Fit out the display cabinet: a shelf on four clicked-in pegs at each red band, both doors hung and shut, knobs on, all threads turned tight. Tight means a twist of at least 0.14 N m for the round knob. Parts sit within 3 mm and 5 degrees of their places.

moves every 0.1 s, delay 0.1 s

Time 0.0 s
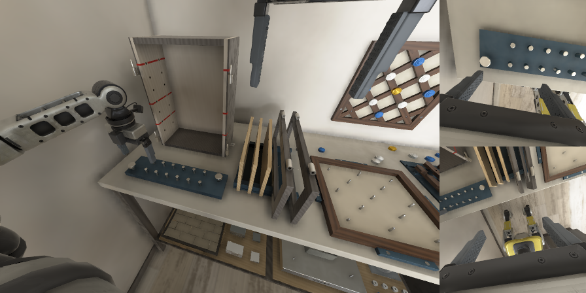C539 R528516300500600500594500465110e580476253 L430588345500600500594500465110e387545288 E521539

hold
R500497500 L500497500
R500491500e500491500 L500491500e500491500
R500485500e500484500 L500485500e500484500
R500485500e501483500 L500485500e500483500
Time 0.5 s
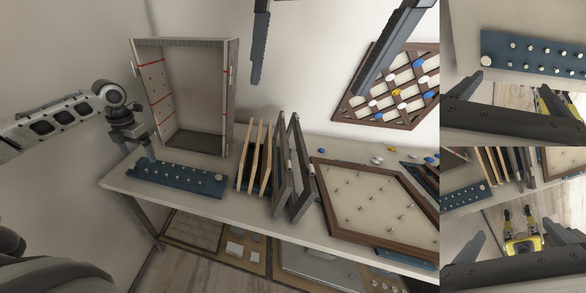C539 R528515300500600500594500465110e580477253 L431588345500600500594500465110e387546288 E521539

R500492500e501491500 L500492500e500491500
L500498500
hold
hold
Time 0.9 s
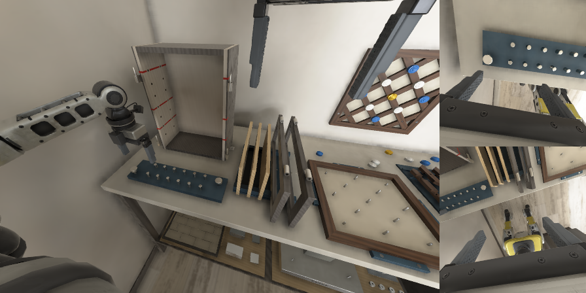C539 R528516300500600500594500465110e580475253 L430588345500600500594500465110e387545288 E521539

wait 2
L503503501501500501500
L508508503504499502500
L516514506507499504500
L525518508511498505500e510514510
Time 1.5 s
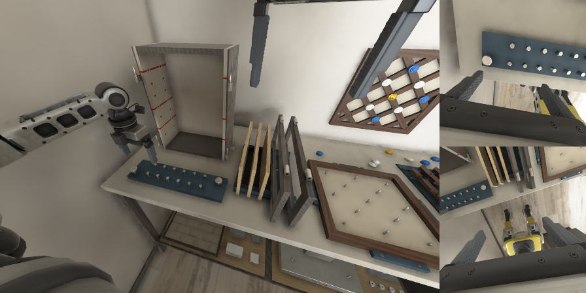C539 R528516300500600500594500465110e580476253 L432590345499600503594502466110e387546289 E521539

L535518510515499504500
L545515510519500501500
L555511509522501497500e519522513
L563504506523502493500e521520514
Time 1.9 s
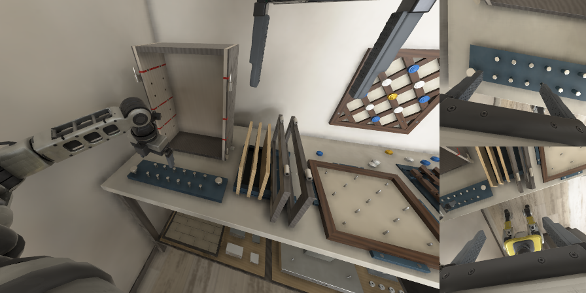C539 R528516300500600500594500465110e580476253 L446597349493597523594514469110e393554293 E521539

L567495501523503490500e521519514
L567488496522504486500e521518512
L561484492519505485500e519515510
L552483489515505486500e516511508
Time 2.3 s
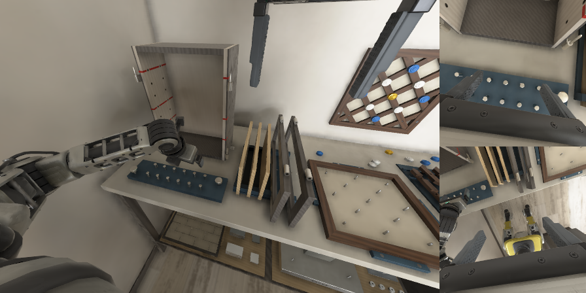C539 R528516300500600500594500465110e580476253 L473596350507584553595511470110e402562299 E521539

L539485489511504488500e513508506
L524490492507503492500e507505503
L510495497
hold
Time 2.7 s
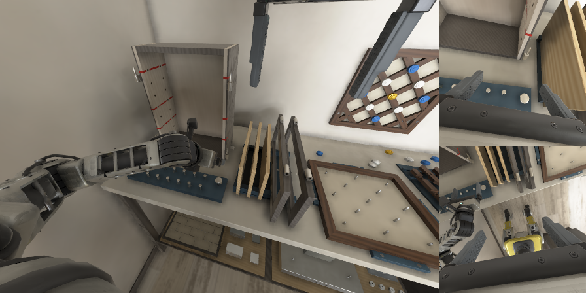C539 R528516300500600500594500465110e580476253 L491590346524571566594501466110e408566302 E521539

hold
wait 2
R501500500
R503502500 L500500500500500499500
R508506501e509506503
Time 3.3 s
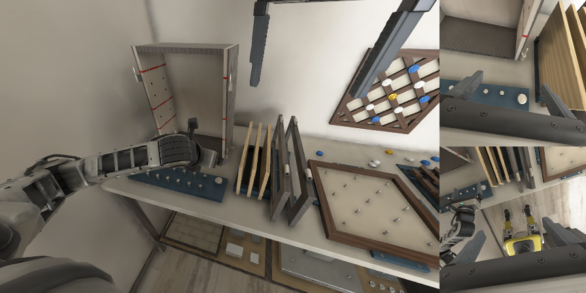C539 R528516300500600500594500465110e580476253 L491589346524571566594501465110e408566302 E521539

R514511503500499499500e516513507 L500500499500500500500
R521516504501498498500e522519509
R527520506502499498500e528525509
R532524506503500498500e532532508
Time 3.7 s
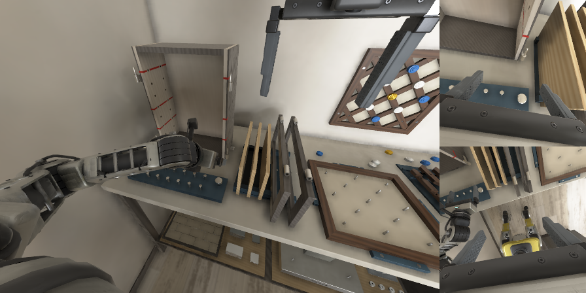C539 R533520301501600501594499467110e587481255 L491589345525571566594500465110e408566302 E521539

R537527507504500498500e536538505
R540529508506502498500e537542502
R542530507508504498500e536545498
R544531506509506497500e534547493
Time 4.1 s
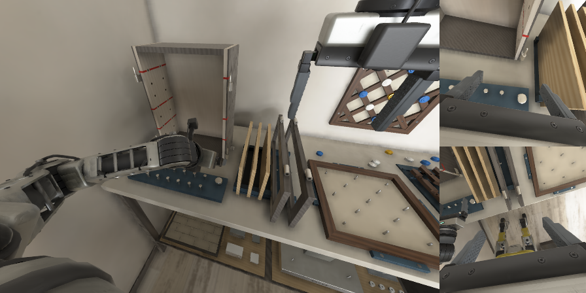C539 R548531304504600507594499466110e601496258 L491589345525571566594500465110e408566302 E521539

R545530504510508496500e531546488
R545528501510509496500e528546484
R544525498510510495500e524543481
R542521496510511495500e520537478
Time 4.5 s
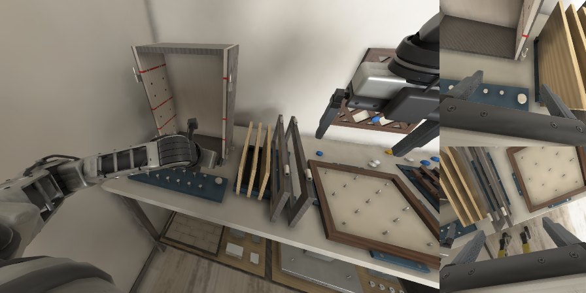C539 R567544306510597520590500456110e615516253 L491589345525571566594500465110e408566302 E521539

R537517495509511494500e516529478
R532514493507510494500e513523479
R525510493506508495500e509518483
R518506495504506497500e506513488
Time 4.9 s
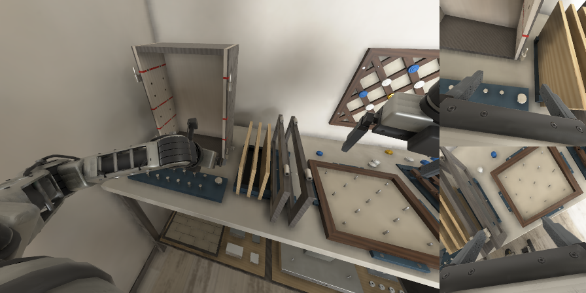C539 R583552304521593531582500442110e622529244 L491589345525571566594500465110e408566302 E521539

R510504497502503498500
hold
hold
hold
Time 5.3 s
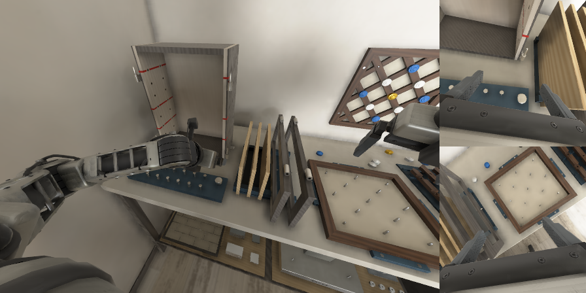C539 R589553302526591533578500438110e624532240 L491589345525571566594500465110e408566302 E521539

B500500505
B500500517
B500500530
B500500534
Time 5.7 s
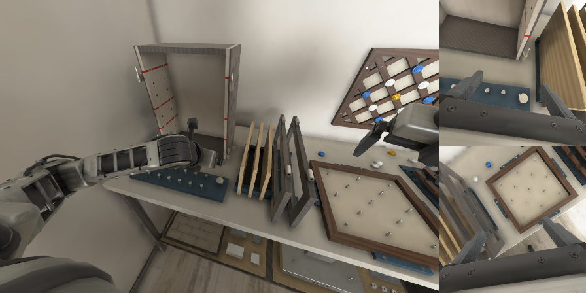C539 R588553302526591533579500438110e623532240 L491589345525571566594500465110e408566302 E521539

L499500501 B500500524
hold
L501500500
hold
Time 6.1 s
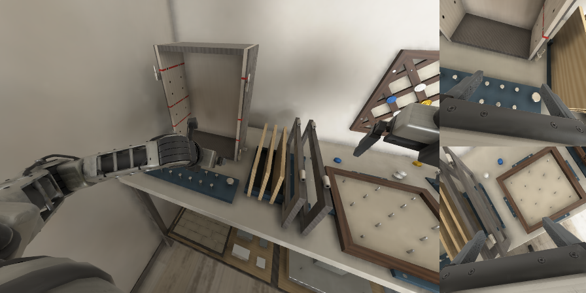C539 R589553302526591533579500438110e624532240 L491589346525571566594500465110e408566302 E521539

hold
R500500500
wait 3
E492495
E471481
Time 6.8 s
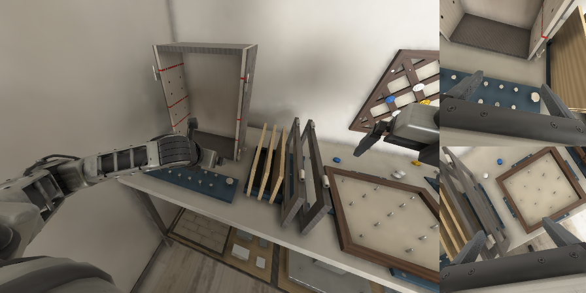C539 R589553302526591533579500438110e624532240 L491589346525571566594500465110e408566302 E521539

E448466
E437459
E448467
hold
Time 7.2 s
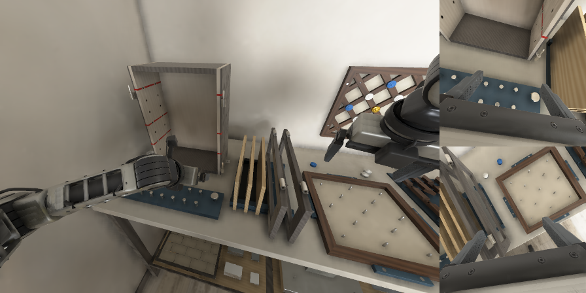C533 R575556315520591537588500452110e620535259 L472591341513571570598500481110e397569285 E511533

hold
hold
hold
hold
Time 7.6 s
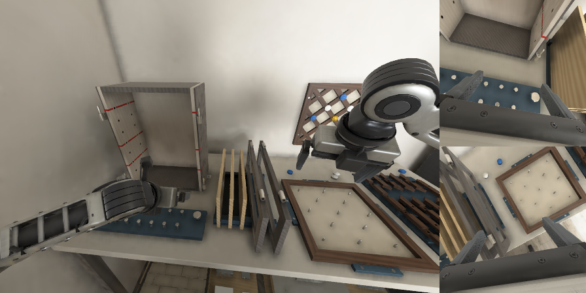C529 R566557322516591539592500462110e616536271 L460593337506571571600500492110e392570273 E505529

hold
L506518490500500500460
L512535480500500500460
L513545477500500500460
L511542482
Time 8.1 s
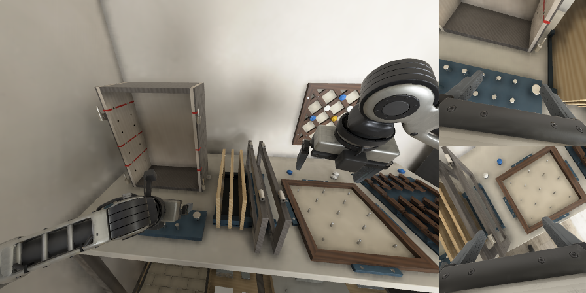C529 R566557322516591539592500462110e616536271 L463602332506571571600500492110e393574270 E505529

L506528489
L503510496500500500460
L500501500500500500460
L500500500499500500465
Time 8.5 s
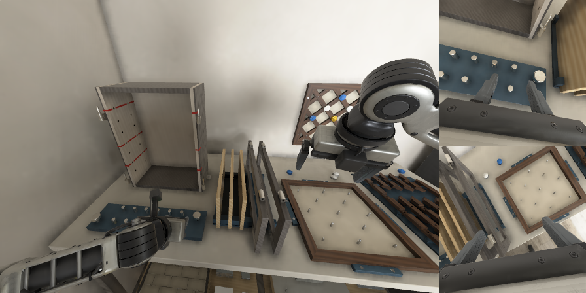C529 R566557322516591539592500462110e616536271 L466612328506570571600500492041e394580266 E505529

hold
hold
hold
L499507501
L499513501
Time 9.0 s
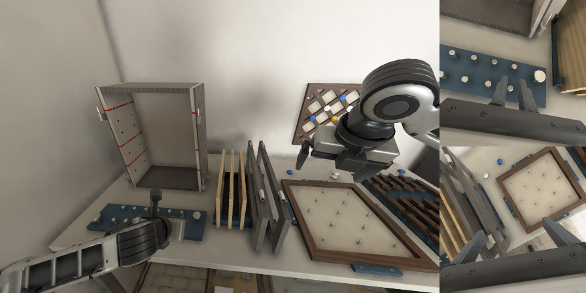C529 R566557322516591539592500462110e616536271 L466612328506571570600500492021e395580267 E505529

L500515500
L500511499501500499500
L500507499
hold
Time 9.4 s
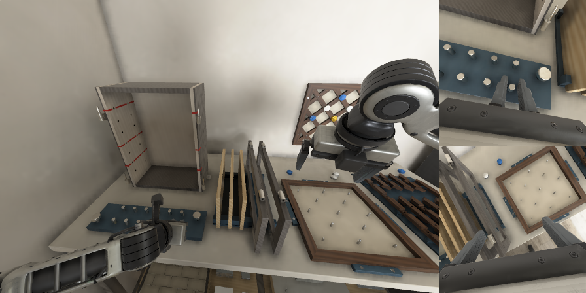C529 R566557322516591539592500462110e616536271 L466617328506571570600500492021e395581265 E505529

hold
hold
L500499500500500500479
hold
hold
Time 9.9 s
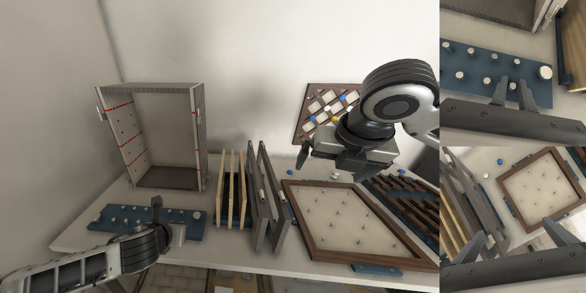C529 R566557322516591539592500462110e616536271 L465618328506570571600500492012e394581264 E505529

hold
L500493500
L500481500e498492508
L500471505500501497500
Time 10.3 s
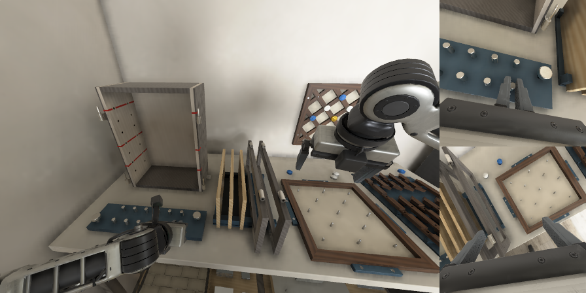C529 R566557322516591539592500462110e616536271 L465617328506570571600499492010e394581265 E505529

L501466512501503490500
L501465519503504484500
L501465523503505482500
L501465525503505482500
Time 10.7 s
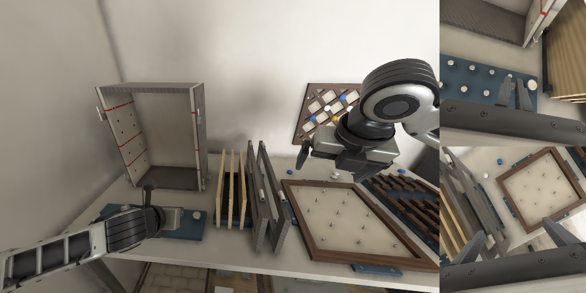C529 R566557322516591539592500462110e616536271 L466603333517568572598487489010e390574266 E505529

L501465526503504482500
L500467526503504482500
L500467527503504482500
L501467527503504483500
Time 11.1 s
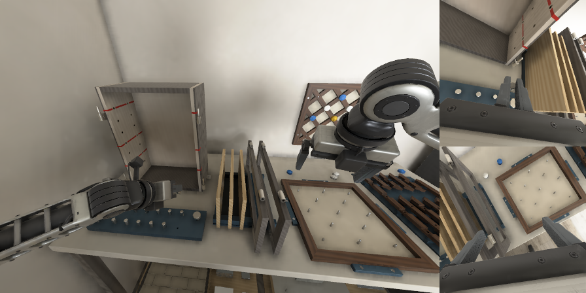C529 R566557322516591539592500462110e616536271 L466589343538557572591462481010e385566265 E505529

L501467527503505483500
L501467527503505482500
L501467528503504482500
L501467528503504482500e504494512
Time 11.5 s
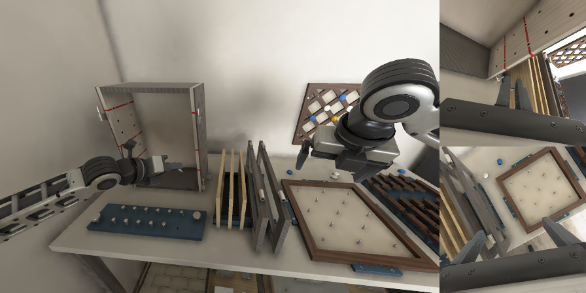C529 R566557322516591539592500462110e616536271 L466575355556542571577442474010e384562266 E505529

L501468529503504482500
L501469529503504482500
L502469529503504482500
L502469530503504482500
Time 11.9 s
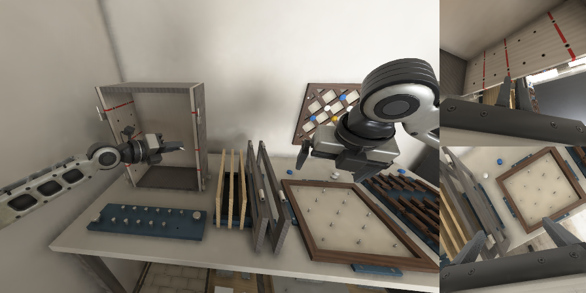C529 R566557322516591539592500462110e616536271 L467561367569522569557425467010e387561272 E505529

L502470530503505483500
L502471531503505483500
L503471532503504482500
L504472532503504482500
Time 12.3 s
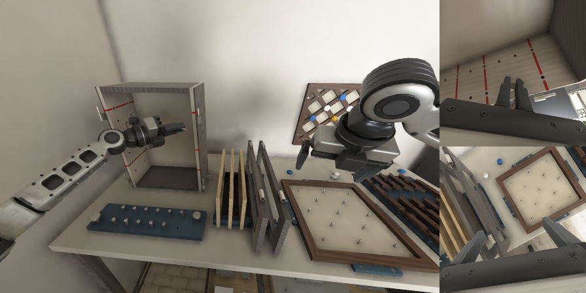C529 R566557322516591539592500462110e616536271 L467548380576501564534415460010e398569282 E505529

L505474533503504483500
L506477535503504483500
L508481536503503482500
L508488528502502486500
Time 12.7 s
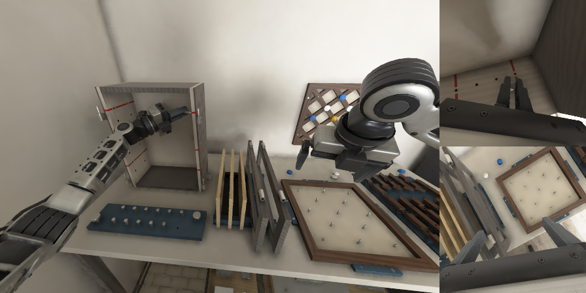C529 R566557322516591539592500462110e616536271 L469537395578478559509411455010e417571294 E505529

L505495514500501493500
hold
hold
hold
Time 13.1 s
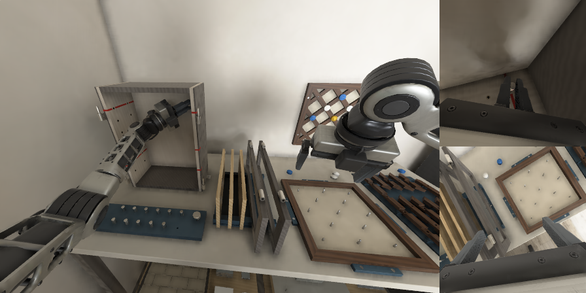C529 R566557322516591539592500462110e616536271 L471533402575466556496412453010e428567300 E505529

hold
L505500499
L510499498
L511499498
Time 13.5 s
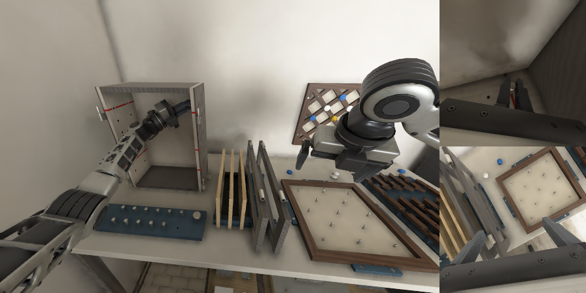C529 R566557322516591539592500462110e616536271 L472533402575467557496412453010e428567300 E505529

L508500499
L507501499
L507500499
hold
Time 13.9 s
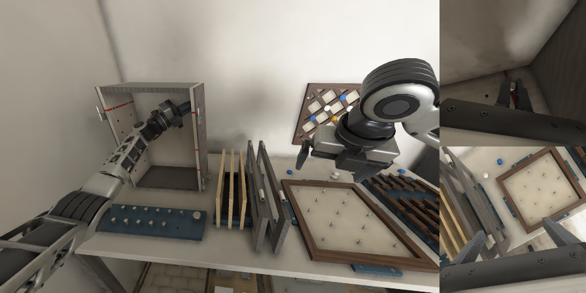C529 R566557322516591539592500462110e616536271 L476533401575467557496412454010e429568300 E505529

L502500500
hold
hold
L511500499
L520500498
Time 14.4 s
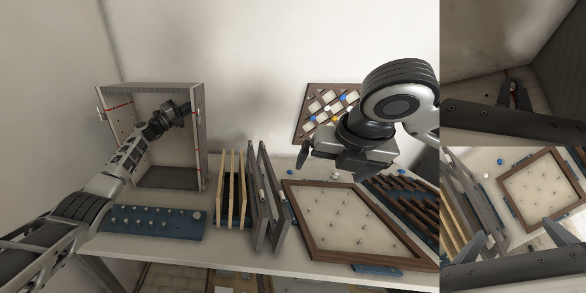C529 R566557322516591539592500462110e616536271 L477533401575467557496412454010e430569300 E505529

L521500498
hold
R504501500 L520500498500503501500
R504501500 L521500498
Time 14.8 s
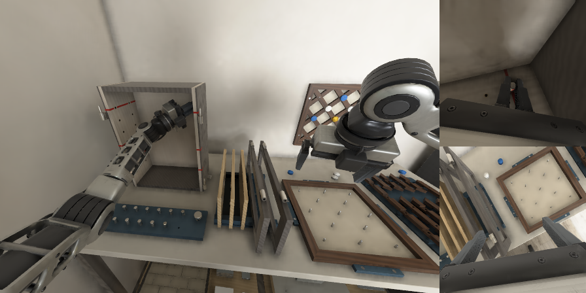C529 R566557322516591539592500462110e617536271 L478533401574466558496412454010e431570300 E505529

hold
L518500498
L507500499
L496500500e494492502
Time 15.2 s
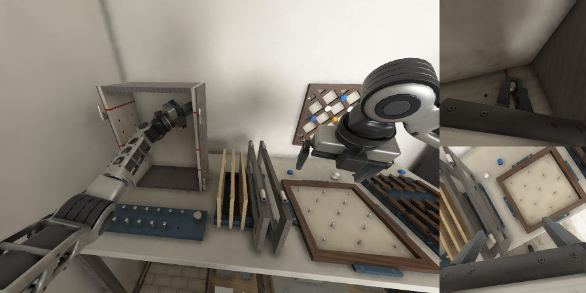C529 R566557322516591539592500462110e617536271 L479533401574466558496411454010e431570300 E505529

R501501500 L493500501
R499500500
R497500501 L493500501
hold
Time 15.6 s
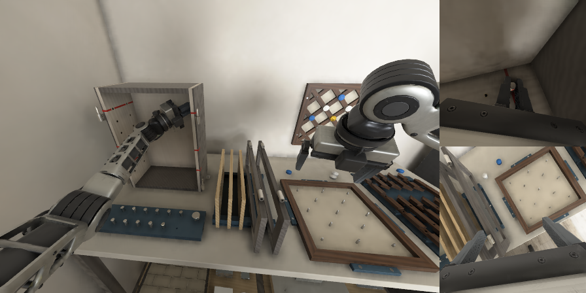C529 R566557322516591539592500462110e616536271 L477533401576467556496412454010e429568300 E505529

L492500501500499500511
hold
R499499500
R501500499 L501501499
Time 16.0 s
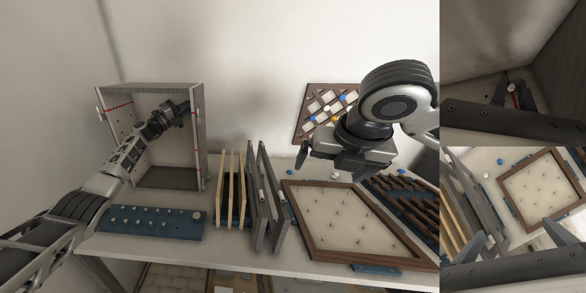C529 R565557322516591539592500462110e616536272 L475533401575467557496412454021e428568300 E505529

R502500499 L502501499
L494503495
L486506489500500501500
L484511480499498507500
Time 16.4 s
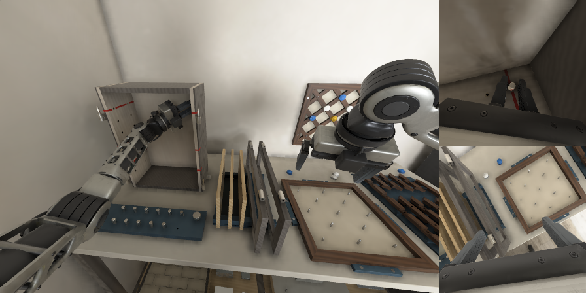C529 R566557322516591539592500462110e616536271 L474534400575467557496412454021e427569299 E505529

L488515472498497514500
L492519469497496517500
L495523470497496517500
L497526472497496518500
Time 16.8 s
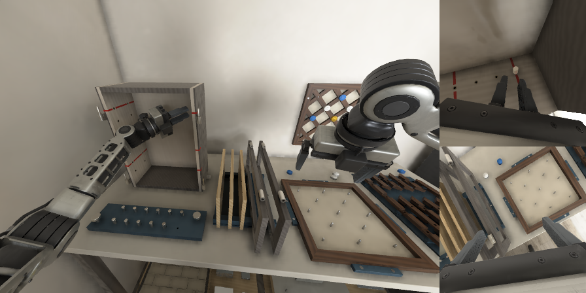C529 R566557322516591539592500462110e616536271 L469540390577481561513411456021e412574290 E505529

L497528473497497518500e461485477
L497528474497496518500
L498530475497496518500
L499530475498496517500
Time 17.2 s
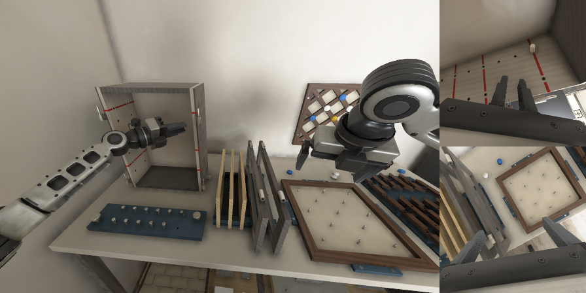C529 R566557322516591539592500462110e616536271 L468551378575504566538416462021e396568280 E505529

L499531476497496517500
L499531477497496518500
L499532478497496518500
L499532478497496518500
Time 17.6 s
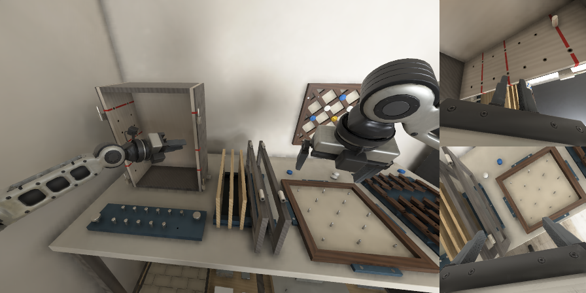C529 R566557322516591539592500462110e616536271 L467565368567526570561427468021e387560273 E505529

L499532479497496518500
L499532480497496518500
L499533480497496518500
L500533480497495518500
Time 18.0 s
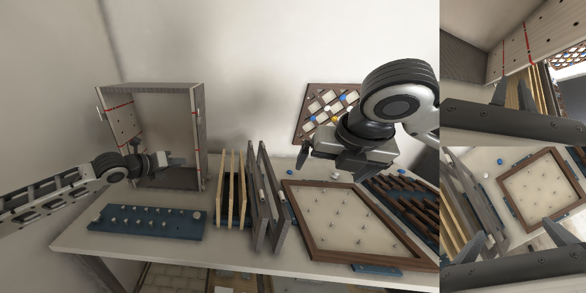C529 R566557322516591539592500462110e616536271 L467578359554545572579445475021e385561270 E505529

L500533480497495518500
L499533480497496517500
L499533481497496517500
L499533482498496518500
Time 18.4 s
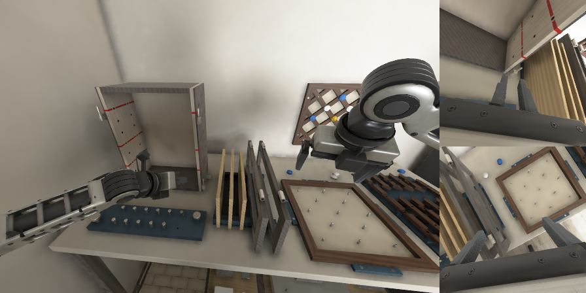C529 R566557322516591539592500462110e616536271 L467592350535559572592466482021e388566270 E505529

L500533482498496518500e514513509
L500533484497496518500e516515510
L499531487497496517500e518517509
L499521492498497511500
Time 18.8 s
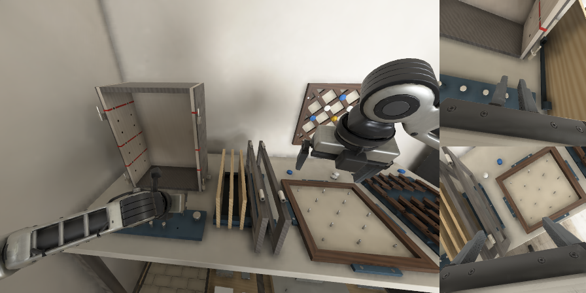C529 R566557322516591539592500462110e616536271 L467606343514568572599491489021e393572274 E505529

hold
hold
L500500500
L500501500
L500508500
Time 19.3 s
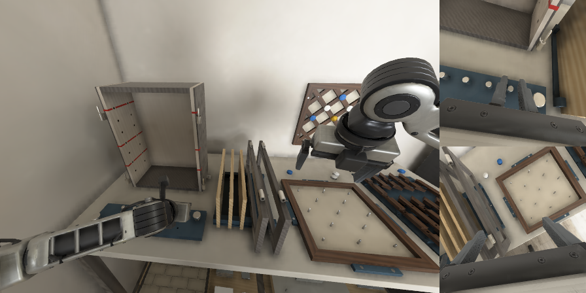C529 R566557322516591539592500462110e616536271 L467611341506571571600500492021e397575275 E505529

L500515500
L500515500
L500511500
L500506500
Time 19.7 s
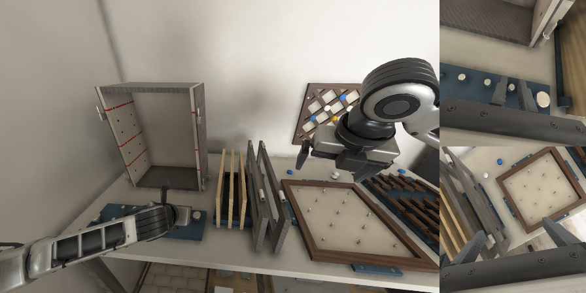C529 R566557322516591539592500462110e616536271 L467616341506571571600500492021e397577274 E505529

hold
L500500500
hold
L500500500500500500479
hold
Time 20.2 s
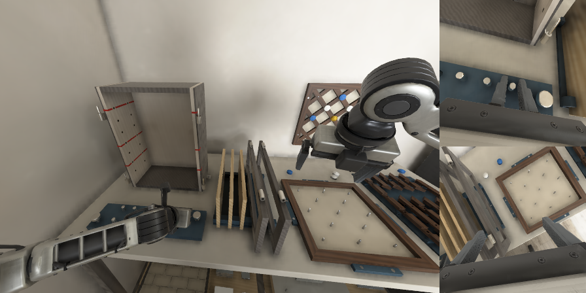C529 R566557322516591539592500462110e616536271 L467618341506571571600500492021e397577273 E505529

hold
hold
L500498500
L500487500
L500475501500500499500
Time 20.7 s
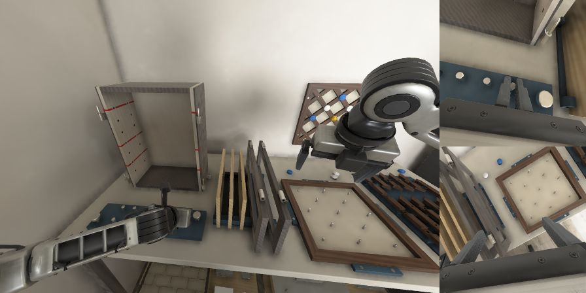C529 R566557322516591539592500462110e616536271 L467618341506571571600500492010e397577273 E505529

L500469504501502493500
L501469508502504486500
L500468511503504482500e480479491
L500468512503504482500
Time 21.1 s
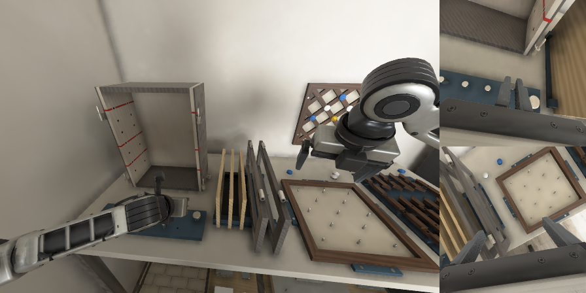C529 R566557322516591539592500462110e616536271 L467606342515569571599490489010e393573273 E505529

L500468513503504482500
L500469514503505482500
L500469515503505482500
L500468515503504483500
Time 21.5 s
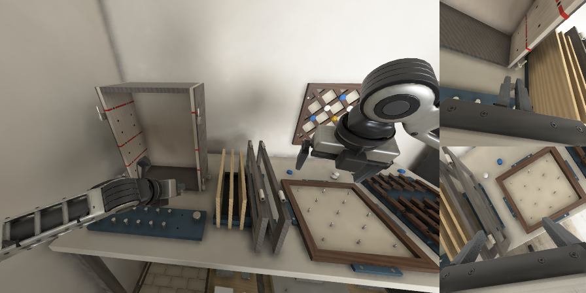C529 R566557322516591539592500462110e616536271 L467592348536559572592465482010e386565269 E505529

L500468515503504483500
L500469515503505482500
L500469515503505482500
L499468515503504482500
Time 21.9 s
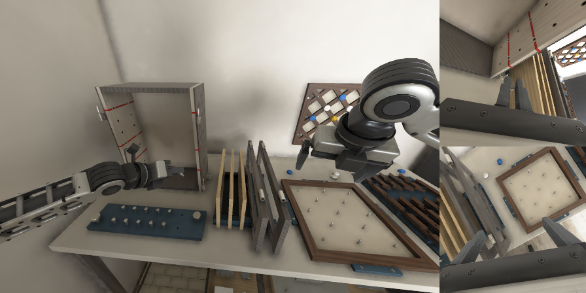C529 R566557322516591539592500462110e616536271 L467579354554544571579444475010e383560267 E505529

L500468515503504483500
L500469516503504483500
L500469516502504482500
L500468516502504482500
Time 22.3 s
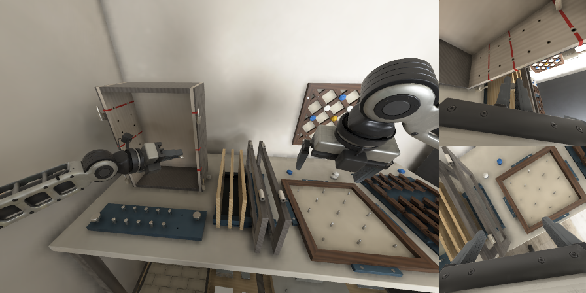C529 R566557322516591539592500462110e616536271 L467565361568525569561427467010e383557268 E505529

L500468516503505482500
L501469517503505482500
L501469517503504482500
L501469518503504482500
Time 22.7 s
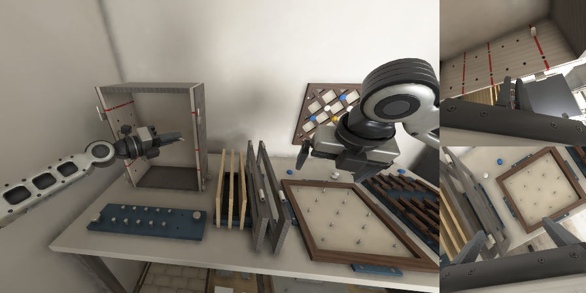C529 R566557322516591539592500462110e616536271 L466552368576504565537416461010e387563272 E505529

L502470518503504482500
L504472520503504482500
L507474521503504482500
L509478521503504484500
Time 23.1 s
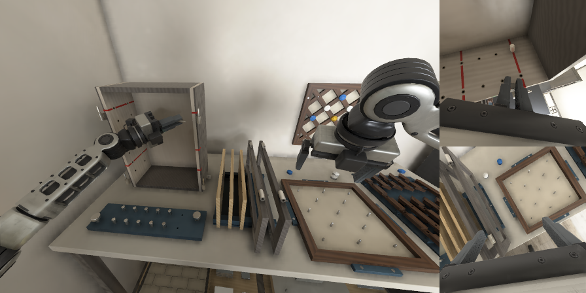C529 R566557322516591539592500462110e616536271 L467539376577481560512411456010e400574279 E505529

L506487513502503490500
L502495505
hold
R500500500
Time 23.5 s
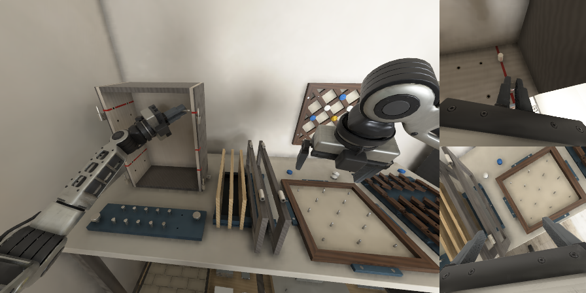C529 R566557322516591539592500462110e616536271 L469533382576467556496412453010e411578286 E505529

L501501500
L506500499
L510500499499500499500
L510499499
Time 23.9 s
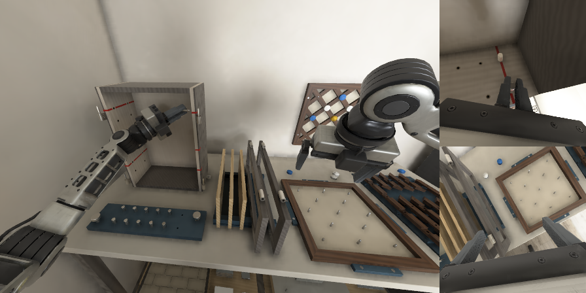C529 R566557322516591539592500462110e616536271 L470533382576467556496412453010e411578286 E505529

L508500500e500498501
L507500499
L507500499
hold
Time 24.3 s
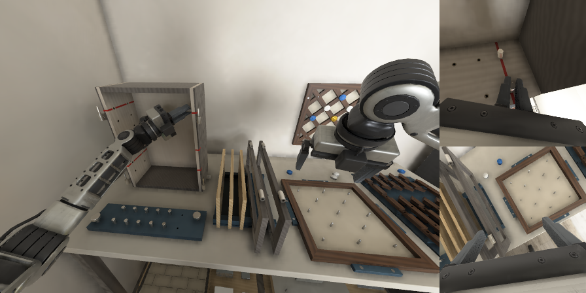C529 R566557322516591539592500462110e616536271 L474533381575467557495411454010e411577286 E505529

hold
hold
L511500499
L520500498
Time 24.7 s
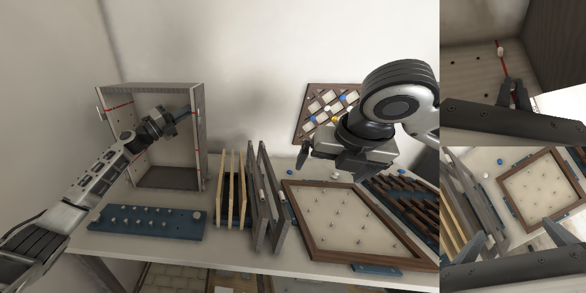C529 R566557322516591539592500462110e616536271 L475533381576467556495411454010e412578287 E505529

L521500497
hold
R505501500 L520500498
hold
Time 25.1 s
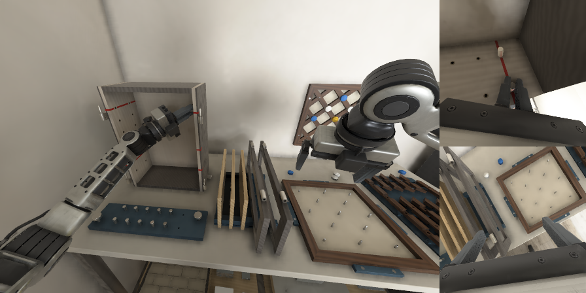C529 R566557322517591539592500462110e617536271 L477533381574466558496411454010e413578287 E505529

L518500498
L507500499
L496500500
R501501500 L493500500
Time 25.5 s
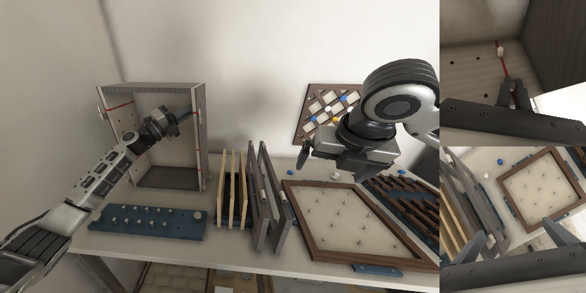C529 R566557322516591539592500462110e617536271 L476533381574466558496411454010e413578286 E505529

hold
R497499500 L493500501
R498499500
hold
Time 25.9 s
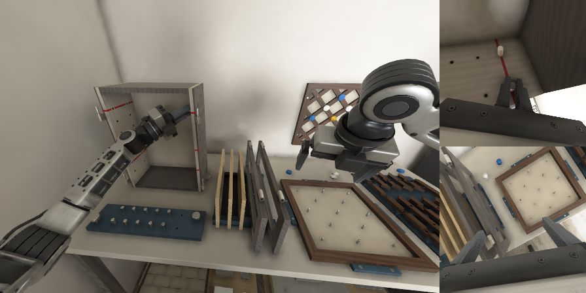C529 R565557322516591539592500462110e616536271 L475533381576467556496411454010e412578287 E505529

L492500500500499500511
hold
R499500500 L494500500
R501500500
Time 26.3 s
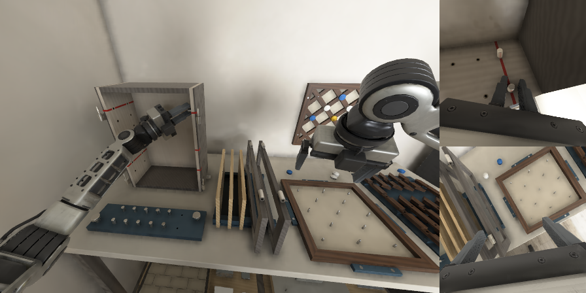C529 R565557322516591539592500462110e616536272 L474533381575467557496411454021e411578286 E505529

L501501500
L493503495
L485507489500500501500
L484514483499499507500
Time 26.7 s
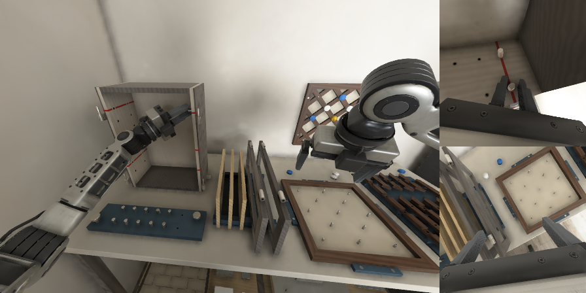C529 R566557322516591539592500462110e616536271 L473534380576467557496411454021e411578285 E505529

L487520478498497513500e462488477
L489525477497496517500e458481475
L491527477497496518500e462478475
L493529478497496518500e467475477
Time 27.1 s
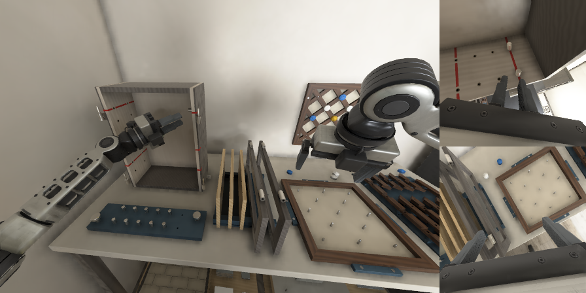C529 R566557322516591539592500462110e616536271 L467541372578481560512411457021e397574276 E505529

L494529479498496518500e470471479
L495530480498496518500
L495530480497496518500
L495529481497496517500
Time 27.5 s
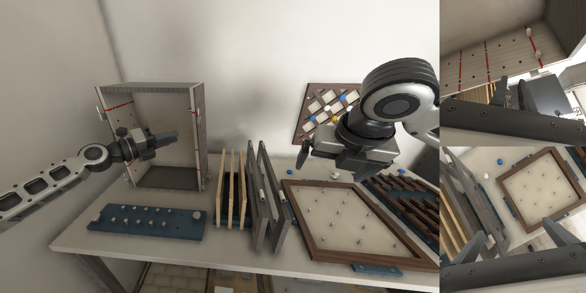C529 R566557322516591539592500462110e616536272 L464554363575504565538416461021e384562267 E505529

L494529481497496516500
L495529481497497516500
L495529482497497517500e495497489
L495530482497496518500
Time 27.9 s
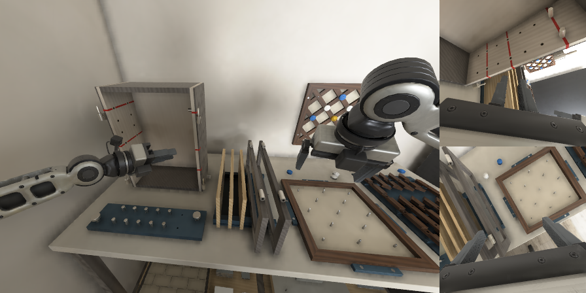C529 R566557322516591539592500462110e616536272 L462566355568524569559426467021e378550262 E505529

L494531481497495518500
L494531482498495518500
L494531482498496518500
L495531482498496517500
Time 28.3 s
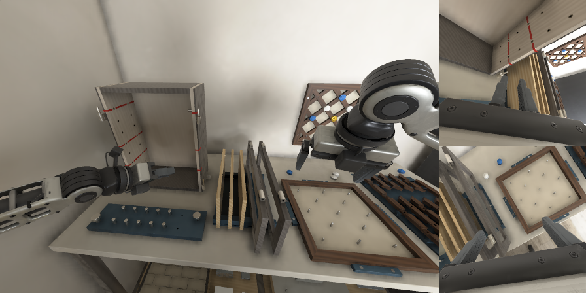C529 R566557322516591539592500462110e616536271 L460579347555544571578443474021e377552258 E505529

L495531481497496517500
L495531481497496518500
L494531482497496518500
L494531482497495518500
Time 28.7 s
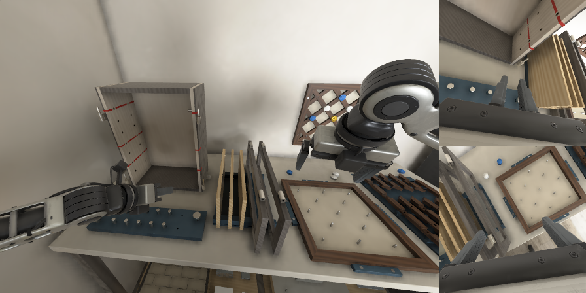C529 R566557322516591539592500462110e616536271 L458593339538558572591464481021e378556258 E505529

L495531483497495518500
L496532484497496518500
L495532486497496518500
L496523490498497513500
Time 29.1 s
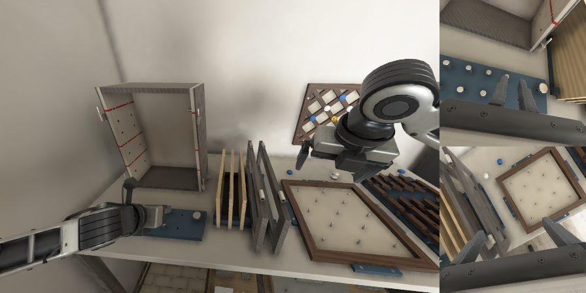C529 R566557322516591539592500462110e616536271 L455606331516568571599489488021e382564260 E505529

L498510496
hold
hold
L500507500
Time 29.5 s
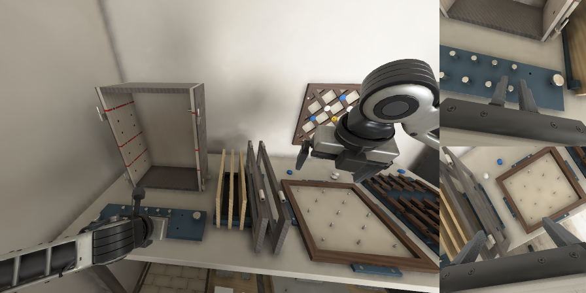C529 R566557322516591539592500462110e616536271 L454612329506571570600500491021e385569262 E505529

L500514500
L500515500
L500512500
Le500500501
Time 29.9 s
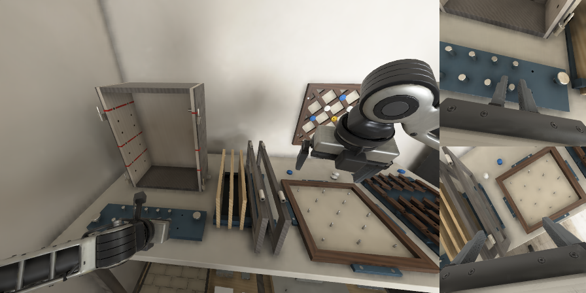C529 R566557322516591539592500462110e616536271 L454616329506571570600500491021e385570261 E505529

hold
hold
L500500500
L500500500500500500479
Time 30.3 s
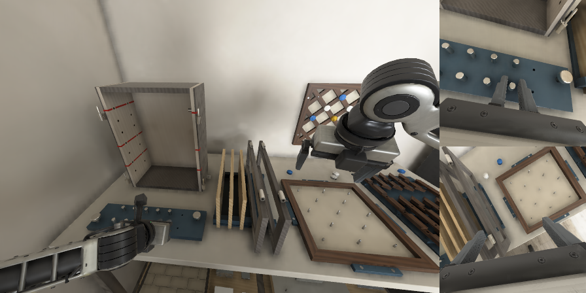C529 R566557322516591539592500462110e616536271 L454618329506571570600500491021e385570261 E505529

hold
hold
hold
L500498500
L500488500
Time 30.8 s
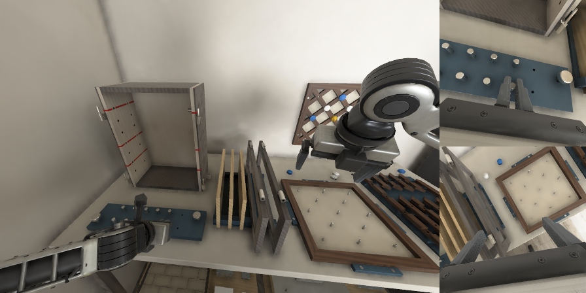C529 R566557322516591539592500462110e616536271 L454618329506571570600500491010e385570261 E505529

L500477502500500499500
L502474510499499492500
L504478520497498485500
L505484527496498482500
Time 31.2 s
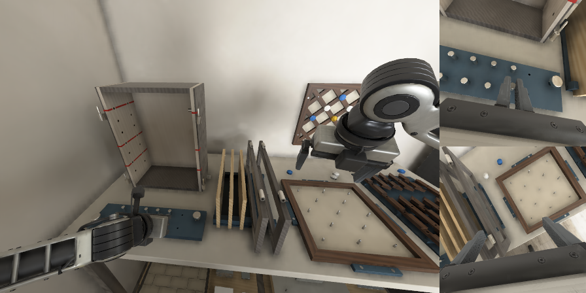C529 R566557322516591539592500462110e616536272 L455610331509571570600495492010e384567262 E505529

L505488530497499481500
L506490531497499481500
L506491531497498481500
L506492531497498481500
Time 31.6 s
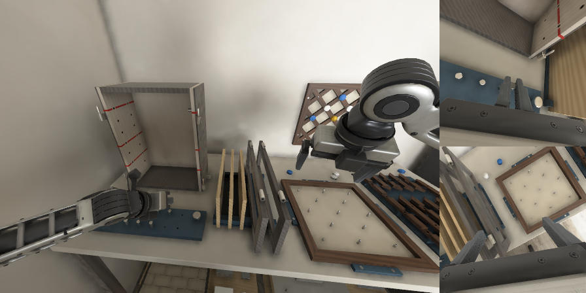C529 R566557322516591539592500462110e616536271 L457604343527570567595468495010e384565264 E505529

L506493531497498481500e505500510
L506493532497498481500
L507494532497499481500
L507494532497499481500
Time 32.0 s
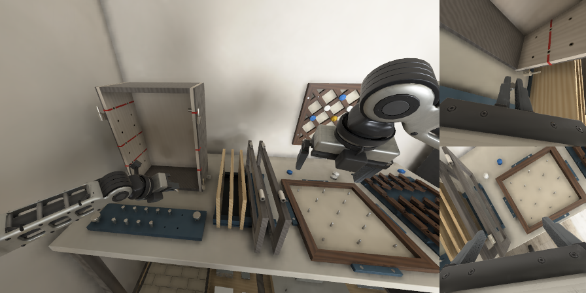C529 R566557322516591539592500462110e616536271 L459601356544563565582443500010e386565268 E505529

L507494531497498481500
L507494531496498481500
L507494532496498481500
L508494532497498480500
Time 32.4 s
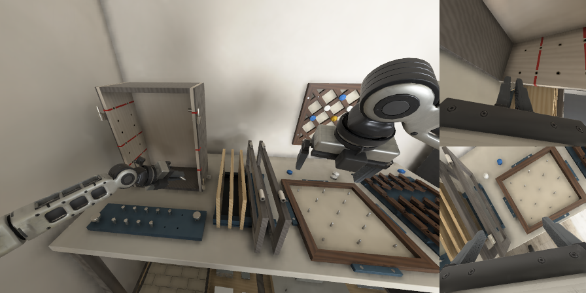C529 R566557322516591539592500462110e616536271 L462599370558552563563423505010e392568274 E505529

L508495531497498480500
L508496531497498481500
L508496532496498482500
L509496532496498481500
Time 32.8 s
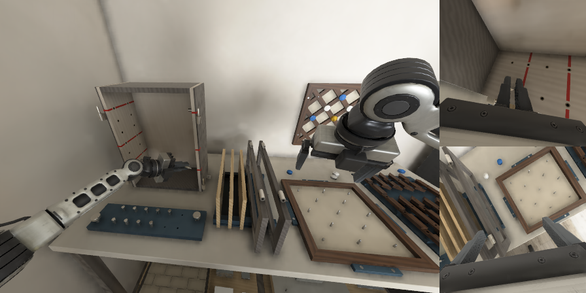C529 R566557322516591539592500462110e616536271 L465596383569536562538408510010e403575281 E505529

L509496532497498481500
L509497530497498482500
L509497529497498483500
L507499519498499489500
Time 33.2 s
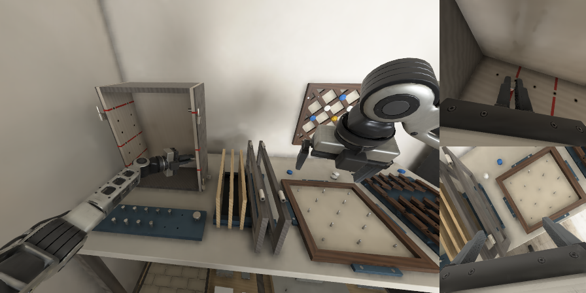C529 R566557322516591539592500462110e616536271 L469595397576519563512402515010e420578291 E505529

L503501507499499496500
hold
hold
hold
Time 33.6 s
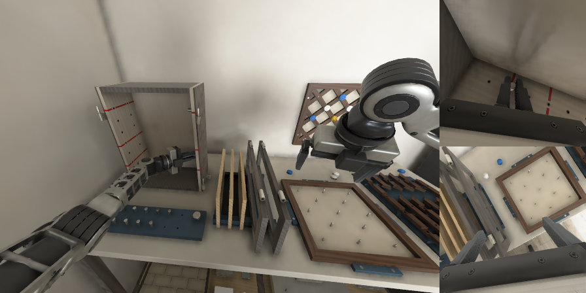C529 R566557322516591539592500462110e616536272 L471594402577512563501401517010e428575296 E505529

hold
L505501500
L510501499
L511500499499500499500
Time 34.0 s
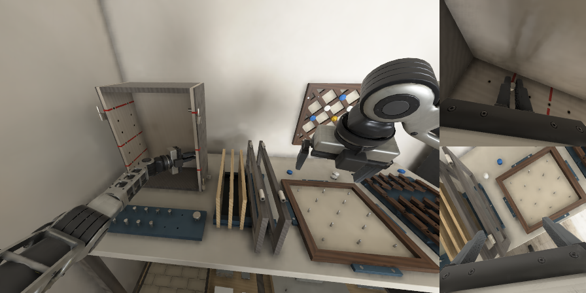C529 R566557322516591539592500462110e616536271 L472595402576512563502402517010e428575296 E505529

L508500499
L507500500500500500500
L507500500
L505500500
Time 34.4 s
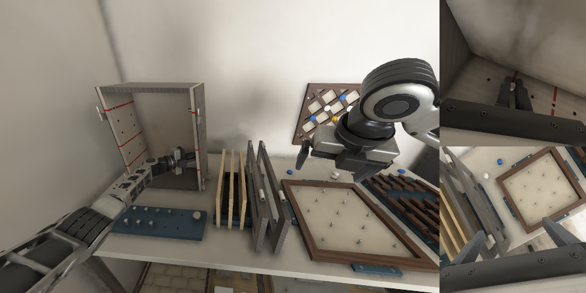C529 R566557322516591539592500462110e616536271 L476595401576512563501402518010e429576295 E505529

hold
hold
hold
L511500499
L519500498
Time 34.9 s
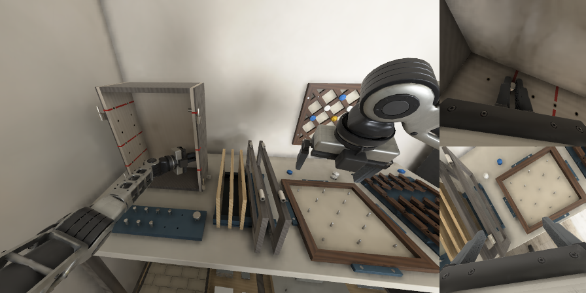C529 R566557322516591539592500462110e616536271 L477595401576512564501402518010e430577295 E505529

L521500498
hold
R504501500 L520500498
L520500498
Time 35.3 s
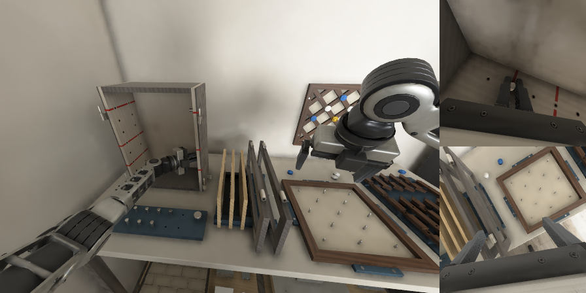C529 R566557322516591539592500462110e617536272 L478595402575513565501402518010e430578295 E505529

L518500498
L507500499
L496500500
R500501500 L493500500
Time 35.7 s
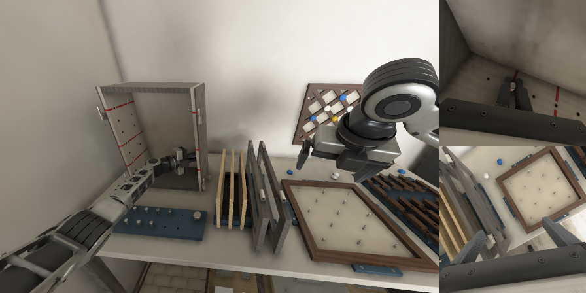C529 R566557322516591539592500462110e617536271 L477595401576512564501402518010e430578294 E505529

R499500500
R498500501 L494500501
R498500501 L493500501500499500500
hold
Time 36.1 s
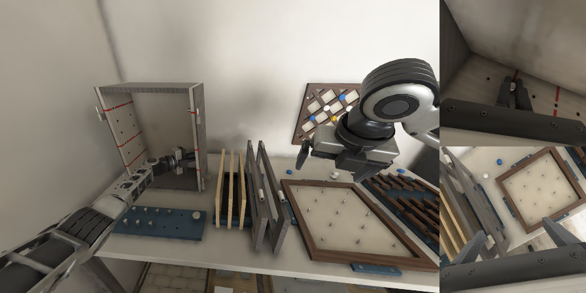C529 R565557322516591539592500462110e616536271 L477595401577512563501402518010e430577296 E505529

hold
R500499499 L492500500500499500511
L493500501
L497500500
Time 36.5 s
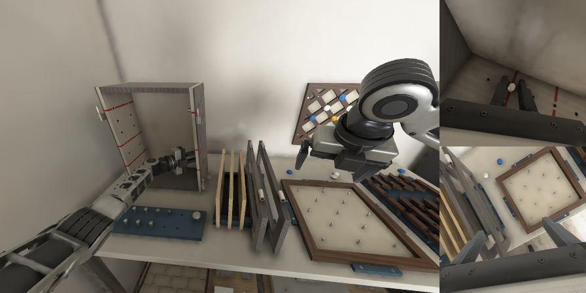C529 R565557322516591539592500462110e616536272 L475595401576512564501402518021e430577295 E505529

R501500500
L499500499
L492499494
L485498488500500501500e477506488
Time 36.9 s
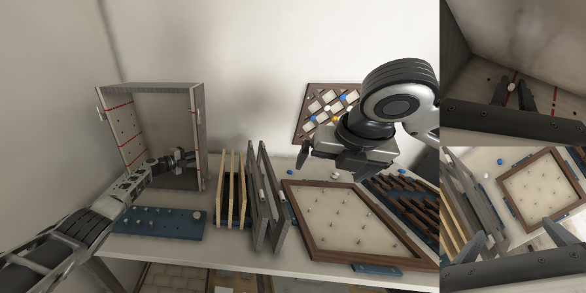C529 R566557322516591539592500462110e616536271 L475595401576512564501402518021e429577295 E505529

L485500482501501508500
L488501477503502515500
L491503474504502519500
L491504474503502519500
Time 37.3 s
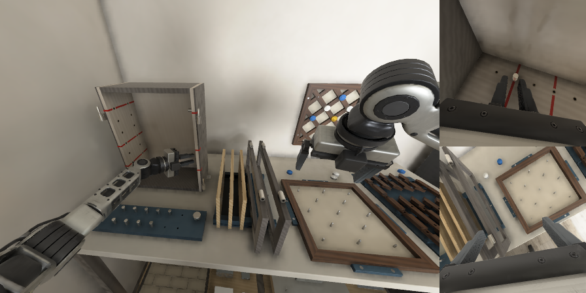C529 R566557322516591539592500462110e616536271 L469595393575522563516402515021e417579289 E505529

L492504474503502519500
L492504475504502519500
L492505474504502519500
L492505475503502519500
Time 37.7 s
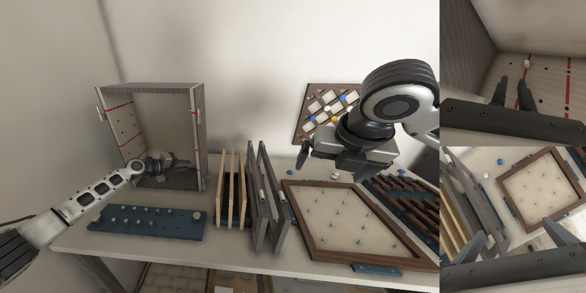C529 R566557322516591539592500462110e616536271 L466597382567539563543410510021e402575282 E505529

L492505475503502519500
L493505475503502519500
L493506475503502519500
L493506475503502519500
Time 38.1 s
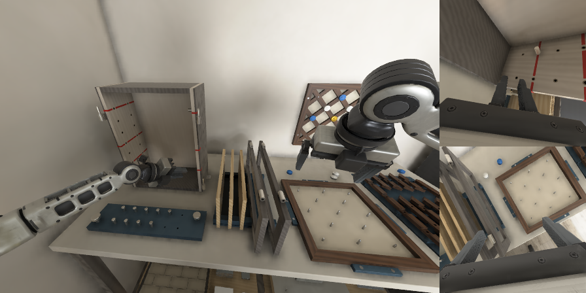C529 R566557322516591539592500462110e616536271 L463599371556553563566425504021e393568277 E505529

L493507475503502519500
L493507475504502519500
L493508475504502519500e492493493
L494508475503501519500
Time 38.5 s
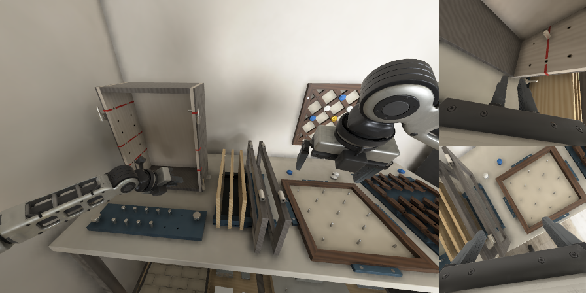C529 R566557322516591539592500462110e616536271 L460602360541564565585447499021e388565272 E505529

L494507476503501519500
L494509476503502519500
L494511476503502519500
L494512477503502519500
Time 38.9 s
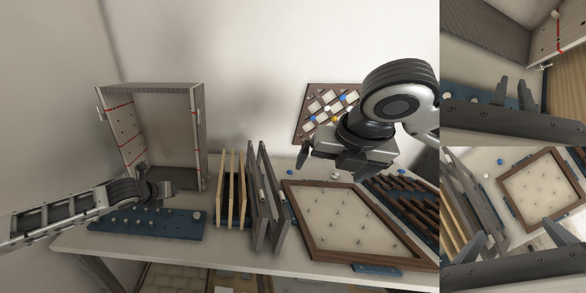C529 R566557322516591539592500462110e616536271 L457605350524570568596472495021e386563270 E505529

L496515480503502519500
L496516484503502518500
L498511491502501511500
hold
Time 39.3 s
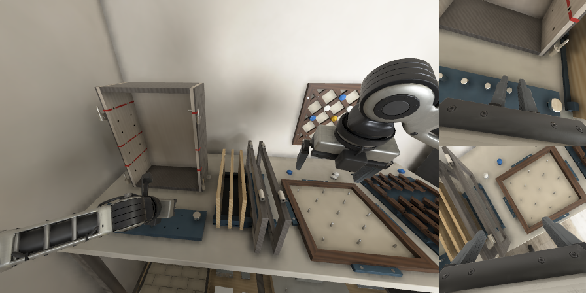C529 R566557322516591539592500462110e616536271 L455611342507571570600499491021e388566270 E505529

hold
L500500500500500500500
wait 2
L500508500
L501515500
L501516500
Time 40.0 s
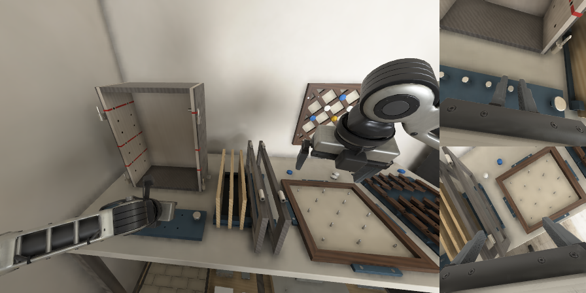C529 R566557322516591539592500462110e616536271 L455613342506571571600500492021e388568270 E505529

L500512500
hold
hold
L500500500
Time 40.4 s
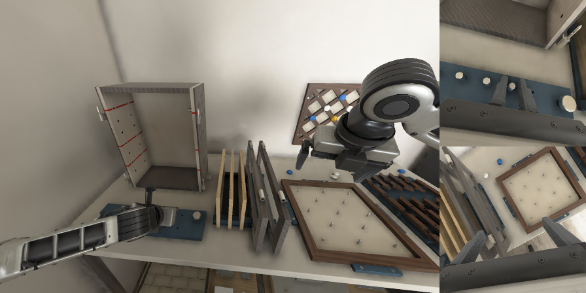C529 R566557322516591539592500462110e616536271 L455618342506571570600500492021e389570269 E505529

hold
L500500500500500500479
hold
hold
hold
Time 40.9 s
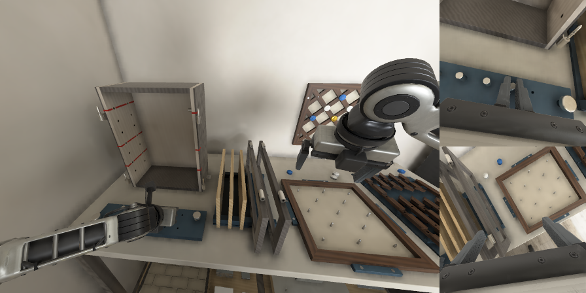C529 R566557322516591539592500462110e616536271 L456618342506571570600500492010e389570269 E505529

L500498500
L500487500
L500477501500500499500
L501476504498499492500
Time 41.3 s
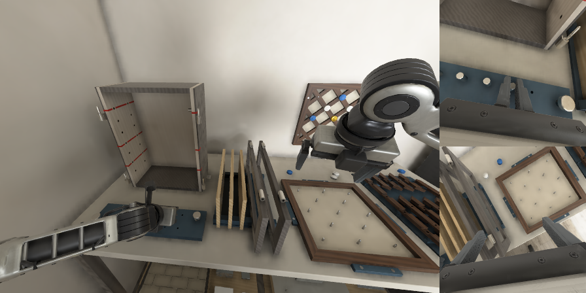C529 R566557322516591539592500462110e616536271 L456616341506571571600500492010e389569269 E505529

L503481507497498485500
L504485512497498482500
L504488515497499481500e493489497
L504490517497499481500e495490499
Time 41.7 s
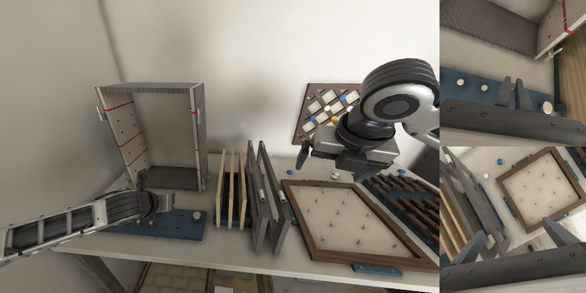C529 R566557322516591539592500462110e616536271 L457607344517571568598482494010e386565268 E505529

L504491517497498481500
L505492518497498481500
L505492518497499481500
L505493518497499481500
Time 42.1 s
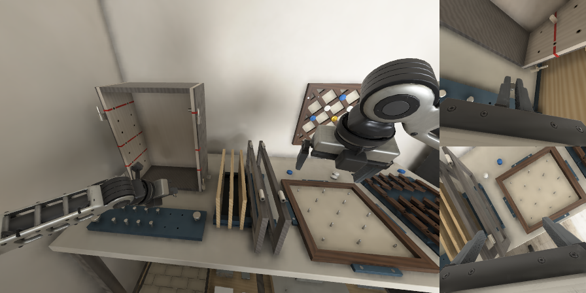C529 R566557322516591539592500462110e616536271 L458603352535567566589455498010e385562268 E505529

L505493518496498481500
L505494518496498481500
L506494518497499481500
L506494518497499481500
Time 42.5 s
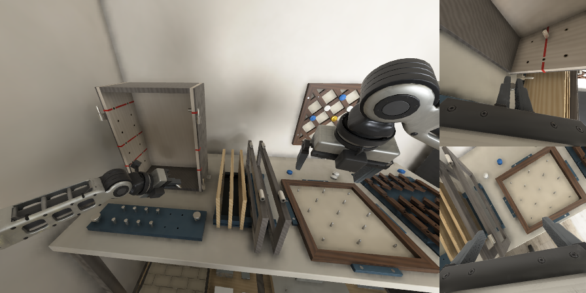C529 R566557322516591539592500462110e616536271 L460600360551558564573432503010e386563270 E505529

L506494518497498481500
L506494519497498481500
L506495519496498481500
L507495518496498480500
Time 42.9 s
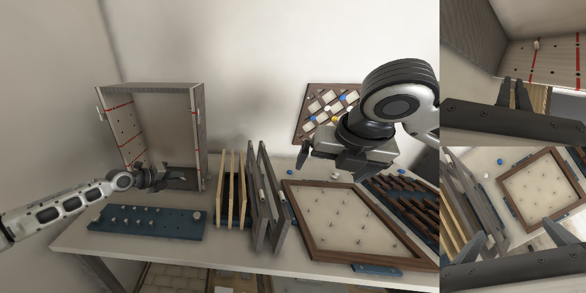C529 R566557322516591539592500462110e616536271 L463598368564544563552415507010e389566273 E505529

L508495518497498480500
L508496518497498481500
L509496518497498481500
L510497517497498481500
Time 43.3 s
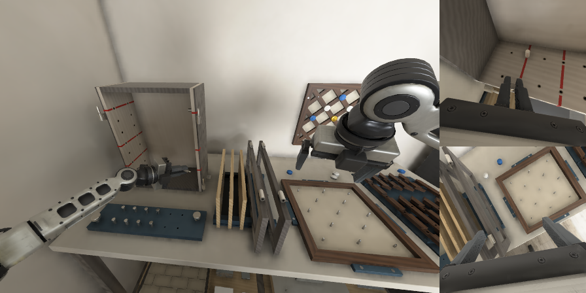C529 R566557322516591539592500462110e616536271 L466596376573528563525404513010e397576275 E505529

L509497516497499482500
L506499510498499489500
hold
hold
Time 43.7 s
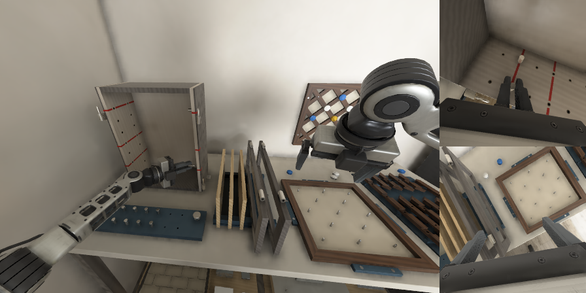C529 R566557322516591539592500462110e616536271 L469595382576512563502402517010e408584278 E505529

hold
L506500500
L511499500
L511499499
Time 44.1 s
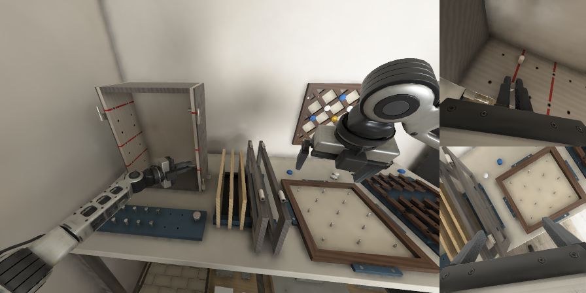C529 R566557322516591539592500462110e616536271 L470595382576512564502402517010e408584278 E505529

L507500499
L507500499
L508500499
hold
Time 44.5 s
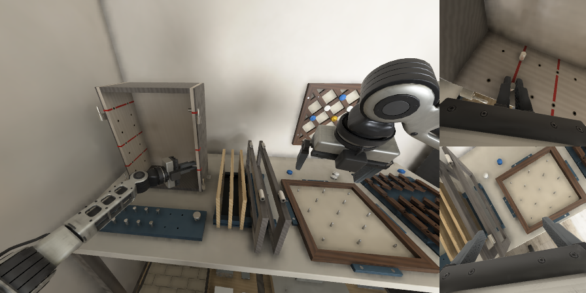C529 R566557322516591539592500462110e616536271 L474595382576512564502402517010e409584278 E505529

hold
hold
L511500499
L520500498
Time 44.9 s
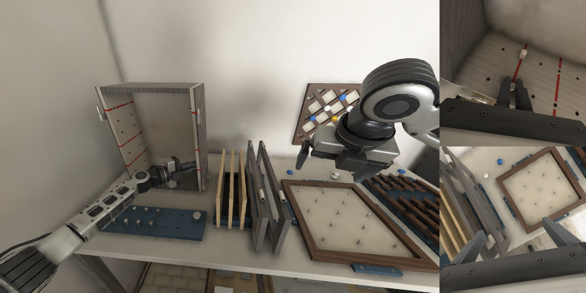C529 R566557322516591539592500462110e616536271 L475595381576512564502402517010e409584278 E505529

L521499497500501499500
hold
R504501500 L520499498
hold
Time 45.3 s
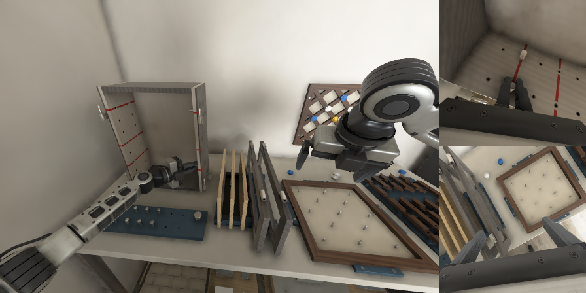C529 R566557322516591539592500462110e617536271 L477595382574512566501402517010e410584278 E505529

L518499498
L507499499e502498503
L496499500
R501501500 L493499500
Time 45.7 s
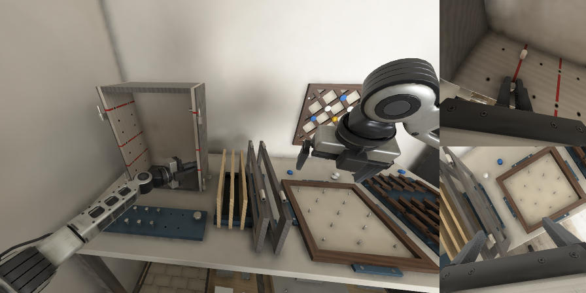C529 R566557322516591539592500462110e617536271 L476595382575512565501402517010e410584278 E505529

hold
R497499500 L493499500
hold
L492499500500500500511
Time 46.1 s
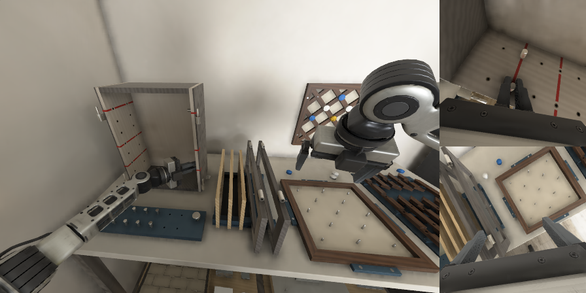C529 R565557322516591539592500462110e616536271 L475595381576512563501402517010e409584278 E505529

L492499500
hold
R501500500 L500501499
R502501500 L501500499
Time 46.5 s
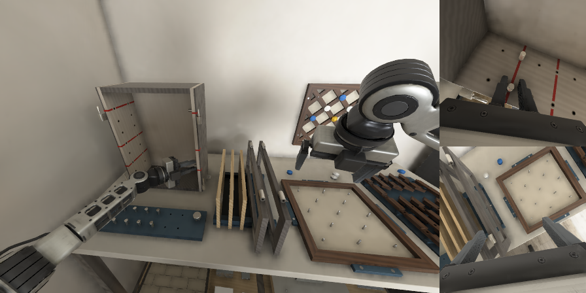C529 R565557322516591539592500462110e616536272 L474595382576512564501402517021e409584278 E505529

L494499494
L486498489500500501500
L484500484501501508500
L485502481502501515500
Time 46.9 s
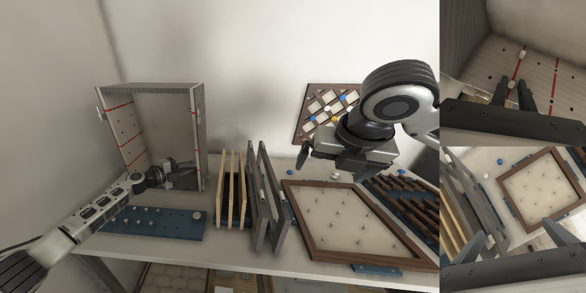C529 R566557322516591539592500462110e616536271 L471594379576513564502402517021e406584276 E505529

L486503479503502518500
L487504478504502519500
L488505478504502519500
L488505479503502519500
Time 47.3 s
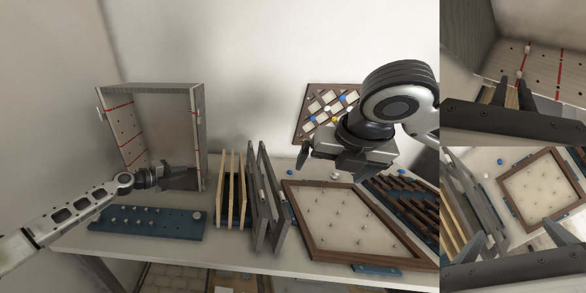C529 R566557322516591539592500462110e616536271 L465596370573528563526404513021e393574271 E505529

L488506479503502519500
L488506478503502519500
L489506478503502519500
L489506478503502519500
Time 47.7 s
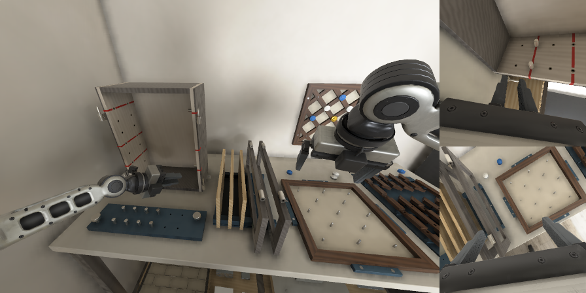C529 R566557322516591539592500462110e616536271 L460598361564544563552415508021e385562268 E505529

L488507479503502519500
L488508479504501520500
L488506479504501520500
L488506479503502519500
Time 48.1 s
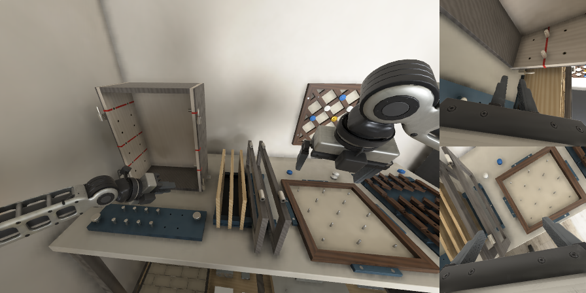C529 R566557322516591539592500462110e616536271 L455601352551558564574433502021e381558263 E505529

L488507479503502519500
L489509479503502519500
L489508479504502519500
L489508479504502519500
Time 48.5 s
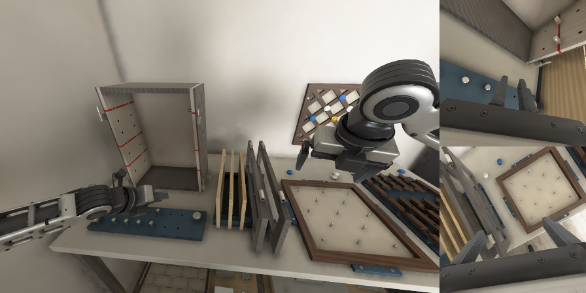C529 R566557322516591539592500462110e616536271 L450604343535567566590456498021e378555259 E505529

L489510479503502519500
L489511480503501519500
L490514483503501519500
L492515486503502518500e503507504
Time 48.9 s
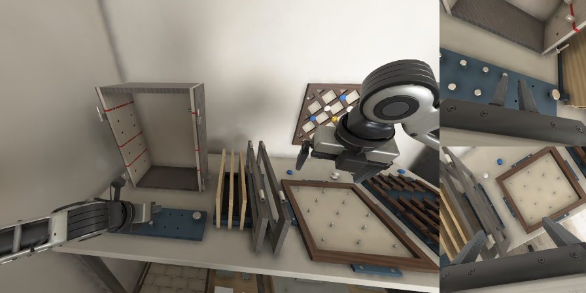C529 R566557322516591539592500462110e616536271 L445608334517571569598483494021e377555257 E505529

L496510492502501511500
L498503498501500504500
hold
hold
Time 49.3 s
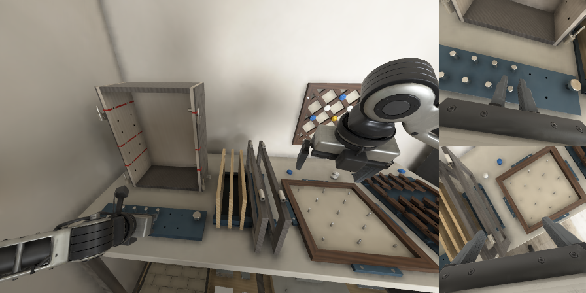C529 R566557322516591539592500462110e616536271 L443611330506570571600500492021e378557258 E505529

L500508500
L500514500
L501515500
L501511500
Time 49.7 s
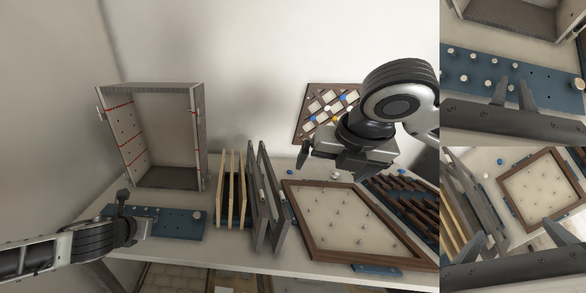C529 R566557322516591539592500462110e616536271 L443614330506571571600500492021e379558258 E505529

L500506500
hold
hold
hold
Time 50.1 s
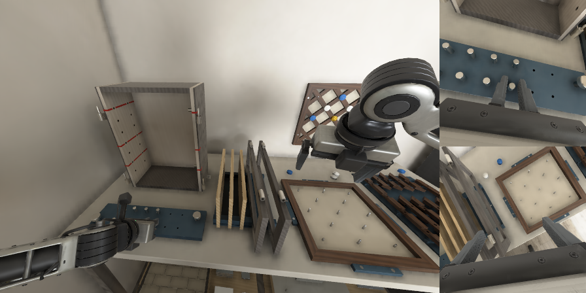C529 R566557322516591539592500462110e616536271 L443617330506571571600500492021e379559258 E505529

L500500500500500500479
hold
hold
hold
L500494500
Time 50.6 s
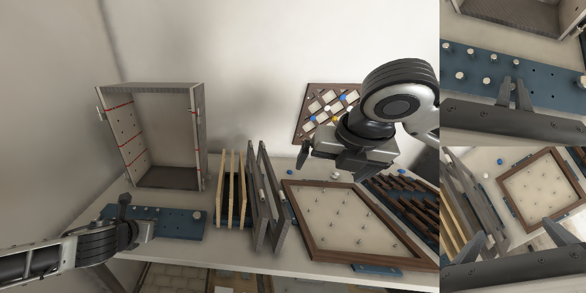C529 R566557322516591539592500462110e616536271 L443617330506571571600500492010e379559258 E505529

L500482500
L502472505499500496500
L506470513499500488500
L509473521499500483500
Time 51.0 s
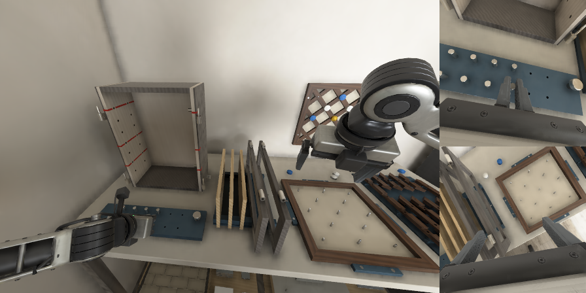C529 R566557322516591539592500462110e616536271 L444611331507571570600498492010e378556258 E505529

L510476526498500481500
L512477528498500480500
L512478529499500480500
L512479529499500481500
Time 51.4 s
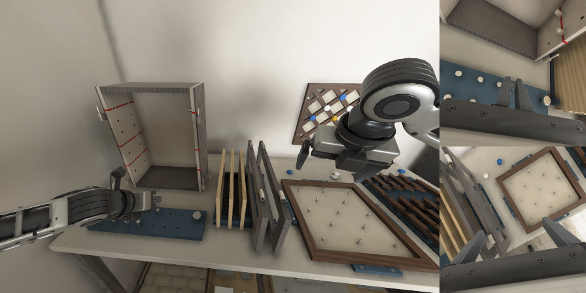C529 R566557322516591539592500462110e616536271 L448600341526568568596471493010e378553259 E505529

L512480530499501481500
L513480531499500481500
L513480531498500480500
L512481530498500481500
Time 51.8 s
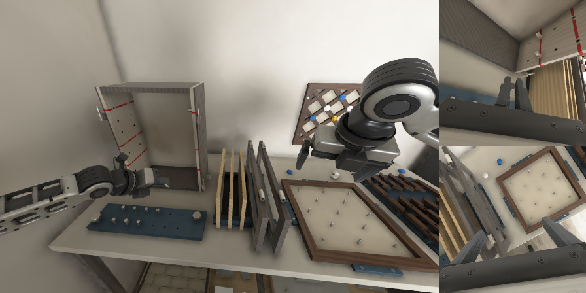C529 R566557322516591539592500462110e616536271 L453591354544559567584446493010e380555264 E505529

L512482531499500481500
L512483531499500481500e513507519
L512483531498500480500
L512483532498500480500
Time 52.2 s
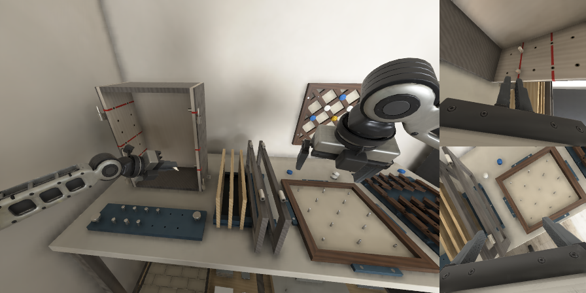C529 R566557322516591539592500462110e616536271 L458584367559546566565424494010e385558271 E505529

L513484532498500481500
L513485532498500481500
L512486532498500481500
L512487533499499481500
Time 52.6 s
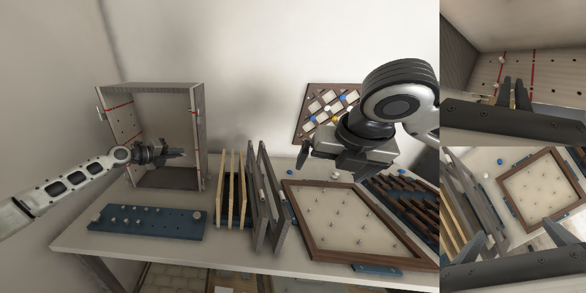C529 R566557322516591539592500462110e616536271 L463577381570529565541409497010e394565280 E505529

L512488534499499481500
L513489534498500481500
L512491534498500481500
L510495526499499485500
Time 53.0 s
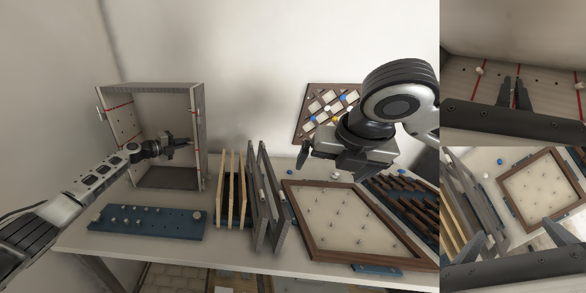C529 R566557322516591539592500462110e616536271 L468571395576510564514401499010e411572290 E505529

L505499513499499492500
L500499503
hold
hold
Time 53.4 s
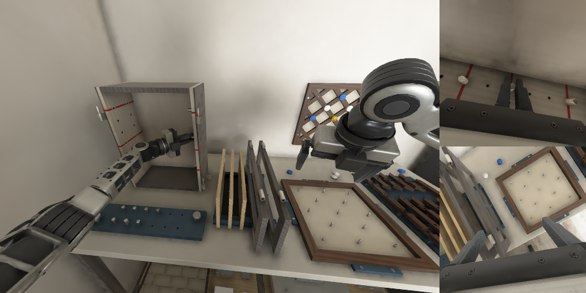C529 R566557322516591539592500462110e616536271 L471570402576500565499400500010e421573295 E505529

hold
L505500500
L510500499
L511500499
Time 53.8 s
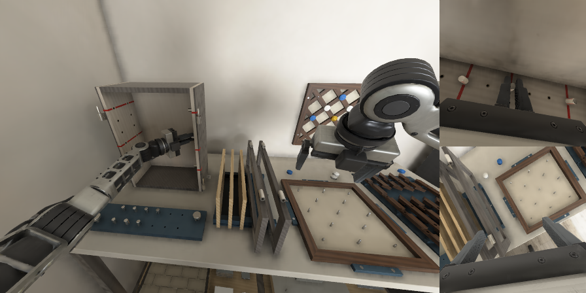C529 R566557322516591539592500462110e616536271 L471570402576500565500400500010e421573295 E505529

L508501499
L507500499
L508500499
hold
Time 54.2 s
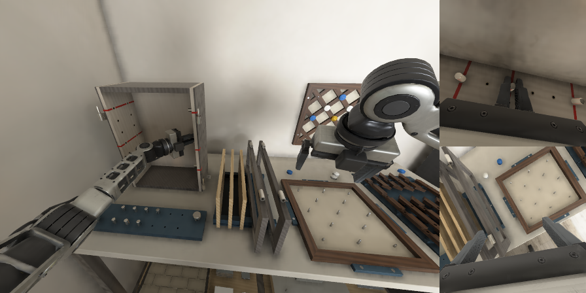C529 R566557322516591539592500462110e616536271 L475570401576500565500400501010e422573295 E505529

L502500500
hold
hold
L511500499
L520500498
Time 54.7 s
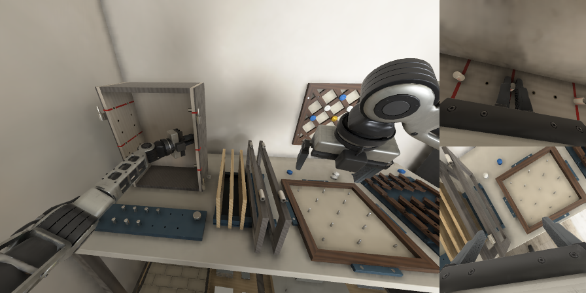C529 R566557322516591539592500462110e616536271 L476570401576500565500400500010e422574295 E505529

L521500497
L520500497
R504501500 L520500498
hold
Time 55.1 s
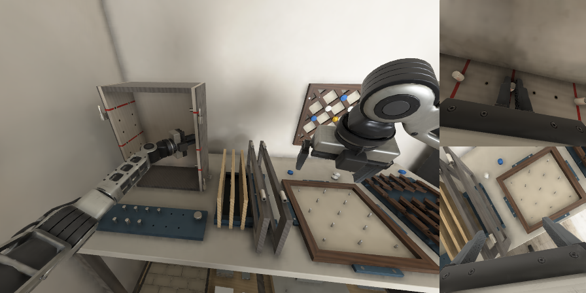C529 R566557322516591539592500462110e617536271 L478570402574500567500400500010e423574294 E505529

L518500498
L507500499e501495503
L496500500
R501501500 L493500500
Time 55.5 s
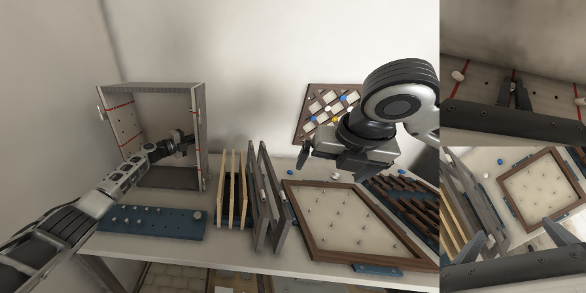C529 R566557322516591539592500462110e617536271 L478570402575500566500400500010e422574295 E505529

R499500500
R497499501 L494500500
L493500500
L492500500500499500511
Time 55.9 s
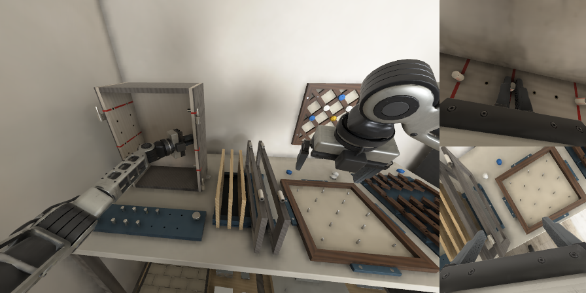C529 R565557322516591539592500462110e616536271 L477570401576500564500400500010e422573295 E505529

L492500500
hold
R501500499 L502500500500501500500
L501500500
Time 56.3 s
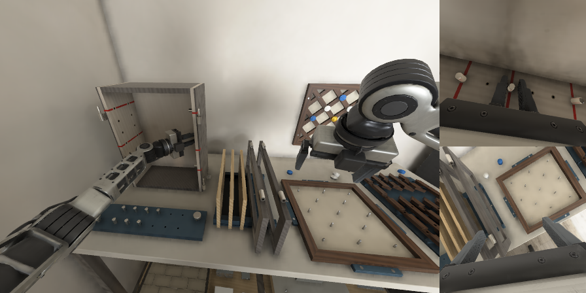C529 R565557322516591539592500462110e616536272 L475570401576500565500400500021e421573295 E505529

L493499494
L485500487500500501500
L484503480501500508500
L487506475501500515500
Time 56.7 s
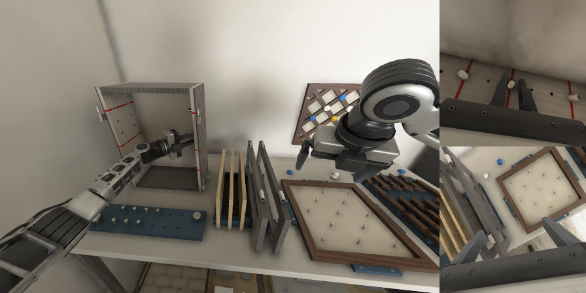C529 R566557322516591539592500462110e616536271 L472570399576500565500400500021e418574292 E505529

L488509472501500519500
L488511471502500519500
L488512472502500519500
L488513473501501519500e469477484
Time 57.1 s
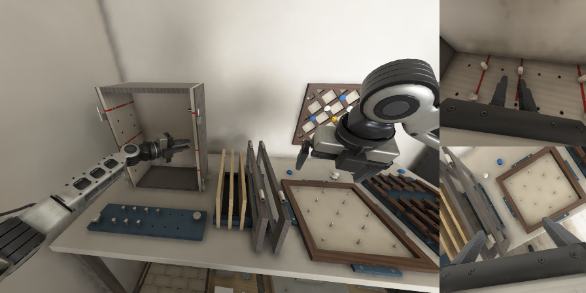C529 R566557322516591539592500462110e616536271 L467574388574518565525403498021e402570284 E505529

L488514474501501519500
L488516474502500519500
L488517474502500519500
L488517475501500520500
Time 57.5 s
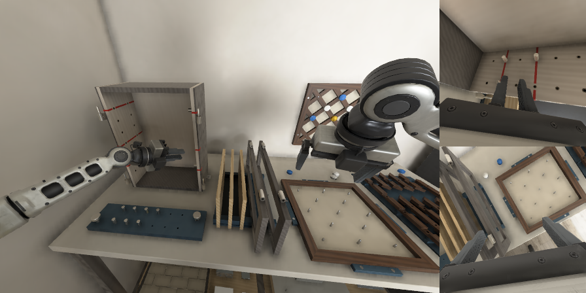C529 R566557322516591539592500462110e616536271 L462580376566536566551414496021e390561277 E505529

L488517475501500520500
L488518476502500519500
L487520476502501519500
L487520476501501520500
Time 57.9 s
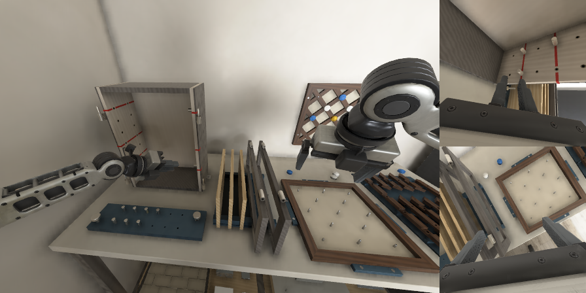C529 R566557322516591539592500462110e616536271 L457587365553552567573432494021e384556271 E505529

L488519477501500520500
L488520478502500519500
L488521478502500519500
L488522478502500519500
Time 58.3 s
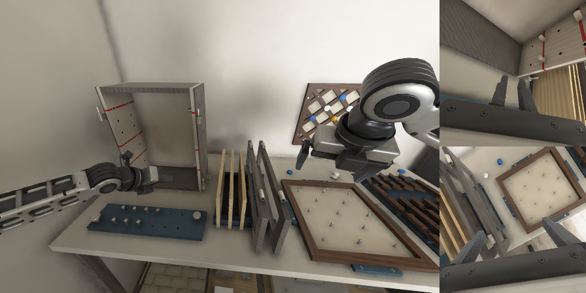C529 R566557322516591539592500462110e616536271 L452595355537563568589456493021e381554266 E505529

L489522479502500519500
L489523480501500519500
L489524483501500520500
L491524487502500518500
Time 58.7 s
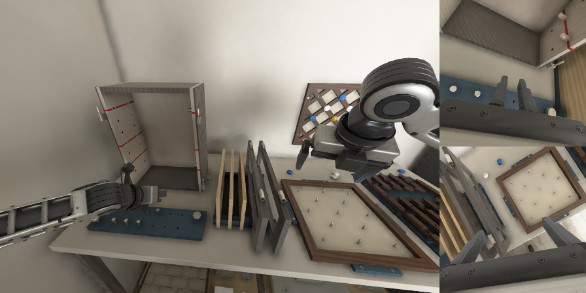C529 R566557322516591539592500462110e616536271 L447605346518570569598482492021e381556264 E505529

L495516492501500511500
hold
L500501500500500501500
L501500500
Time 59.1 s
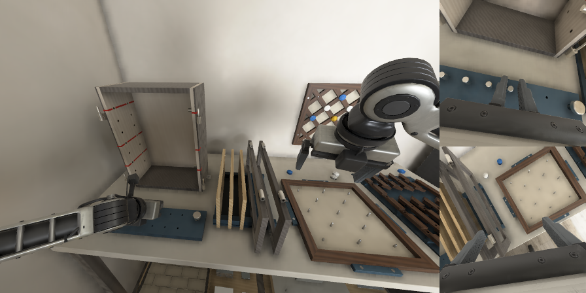C529 R566557322516591539592500462110e616536271 L444611342506571571600500492021e382559264 E505529

hold
L500501500
L500508500
L500514500
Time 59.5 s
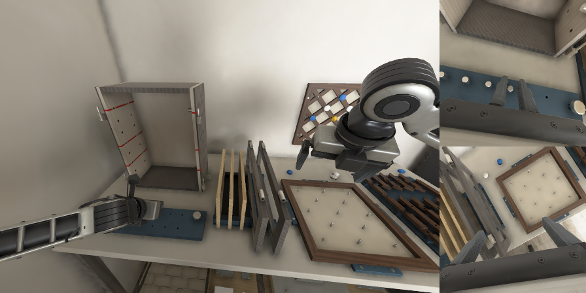C529 R566557322516591539592500462110e616536271 L444612342506570571600500492021e382559265 E505529

L501515500e502503502
L500511499
L500506500
hold
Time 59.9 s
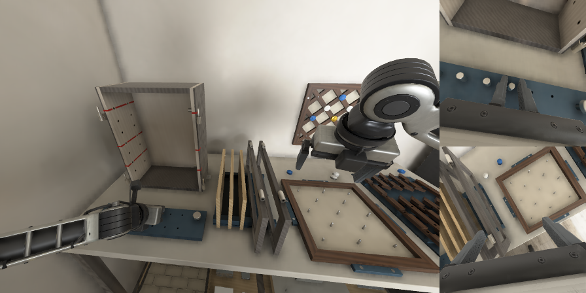C529 R566557322516591539592500462110e616536271 L444617342506570571600500492021e383561265 E505529

hold
hold
L500500499500500500479
hold
hold
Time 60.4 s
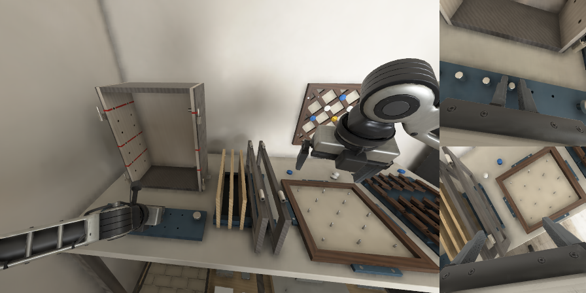C529 R566557322516591539592500462110e616536271 L444618342506570571600500492011e383561265 E505529

hold
L500493500
L500481500
R500500500 L501473502499500496500
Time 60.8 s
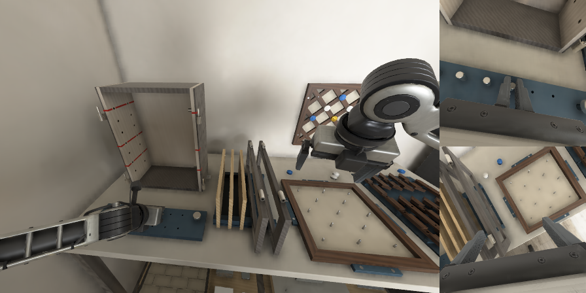C529 R566557322516591539592500462110e616536271 L445617342506571571600500492010e383561265 E505529

L504474506499500488500
L507477510499500483500
L508478512498500481500
L509478514498500481500
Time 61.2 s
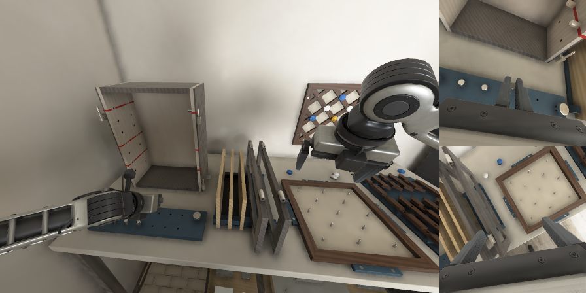C529 R566557322516591539592500462110e616536271 L446606344516570570599485492010e380556264 E505529

L510479515498500480500
L510480516499500480500
L510481516499500481500
L511481516499500481500
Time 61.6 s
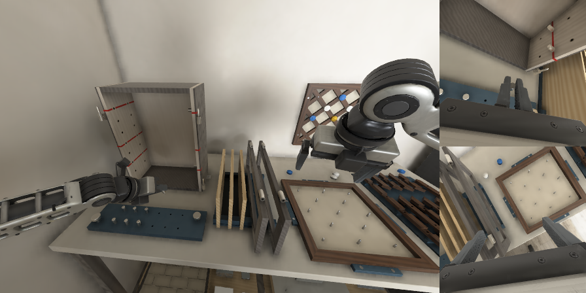C529 R566557322516591539592500462110e616536271 L450597351536564568590458493010e379553263 E505529

L511481516498500481500
L511481517498500481500
L511481517499500481500
L511482517499500480500
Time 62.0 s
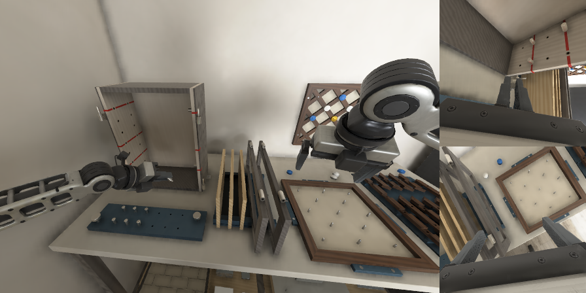C529 R566557322516591539592500462110e616536271 L455589358552554566575434494010e380553265 E505529

L511482518498500480500
L511482518498500481500
L511483518498500481500
L511483518498500481500
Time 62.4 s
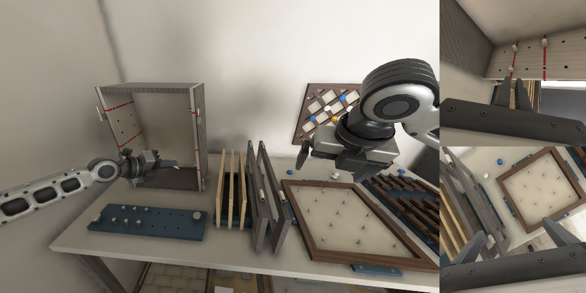C529 R566557322516591539592500462110e616536271 L459581365565538566554416496010e383556269 E505529

L512484519498500481500
L512485519499500480500
L512486520499500480500
L512488520498500481500
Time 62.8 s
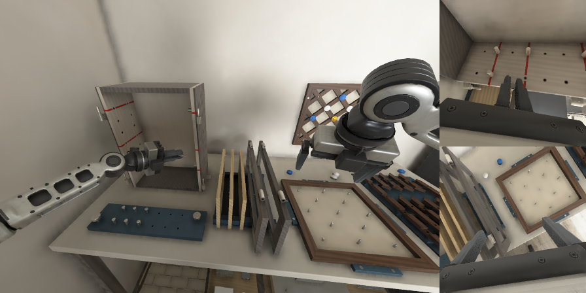C529 R566557322516591539592500462110e616536271 L464574373574520565528404498010e390566274 E505529

L513490520498500481500
L511494516499500485500
L505498508500499492500
L501498502500499498500
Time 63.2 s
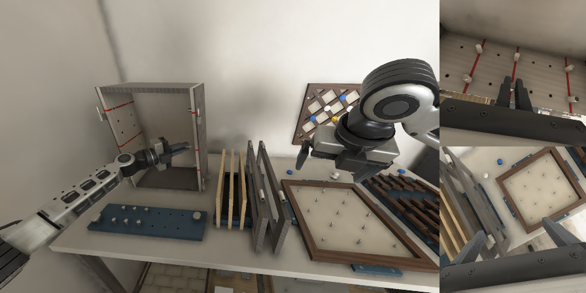C529 R566557322516591539592500462110e616536271 L469571381577501564502400500010e401576279 E505529

hold
hold
L506500500e499497502
L511500499
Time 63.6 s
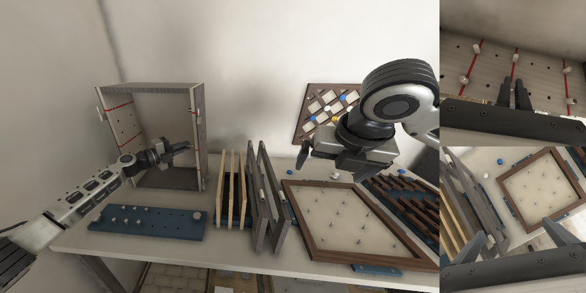C529 R566557322516591539592500462110e616536271 L469570382576500565500400500010e402577279 E505529

L511500499
L508500499
L507500499
L507500499
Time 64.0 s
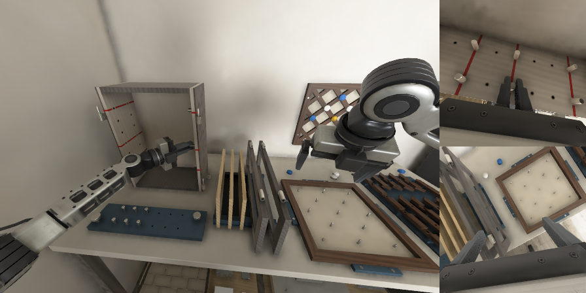C529 R566557322516591539592500462110e616536271 L473570382576500565500400500010e402576280 E505529

L507500499
hold
hold
hold
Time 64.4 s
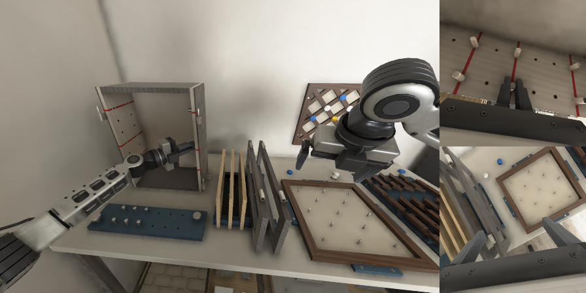C529 R566557322516591539592500462110e616536272 L475570382576500565500400500010e403576281 E505529

L512500499
L520500498
L521500498
L520499498
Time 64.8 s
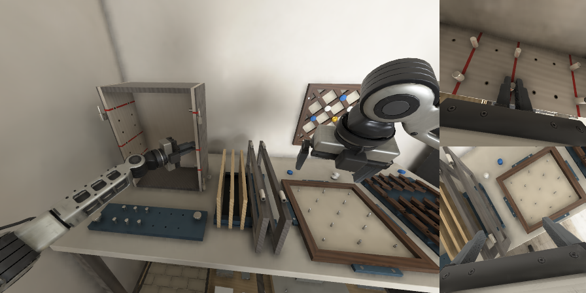C529 R566557322516591539592500462110e617536272 L476570382575500566500400500010e404576281 E505529

R504501500 L520499498
R504501500
L517499498
L507499499
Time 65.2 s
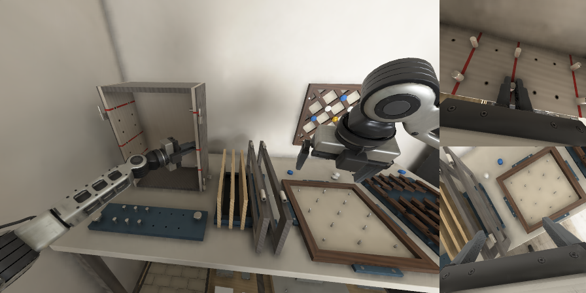C529 R566557322517591539592500462110e617536271 L477570382574500567500400500010e404575281 E505529

L496499500
R501501500 L493499500
hold
R497500500 L494499500
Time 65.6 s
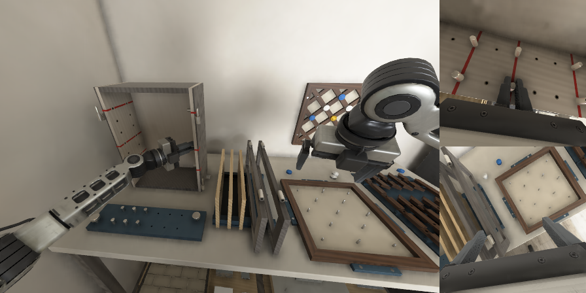C529 R566557322516591539592500462110e616536271 L475570381576500565500400500010e403576280 E505529

L493499500
R499499500
L492499500500500499511
L492499500
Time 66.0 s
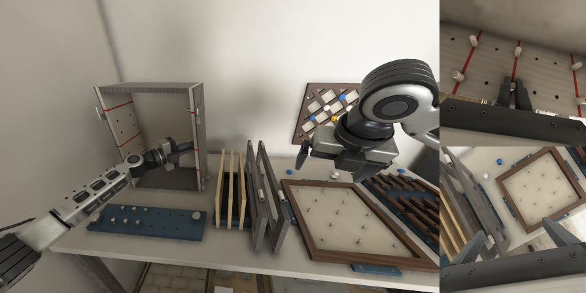C529 R565557322516591539592500462110e616536272 L475570381576500565500400500010e403577280 E505529

R500500499 L495500500
L501501500
L501500499
L493500494
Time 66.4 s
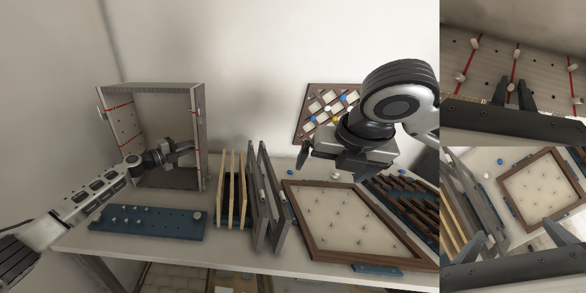C529 R566557322516591539592500462110e616536271 L474570382576500565499400500021e403577280 E505529

R499499500 L484501488500500502500
L479505481500500508500
L477508477501500515500e467475482
L475512477502500519500e467469482
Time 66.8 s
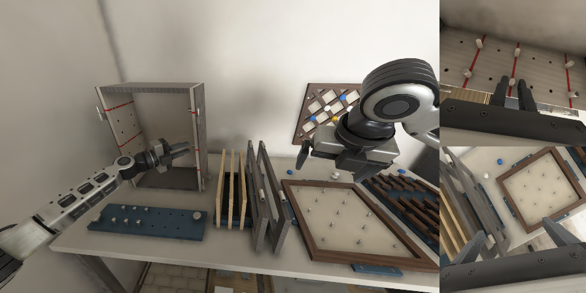C529 R566557322516591539592500462110e616536271 L469571377576503565504400500021e397575276 E505529

L474513478502500519500
L475515478502500519500
L475516479502500519500
L474516480501501520500
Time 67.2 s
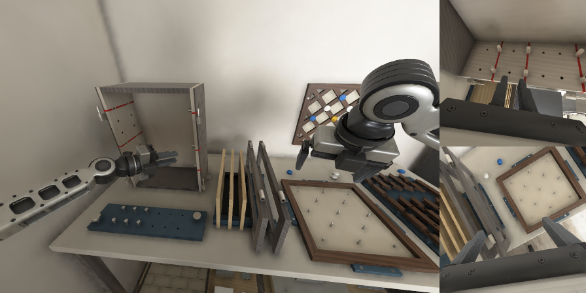C529 R566557322516591539592500462110e616536271 L458577367572522565531405498021e385563267 E505529

L474517480501501520500
L473517480501500519500
L473518480502500519500
L473517480502500519500
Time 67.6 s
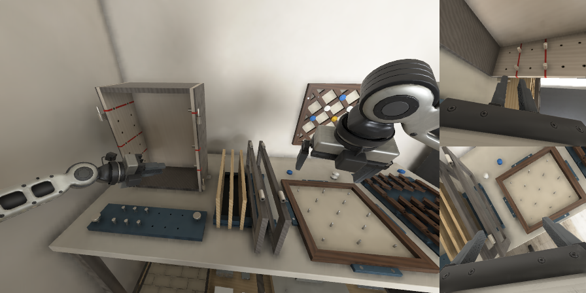C529 R566557322516591539592500462110e616536271 L447584358563541566557418496021e378552259 E505529

L474518480501500519500
L473518481501500519500
L473518481501500520500
L473518481502500520500
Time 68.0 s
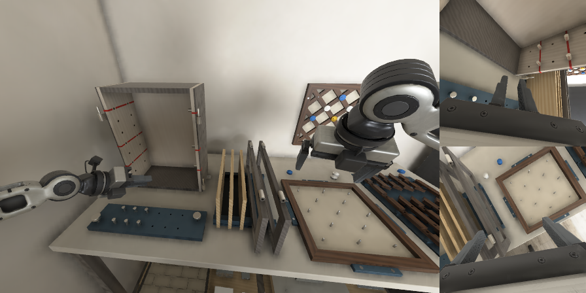C529 R566557322516591539592500462110e616536271 L435591350550555567578437494021e374544252 E505529

L473518482502500519500
L473519482502500519500
L473519482501500519500
L473520482501500519500
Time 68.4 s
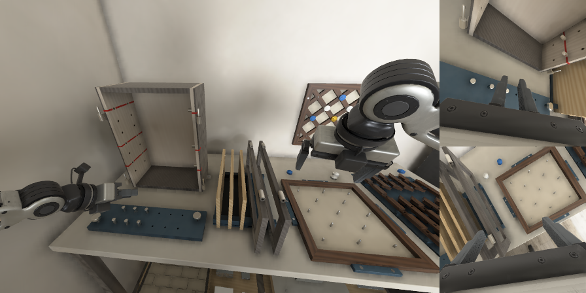C529 R566557322516591539592500462110e616536271 L424599342532565569592462493021e373538245 E505529

L473521483502500520500
L476524485502501520500
L479523487502500518500
L488515492501500512500
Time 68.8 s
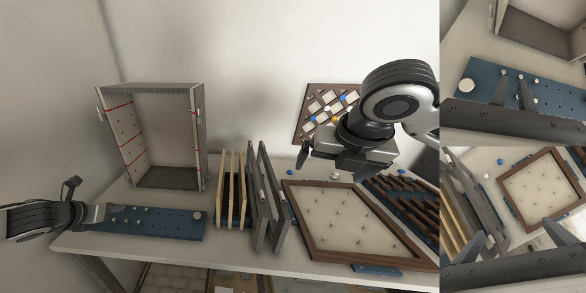C529 R566557322516591539592500462110e616536272 L413608334513570570599490492021e372535243 E505529

hold
hold
hold
L500507501
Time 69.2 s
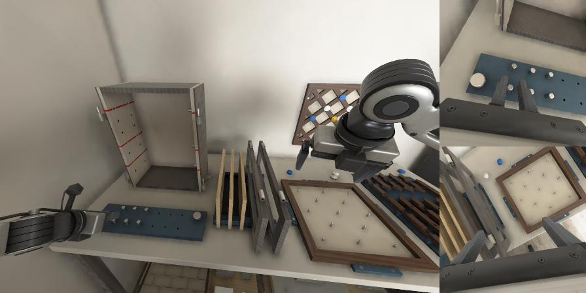C529 R566557322516591539592500462110e616536271 L410612332506571570600500492021e372535243 E505529

L499514502
L499515501
L500511500
L500506500
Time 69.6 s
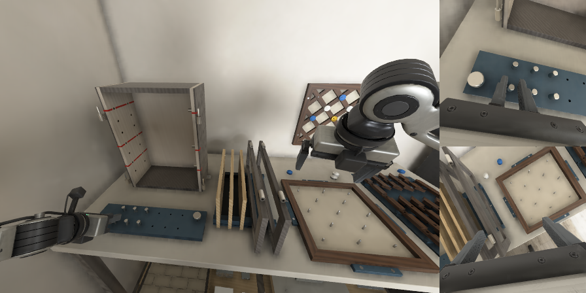C529 R566557322516591539592500462110e616536271 L410616333506571570600500492021e372538244 E505529

hold
hold
hold
L500500500500500500479
hold
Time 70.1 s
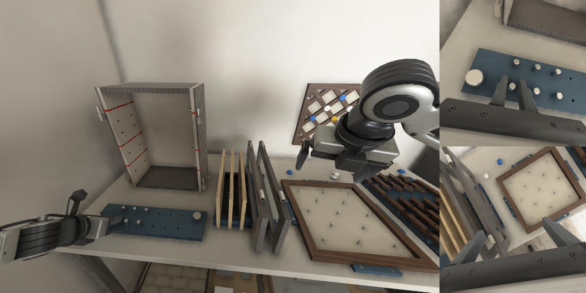C529 R566557322516591539592500462110e616536272 L410618333506571570600500492021e372539245 E505529

hold
hold
L500493500
L500481500
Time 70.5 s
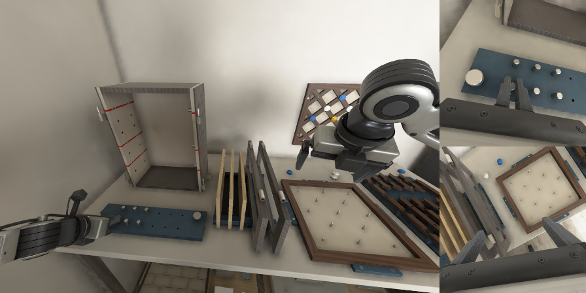C529 R566557322516591539592500462110e616536272 L410618333506571570600500492010e372539245 E505529

L500470505501499504500
L501465512504497510500
L502464518505496515500
L502465522506496517500
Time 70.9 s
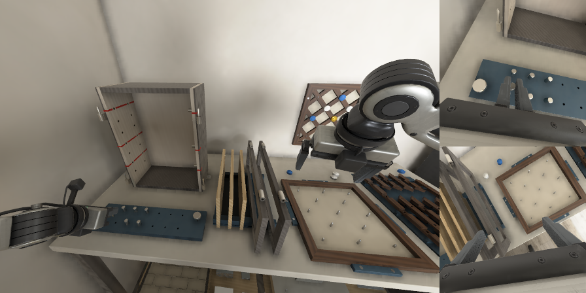C529 R566557322516591539592500462110e616536272 L410607335500569572600507494010e372536244 E505529

L503465525506496517500
L503466526506495517500
L503466526506495517500
L502466526506496517500e512520530
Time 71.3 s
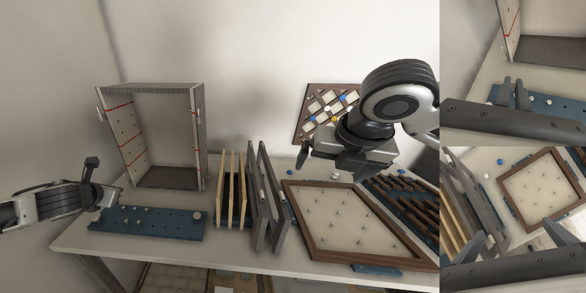C529 R566557322516591539592500462110e616536272 L411592345479561577595531501010e374544251 E505529

L502467527506496517500e514516532
L503467527506495517500
L503467527506495517500
L503467528506496517500
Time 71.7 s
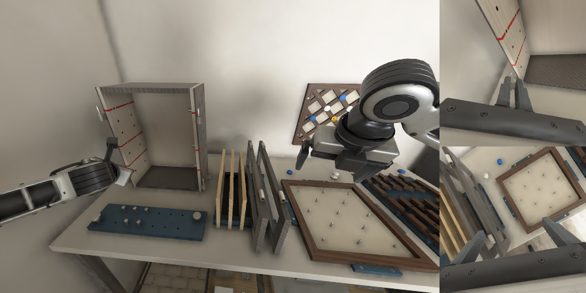C529 R566557322516591539592500462110e616536272 L412578356461546579584553511010e380552265 E505529

L503468528506496517500
L503468528506496517500
L503468529506496517500
L503468529507496517500
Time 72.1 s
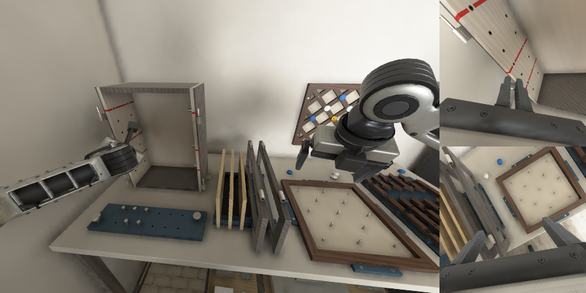C529 R566557322516591539592500462110e616536272 L413564368446528579567571520010e388556278 E505529

L503469530507496517500
L503470530506496517500e521493523
L502471531506496517500e521491522
L502471531506496517500
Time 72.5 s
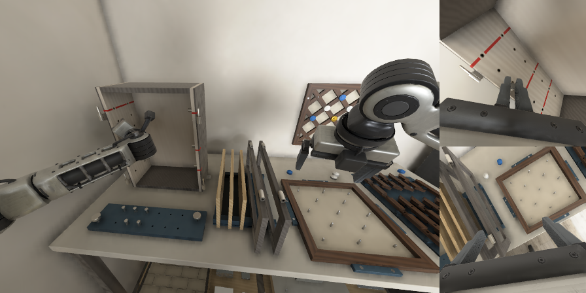C529 R566557322516591539592500462110e616536272 L414551381437506577546583531010e398555289 E505529

L502473532506496517500
L501475534506496516500
L499478535506496516500
L498481537506496517500
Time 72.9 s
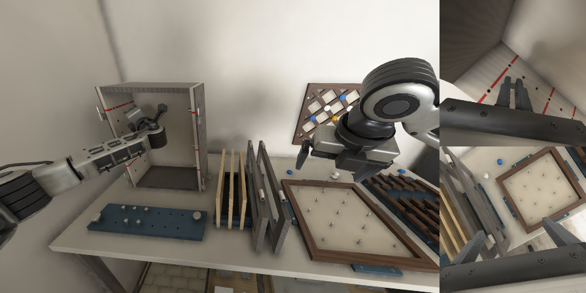C529 R566557322516591539592500462110e616536272 L415539395433483572522589541010e409551298 E505529

L498488529504498513500
L499495514502499506500
L498500503500500501500
L499501500
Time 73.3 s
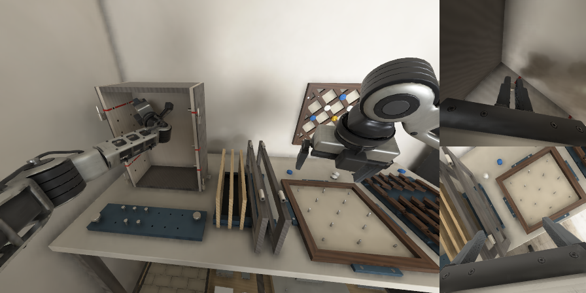C529 R566557322516591539592500462110e616536271 L414533406434467568504588547010e420549303 E505529

hold
L497501500
L492501501
L489501501
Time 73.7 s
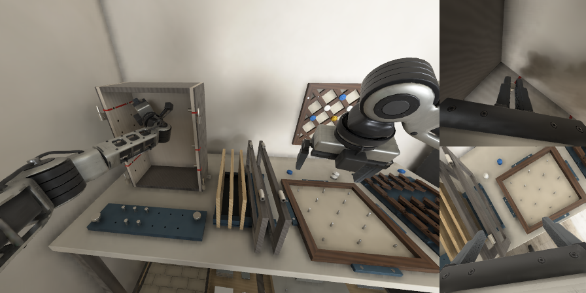C529 R566557322516591539592500462110e616536272 L413533406435467568504588547010e419549303 E505529

L490500501
L492500501
L493500501
L494500500
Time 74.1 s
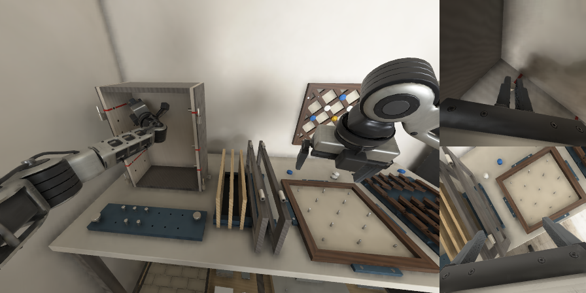C529 R566557322516591539592500462110e616536272 L409533407435467568504588547010e418549303 E505529

L497500500
hold
hold
L489500501
L481500502
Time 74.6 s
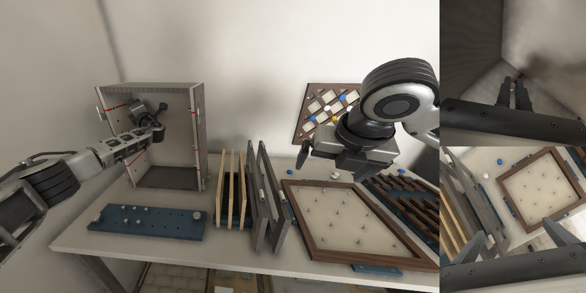C529 R566557322516591539592500462110e616536272 L408533407435467568504588547010e417549303 E505529

L479500502
hold
L480500502500498499500
R497500501 L480500501
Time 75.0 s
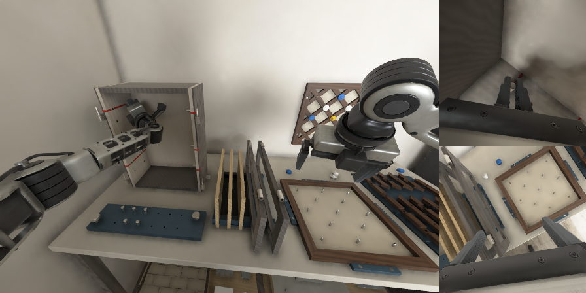C529 R565557322516591539592500462110e615536272 L407533407436466569504588547010e415549302 E505529

L481500502
L484500501
L494500500e503495502
L505500499
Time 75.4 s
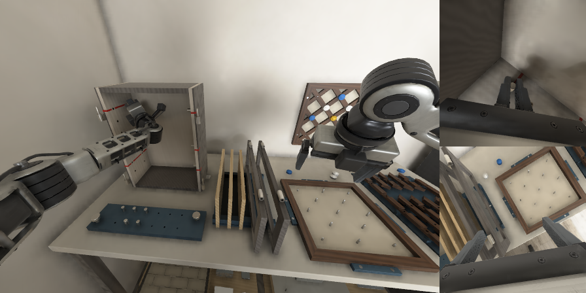C529 R565557322516591539592500462110e615536272 L407533407437466570504588547010e415550302 E505529

R499500500 L507500499
hold
R502500499 L507500499500500500500
R502500499
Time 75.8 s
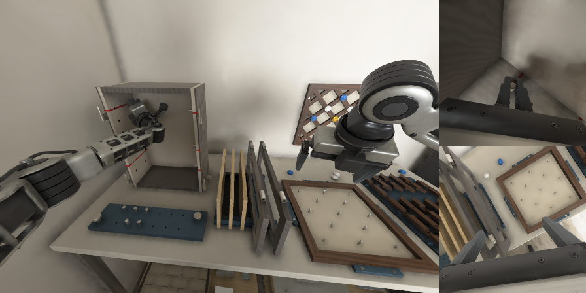C529 R566557322516591539592500462110e616536271 L408533407435467568504588547010e418549303 E505529

hold
L508500499500500500511
L508500499
R500500500 L504500498
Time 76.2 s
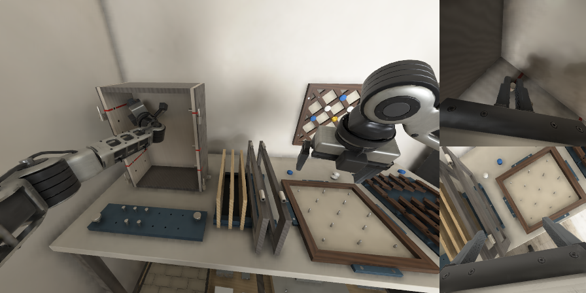C529 R566557322516591539592500462110e617536271 L409533407435467568504588547021e418549303 E505529

hold
L499501499
L506504494
L512507487500501499500
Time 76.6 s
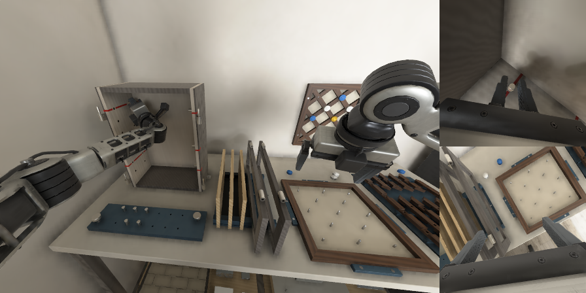C529 R566557322516591539592500462110e616536271 L410533407435467568504588547021e418549303 E505529

L510511478498502493500
L505514471496503487500
L503519468494504484500
L501522469494504483500e474504483
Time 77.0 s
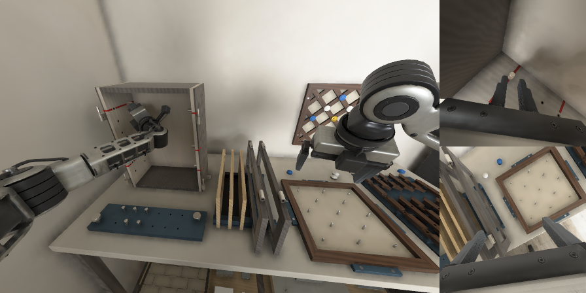C529 R566557322516591539592500462110e616536271 L414538398434475571514589544021e411552299 E505529

L500525472494504483500
L499528473494504483500
L498529474494504483500
L498530475494504483500
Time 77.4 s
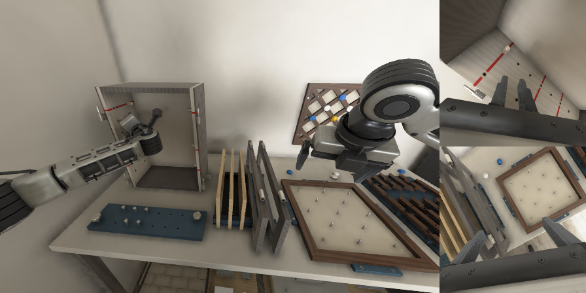C529 R566557322516591539592500462110e616536271 L414548386436498576538586534021e400554291 E505529

L498530476494504483500
L498531476494504483500
L498531477494504483500
L498532478494504483500
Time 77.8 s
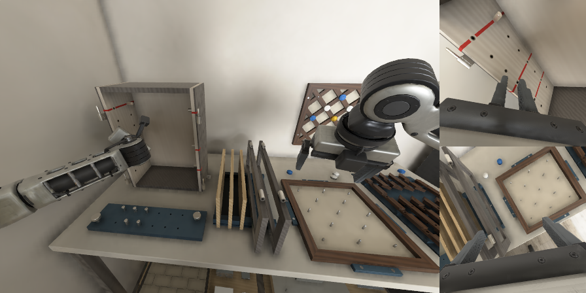C529 R566557322516591539592500462110e616536271 L413561375443520579560576524021e392557282 E505529

L497532478494504483500e481496476
L497532479494504483500e481493475
L498532479494504483500
L498533479494504483500
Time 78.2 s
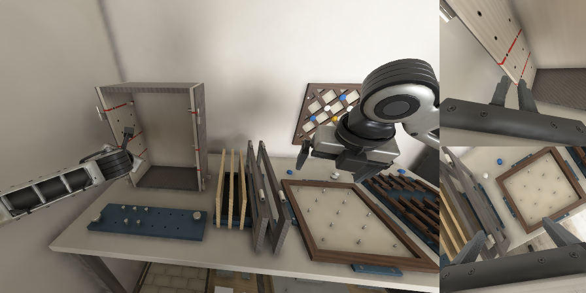C529 R566557322516591539592500462110e616536271 L412574366455540580579560514021e385556272 E505529

L498533480494504483500
L498533480494505483500
L498533480494505483500
L498533481494504483500
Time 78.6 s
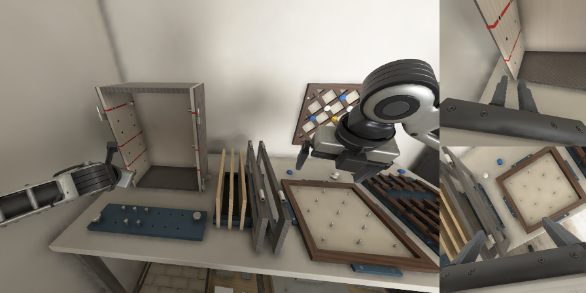C529 R566557322516591539592500462110e616536271 L412588357473556578592539504021e378552261 E505529

L498533482494504484500
L498534482494505484500
L499535484494505483500
L500532487494504484500
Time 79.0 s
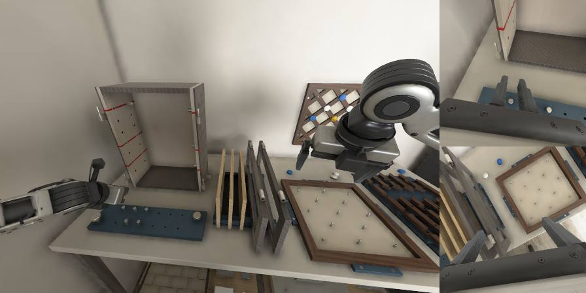C529 R566557322516591539592500462110e616536271 L411603349492567574599516496021e374546252 E505529

L500520492496503490500
L500507497
hold
hold
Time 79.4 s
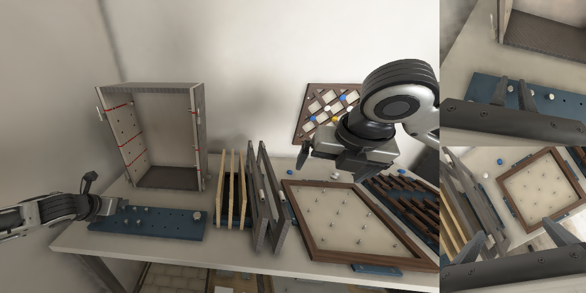C529 R566557322516591539592500462110e616536271 L411612345506571570600500491021e374544249 E505529

L500507500
L500514500
L500516500
L500512500
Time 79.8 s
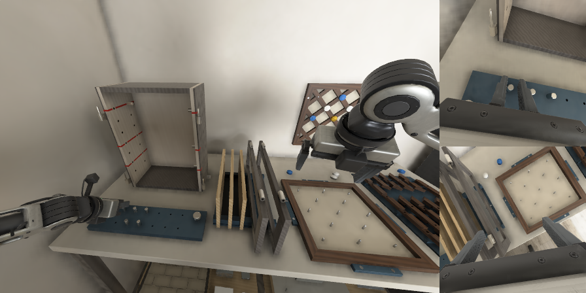C529 R566557322516591539592500462110e616536271 L411615345506571570600500491021e374546250 E505529

L500507500
hold
hold
hold
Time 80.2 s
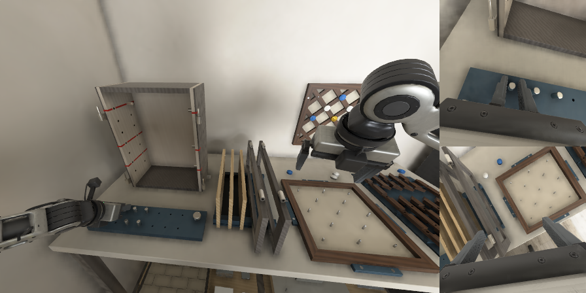C529 R566557322516591539592500462110e616536271 L411618345506571570600500491021e374548251 E505529

L500499500500500500479
hold
hold
L500500500
L500493500
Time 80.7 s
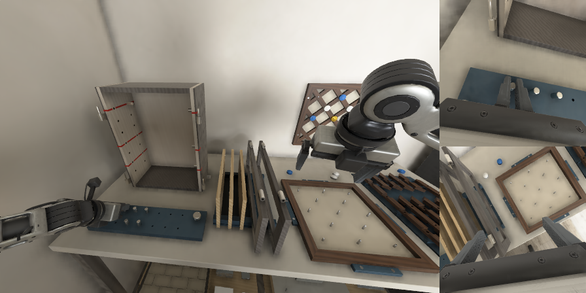C529 R566557322516591539592500462110e616536271 L411618345506571570600500491010e374547251 E505529

L500481500
L500472503501499503500
L500469506504497510500
L500468510506496515500
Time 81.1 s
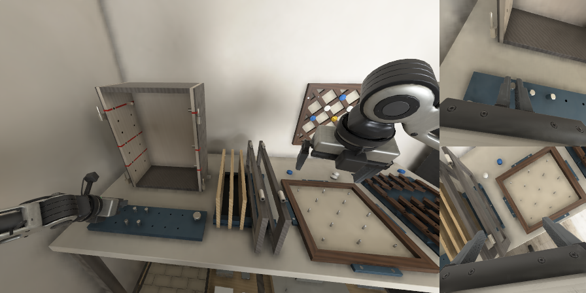C529 R566557322516591539592500462110e616536271 L411611346505571571600502492010e374545250 E505529

L501468512506495517500
L501467514506495517500
L501468514506496517500
L501469514506496517500e508512519
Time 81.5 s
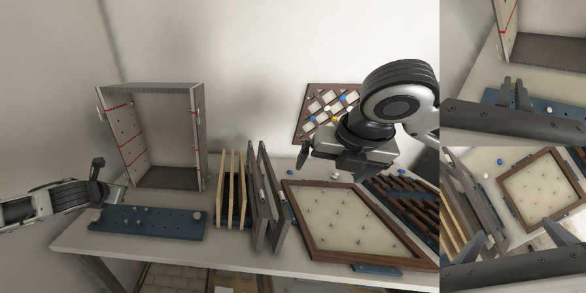C529 R566557322516591539592500462110e616536271 L411597350484563576597525499010e375548254 E505529

L501469514506495517500e509509522
L502468514506495517500e511511523
L502468515506496517500e513512523
L502469515506496517500e514511523
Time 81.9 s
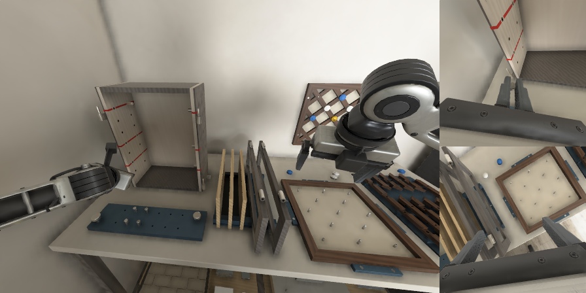C529 R566557322516591539592500462110e616536271 L412584356465550579587548508010e379552263 E505529

L502469515506495517500e514508523
L502469515506495517500
L502468516506496517500
L502468516506496517500
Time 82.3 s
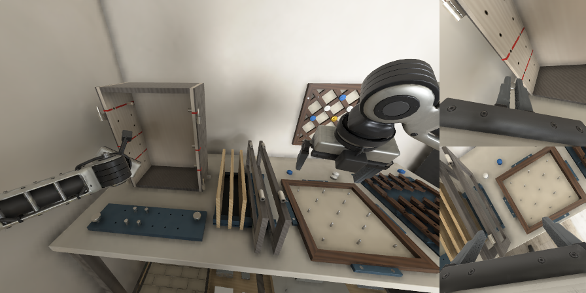C529 R566557322516591539592500462110e616536271 L412570363449532580572567518010e385556273 E505529

L502468516506496517500
L502468516506496517500
L502469516506496517500
L502469517506496517500
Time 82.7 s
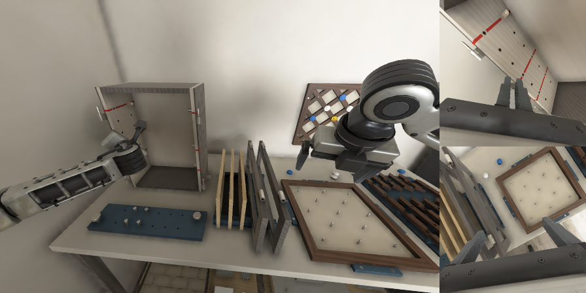C529 R566557322516591539592500462110e616536271 L413557370439512578552581528010e391557281 E505529

L501470518506496517500
L501470519506496517500e512491515
L500471519506496517500
L498472521506496516500
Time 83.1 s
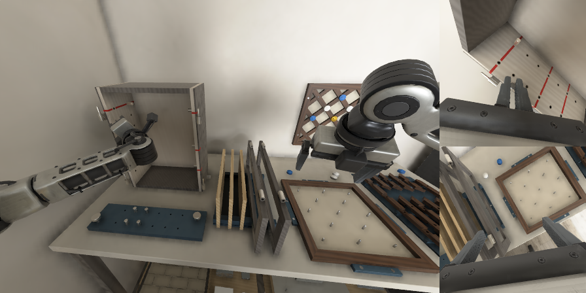C529 R566557322516591539592500462110e616536271 L414544377434489574528588538010e397555288 E505529

L496476523506496516500
L496482519505497513500
L498492509502498507500
hold
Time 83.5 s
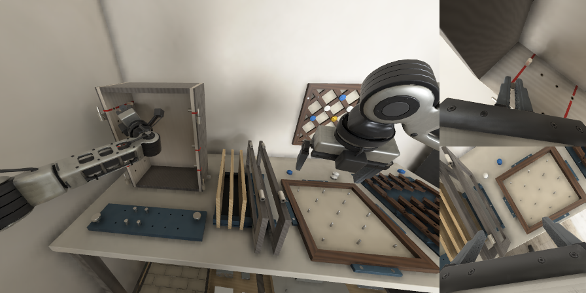C529 R566557322516591539592500462110e616536271 L412534386434468568505588546010e402552293 E505529

hold
hold
hold
L494501501
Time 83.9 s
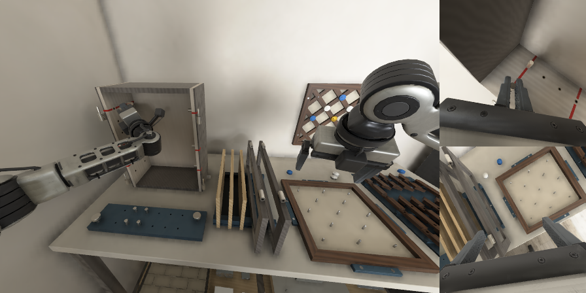C529 R566557322516591539592500462110e616536271 L412533386435467568504588547010e403552293 E505529

L489500501
L488500501500501500500
L492500501
L493500501
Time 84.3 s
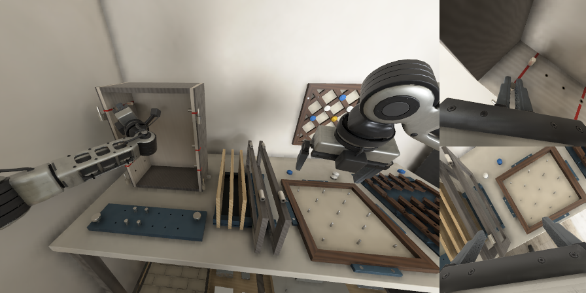C529 R566557322516591539592500462110e616536271 L408533387435467568504588547010e401552292 E505529

L493500500
L493500501
hold
hold
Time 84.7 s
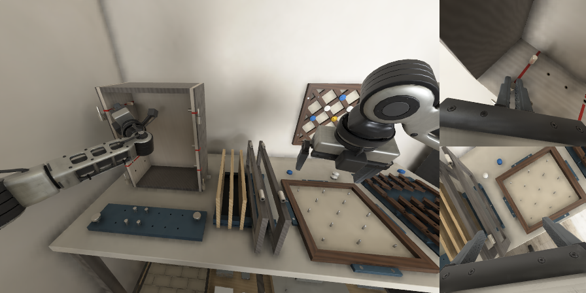C529 R566557322516591539592500462110e616536271 L406533387435467569504588547010e400552291 E505529

L489500501
L480500502
L479500502
L479500502
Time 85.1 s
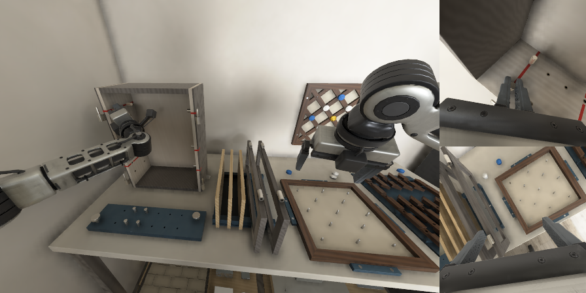C529 R565557322516591539592500462110e615536272 L405533387437466570504588547010e397552290 E505529

hold
R496499501 L480500502
hold
R497499501 L483500502
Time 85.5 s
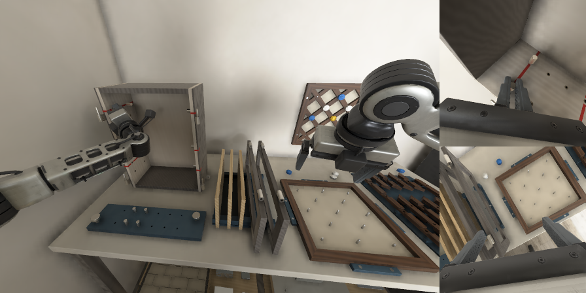C529 R565557322516591539592500462110e615536272 L405533387438466570505588547010e397552290 E505529

L494500501
L504500499e508498508
L506500499e507498507
L506500499e504499504
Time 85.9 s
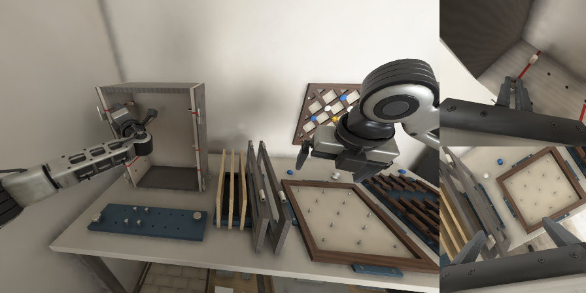C529 R566557322516591539592500462110e617536271 L407533387436467569504588547010e400552290 E505529

R502500499 L506500499
L507500499
L507500499500500500511
hold
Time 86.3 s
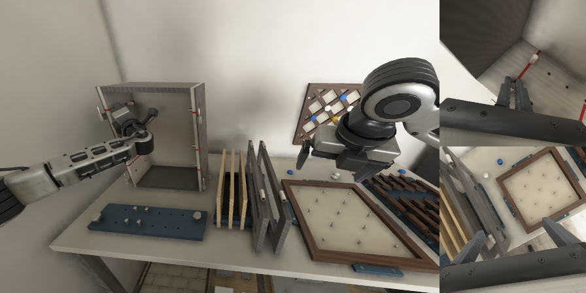C529 R566557322516591539592500462110e617536271 L406533387435467568504588547010e400551291 E505529

hold
R499500500 L499500499
L499501499
L506503493
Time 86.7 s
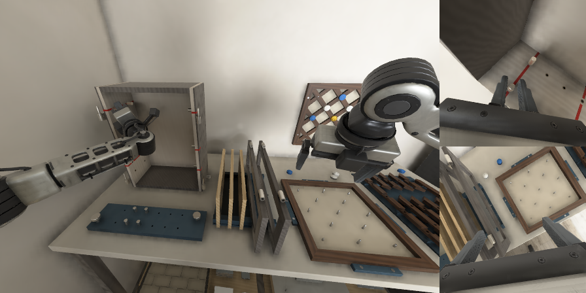C529 R566557322516591539592500462110e616536271 L408533387435467568504588547021e400551292 E505529

L513507487500500499500
L513514480498502493500
L510520477496503486500
L507524476494504483500
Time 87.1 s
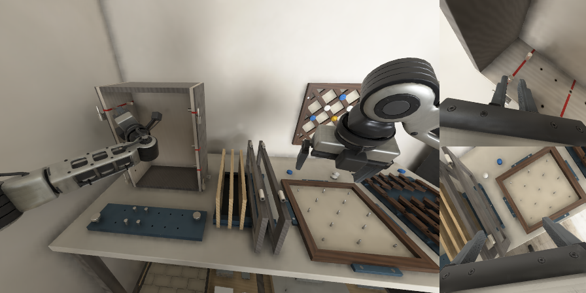C529 R566557322516591539592500462110e616536271 L412537380434473570511589545021e399553290 E505529

L505527477494504483500
L504529477494504483500
L503530478494504483500e488503486
L503529479494504484500
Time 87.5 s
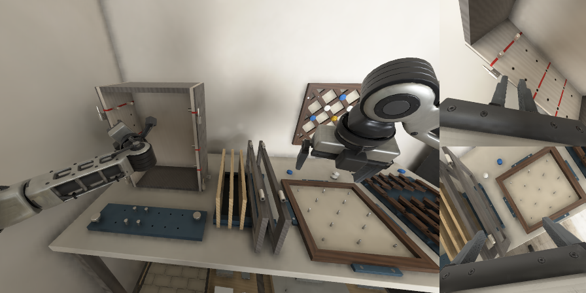C529 R566557322516591539592500462110e616536272 L415549370435496576536586536021e395556285 E505529

L503530479494504484500
L503531480494504483500
L502531480494504483500
L502531480494504483500
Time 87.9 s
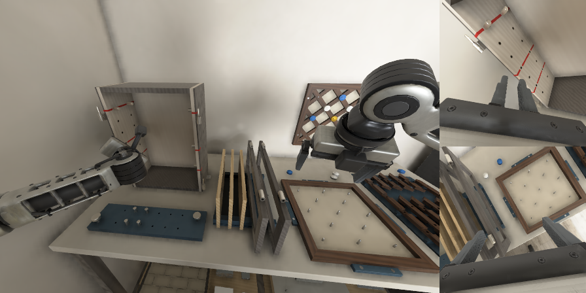C529 R566557322516591539592500462110e616536271 L416562362441518579558577526021e390558278 E505529

L503531480494504483500
L503530480494504483500
L503531480494504483500
L503531480494504483500e485488478
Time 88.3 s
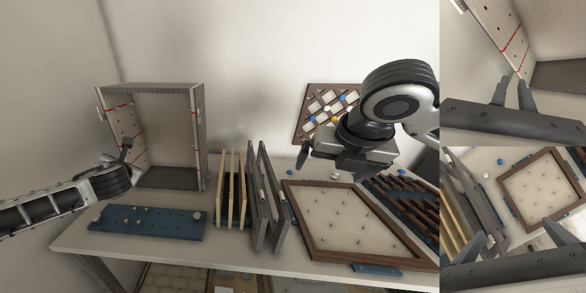C529 R566557322516591539592500462110e616536271 L417575353453538580577562515021e384558270 E505529

L503531480494505483500
L503531481494505483500
L503532481494504483500
L503531481494504484500
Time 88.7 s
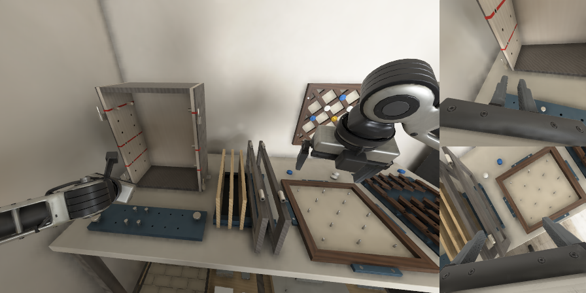C529 R566557322516591539592500462110e616536271 L419589345470554579591542505021e378552260 E505529

L503531481494505484500
L503531481494505483500
L503531482494504483500
L504532484494504483500
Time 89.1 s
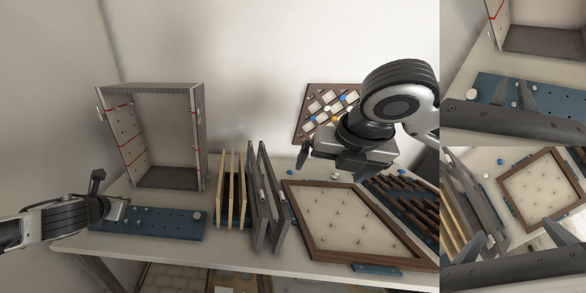C529 R566557322516591539592500462110e616536271 L420602337490566575598519497021e374545251 E505529

L504530487494504484500
L502519492496503490500
L500507497
hold
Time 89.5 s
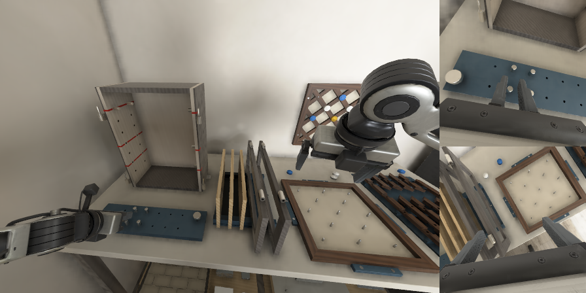C529 R566557322516591539592500462110e616536271 L421612332506571570600500492021e373541247 E505529

L500500500
L501501500
L501507500
L500513499
L500515499
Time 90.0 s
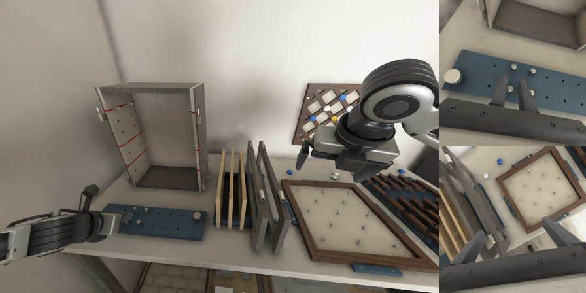C529 R566557322516591539592500462110e616536272 L421613332506571570600500492021e373542247 E505529

L500512500
L500506500
hold
L500500500
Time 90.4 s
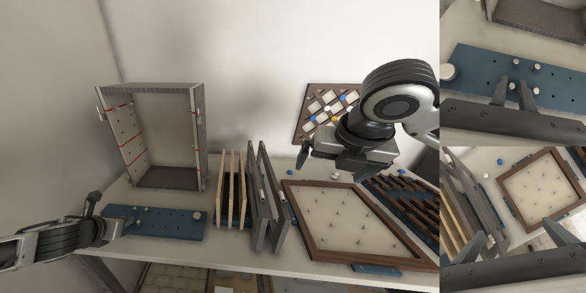C529 R566557322516591539592500462110e616536271 L421618332506571570600500492021e373545248 E505529

hold
L500500500500500500479
hold
hold
hold
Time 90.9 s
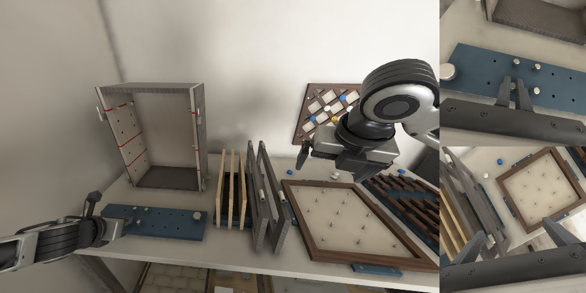C529 R566557322516591539592500462110e616536271 L421618332506571570600500492010e373545248 E505529

L500498500
L500487500
L500476502500500501500
L499474511500501508500
L498479520500502515500
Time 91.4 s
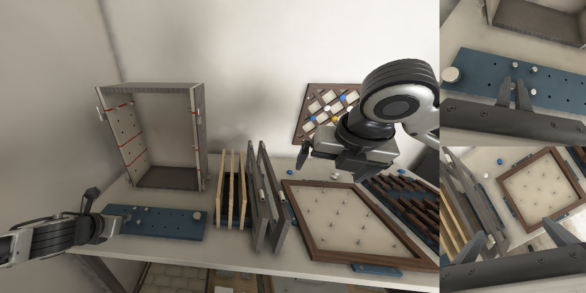C529 R566557322516591539592500462110e616536271 L421613332505571570600501492010e373542247 E505529

L499484527500502519500
L499488530500501519500
L498490532500501519500
L498491533500502520500
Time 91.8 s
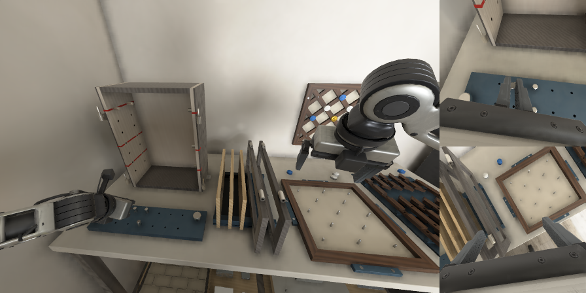C529 R566557322516591539592500462110e616536271 L420605342490571570596525489010e376550255 E505529

L498492533501502520500e518519531
L498493532501501519500
L498493532500501519500
L498494532500502520500
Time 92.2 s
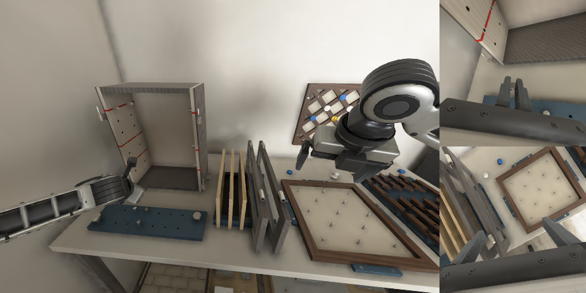C529 R566557322516591539592500462110e616536271 L419602356472565571585551487010e383559267 E505529

L497494533500502520500
L497494533500502519500
L498494533501502519500
L498494533501502519500
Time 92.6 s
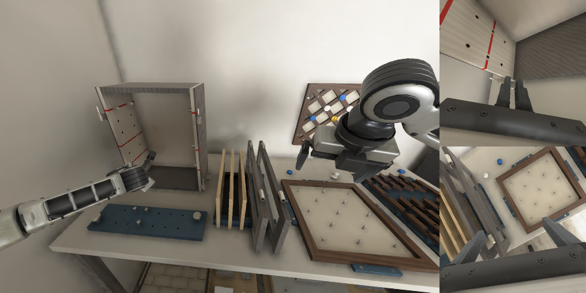C529 R566557322516591539592500462110e616536271 L418599370456555571567573485010e393563279 E505529

L497495532500502519500
L497495532500502519500e524499522
L497495533501502519500e525498521
L497495533501502519500e527499520
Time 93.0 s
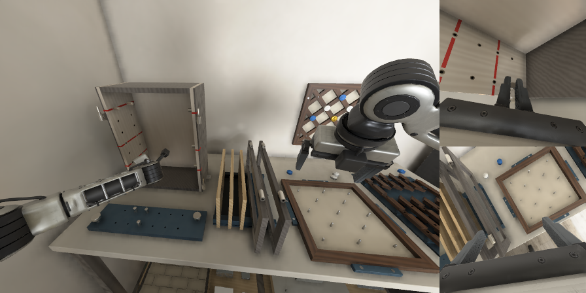C529 R566557322516591539592500462110e616536272 L417597384445541573543589483010e403565288 E505529

L497496533500502519500
L496497533500502519500
L495498533500502519500
L495499530500502518500
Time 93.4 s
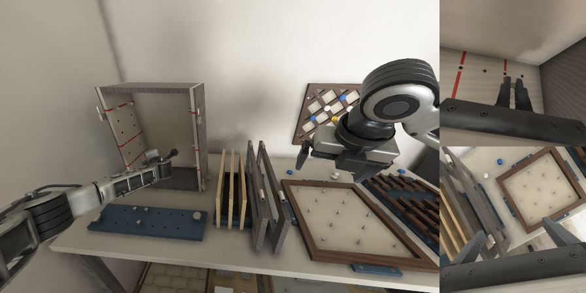C529 R566557322516591539592500462110e616536271 L415595398437523574516597483010e415564297 E505529

L498498519500502511500
L500500506500501504500
L499501500
hold
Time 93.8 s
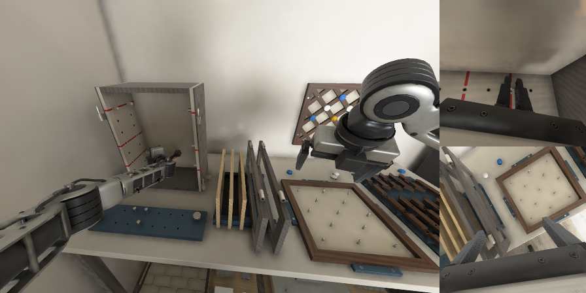C529 R566557322516591539592500462110e616536271 L414594407436512575498598482010e426564301 E505529

hold
hold
hold
L494500500
L489500500500500499500
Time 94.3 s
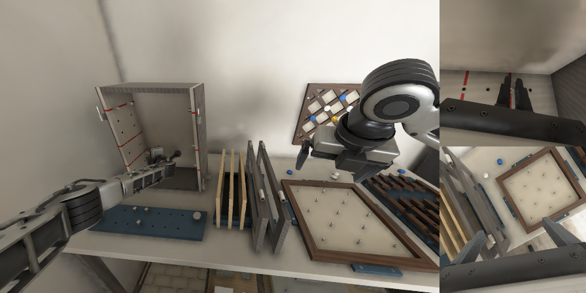C529 R566557322516591539592500462110e616536271 L414595407436512575498598483010e426565301 E505529

L489501501
L492501501
L493500501
L493500500
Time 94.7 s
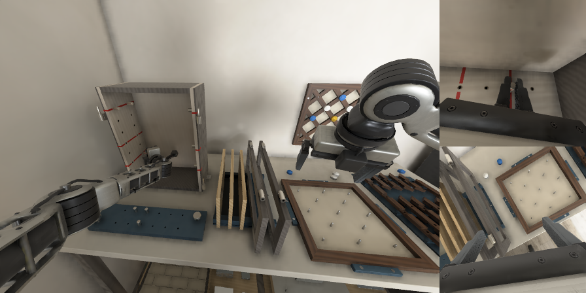C529 R566557322516591539592500462110e616536271 L410595407436513575499598483010e425564301 E505529

L495500500
hold
hold
L489500501
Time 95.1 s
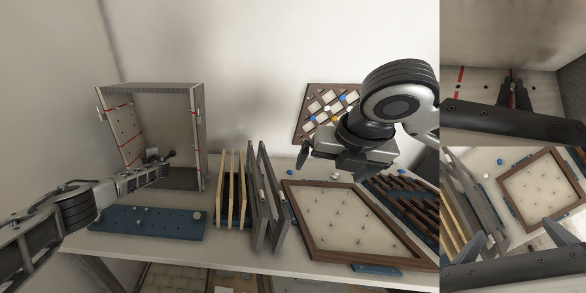C529 R566557322516591539592500462110e616536271 L408595407436513576499598483010e423564300 E505529

L480500502
L479500501
hold
L481500502
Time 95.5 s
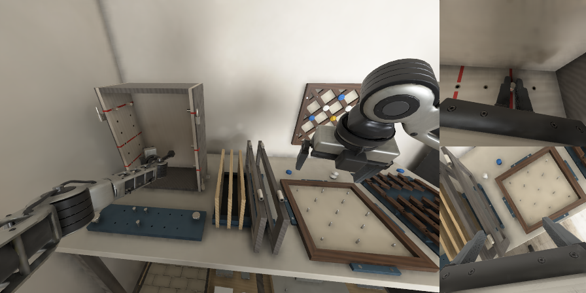C529 R565557322516591539592500462110e615536272 L407595407437513577499598482010e421564300 E505529

R497500501 L480500501
hold
R498500501 L480500502
hold
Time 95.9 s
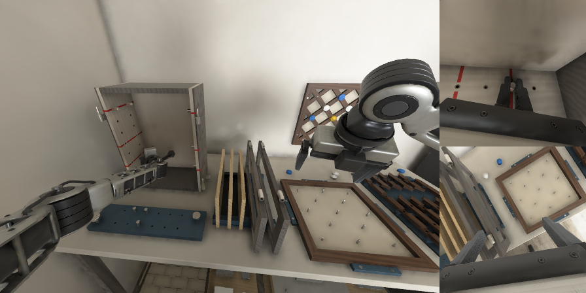C529 R565557322516591539592500462110e615536272 L407595407438513577499598483010e421564300 E505529

hold
L493500500
L504500499
L506500499
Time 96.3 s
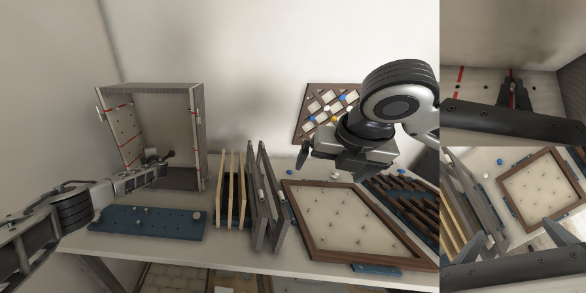C529 R565557322516591539592500462110e616536271 L408595407437513576499598483010e422564300 E505529

hold
R502500499 L506500499
L507500499
hold
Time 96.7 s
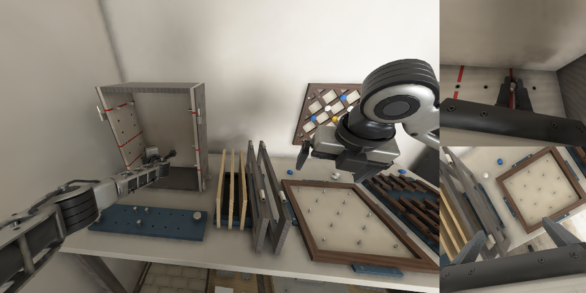C529 R566557322516591539592500462110e616536271 L408595407435513575499598483010e424564300 E505529

L507500499500500500511
R501500500
R500500501 L503500499
hold
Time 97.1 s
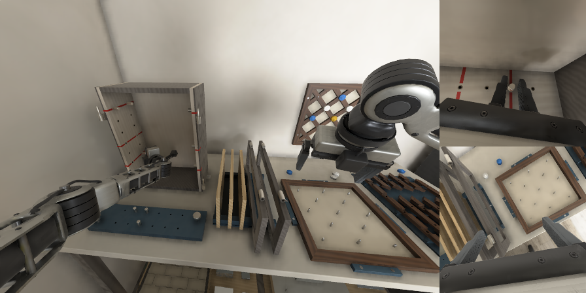C529 R566557322516591539592500462110e616536271 L410595407436513575499598483021e424565300 E505529

R499500500 L500500499
L507499493
L512498485500500499500e484498495
L511500479500499492500
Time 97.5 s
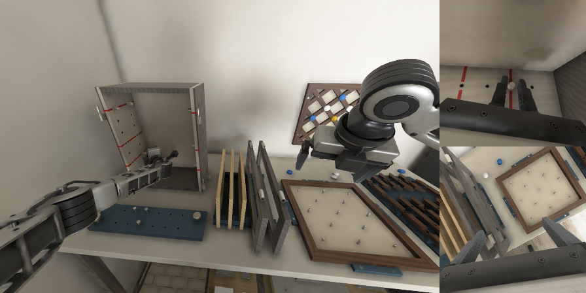C529 R566557322516591539592500462110e616536271 L412595405436513575499598482021e423565300 E505529

L506501475500498485500
L504503473500498481500
L504503474500498480500
L504504474500498480500
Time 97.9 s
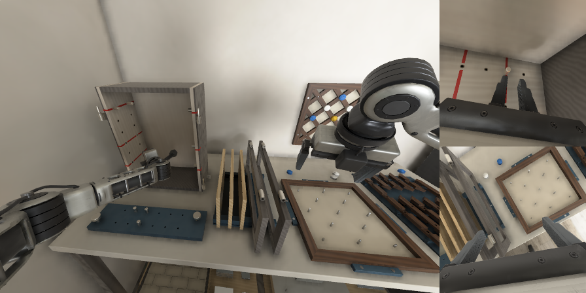C529 R566557322516591539592500462110e616536271 L415595394438526574520596483021e412564295 E505529

L504504474500498481500
L504505473500498481500
L504505473500498481500
L503506474500498480500e478496482
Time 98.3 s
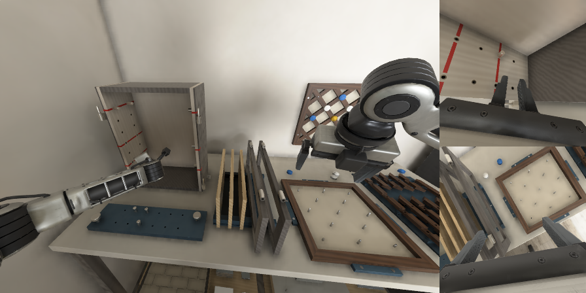C529 R566557322516591539592500462110e616536271 L417597383446543573547587484021e403564288 E505529

L503506474500498480500
L503506474500498481500
L504507474500499481500
L503507475500499481500
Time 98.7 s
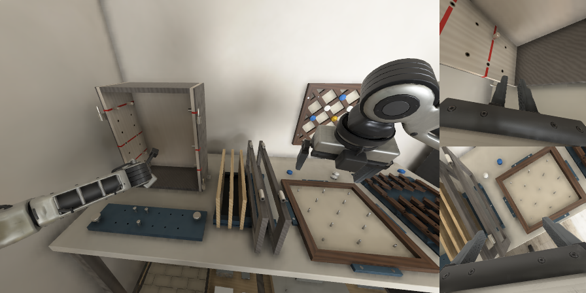C529 R566557322516591539592500462110e616536271 L418599372459556572570570486021e394563280 E505529

L503507474500498481500
L503507474500498481500
L504508475500498481500
L503508475499499480500
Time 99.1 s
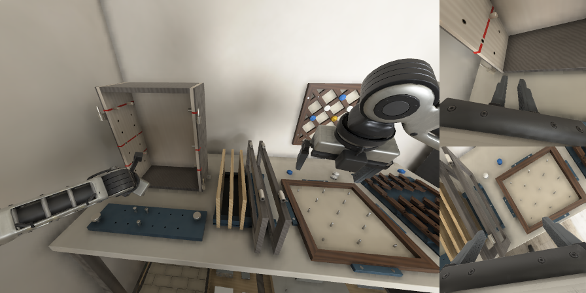C529 R566557322516591539592500462110e616536271 L420602361474565571587547488021e386561270 E505529

L503509475499499480500
L502510475500498481500
L503512476500498481500
L503515479500499481500
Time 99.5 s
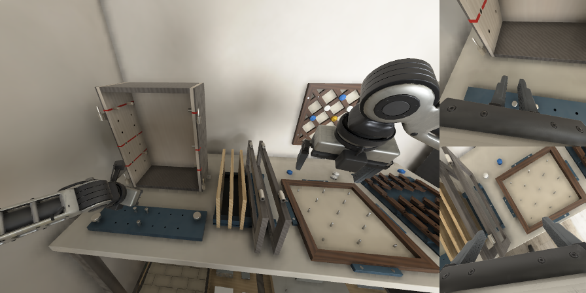C529 R566557322516591539592500462110e616536271 L421606350492571570597521490021e379556260 E505529

L503517483500499482500
L502512490500499489500
L500504497
hold
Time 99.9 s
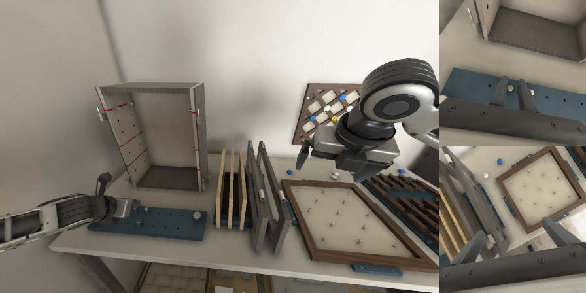C529 R566557322516591539592500462110e616536271 L422612344506571571600500492021e375551253 E505529

L500500500499500500500
L500500500
L500500500500500500500
hold
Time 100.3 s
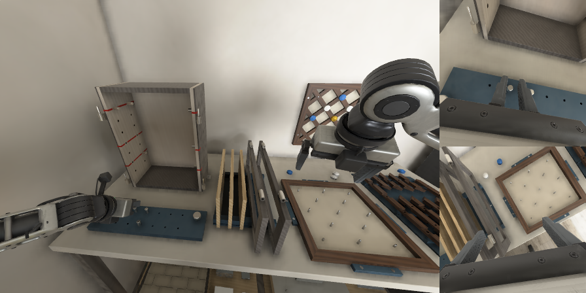C529 R566557322516591539592500462110e616536271 L422612344506571570600500492021e375550253 E505529

L500500500
L500501500
L500507500
L500514500
L500515500
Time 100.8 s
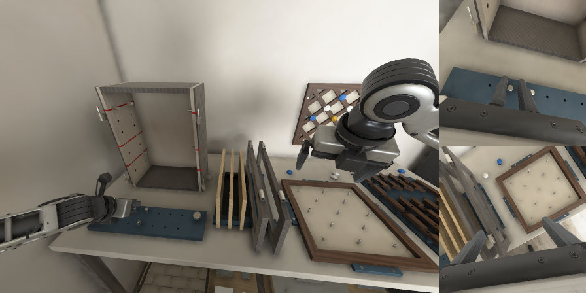C529 R566557322516591539592500462110e616536272 L422613344506571570600500492021e375551253 E505529

L500512500
L500506500
L501502500
L500500500
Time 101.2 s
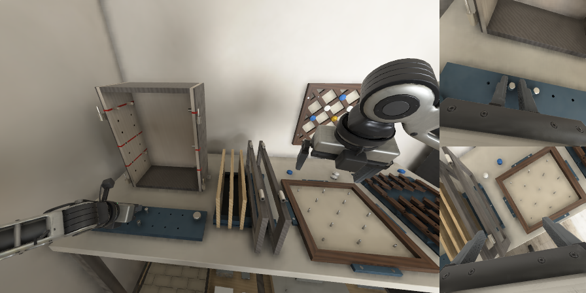C529 R566557322516591539592500462110e616536271 L422618344506571570600500492021e376554253 E505529

hold
L500500500500500500479
L500500500
hold
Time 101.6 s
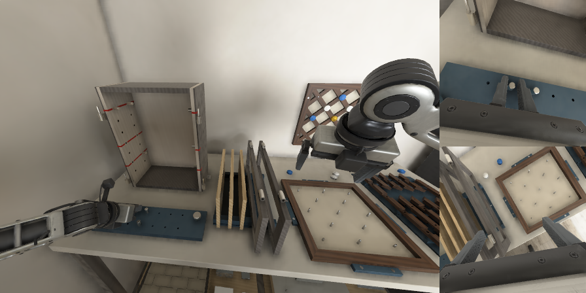C529 R566557322516591539592500462110e616536271 L422618344506571570600500492011e376554253 E505529

hold
L500498500
L500487500
L500476501500500501500
L499475504500501508500
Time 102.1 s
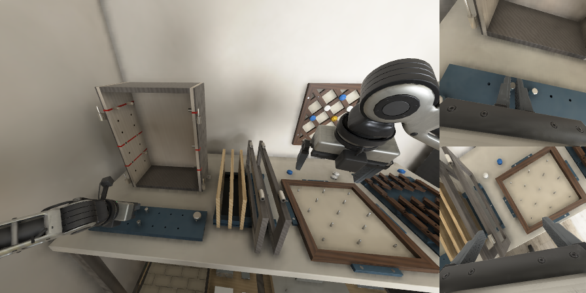C529 R566557322516591539592500462110e616536271 L422614344506571570600500492010e376553253 E505529

L498481508500502515500
L497486513500502519500e507509517
L497488516500502519500
L497490518500501519500
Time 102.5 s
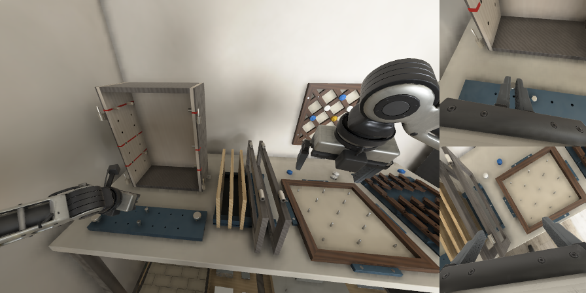C529 R566557322516591539592500462110e616536271 L421606348492571570597522489010e377553256 E505529

L497492518500501520500
L497492519501502520500
L496492519501502519500
L496493519500501519500
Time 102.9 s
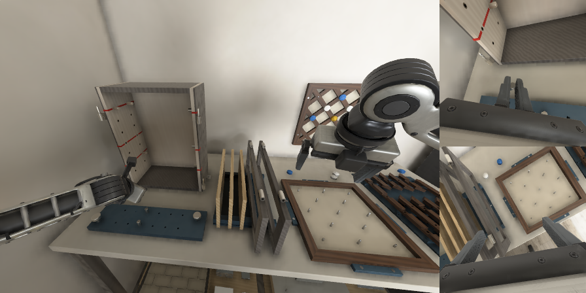C529 R566557322516591539592500462110e616536271 L420603356474566571587548487010e382559266 E505529

L497493519500501519500
L497494519500502519500
L497494519500502520500
L496494519500502520500
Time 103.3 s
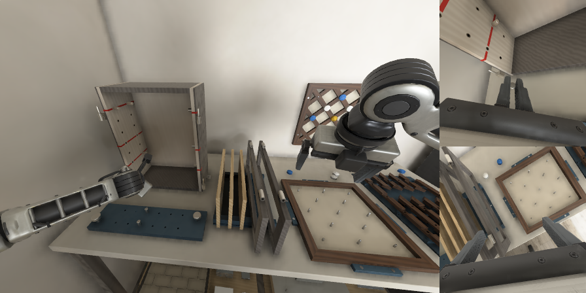C529 R566557322516591539592500462110e616536271 L418600364458556571569570485010e389563274 E505529

L496494520501502519500
L496494520501501519500
L496494519500501519500
L496495519500502519500
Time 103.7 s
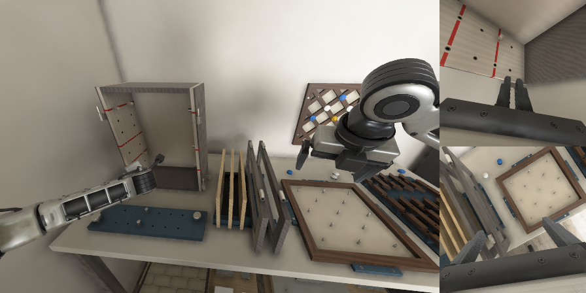C529 R566557322516591539592500462110e616536272 L417597373446542573546587484010e395565281 E505529

L495495519500502519500e513498513
L495496519500502519500
L495495520500502519500
L494497519500502519500
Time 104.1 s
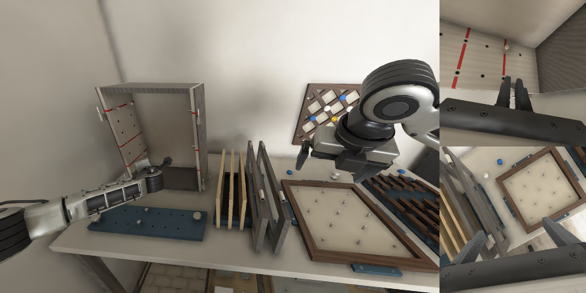C529 R566557322516591539592500462110e616536271 L414596381438526574519597483010e401565287 E505529

L494497517500502518500
L496499511500501512500
hold
hold
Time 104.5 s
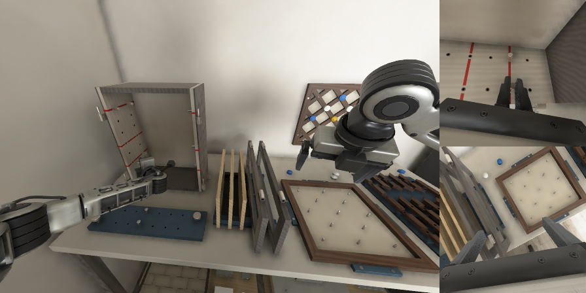C529 R566557322516591539592500462110e616536271 L412595387435512575498598482010e406566290 E505529

hold
L494500500
L489500501501500499500
L488500501
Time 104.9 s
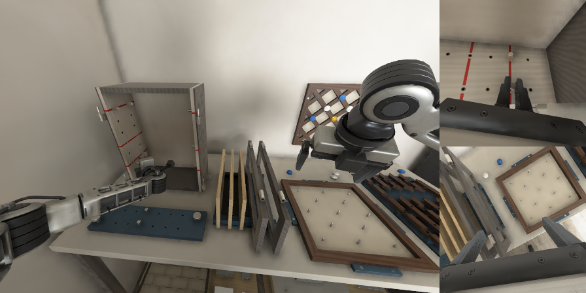C529 R566557322516591539592500462110e616536271 L411595387435512575498598482010e406566290 E505529

L491500500
L493500500
L494500501
L495500501
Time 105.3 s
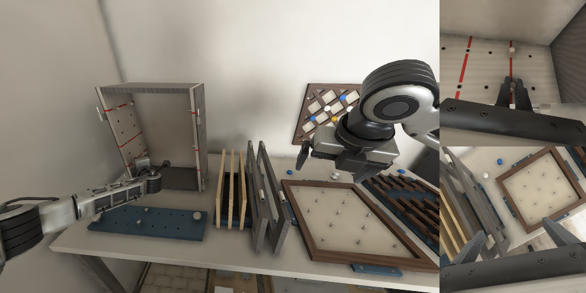C529 R566557322516591539592500462110e616536271 L407595387435512575499599483010e404566289 E505529

hold
hold
L489500501
L481500502
L479500502
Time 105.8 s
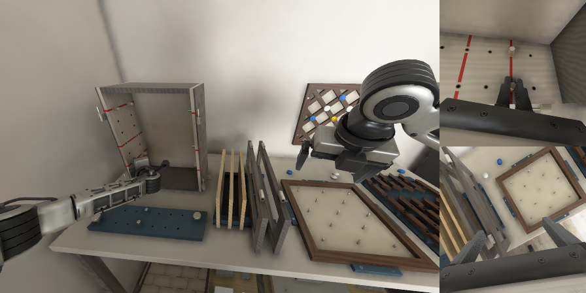C529 R566557322516591539592500462110e616536272 L406595387436512576499599483010e403566289 E505529

hold
L481500502
R497500501 L480500502
L482500502
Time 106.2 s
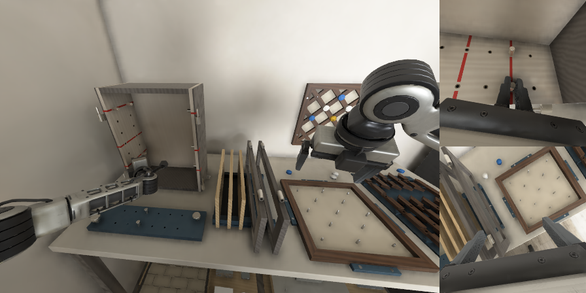C529 R565557322516591539592500462110e616536272 L405595387438513577499599483010e402565288 E505529

R498500501 L494500501
L505500500
L507500499e506499506
hold
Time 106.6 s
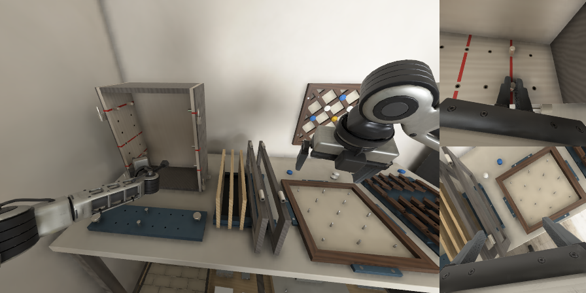C529 R566557322516591539592500462110e616536271 L406595387436512576499599483010e404566288 E505529

R502499499 L507500499
hold
L508500499500501500511
L508500499
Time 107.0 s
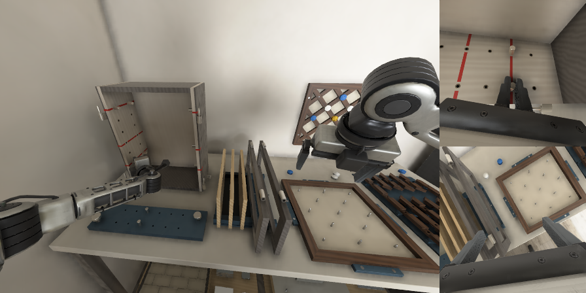C529 R566557322516591539592500462110e617536271 L407595387435512575499599483010e404565289 E505529

L506500499
R499500500 L499500500
L499501499
L505499492
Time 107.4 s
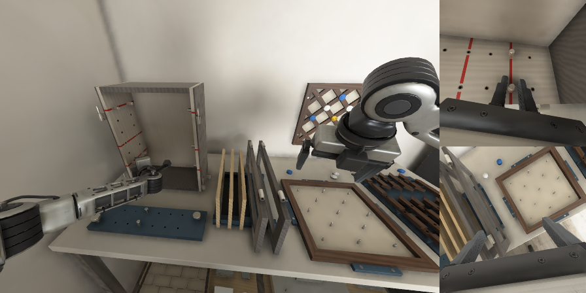C529 R566557322516591539592500462110e616536271 L408594387436512576499599483021e404565289 E505529

L512498485500500499500
R500500500 L513499481500499492500
L512502479500498485500
L510503477499498481500
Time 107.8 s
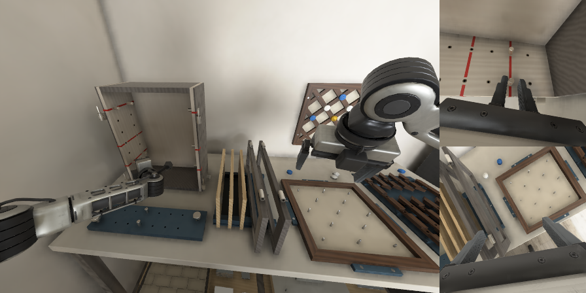C529 R566557322516591539592500462110e616536272 L412594382436515575503599483021e402565288 E505529

L509504476499498481500
L509504477500498481500
L509506477500498481500
L509506477500498480500
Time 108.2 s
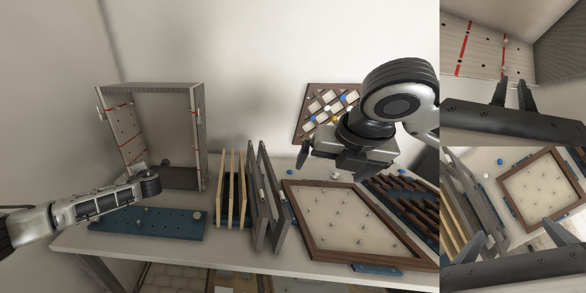C529 R566557322516591539592500462110e616536272 L416596372441533574531594483021e397565283 E505529

L508506477500498481500
L508506477500498481500e486495486
L509507477500499481500
L509507476500499481500
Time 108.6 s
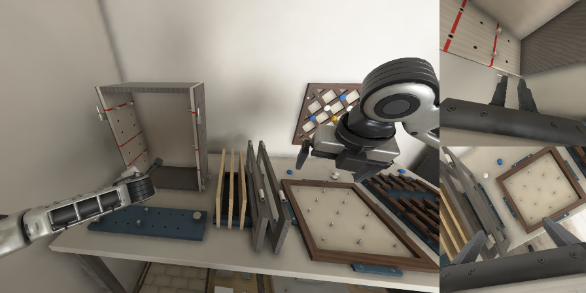C529 R566557322516591539592500462110e616536272 L420598362450548572556581485021e392565277 E505529

L509507477500498481500
L509507477500498481500
L509507477500498480500
L508507477500498480500
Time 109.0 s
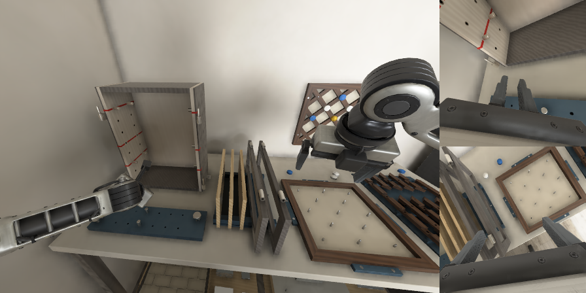C529 R566557322516591539592500462110e616536272 L424601352464560571577562486021e386563270 E505529

R500500500 L508508477499499481500
L509508477499499481500
L509508477500498481500
L509509478500498481500
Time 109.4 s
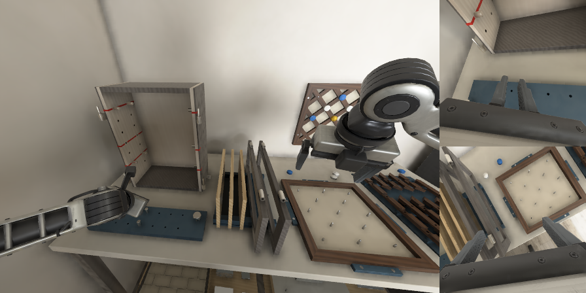C529 R566557322516591539592500462110e616536272 L428604342481568570592537488021e380558261 E505529

L508512479500499481500
L507514481500499481500
L507515484500499482500
L505510491500499488500
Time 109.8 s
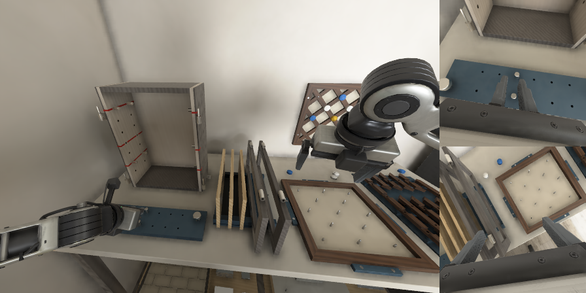C529 R566557322516591539592500462110e616536272 L431609333499571571599510491021e376552253 E505529

hold
hold
L499500500
L499501500
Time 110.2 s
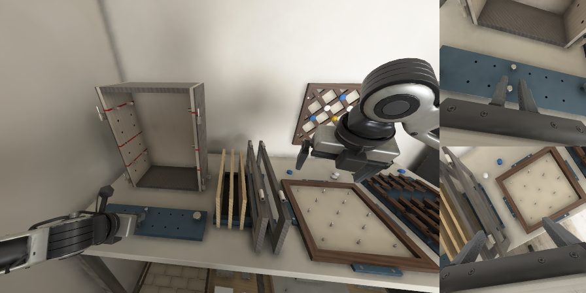C529 R566557322516591539592500462110e616536271 L433612331506571571600500491021e375550250 E505529

L500508500
L500514500
L500515500
L500511500
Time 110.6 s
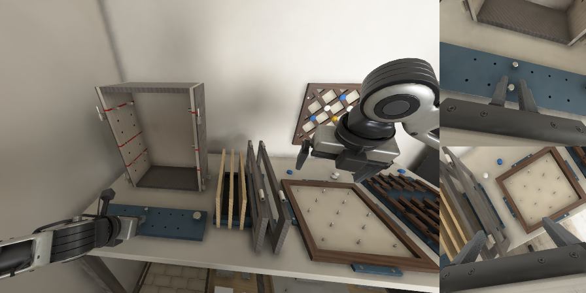C529 R566557322516591539592500462110e616536271 L432615331506571571600500491021e375551251 E505529

L500506500
hold
hold
L500500500500500500479
hold
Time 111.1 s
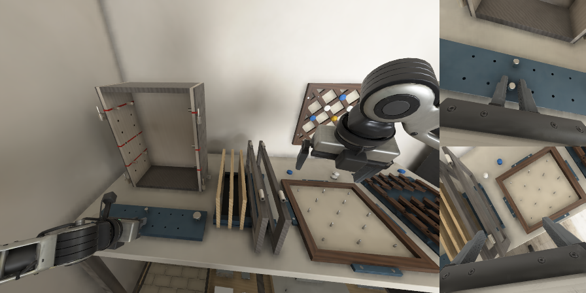C529 R566557322516591539592500462110e616536272 L432618331506571571600500491021e375553251 E505529

hold
hold
L500498500
L500487500
L500476502500500501500
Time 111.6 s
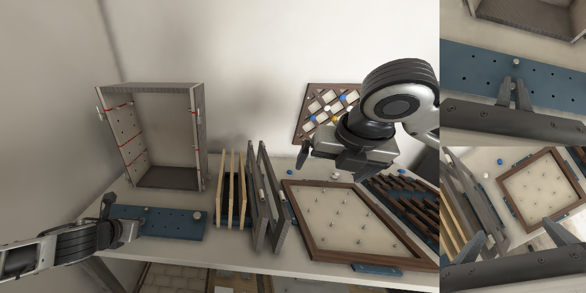C529 R566557322516591539592500462110e616536272 L432617331506571570600500491010e375553251 E505529

L497471509500500508500
L494471518501500515500
L493474525502500519500e509513522
L492477529502500520500
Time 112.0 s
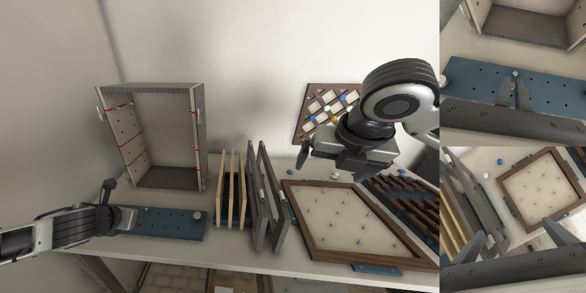C529 R566557322516591539592500462110e616536272 L431606334499571571599511491010e376552253 E505529

L492478531502500520500
L492479531502500519500
L491479532502500519500
L491480532502500519500
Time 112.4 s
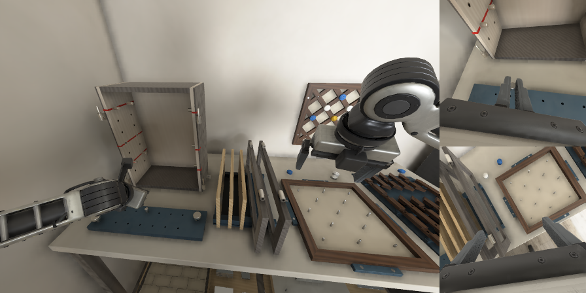C529 R566557322516591539592500462110e616536272 L428597347479565573592539492010e381558264 E505529

L492481532502500519500
L492481532502499519500
L492481533502500520500
L492482533502500520500
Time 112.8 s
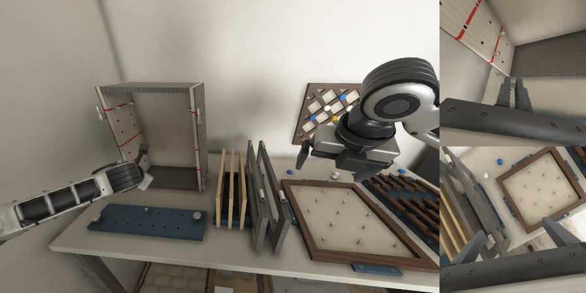C529 R566557322516591539592500462110e616536272 L424588361462555574578563493010e389561275 E505529

L493483533502500519500
L493483534502500519500
L493483534502500519500e518494520
L492484534502500519500e518493519
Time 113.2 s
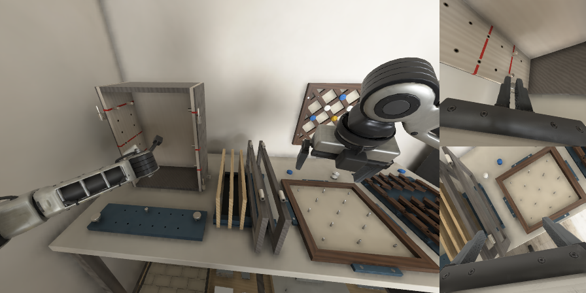C529 R566557322516591539592500462110e616536272 L421581375448540575556582495010e397561285 E505529

L492485534502501519500e518494517
L493487534502501519500e520496517
L493488535502501519500e522497517
L494489536502500519500e524496516
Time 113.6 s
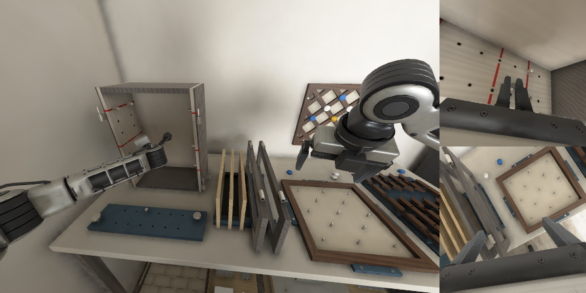C529 R566557322516591539592500462110e616536271 L417575390439522576531595497010e405559293 E505529

L494491536502500519500
L494493533502501518500
L496497521501501511500
hold
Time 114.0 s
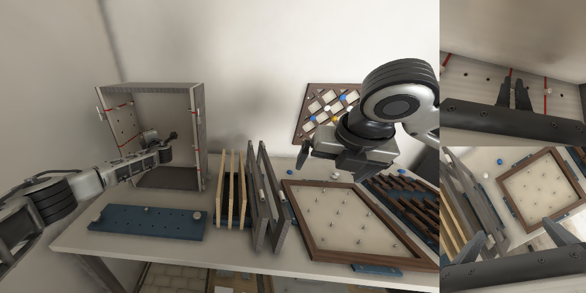C529 R566557322516591539592500462110e616536271 L414570405435502576503600499010e417558300 E505529

hold
hold
hold
hold
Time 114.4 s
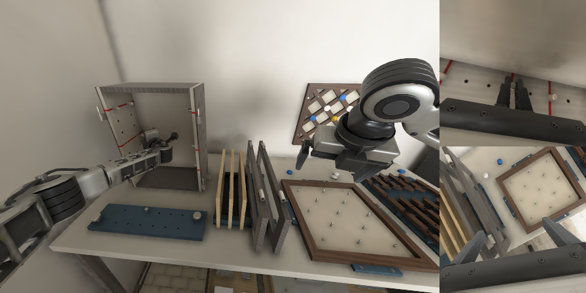C529 R566557322516591539592500462110e616536271 L414570407435500576500600500010e418558301 E505529

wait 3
L494501501
L489501501
L489500501
L492500501
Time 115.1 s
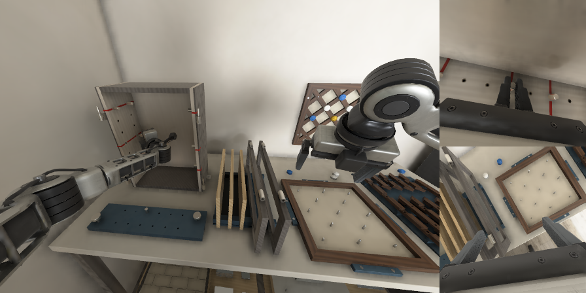C529 R566557322516591539592500462110e616536272 L412571407435500576500600500010e417558300 E505529

L493500501
L492500500
L492500500
hold
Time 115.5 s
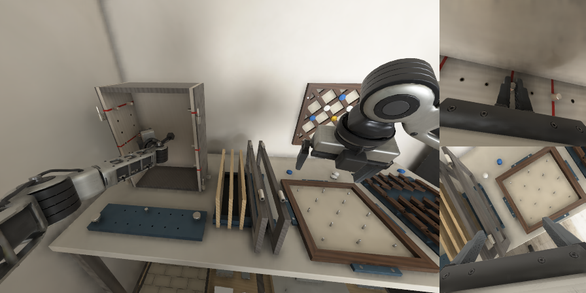C529 R566557322516591539592500462110e616536272 L410571407436500577500600500010e416558300 E505529

hold
L496500500
L499500500
L499500499
L498499498
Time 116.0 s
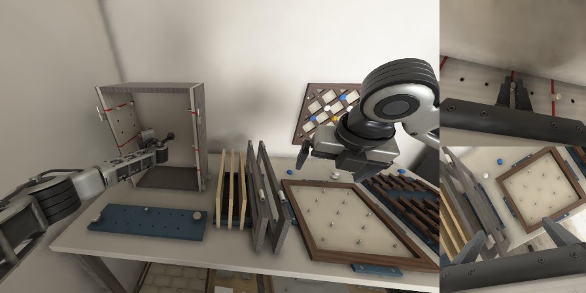C529 R566557322516591539592500462110e616536271 L410571407436500577500600500010e417558300 E505529

L497499499
L498498501
L498499502
L499501502
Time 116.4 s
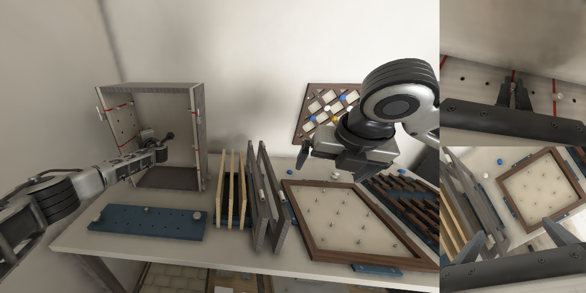C529 R566557322516591539592500462110e616536271 L409570407435501576501600500010e416558300 E505529

L500502501
L500503500
L500502499
L499501498
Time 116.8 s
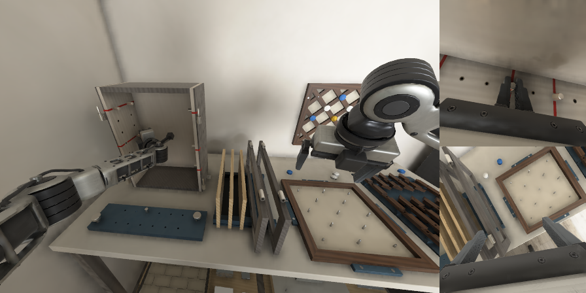C529 R566557322516591539592500462110e616536272 L409570407435500576500600500010e417558300 E505529

L498500499
L496500501
L496500501
hold
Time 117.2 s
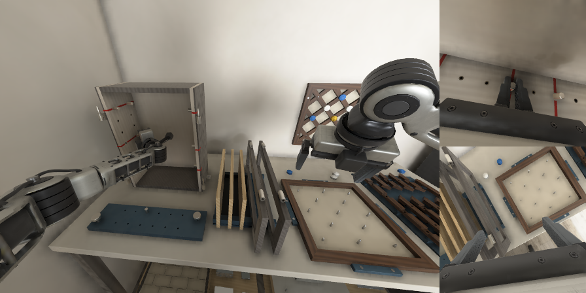C529 R566557322516591539592500462110e616536272 L408570407436500577500600500010e416558300 E505529

hold
L489501501
L480501502
L479501502
hold
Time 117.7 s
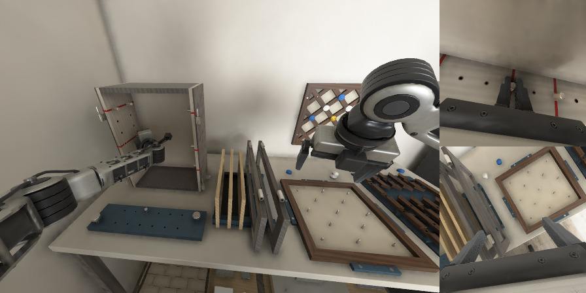C529 R565557322516591539592500462110e615536272 L407570408437500578500600500010e414558300 E505529

L481501502
R497500502 L480501502
R498500501 L483501502
L494501501
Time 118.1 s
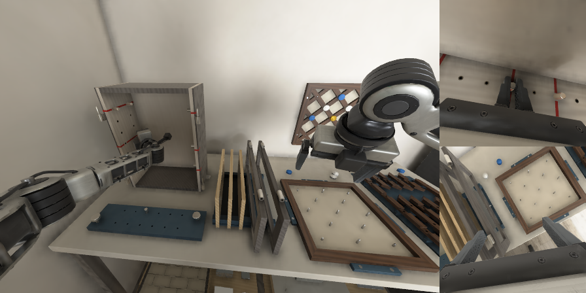C529 R565557322516591539592500462110e615536272 L407570407438500578500600500010e414558299 E505529

L504501500
L507501499
L506501499
L506501499500500500500
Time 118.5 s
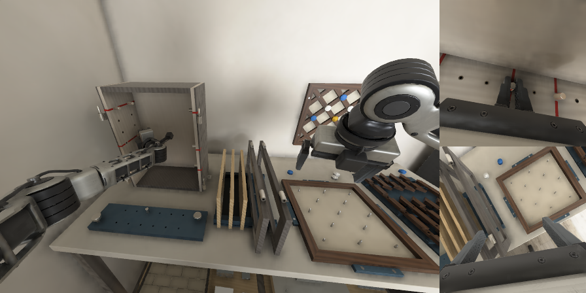C529 R566557322516591539592500462110e616536271 L409570407436500576500600500010e416558300 E505529

L507501499
R501500500 L507501499500501500511
hold
hold
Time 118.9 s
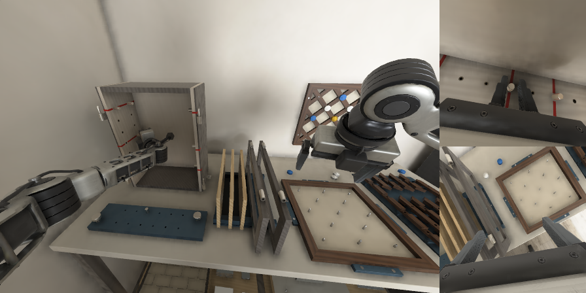C529 R566557322516591539592500462110e616536271 L410571407436500577500600500021e416558300 E505529

R499500500 L498500500500499500500
L499500499
L506499493e495497498
L512500485500500498500
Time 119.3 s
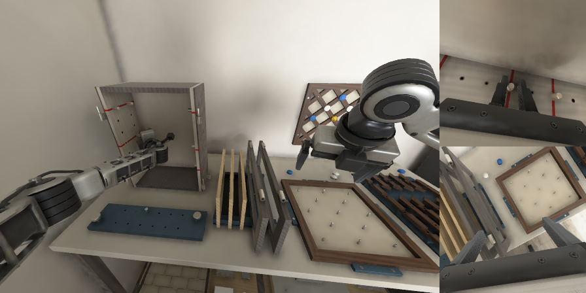C529 R566557322516591539592500462110e616536271 L410571406436500576500600500021e417558300 E505529

L512503477499500492500
L509506472499500485500
L507508470498500481500
L507510470498500481500
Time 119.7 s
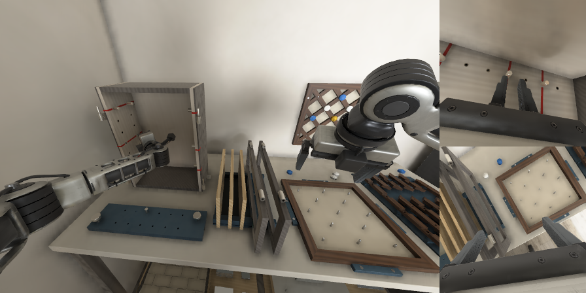C529 R566557322516591539592500462110e616536271 L415572396437510577515599499021e410558296 E505529

L508513471498500481500
L508514472498500480500
L508515472498499480500e484502486
L508516472498499481500e484501486
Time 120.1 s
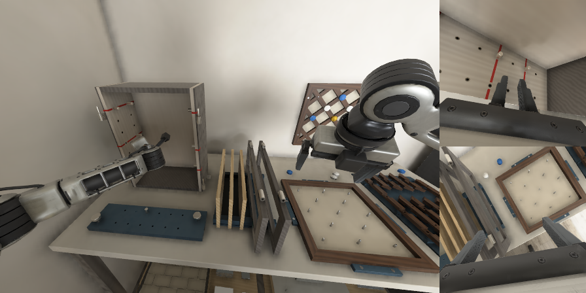C529 R566557322516591539592500462110e616536271 L418577384443530576542591496021e402560290 E505529

L508517472498500481500
L508518473498500481500
L509518473498500481500
L509519474498500481500
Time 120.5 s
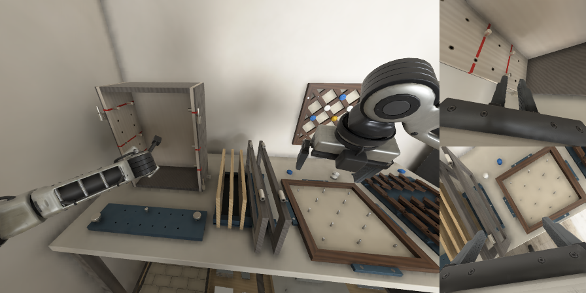C529 R566557322516591539592500462110e616536271 L422584372453547575566575494021e395561283 E505529

L509519474498500481500
L509519475498500481500
L509520475498500480500
L509520476498500480500
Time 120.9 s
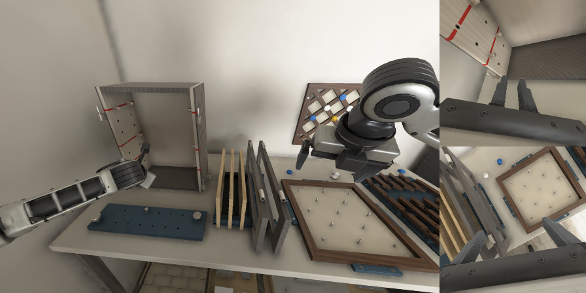C529 R566557322516591539592500462110e616536272 L426592361468560574584554492021e389562275 E505529

L509521476498500481500
L510521476498500481500
L510522477498500481500
L509522479498500481500
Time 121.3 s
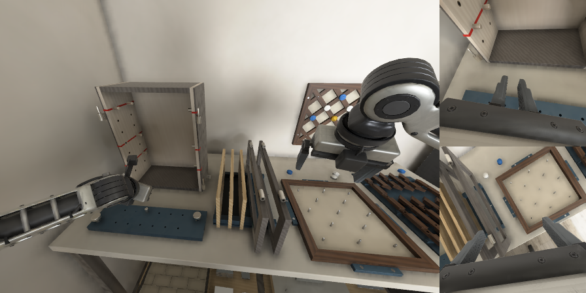C529 R566557322516591539592500462110e616536271 L430601351487568572596527492021e383561266 E505529

L508525481498500481500
L507525484499500482500
L504516491499500489500
L501506497
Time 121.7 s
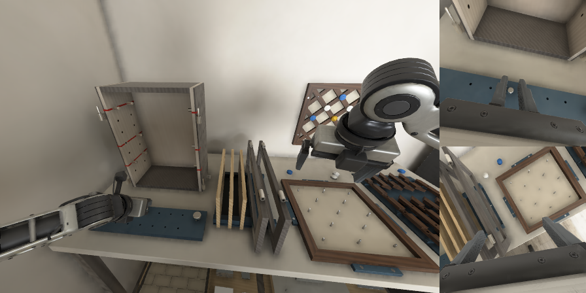C529 R566557322516591539592500462110e616536272 L433611343505571571600501492021e379559257 E505529

hold
L500500500500500500500
hold
L500501500
L500507500
L500514500e502503502
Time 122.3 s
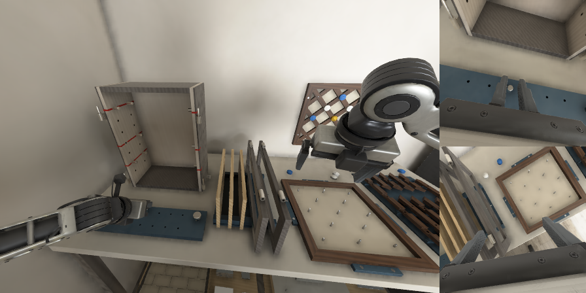C529 R566557322516591539592500462110e616536272 L434612343506571571600500492021e378559256 E505529

L500515500
L500511500
L500507499
hold
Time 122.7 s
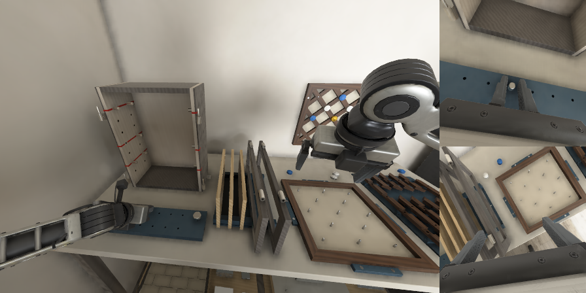C529 R566557322516591539592500462110e616536271 L433618343506571570600500492021e379560257 E505529

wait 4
L500499501
hold
L500499500
hold
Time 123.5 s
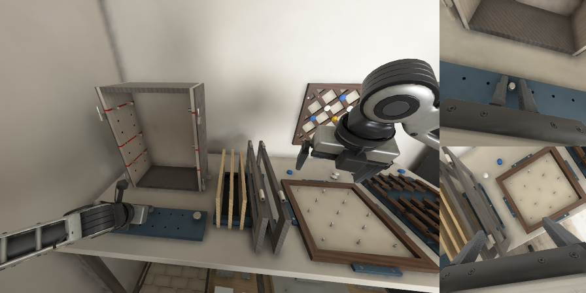C529 R566557322516591539592500462110e616536271 L434618343506571570600500491021e379561257 E505529

hold
L500500500500500500479
hold
hold
hold
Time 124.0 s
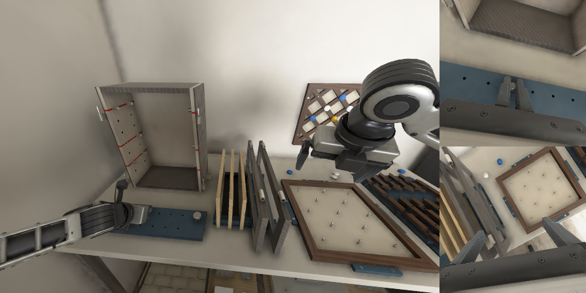C529 R566557322516591539592500462110e616536271 L433618343506571570600500492010e379560257 E505529

L500498500
L500487500
L500476501500500501500
L497473504501500508500
L494475509501500515500
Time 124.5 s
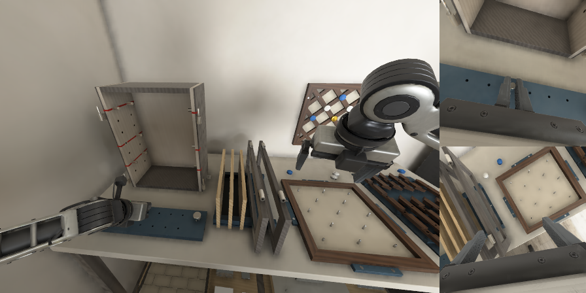C529 R566557322516591539592500462110e616536271 L434613343506571570600500492010e379558257 E505529

L493478513501500519500
L492479515502500519500
L491479516502500520500
L491480516502500520500
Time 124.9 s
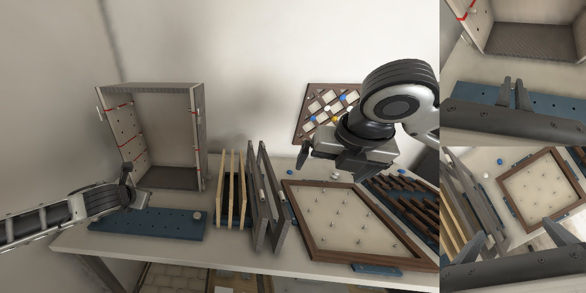C529 R566557322516591539592500462110e616536271 L431603348489569572596525491010e381560263 E505529

L491480517502500519500
L491481518502500519500
L491481519502500519500
L491481519502500519500
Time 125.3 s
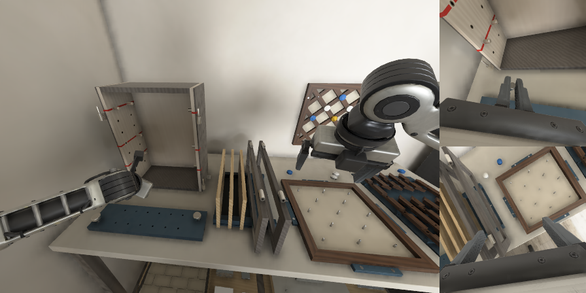C529 R566557322516591539592500462110e616536271 L427594355470561573585551492010e386562271 E505529

L491481519502500519500
L491481519502500519500
L491482519502500519500e510495516
L491482519502500519500
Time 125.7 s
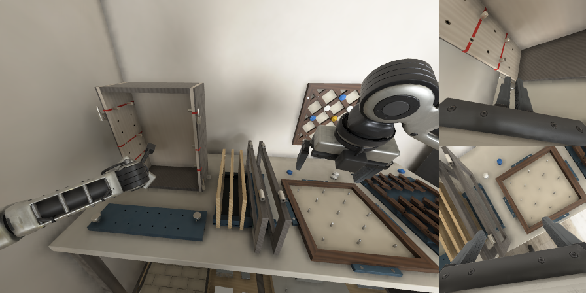C529 R566557322516591539592500462110e616536271 L423586363455548575568573494010e391563278 E505529

L491482520502500520500
L491483520502500520500
L491484520502500519500
L491484521502500519500
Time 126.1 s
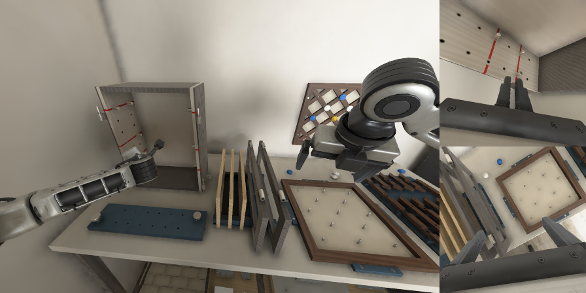C529 R566557322516591539592500462110e616536271 L419579372443531576544590496010e395561284 E505529

L491485522502500519500
L491487522502500519500
L490490522502500519500
L491491521502501518500
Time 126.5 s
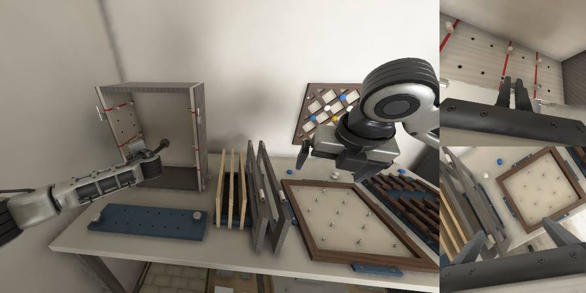C529 R566557322516591539592500462110e616536272 L415572381436512576517599498010e399560288 E505529

L495495513501501511500
hold
L500500500500500500500
hold
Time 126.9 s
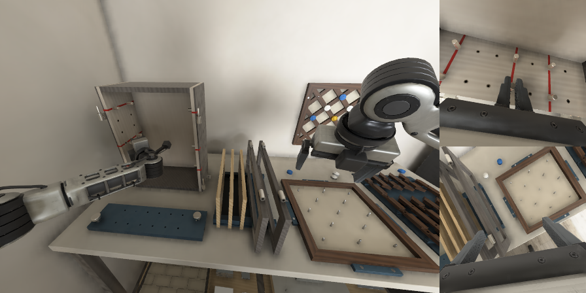C529 R566557322516591539592500462110e616536272 L412570387436500577500600500010e402560290 E505529

L499500500
L495500500
L490500501
L489500501
L492500501
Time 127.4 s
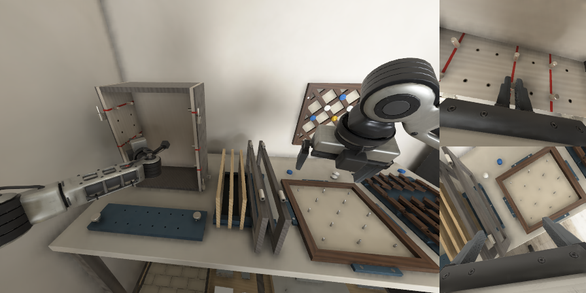C529 R566557322516591539592500462110e616536272 L410570387436500577500600500010e401559289 E505529

L493500500
L492500500e497496499
hold
hold
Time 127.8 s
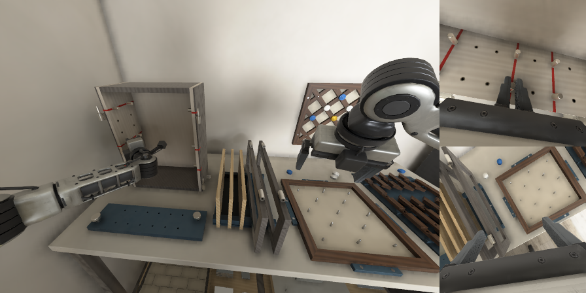C529 R566557322516591539592500462110e616536272 L407570387436500577500600500010e399559288 E505529

R500500500 L499500500501500500500
hold
hold
L489500501
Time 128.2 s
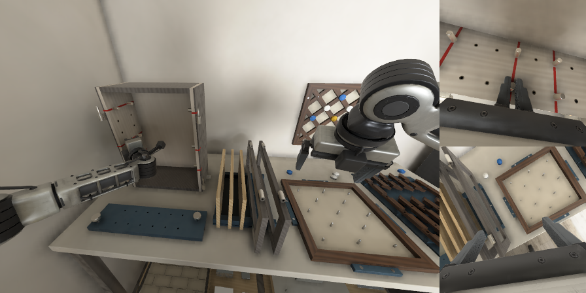C529 R566557322516591539592500462110e616536271 L407570387436500577500600501010e399558288 E505529

L480500502
L479500502
hold
hold
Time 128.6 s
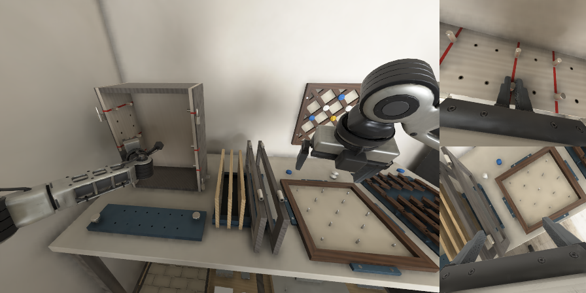C529 R565557322516591539592500462110e615536272 L405570387438500578501600500010e397558287 E505529

R497500501 L493500501500496500500
L504500500
R498500500 L507500500
hold
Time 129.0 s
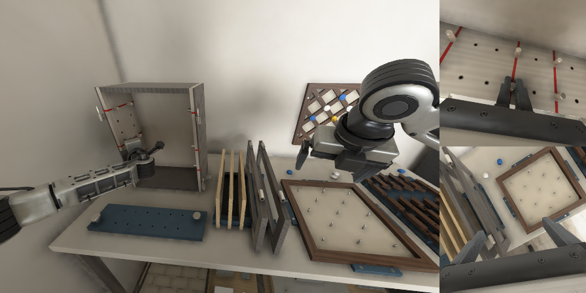C529 R565557322516591539592500462110e616536271 L406570387436500577500600500010e399559288 E505529

L506499499
R502500499 L507499499
L507499499500501500500
L508500499500501500511
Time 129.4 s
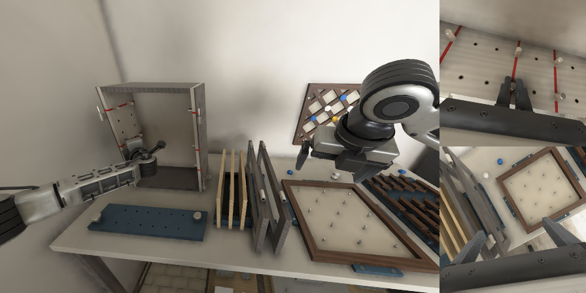C529 R566557322516591539592500462110e617536271 L407570387435500576500600500010e400559288 E505529

R501500500
R500500501 L505500499
hold
L499500499
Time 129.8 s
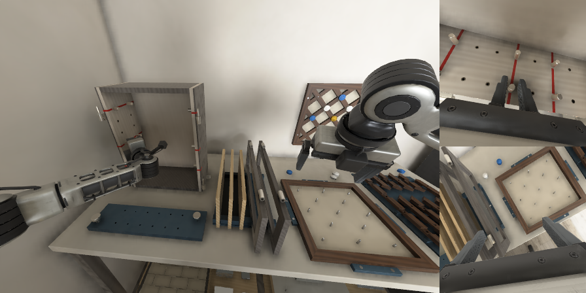C529 R566557322516591539592500462110e616536271 L408570387436500576500600500021e400559289 E505529

L506500493
L512500485499501499500
L513502481497503494500
L509504480495506488500e483493487
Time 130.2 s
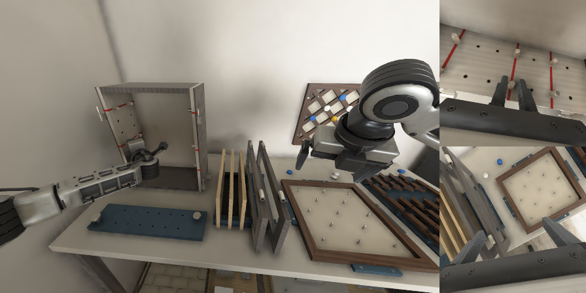C529 R566557322516591539592500462110e616536271 L411570384436501577501600500021e399559288 E505529

L508506480494508485500
L509506481493508484500
L512508481493508484500
L513508481493508485500
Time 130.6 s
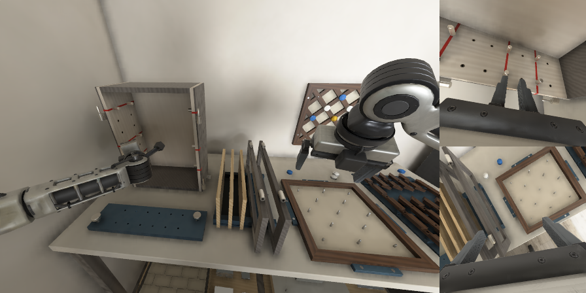C529 R566557322516591539592500462110e616536272 L415572376446519582520597490021e392557282 E505529

L513510482493509485500
L514510483493508485500
L515511483493508484500
L516512484493508484500
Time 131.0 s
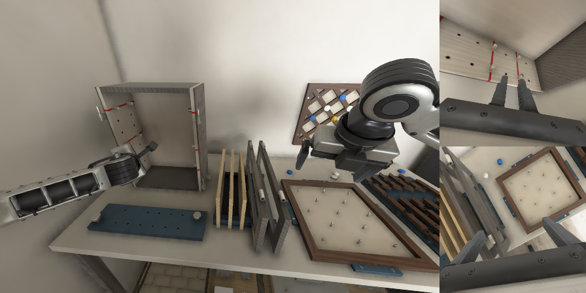C529 R566557322516591539592500462110e616536272 L420576368463538585539589477021e386554275 E505529

L517512484493508485500
L518512485493508485500
L518513486493509485500
L518514487493509484500
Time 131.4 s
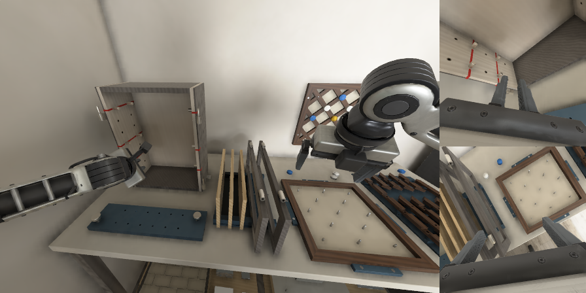C529 R566557322516591539592500462110e616536272 L428581361483553583555575463021e382552269 E505529

L518514487493508484500
L519514488493508485500
L519514489493508485500
L519515489493509485500
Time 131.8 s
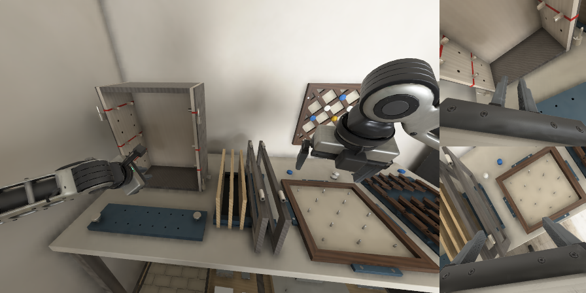C529 R566557322516591539592500462110e616536272 L436587355506562578565557449021e379550264 E505529

L519515490493509484500
L520515490493508484500
L520515491493508485500
L519515491493509485500
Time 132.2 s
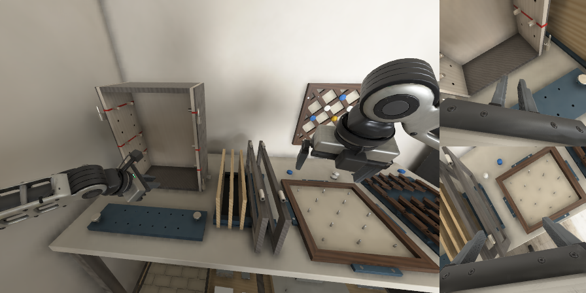C529 R566557322516591539592500462110e616536272 L444593351531565569569535436021e378550261 E505529

L518515492493509485500
L518516492493508485500
L517517493493508484500
L515516494493508485500e504506506
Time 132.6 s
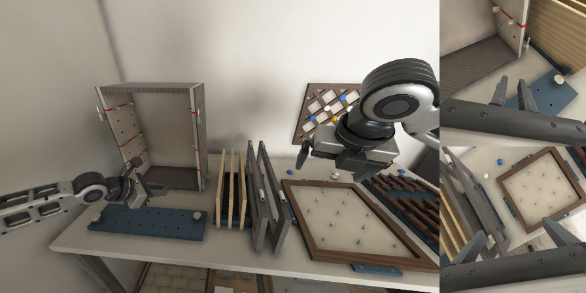C529 R566557322516591539592500462110e616536272 L452600348553562558565514426021e378551261 E505529

L508509497496505491500
hold
R500500499 L501500499
hold
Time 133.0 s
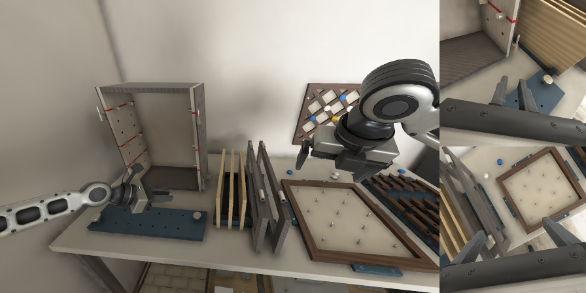C529 R566557322516591539592500462110e616536272 L456604346565557550561500421021e379553263 E505529

hold
Le501505499
Le501510496
Le502514495
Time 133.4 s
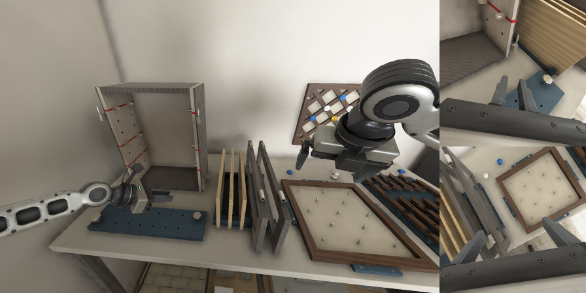C529 R566557322516591539592500462110e616536272 L456604346565557550561500421021e379554262 E505529

Le502513495
Le503513496
Le503514495
Le504517494
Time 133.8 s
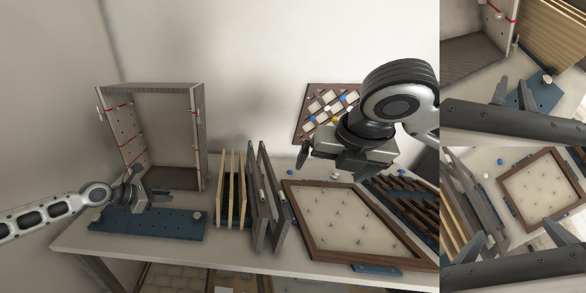C529 R566557322516591539592500462110e616536272 L456604346565558550561500420021e380559260 E505529

Le505518494
Le506519494
hold
Le503507498
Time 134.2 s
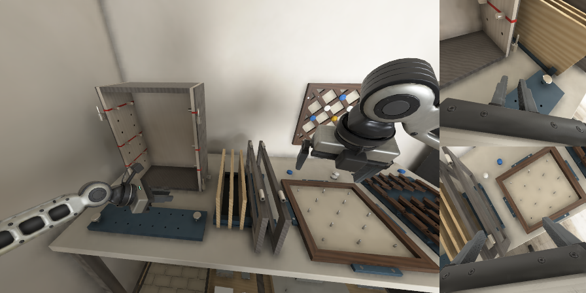C529 R566557322516591539592500462110e616536272 L456604346565558550561500421021e382566258 E505529

hold
L500501500
hold
hold
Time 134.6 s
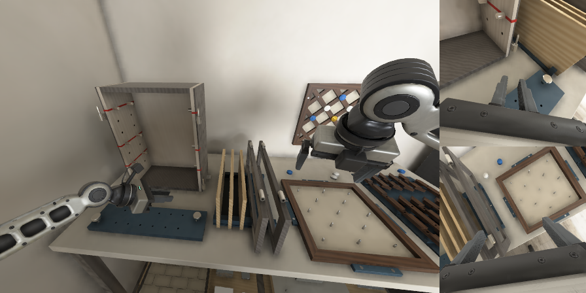C529 R566557322516591539592500462110e616536272 L456604346565558550561500421021e383568257 E505529

B500500505
B500500519
L499500500 B500500537
R498500501 B500500552
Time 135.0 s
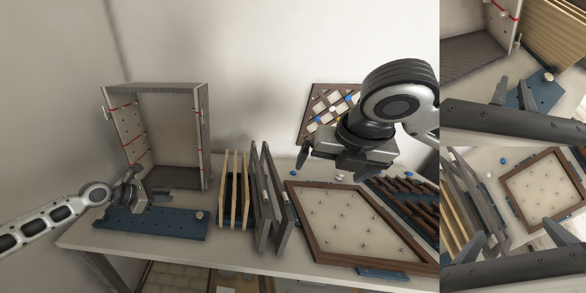C529 R566557322516591539592500462110e617536270 L456604346565558550561500421021e383568259 E505529

L498500500 B500500562
B501500565
B501500562
B500500553
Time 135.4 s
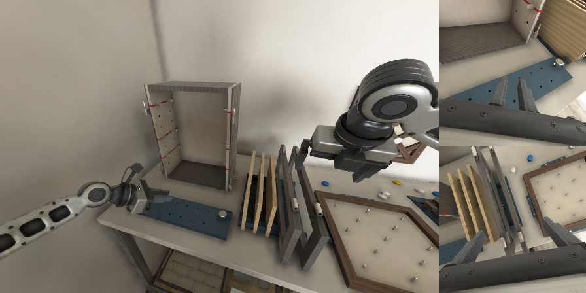C529 R565557322516591539592500462110e617536269 L455604346565558550561500421021e384568260 E505529

B500500539
B500500521
R501500500 L502500500
R502500500
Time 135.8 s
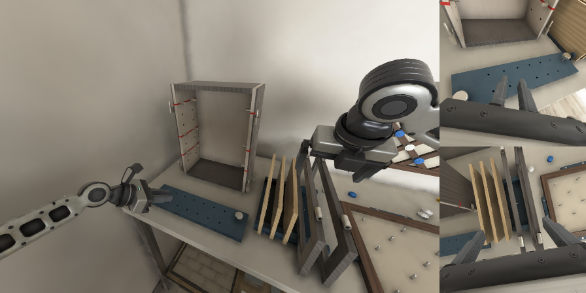C529 R565557322516591539592500462110e616536272 L455604346565557550561500421021e383568257 E505529

R501500499
hold
hold
hold
R499499502500500500460
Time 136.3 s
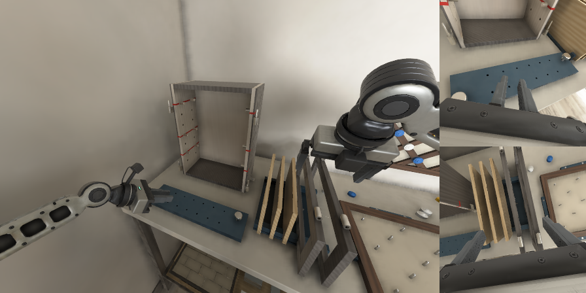C529 R566557322516591539592500462110e616536272 L456604346565558550561500421021e383568257 E505529

R492491510500500500460e492489509
R484485521500500500460e487477515
R480494533500500500460e482474518
R481510540500500500467e480485519
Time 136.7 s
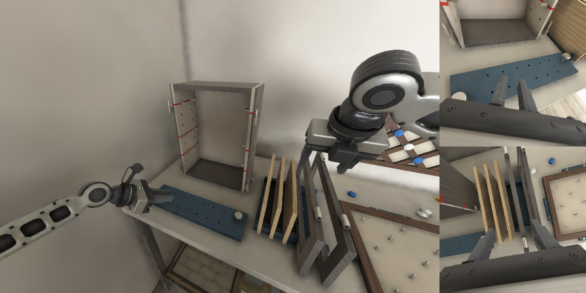C529 R562554326516591539592500462060e613532275 L456604346565558550561500421021e383568257 E505529

R484520543e479497520
R484524542
R484528540
R486531539
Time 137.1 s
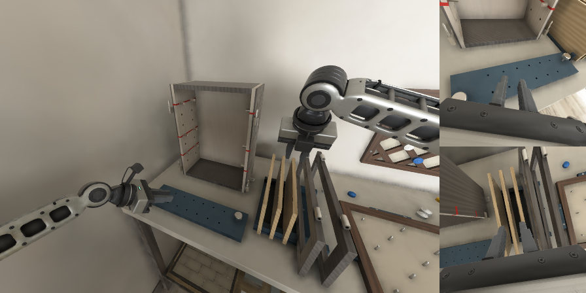C529 R555560343516591538592500461027e604529284 L456604346565558550561500421021e383568257 E505529

R488534536501500500500
R489535530
R493524517
R498510506
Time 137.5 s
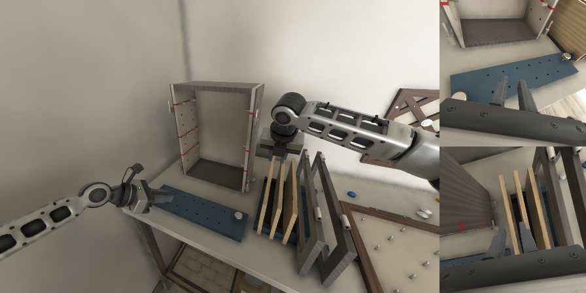C529 R549574358517591539592500461027e594535290 L456605346565558550561500421021e383568257 E505529

hold
hold
R500523499
R500545499e504518497
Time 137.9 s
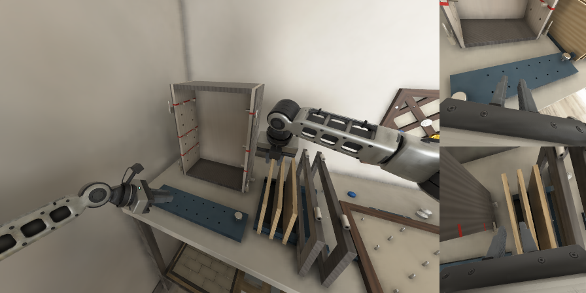C529 R549576360517591539592500461027e593536291 L456604346565558550561500421021e383568257 E505529

R501549499
R500535500
R500519500
hold
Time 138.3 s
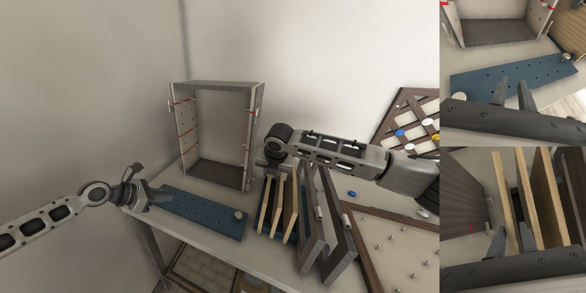C529 R549593359517591539592500461027e594543290 L456604346565558550561500421021e383568257 E505529

hold
hold
R500500500500500501474
hold
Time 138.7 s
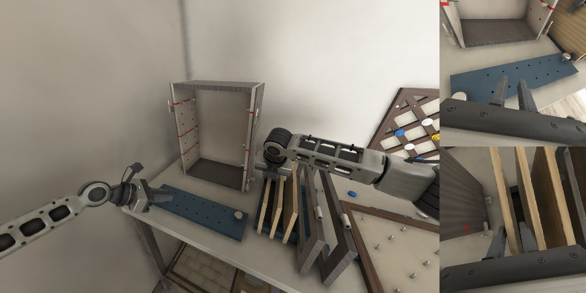C529 R549594360516591539592500461024e594544290 L456604346565558550561500421021e383568257 E505529

hold
hold
R500491500
R500475500
R494463491499500498500
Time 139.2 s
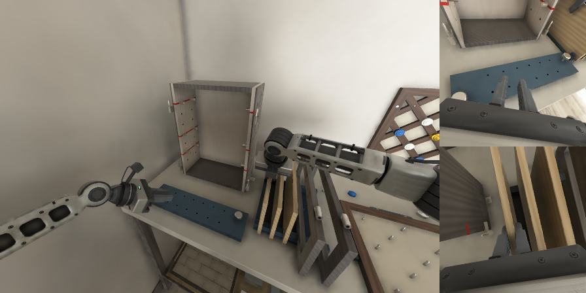C529 R549594359516591539592501461012e594544290 L456604346565558550561500421021e383568257 E505529

R484463474497499495500
R476468462496497492500e492480506
R474470459497496491500e487480507
R473472459498495489500e482474508
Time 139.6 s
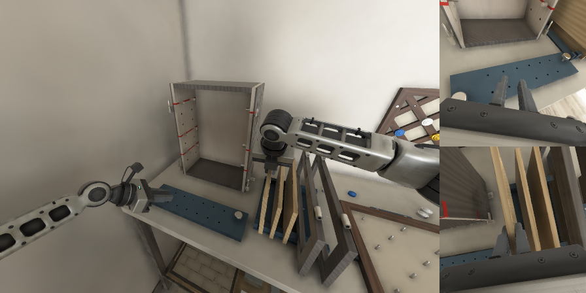C529 R544580350521591536593493463012e593537291 L456604346565558550561500421021e383568257 E505529

R471473460499493488500e478463507
R470475462500491487500e471453505
R468476464502490486500e464448502
R467481467503489485500e456447498
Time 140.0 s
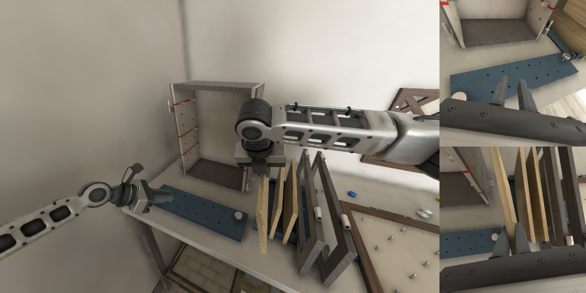C529 R532569334532587537593477473012e584522294 L456604346565558550561500421021e383568257 E505529

R466485473503489484500e449453495
R465492481504489485500e448469496
R464499489505488486500e449487498
R466506498505487486500e452499500
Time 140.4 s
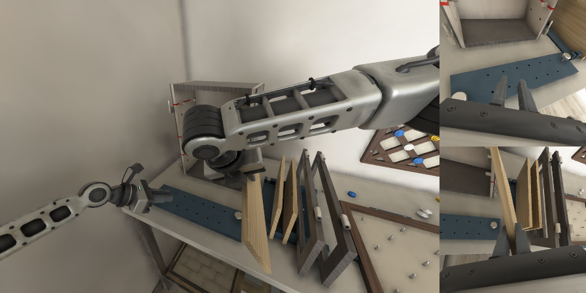C529 R518563322544576548589458485012e564504293 L456604346565558550561500421021e383568257 E505529

R469510506505487486500e455505500
R473513511505488486500
R476514514505488486500
R479514517505487486500
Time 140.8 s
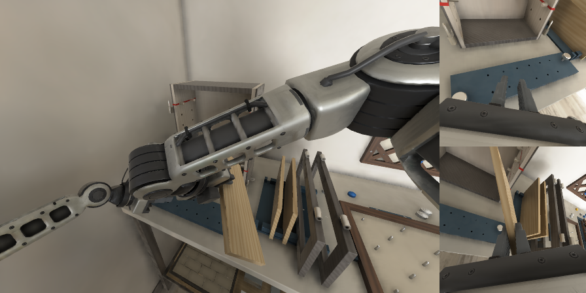C529 R504567324548562562580441497012e545505293 L456604346565558550561500421021e383568257 E505529

R481513518506487486500
R482513518506487487500
R483513518506487487500
R484512518506488487500e486525503
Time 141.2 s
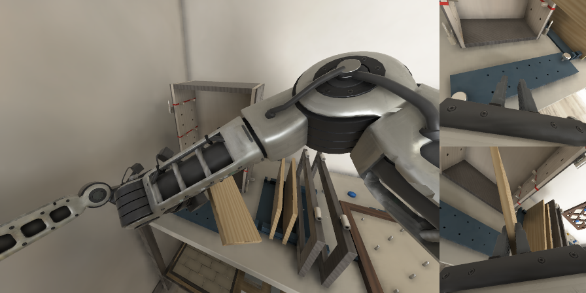C529 R496573331546547575567426506012e532510291 L456605346565558550561500421021e383568257 E505529

R485512517506488486500e496536509
R486512517506487486500e499537509
R486511517506487487500e501534507
R486510517506487487500e501530505
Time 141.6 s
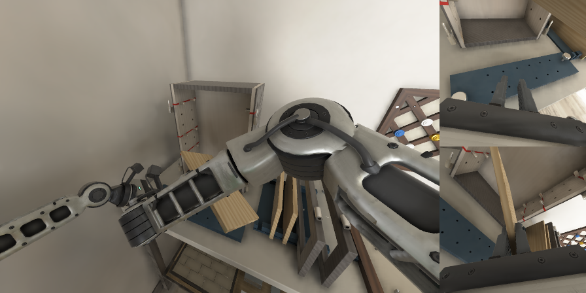C529 R489579339538531587549413510012e529523293 L456604346565558550561500421021e383568257 E505529

R487510517506488487500e501526503
R487510517506487487500e500523502
R486510516506487487500e500522501 Le500500500
R487509515507487486500e500519500
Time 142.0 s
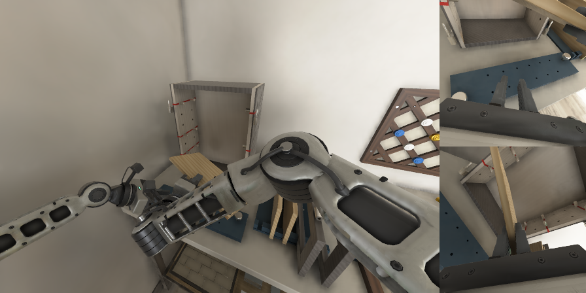C529 R483583346526518595530405509012e529534295 L456604346565558550561500421021e383568257 E505529

R487509515507487486500e501518500
R487509515506487487500e505519501
R487509515506488487500e508522501
R491507511505491490500e507517501
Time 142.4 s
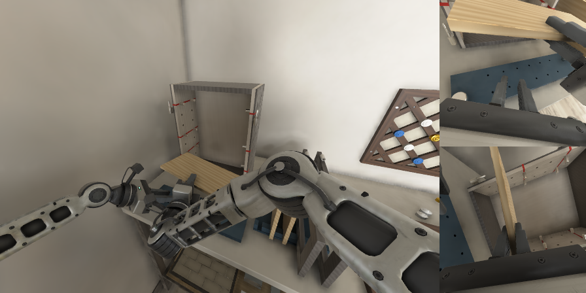C529 R477588353509505599509401504012e530542295 L456605346565558550561500421021e383568257 E505529

R496502505503495495500
hold
R500499500
hold
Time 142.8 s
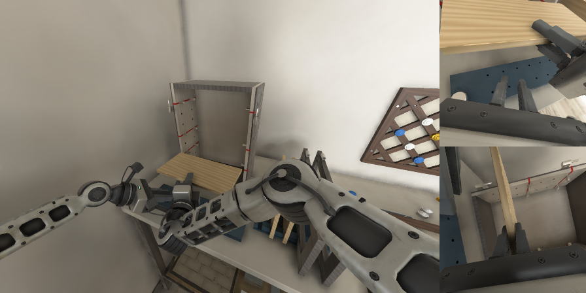C529 R474589355500500600500400500012e532545296 L456604346565558550561500421021e383568257 E505529

hold
R505499509e504503501
R508499518e510508502
R506499518501501499500e508511501
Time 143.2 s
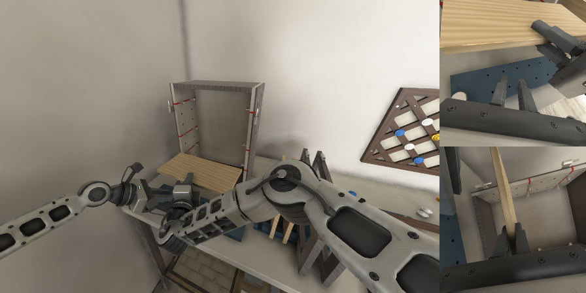C529 R475589357500501600500400501012e533546296 L456604346565558550561500421021e383568257 E505529

R499499511e503510499
R499498510e504509499
R505498514e510509500
R512499523501497500500e518510503
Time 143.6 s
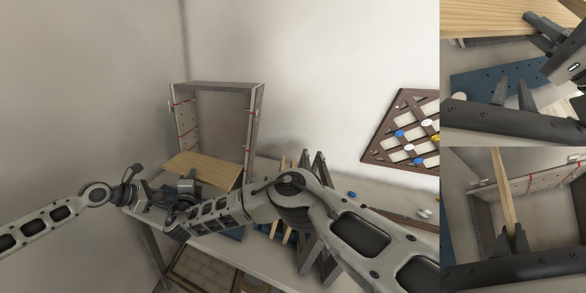C529 R476589363501500600500400500012e536551296 L456604346565558550561500421021e383568257 E505529

R518500530501496500500e525510503
R521499539501496500500
R523499545
R522499546
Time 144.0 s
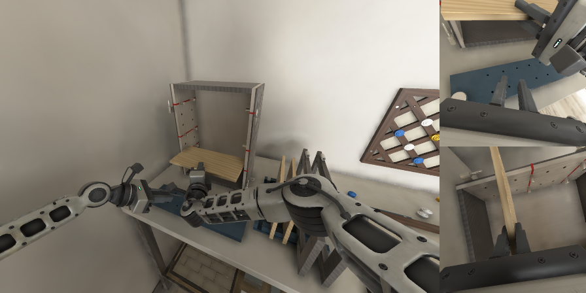C529 R483589375496500600500400500012e543555297 L456604346565558550561500421021e383568257 E505529

R519499542
R513500531
R508502519
R503504509
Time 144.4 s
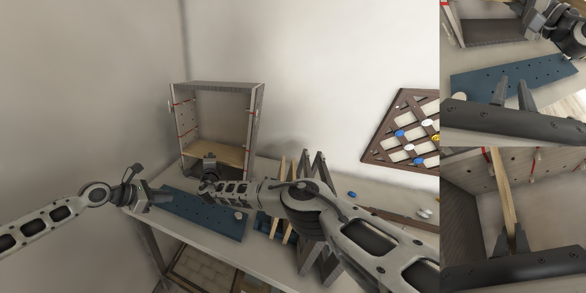C529 R491590393496500600500400500012e542557296 L456604346565558550561500421021e383568257 E505529

R501505503
R500504500
hold
hold
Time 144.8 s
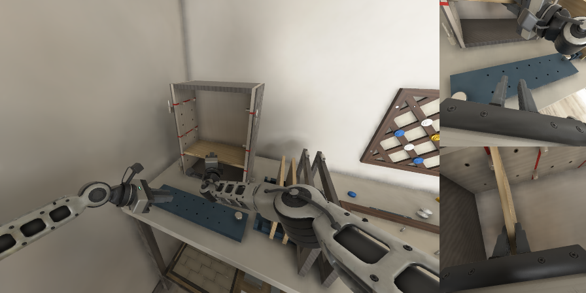C529 R492591396496500600500400500012e539559295 L456604346565558550561500421021e383568257 E505529

R500502500500500500514
hold
hold
hold
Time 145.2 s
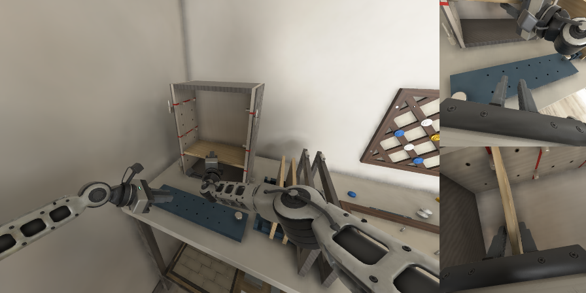C529 R492592396496500600500400500026e539559294 L456604346565558550561500421021e383568257 E505529

R500500497
R500500482
R501500467
R505498457
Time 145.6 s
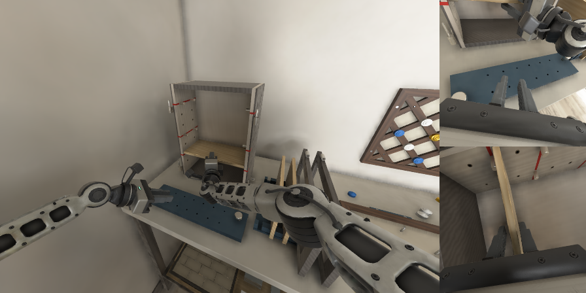C529 R492592392496500600500400500026e542559295 L456604346565558550561500421021e383568257 E505529

R510496453e536489506
R518493455500501502500e537488504
R527491463499503505500e536490502
R531490474498506508500e531493500
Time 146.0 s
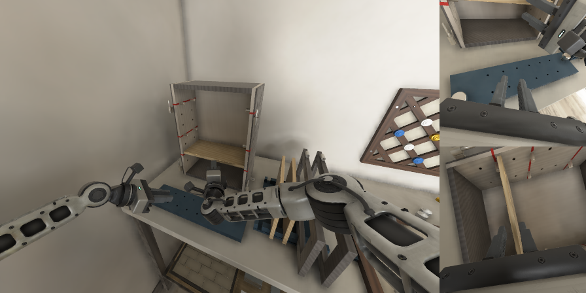C529 R496591374496500600501400500026e557554298 L456604346565558550561500421021e383568257 E505529

R528492483497509512500e523498498
R524494489496510515500e515501498
R522495491495511516500
R522495492495511516500
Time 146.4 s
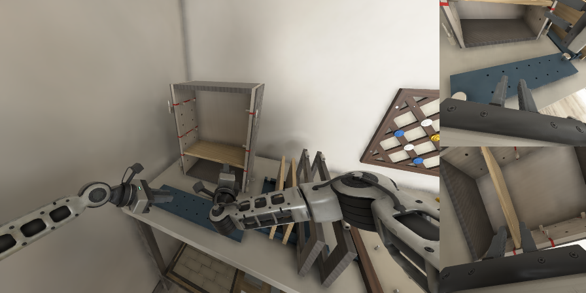C529 R507587365507505600517402504026e567553298 L456604346565558550561500421021e383568257 E505529

R521496492496511515500
R520496493496511515500
R519496493495511515500
R519496494494511515500
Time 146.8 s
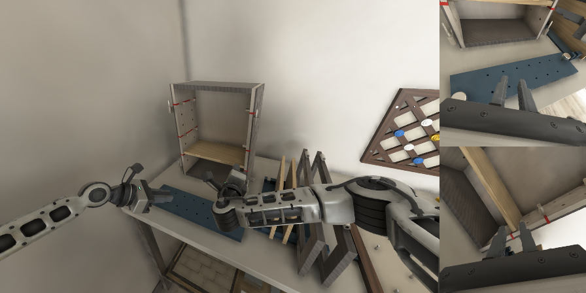C529 R516585362520515597540409506026e573555297 L456604346565558550561500421021e383568257 E505529

R519497494494511515500
R518497494494511515500
R517497495494511515500e509501497
R517497495494511515500e509500497
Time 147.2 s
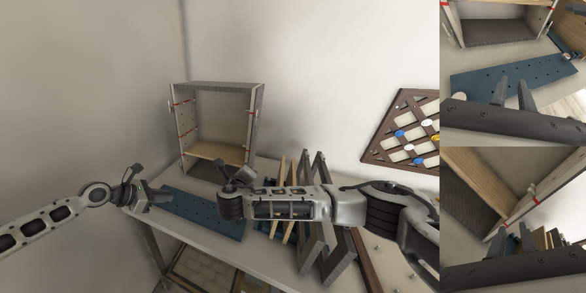C529 R524584359530529591560420506026e577556295 L456604346565558550561500421021e383568257 E505529

R517497495494511514500e509501497
R516498495494510514500e509502496
R516498496494511514500
R515497496494511515500
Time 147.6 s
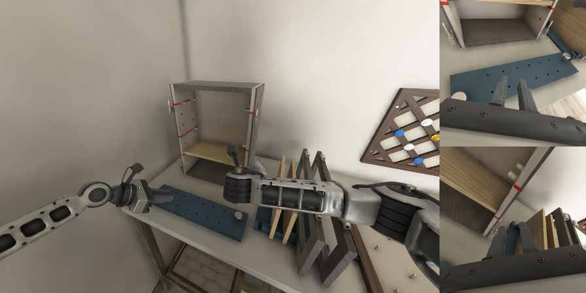C529 R532583357536545582576435502026e582557293 L456604346565558550561500421021e383568257 E505529

R515498496494511515500
R514498496494510515500
R513498496493510514500
R513497496493511514500
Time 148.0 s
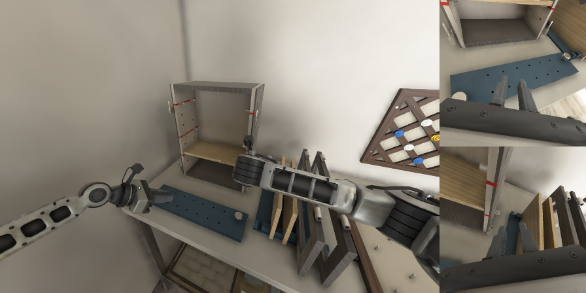C529 R538582355536560571588454494026e585558291 L456605346565558550561500421021e383568257 E505529

R513498496493511514500
R513498496493511514500
R513498497494511514500
R511497497494510515500
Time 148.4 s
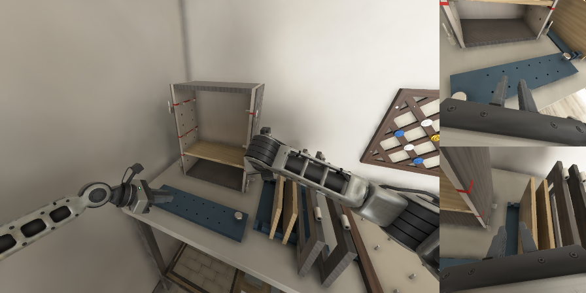C529 R543581354533574559594472483026e587560290 L456604346565558550561500421021e383568257 E505529

R511497497493510515500e507499497
R511497497493511514500e506498498
R511497498493511514500e508494498
R515496502494509512500e512490497
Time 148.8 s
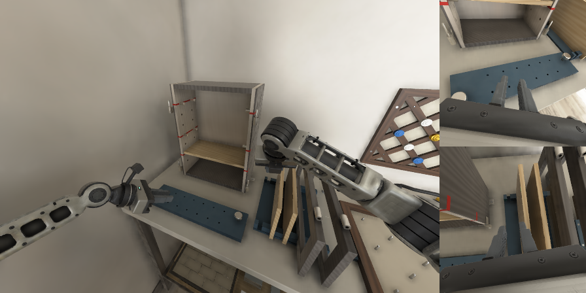C529 R548579352524585546595490470026e590560289 L456604346565558550561500421021e383568257 E505529

R526491509496505508500e515489495
R528490512498503504500e512490496
R516494508
hold
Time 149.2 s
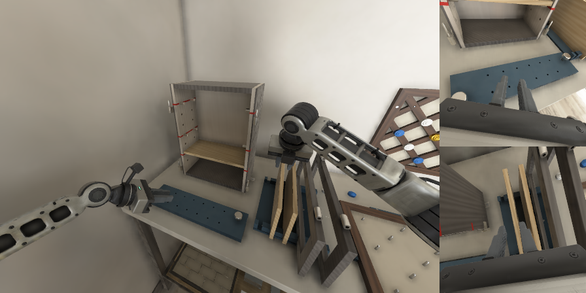C529 R557576355516591539592500461026e595555287 L456604346565558550561500421021e383568257 E505529

hold
hold
R500523500
R500545500501499500500
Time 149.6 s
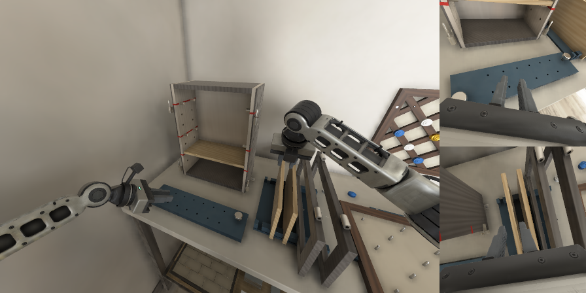C529 R558576356516591539592500461026e595555287 L456604346565558550561500421021e383568257 E505529

R501549500
R500535500
R499519500
hold
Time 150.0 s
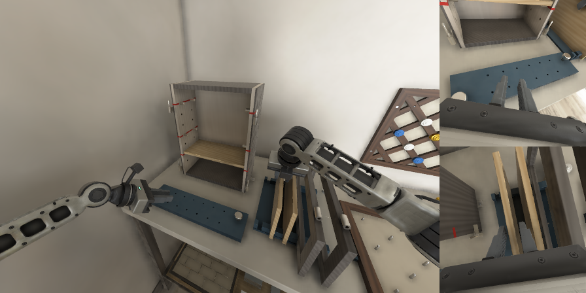C529 R558593356516590539592500462026e596563283 L456604346565558550561500421021e383568257 E505529

hold
hold
R500500500500500500474
hold
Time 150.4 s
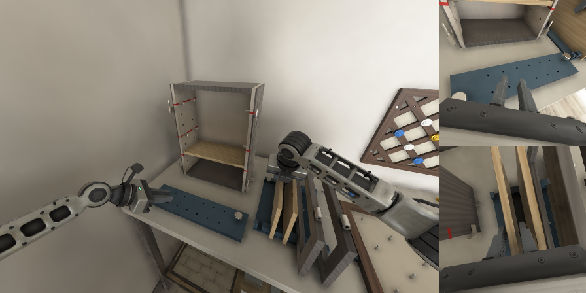C529 R558595356516590540592500462026e597564283 L456604346565558550561500421021e383568257 E505529

hold
hold
R500491500
R500474500
R495462491499500498500
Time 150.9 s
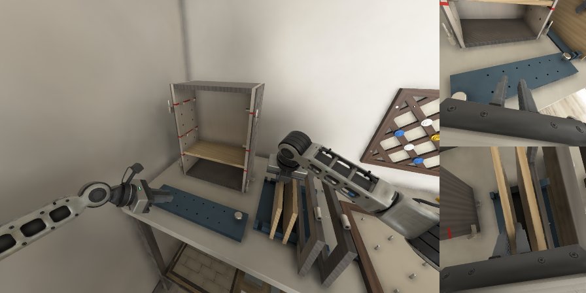C529 R558594356516590539592500462012e596564283 L456604346565558550561500421021e383568257 E505529

R484462474497499496500e499479509
R476468463496498493500e500471510
R474469460497497491500e498463512
R473470461498495490500e493459513
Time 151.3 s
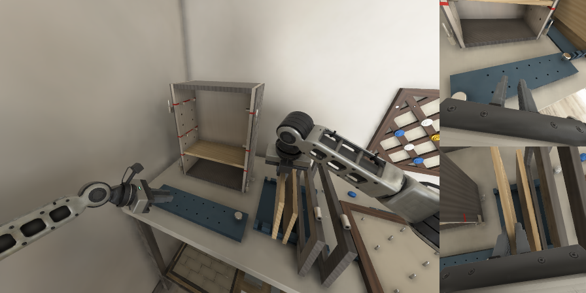C529 R553580347521591537593494463012e596555287 L456604346565558550561500421021e383568257 E505529

R471469462499493489500e489453513
R469469464500492487500e482443513 Le500500500
R468470467501491486500e473438511
R467471471502490485500e467438507
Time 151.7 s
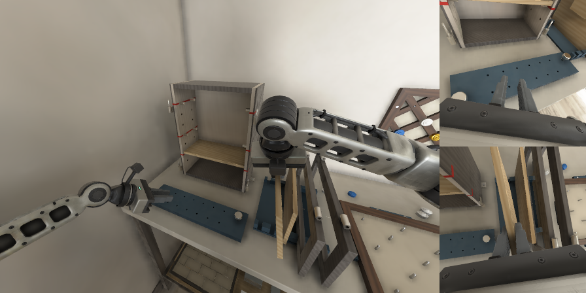C529 R541567331532587538593478472012e591535292 L456604346565558550561500421021e383568257 E505529

R466473475503489485500e459445504
R464476482504488485500e454452500
R463480489504488485500e452456496
R463485496505488486500e451460491
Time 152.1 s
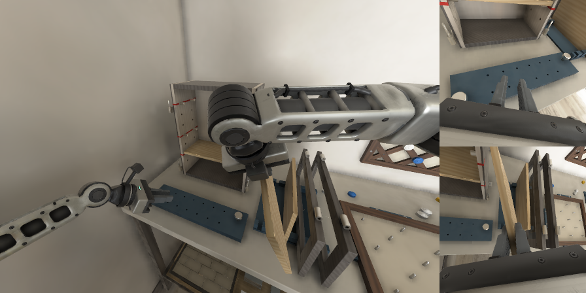C529 R526556320543577548590458485012e575512294 L456604346565558550561500421021e383568257 E505529

R463488502505487486500e451466488
R465493508505487486500e453472485
R468497513506487486500e455477483
R471501517506487486500e459486486
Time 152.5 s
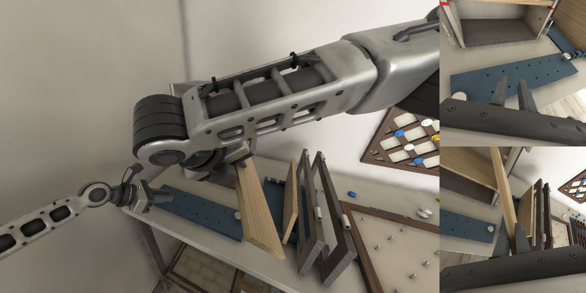C529 R511551321548563561581441497012e554497289 L456604346565558550561500421021e383568257 E505529

R474503519506487486500e465497492
R476504520506487487500e471505496
R478505521506487487500e474508497
R479506521506488486500e478512500
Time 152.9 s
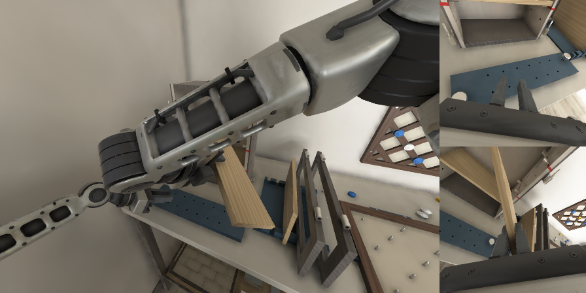C529 R499553329546547575567426506012e539495285 L456604346565558550561500421021e383568257 E505529

R480507520506487486500e482516504
R481508519506487487500e489520508
R483508519506487487500e493523510
R484508519506487487500e496525511
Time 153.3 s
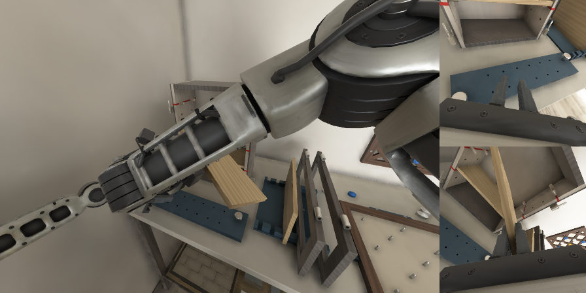C529 R491556337539532587550414510012e531501286 L456604346565558550561500421021e383568257 E505529

R484508519506487486500e498525511
R484509518507487487500e499524510
R485509517507487487500e501524510
R485509516506487487500e503523509
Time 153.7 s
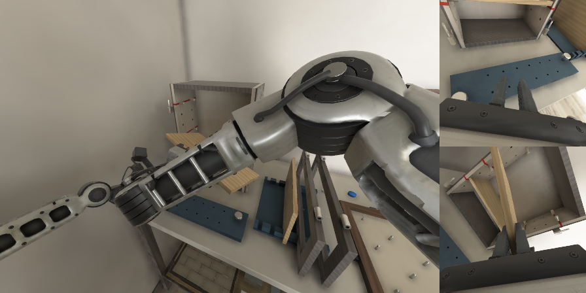C529 R484559345526517595530405509012e530511291 L456604346565558550561500421021e383568257 E505529

R486509516506488487500e504522508
R486509516506488487500e507522508
R486508516507487486500e508522508
R489506511505490489500e506515505
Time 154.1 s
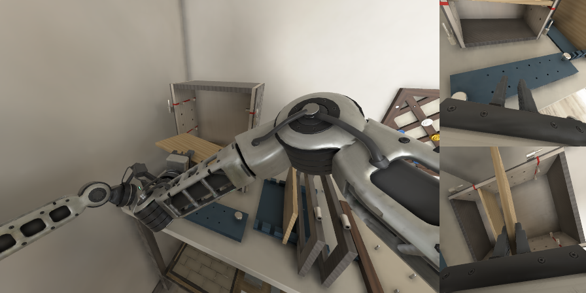C529 R477563352509505599510401505012e532521294 L456604346565558550561500421021e383568257 E505529

R495503505503495495500e502507502
Re502503501
hold
hold
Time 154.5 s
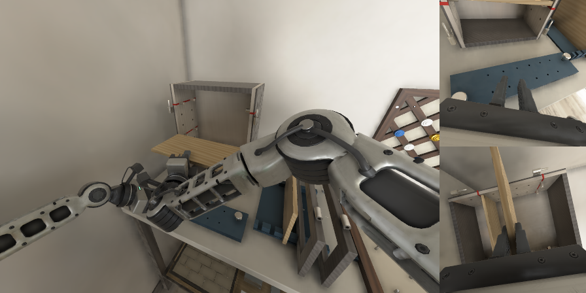C529 R474565355500500600500400500012e534525296 L456604346565558550561500421021e383568257 E505529

R505499509e507505503
R508499518e512510505
R505499518e509511504
R499499511e503510502
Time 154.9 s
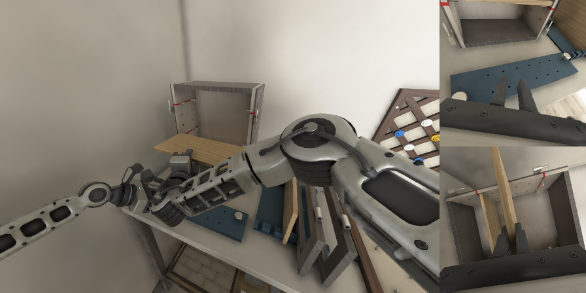C529 R476565359500501600500400501012e537527297 L456604346565558550561500421021e383568257 E505529

R499498510e504510502
R505499514e510512503
R512499523501497499500e519511505
R518499531501496499500
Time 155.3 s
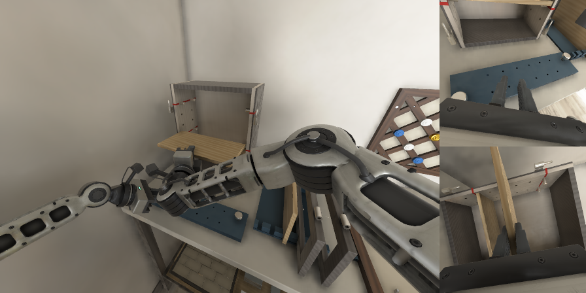C529 R477565365501501600500400501012e539532298 L456604346565558550561500421021e383568257 E505529

R522499539501496500500
R522500545
R522499546
R519499542e498506500
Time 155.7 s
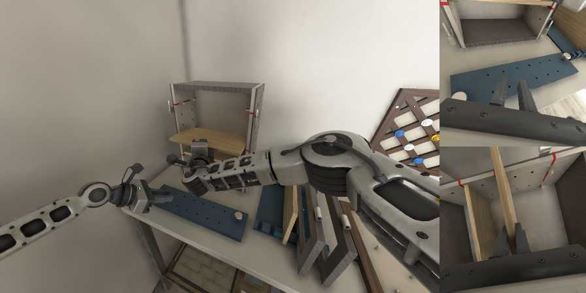C529 R485565381495500600500400500012e548535300 L456604346565558550561500421021e383568257 E505529

R514501531
R508502519
R503505508
R501505503
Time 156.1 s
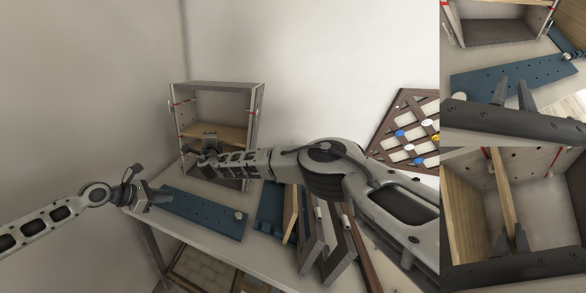C529 R491566394496500600500400500012e547538300 L456604346565558550561500421021e383568257 E505529

hold
R500501500
hold
hold
R500502500500500500514
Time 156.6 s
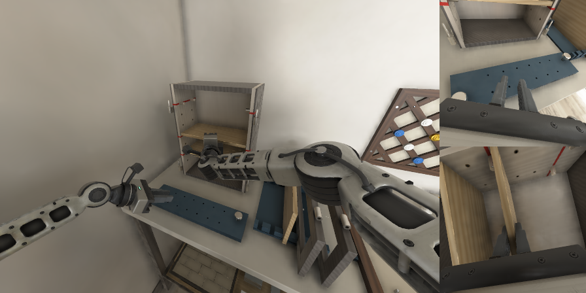C529 R492567395496500600500400500012e546539300 L456604346565558550561500421021e383568257 E505529

hold
hold
hold
R500500488
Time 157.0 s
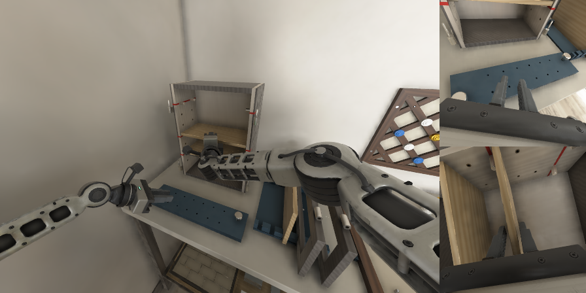C529 R492568395496500600500400500026e546539300 L456604346565558550561500421021e383568257 E505529

R501500466e519486503
R506499451e526482502 Le500499501
R513500447e529484501
R522502453500501501500e529489500
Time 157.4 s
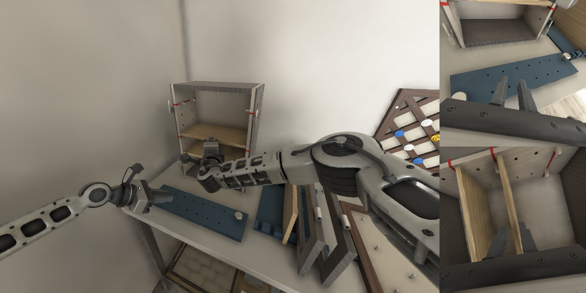C529 R493568381496500600500400500026e553535301 L456604346565558550561500421021e383568257 E505529

R531502463499503504500e533491498
R535501474498505508500e530495497
R531501482497508512500
R526501487496511515500
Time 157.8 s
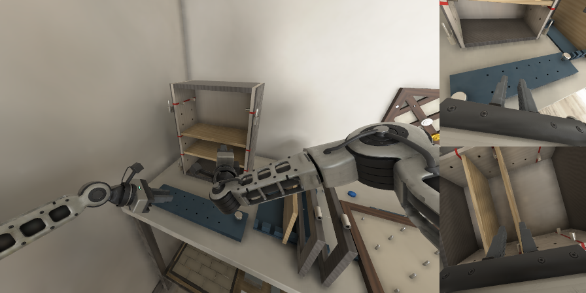C529 R506568366500502600508400502026e565530300 L456604346565558550561500421021e382567257 E505529

R525502490495512516500
R525502491495511516500
R524502491495511516500
R523502492495511515500
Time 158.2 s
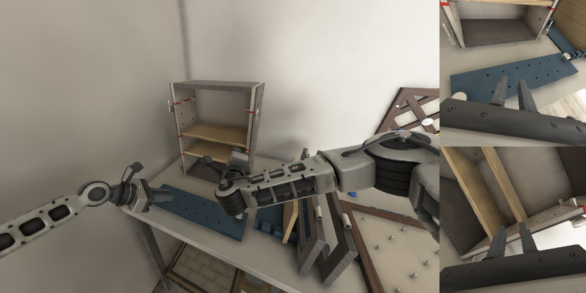C529 R516568362515511598531405506026e573533299 L456603346565558550561500421021e382568257 E505529

R522502493495511515500e511505497
R521502493494511515500e512503497
R521503493494511515500e513505496
R521503494494511515500e512504496
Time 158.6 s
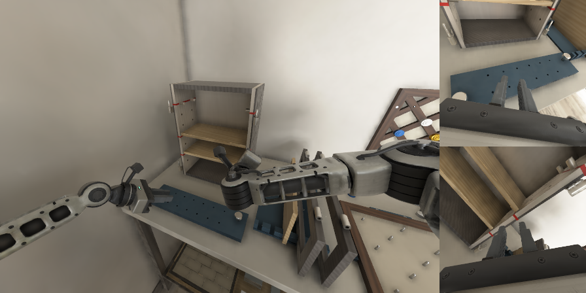C529 R525570359527524593553415507026e578536297 L456604346565558550561500421021e383568257 E505529

R520503494494511515500e514506495
R519503494494511515500e513506495
R519503494494511515500
R518502494494511515500
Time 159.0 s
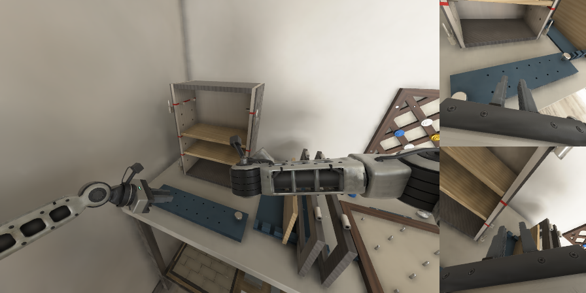C529 R534571356534539586571430504026e584539295 L456604346565558550561500421021e383568257 E505529

R517503494494511515500
R517502495494511514500
R516503495493511514500
R516503495493511515500
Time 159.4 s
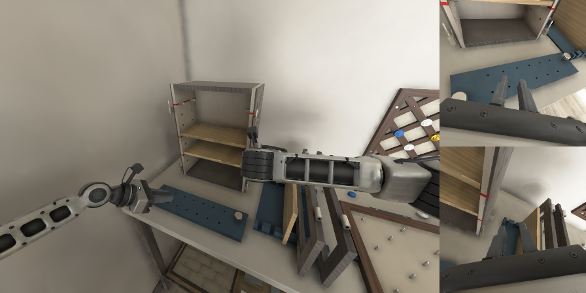C529 R541573354537554576585447497026e590541293 L456604346565558550561500421021e383568257 E505529

R516503495493511515500
R516503496493511515500
R515502496494511514500e512500493
R514502496493510514500
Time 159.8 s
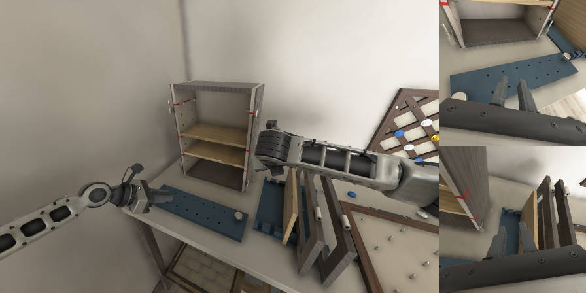C529 R548574352534569563593466487026e595543290 L456604346565558550561500421021e383568257 E505529

R514502496493510515500
R514502496493511515500
R513502497493511514500
R512502497493511514500
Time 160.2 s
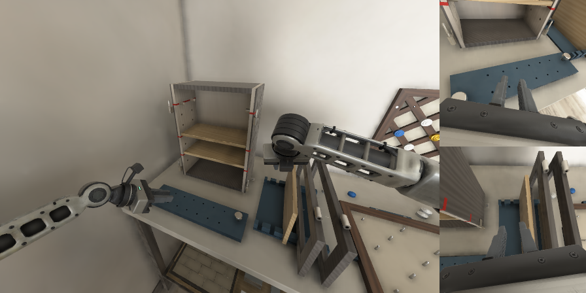C529 R554574350527582550595484474026e599544287 L456604346565558550561500421021e383568257 E505529

R512503497493511515500
R519503501495509512500
R532503508497505507500
R532503510
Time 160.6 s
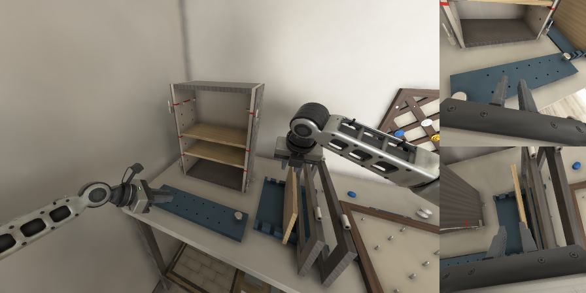C529 R561576350517590540592499462026e603546284 L456604346565558550561500421021e383568257 E505529

R517501506
R503500501
hold
R500500500500500500500
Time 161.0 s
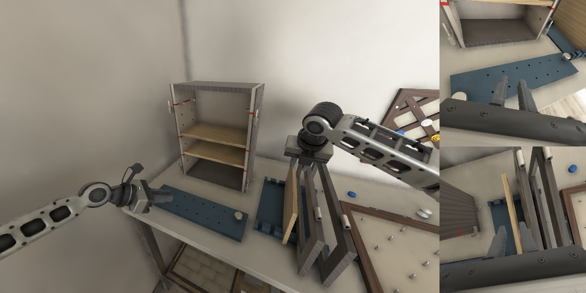C529 R567576352516591539592500461026e607546281 L456604346565558550561500421021e383568257 E505529

R500513500
R500535501
R501547500e502517494
R500542500
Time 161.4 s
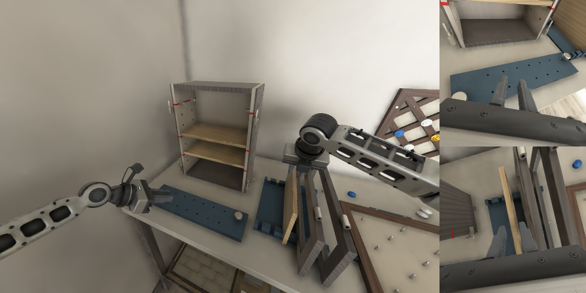C529 R568586352516591539592500461026e607549280 L456604346565558550561500421021e383568257 E505529

R499527500
R499512500
hold
hold
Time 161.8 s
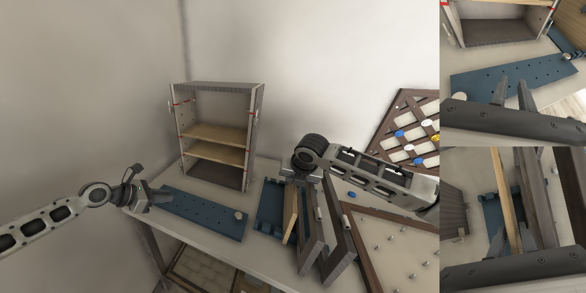C529 R567595352516591539592500461026e607554278 L456604346565558550561500421021e383568257 E505529

R500499500500500500474
hold
R500500500
hold
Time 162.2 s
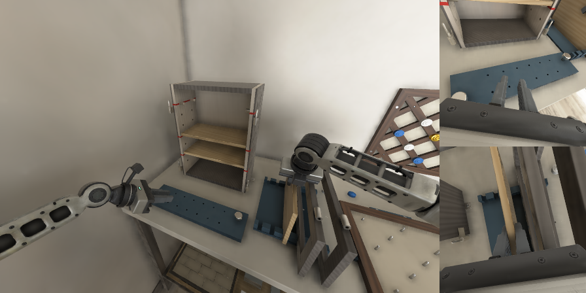C529 R567595352516591539592500461012e607554278 L456604346565558550561500421021e383568257 E505529

R500497500
R500483500
R499467498
R490462484498500498500
R480465468496499495500
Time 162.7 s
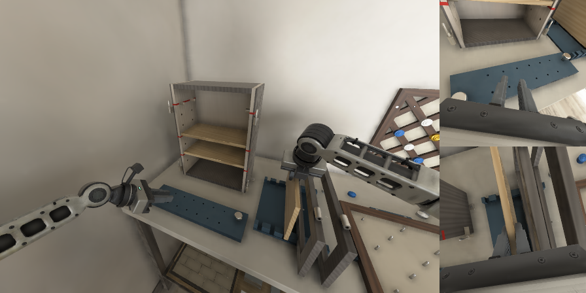C529 R567587351517591539592500461012e607551279 L456604346565558550561500421021e383568257 E505529

R474468462496497493500e495478509
R474467463497497492500e495465510
R474467465498496491500e491458511 Le500502500
R472466467499494491500e485452511
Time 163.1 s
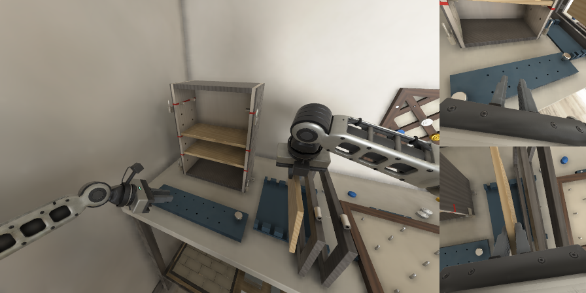C529 R557572336525590535593488465012e605541282 L456604346565558550561500421021e383568257 E505529

R470465469500493490500e481448510
R470464471501492488500e473445509
R468463475502491487500e466442506
R467462479502491486500e461439500
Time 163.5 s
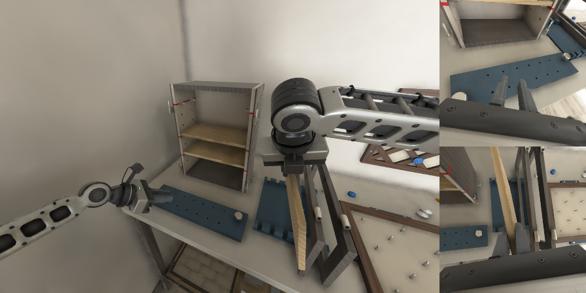C529 R545558323535585539593473475012e597521287 L456604346565558550561500421021e383568257 E505529

R466462484503490486500e457439493
R466463489504489486500e455442486
R467466494505488486500e454447480
R467468498505488486500e454453475
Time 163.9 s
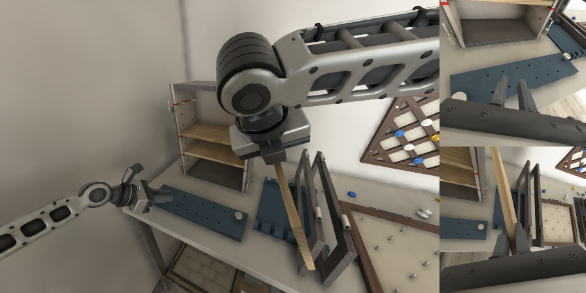C529 R530543317545575549589456487012e580496284 L456604346565558550561500421021e383568257 E505529

R468471503505488486500e455462473
R468473507506488486500e458472475
R469476510506487486500e463483483
R470479513506487486500e468492491
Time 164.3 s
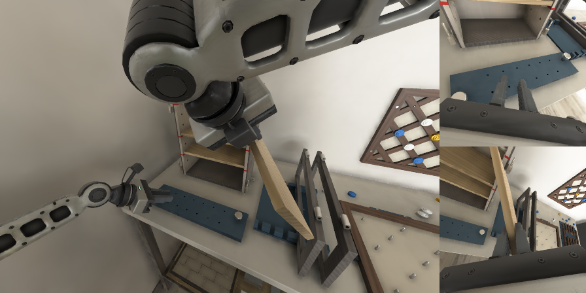C529 R517531319549561562579439498012e561479274 L456604346565558550561500421021e383568257 E505529

R471483516506487487500e472498496
R472486518506488487500e474501497
R473488520506488487500e476503498
R474491521506487487500e478504499
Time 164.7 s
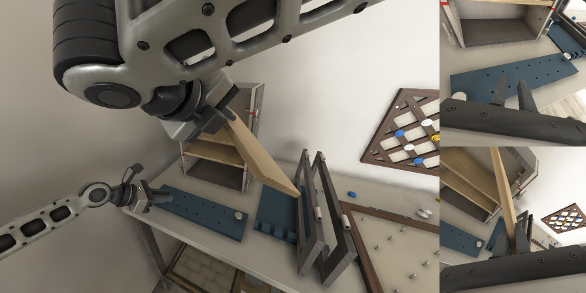C529 R504525326546546576565425506012e548478271 L456604346565558550561500421021e383568257 E505529

R475494521506487487500e481507503
R476496521506488487500e484509506
R478499521506488487500
R478501521506487487500
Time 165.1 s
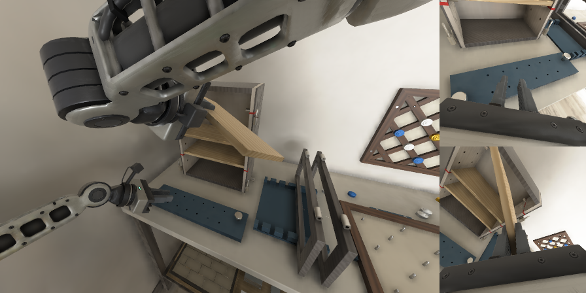C529 R494522335538531587549413510012e540480272 L456604346565558550561500421021e383568257 E505529

R480502521506487487500
R481503521506487487500e491510507
R482505520507487487500e496515514
R482507519507488487500e500520519
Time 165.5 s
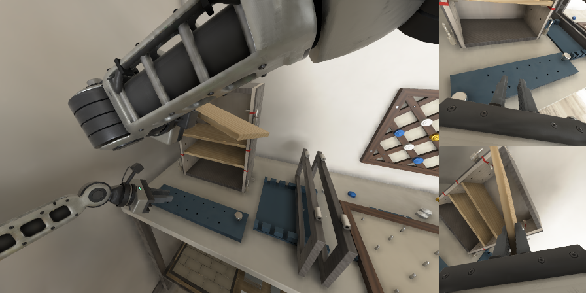C529 R485524344525517595529405509012e535484274 L456604346565558550561500421021e383568257 E505529

R483508518506488487500e503521521
R484508518506488487500e506521520
R484508518506487487500e507522519
R485508516506488488500e508521517
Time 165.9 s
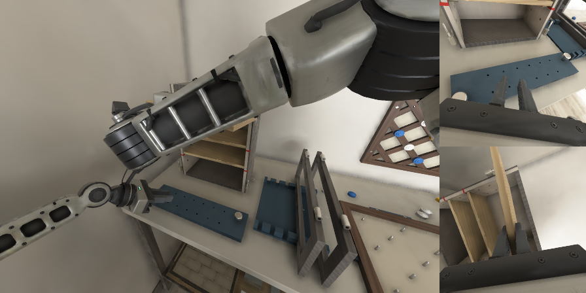C529 R478528352509505599509401504012e536493283 L456604346565558550561500421021e383568257 E505529

R491504509504493492500e505513510
R497501503
hold
R500499499501499500500
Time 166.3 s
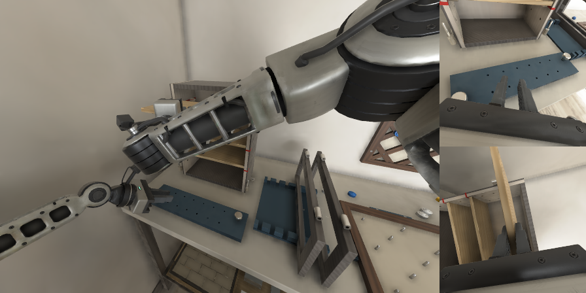C529 R474530356501501600500400501012e538499288 L456604346565558550561500421021e383568257 E505529

hold
hold
hold
hold
R504498510
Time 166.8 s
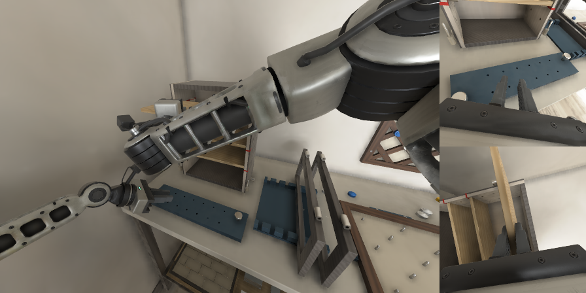C529 R475530356500501600500400501012e539499288 L456604346565558550561500421021e383568257 E505529

R508498518
R505499518
R499499511
R499499510
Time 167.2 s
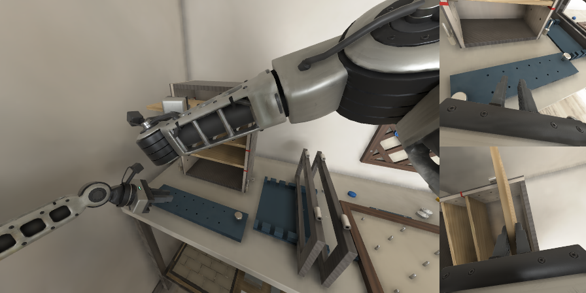C529 R476529362500501600500400501012e540500289 L456604346565558550561500421021e383568257 E505529

R505499514
R512500523501497500500e511502504
R518500530501496500500e517502505
R521499539501496499500e517507507
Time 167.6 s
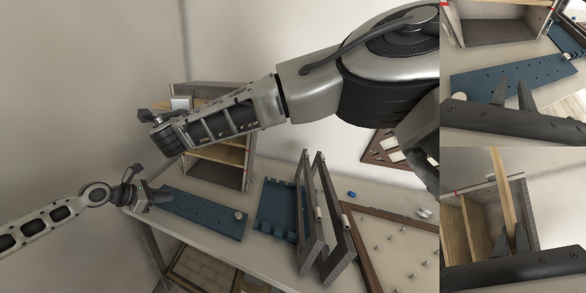C529 R479529369498500600500400500012e541501290 L456604346565558550561500421021e383568257 E505529

R523499546e512512508
R522499546
R519499542e507523511
R513500531
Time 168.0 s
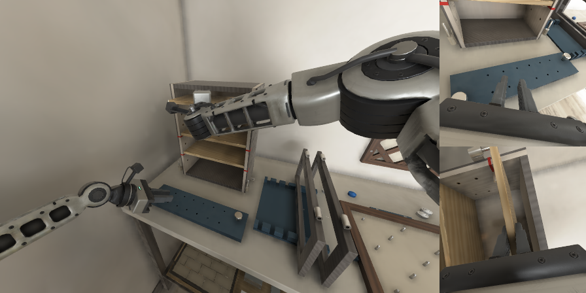C529 R488529388495500600500400500012e547506293 L456604346565558550561500421021e383568257 E505529

R510502520
R504504508
R501506502
R500503500501500500500
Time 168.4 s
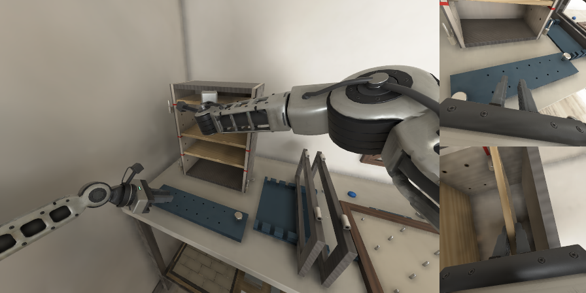C529 R492531395496500600500400500012e548513296 L456604346565558550561500421021e383568257 E505529

R500501500
hold
hold
R500501500499500500514
hold
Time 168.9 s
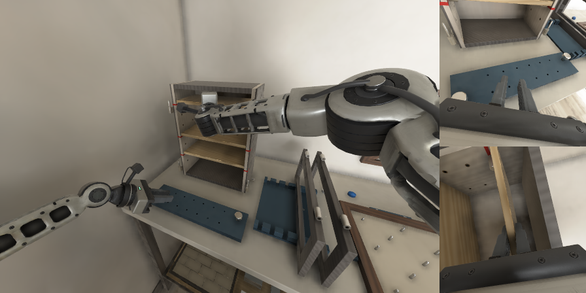C529 R492531396496500600500400500013e548513296 L456604346565558550561500421021e383568257 E505529

hold
R500500500
R500500488
R501500466
R502499462
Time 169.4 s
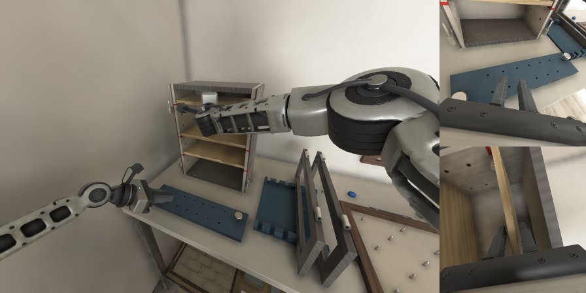C529 R492532394496501600500400501026e549512296 L456604346565558550561500421021e383568257 E505529

R502499478
hold
R499501501
hold
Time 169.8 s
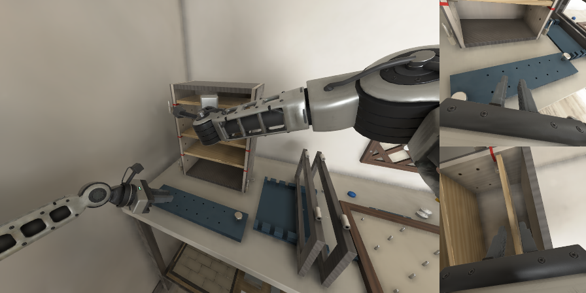C529 R492532384496500600500400500026e554508295 L456604346565558550561500421021e383568257 E505529

hold
R506505480500500500510e509491496
R515510461e520485493
R527512456e530487493
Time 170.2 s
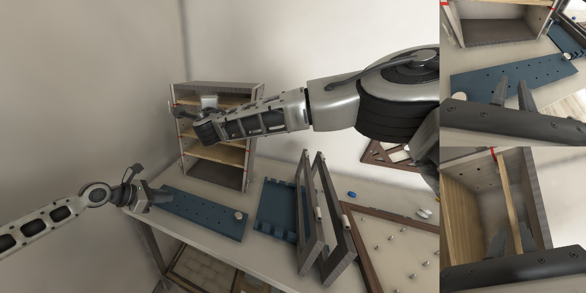C529 R493533381495501600500400501028e555507294 L456604346565558550561500421021e383568257 E505529

R535514464500501502500e533492494
R535514474499505507500
R531512482497509512500
R528511486495510515500
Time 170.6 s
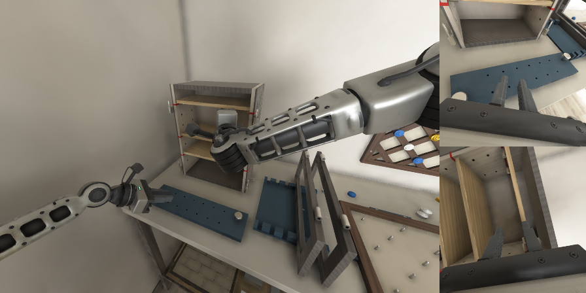C529 R506538365498501600504400501036e567503292 L456604346565558550561500421021e383568257 E505529

R527510487495511516500
R527511488495511515500e513505499
R525510490495511515500
R524510490495511515500
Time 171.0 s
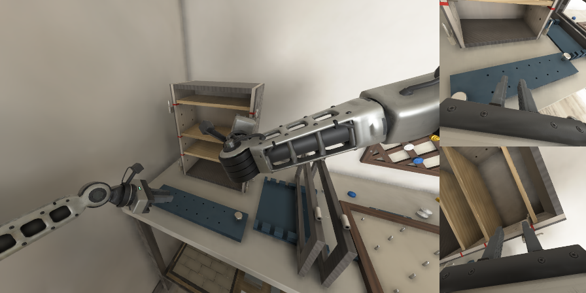C529 R517543360512509599526404506036e574506292 L456604346565558550561500421021e383568257 E505529

R523510491495511515500
R523510491495511514500
R522510491494511514500
R522510491494511515500
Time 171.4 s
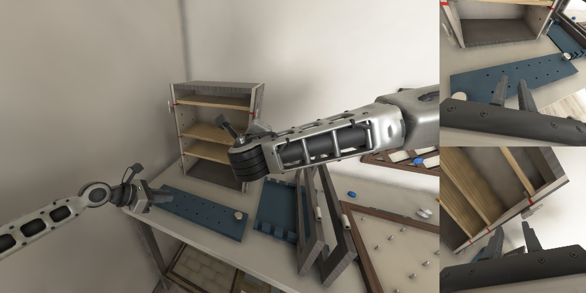C529 R527547356524521595548412507036e580510292 L456604346565558550561500421021e383568257 E505529

R521510492494511515500e515505496
R521510492494511514500
R519509493494511514500
R519509493494511514500
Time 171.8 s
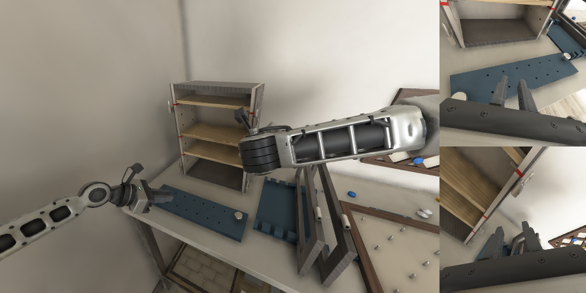C529 R536551352533535588566425505036e587513290 L456604346565558550561500421021e383568257 E505529

R519509493494510514500
R519509493494510514500
R518510493493511515500
R517509493493511515500
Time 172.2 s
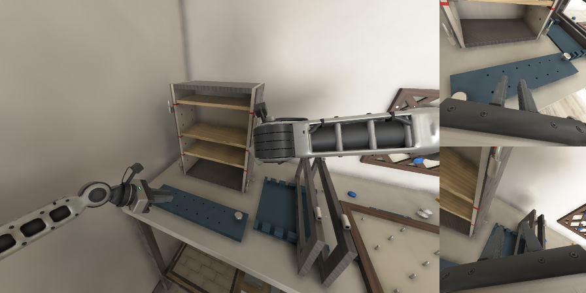C529 R544555349537550579581441500036e593517288 L456604346565558550561500421021e383568257 E505529

R517509493493511514500
R517509494493510514500e514504491
R516509494494510514500
R515508494494511514500
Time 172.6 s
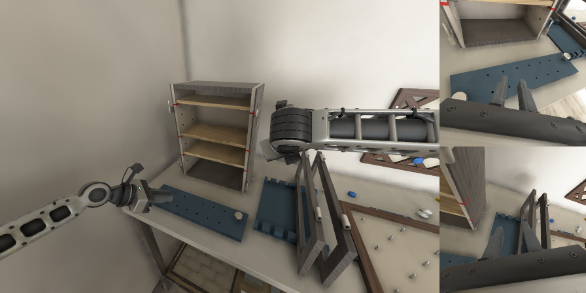C529 R552559346536566566591459491036e600520285 L456604346565558550561500421021e383568257 E505529

R515508494493511514500
R515508495493511514500
R514508495493510514500
R514508495493510514500
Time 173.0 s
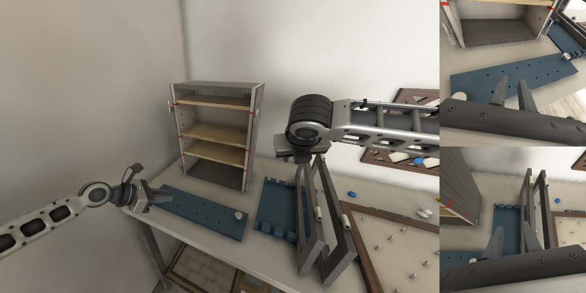C529 R558562344530578554595477479036e606523281 L456604346565558550561500421021e383568257 E505529

R514508495493510514500
R516509495494510514500
R519511496494509512500
R528516501496506508500
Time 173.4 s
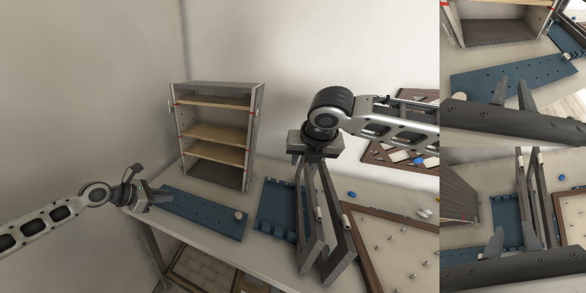C529 R564566342520588542594495467036e611526276 L456604346565558550561500421021e383568257 E505529

R533520506
R524515505
R509505501500500500500
hold
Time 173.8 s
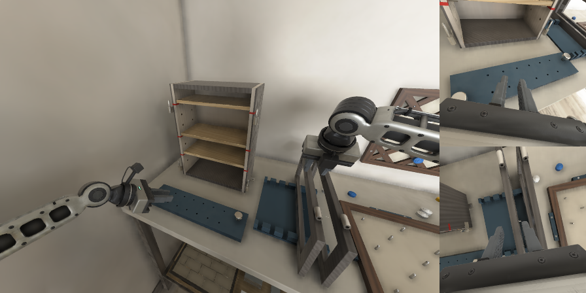C529 R576573343515591538592500462036e616531270 L456604346565558550561500421021e382568257 E505529

hold
R500521501e500503500
R499541501500501499500
R500544500
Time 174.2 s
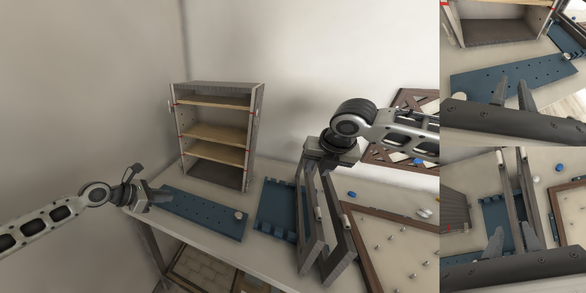C529 R576575343515591538592500462036e617531270 L456604346565558550561500421021e383568257 E505529

R499533500
R500519499
hold
hold
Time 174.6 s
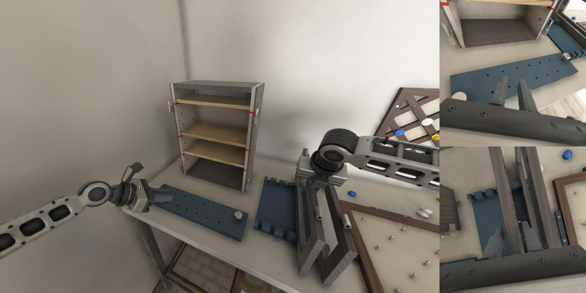C529 R576589343517591538592500461036e617536271 L456604346565558550561500421021e383568257 E505529

hold
R500500500500500500464 L500500500500500500515
hold
hold
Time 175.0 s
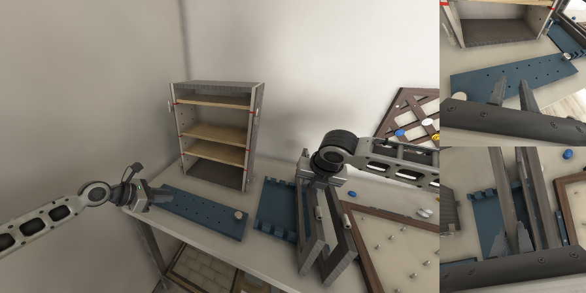C529 R576589343516591538592500461016e617536271 L456604346565558550561500421036e383568257 E505529

hold
R500490500
R500471500
R498453505
R493445511
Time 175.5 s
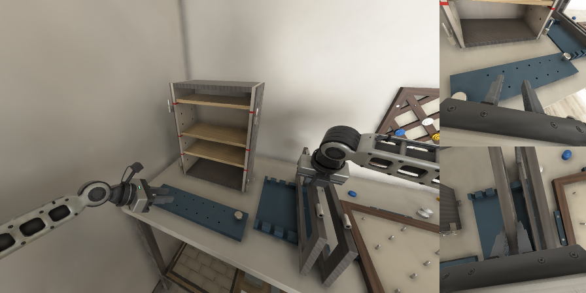C529 R576585342516592536592500461016e617535270 L456604346565558550561500421036e382568257 E505529

R487450513500500501500e487479514
R482459510498501504500e486481514
R480469505496503508500e487486512
R480477501495504512500e490492509
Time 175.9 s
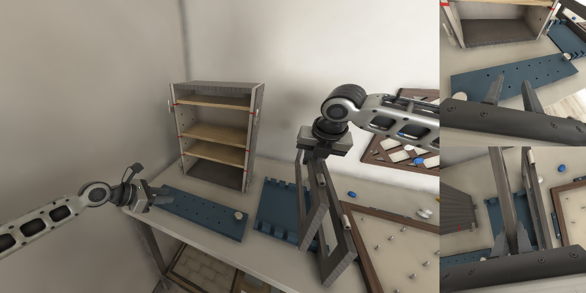C529 R571566347514593534592501460016e612527276 L456604346565558550561500421036e383568257 E505529

R482481499493505514500e492495507 L506490498497501500500
R482482498492506514500e492495506 L515471494491504501500
R481482498492508514500 L519455492489506501500
R480482497493509513500 L514447492490508499500
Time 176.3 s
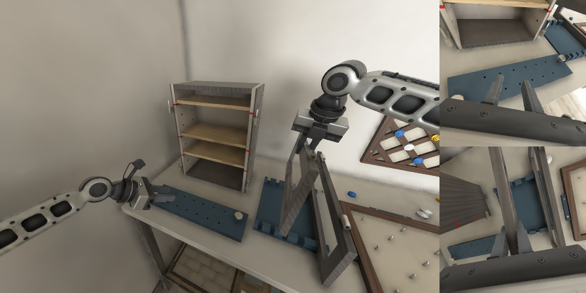C529 R563558347497597522587514452016e607524280 L459599345566561545559496419036e383567260 E505529

R480482496493509513500 L508444492493509495500
R479482495493510512500 L505442493497511492500
R479483495492511512500 L505443493500512489500
R479483495492512511500 L505445493502512486500
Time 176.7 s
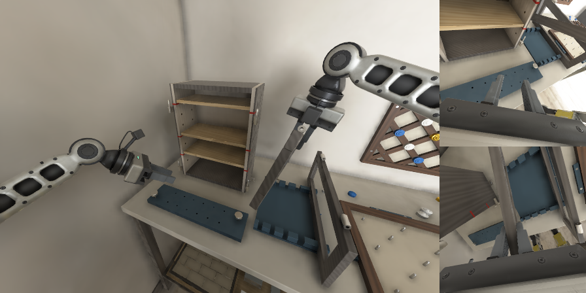C529 R554551345481597512575523438016e603523283 L463576342574561529547484413036e385563268 E505529

R480484494492513510500 L503449494504512485500
R479484492493514509500 L503453494506511485500
R479485491493514508500 L503457494507511485500
R480486490493514507500 L503461494507510484500
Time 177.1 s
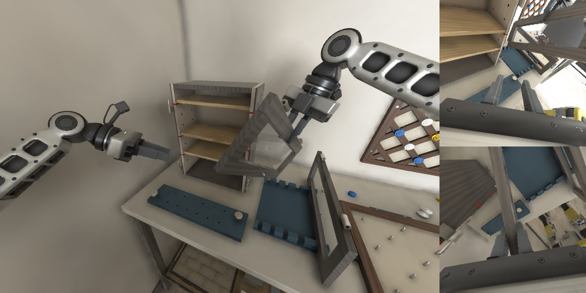C529 R546545343469595505558524422016e600522285 L465554339589543518528482406036e387563272 E505529

R481487489493515507500 L503464494508510484500
R482489488492515506500 L503467494508510484500e510507508
R484491486492515505500 L503468494508509484500
R485493484493516504500 L503470494508509485500
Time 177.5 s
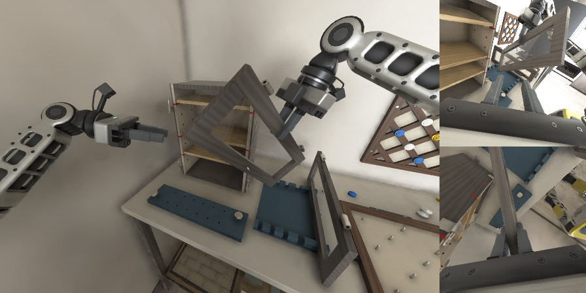C529 R537540338461592502537518409016e599521286 L466538337598520507510488401036e391566275 E505529

R488496483493517504500e508497493 L504466493507508486500
R491498482492516504500 L508457490506506489500
R495501481492516503500 L516455486504504493500
R497502481493516502500 L527460482
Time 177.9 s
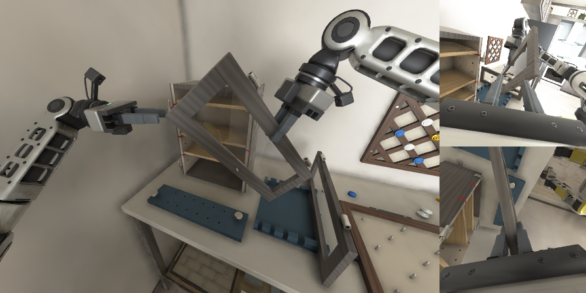C529 R532539331457590502513508401016e602519283 L468523334600500497497498400036e397568281 E505529

R499502485494512501500 L526474484500500499500
R500500493497506501500 L514488491
hold
hold
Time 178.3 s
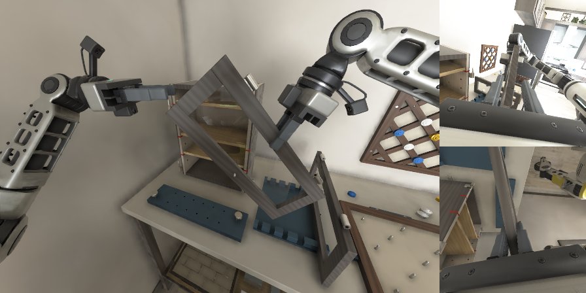C529 R531540325457590502495500400016e604520281 L477511328600497496496500400036e399564286 E505529

hold
hold
L520500500500501499500e507499506
R499498500500500502500 L540500499
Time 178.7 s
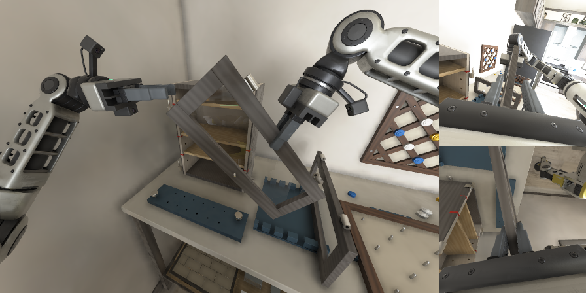C529 R531541326457590502495500400016e605520281 L477511328600497496496500400036e399565285 E505529

L547499498
L540498497
L523498498
L508499499
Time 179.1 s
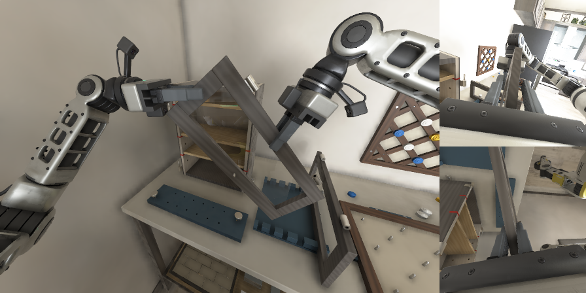C529 R531541326456590502495500400016e605520281 L495511327600496494494500400036e406564291 E505529

R500498499
hold
L499500499500500500464
R500498500
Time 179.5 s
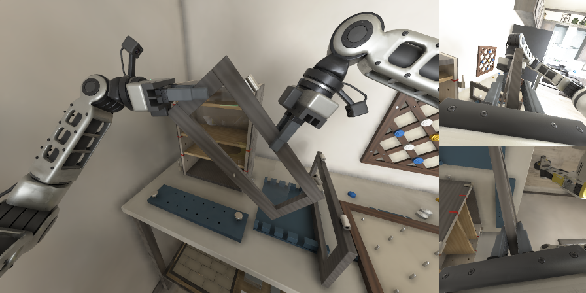C529 R531541325456590502495500400016e605520281 L496511328600496495495500400033e408564292 E505529

hold
L500500500
R500498501500500502500 L501499500500500501500
R498501504501500507500 L505495504501500506500
R496503509501500513500 L510491508501500513500
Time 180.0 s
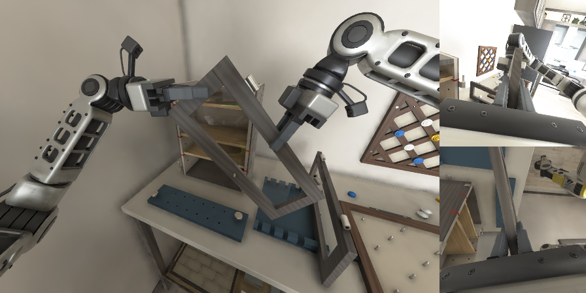C529 R531541326456590502495500400016e605520281 L496511328600496495495500400016e408564292 E505529

R496505511501500516500 L514489510501500516500
R496505511501499516500 L515491510501500516500
R494505511501499516500 L514492509501500515500
R494505511501499516500 L514493509501500515500
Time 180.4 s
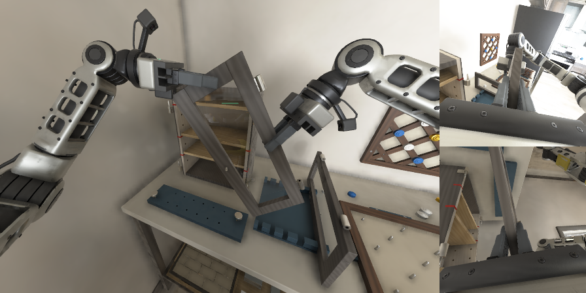C529 R529544330438578503495500400016e608528279 L501507332598517495495500400016e412550300 E505529

R493506511501500516500 L515495509501500515500
R494506511501500516500 L516496509501501515500
R493506511501500515500 L517498510501501515500
R493507511501500515500 L517499510501500515500
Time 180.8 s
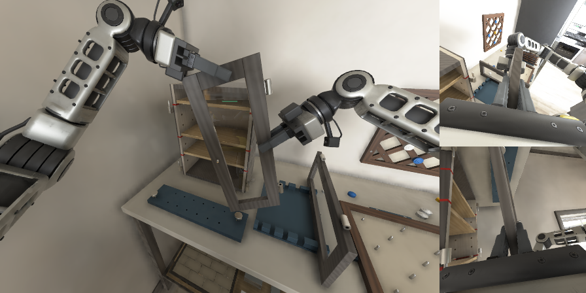C529 R526547335421562504495500400016e610537278 L507505336592540495495500400016e420535305 E505529

R492508510501499515500 L517501509501500516500
R492507510501499514500 L516502508501500515500
R495504506500500508500 L510501505501500509500
R498501502500500502500
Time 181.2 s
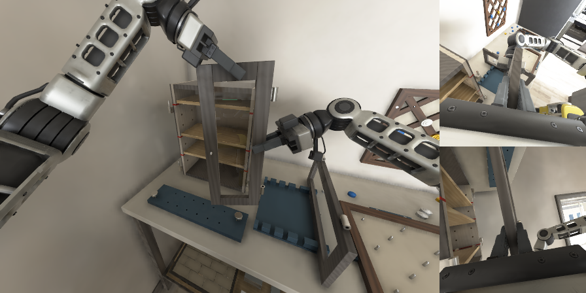C529 R523550340409542505495501400016e609547278 L514505340580559496495500400016e432522307 E505529

R498499499
hold
R499500499500500500520
hold
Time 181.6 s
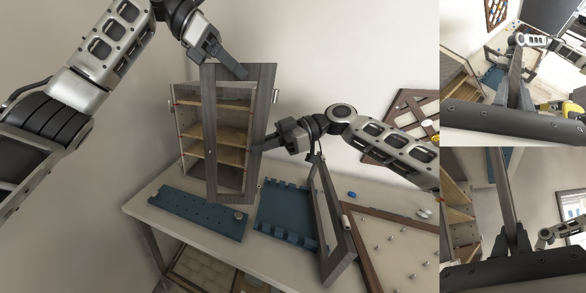C529 R523551340408540505495501400016e609548278 L515505341579561496495500400016e434521307 E505529

R500502499
hold
R504500499
R520492498e508492494
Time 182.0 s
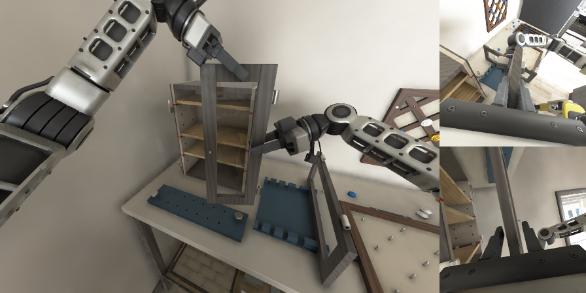C529 R522551340408539505495501400036e609548278 L515505341579562496495500400016e434521307 E505529

R537484496 L499498500
R542488490 L499499504e499496499
R538497483 L497500509500499500500
R534503478 L495501517
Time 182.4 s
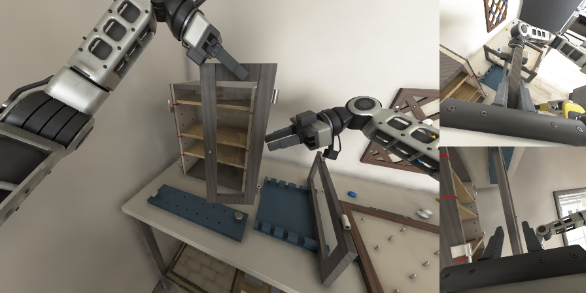C529 R535546338408540505495501400036e614546273 L515505341579561496495500400016e434520307 E505529

R532504477 L493501524500498500500
R532505476 L494502531500497500500
R530505477 L494504535500496500500
R519503486 L498506537500496500500
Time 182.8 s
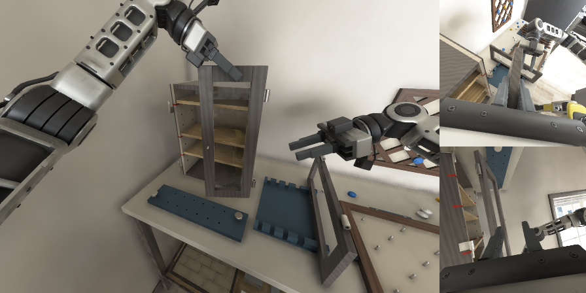C529 R549548329408540505495501400036e622546261 L513507351579562498498500400016e437518307 E505529

R506501495 L501506535500497499500
L502509524500498500500
R500500500 L502511510
L501509502
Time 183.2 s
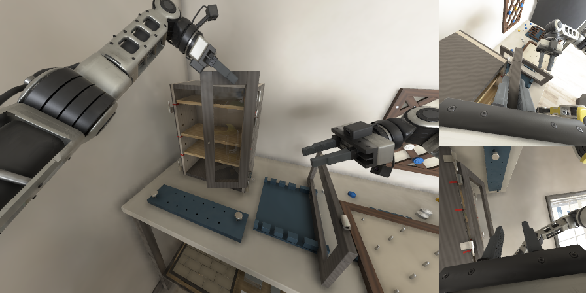C529 R554549325408540505495501400036e625546256 L512510365579561501502500400016e448513306 E505529

hold
hold
hold
hold
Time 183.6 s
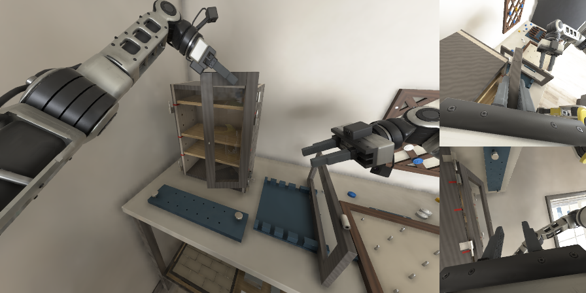C529 R554549326408540505495501400036e625546257 L512510366579561502502500400016e448513306 E505529

hold
hold
R501501502
hold
R501501502
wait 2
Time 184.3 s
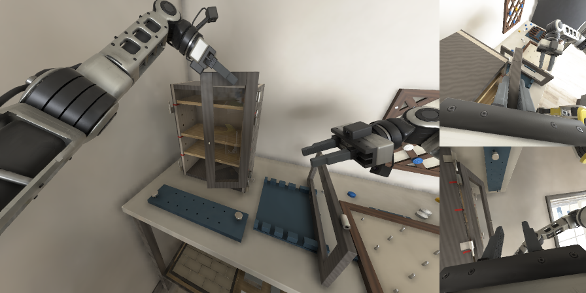C529 R554549326408540505495501400036e625546257 L512510366579561502502500400016e448513306 E505529

R501500501 L502515504
L502521505
L502526505
L504528506
L506525506
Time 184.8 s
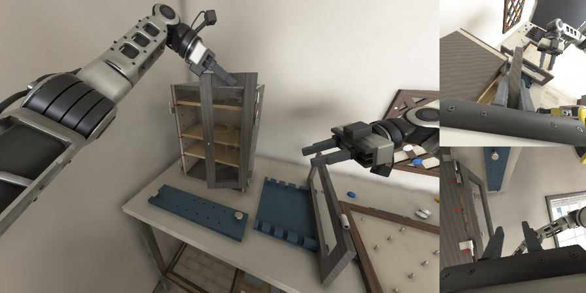C529 R554548326408540505495501400036e625546257 L511511366580560502502501400016e446516308 E505529

hold
hold
hold
L507517507
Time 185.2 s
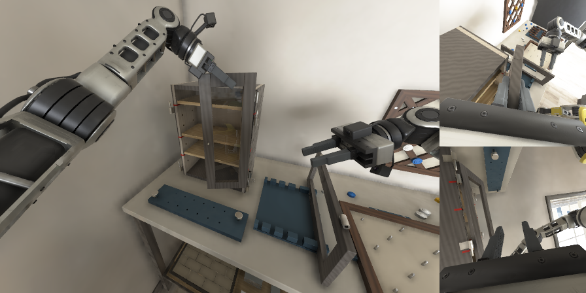C529 R554548326408540505495501400036e625546257 L511512366580560502502501400016e445517308 E505529

L507513506
L507510506
L505507505
hold
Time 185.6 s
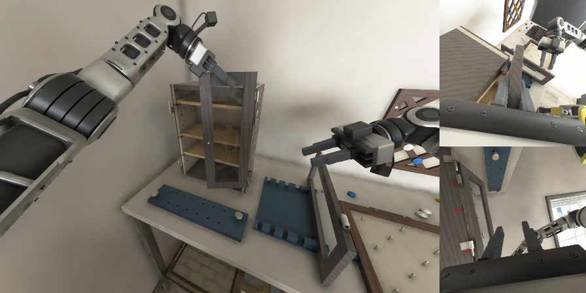C529 R554548326408540505495501400036e625546257 L511512366579561502502500400016e447515307 E505529

hold
L503507502
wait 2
L502512504
L502516506
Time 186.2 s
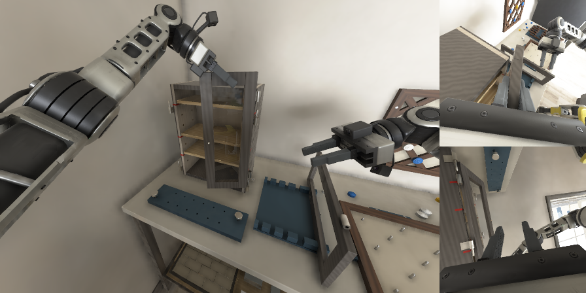C529 R554548326408540505495501400036e625546257 L512512366579561502502500400016e448515307 E505529

hold
L505517506
L506520506
L505524506
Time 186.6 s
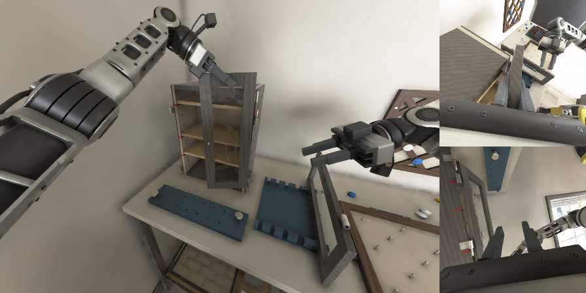C529 R554548326408540505495501400036e625546257 L511512366580561502502500400016e447515307 E505529

hold
hold
hold
hold
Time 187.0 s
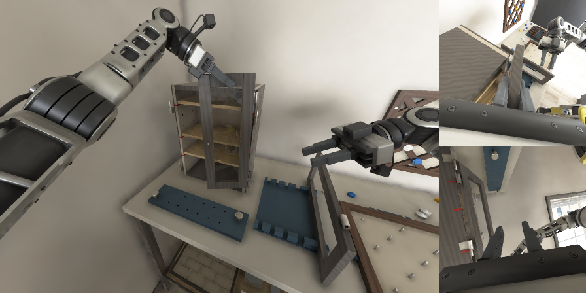C529 R554548326408540505495501400036e625546257 L511513366580560502502500400016e446516308 E505529

L508516507
L508509508
L508505507
L507502504
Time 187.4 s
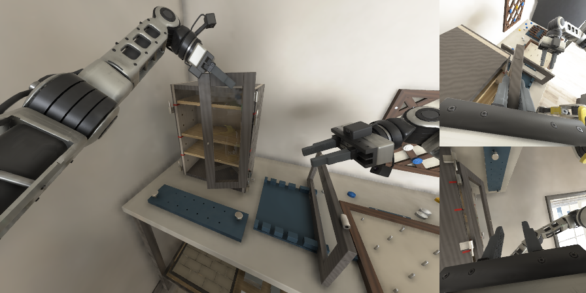C529 R554548326408540505495501400036e625546257 L511512367579561501502500400016e448514307 E505529

hold
hold
hold
L504503502502499500500
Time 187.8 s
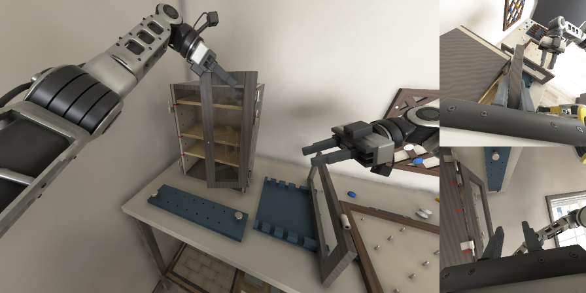C529 R554548326408540505495501400036e625546257 L512512367578562501502499400016e450513306 E505529

L506503501502498501500
L505506501
L503509502
L503510503
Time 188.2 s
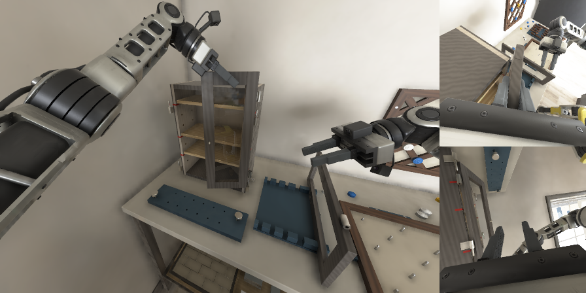C529 R554548326408540505495501400036e625546257 L513512366578563502503500400016e449514306 E505529

hold
L504510504
hold
hold
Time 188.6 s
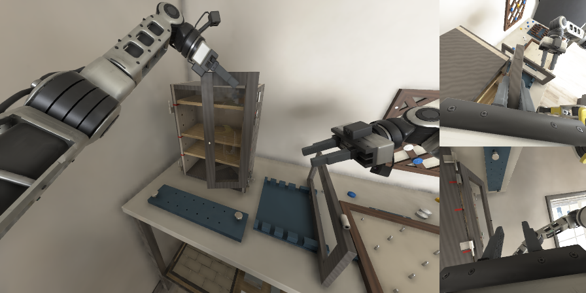C529 R554548326408540505495501400036e625546257 L513512366578563503503500400016e448514307 E505529

L502514504
L501517504e489513504
L501518505e491511504
L504518506
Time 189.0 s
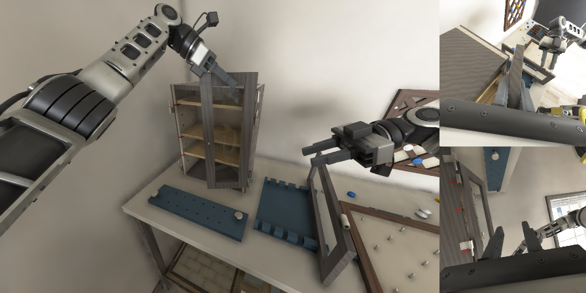C529 R554548326408540505495501400036e625546257 L512512366579562503503501400016e446516307 E505529

L506521506
L506525505
hold
L507525508
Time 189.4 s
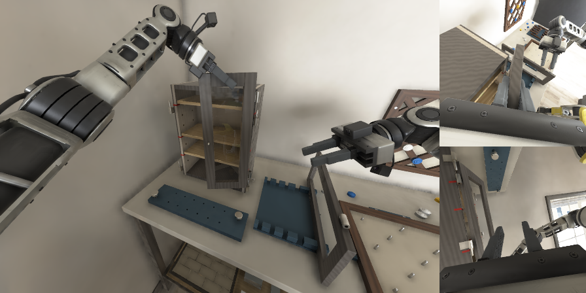C529 R554548326408540505495501400036e625546258 L511512365579561503503501400016e445516308 E505529

hold
hold
L509514507
L509505508
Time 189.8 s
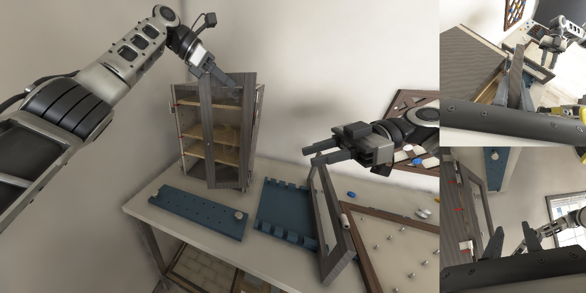C529 R554548326408540505495501400036e625546258 L511513366579562503503501400016e445516308 E505529

L508500507
L505498504
hold
hold
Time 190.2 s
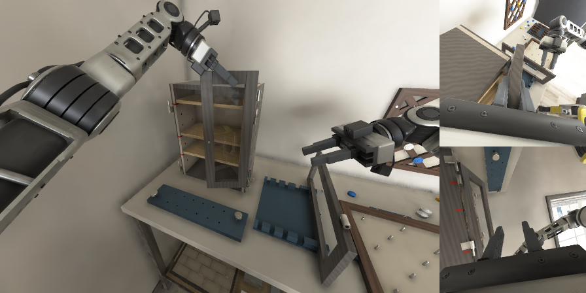C529 R554548326408540505495501400036e624546257 L512512366577563502503499400016e449512306 E505529

hold
hold
L501502501
L502505501
L502509501
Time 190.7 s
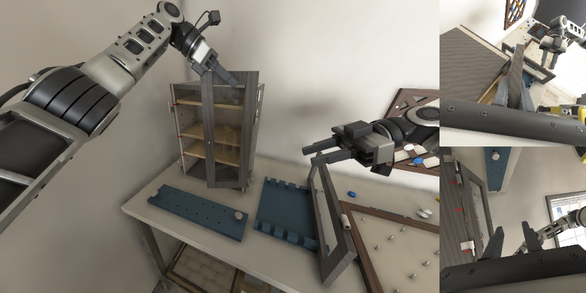C529 R554548326408540505495501400036e625546257 L512512366577563502503500400016e449513306 E505529

L502513503
L503514504
hold
hold
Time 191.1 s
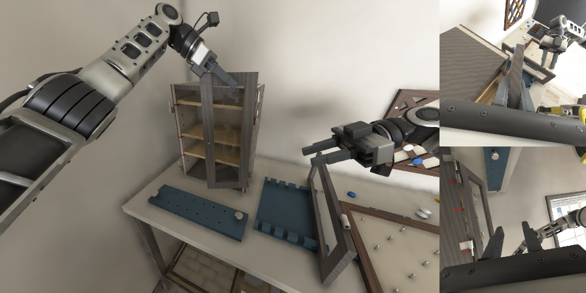C529 R554548326408540505495501400036e625546257 L512512366578563503503501400016e447515307 E505529

L505511506
L505508506
L505505505
L505503504
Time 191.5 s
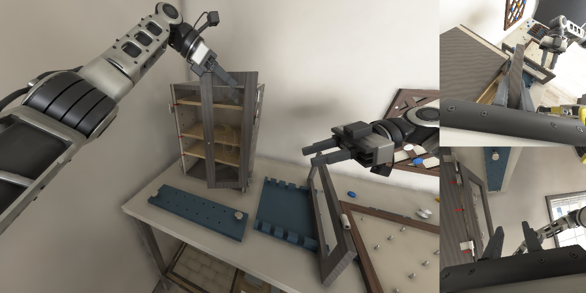C529 R554548326408540505495501400036e625546257 L512512366578563503503500400016e447514307 E505529

L504503503
hold
hold
L502503503
hold
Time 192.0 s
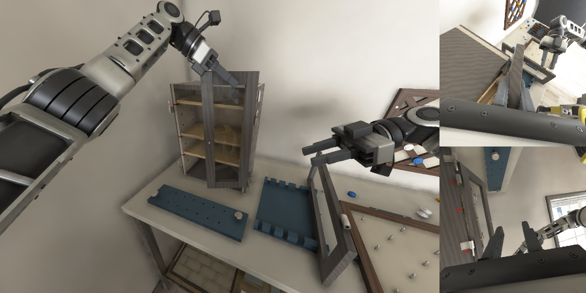C529 R554548326408540505495501400036e625546257 L513512366577563503503500400016e448513306 E505529

hold
L501506504
L499509505
hold
L502510505
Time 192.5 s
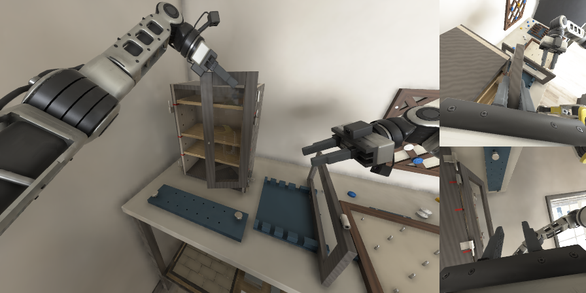C529 R554548326408540505495501400036e625546257 L512512366578563502503500400016e448514307 E505529

L503513505
L503516504
L504517505
L505517506
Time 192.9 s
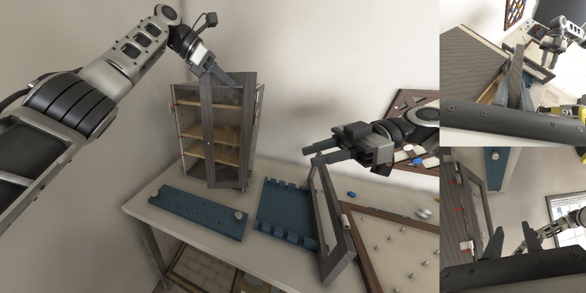C529 R554548326408540505495501400036e625546257 L511512366578562503503500400016e447515307 E505529

hold
hold
L506511507
L506505507
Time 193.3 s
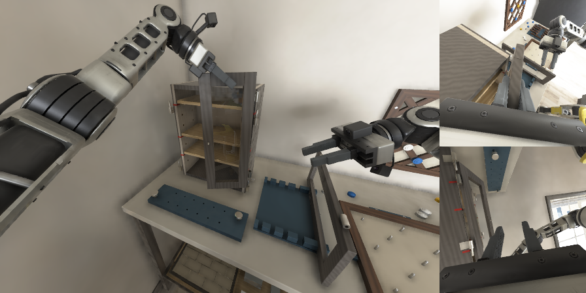C529 R554548326408540505495501400036e625546257 L511512366578562503503500400016e446516307 E505529

L506501506
L504499504
hold
L501499502
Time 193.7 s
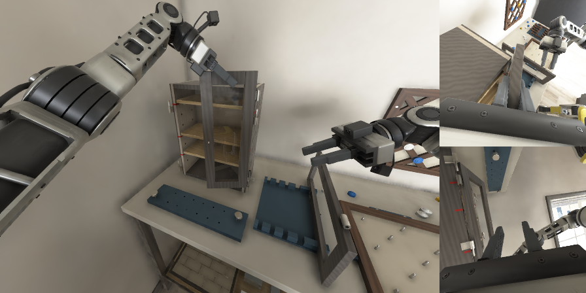C529 R554548326408540505495501400036e624546257 L512512367578563502503499400016e450512306 E505529

hold
hold
L501502503
L501506504
L502510504
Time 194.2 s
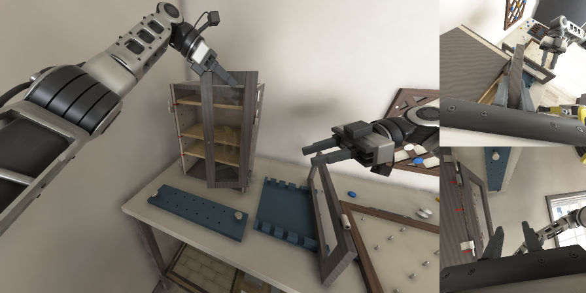C529 R554548326408540505495501400036e625546257 L512512367578563502503499400016e450513306 E505529

L502513504
L503514505
hold
hold
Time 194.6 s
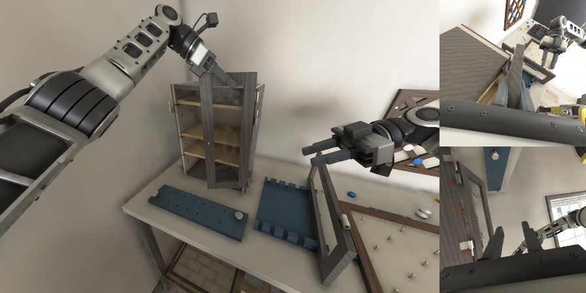C529 R554548326408540505495501400036e625546257 L511512367578562502503500400016e448514307 E505529

L506511506
L505509506
L505506506
L504504506
L504503505
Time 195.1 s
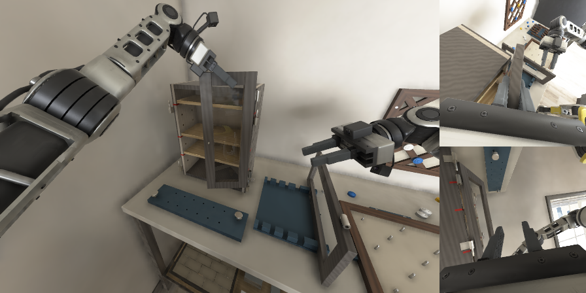C529 R554548326408540505495501400036e625546257 L512512367578563502503499400016e449513306 E505529

hold
hold
hold
L503503502503500500500
L504503501503500501500
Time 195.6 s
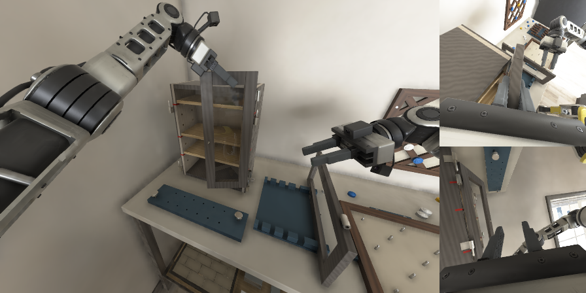C529 R554548326408540505495501400036e625546257 L512512367578563502503499400016e450512306 E505529

L504506502
L503509503
L502510504
hold
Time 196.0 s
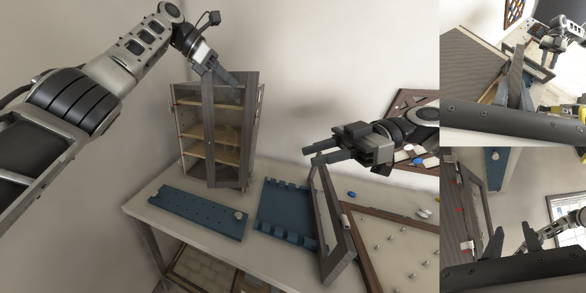C529 R554548326408540505495501400036e625546257 L513512366577563502503500400016e449514306 E505529

hold
hold
L503512508
L502514510
L503515510
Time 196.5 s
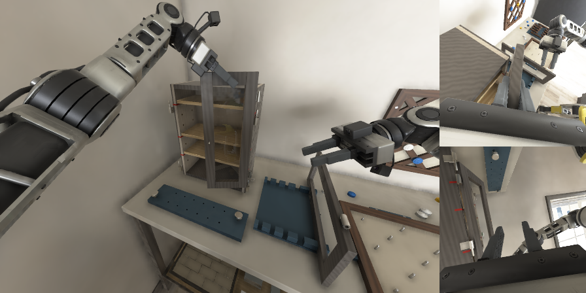C529 R554548326408540505495501400036e625546257 L512512366578563502503500400016e449514307 E505529

hold
L505518508
L505522508
L505523508
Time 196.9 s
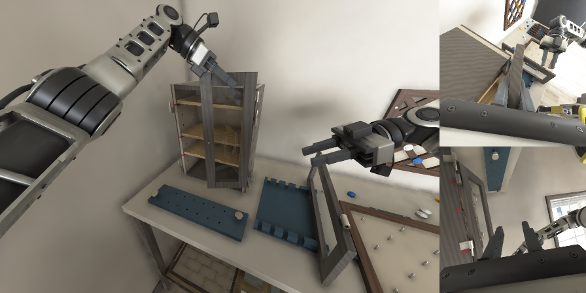C529 R554548326408540505495501400036e625546257 L512512367578563502502500400016e450513307 E505529

hold
L508522510
hold
hold
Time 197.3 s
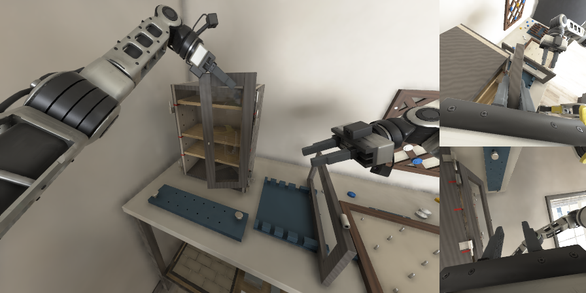C529 R554548326408540505495501400036e625546258 L511513367578563502502501400016e448514307 E505529

L508517510
L508513510
L508509509
L506507508
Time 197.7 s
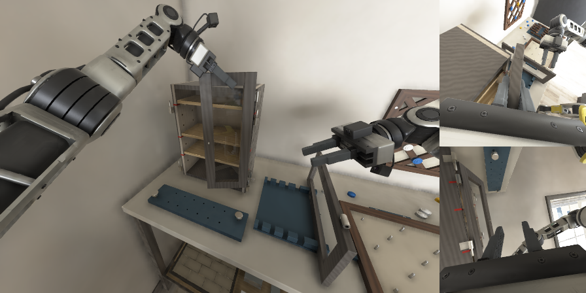C529 R554548326408540505495501400036e625546257 L511512367578563502502500400016e450513306 E505529

L505507507
hold
L504507506
hold
hold
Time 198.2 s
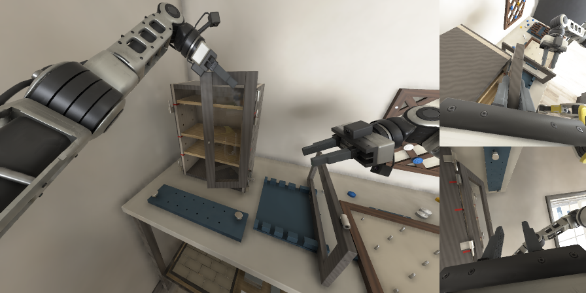C529 R554548326408540505495501400036e625546257 L512512367577564502502500400016e452512306 E505529

L505505505503499501500
L506505504504499501500
L505508504
L503511505
hold
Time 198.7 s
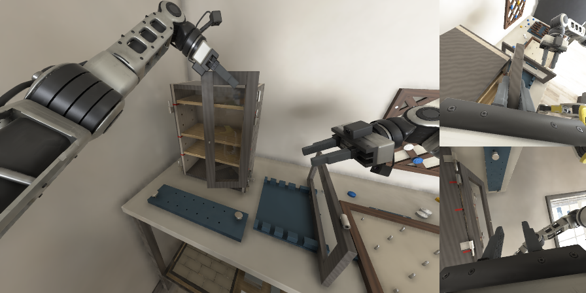C529 R554548326408540505495501400036e625546257 L513512366577564502502501400016e451512306 E505529

hold
hold
hold
L502515507e488511504
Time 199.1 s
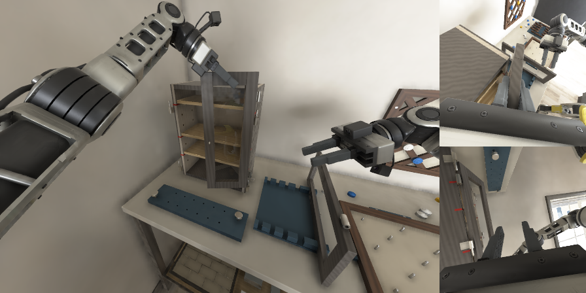C529 R554548326408540505495501400036e625546257 L512512366577564502502501400016e450513306 E505529

L500518507
L500518507
L503518508
L506521508
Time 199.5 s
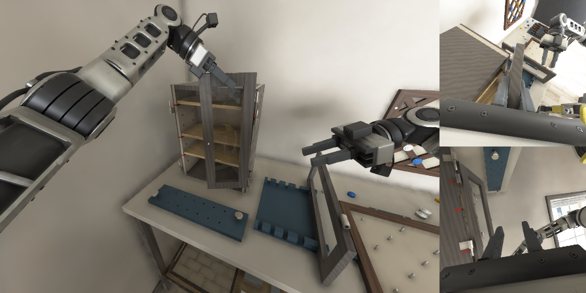C529 R554548326408540505495501400036e625546257 L511513366578563503502501400016e447515307 E505529

L506525508
hold
hold
hold
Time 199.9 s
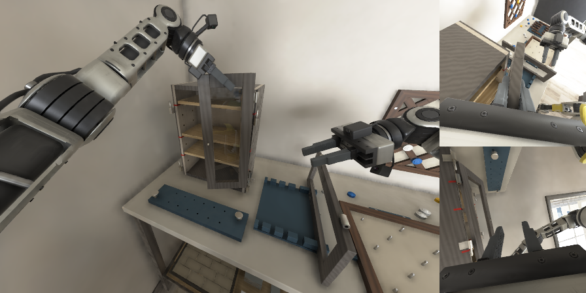C529 R554548326408540505495501400036e625546258 L510514366577564503502502400016e446515308 E505529

L510523510
L509521510
L509513510
L509504510
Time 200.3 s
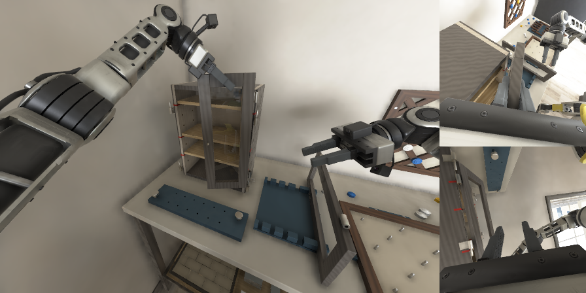C529 R554548326408540505495501400036e625546258 L510513366577564503502502400016e446515308 E505529

L509500509
L506497506
hold
hold
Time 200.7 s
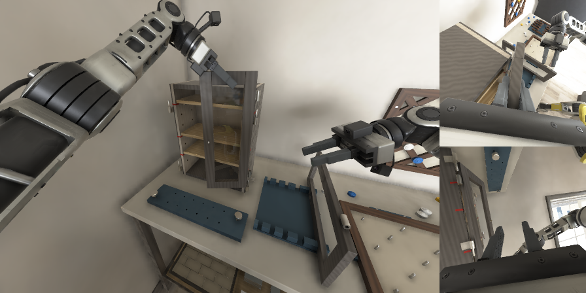C529 R554548326408540505495501400036e624546257 L512513366575566502503500400016e450512305 E505529

L502498504503499498500
hold
L502498502
L502500500
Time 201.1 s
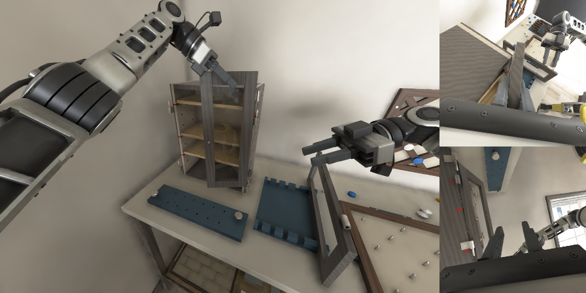C529 R554548326408540505495501400036e624546257 L512513367575566503503501400016e450512305 E505529

L502503498
L502504499
L503504501
L504508502
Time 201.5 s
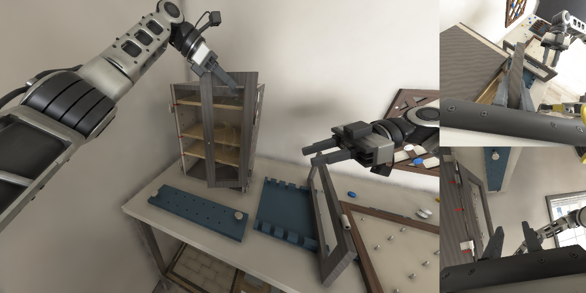C529 R554548326408540505495501400036e625546257 L512513366576565504503502400016e447514307 E505529

L504511502
L503512504
L504512505
hold
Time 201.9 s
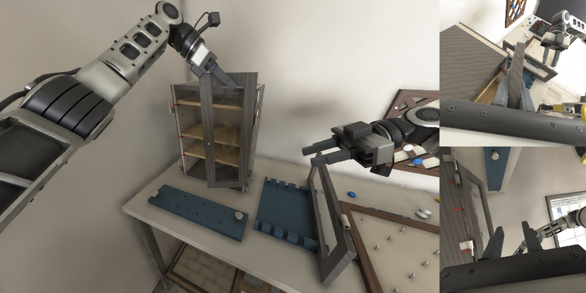C529 R554548326408540505495501400036e625546257 L511513365576565504503502400016e445516307 E505529

hold
L506507505
L506503505
L506499504
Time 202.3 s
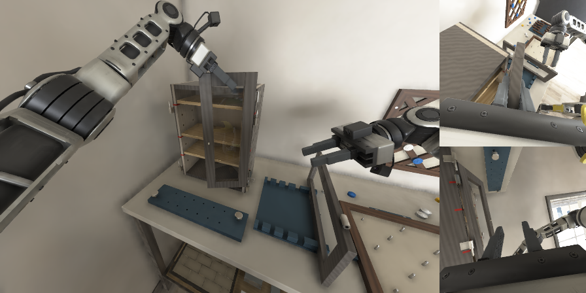C529 R554548326408540505495501400036e625546257 L512513365576565504503502400016e445515307 E505529

L504497503
hold
hold
hold
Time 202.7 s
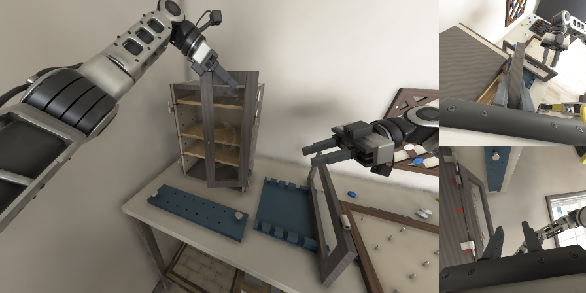C529 R554548326408540505495501400036e624546256 L512513365575566504503502400016e448513306 E505529

L500499498
L499500495
L499501496
hold
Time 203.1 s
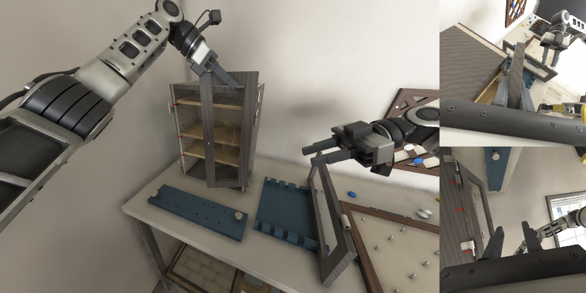C529 R554548326408540505495501400036e625546257 L512513364576565505504503400016e445515307 E505529

L502504500
L502508500
hold
hold
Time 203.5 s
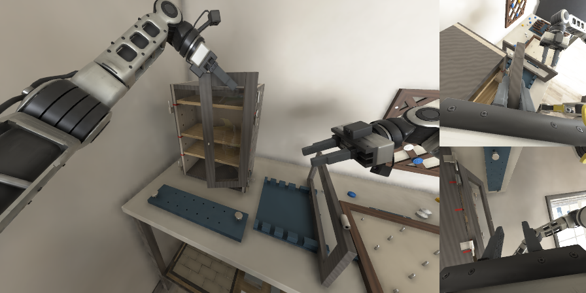C529 R554548326408540505495501400036e625546257 L511513364576565505504504400016e443517307 E505529

hold
hold
L504505502
L504502503
L503499503
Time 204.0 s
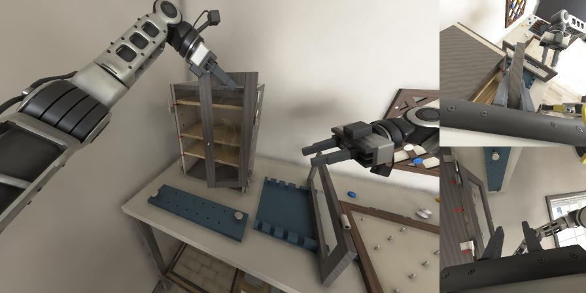C529 R554549326408540505495501400036e625546257 L511513364576565505504503400016e443517307 E505529

L503497501
L502496500
hold
hold
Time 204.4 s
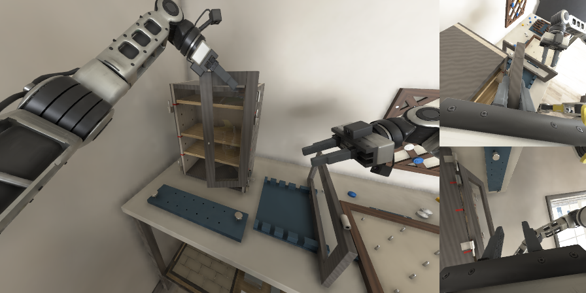C529 R554548326408540505495501400036e624546256 L512513364575566505504503400016e444516307 E505529

L500497500
L500497501
L501494504499501499500
L502493506498501499500
L501498503
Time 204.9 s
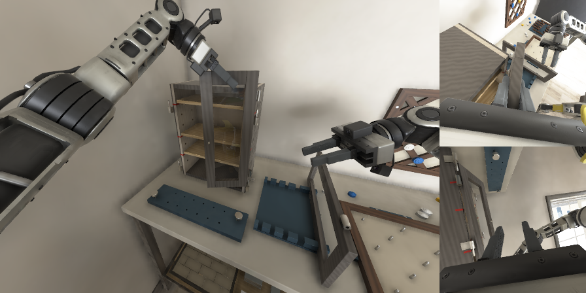C529 R554548326408540505495501400036e625546256 L512512365576565504503502400016e447514306 E505529

L500503501500500500500
hold
L500501500
L500499499
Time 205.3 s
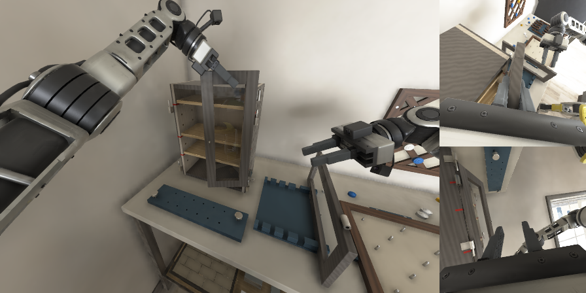C529 R554549326408540505495501400036e625546256 L512513366576565502502501400016e450512305 E505529

hold
L499499499
L496501500
L494503500
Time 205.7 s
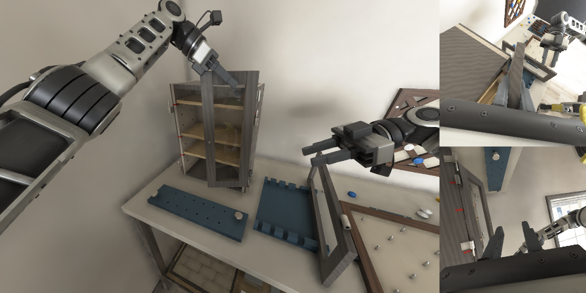C529 R554549326408540505495501400036e624546256 L512513366576565502502501400016e449513306 E505529

L495503500
L498503500
L500506500
L500509500
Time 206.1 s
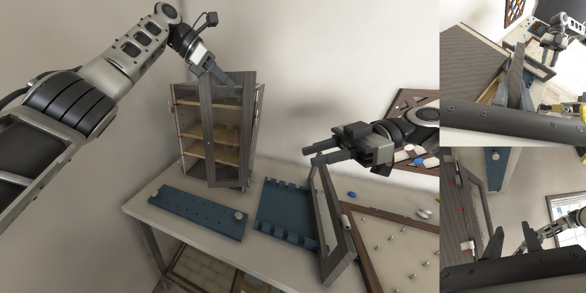C529 R554549326408540505495501400036e625546257 L511513366577564502502501400016e447514306 E505529

L500510501
L502510502
L503510502
hold
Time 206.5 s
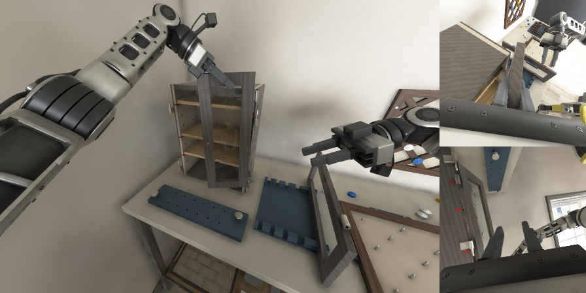C529 R554549326408540505495501400036e625546257 L510513366577564503502501400016e446516307 E505529

hold
L503507502
L503505502499500502500
L503502502
L502499501
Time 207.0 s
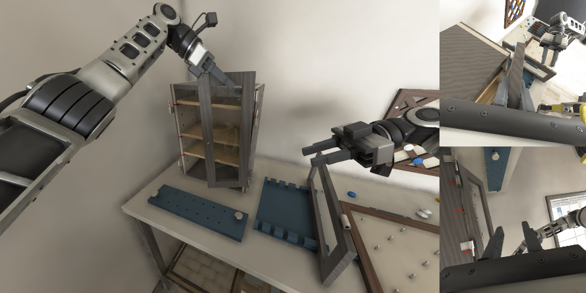C529 R554549326408540505495501400036e625546257 L510513366577564503502501400016e446515307 E505529

hold
hold
hold
hold
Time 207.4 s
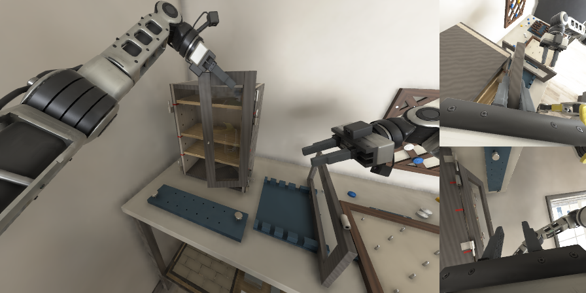C529 R554548326408540505495501400036e624546256 L511513366576565502502501400016e448514306 E505529

L502496500500500502500
L505494499499500503500
L505496498500500503500
L502501498
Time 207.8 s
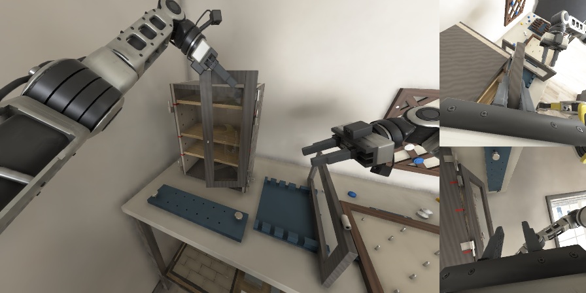C529 R554549326408540505495501400036e624546256 L512512366574567501502500400016e451511305 E505529

hold
L498501500
hold
hold
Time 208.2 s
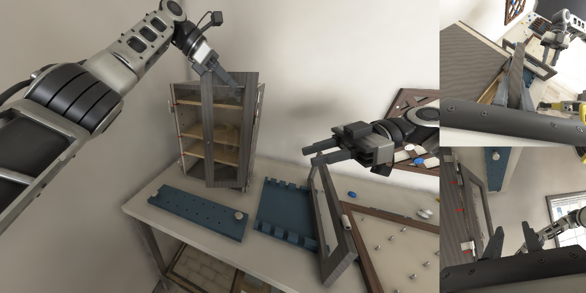C529 R554549326408540505495501400036e625546256 L512513366574567502502500400016e451512305 E505529

hold
hold
L501497499
L503497499
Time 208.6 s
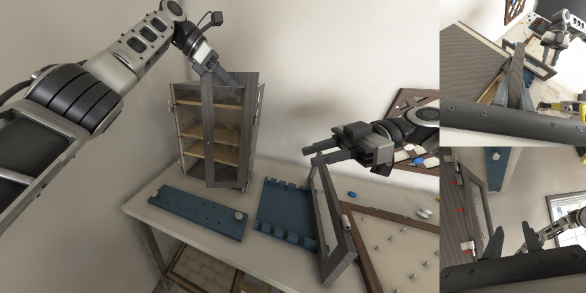C529 R554549326408540505495501400036e624546256 L512513366574567502503500400016e451512305 E505529

L503499499
L501502499
L501504499499500499500
L501504499
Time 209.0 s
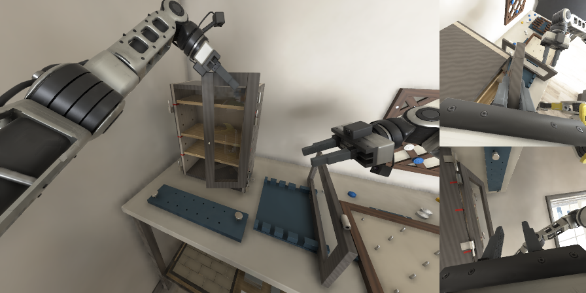C529 R554549326408540505495501400036e625546256 L513514366574567502503500400016e451512305 E505529

L501501499500500499500
hold
hold
L499499501
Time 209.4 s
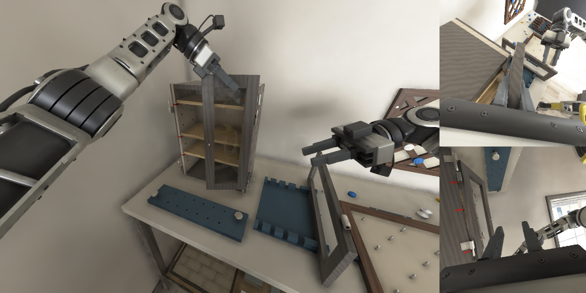C529 R554549326408540505495501400036e625546256 L513515366574567502503500400016e450514306 E505529

L497499501
hold
hold
hold
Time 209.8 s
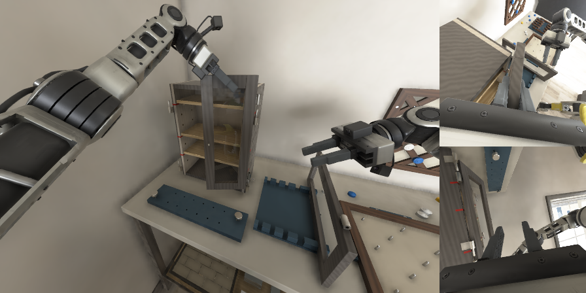C529 R554549326408540505495501400036e624546256 L512515366575567502503500400016e449514306 E505529

hold
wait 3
L499498498
hold
hold
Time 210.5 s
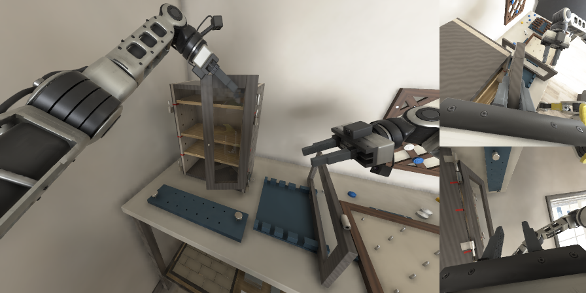C529 R554549326408540505495501400036e624546256 L512515366575567502503500400016e449514306 E505529

hold
L501500500
L501502500
L501505500
L500506500
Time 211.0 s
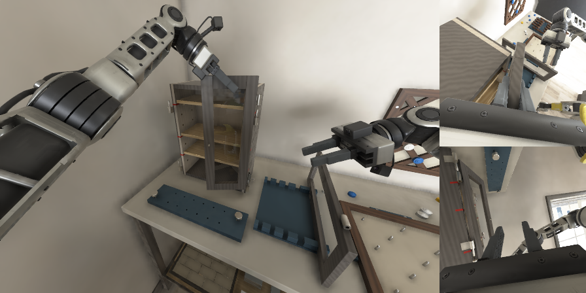C529 R554549326408540505495501400036e624546256 L513516366575567502503500400016e449515306 E505529

L499504499
hold
hold
hold
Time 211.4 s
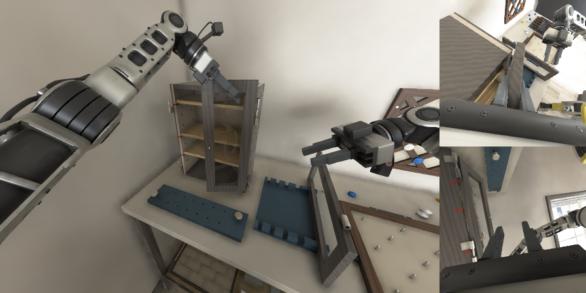C529 R554549326408540505495501400036e624546256 L513518366575567502503500400016e447517307 E505529

L499497499
hold
L499502499e495500500
L500506499
L499505500
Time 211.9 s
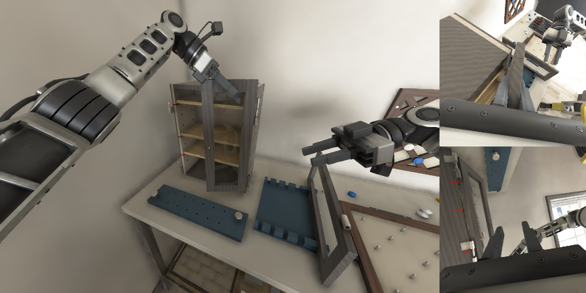C529 R554549326408540505495501400036e624546256 L512518366575566502503500400016e446517307 E505529

hold
L500499499
hold
hold
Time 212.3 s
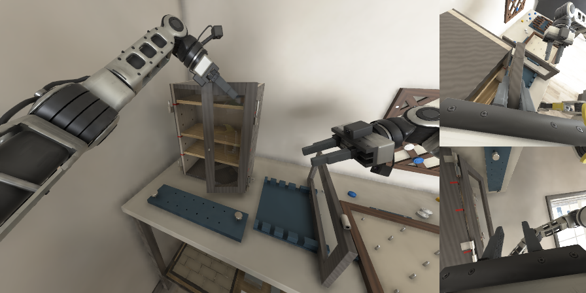C529 R554548326408540505495501400036e624546256 L512520366575567502503500400016e445518307 E505529

L499505500
L500512500
L500513500
L499509500
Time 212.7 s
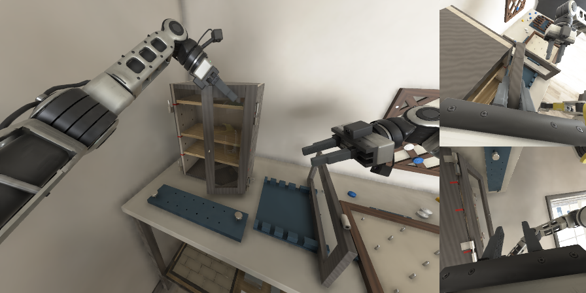C529 R554548326408540505495501400036e624546257 L512523366575566502503500400016e444521308 E505529

hold
L500500499
hold
hold
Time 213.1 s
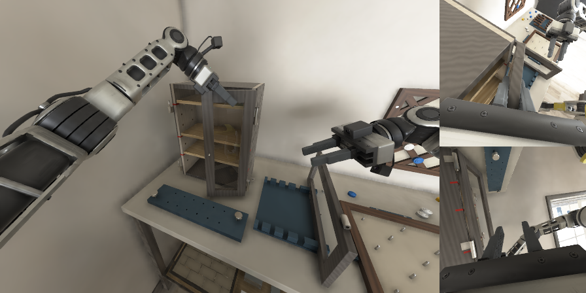C529 R554548326408540505495501400036e624546256 L512525366575566502503500400016e442523308 E505529

L500500500500500500514
hold
hold
hold
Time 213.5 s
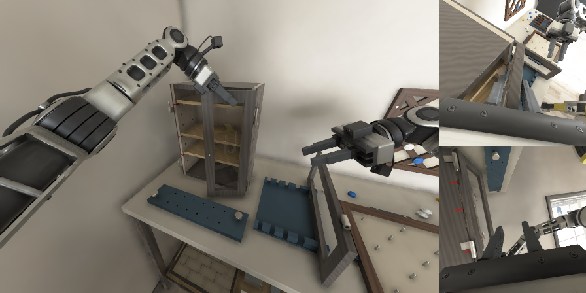C529 R554548326408540505495501400036e624546257 L512525366575566502503500400030e442523308 E505529

L498498500
L489481499
L480463499499500500500
L481462495495498498500
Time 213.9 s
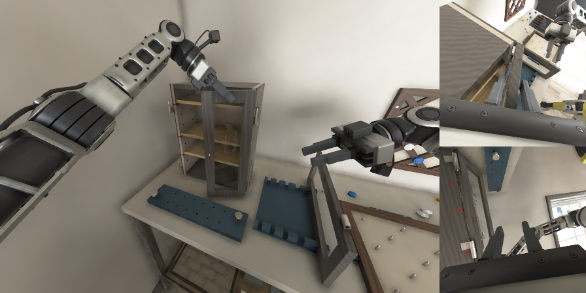C529 R554548326408540505495501400036e624546256 L509520366575566502503500400030e442521308 E505529

L487472492491496495500
L491484493488495493500
L492490493486494492500
L494495492486494492500
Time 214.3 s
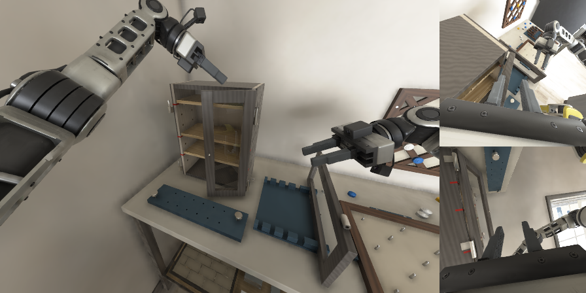C529 R554548326408540505495501400036e624546256 L504509363580560497508485401030e442514306 E505529

L494496491486493492500
L492499489486493491500e472520502
L491501488487492491500e467526498
L488509485490490492500
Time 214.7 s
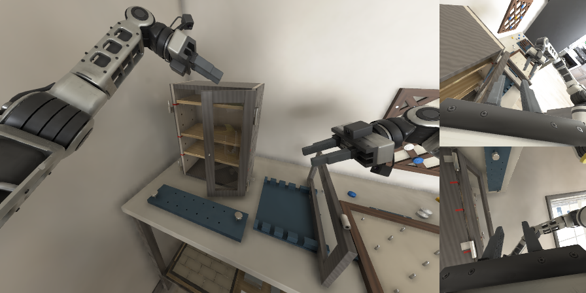C529 R554548326408540505495501400036e624546256 L501508359587549495515464408030e433521307 E505529

L487515483493488493500
L488521485501489497500
L491523489510491502500
L495522493514494505500
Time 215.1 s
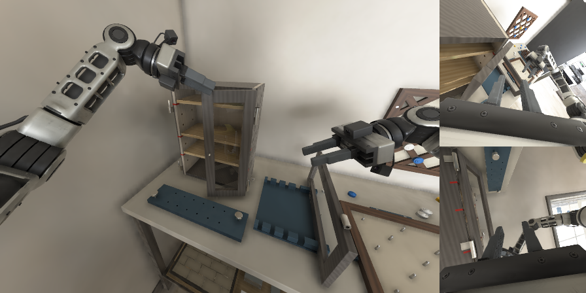C529 R554548326408540505495501400036e625546257 L496515353590543508527459413030e416536303 E505529

L497519497515496507500
L498516501516497508500
L500514503516498508500
L502514506515498507500
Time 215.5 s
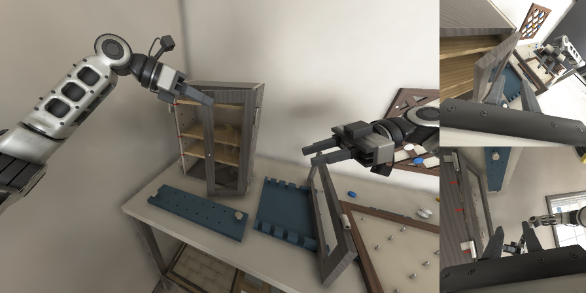C529 R554548326408540505495501400036e624546257 L495523352584548524536483408030e408540299 E505529

L503514509513498506500
L501509515508499504500
L500503521
L500500523
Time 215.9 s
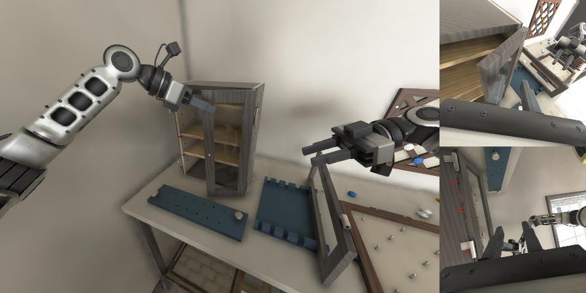C529 R554548326408540505495501400036e624546257 L495527357580550533538500408030e408542299 E505529

L502500522
L502500520e510492506
L503500519e512492507
L503500517
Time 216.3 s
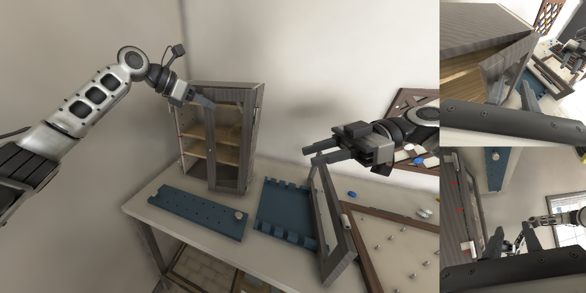C529 R554548326408540505495501400036e624546257 L496527366580550533538500407030e413540301 E505529

L504500515
L503500511
L502500508
L502500506
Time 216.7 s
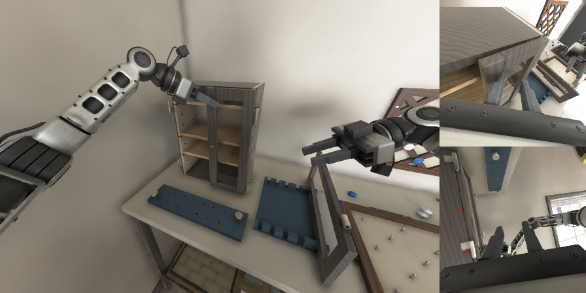C529 R554548326408540505495501400036e624546257 L497527371580550533538500407030e417538304 E505529

L501500504
L501500502
hold
hold
R507498500503495495500 L497500489
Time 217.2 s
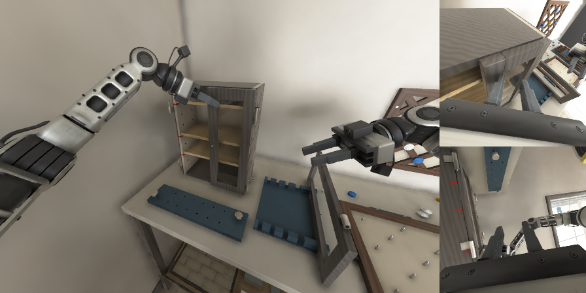C529 R554548326408540505495501400036e624546257 L498527373580550533538500407030e419538304 E505529

R514495500506490490500 L494500479
R517495501507488487500 L494500482
R518499503507488487500
R519503505507488488500
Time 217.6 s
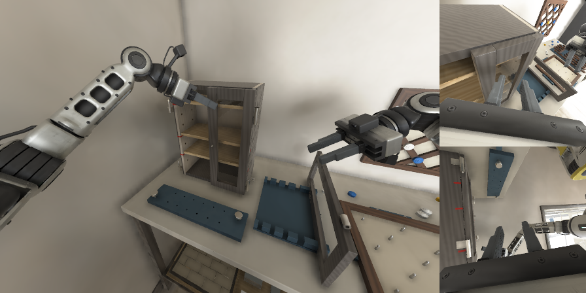C529 R559547326413550498507508401036e623543261 L496527367580550533538500408030e414540302 E505529

R519506506508488488500e492489515
R517507507508488488500
R517508507508488488500
R516510508507488487500
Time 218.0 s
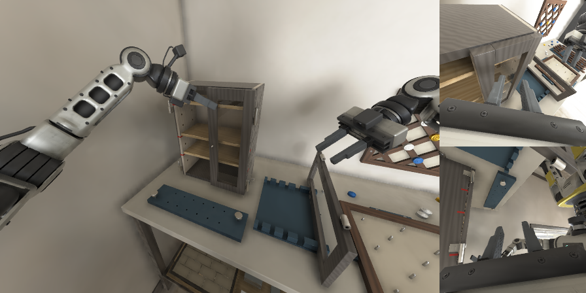C529 R567549328425565490526516405036e619540268 L496527367580550533538500408030e414540302 E505529

R516510508507488487500
R516511509508488488500
R516512509508488488500
R515512509507488488500e493489507
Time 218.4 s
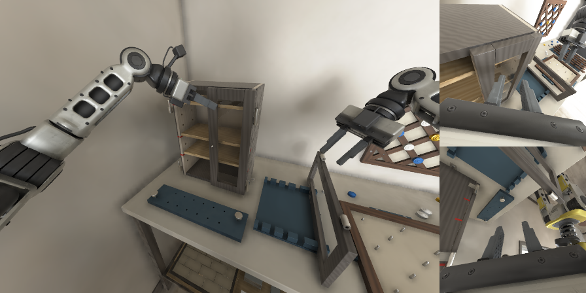C529 R574553332440579486546519413036e615537273 L496527367580550533538500408030e414540302 E505529

R514512509507488488500e495487505
R514513509508488487500
R514513509508488487500
R514514510508488488500
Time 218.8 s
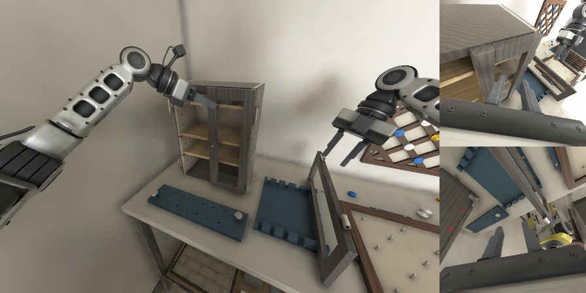C529 R580558336458590486564518425036e612532276 L496527367580550533538500408030e414540302 E505529

R513514510508489488500
R513514509508489488500
R512514509507488488500
R512514509507488488500
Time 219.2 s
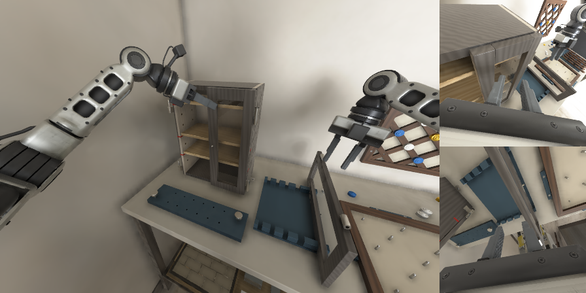C529 R585564340476597491579514440036e611532277 L496527367580550533538500408030e414540302 E505529

R510515509508488488500
R509516508508488488500
R508516506507489488500
R505510503504493493500
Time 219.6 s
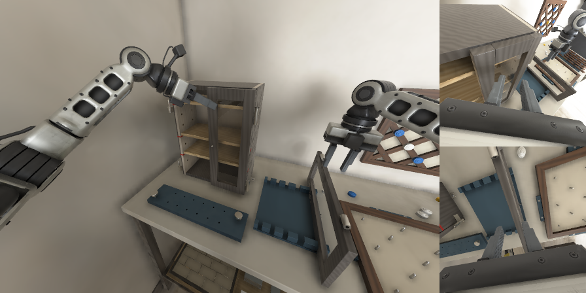C529 R590571344495600499590504456036e612533277 L496527367580550533538500407030e414540302 E505529

hold
R500500500
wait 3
R499500499
L500500501
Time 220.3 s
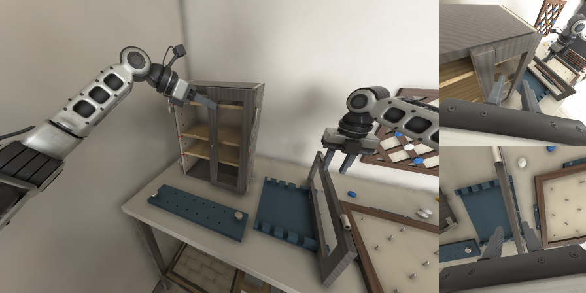C529 R591573344501600503592500462036e613534276 L496527367580550533538500408030e414540302 E505529

hold
hold
hold
R500521500
R501540500501501499500
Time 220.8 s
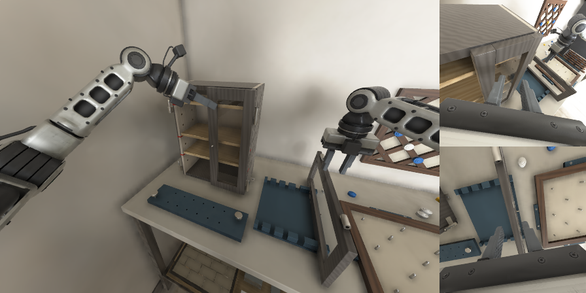C529 R591573344501600503592500462036e613534276 L496527367580550533538500408030e414540302 E505529

R501544499e504513496
R500533499e502509498
R499518500
R500507500
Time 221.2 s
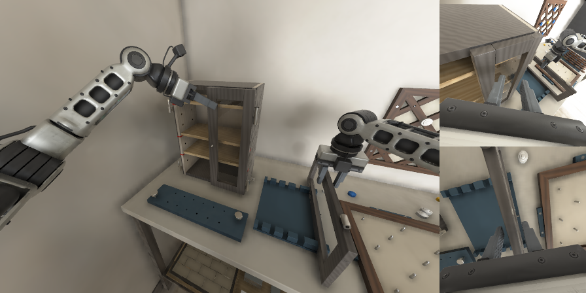C529 R591589344502600504592500461036e614539274 L496527367580550533538500408030e414540302 E505529

hold
hold
R500500500500500500464 L500500500500500500506
hold
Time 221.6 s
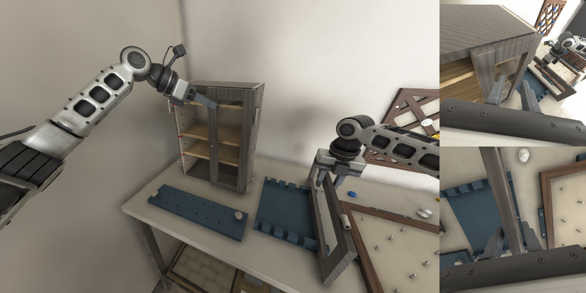C529 R591591344502600504592500461036e614540274 L496527367580550533538500408030e414540302 E505529

hold
hold
R500497500 L498497499500501500500
R500480500 L491482492501505496500
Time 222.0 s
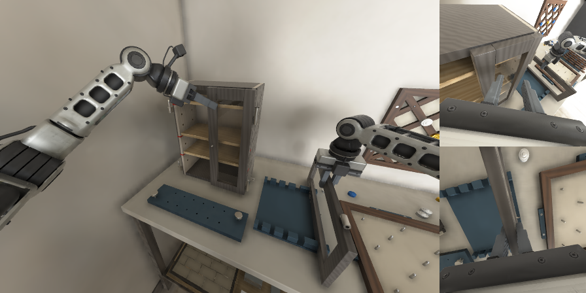C529 R591591344502600504592500461016e614540274 L496527367580550533538500408036e414540302 E505529

R499462499500499500500 L482467483502510492500
R496457494502492501500 L475465474503513489500
R494464488504485502500 L472472469503513487500
R495471485504482503500 L473480469503511486500e477515485
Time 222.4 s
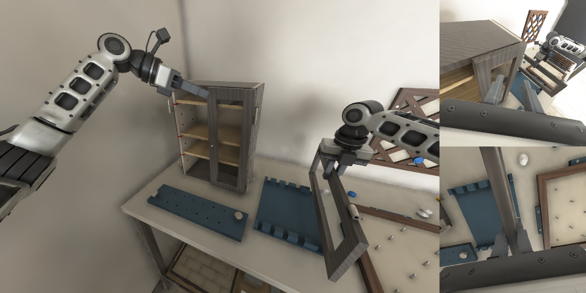C529 R591579343501600505594501465016e614536274 L489516361588541524526499404036e411540300 E505529

R494471485504481503500 L475484469502510485500e478517484
R492472485504481503500 L476487470502510485500
R491472484505482503500 L477489472502510484500
R491472484505482503500 L479491473501509484500
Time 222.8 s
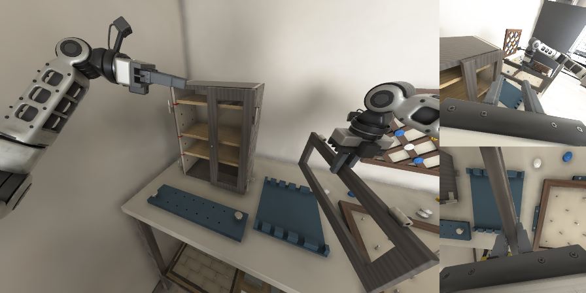C529 R588568337495599511600506493016e619534268 L479509348597520511511499401036e402547294 E505529

R491472483505482503500 L479493472501508484500
R490471483505482504500 L478496468501506488500
R489471483506483504500 L479501464500504493500
R487471482506483504500e506493488 L495509467e482512475
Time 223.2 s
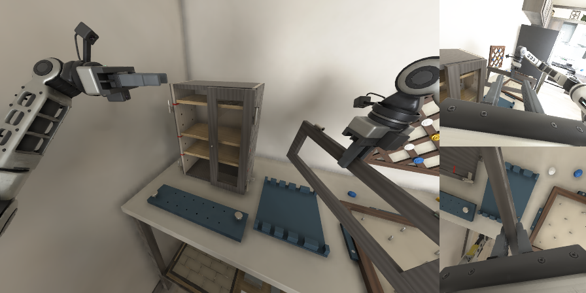C529 R584557330486598516597510521016e622532262 L469506335600499500500500400036e396557286 E505529

R486472481506483505500e505493489 L511516476
R485472481506482505500e504495491 L513513488
R485473481506483505500e503497493 L505506496
R482472481506483505500e502494494
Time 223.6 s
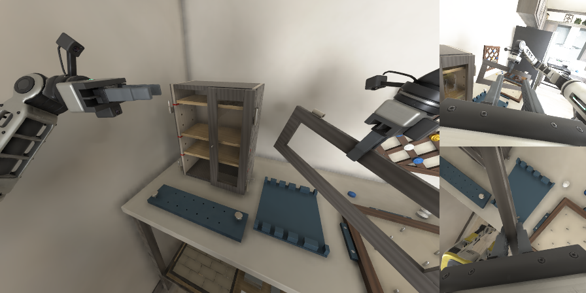C529 R578546322475595520587513547016e624530258 L470511325600497499499500400036e391562278 E505529

R479473480506483506500
R477474481506483506500
R475476481506483507500
R471479482507483507500
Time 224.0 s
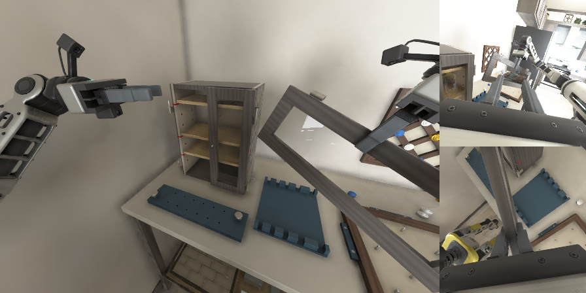C529 R570535314462590520571514569016e625528256 L470511325600497499499500400036e391562278 E505529

R467482484507484507500 L500500500
R464487488507484508500
R461491492507484509500
R460498498506484509500
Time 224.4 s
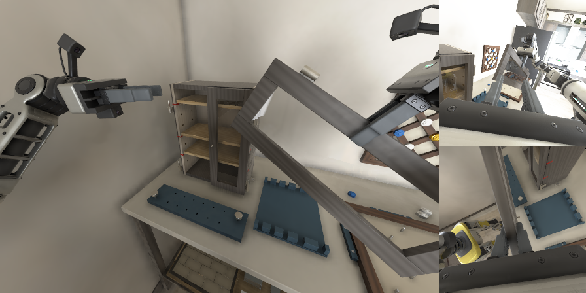C529 R556528307448584518550512586016e624528258 L471511325600497499499500400036e391562279 E505529

R460503504506484508500
R462508511507484509500e490509519
R465511516507485510500e490512518
R469513521506485510500e488516520
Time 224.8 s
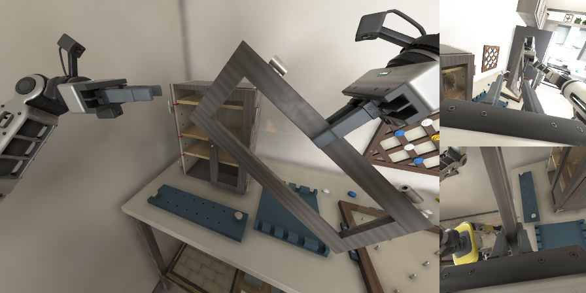C529 R539529308434575512526508596016e620531265 L471511325600497499499500400036e391562278 E505529

R471515525506486510500e484516523
R473517531505489508500
R476516533504492506500
R485510522502496504500
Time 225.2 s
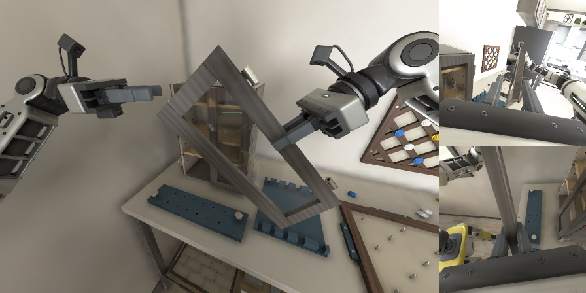C529 R526536319423564503505501600016e614537274 L471511325600497499499500400036e391562278 E505529

hold
hold
hold
hold
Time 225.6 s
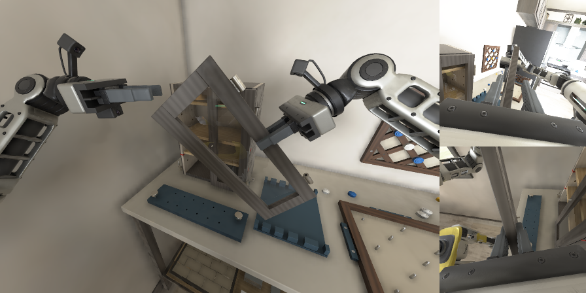C529 R522539324422562501501500600016e610540279 L471511325600497499499500400036e391562279 E505529

hold
hold
R501497500
hold
R500498500500500502500
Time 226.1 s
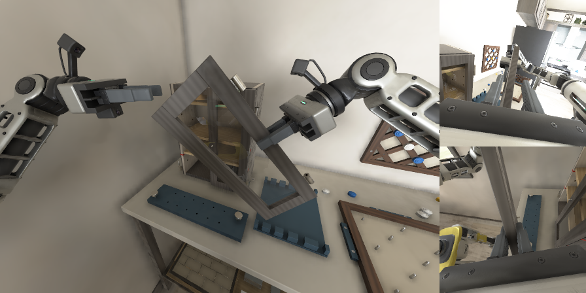C529 R523539324422562501502500600016e610540278 L471511325600497499499500400036e391562279 E505529

hold
R500498499
L511500500
L530501500500500498500
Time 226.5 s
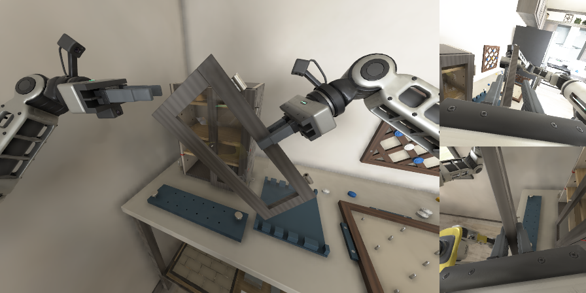C529 R523539324421561501502500600016e610540278 L471511325600497499499500400036e391562278 E505529

L543500499
L544499499
L531498499
L514499499
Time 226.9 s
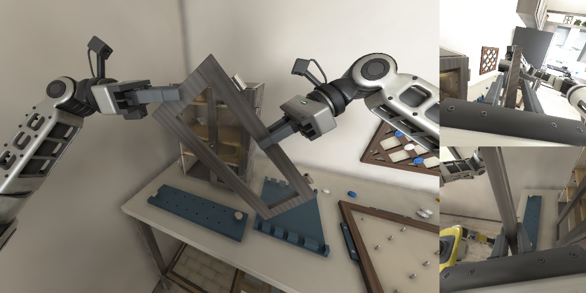C529 R523538324421561501502500600016e610540278 L486511325600495498498500400036e398563285 E505529

hold
hold
hold
hold
L500499499501500500464
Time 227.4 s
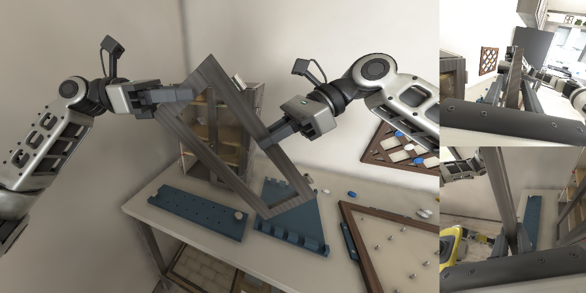C529 R523538324421561501502500600016e610540278 L489511325600495499499500400036e399563286 E505529

hold
hold
L500500500
R500499501500500502500 L501499501500500501500
R498501504500500507500 L504495504500500506500
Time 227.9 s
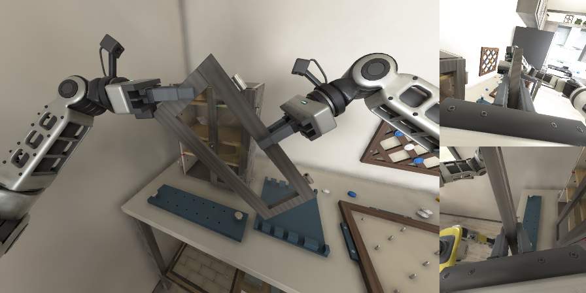C529 R523538324421561501502500600016e610540278 L489511325600495499499500400016e400563287 E505529

R495503508500500513500 L508491508500500512500e504469516
R494504510501500516500 L511489510501501516500
R494504510501501516500 L512490510501501516500
R493505509500501516500 L512492509501501515500
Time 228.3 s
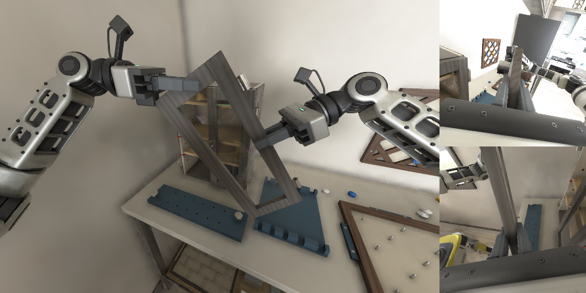C529 R521540327412548502502500600016e610546277 L492508328599511498498500400016e401552292 E505529

R493505509500500516500 L512493509501500515500
R492505509500500516500 L513494509501500516500
R491506509500500516500 L514496509501501516500
R491507509500501515500 L514498509501501515500
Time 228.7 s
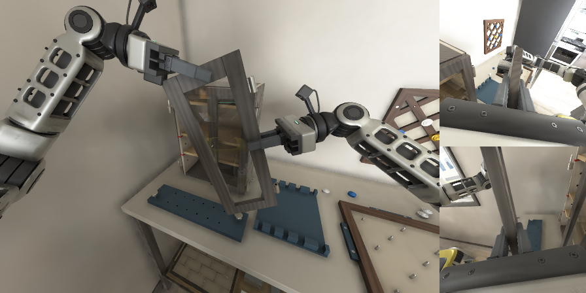C529 R518543331403526503503499600016e609557275 L498505332594534497497500400016e409538300 E505529

R491507509500500515500e489522499 L514499509501501515500
R491507510500500515500 L515500509501501515500
R491507509500501514500 L514502508501501514500
R494504505500501508500 L509502505501501509500
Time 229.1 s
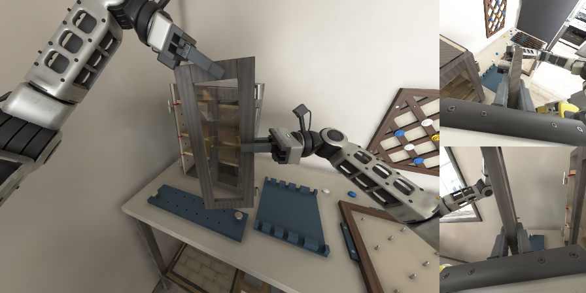C529 R514546336400502504504499600016e604568275 L503504336583555497496500400016e420525304 E505529

R497501501
hold
hold
R499500499500500499520
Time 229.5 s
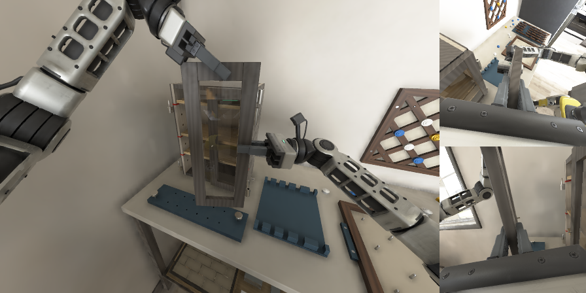C529 R513547337400494505505500600016e601572274 L505505338579562496495500400016e425521305 E505529

hold
hold
hold
R504501499
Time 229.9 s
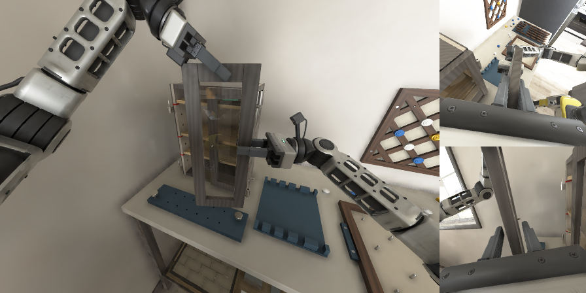C529 R512547337400495505505499600036e601572274 L506505338578562496495500400016e425522305 E505529

R522502499500499500500
R541503496
R546506486 L499497501500497500500
R539509478e525499470 L498497503500495500500
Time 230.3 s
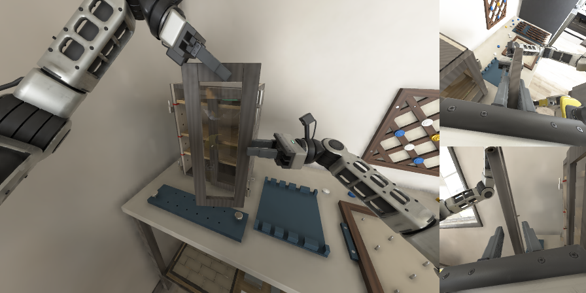C529 R521548337400495504504499600036e604572271 L506505338579562496495500400016e425522305 E505529

R522507482 L496497505500491500500
L494498507500488500500
R500500499 L491498510500484500500
L489497511500482500500
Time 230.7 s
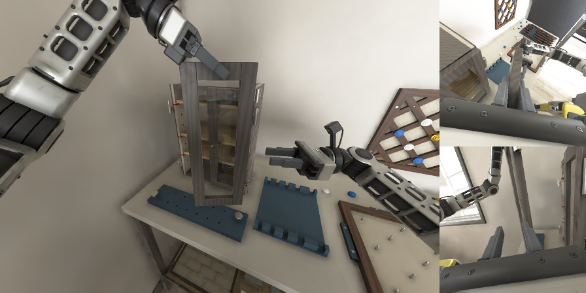C529 R532551330400495505505499600036e611572263 L504505340578562506508500400016e422521304 E505529

L489497510500481500500e484493492
L489497510500481501500
L488498511500481501500
L488499510500481501500
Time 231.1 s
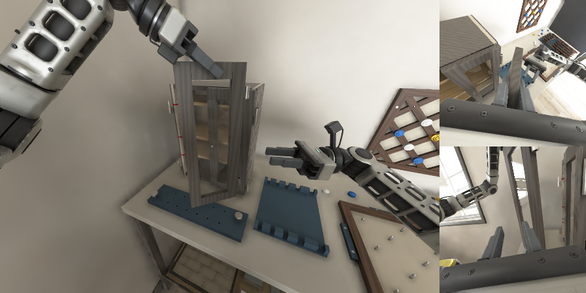C529 R532550331400495504504499600036e611572263 L500505345573562527535500406016e416520301 E505529

L488499510501481500500
L487499510500481500500
L488498510500481500500
L488499509500481500500
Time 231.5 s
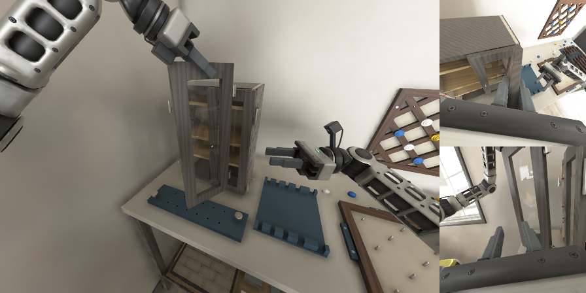C529 R532551331400495504504500600036e611572263 L495505349562563547560501420016e412517298 E505529

L487498509500481500500
L487499509500481500500
L487499509500481501500
L488499509501481501500
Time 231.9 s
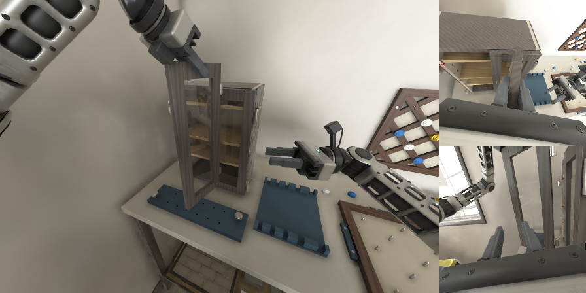C529 R532551331400495504504500600036e611572263 L489505354547563562580500440016e411514297 E505529

L487499508500481500500e503489497
L487498508500481499500
L486499508500481500500
L487499508501481501500
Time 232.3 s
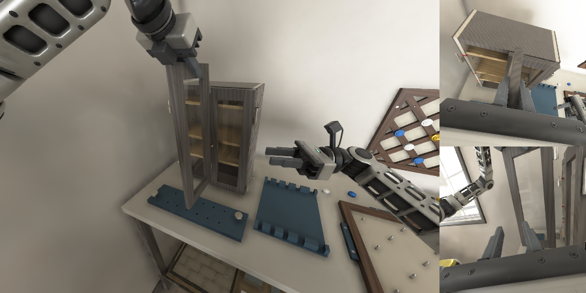C529 R532550331400495504504500600036e611572263 L484505358527563573593500464016e413510296 E505529

L487499508501481500500
L487499507500481500500
L487500507500481500500
L487499507500480500500
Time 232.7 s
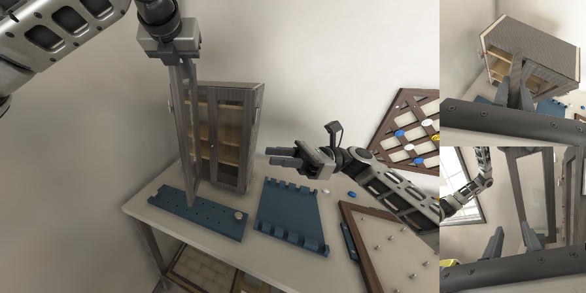C529 R532550330400495504504499600036e611572263 L478505361506562578600501492016e417507297 E505529

L488499507501481500500
L488499506501481500500
L488499506501481500500e515492501
L488499506500481500500e516492501
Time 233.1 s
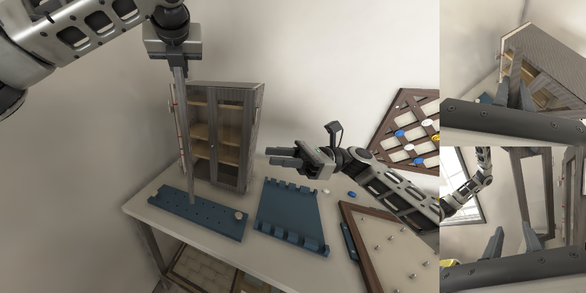C529 R532550330400495504504500600036e611572263 L473506365483562577598501521016e423505298 E505529

L488500507500481500500e517494502
L487501508501481500500e517492501
L484502514501484500500e513492499
L481503521501488500500e511496500
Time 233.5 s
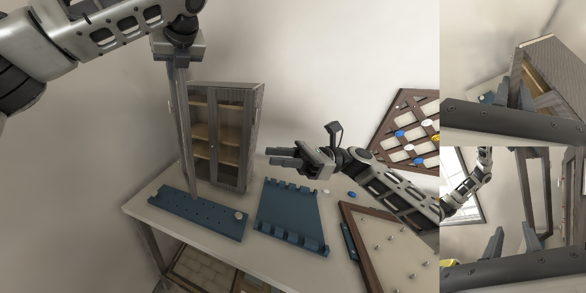C529 R532550330400495504504500600036e611572263 L467507368462562569588501548016e430502299 E505529

L484508532500493500500e514505505
L490512539e518510508
L497512530e514508506
L500506514
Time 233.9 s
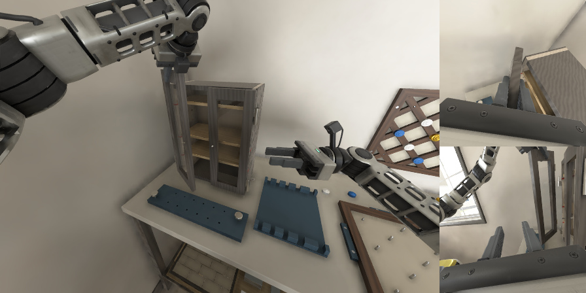C529 R532550330400495504504500600036e611572263 L461510381454562564581500558016e436503301 E505529

hold
hold
L501499499
hold
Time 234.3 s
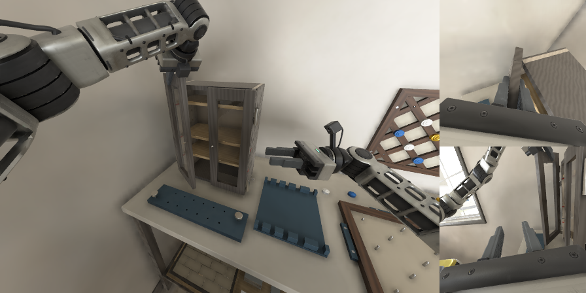C529 R532550331400495504504499600036e611572263 L461512385454561564582500558016e438504302 E505529

hold
hold
R500500499
L501498498
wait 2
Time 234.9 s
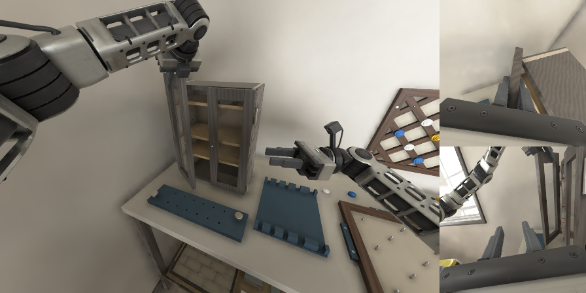C529 R532551330400495504504500600036e611572263 L461513385454562564582500558016e438504302 E505529

L500497499
hold
L501499499
L502500498
L502502498
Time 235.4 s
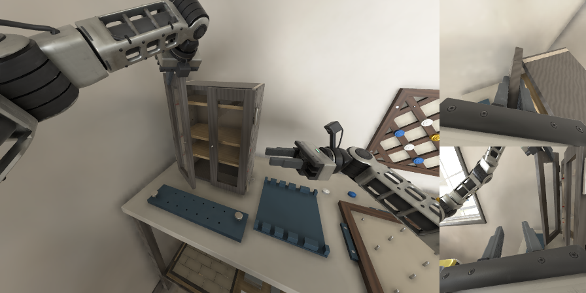C529 R532551330400495504504500600036e611572263 L461512385454561564582500558016e438504302 E505529

L501505499
L500506499
hold
hold
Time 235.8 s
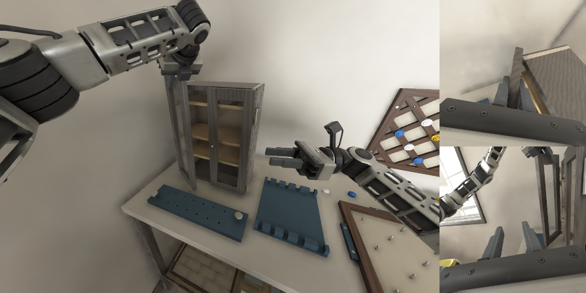C529 R532551330400495504504500600036e611572263 L461515384454561564582500558016e437505302 E505529

hold
L499499500
L497499501
hold
R500500499 L499499499
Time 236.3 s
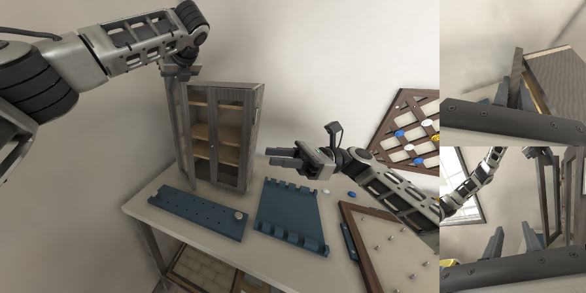C529 R532551330400495504504500600036e611572263 L461515385455562564582500558016e437505302 E505529

L500503499
L500507499
L500505499
hold
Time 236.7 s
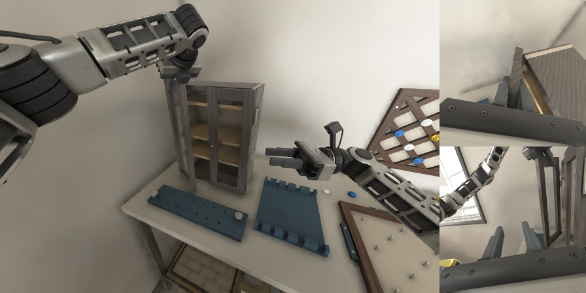C529 R532551330400495504504500600036e611572263 L460517385455562564582500558016e436506302 E505529

hold
L500505499
L500511499
L500512500
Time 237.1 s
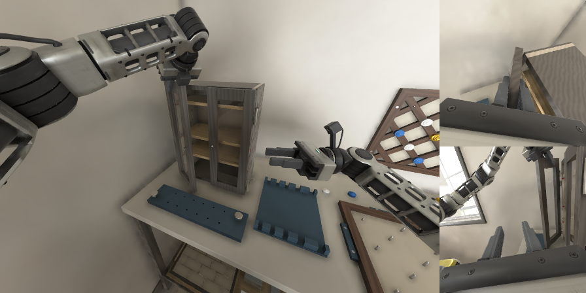C529 R532551330400495504504500600036e611572263 L460519385455562564582500558016e435507303 E505529

L500508500
L500503499
hold
hold
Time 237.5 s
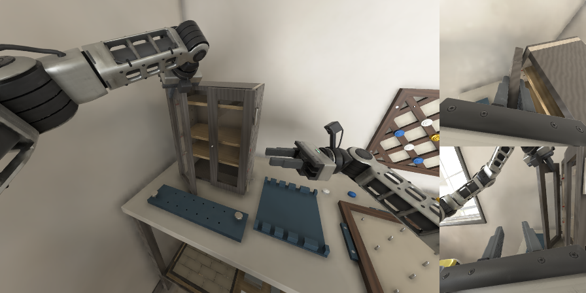C529 R532551330400495504504500600036e611572263 L460523385455561564582500558016e434509303 E505529

L500500500500500500514
hold
R500500500
hold
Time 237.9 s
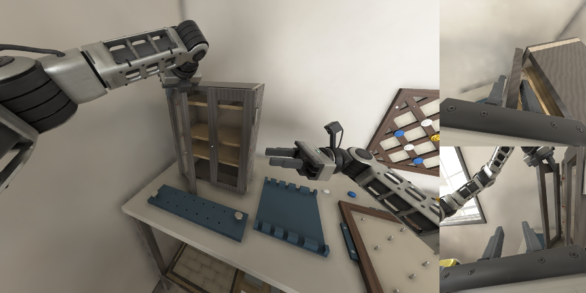C529 R532551330400495504504499600036e611572263 L460523385455561565582500558030e434509303 E505529

L504491495
L510472485
L511465480501503498500e499481491
L504477480502510496500
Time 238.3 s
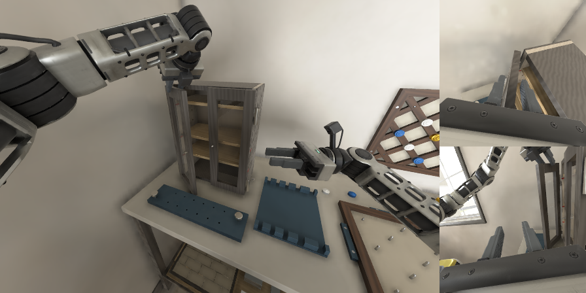C529 R532551330400495504504500600036e611572263 L463515381455561565582500557030e435507302 E505529

L495492480503515494500
L491499477503518494500
L492508472504517497500
L492520468506514501500
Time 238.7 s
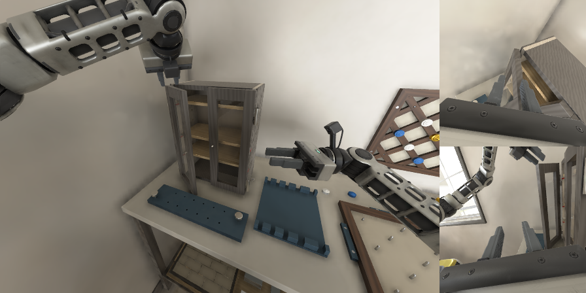C529 R532551330400495504504499600036e611572263 L461512372475561576592491537030e420505298 E505529

L495532475506508506500
L502539490506501510500e491512499
L511533504504497510500
L517517511
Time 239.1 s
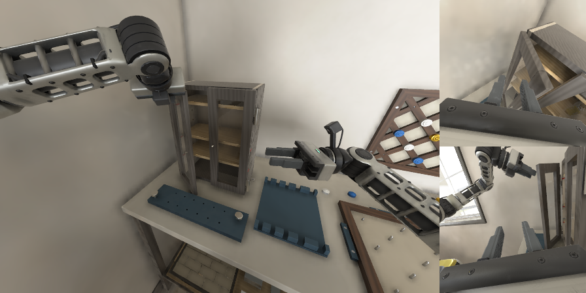C529 R532550330400495504504499600036e611572263 L461525364477551583596498529030e407512294 E505529

L517504513
L517500513500500500500
L517500514
L517500515
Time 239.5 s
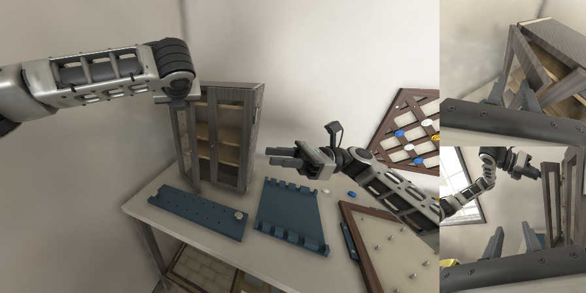C529 R532550330400495504504499600036e611572263 L468527369474550583595500530030e415512298 E505529

L515500516
L514500517
L512500516
L509500514
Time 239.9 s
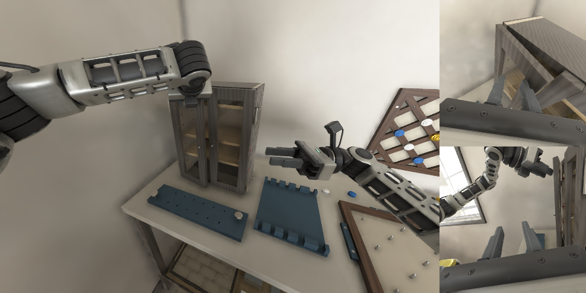C529 R532550330400495504504499600036e611572263 L474527376474550583595500530030e423512302 E505529

L506500511
L505500509
L504500506
L502499504
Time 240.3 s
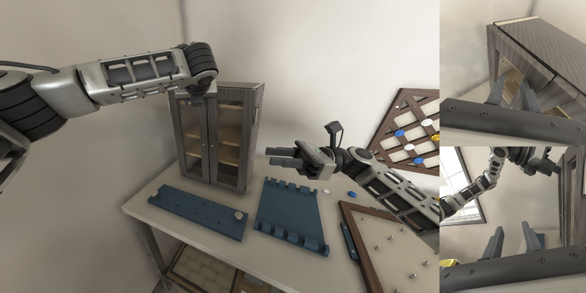C529 R532550330400495504504499600036e611572263 L477527381474550583595500530030e428513303 E505529

L501499503
hold
hold
hold
L494500490e489496496
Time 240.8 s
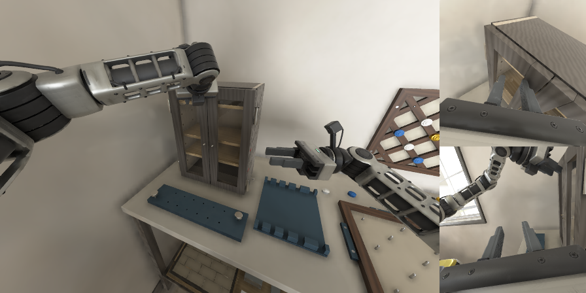C529 R532550330400495504504499600036e611572263 L477527382474550583595500530030e429513304 E505529

L489500481e481495493
L490500484
L495500494
L500500500
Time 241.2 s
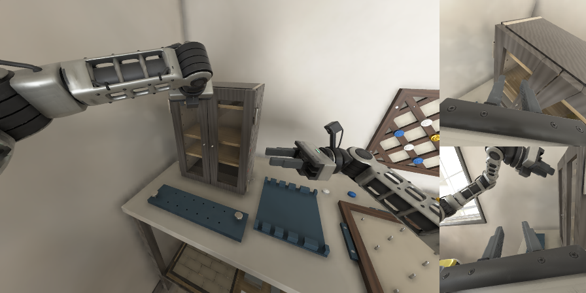C529 R532551330400495504504499600036e611572263 L474527376474550583595500530030e424512302 E505529

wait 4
L500501501
hold
hold
hold
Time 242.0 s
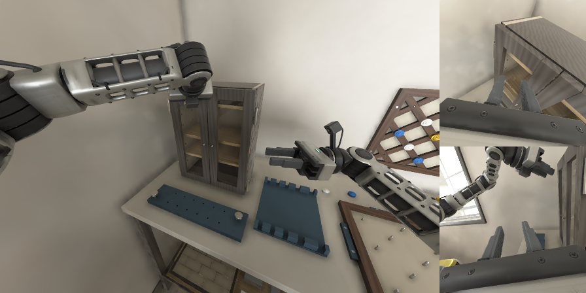C529 R532551330400495504504499600036e611572263 L474527376474550583595500530030e424512302 E505529

B496500500
B487500500
B478500500
B479500500
hold
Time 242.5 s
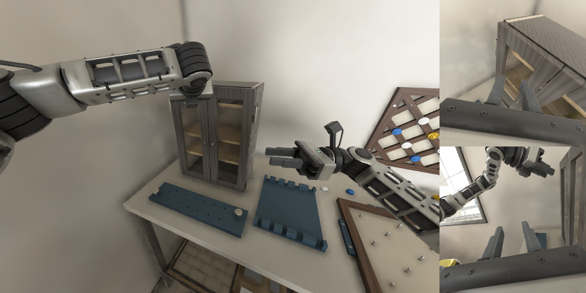C529 R532551330400495504504500600036e611572262 L474527376474550583595500530030e424512301 E505529

hold
hold
hold
hold
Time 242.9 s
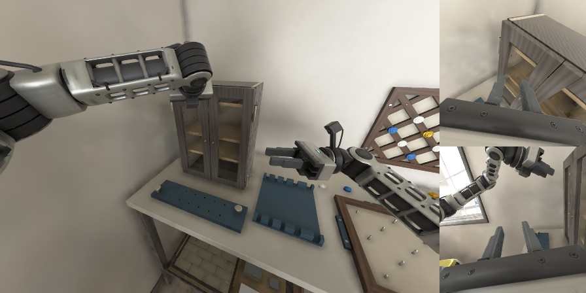C529 R532551330400495504504500600036e611572262 L474528376474550583595500530030e424512301 E505529

hold
hold
R501506503497503494503 L489514493493498497508
R501512506493506487500 L477528486487496493500
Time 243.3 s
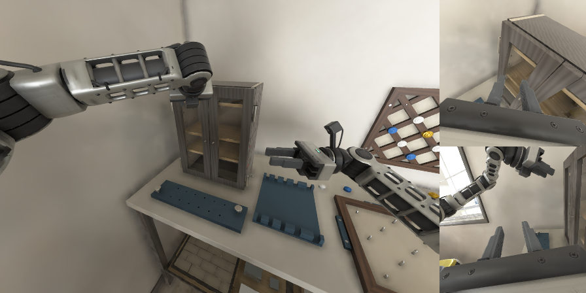C529 R532551330400495504504500600036e611572263 L474527376474550583595500530030e424512302 E505529

R498517507492507484500 L470540487484494492500
R494521507492507484500 L471546491484494492500
R492523507492507485500 L474550494484495492500e479520495
R492522506492507485500 L474549495484495492500e482518495
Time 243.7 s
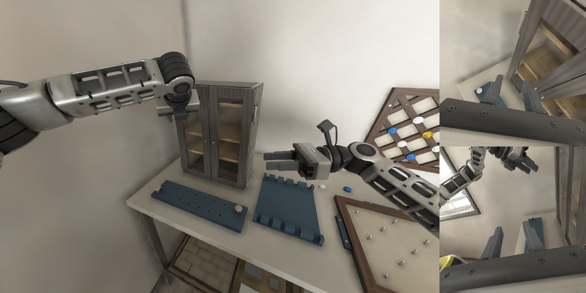C529 R531557333402516513514508599039e615566263 L464543372475568568593497537038e415519301 E505529

R492522505492507485500 L474549496484494492500e484519495
R493522506492507484500 L475549496484494492500e486519495
R493522506491507484500 L476549496484495492500
R493522505491507485500 L476549496484495492500
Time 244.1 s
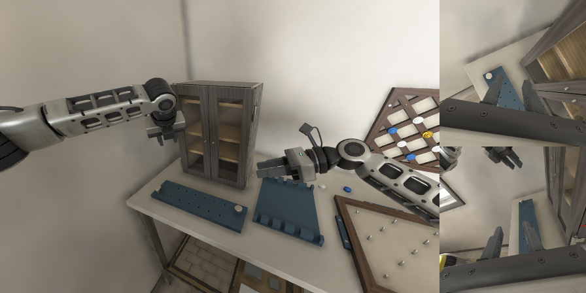C529 R528567336410539519527515595039e615561266 L453564370480585549589495545038e408527298 E505529

R493522504492507485500 L477549496484495492500
R493522504492507484500 L478549496484495492500
R493521504492507484500e491486517 L479549496484495492500
R494521504492507485500e488488518 L480548496485495492500
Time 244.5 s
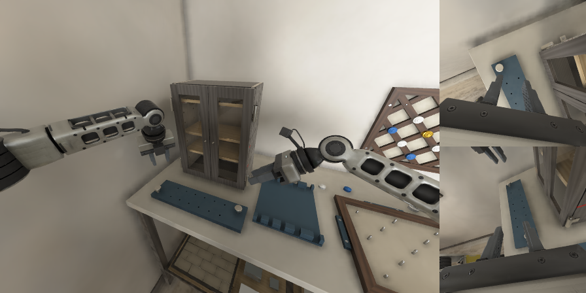C529 R525576338424561522540519590039e613556272 L443584368488596526585497553038e405536297 E505529

R495521504492507485500e486490518 L484541497487495493500
R495521504492507485500e484490519 L489533498490496495500
R495521503492507485500 L494524499493498496500
R495521503492507484500 L495518499495498497500
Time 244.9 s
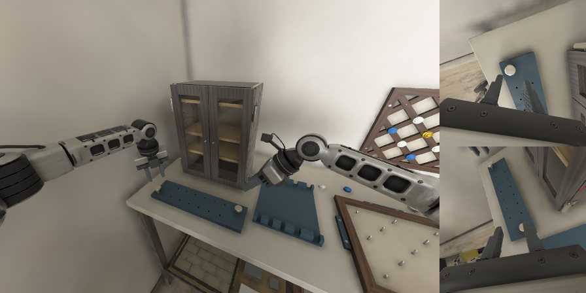C529 R522585339441578521553518583039e607551279 L436602366497600506581499559038e407543298 E505529

R494520503492507484500 L497510499496499498500
R495520502492507485500 L498506499
R496521502492508485500 L499503500
R496521502492507484500 L499501500500499500500
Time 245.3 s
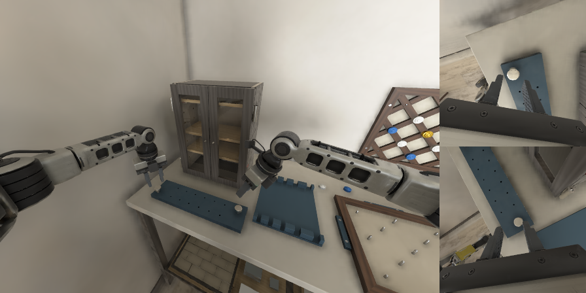C529 R520594340463592515565514574039e597548288 L434608366500600500580500560038e409546299 E505529

R496520501492507484500
R497520501492507485500 L500500500500500500500
R498520500492507485500
R499519500492506486500
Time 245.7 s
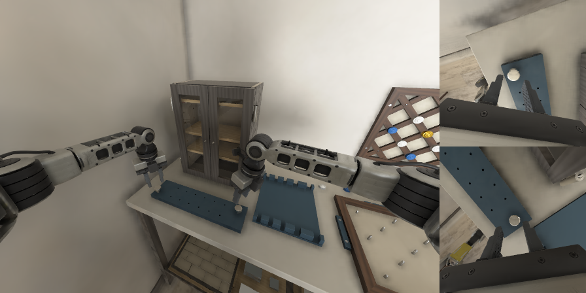C529 R518603341486599507575506566039e584547295 L434608366500600500579500561038e409546299 E505529

R499512500495504491500
hold
hold
hold
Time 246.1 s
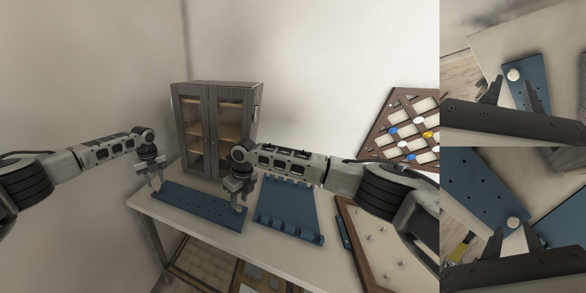C529 R518608341500600499580500561039e575548297 L434608366500600500580500561038e409546299 E505529

hold
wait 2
R500500501
hold
hold
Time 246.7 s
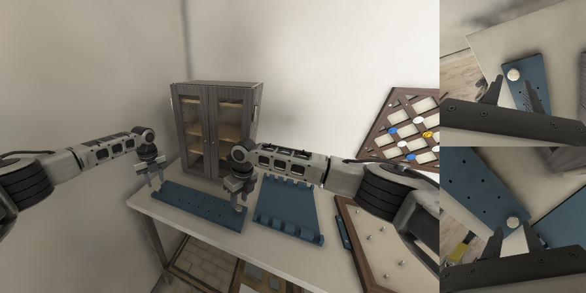C529 R518608341500600500580500561039e575548297 L434608366500600500580500561038e409546299 E505529

hold
R500511500 L500510502
R500521500 L500521503
R500522500 L500523502
R499516500 L500516500
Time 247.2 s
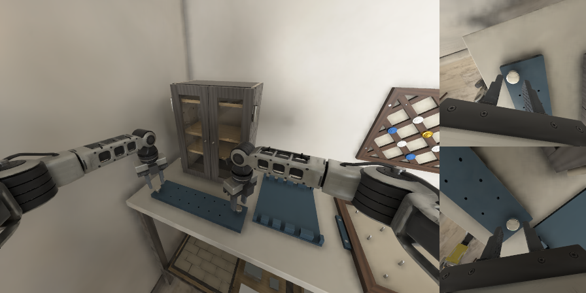C529 R518612341500600500580500561039e575550297 L434612367500600500580500561038e410548299 E505529

R500508500 L500508499
R500503500
hold
hold
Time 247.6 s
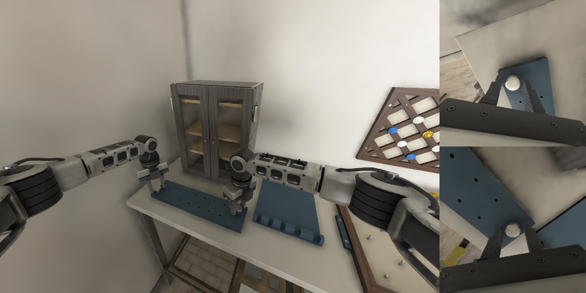C529 R518617341500600500579500561039e574552297 L434617367500600500580500561038e411550299 E505529

R500500500500500500461 L500500500500500500462
hold
hold
hold
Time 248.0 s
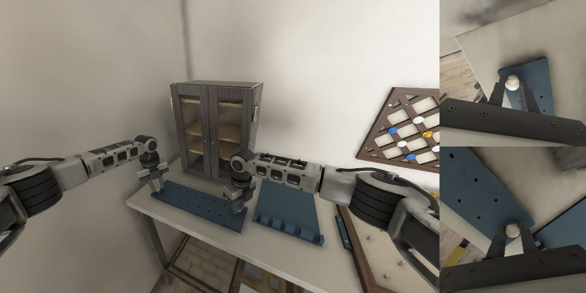C529 R518617341500600500579500561026e574552297 L434617367500600500580500561026e411550299 E505529

R500497500 L500497500
R500483500e502488502 L500483500e497489501
R500468500501500499500 L501467501501499499500
R500467502505497494500 L505457503504496494500
R498476504508494489500 L510456505507493489500
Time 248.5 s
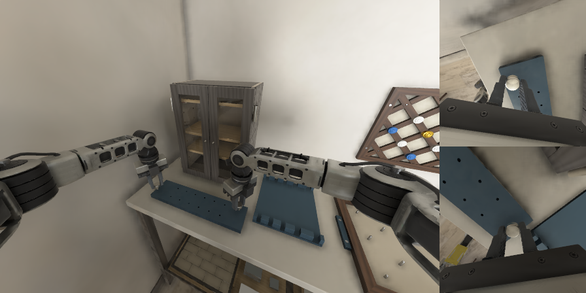C529 R518610341500600500579500561026e575548297 L434610367500600501579499561026e410546299 E505529

R495482506509492486500 L513455508508491486500
R493483508510491486500 L516456509508490486500
R492483509510491486500 L518456510509490486500
R491484510510491487500 L519457511509490486500e491488494
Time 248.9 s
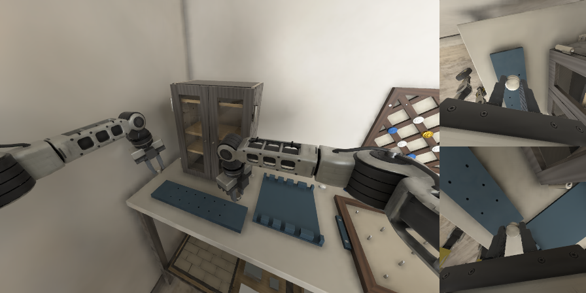C529 R516601344517597514571478567026e569541299 L440591370517598513569479569026e404542296 E505529

R490485510510492487500 L519457511509490485500
R490486511511492486500 L519457511509491485500
R489485511511492486500 L519456511509491486500
R488486511510491487500 L519456512509490486500
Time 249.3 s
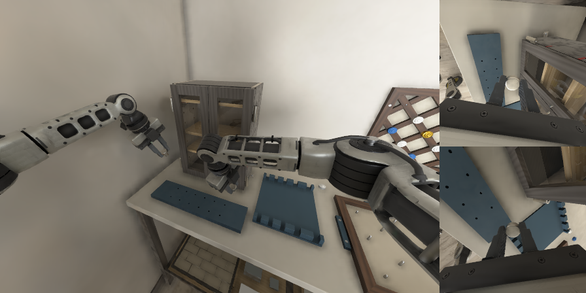C529 R512595348533589531555455570026e559536301 L448573374534589529552456573026e400538294 E505529

R488486511510491487500 L520456512509490486500
R488486512510492486500 L519456512509490486500
R487486512510492486500 L519456512510491486500
R487487512510492487500 L519457512510491485500e500492500
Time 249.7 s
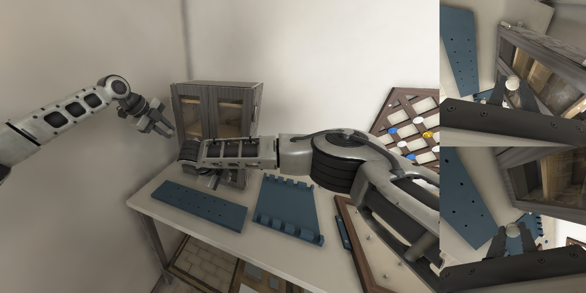C529 R507589353545575549535435567026e548532300 L456554379546576546530438572026e400536293 E505529

R487487512511491487500 L519456512509490485500
R487487513511491486500e477495494 L518459510508491487500
R487487513510491486500e476496494 L512474506506495492500
R486487513510492487500 L503491503
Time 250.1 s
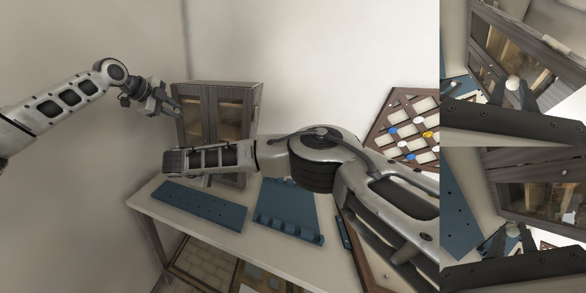C529 R502583358551557565513420559026e538531298 L464535384552559562507425566026e401532294 E505529

R486487513510492487500
R486487513510491486500e485511496 L499501500
R486487514510491486500e492520498
R486488514510491487500
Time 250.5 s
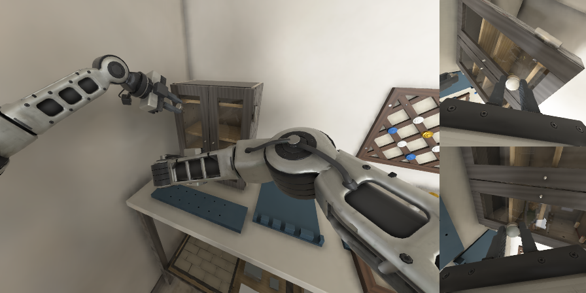C529 R496578364551536578489412547026e530532295 L465533385553556564504423564026e401532294 E505529

R487489515510492487500e498531498 Le499500500
R488489516511492487500e503538497
R495491519511492486500e503530498
R496491518510492487500e502516498
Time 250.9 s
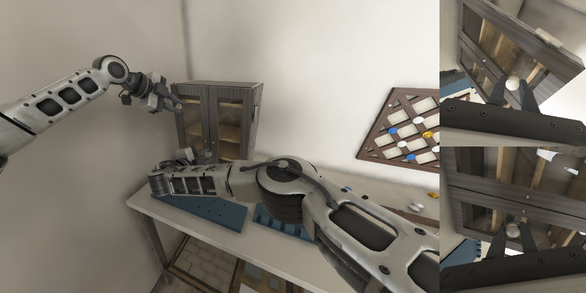C529 R490573370546514588467411532026e528545294 L465533385553556564504423564026e401532294 E505529

R498495511506495492500
R499498504
hold
R500500500500500500500
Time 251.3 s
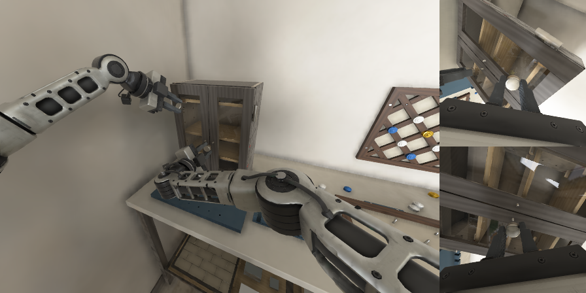C529 R489570375540500592454413520026e528548294 L464533385553556564504423564026e401532294 E505529

R501500501
R505500509
R508499516
R507500515
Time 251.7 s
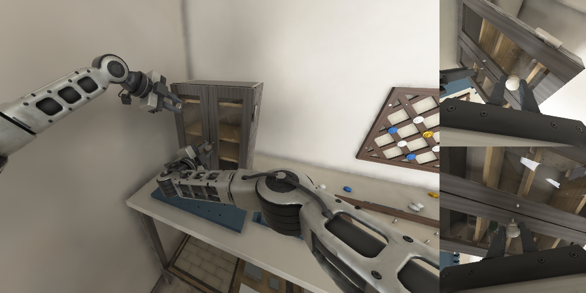C529 R490570378540500592454413520026e528549294 L465533385553556564504423564026e401532294 E505529

R504500509e500506499
R502500506e501508498
R503500505e501507499
hold
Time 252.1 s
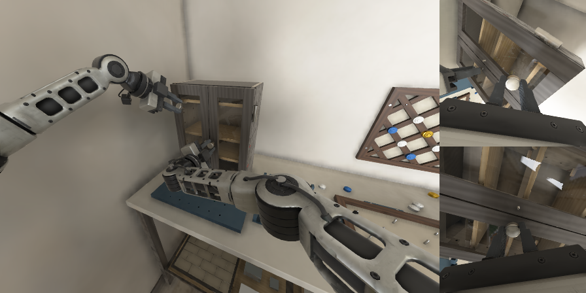C529 R492570382540500592454413520026e528551293 L465533385553556564504423564026e401532294 E505529

hold
hold
R500500502e499504498
R501500504501500503500e500508497
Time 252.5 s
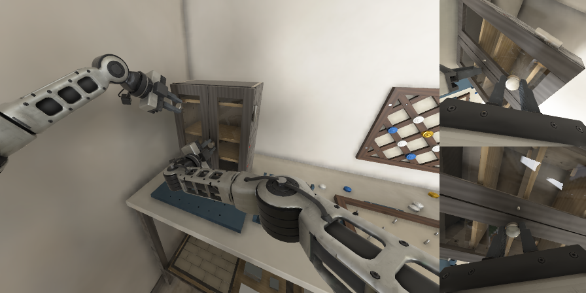C529 R492570382540500592454413520026e528552293 L465533385553556564504423564026e401532294 E505529

R501500503508500519500e500507498
R501500502516500536500 L500500500
R501500502520500545500
R501500502521500547500
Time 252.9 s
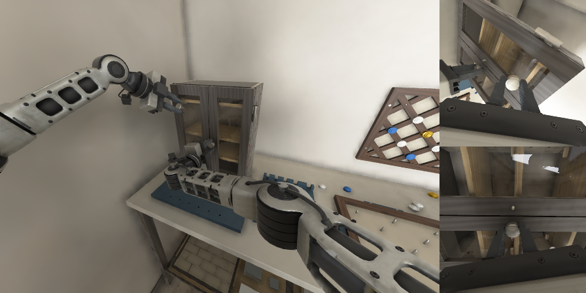C529 R492570383540500592487401506026e528555292 L465533385553556564504423564026e401532294 E505529

R501500502521500547500
R501500502521500547500
R501500502521500547500
R501501502521500547500
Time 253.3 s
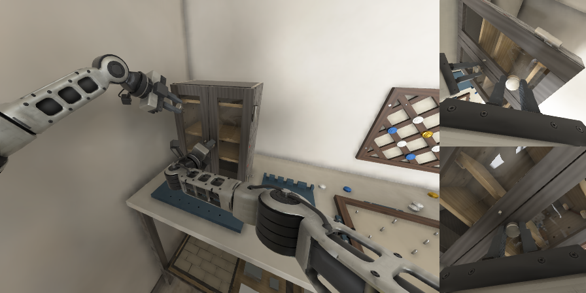C529 R492570383540500592552417478026e528558291 L465533385553556564504423564026e401532294 E505529

R501501502521500547500
R501501502521500547500e499503499
R501501502521500548500
R501501502521500548500
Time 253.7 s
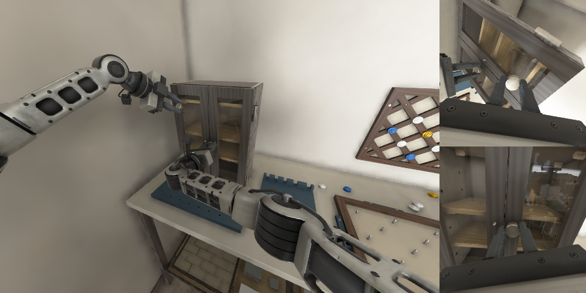C529 R492570383540500592589477461026e528560291 L465533385553556564504423564026e401532294 E505529

R501501502521500547500e499502498
R501501502520500547500
R500501502520500547500e499499500
R500501502521500548500
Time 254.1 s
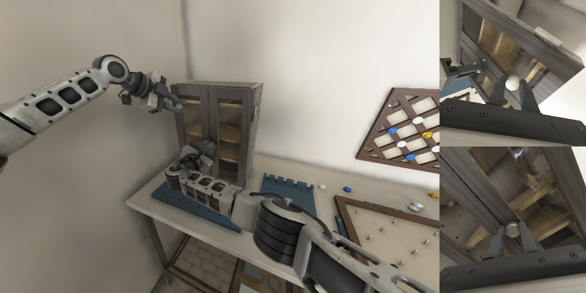C529 R493570383540500592580549465026e528562290 L465533385553556564504423564026e401532294 E505529

R500501502521500548500e500498501
R500501502519500544500
R500501502512500528500
R500501502505499511500
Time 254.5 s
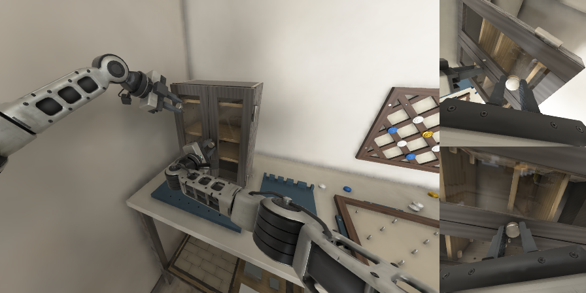C529 R493570383540500592533593486026e528561290 L465533385553556564504423564026e401532294 E505529

R500501502501499503500
hold
R500501502500500500510
R500501502500500500508
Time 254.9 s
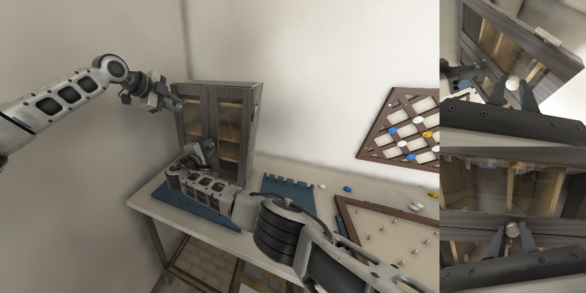C529 R493570383540500592528595488026e528562290 L465533385553556564504423564026e401532294 E505529

hold
hold
R499499500498500497500
R500500500491500480500
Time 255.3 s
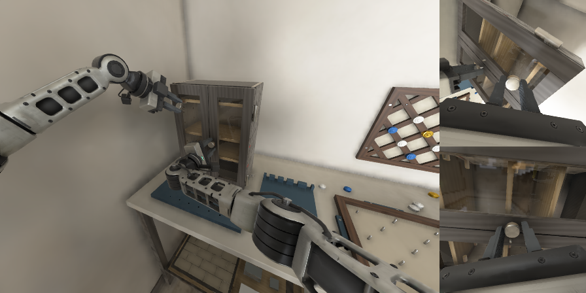C529 R493570383540500592529595488034e528562290 L465533385553556564504423564026e401532294 E505529

R500500500483500462500e502493503
R501500500479500453500
R500499500479500452500
R500500500478500451500
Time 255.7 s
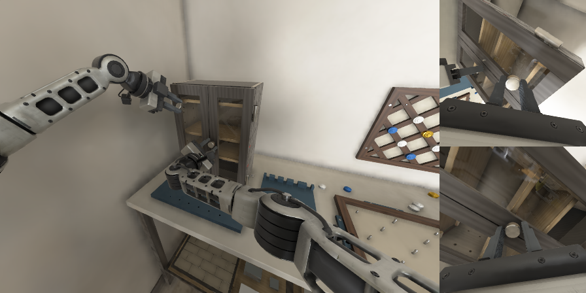C529 R493570383540500592572561468034e528560291 L465533385553556564504423564026e401532294 E505529

R500500500478500451500
R500500500478500451500e501491503
R500500500478500451500
R500499500478500451500
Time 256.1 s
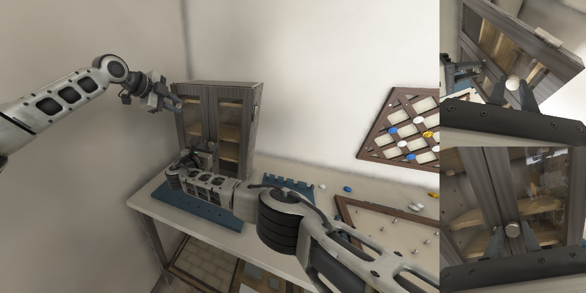C529 R493570384540500592591488460034e528557292 L465533385553556564504423564026e401532294 E505529

R500500500478500452500
R500500500479500452500
R500500500479500451500
R500500500478500451500
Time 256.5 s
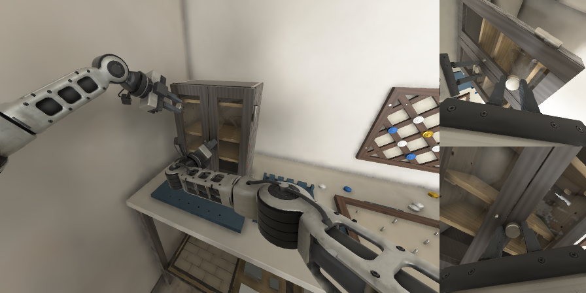C529 R493570384540500592557422475034e528555292 L465533385553556564504423564026e401532294 E505529

R500500500478500451500
R499500500478500451500e499500499
R499500500479500451500
R500501500479500451500e500502499
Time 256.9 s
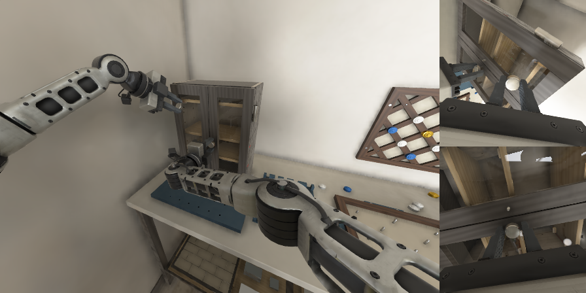C529 R493570384540500592490401505034e528553293 L465533385553556564504423564026e401532294 E505529

R501500500478500451500
R501500500478500451500e502501500
R500499500479500451500
R500501500479500451500e501502499
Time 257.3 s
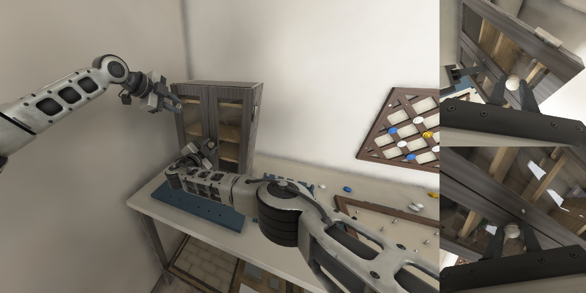C529 R493570384540500592428437531034e528554292 L465533385553556564504423564026e401532294 E505529

R499500500478500451500
R500500500478500451500e501501500
R500499500479500451500
R501501500479500451500e501501500
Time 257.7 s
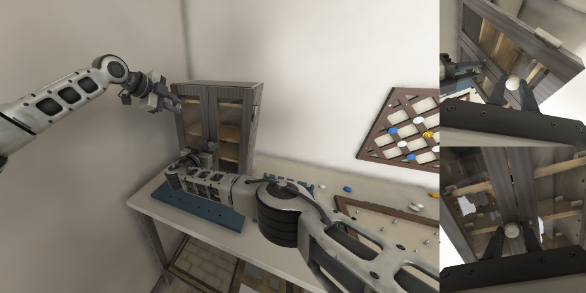C529 R493570384540500592409511539034e528554292 L465533385553556564504423564026e401532294 E505529

R500500500478500451500
R500500500478500451500e501501500
R500499500479500451500
R500501500478500451500e501502499
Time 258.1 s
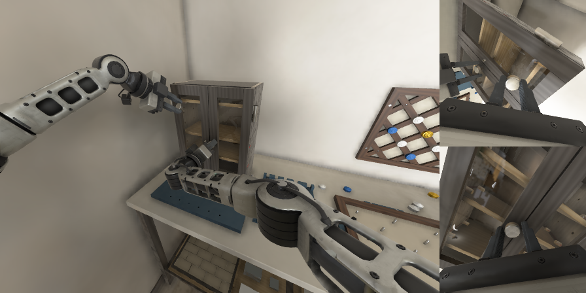C529 R493570384540500592442578525034e528554292 L465533385553556564504423564026e401532294 E505529

R500499500480500454500
R500500500487500471500
R500499500495500489500
hold
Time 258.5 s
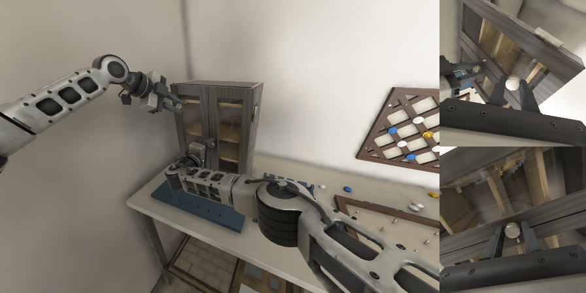C529 R493570384540500592490599504034e528554292 L465533385553556564504423564026e401532294 E505529

hold
R500500500500500500466
hold
hold
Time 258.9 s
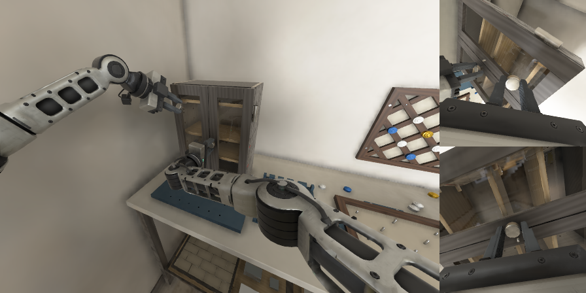C529 R493570384540500592491600504027e528553292 L465533385553556564504423564026e401532294 E505529

hold
R500500500502500504500
R500500500509500520500
R500500500517500538500
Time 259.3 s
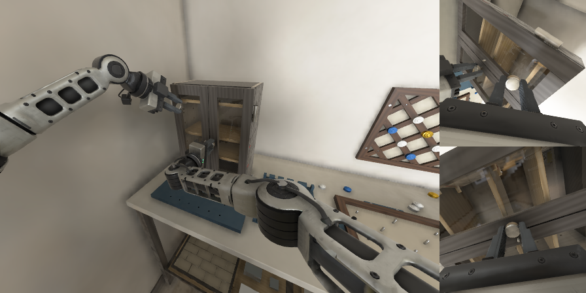C529 R493570384540500592485599506026e528553292 L465533385553556564504423564026e401532294 E505529

R500501500521500547500
R500501500521500549500
R500501500521500549500
R500501500522500549500
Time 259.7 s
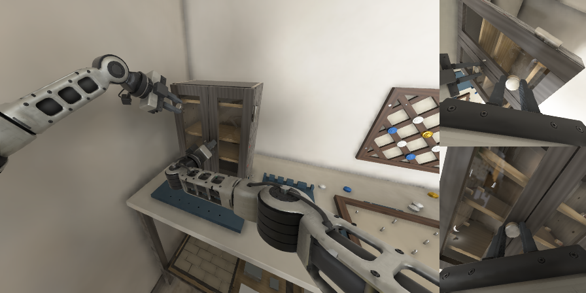C529 R493570384540500592428562531026e528556292 L465533385553556564504423564026e401532294 E505529

R500501500522500549500
R500501500521500549500
R500501500521500549500
R500501500521500549500
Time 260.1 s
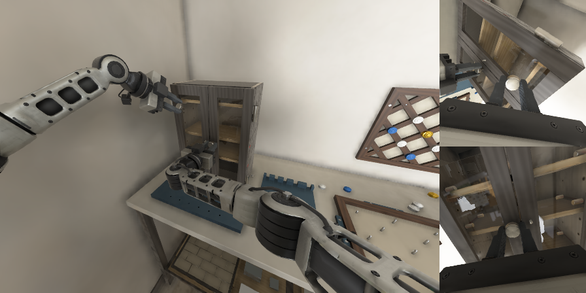C529 R493570384540500592409489539026e529559291 L465533385553556564504423564026e401532294 E505529

R499501500521500549500
R499501500521500549500e498502499
R499501500521500549500
R499501500521500549500e500499500
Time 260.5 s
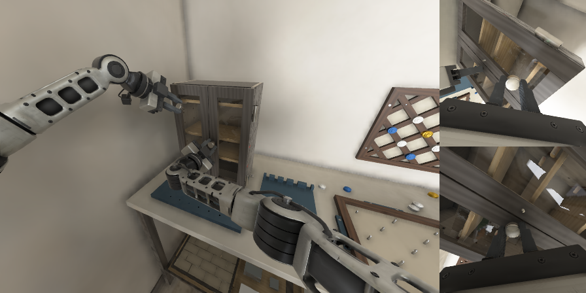C529 R493570384540500592442423525026e528561290 L465533385553556564504423564026e401532294 E505529

R499501500521500549500
R499501500521500549500e500499500
R499501500521500550500
R499500500521500550500e500498501
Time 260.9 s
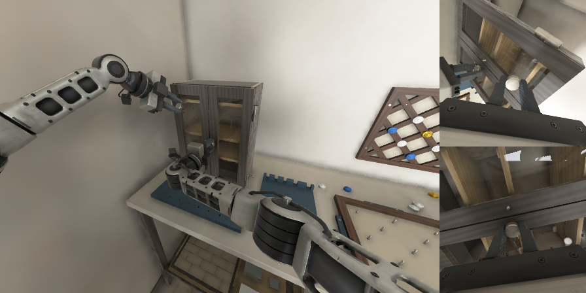C529 R493570384540500592509400496026e528561290 L465533385553556564504423564026e401532294 E505529

R499500500522500549500
R499500500522500549500e501497500
R499500500522499549500
R499500500522500549500e501498500
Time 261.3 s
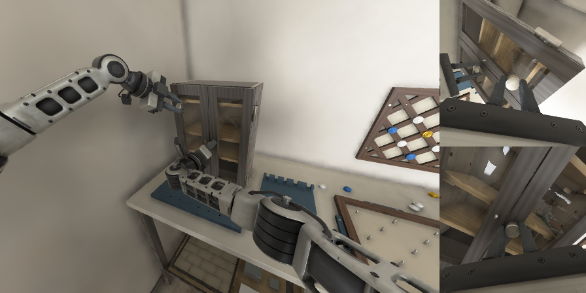C529 R493570384540500592571437469026e528561290 L465533385553556564504423564026e401532294 E505529

R499500500521500549500
R499500500521500549500e500499500
R500500500522500549500
R500500500522500549500e500499501
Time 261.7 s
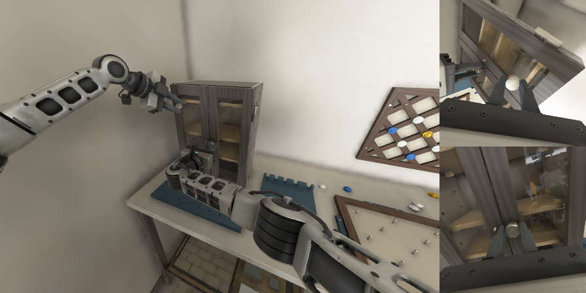C529 R493570384540500592591509460026e528561290 L465533385553556564504423564026e401532294 E505529

R500500500522500549500
R500500500521500549500e500498502
R500500500521500549500
R500500500520500546500e500499501
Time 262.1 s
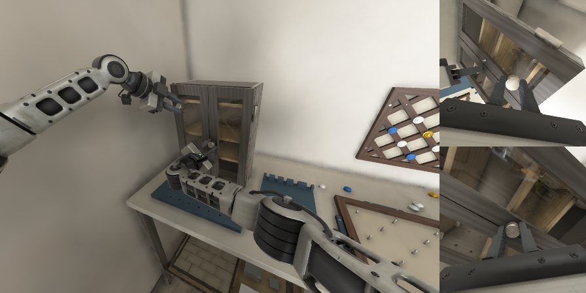C529 R493570384539500592559577474026e528561290 L465533385553556564504423564026e401532294 E505529

R500500500513500529500
R500500500505500511500
hold
hold
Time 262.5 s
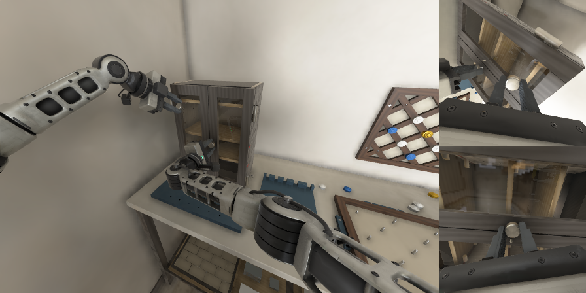C529 R493570384539500592528595488026e528561290 L465533385553556564504423564026e401532294 E505529

R500500500500500500510
R500500500500500500508
hold
hold
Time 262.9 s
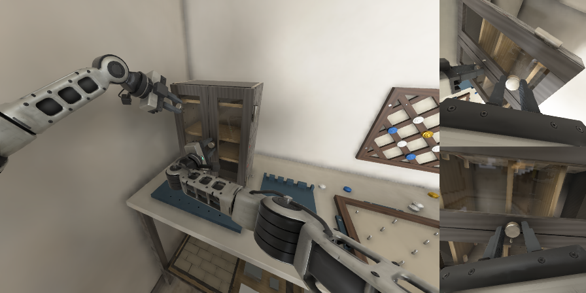C529 R493570384539500592528595488034e528561290 L465533385553556564504423564026e401532294 E505529

R500500500499501496500
R500500500491500480500
R500500500483500462500
R501500501479500453500
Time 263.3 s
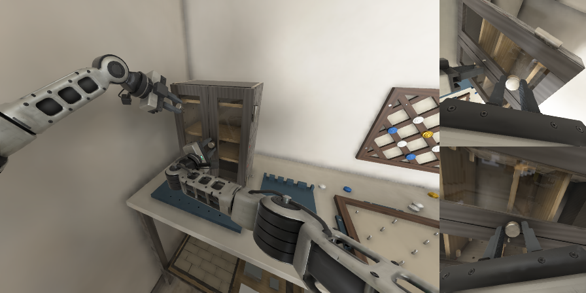C529 R493570384539500592546587480034e528561290 L465533385553556564504423564026e401532294 E505529

R500499500479500451500
R500500500479500451500e501492503
R500500500478500451500
R500500500478500451500
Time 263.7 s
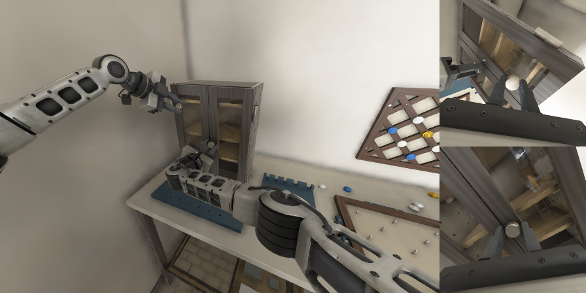C529 R493570384540499592589526462034e528559291 L465533385553556564504423564026e401532294 E505529

R500500500478500452500
R500500500479500452500
R500500500479500451500
R500500500478500451500
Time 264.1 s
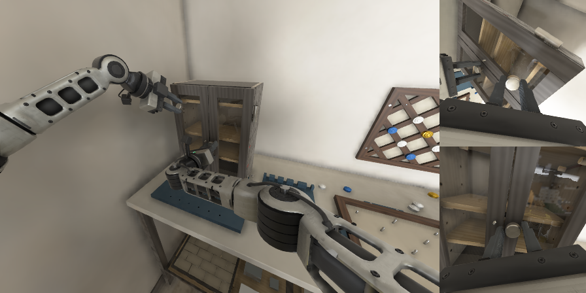C529 R493570384540500592580451465034e528556292 L465533385553556564504423564026e401532294 E505529

R500500500478500451500
R500500500478500451500
R500500500479500451500e499499500
R500499500479500451500
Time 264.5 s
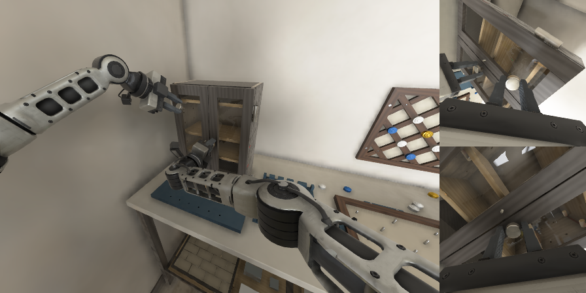C529 R493570384540500592525404489034e528554292 L465533385553556564504423564026e401532294 E505529

R500501499478500451500e500502500
R500500500479500451500
R500501500479500451500e500503499
R500499500479500451500
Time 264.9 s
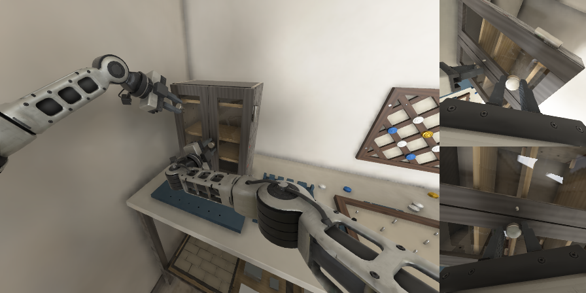C529 R493570384540500592456412519034e528554292 L465533385553556564504423564026e401532294 E505529

R500500500478500451500
R500499500478500451500e500500500
R500500500478500451500
R500501500479500451500e500503499
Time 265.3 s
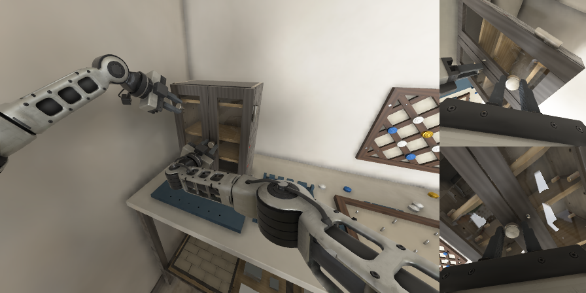C529 R493570384540501592412472538034e528554292 L465533385553556564504423564026e401532294 E505529

R500499500479500451500
R500500500478500451500
R500499500479500451500e501500500
R500500500479500451500
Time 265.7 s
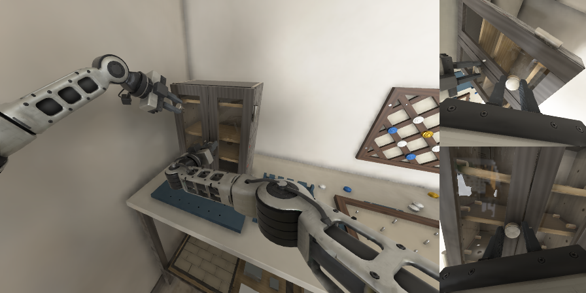C529 R493570384540500592419548535034e528553292 L465533385553556564504423564026e401532294 E505529

R500501500478500451500e501502499
R500499500478500451500
R500501500480500454500e501501499
R500500500487500471500
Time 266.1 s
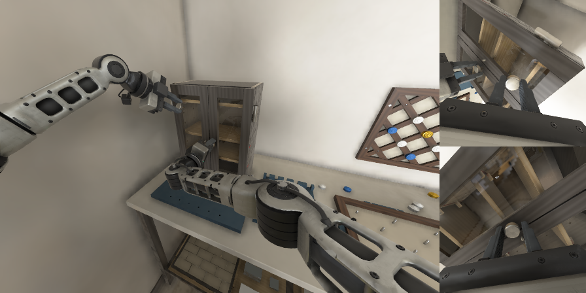C529 R493570384540500592473596512034e528554292 L465533385553556564504423564026e401532294 E505529

R500501500495500489500
R500499500
hold
R500500500500500500466
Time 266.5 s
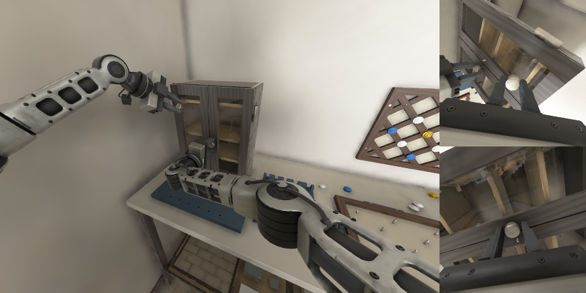C529 R493570384540500592491599504034e528554292 L465533385553556564504423564026e401532294 E505529

hold
hold
hold
R500500500501500504500
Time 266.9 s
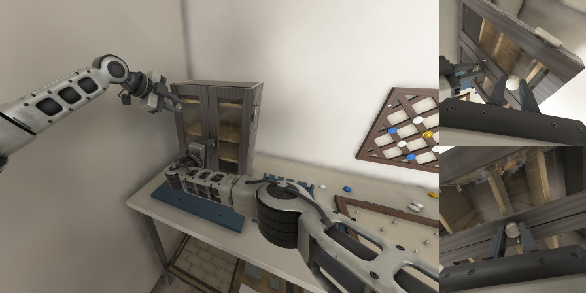C529 R493570384540500592491599504026e528554292 L465533385553556564504423564026e401532294 E505529

R500500500508500520500
R500500500517500538500
R500501500521500547500
R500501500521500549500
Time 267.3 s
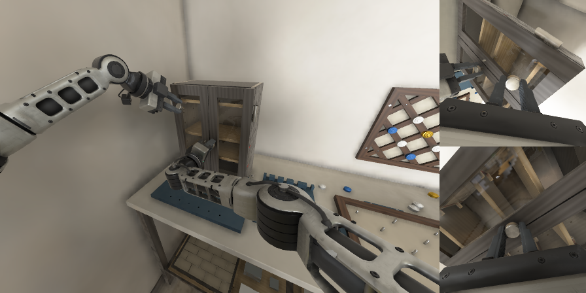C529 R493570384540500592456588519026e528555292 L465533385553556564504423564026e401532294 E505529

R500501500521500549500
R500501500521500549500
R500501500522500549500
R500501500522500549500
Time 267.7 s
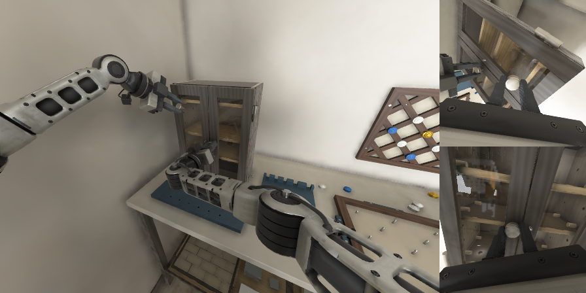C529 R493570384540500592412528538026e528558291 L465533385553556564504423564026e401532294 E505529

R500501500521500549500
R499501500521500549500
R499501500521500549500e499502498
R499501500521500550500
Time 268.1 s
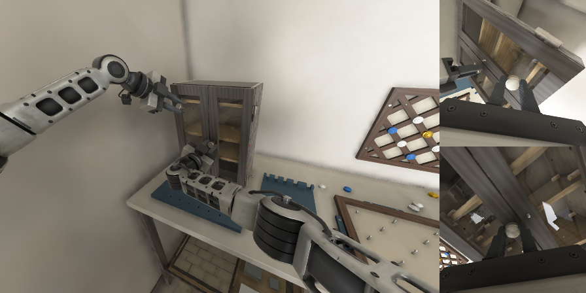C529 R493570384540500592419453535026e528561290 L465533385553556564504423564026e401532294 E505529

R499501500521500550500e501499500
R499501500521500549500
R499501500521500549500e501498501
R499501500522500549500
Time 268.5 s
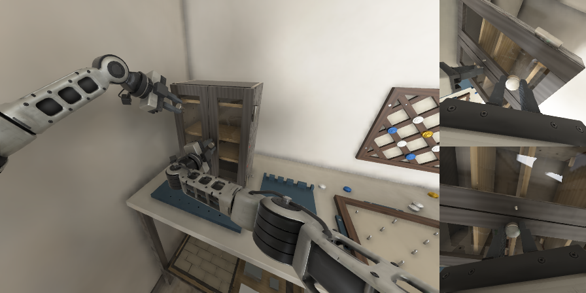C529 R493570384540500592474404512026e528561290 L465533385553556564504423564026e401532294 E505529

R499500501522500549500e501498500
R499500500522499549500
R499500500522499549500e501500501
R499500500522500549500
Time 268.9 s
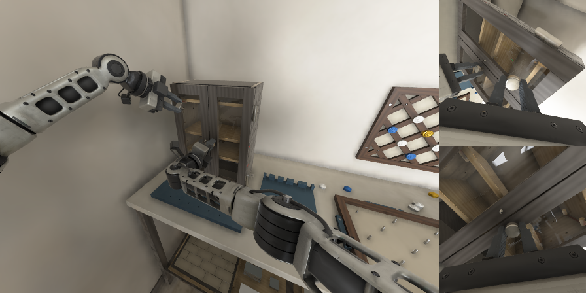C529 R493570384540500592543412481026e528561290 L465533385553556564504423564026e401531294 E505529

R499500500521500549500e499497501
R499500500522500549500
R499500500522500549500e499498501
R499500500522500549500
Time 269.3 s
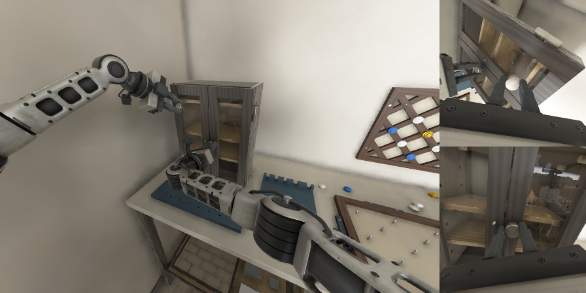C529 R493570384540500592588471462026e528561290 L465533385553556564504423564026e401532294 E505529

R499500500521500549500e500499500
R500500500521500549500
R500500500522500549500e500498501
R500500500522500549500
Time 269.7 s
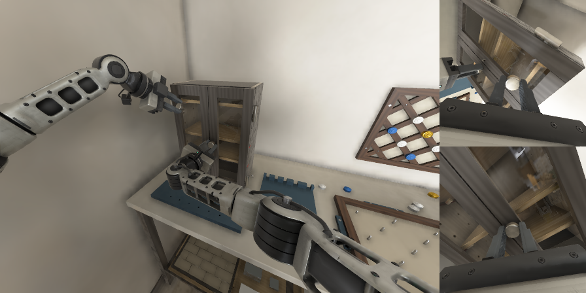C529 R493570384540500592581547465026e528561290 L465533385553556564504423564026e401532294 E505529

R500500500521500549500e500499501
R500500500520500546500
R500500500513500529500
hold
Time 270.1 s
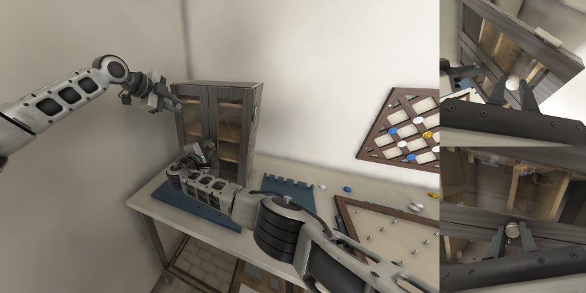C529 R493570384540500592532594486026e528561290 L465533385553556564504423564026e401532294 E505529

Re500497502
R500500500500500500500
hold
R500500500500500500510
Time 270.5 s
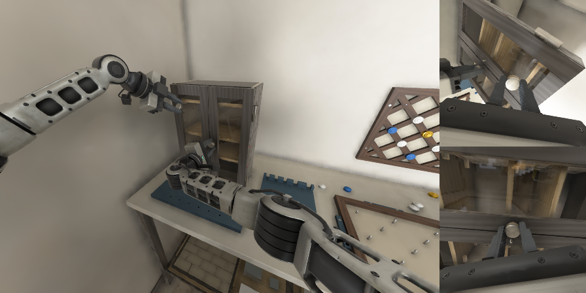C529 R493570384540500592529595488026e528560290 L465533385553556564504423564026e401532294 E505529

R500500500500500500508
hold
hold
R500500500498500497500
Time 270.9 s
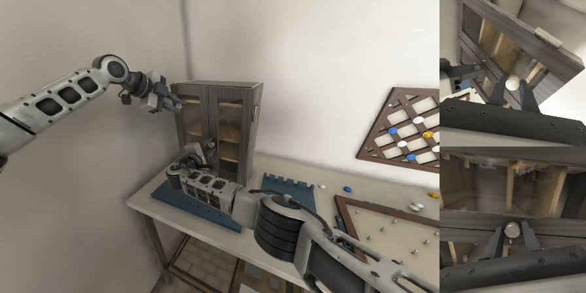C529 R493570384540500592528595488034e528560290 L465533385553556564504423564026e401532294 E505529

R500500500491500480500
R500500500484500462500
R500500500480500453500
R500500500479500452500
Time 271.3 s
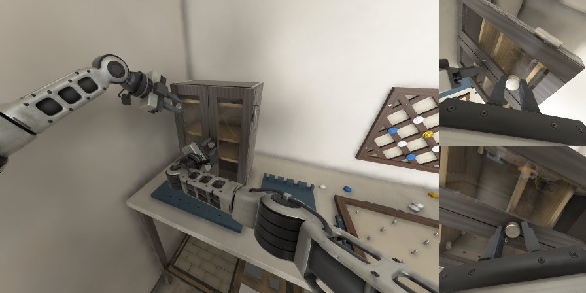C529 R493570384540500592560576474034e528560291 L465533385553556564504423564026e401532294 E505529

R500500500478500451500e501492503
R500500500478500451500
R500500500478500451500
R500500500479500451500
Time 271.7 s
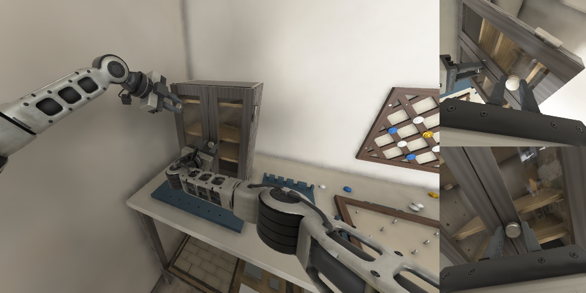C529 R493570384539500592592508461034e529557292 L465533385553556564504423564026e401532294 E505529

R500500500479500451500
R500500500478500451500
R500499500478500451500
R500500500479500451500
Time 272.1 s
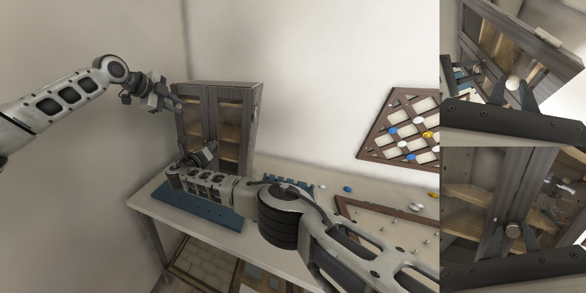C529 R493570384539500592570435470034e528555292 L465533385553556564504423564026e401532294 E505529

R500500500479500451500e500502499
R500500500479500451500
R501500500478500451500
R500500500479500451500e499500500
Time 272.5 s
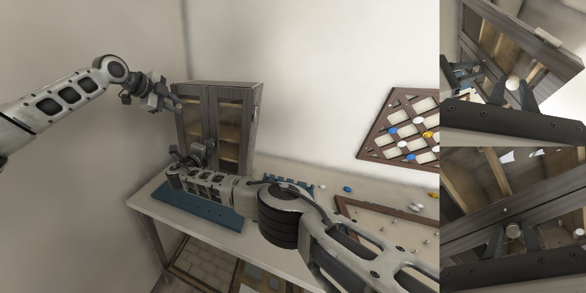C529 R493570384539500592507400497034e528555292 L465533385553556564504423564026e401532294 E505529

R500500500479500451500
R500501500478500451500e499501500
R500499500478500451500
R500500500479500451500e498502500
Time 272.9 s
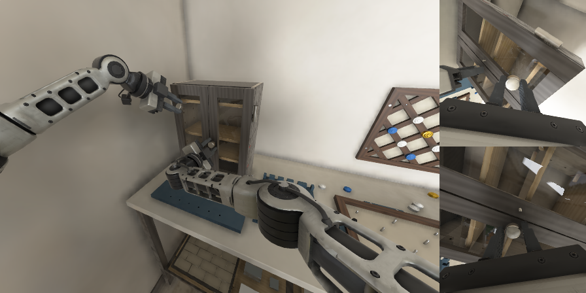C529 R493570384540501592441424526034e528554292 L465533385553556564504423564026e401532294 E505529

R500499500479500451500
R500501500479500451500e499502499
R500499500479500451500
R500500499478500451500e500500501
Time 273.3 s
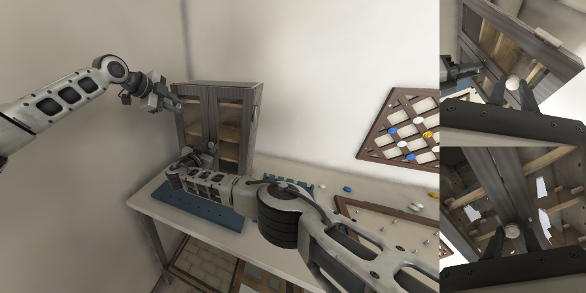C529 R493570384540500592409491539034e528555292 L465533385553556564504423564026e401532294 E505529

R500500500478500451500
R500500500478500451500e500502500
R500499500479500451500
R500501500479500451500e500502499
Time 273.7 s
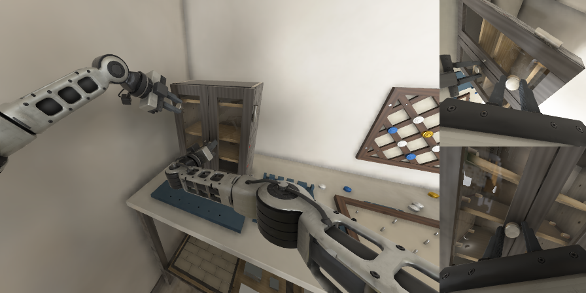C529 R493570384540500592429564530034e528554292 L465533385553556564504423564026e401532294 E505529

R500500500479500451500
R500500500479500454500e500500500
R500499500487500471500
R500501500495500489500
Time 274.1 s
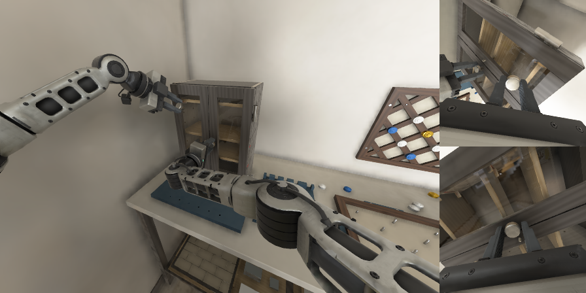C529 R493570384540500592487599506034e528554292 L465533385553556564504423564026e401532294 E505529

R500501500
R500500500
R501500500500500500466
hold
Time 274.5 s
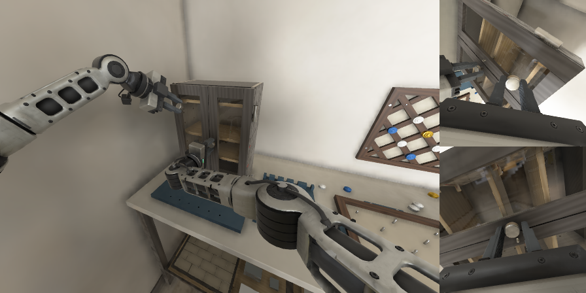C529 R493570384540500592491599504034e528554292 L465533385553556564504423564026e401532294 E505529

R500500500
hold
R500500500501500504500
R500500500509500520500
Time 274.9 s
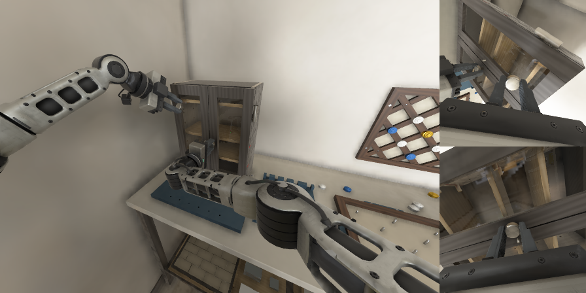C529 R493570384540500592490599504026e528554292 L465533385553556564504423564026e401532294 E505529

R500500500517500538500
R500500500521500547500
R500501500522500549500
R500501500522500549500
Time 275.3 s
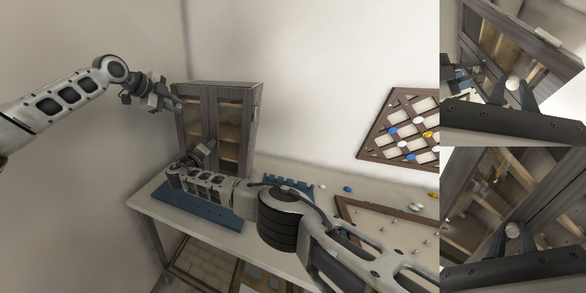C529 R493570384540500592441576526026e528556292 L465533385553556564504423564026e401532294 E505529

R500501500521500549500
R500501500521500549500
R500501500521500549500
R499501500521500549500
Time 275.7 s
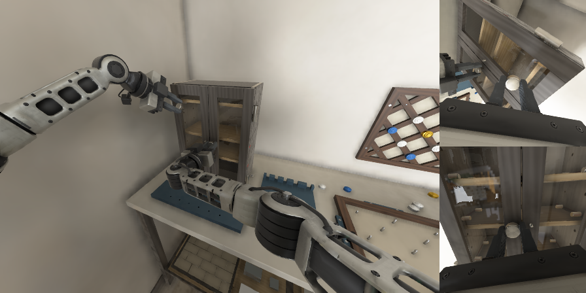C529 R493570384540500592409509539026e528559291 L465533385553556564504423564026e401532294 E505529

R499501500521500549500e498501499
R499501500521500549500
R499501500521500549500e499499500
R499501500521500549500
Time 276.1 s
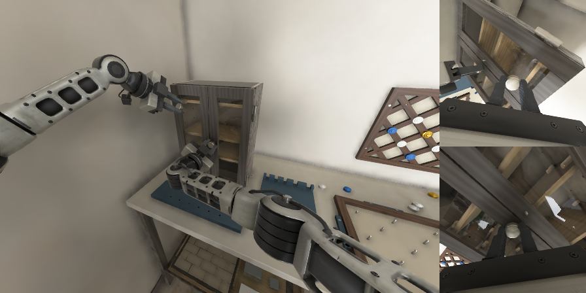C529 R493570384540500592429436531026e528561290 L465533385553556564504423564026e401532294 E505529

R499501500521500549500e500499501
R499501500522500549500
R499501500521500550500e500498501
R499500500521500549500
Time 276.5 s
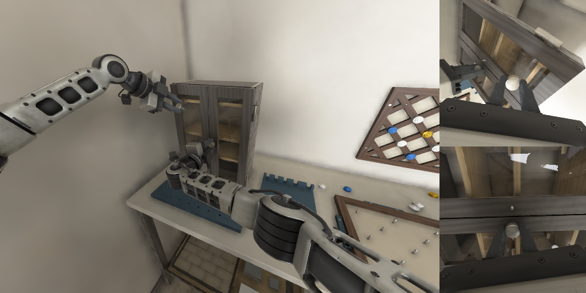C529 R493570384540500592491400504026e528560290 L465533385553556564504423564026e401532294 E505529

R499500500522500549500e500498500
R499500500522500549500
R499500500522500549500e501498500
R499500500522500549500
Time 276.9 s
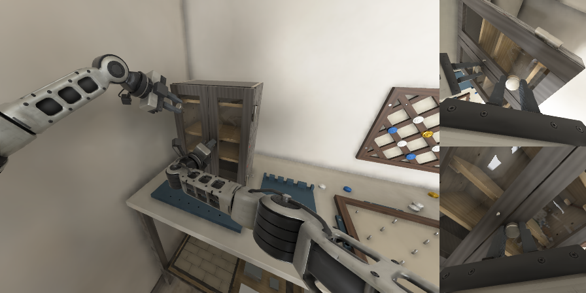C529 R493570384540500592558423475026e528560290 L465533385553556564504423564026e401532294 E505529

R499500500522500549500e500499500
R499500500522500549500
R499500500522500549500e500499500
R499500500522500549500
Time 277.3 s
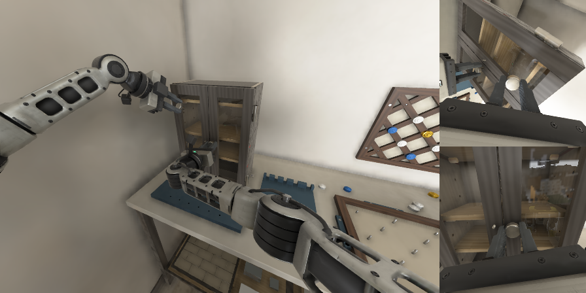C529 R493570384540500592591490460026e528560290 L465533385553556564504423564026e401532294 E505529

R500500500522500549500e500498501
R499500500522500549500
R500500500521500549500e500499501
R500500500521500549500
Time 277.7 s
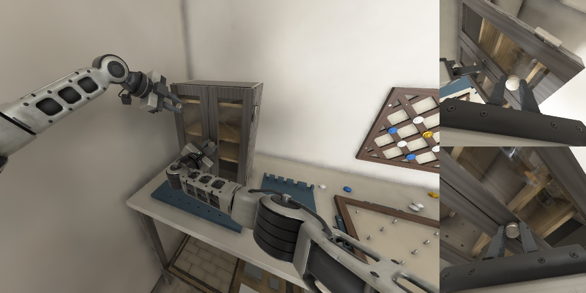C529 R493570384540500592571563469026e528560290 L465533385553556564504423564026e401532294 E505529

R500500500520500545500e500499501
R500500500513500529500
hold
R500500500501500502500
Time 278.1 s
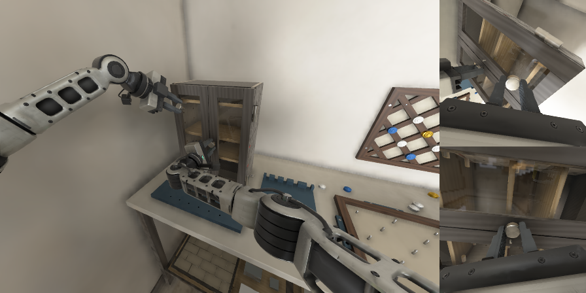C529 R493570384540500592529595487026e528560290 L465533385553556564504423564026e401532294 E505529

hold
hold
R500500500500500500510
R500500500500500500508
hold
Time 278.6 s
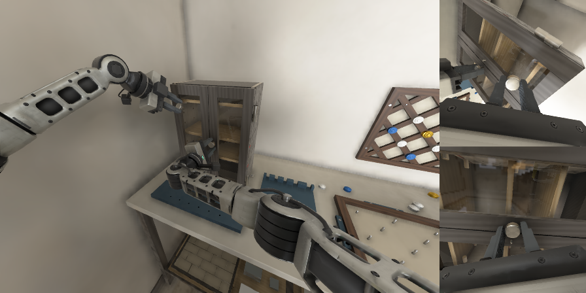C529 R493570384540500592528595488036e528560290 L465533385553556564504423564026e401532294 E505529

hold
R500500500498500496500
R500500500491500479500
R500500500483500461500
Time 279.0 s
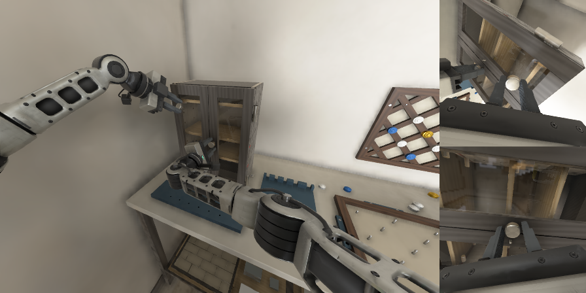C529 R493570384540500592533593485034e528560290 L465533385553556564504423564026e401532294 E505529

R500500500479500451500
R500500500478500449500e500491503
R500500500477500449500
R500500500477500449500
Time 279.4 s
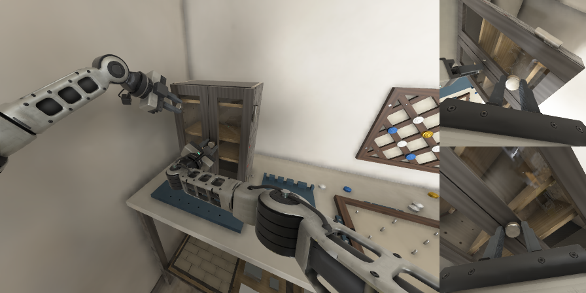C529 R493570384540500592583542464034e528558291 L465533385553556564504423564026e401532294 E505529

R500500500477500449500
R500500500478500449500
R500499500478500449500
R500500500478500449500e500499500
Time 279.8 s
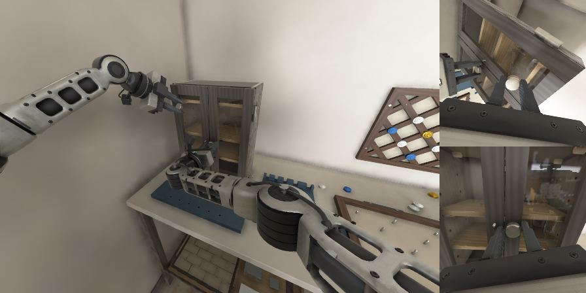C529 R493570384540500592585463463034e528556292 L465533385553556564504423564026e401532294 E505529

R500500500477500449500
R500501500477500449500e500501500
R500500500478500449500
R500500500478500449500e500502500
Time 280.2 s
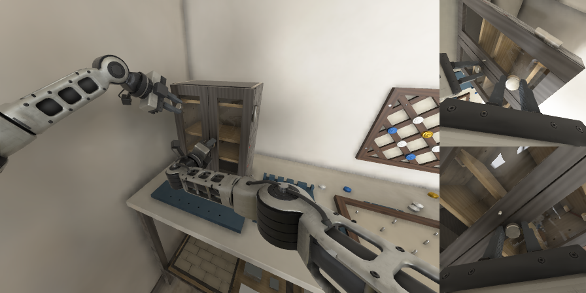C529 R493570384539500592534407486034e528555292 L465533385553556564504423564026e401532294 E505529

R500499500478500449500
R500500500478500449500e500501500
R500500500478500449500
R500500500477500449500e498501500
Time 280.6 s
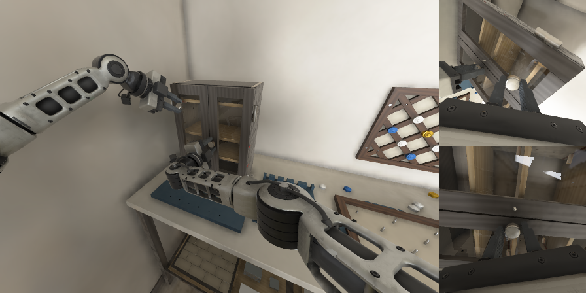C529 R493570384539500592461409517034e528555292 L465533385553556564504423564026e401532294 E505529

R500499500478500449500
R500500499478500449500e500501500
R500500500478500449500
R500501500477500449500e500501500
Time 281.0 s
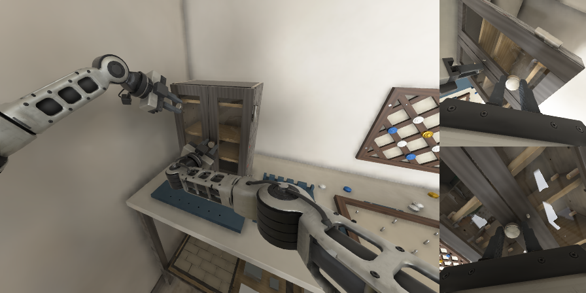C529 R493570384540500592413469538034e528555292 L465533385553556564504423564026e401532294 E505529

R500500500477500449500
R501500500479500452500e501502500
R500499500487500469500
hold
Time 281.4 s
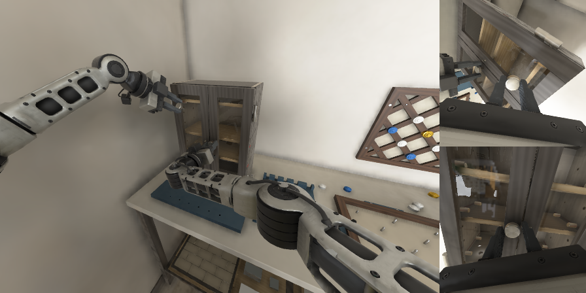C529 R493570384540500592417543536034e528555292 L465533385553556564504423564026e401532294 E505529

hold
R500500500500500500500
hold
R500500500500500500466
hold
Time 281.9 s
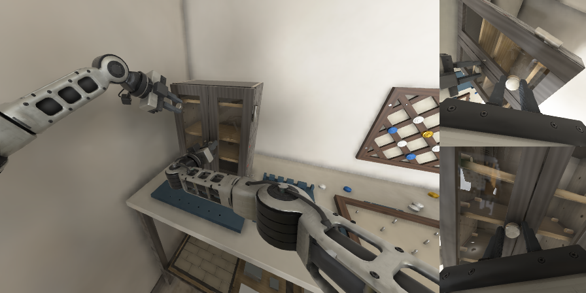C529 R493570384540500592419547535033e528555292 L465533385553556564504423564026e401532294 E505529

hold
hold
R500500500501500504500
R500500500509500521500
R499500500518500539500
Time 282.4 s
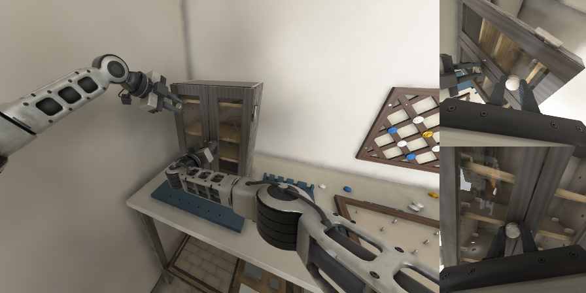C529 R493570384540500592418545536026e528555292 L465533385553556564504423564026e401532294 E505529

R499500500522500549500
R499500500522500551500
R500500500522500551500
R500500500523500551500
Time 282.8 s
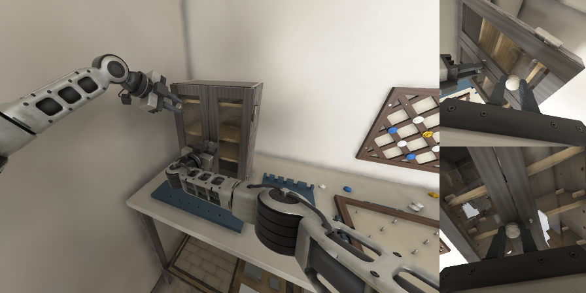C529 R493570384540500592411477539026e528558291 L465533385553556564504423564026e401532294 E505529

R500500500523500551500
R500500500522500551500e500502499
R500500500522500551500e500499501
R500500500523500551500
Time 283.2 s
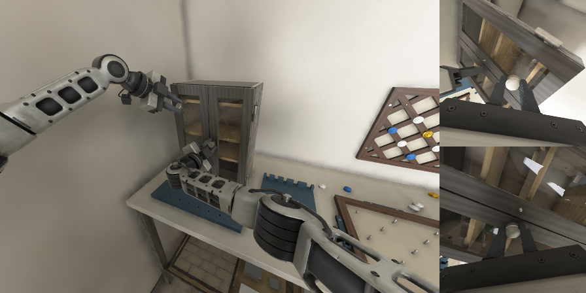C529 R493570384540500592454413520026e528560290 L465533385553556564504423564026e401532294 E505529

R500500500523500551500e499500501
R500500500523500551500
R500500500523500551500e500498501
R500500500523500551500
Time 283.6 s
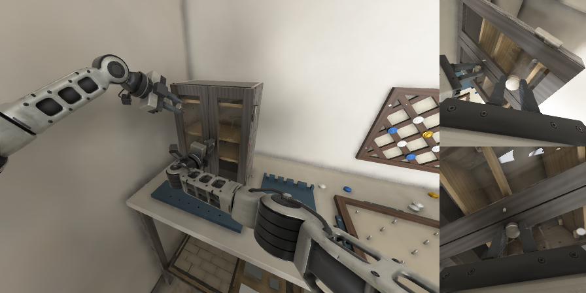C529 R493570384540500592527404489026e528560290 L465533385553556564504423564026e401532294 E505529

R500500500522500551500e499500501
R500500500522500551500e499499501
R500500500523500551500e500498501
R500500500523500551500
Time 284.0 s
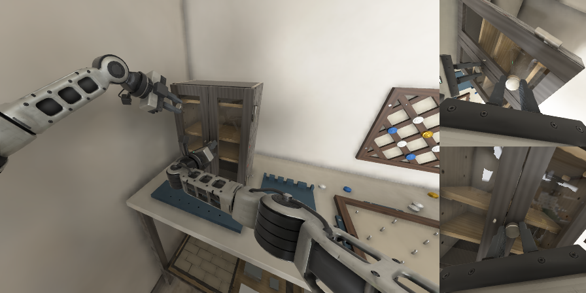C529 R493570384539500592582455465026e528560291 L465533385553556564504423564026e401532294 E505529

R500500500522500551500e499500501
R500500500522500551500
R500500500522500551500e498499501
R500500500522500552500e499499501
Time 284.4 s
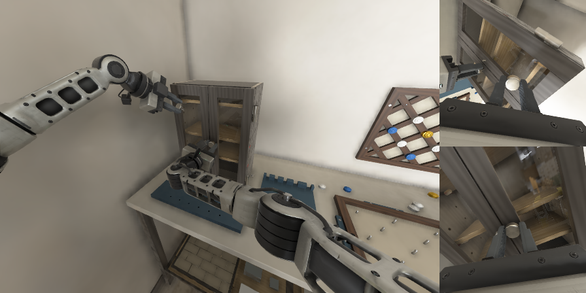C529 R493570384539500592587534463026e528560291 L465533385553556564504423564026e401532294 E505529

R499500500523500552500e499498500
R499501500522500549500
R500500500514500532500
R500500500505500513500
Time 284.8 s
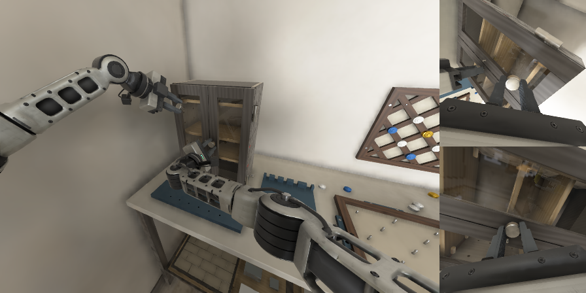C529 R493570384540500592539590483027e528560290 L465533385553556564504423564026e401532294 E505529

R501500500
hold
R501500500501500501510
R501500500501500501508
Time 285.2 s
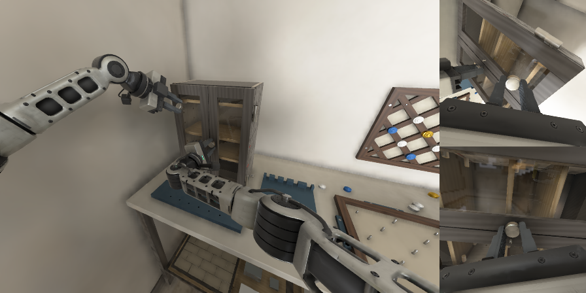C529 R493570384540500592529595487026e528560290 L465533385553556564504423564026e401532294 E505529

R499500498500500501500e501497501 L501502499500499499500
R494500486e504500503 L504513496503496494500
R492499475 L508524492506493490500
R506501470 L510528490507492489500
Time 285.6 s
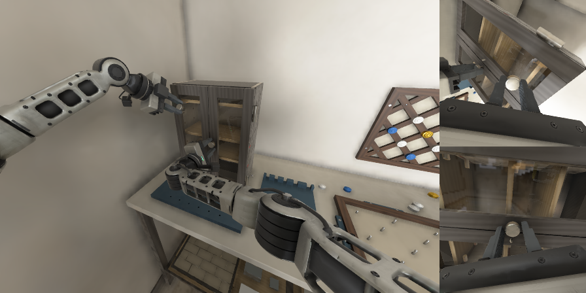C529 R492570382540500592528595488034e529560291 L465535384553553566500422563026e399533293 E505529

R525500470e544521505 L510526490507492489500
R540501471e552530499 L511527491507492489500
R547500472e553536490 L512528491508492488500
R551500474e551538483 L512530491508492487500e501542491
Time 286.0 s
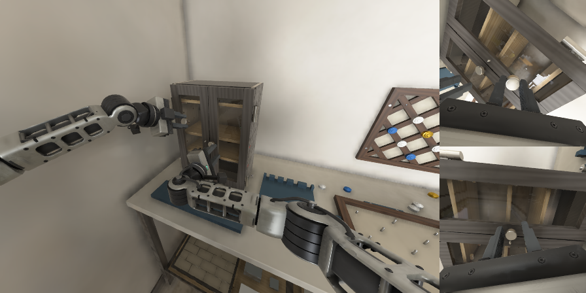C529 R500571369539501592528595487034e545569292 L469547380552537577480418553026e393542287 E505529

R553499476e547536476 L513530491508492487500e509557491
R554499476e547529474 L513530493508492487500e519568488
R554499477e549517477 L513529495509491487500e529573483
R541499483e538507484 L513528501509490487500e542574481
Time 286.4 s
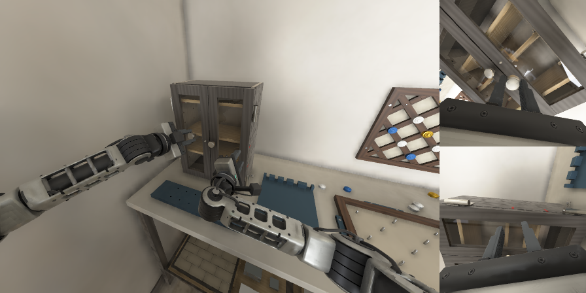C529 R521570359539501592528595487034e566583283 L475559376548518586459418540026e396564282 E505529

R520499492 L514526508508490487500e555569480
L509520509505493491500e547549483
L503510504e524522491
L500501501501499500500e506505498
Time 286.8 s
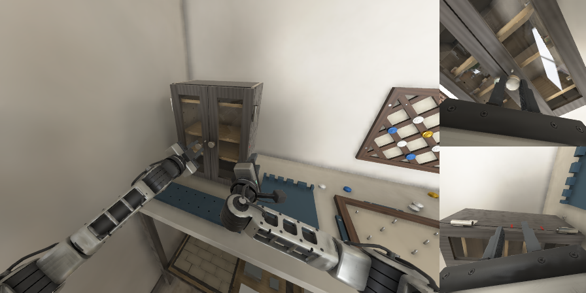C529 R532570354539500592528595488034e576585279 L481570378539501592441423526026e415591275 E505529

hold
hold
L501500501
L505500509
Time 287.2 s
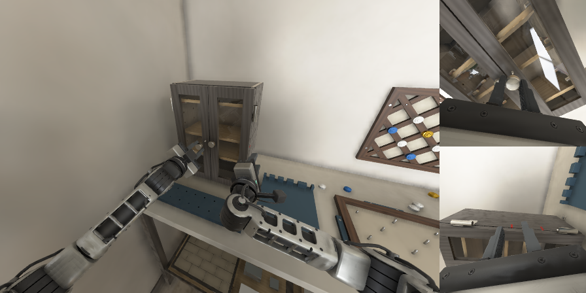C529 R532570354540500592528595488034e576585279 L481570379538500593441423524026e417592274 E505529

L509499517e517500511
L508499516e518501509
L504499509e512502504
L502499505
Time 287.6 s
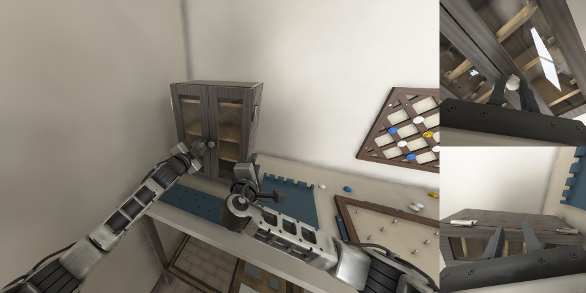C529 R532570354540500592528595488034e576585279 L483570384538501593441423525026e422592277 E505529

L502500505
hold
L501500501
hold
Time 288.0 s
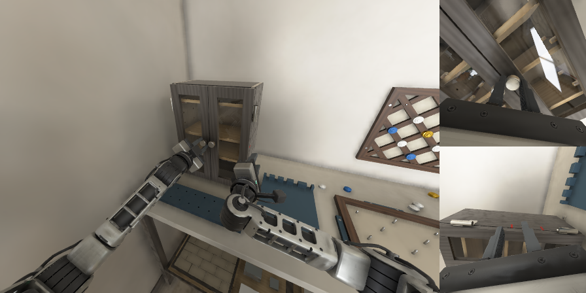C529 R532570354540500592528595488034e576585279 L484570386538500593441423525026e424592279 E505529

hold
L501500501e506503499
L502500503502500503500e508503500
L502500503509500521500e503499502
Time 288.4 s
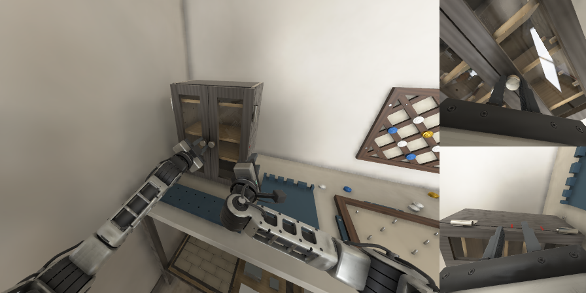C529 R532570354540500592528595488034e576585279 L484570386538500593441423524026e425593279 E505529

L501500502517500541500
L501500502521500551500
L501499502522500553500
L501499502522501554500
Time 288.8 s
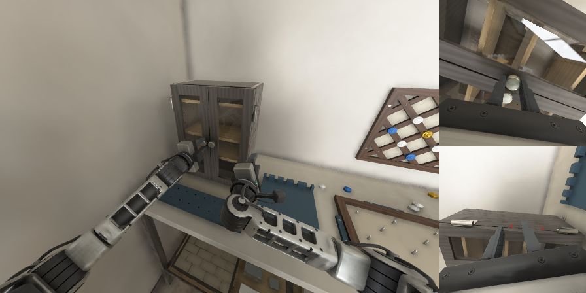C529 R532570354540500592528595488034e576585279 L484570386537500593494400503026e422590280 E505529

L501499502521501550500e478474513
L499499499514503532500
L497499495505505512500
L494499492501507502500
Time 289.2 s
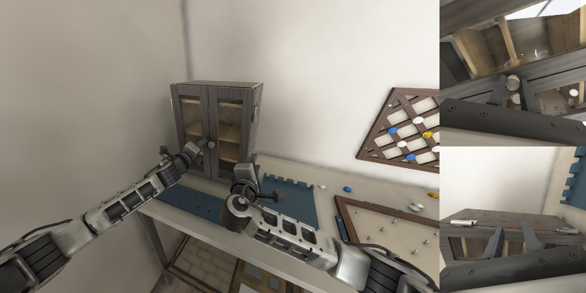C529 R532570354540500592528595488034e576585279 L484570386540500592548414480026e413581284 E505529

L493499491503508504500
L495499494511506520500
L498499498521502538500
L500499500527500547500
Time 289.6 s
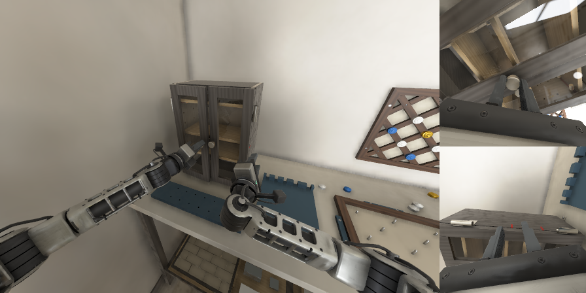C529 R532570354540500592528595488034e576585279 L482570383548501588561428467026e406576283 E505529

L500498500528500549500e491478509
L500498500527500549500
L501498500527500548500
L501498500527501548500e496477508
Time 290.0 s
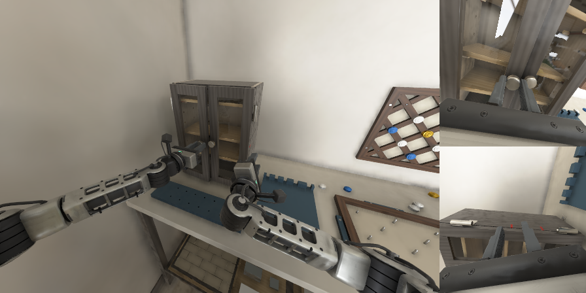C529 R532570354540500592528595488034e576585279 L482570383547501588588502453026e402567286 E505529

L501498500527501549500
L501499500527501549500
L501499500527501548500e499477508
L501499499527501548500
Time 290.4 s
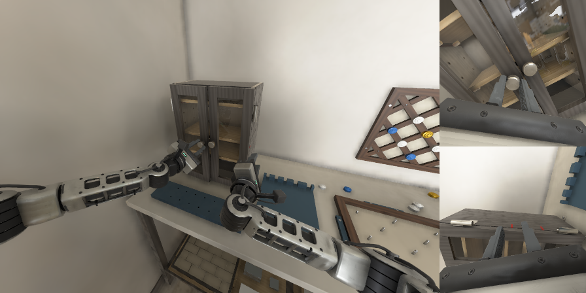C529 R532570354540500592528595488034e576585279 L482570383547500588558575468026e401558290 E505529

L500499499527501549500
L501499500527500549500e502477507
L501499500527500549500
L501499500527500549500e506477508
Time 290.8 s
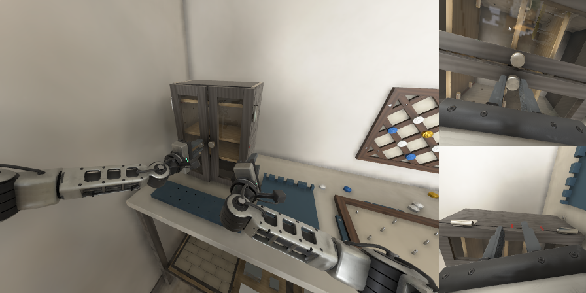C529 R532570354540500592528595488034e576585279 L482570383547501588492600504026e401548293 E505529

L501499499527501549500
L501499499527501549500
Re499500500 L501499500527501548500e509478507
L501499500528501548500
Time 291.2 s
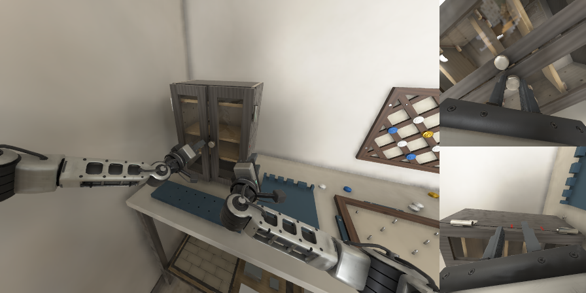C529 R532570354540500592528595488034e576585279 L482570383547501588430561537026e403539296 E505529

L500499500528501549500e505488503
L500499500527501549500e500498500
L500499500527501549500e500500500
L501499500528501549500e500502500
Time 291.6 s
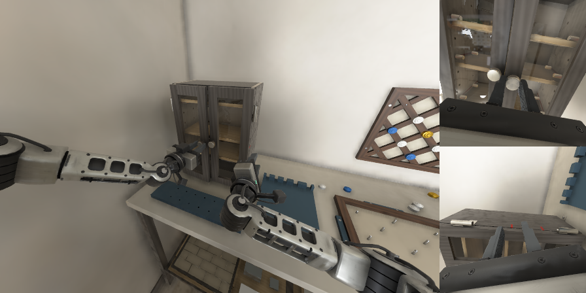C529 R532570354540500592528595488034e576585279 L482570383548501588413484547026e406533297 E505529

L501499500528500549500e500501500
L501499500527500549500e498502499
L500499500527501549500e500500500
L500499500527501549500e500500500
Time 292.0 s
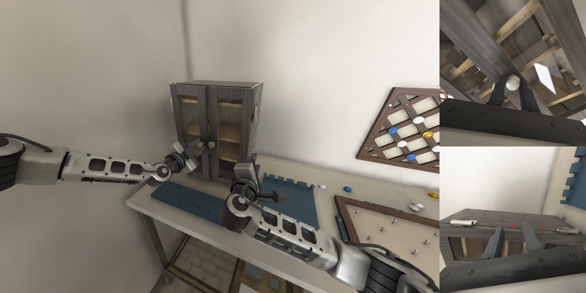C529 R532570354540500592528595488034e576585279 L482570383547500588451417527026e406534297 E505529

L500499500527500549500e500499500
L500499500527500549500
L500499500528500549500
L500499500528500549500
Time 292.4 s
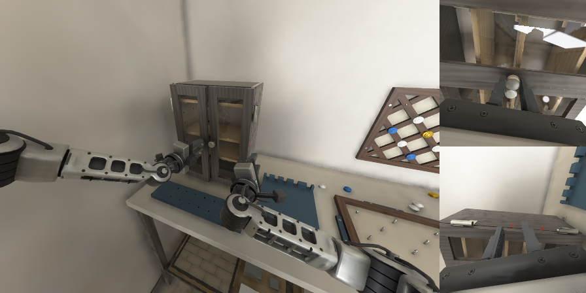C529 R532570354540500592528595488034e576585279 L482570383548501588520403490026e407532298 E505529

L500499500526500546500
L500498500517500529500
hold
L500498500501500501500
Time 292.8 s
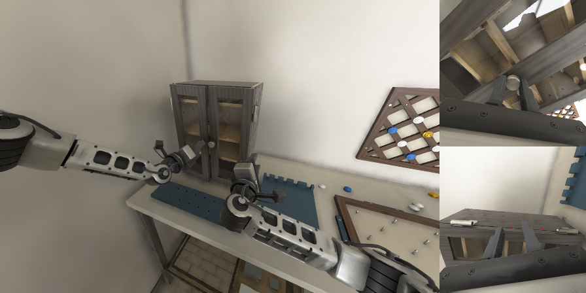C529 R532570354540500592528595488034e576585279 L482570383548501588565433465026e412524300 E505529

hold
hold
L500499500501500500510
L500499500501500500508
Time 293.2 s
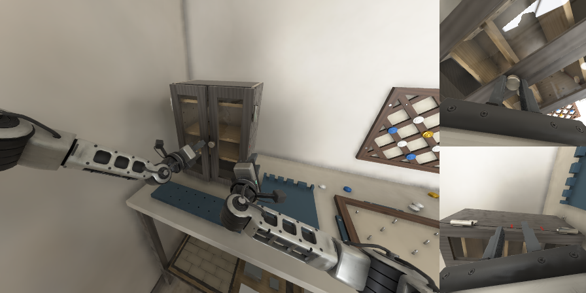C529 R532570354540500592528595488034e576585279 L482570383548501588565433465026e412524300 E505529

hold
hold
L500502500498501496500
L500501500489501480500e494507498
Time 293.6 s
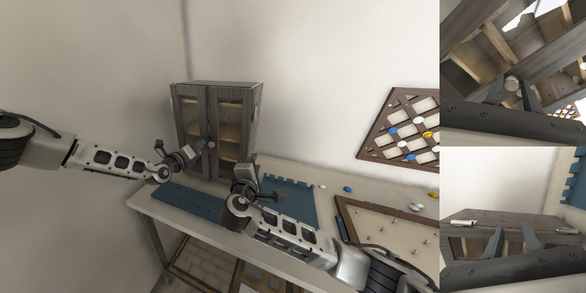C529 R532570354540500592528595488034e576585279 L482570383548500588565433465034e412524300 E505529

L500500500479500463500
L500500500474500455500
L500501499474500453500
L500500500474500453500
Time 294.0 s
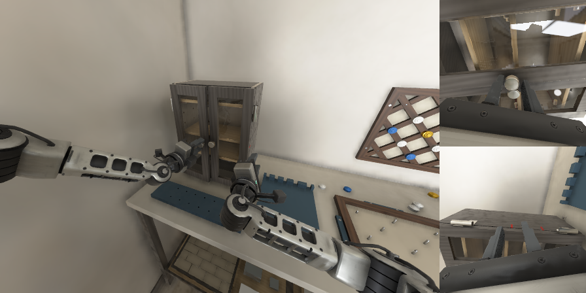C529 R532570354540500592528595488034e576585279 L482570383548500588520403490034e408530299 E505529

L500500500474500452500
L500500500474500452500e493520495
L500501500474500453500
L500500500474500453500
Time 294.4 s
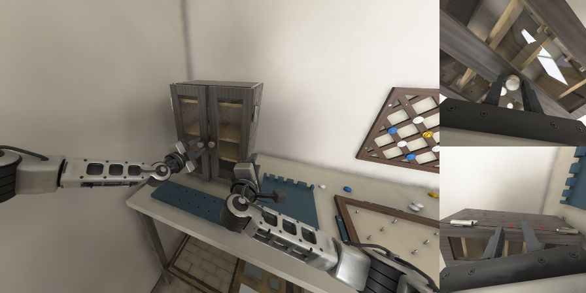C529 R532570354540500592528595488034e576585279 L482570383548500588452416526034e403539296 E505529

R500500500 L499500500474500452500
L500500500474500452500
L500500500474500453500
L500500500474500453500e499520494
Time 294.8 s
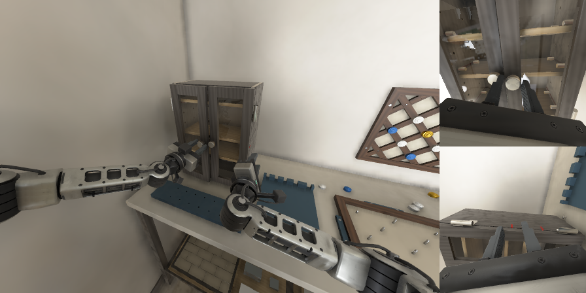C529 R532570354540500592528595488034e576585279 L482570383548500588414480547034e401548293 E505529

L500500499474500453500
L500500500474500453500
L500500500474500452500
L500500500474500452500
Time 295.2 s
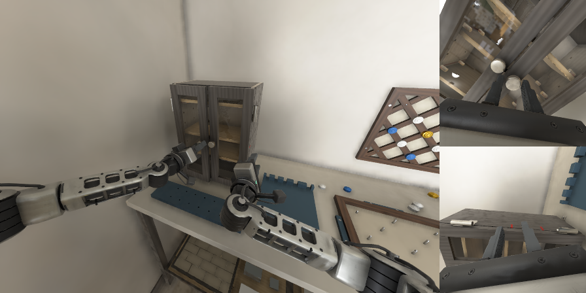C529 R532570354540500592528595488034e576585279 L482570383548500588427556540034e400557290 E505529

L500500500474500453500e503520493
L501500500474500453500
L501500500474500453500
L500500500474500453500
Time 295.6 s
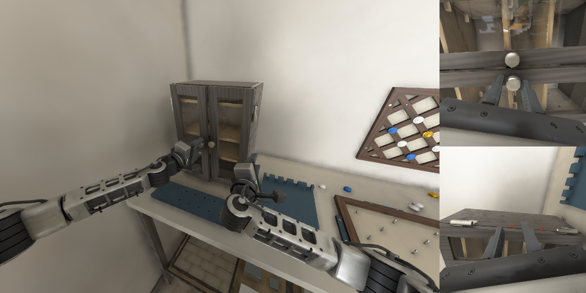C529 R532570354540500592528595488034e576585279 L482570383548500588484598508034e402566287 E505529

L500500500474500453500
L500500500474499453500
L500500500474499453500
L500500500474500453500
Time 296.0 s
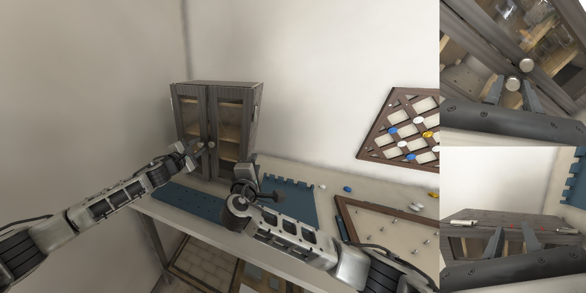C529 R532570354540500592528595488034e576585279 L482570383548500588551581472034e406576283 E505529

L500500500474500453500
L500500500474500453500e512516493
L501500499475500453500
L500500500475500453500
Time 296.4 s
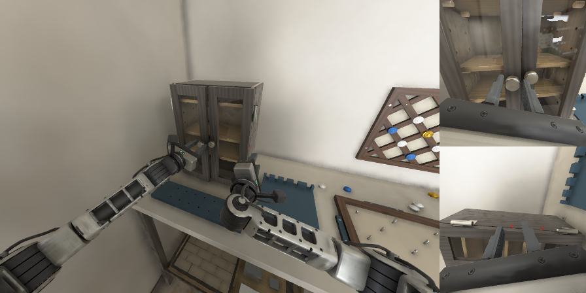C529 R532570354540500592528595488034e576585279 L482570383548500588587515452034e411584280 E505529

L500501500474500453500
L500500500474500454500
L501500500474500454500
L500500500474500453500e523516493
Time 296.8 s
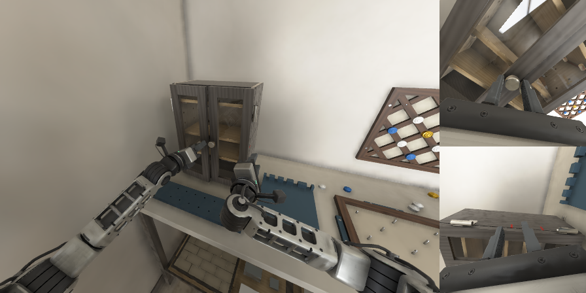C529 R532570354540500592528595488034e576585279 L482570383548500588570440461034e418591277 E505529

L500500500474499453500
L500500500474499453500
L501500500474500453500
L500500500474500454500e533510493
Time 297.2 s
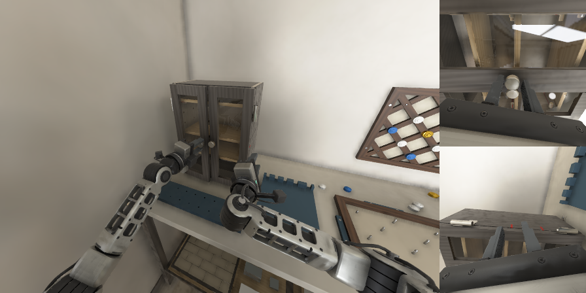C529 R532570354540500592528595488034e576585279 L482570383548500588511401494034e430598274 E505529

L500500500474500454500
L500500500474500453500
L500500500476499456500
L500500500485499473500
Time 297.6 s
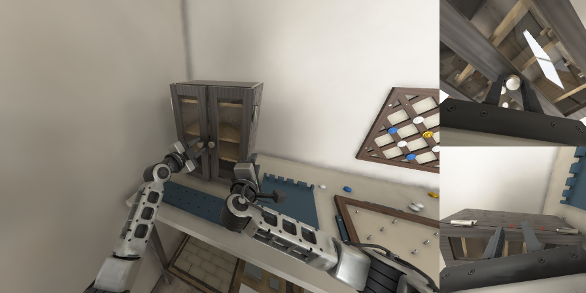C529 R532570354540500592528595488034e576585279 L482570383548500587447421530034e445602271 E505529

L500500500495500490500
hold
hold
L501500500500500501466
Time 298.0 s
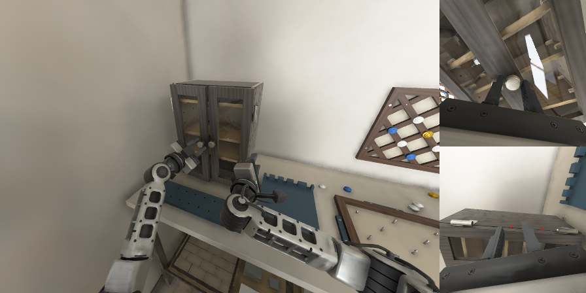C529 R532570354540500592528595488034e576585279 L482570383548500588434434536034e452602270 E505529

hold
L501500500
hold
L501500500502500503500
L501500500511500519500
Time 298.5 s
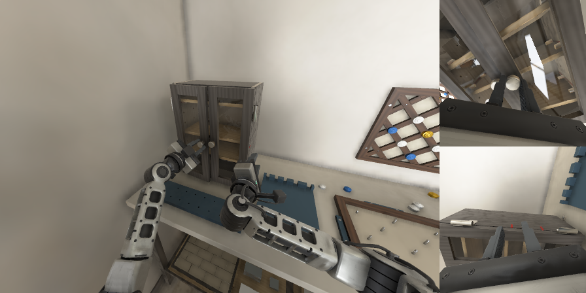C529 R532570354540500592528595488034e576585279 L482570383548500588435433536026e452602270 E505529

L500500500520500537500
L500500499525500546500
L500500499526500548500e456492507
L500499500526501548500
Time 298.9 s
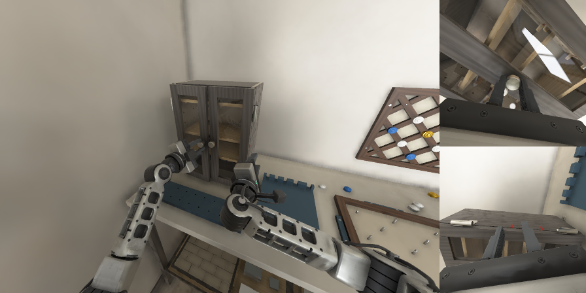C529 R532570354540500592528595488034e576585279 L482570383548500588471406516026e442601271 E505529

L500499500526501547500
L500499500527500546500
L500499500527500547500
L500499500526501547500
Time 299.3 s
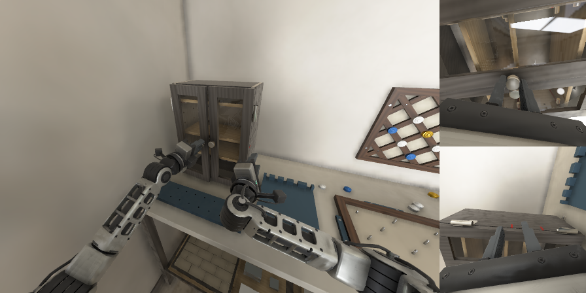C529 R532570354540500592528595488034e576585279 L482570383548501588540411479026e426596275 E505529

L500499500526501547500
L500499500526501547500
L500499500527501546500
L500499500527501546500
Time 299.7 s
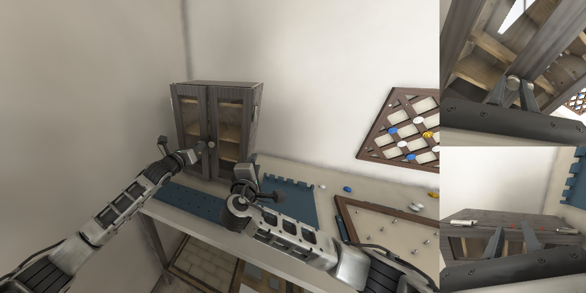C529 R532570354540500592528595488034e576585279 L482570383548501588584470455026e416589278 E505529

L501499500526501547500
L501499500526500547500
L501499500526500547500
L501499500526501547500
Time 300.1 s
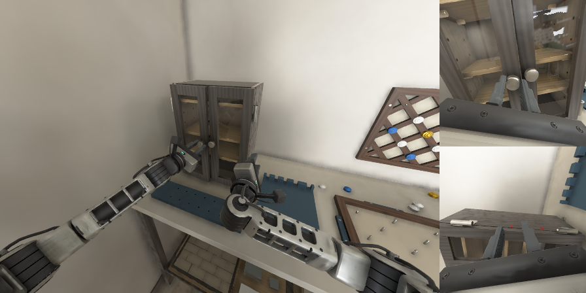C529 R532570354540500592528595488034e576585279 L482570383547500588578547458026e409582281 E505529

L500499499526501547500
L500499499526501547500
L501499500526500547500e490476509
L501499500526500547500
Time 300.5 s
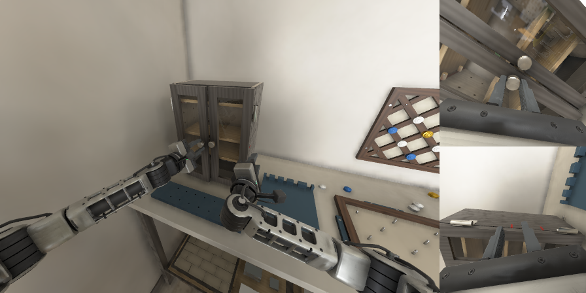C529 R532570354540500592528595488034e576585279 L482570383548500588524596486026e404574284 E505529

L501499500526501546500
L501499499526501546500
L501499499527500547500
L501499500527500547500
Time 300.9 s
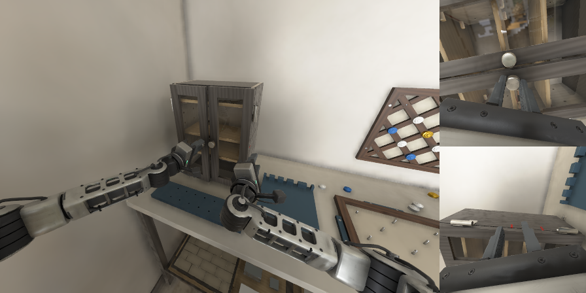C529 R532570354540500592528595488034e576585279 L482570383548501588457588523026e401564288 E505529

L501499500526501547500
L501499500526501547500
L501499500526501547500e500478507
L501499500526501547500
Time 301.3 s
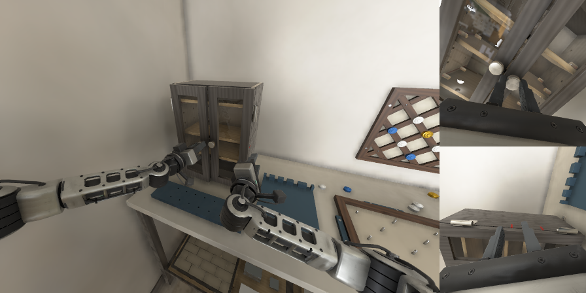C529 R532570354540500592528595488034e576585279 L482570383547501588415527545026e401555291 E505529

L501499500527501547500
L501499500527501547500e504478507
L501499500526501547500
L500499500526500547500
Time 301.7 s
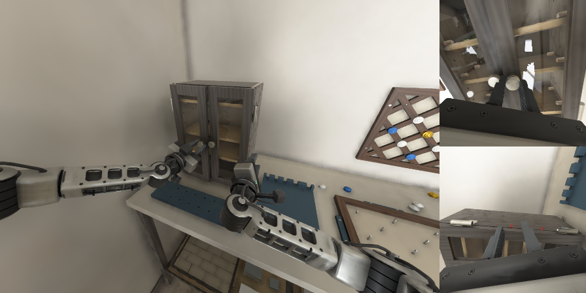C529 R532570354540500592528595488034e576585279 L482570383548500588424450541026e402546294 E505529

L500499500526500548500
Re501500500 L500499500526500548500e509477507
L500499500526500547500
L500499500526501547500e507485504
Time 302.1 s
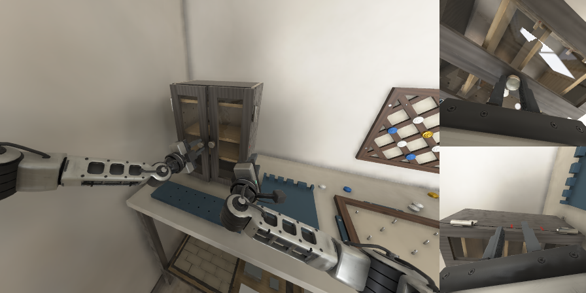C529 R532570354540500592528595488034e576585279 L482570383548500588479403512026e405536297 E505529

L500499500526501547500
L500499500527500547500
L500499500525500544500
L500498500516500528500
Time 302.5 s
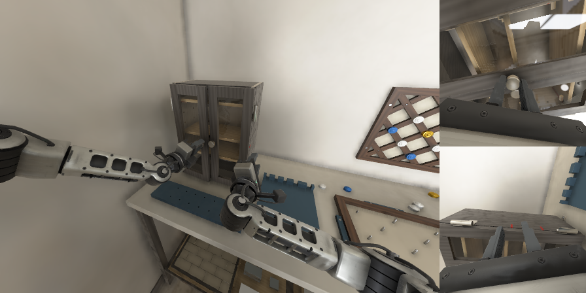C529 R532570354540500592528595488034e576585279 L482570383548501588545414476026e409529299 E505529

L500498500507500511500
hold
hold
hold
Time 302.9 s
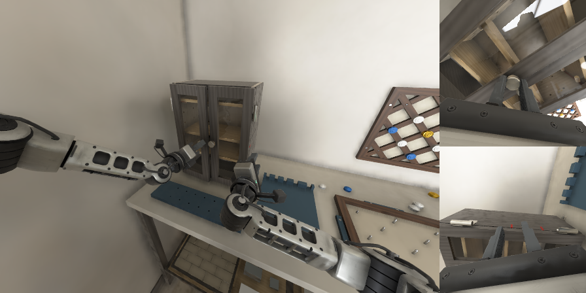C529 R532570354540500592528595488034e576585279 L482570383548501588566433465026e411525300 E505529

hold
hold
L501498500
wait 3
L500498500501500499510
L500498500501500499508
L500500499500501500500
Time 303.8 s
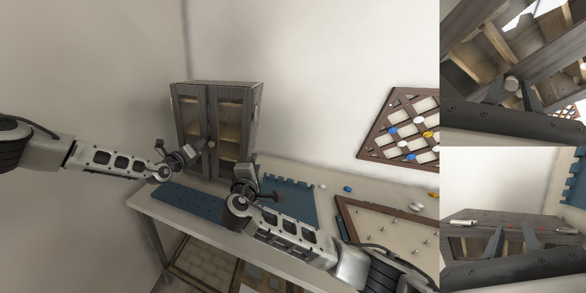C529 R532570354540500592528595488034e576585279 L482569384547499588565433465035e411525300 E505529

hold
L500502499494500490500
L500501500484500471500
L500501500476500457500
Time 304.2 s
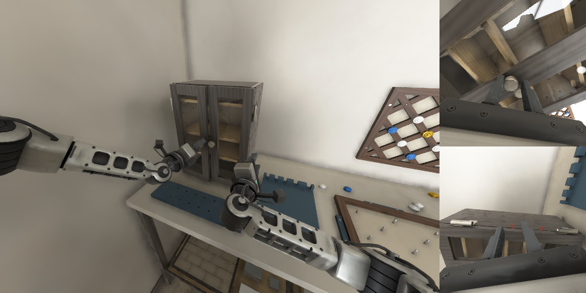C529 R532570354540500592528595488034e576585279 L482569383548500588557424469034e410526299 E505529

L499500500474500453500
L500501499474500453500
L500501500474500453500e491519494
L500500500474501452500
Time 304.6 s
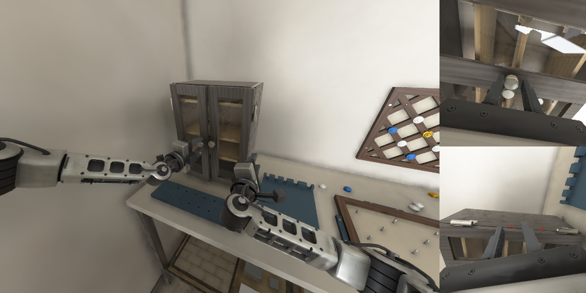C529 R532570354540500592528595488034e576585279 L482569383548500588494400504034e405535297 E505529

L500499500474500452500
L500501500474500453500
L500500500474500453500
L500500500474500452500
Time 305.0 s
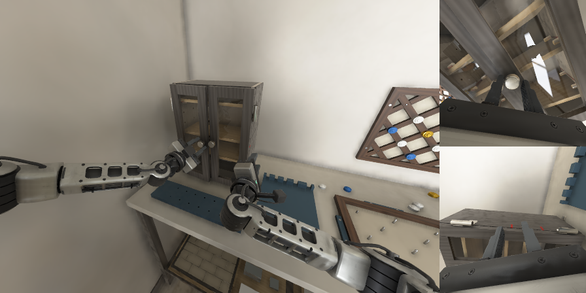C529 R532570354540500592528595488034e576585279 L482570383548500588433435537034e402544294 E505529

L500500500474500452500e498519494
L500501500474500453500
L500500500474500453500
L500500500474500452500
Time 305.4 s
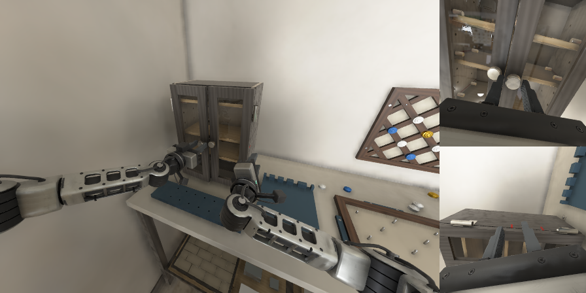C529 R532570354540500592528595488034e576585279 L482570383548500588413509548034e401553291 E505529

L500500500474500452500
L500500500474500453500
L500500500474500453500
L501500499474500453500
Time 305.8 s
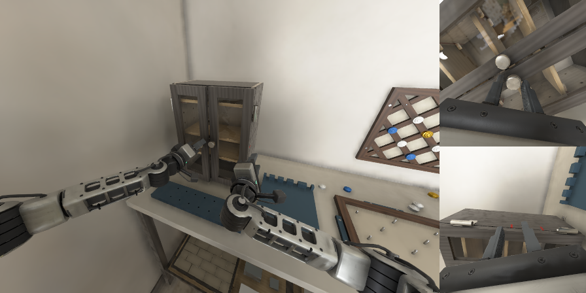C529 R532570354540500592528595488034e576585279 L482570383548500588445578530034e401563288 E505529

L500500500474500453500
L500500500474500453500
L500500500474500453500
L500500500474499453500
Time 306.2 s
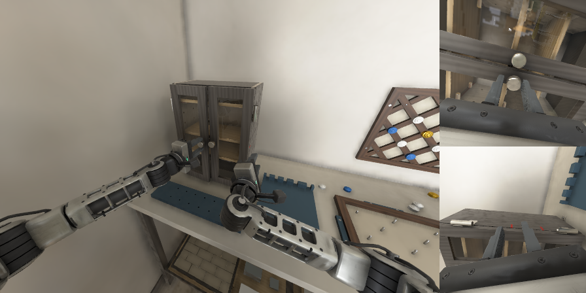C529 R532570354540500592528595488034e576585279 L482570383548500588510599494034e404573285 E505529

L500500500474499453500e510518493
L501500500474500453500
L501500500475500453500
L500501500474500453500
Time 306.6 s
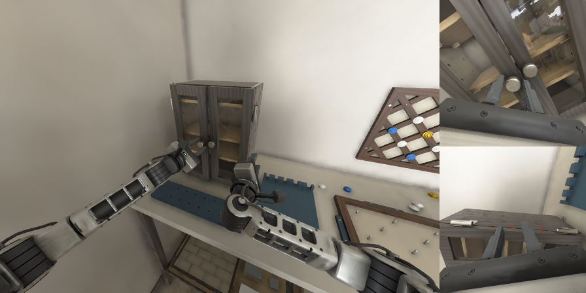C529 R532570354540500592528595488034e576585279 L482569383548500588570561462034e408580282 E505529

L500500500474500453500
L500500500474500454500
L500500500474500454500
L500500500474499453500
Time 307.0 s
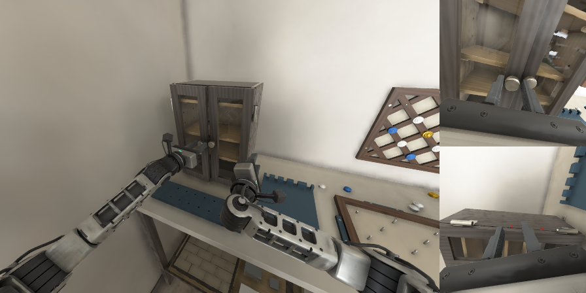C529 R532570354540500592528595488034e576585279 L482570383548500588587486452034e415588279 E505529

L501500500474499453500
L501500500475500453500
L500500500475500453500e526514492
L500501500474500454500
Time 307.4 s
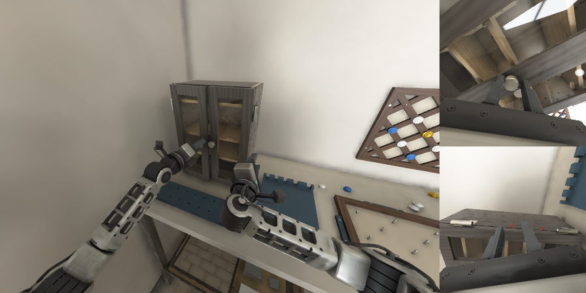C529 R532570354540500592528595488034e576585279 L482570383548500588552419472034e425596275 E505529

L500499500474500454500
L500500500474500453500
L500500500474499453500
L500500500474499453500
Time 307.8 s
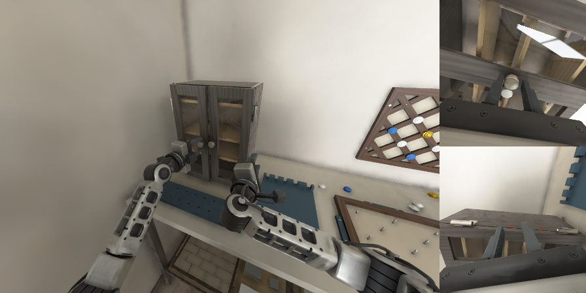C529 R532570354540500592528595488034e576585279 L482570383548500588486401508034e439601272 E505529

L501500500474500453500
L500500500480500464500
L500500500490500482500
hold
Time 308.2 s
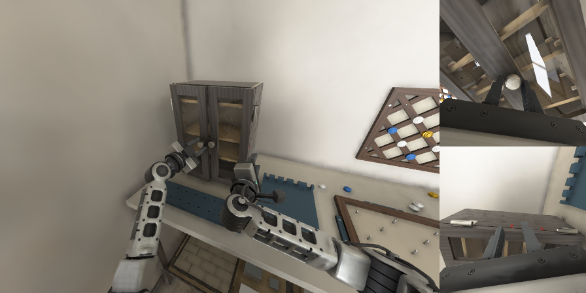C529 R532570354540500592528595488034e576585279 L482570383548500588435433536034e456601270 E505529

hold
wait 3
L500501500
hold
hold
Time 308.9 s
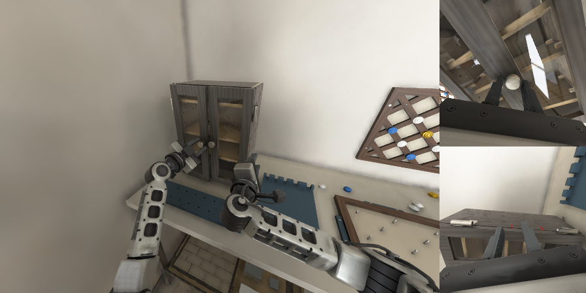C529 R532570354540500592528595488034e576585279 L482570383548500588435433536034e457601270 E505529

hold
L500500500500500500466
hold
hold
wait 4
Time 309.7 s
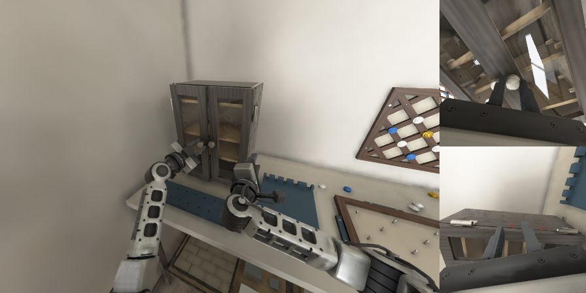C529 R532570354540500592528595488034e576585279 L482570383548500588435433536026e457601270 E505529

hold
L500500500506500510500
L500500500516500529500e472502502
L500500500523500543500
L500500500526500547500
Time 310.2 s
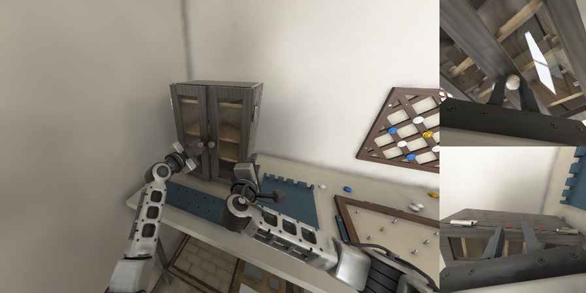C529 R532570354540500592528595488034e576585279 L482570383548500588449419528026e452602270 E505529

L500500500526500547500
L500499500526500547500
L499499500527500547500
L499499500527501547500
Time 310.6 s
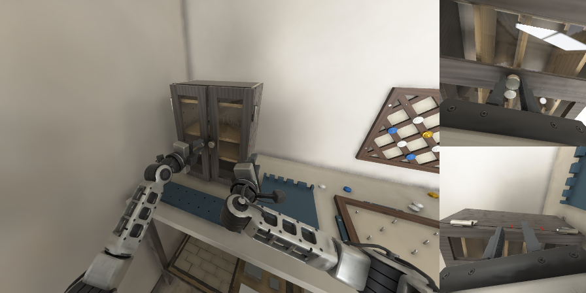C529 R532570354540500592528595488034e576585279 L482570383548501588515401493026e436600273 E505529

L500499500527501547500
L500499500527500546500
L500498501527501546500
L500498500526501547500
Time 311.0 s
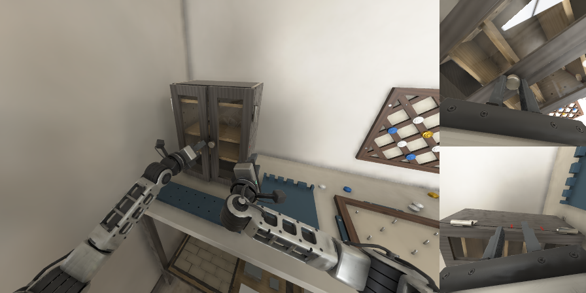C529 R532570354540500592528595488034e576585279 L482570383548500588572443461026e423594275 E505529

L500498500526500547500
L500498500527500547500
L500498500527501547500
L500498500526501547500
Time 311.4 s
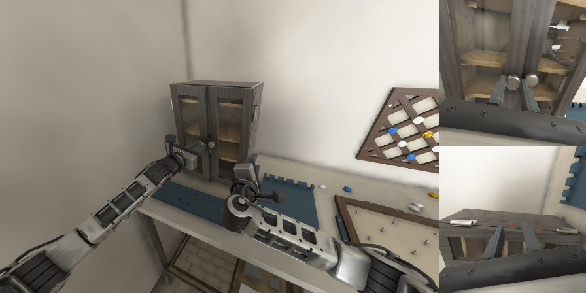C529 R532570354540500592528595488034e576585279 L482570383548500588586519453026e414587279 E505529

L501498500526500546500
L501499500526500546500e487480509
L501499499526501547500
L500499499526501547500
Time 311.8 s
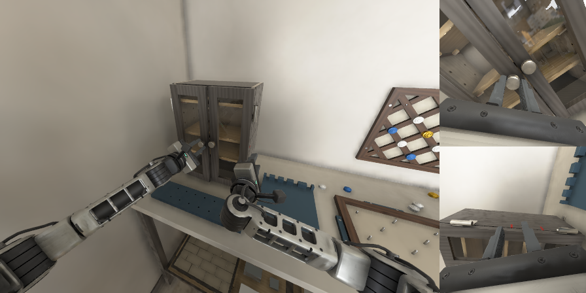C529 R532570354540500592528595488034e576585279 L482570384548500588549583473026e408579282 E505529

L501499499526500547500
L501499499527500547500
L501499499527501546500
L501499499526501546500
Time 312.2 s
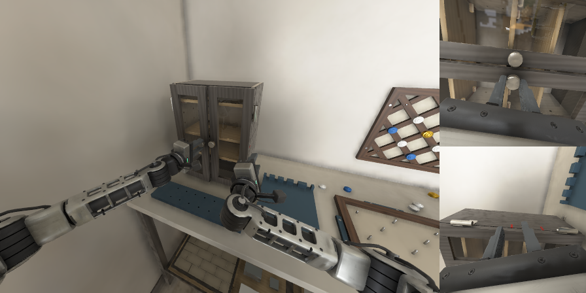C529 R532570354540500592528595488034e576585279 L482570384547501588481598510026e403569286 E505529

L501500500526500547500
L501500500526500547500
L501500500526501547500
L501500500526501547500
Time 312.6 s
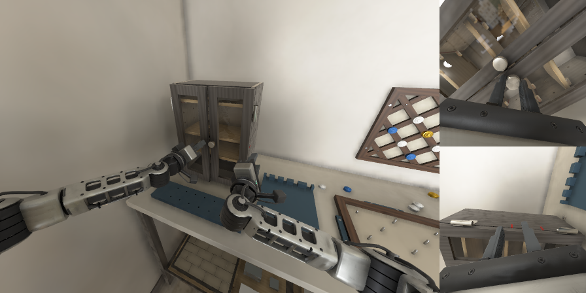C529 R532570354540500592528595488034e576585279 L482570384547500588426554540026e401560289 E505529

L500500500526501547500
L500500500526500547500e501476508
L500500500526500547500
L500500500526500548500
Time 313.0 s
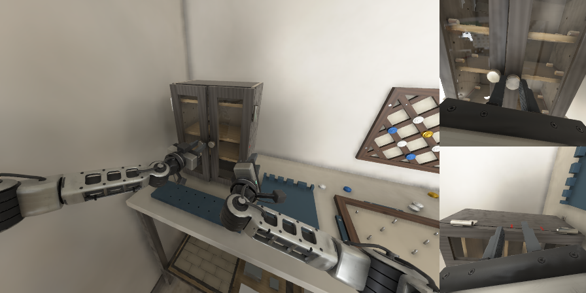C529 R532570354540500592528595488034e576585279 L482570384548500588414478546026e401551292 E505529

L500500500526500548500
L500500500526500547500
L500499501526500547500e507476507
L500499501526500547500
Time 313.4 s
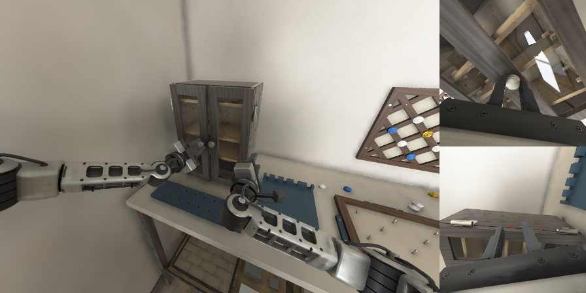C529 R532570354540500592528595488034e576585279 L482570383548500588454415525026e403542295 E505529

L500499501527500547500
L499499500527500547500
L499499500527500547500
L500498501527500547500e514477506
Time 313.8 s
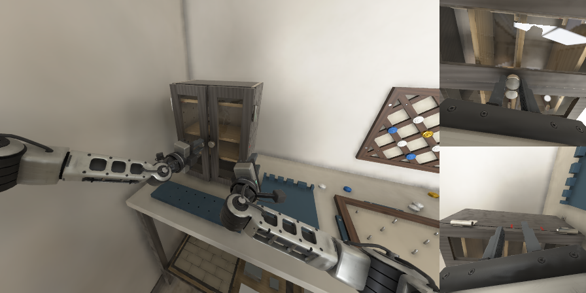C529 R532570354540500592528595488034e576585279 L482570383548500588522403489026e406533298 E505529

L500498501521500537500
L500498501511500518500
L500498500
L500498500501500500500
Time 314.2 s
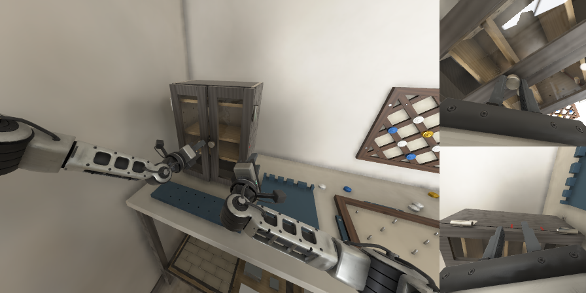C529 R532570354540500592528595488034e576585279 L482570384548501588565432465026e411526300 E505529

hold
hold
L500498500501500499510
L500498500501500499508
hold
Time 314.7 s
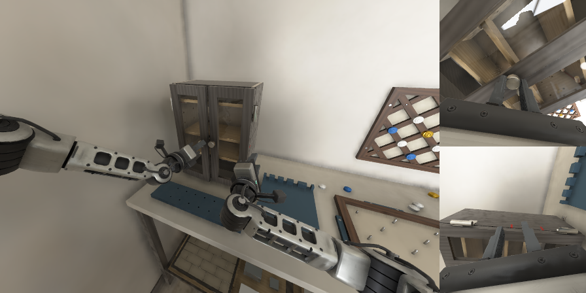C529 R532570354540500592528595488034e576585279 L482570384548500588565433465035e411526300 E505529

hold
L500502500494500490500
L500502500484500473500
L500501499477500459500
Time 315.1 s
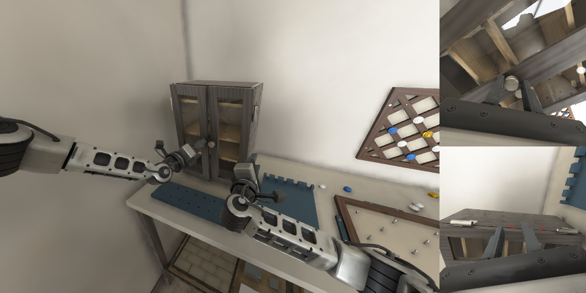C529 R532570354540500592528595488034e576585279 L482570384548500588557424469034e410527300 E505529

L500501499475501454500e487521494
L500500500475501454500
L500500500475500454500
L500501500474500454500
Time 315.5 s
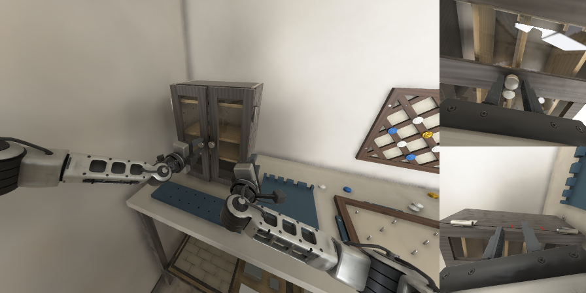C529 R532570354540500592528595488034e576585279 L482570384548500588496400502034e405535297 E505529

L500500500474500454500
L500500500475500454500
L500500499475500454500e495518494
L500500500475500455500
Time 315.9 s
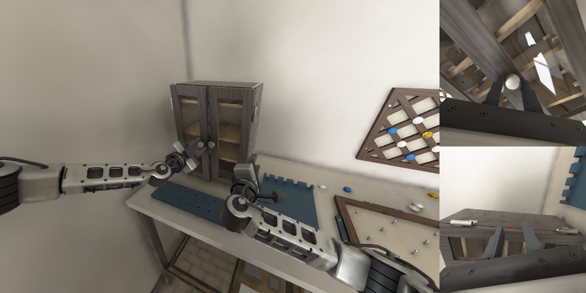C529 R532570354540500592528595488034e576585279 L482570384548500588436432535034e402545295 E505529

L500499500475500454500
L500500500481500464500
L499500500491500482500
L500500500
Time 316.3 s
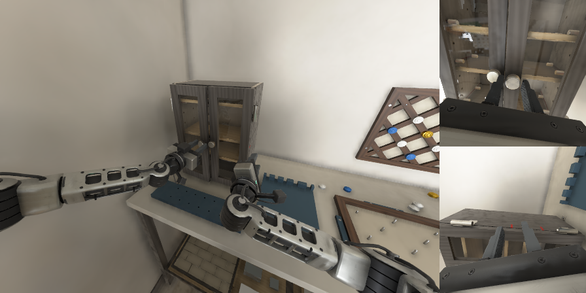C529 R532570354540500592528595488034e576585279 L482570384548500588413489548034e401552292 E505529

L500500500500500500500
hold
hold
L500500500500500500466
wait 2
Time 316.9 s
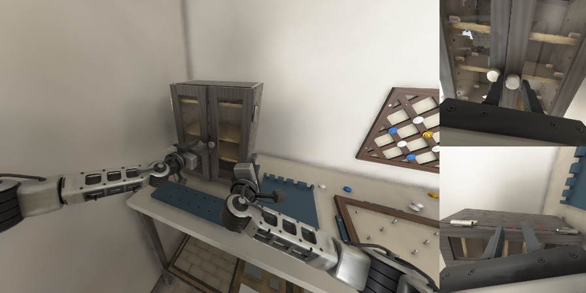C529 R532570354540500592528595488034e576585279 L482570384548500588413491548029e401553292 E505529

hold
L500500500505500510500
L500500500514500526500
L500500500521500537500
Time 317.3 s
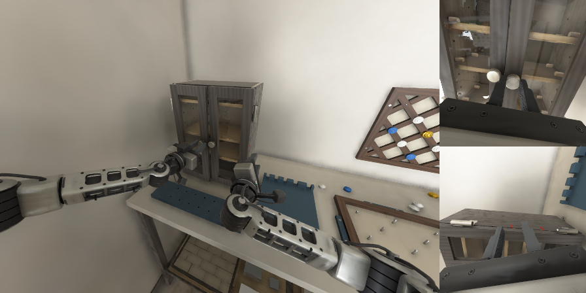C529 R532570354540500592528595488034e576585279 L482570384548500588413485547026e401552292 E505529

L500500500523500541500e505479508
L500500500523500542500
L500500501523500542500
L500500501523500541500
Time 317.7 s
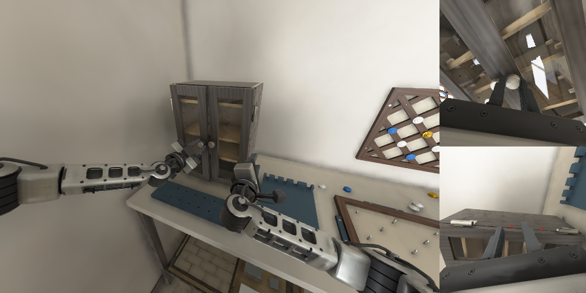C529 R532570354540500592528595488034e576585279 L482570383548500588439428533026e402544295 E505529

L499499500523500541500
L499499500524500542500
L499499501524500542500
L499499501524500542500e512480507
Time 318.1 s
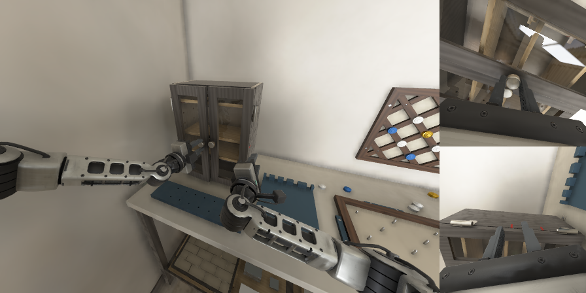C529 R532570354540500592528595488034e576585279 L482570383548501587494400504026e404537297 E505529

L500498501524500542500
L500498500519500533500
L500499500510500517500
hold
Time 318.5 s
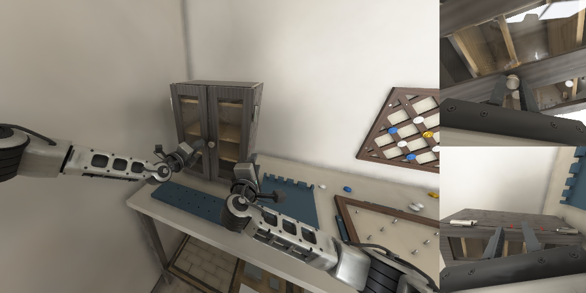C529 R532570354540500592528595488034e576585279 L482570384548501588548416474025e409529299 E505529

hold
L503499504501496500500
L506499507501493500500
L507499508500493500500
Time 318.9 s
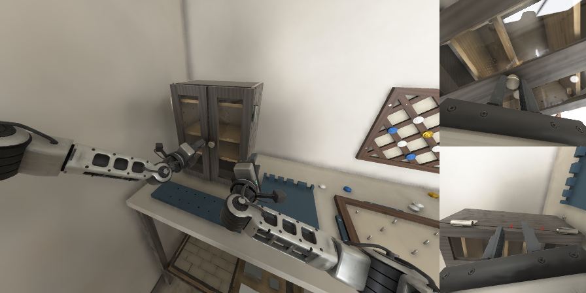C529 R532570354540500592528595488034e576585279 L482570384546500589552419473025e410528300 E505529

L505499507500495500500
L504499505501496500500
L504499506
L504499506500499500500
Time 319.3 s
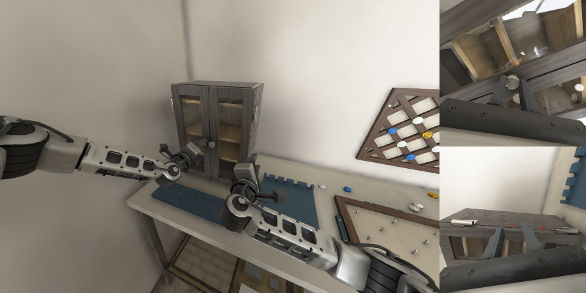C529 R532570354540500592528595488034e577585280 L484570386538500592554419478025e415528303 E505529

hold
hold
L504499506500500500510
L504499506500500500509
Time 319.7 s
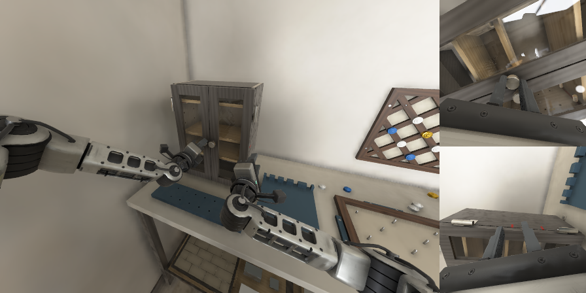C529 R532570354540500592528595488034e576585280 L484570386537500593554419478026e415528303 E505529

hold
hold
L499501496
L494501486
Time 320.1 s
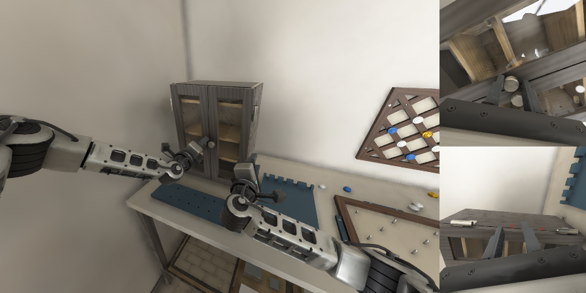C529 R532570354540500592528595488034e576585279 L485570388537500593554419478034e416528303 E505529

L488501474501500501500
L480502466504499504500
L477503465507499506500
L484501467502500501500e480496487
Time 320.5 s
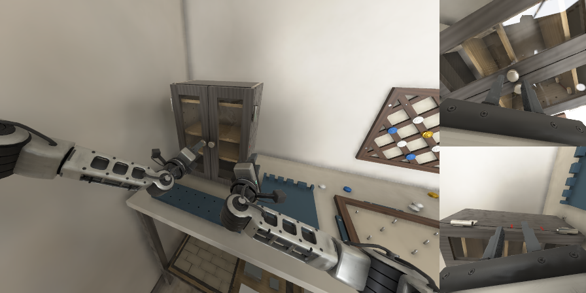C529 R532570354540500592528595488034e576585279 L479570376536498593557422476034e409527299 E505529

L495497472495501495500
L501496483495501495500
hold
hold
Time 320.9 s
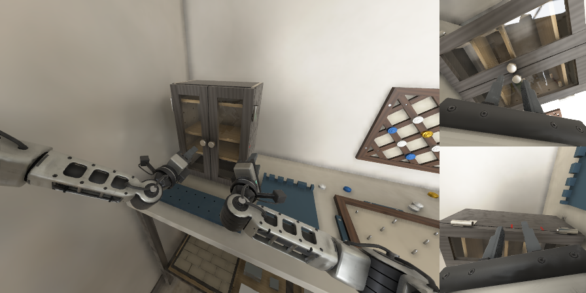C529 R532570354540500592528595488034e576585279 L476570367537500593554419478034e403526295 E505529

hold
L500500500
hold
hold
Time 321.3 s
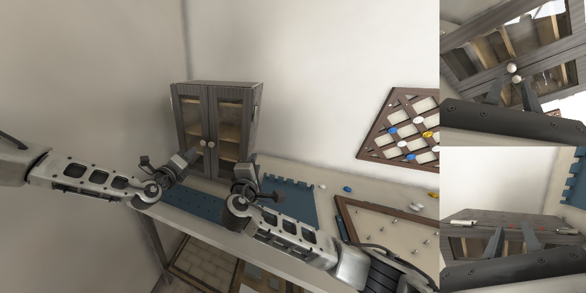C529 R532570354540500592528595488034e576585279 L476570367537500593554419478034e403526295 E505529

hold
hold
hold
hold
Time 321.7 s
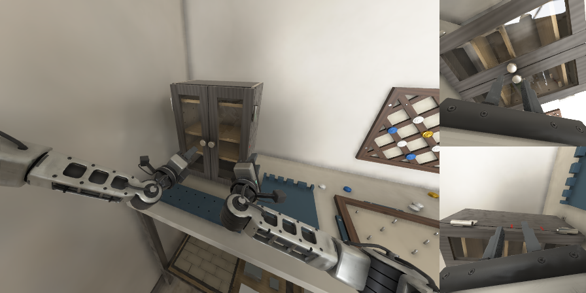C529 R532570354540500592528595488034e576585279 L476570367537500593554419478034e403526295 E505529

done
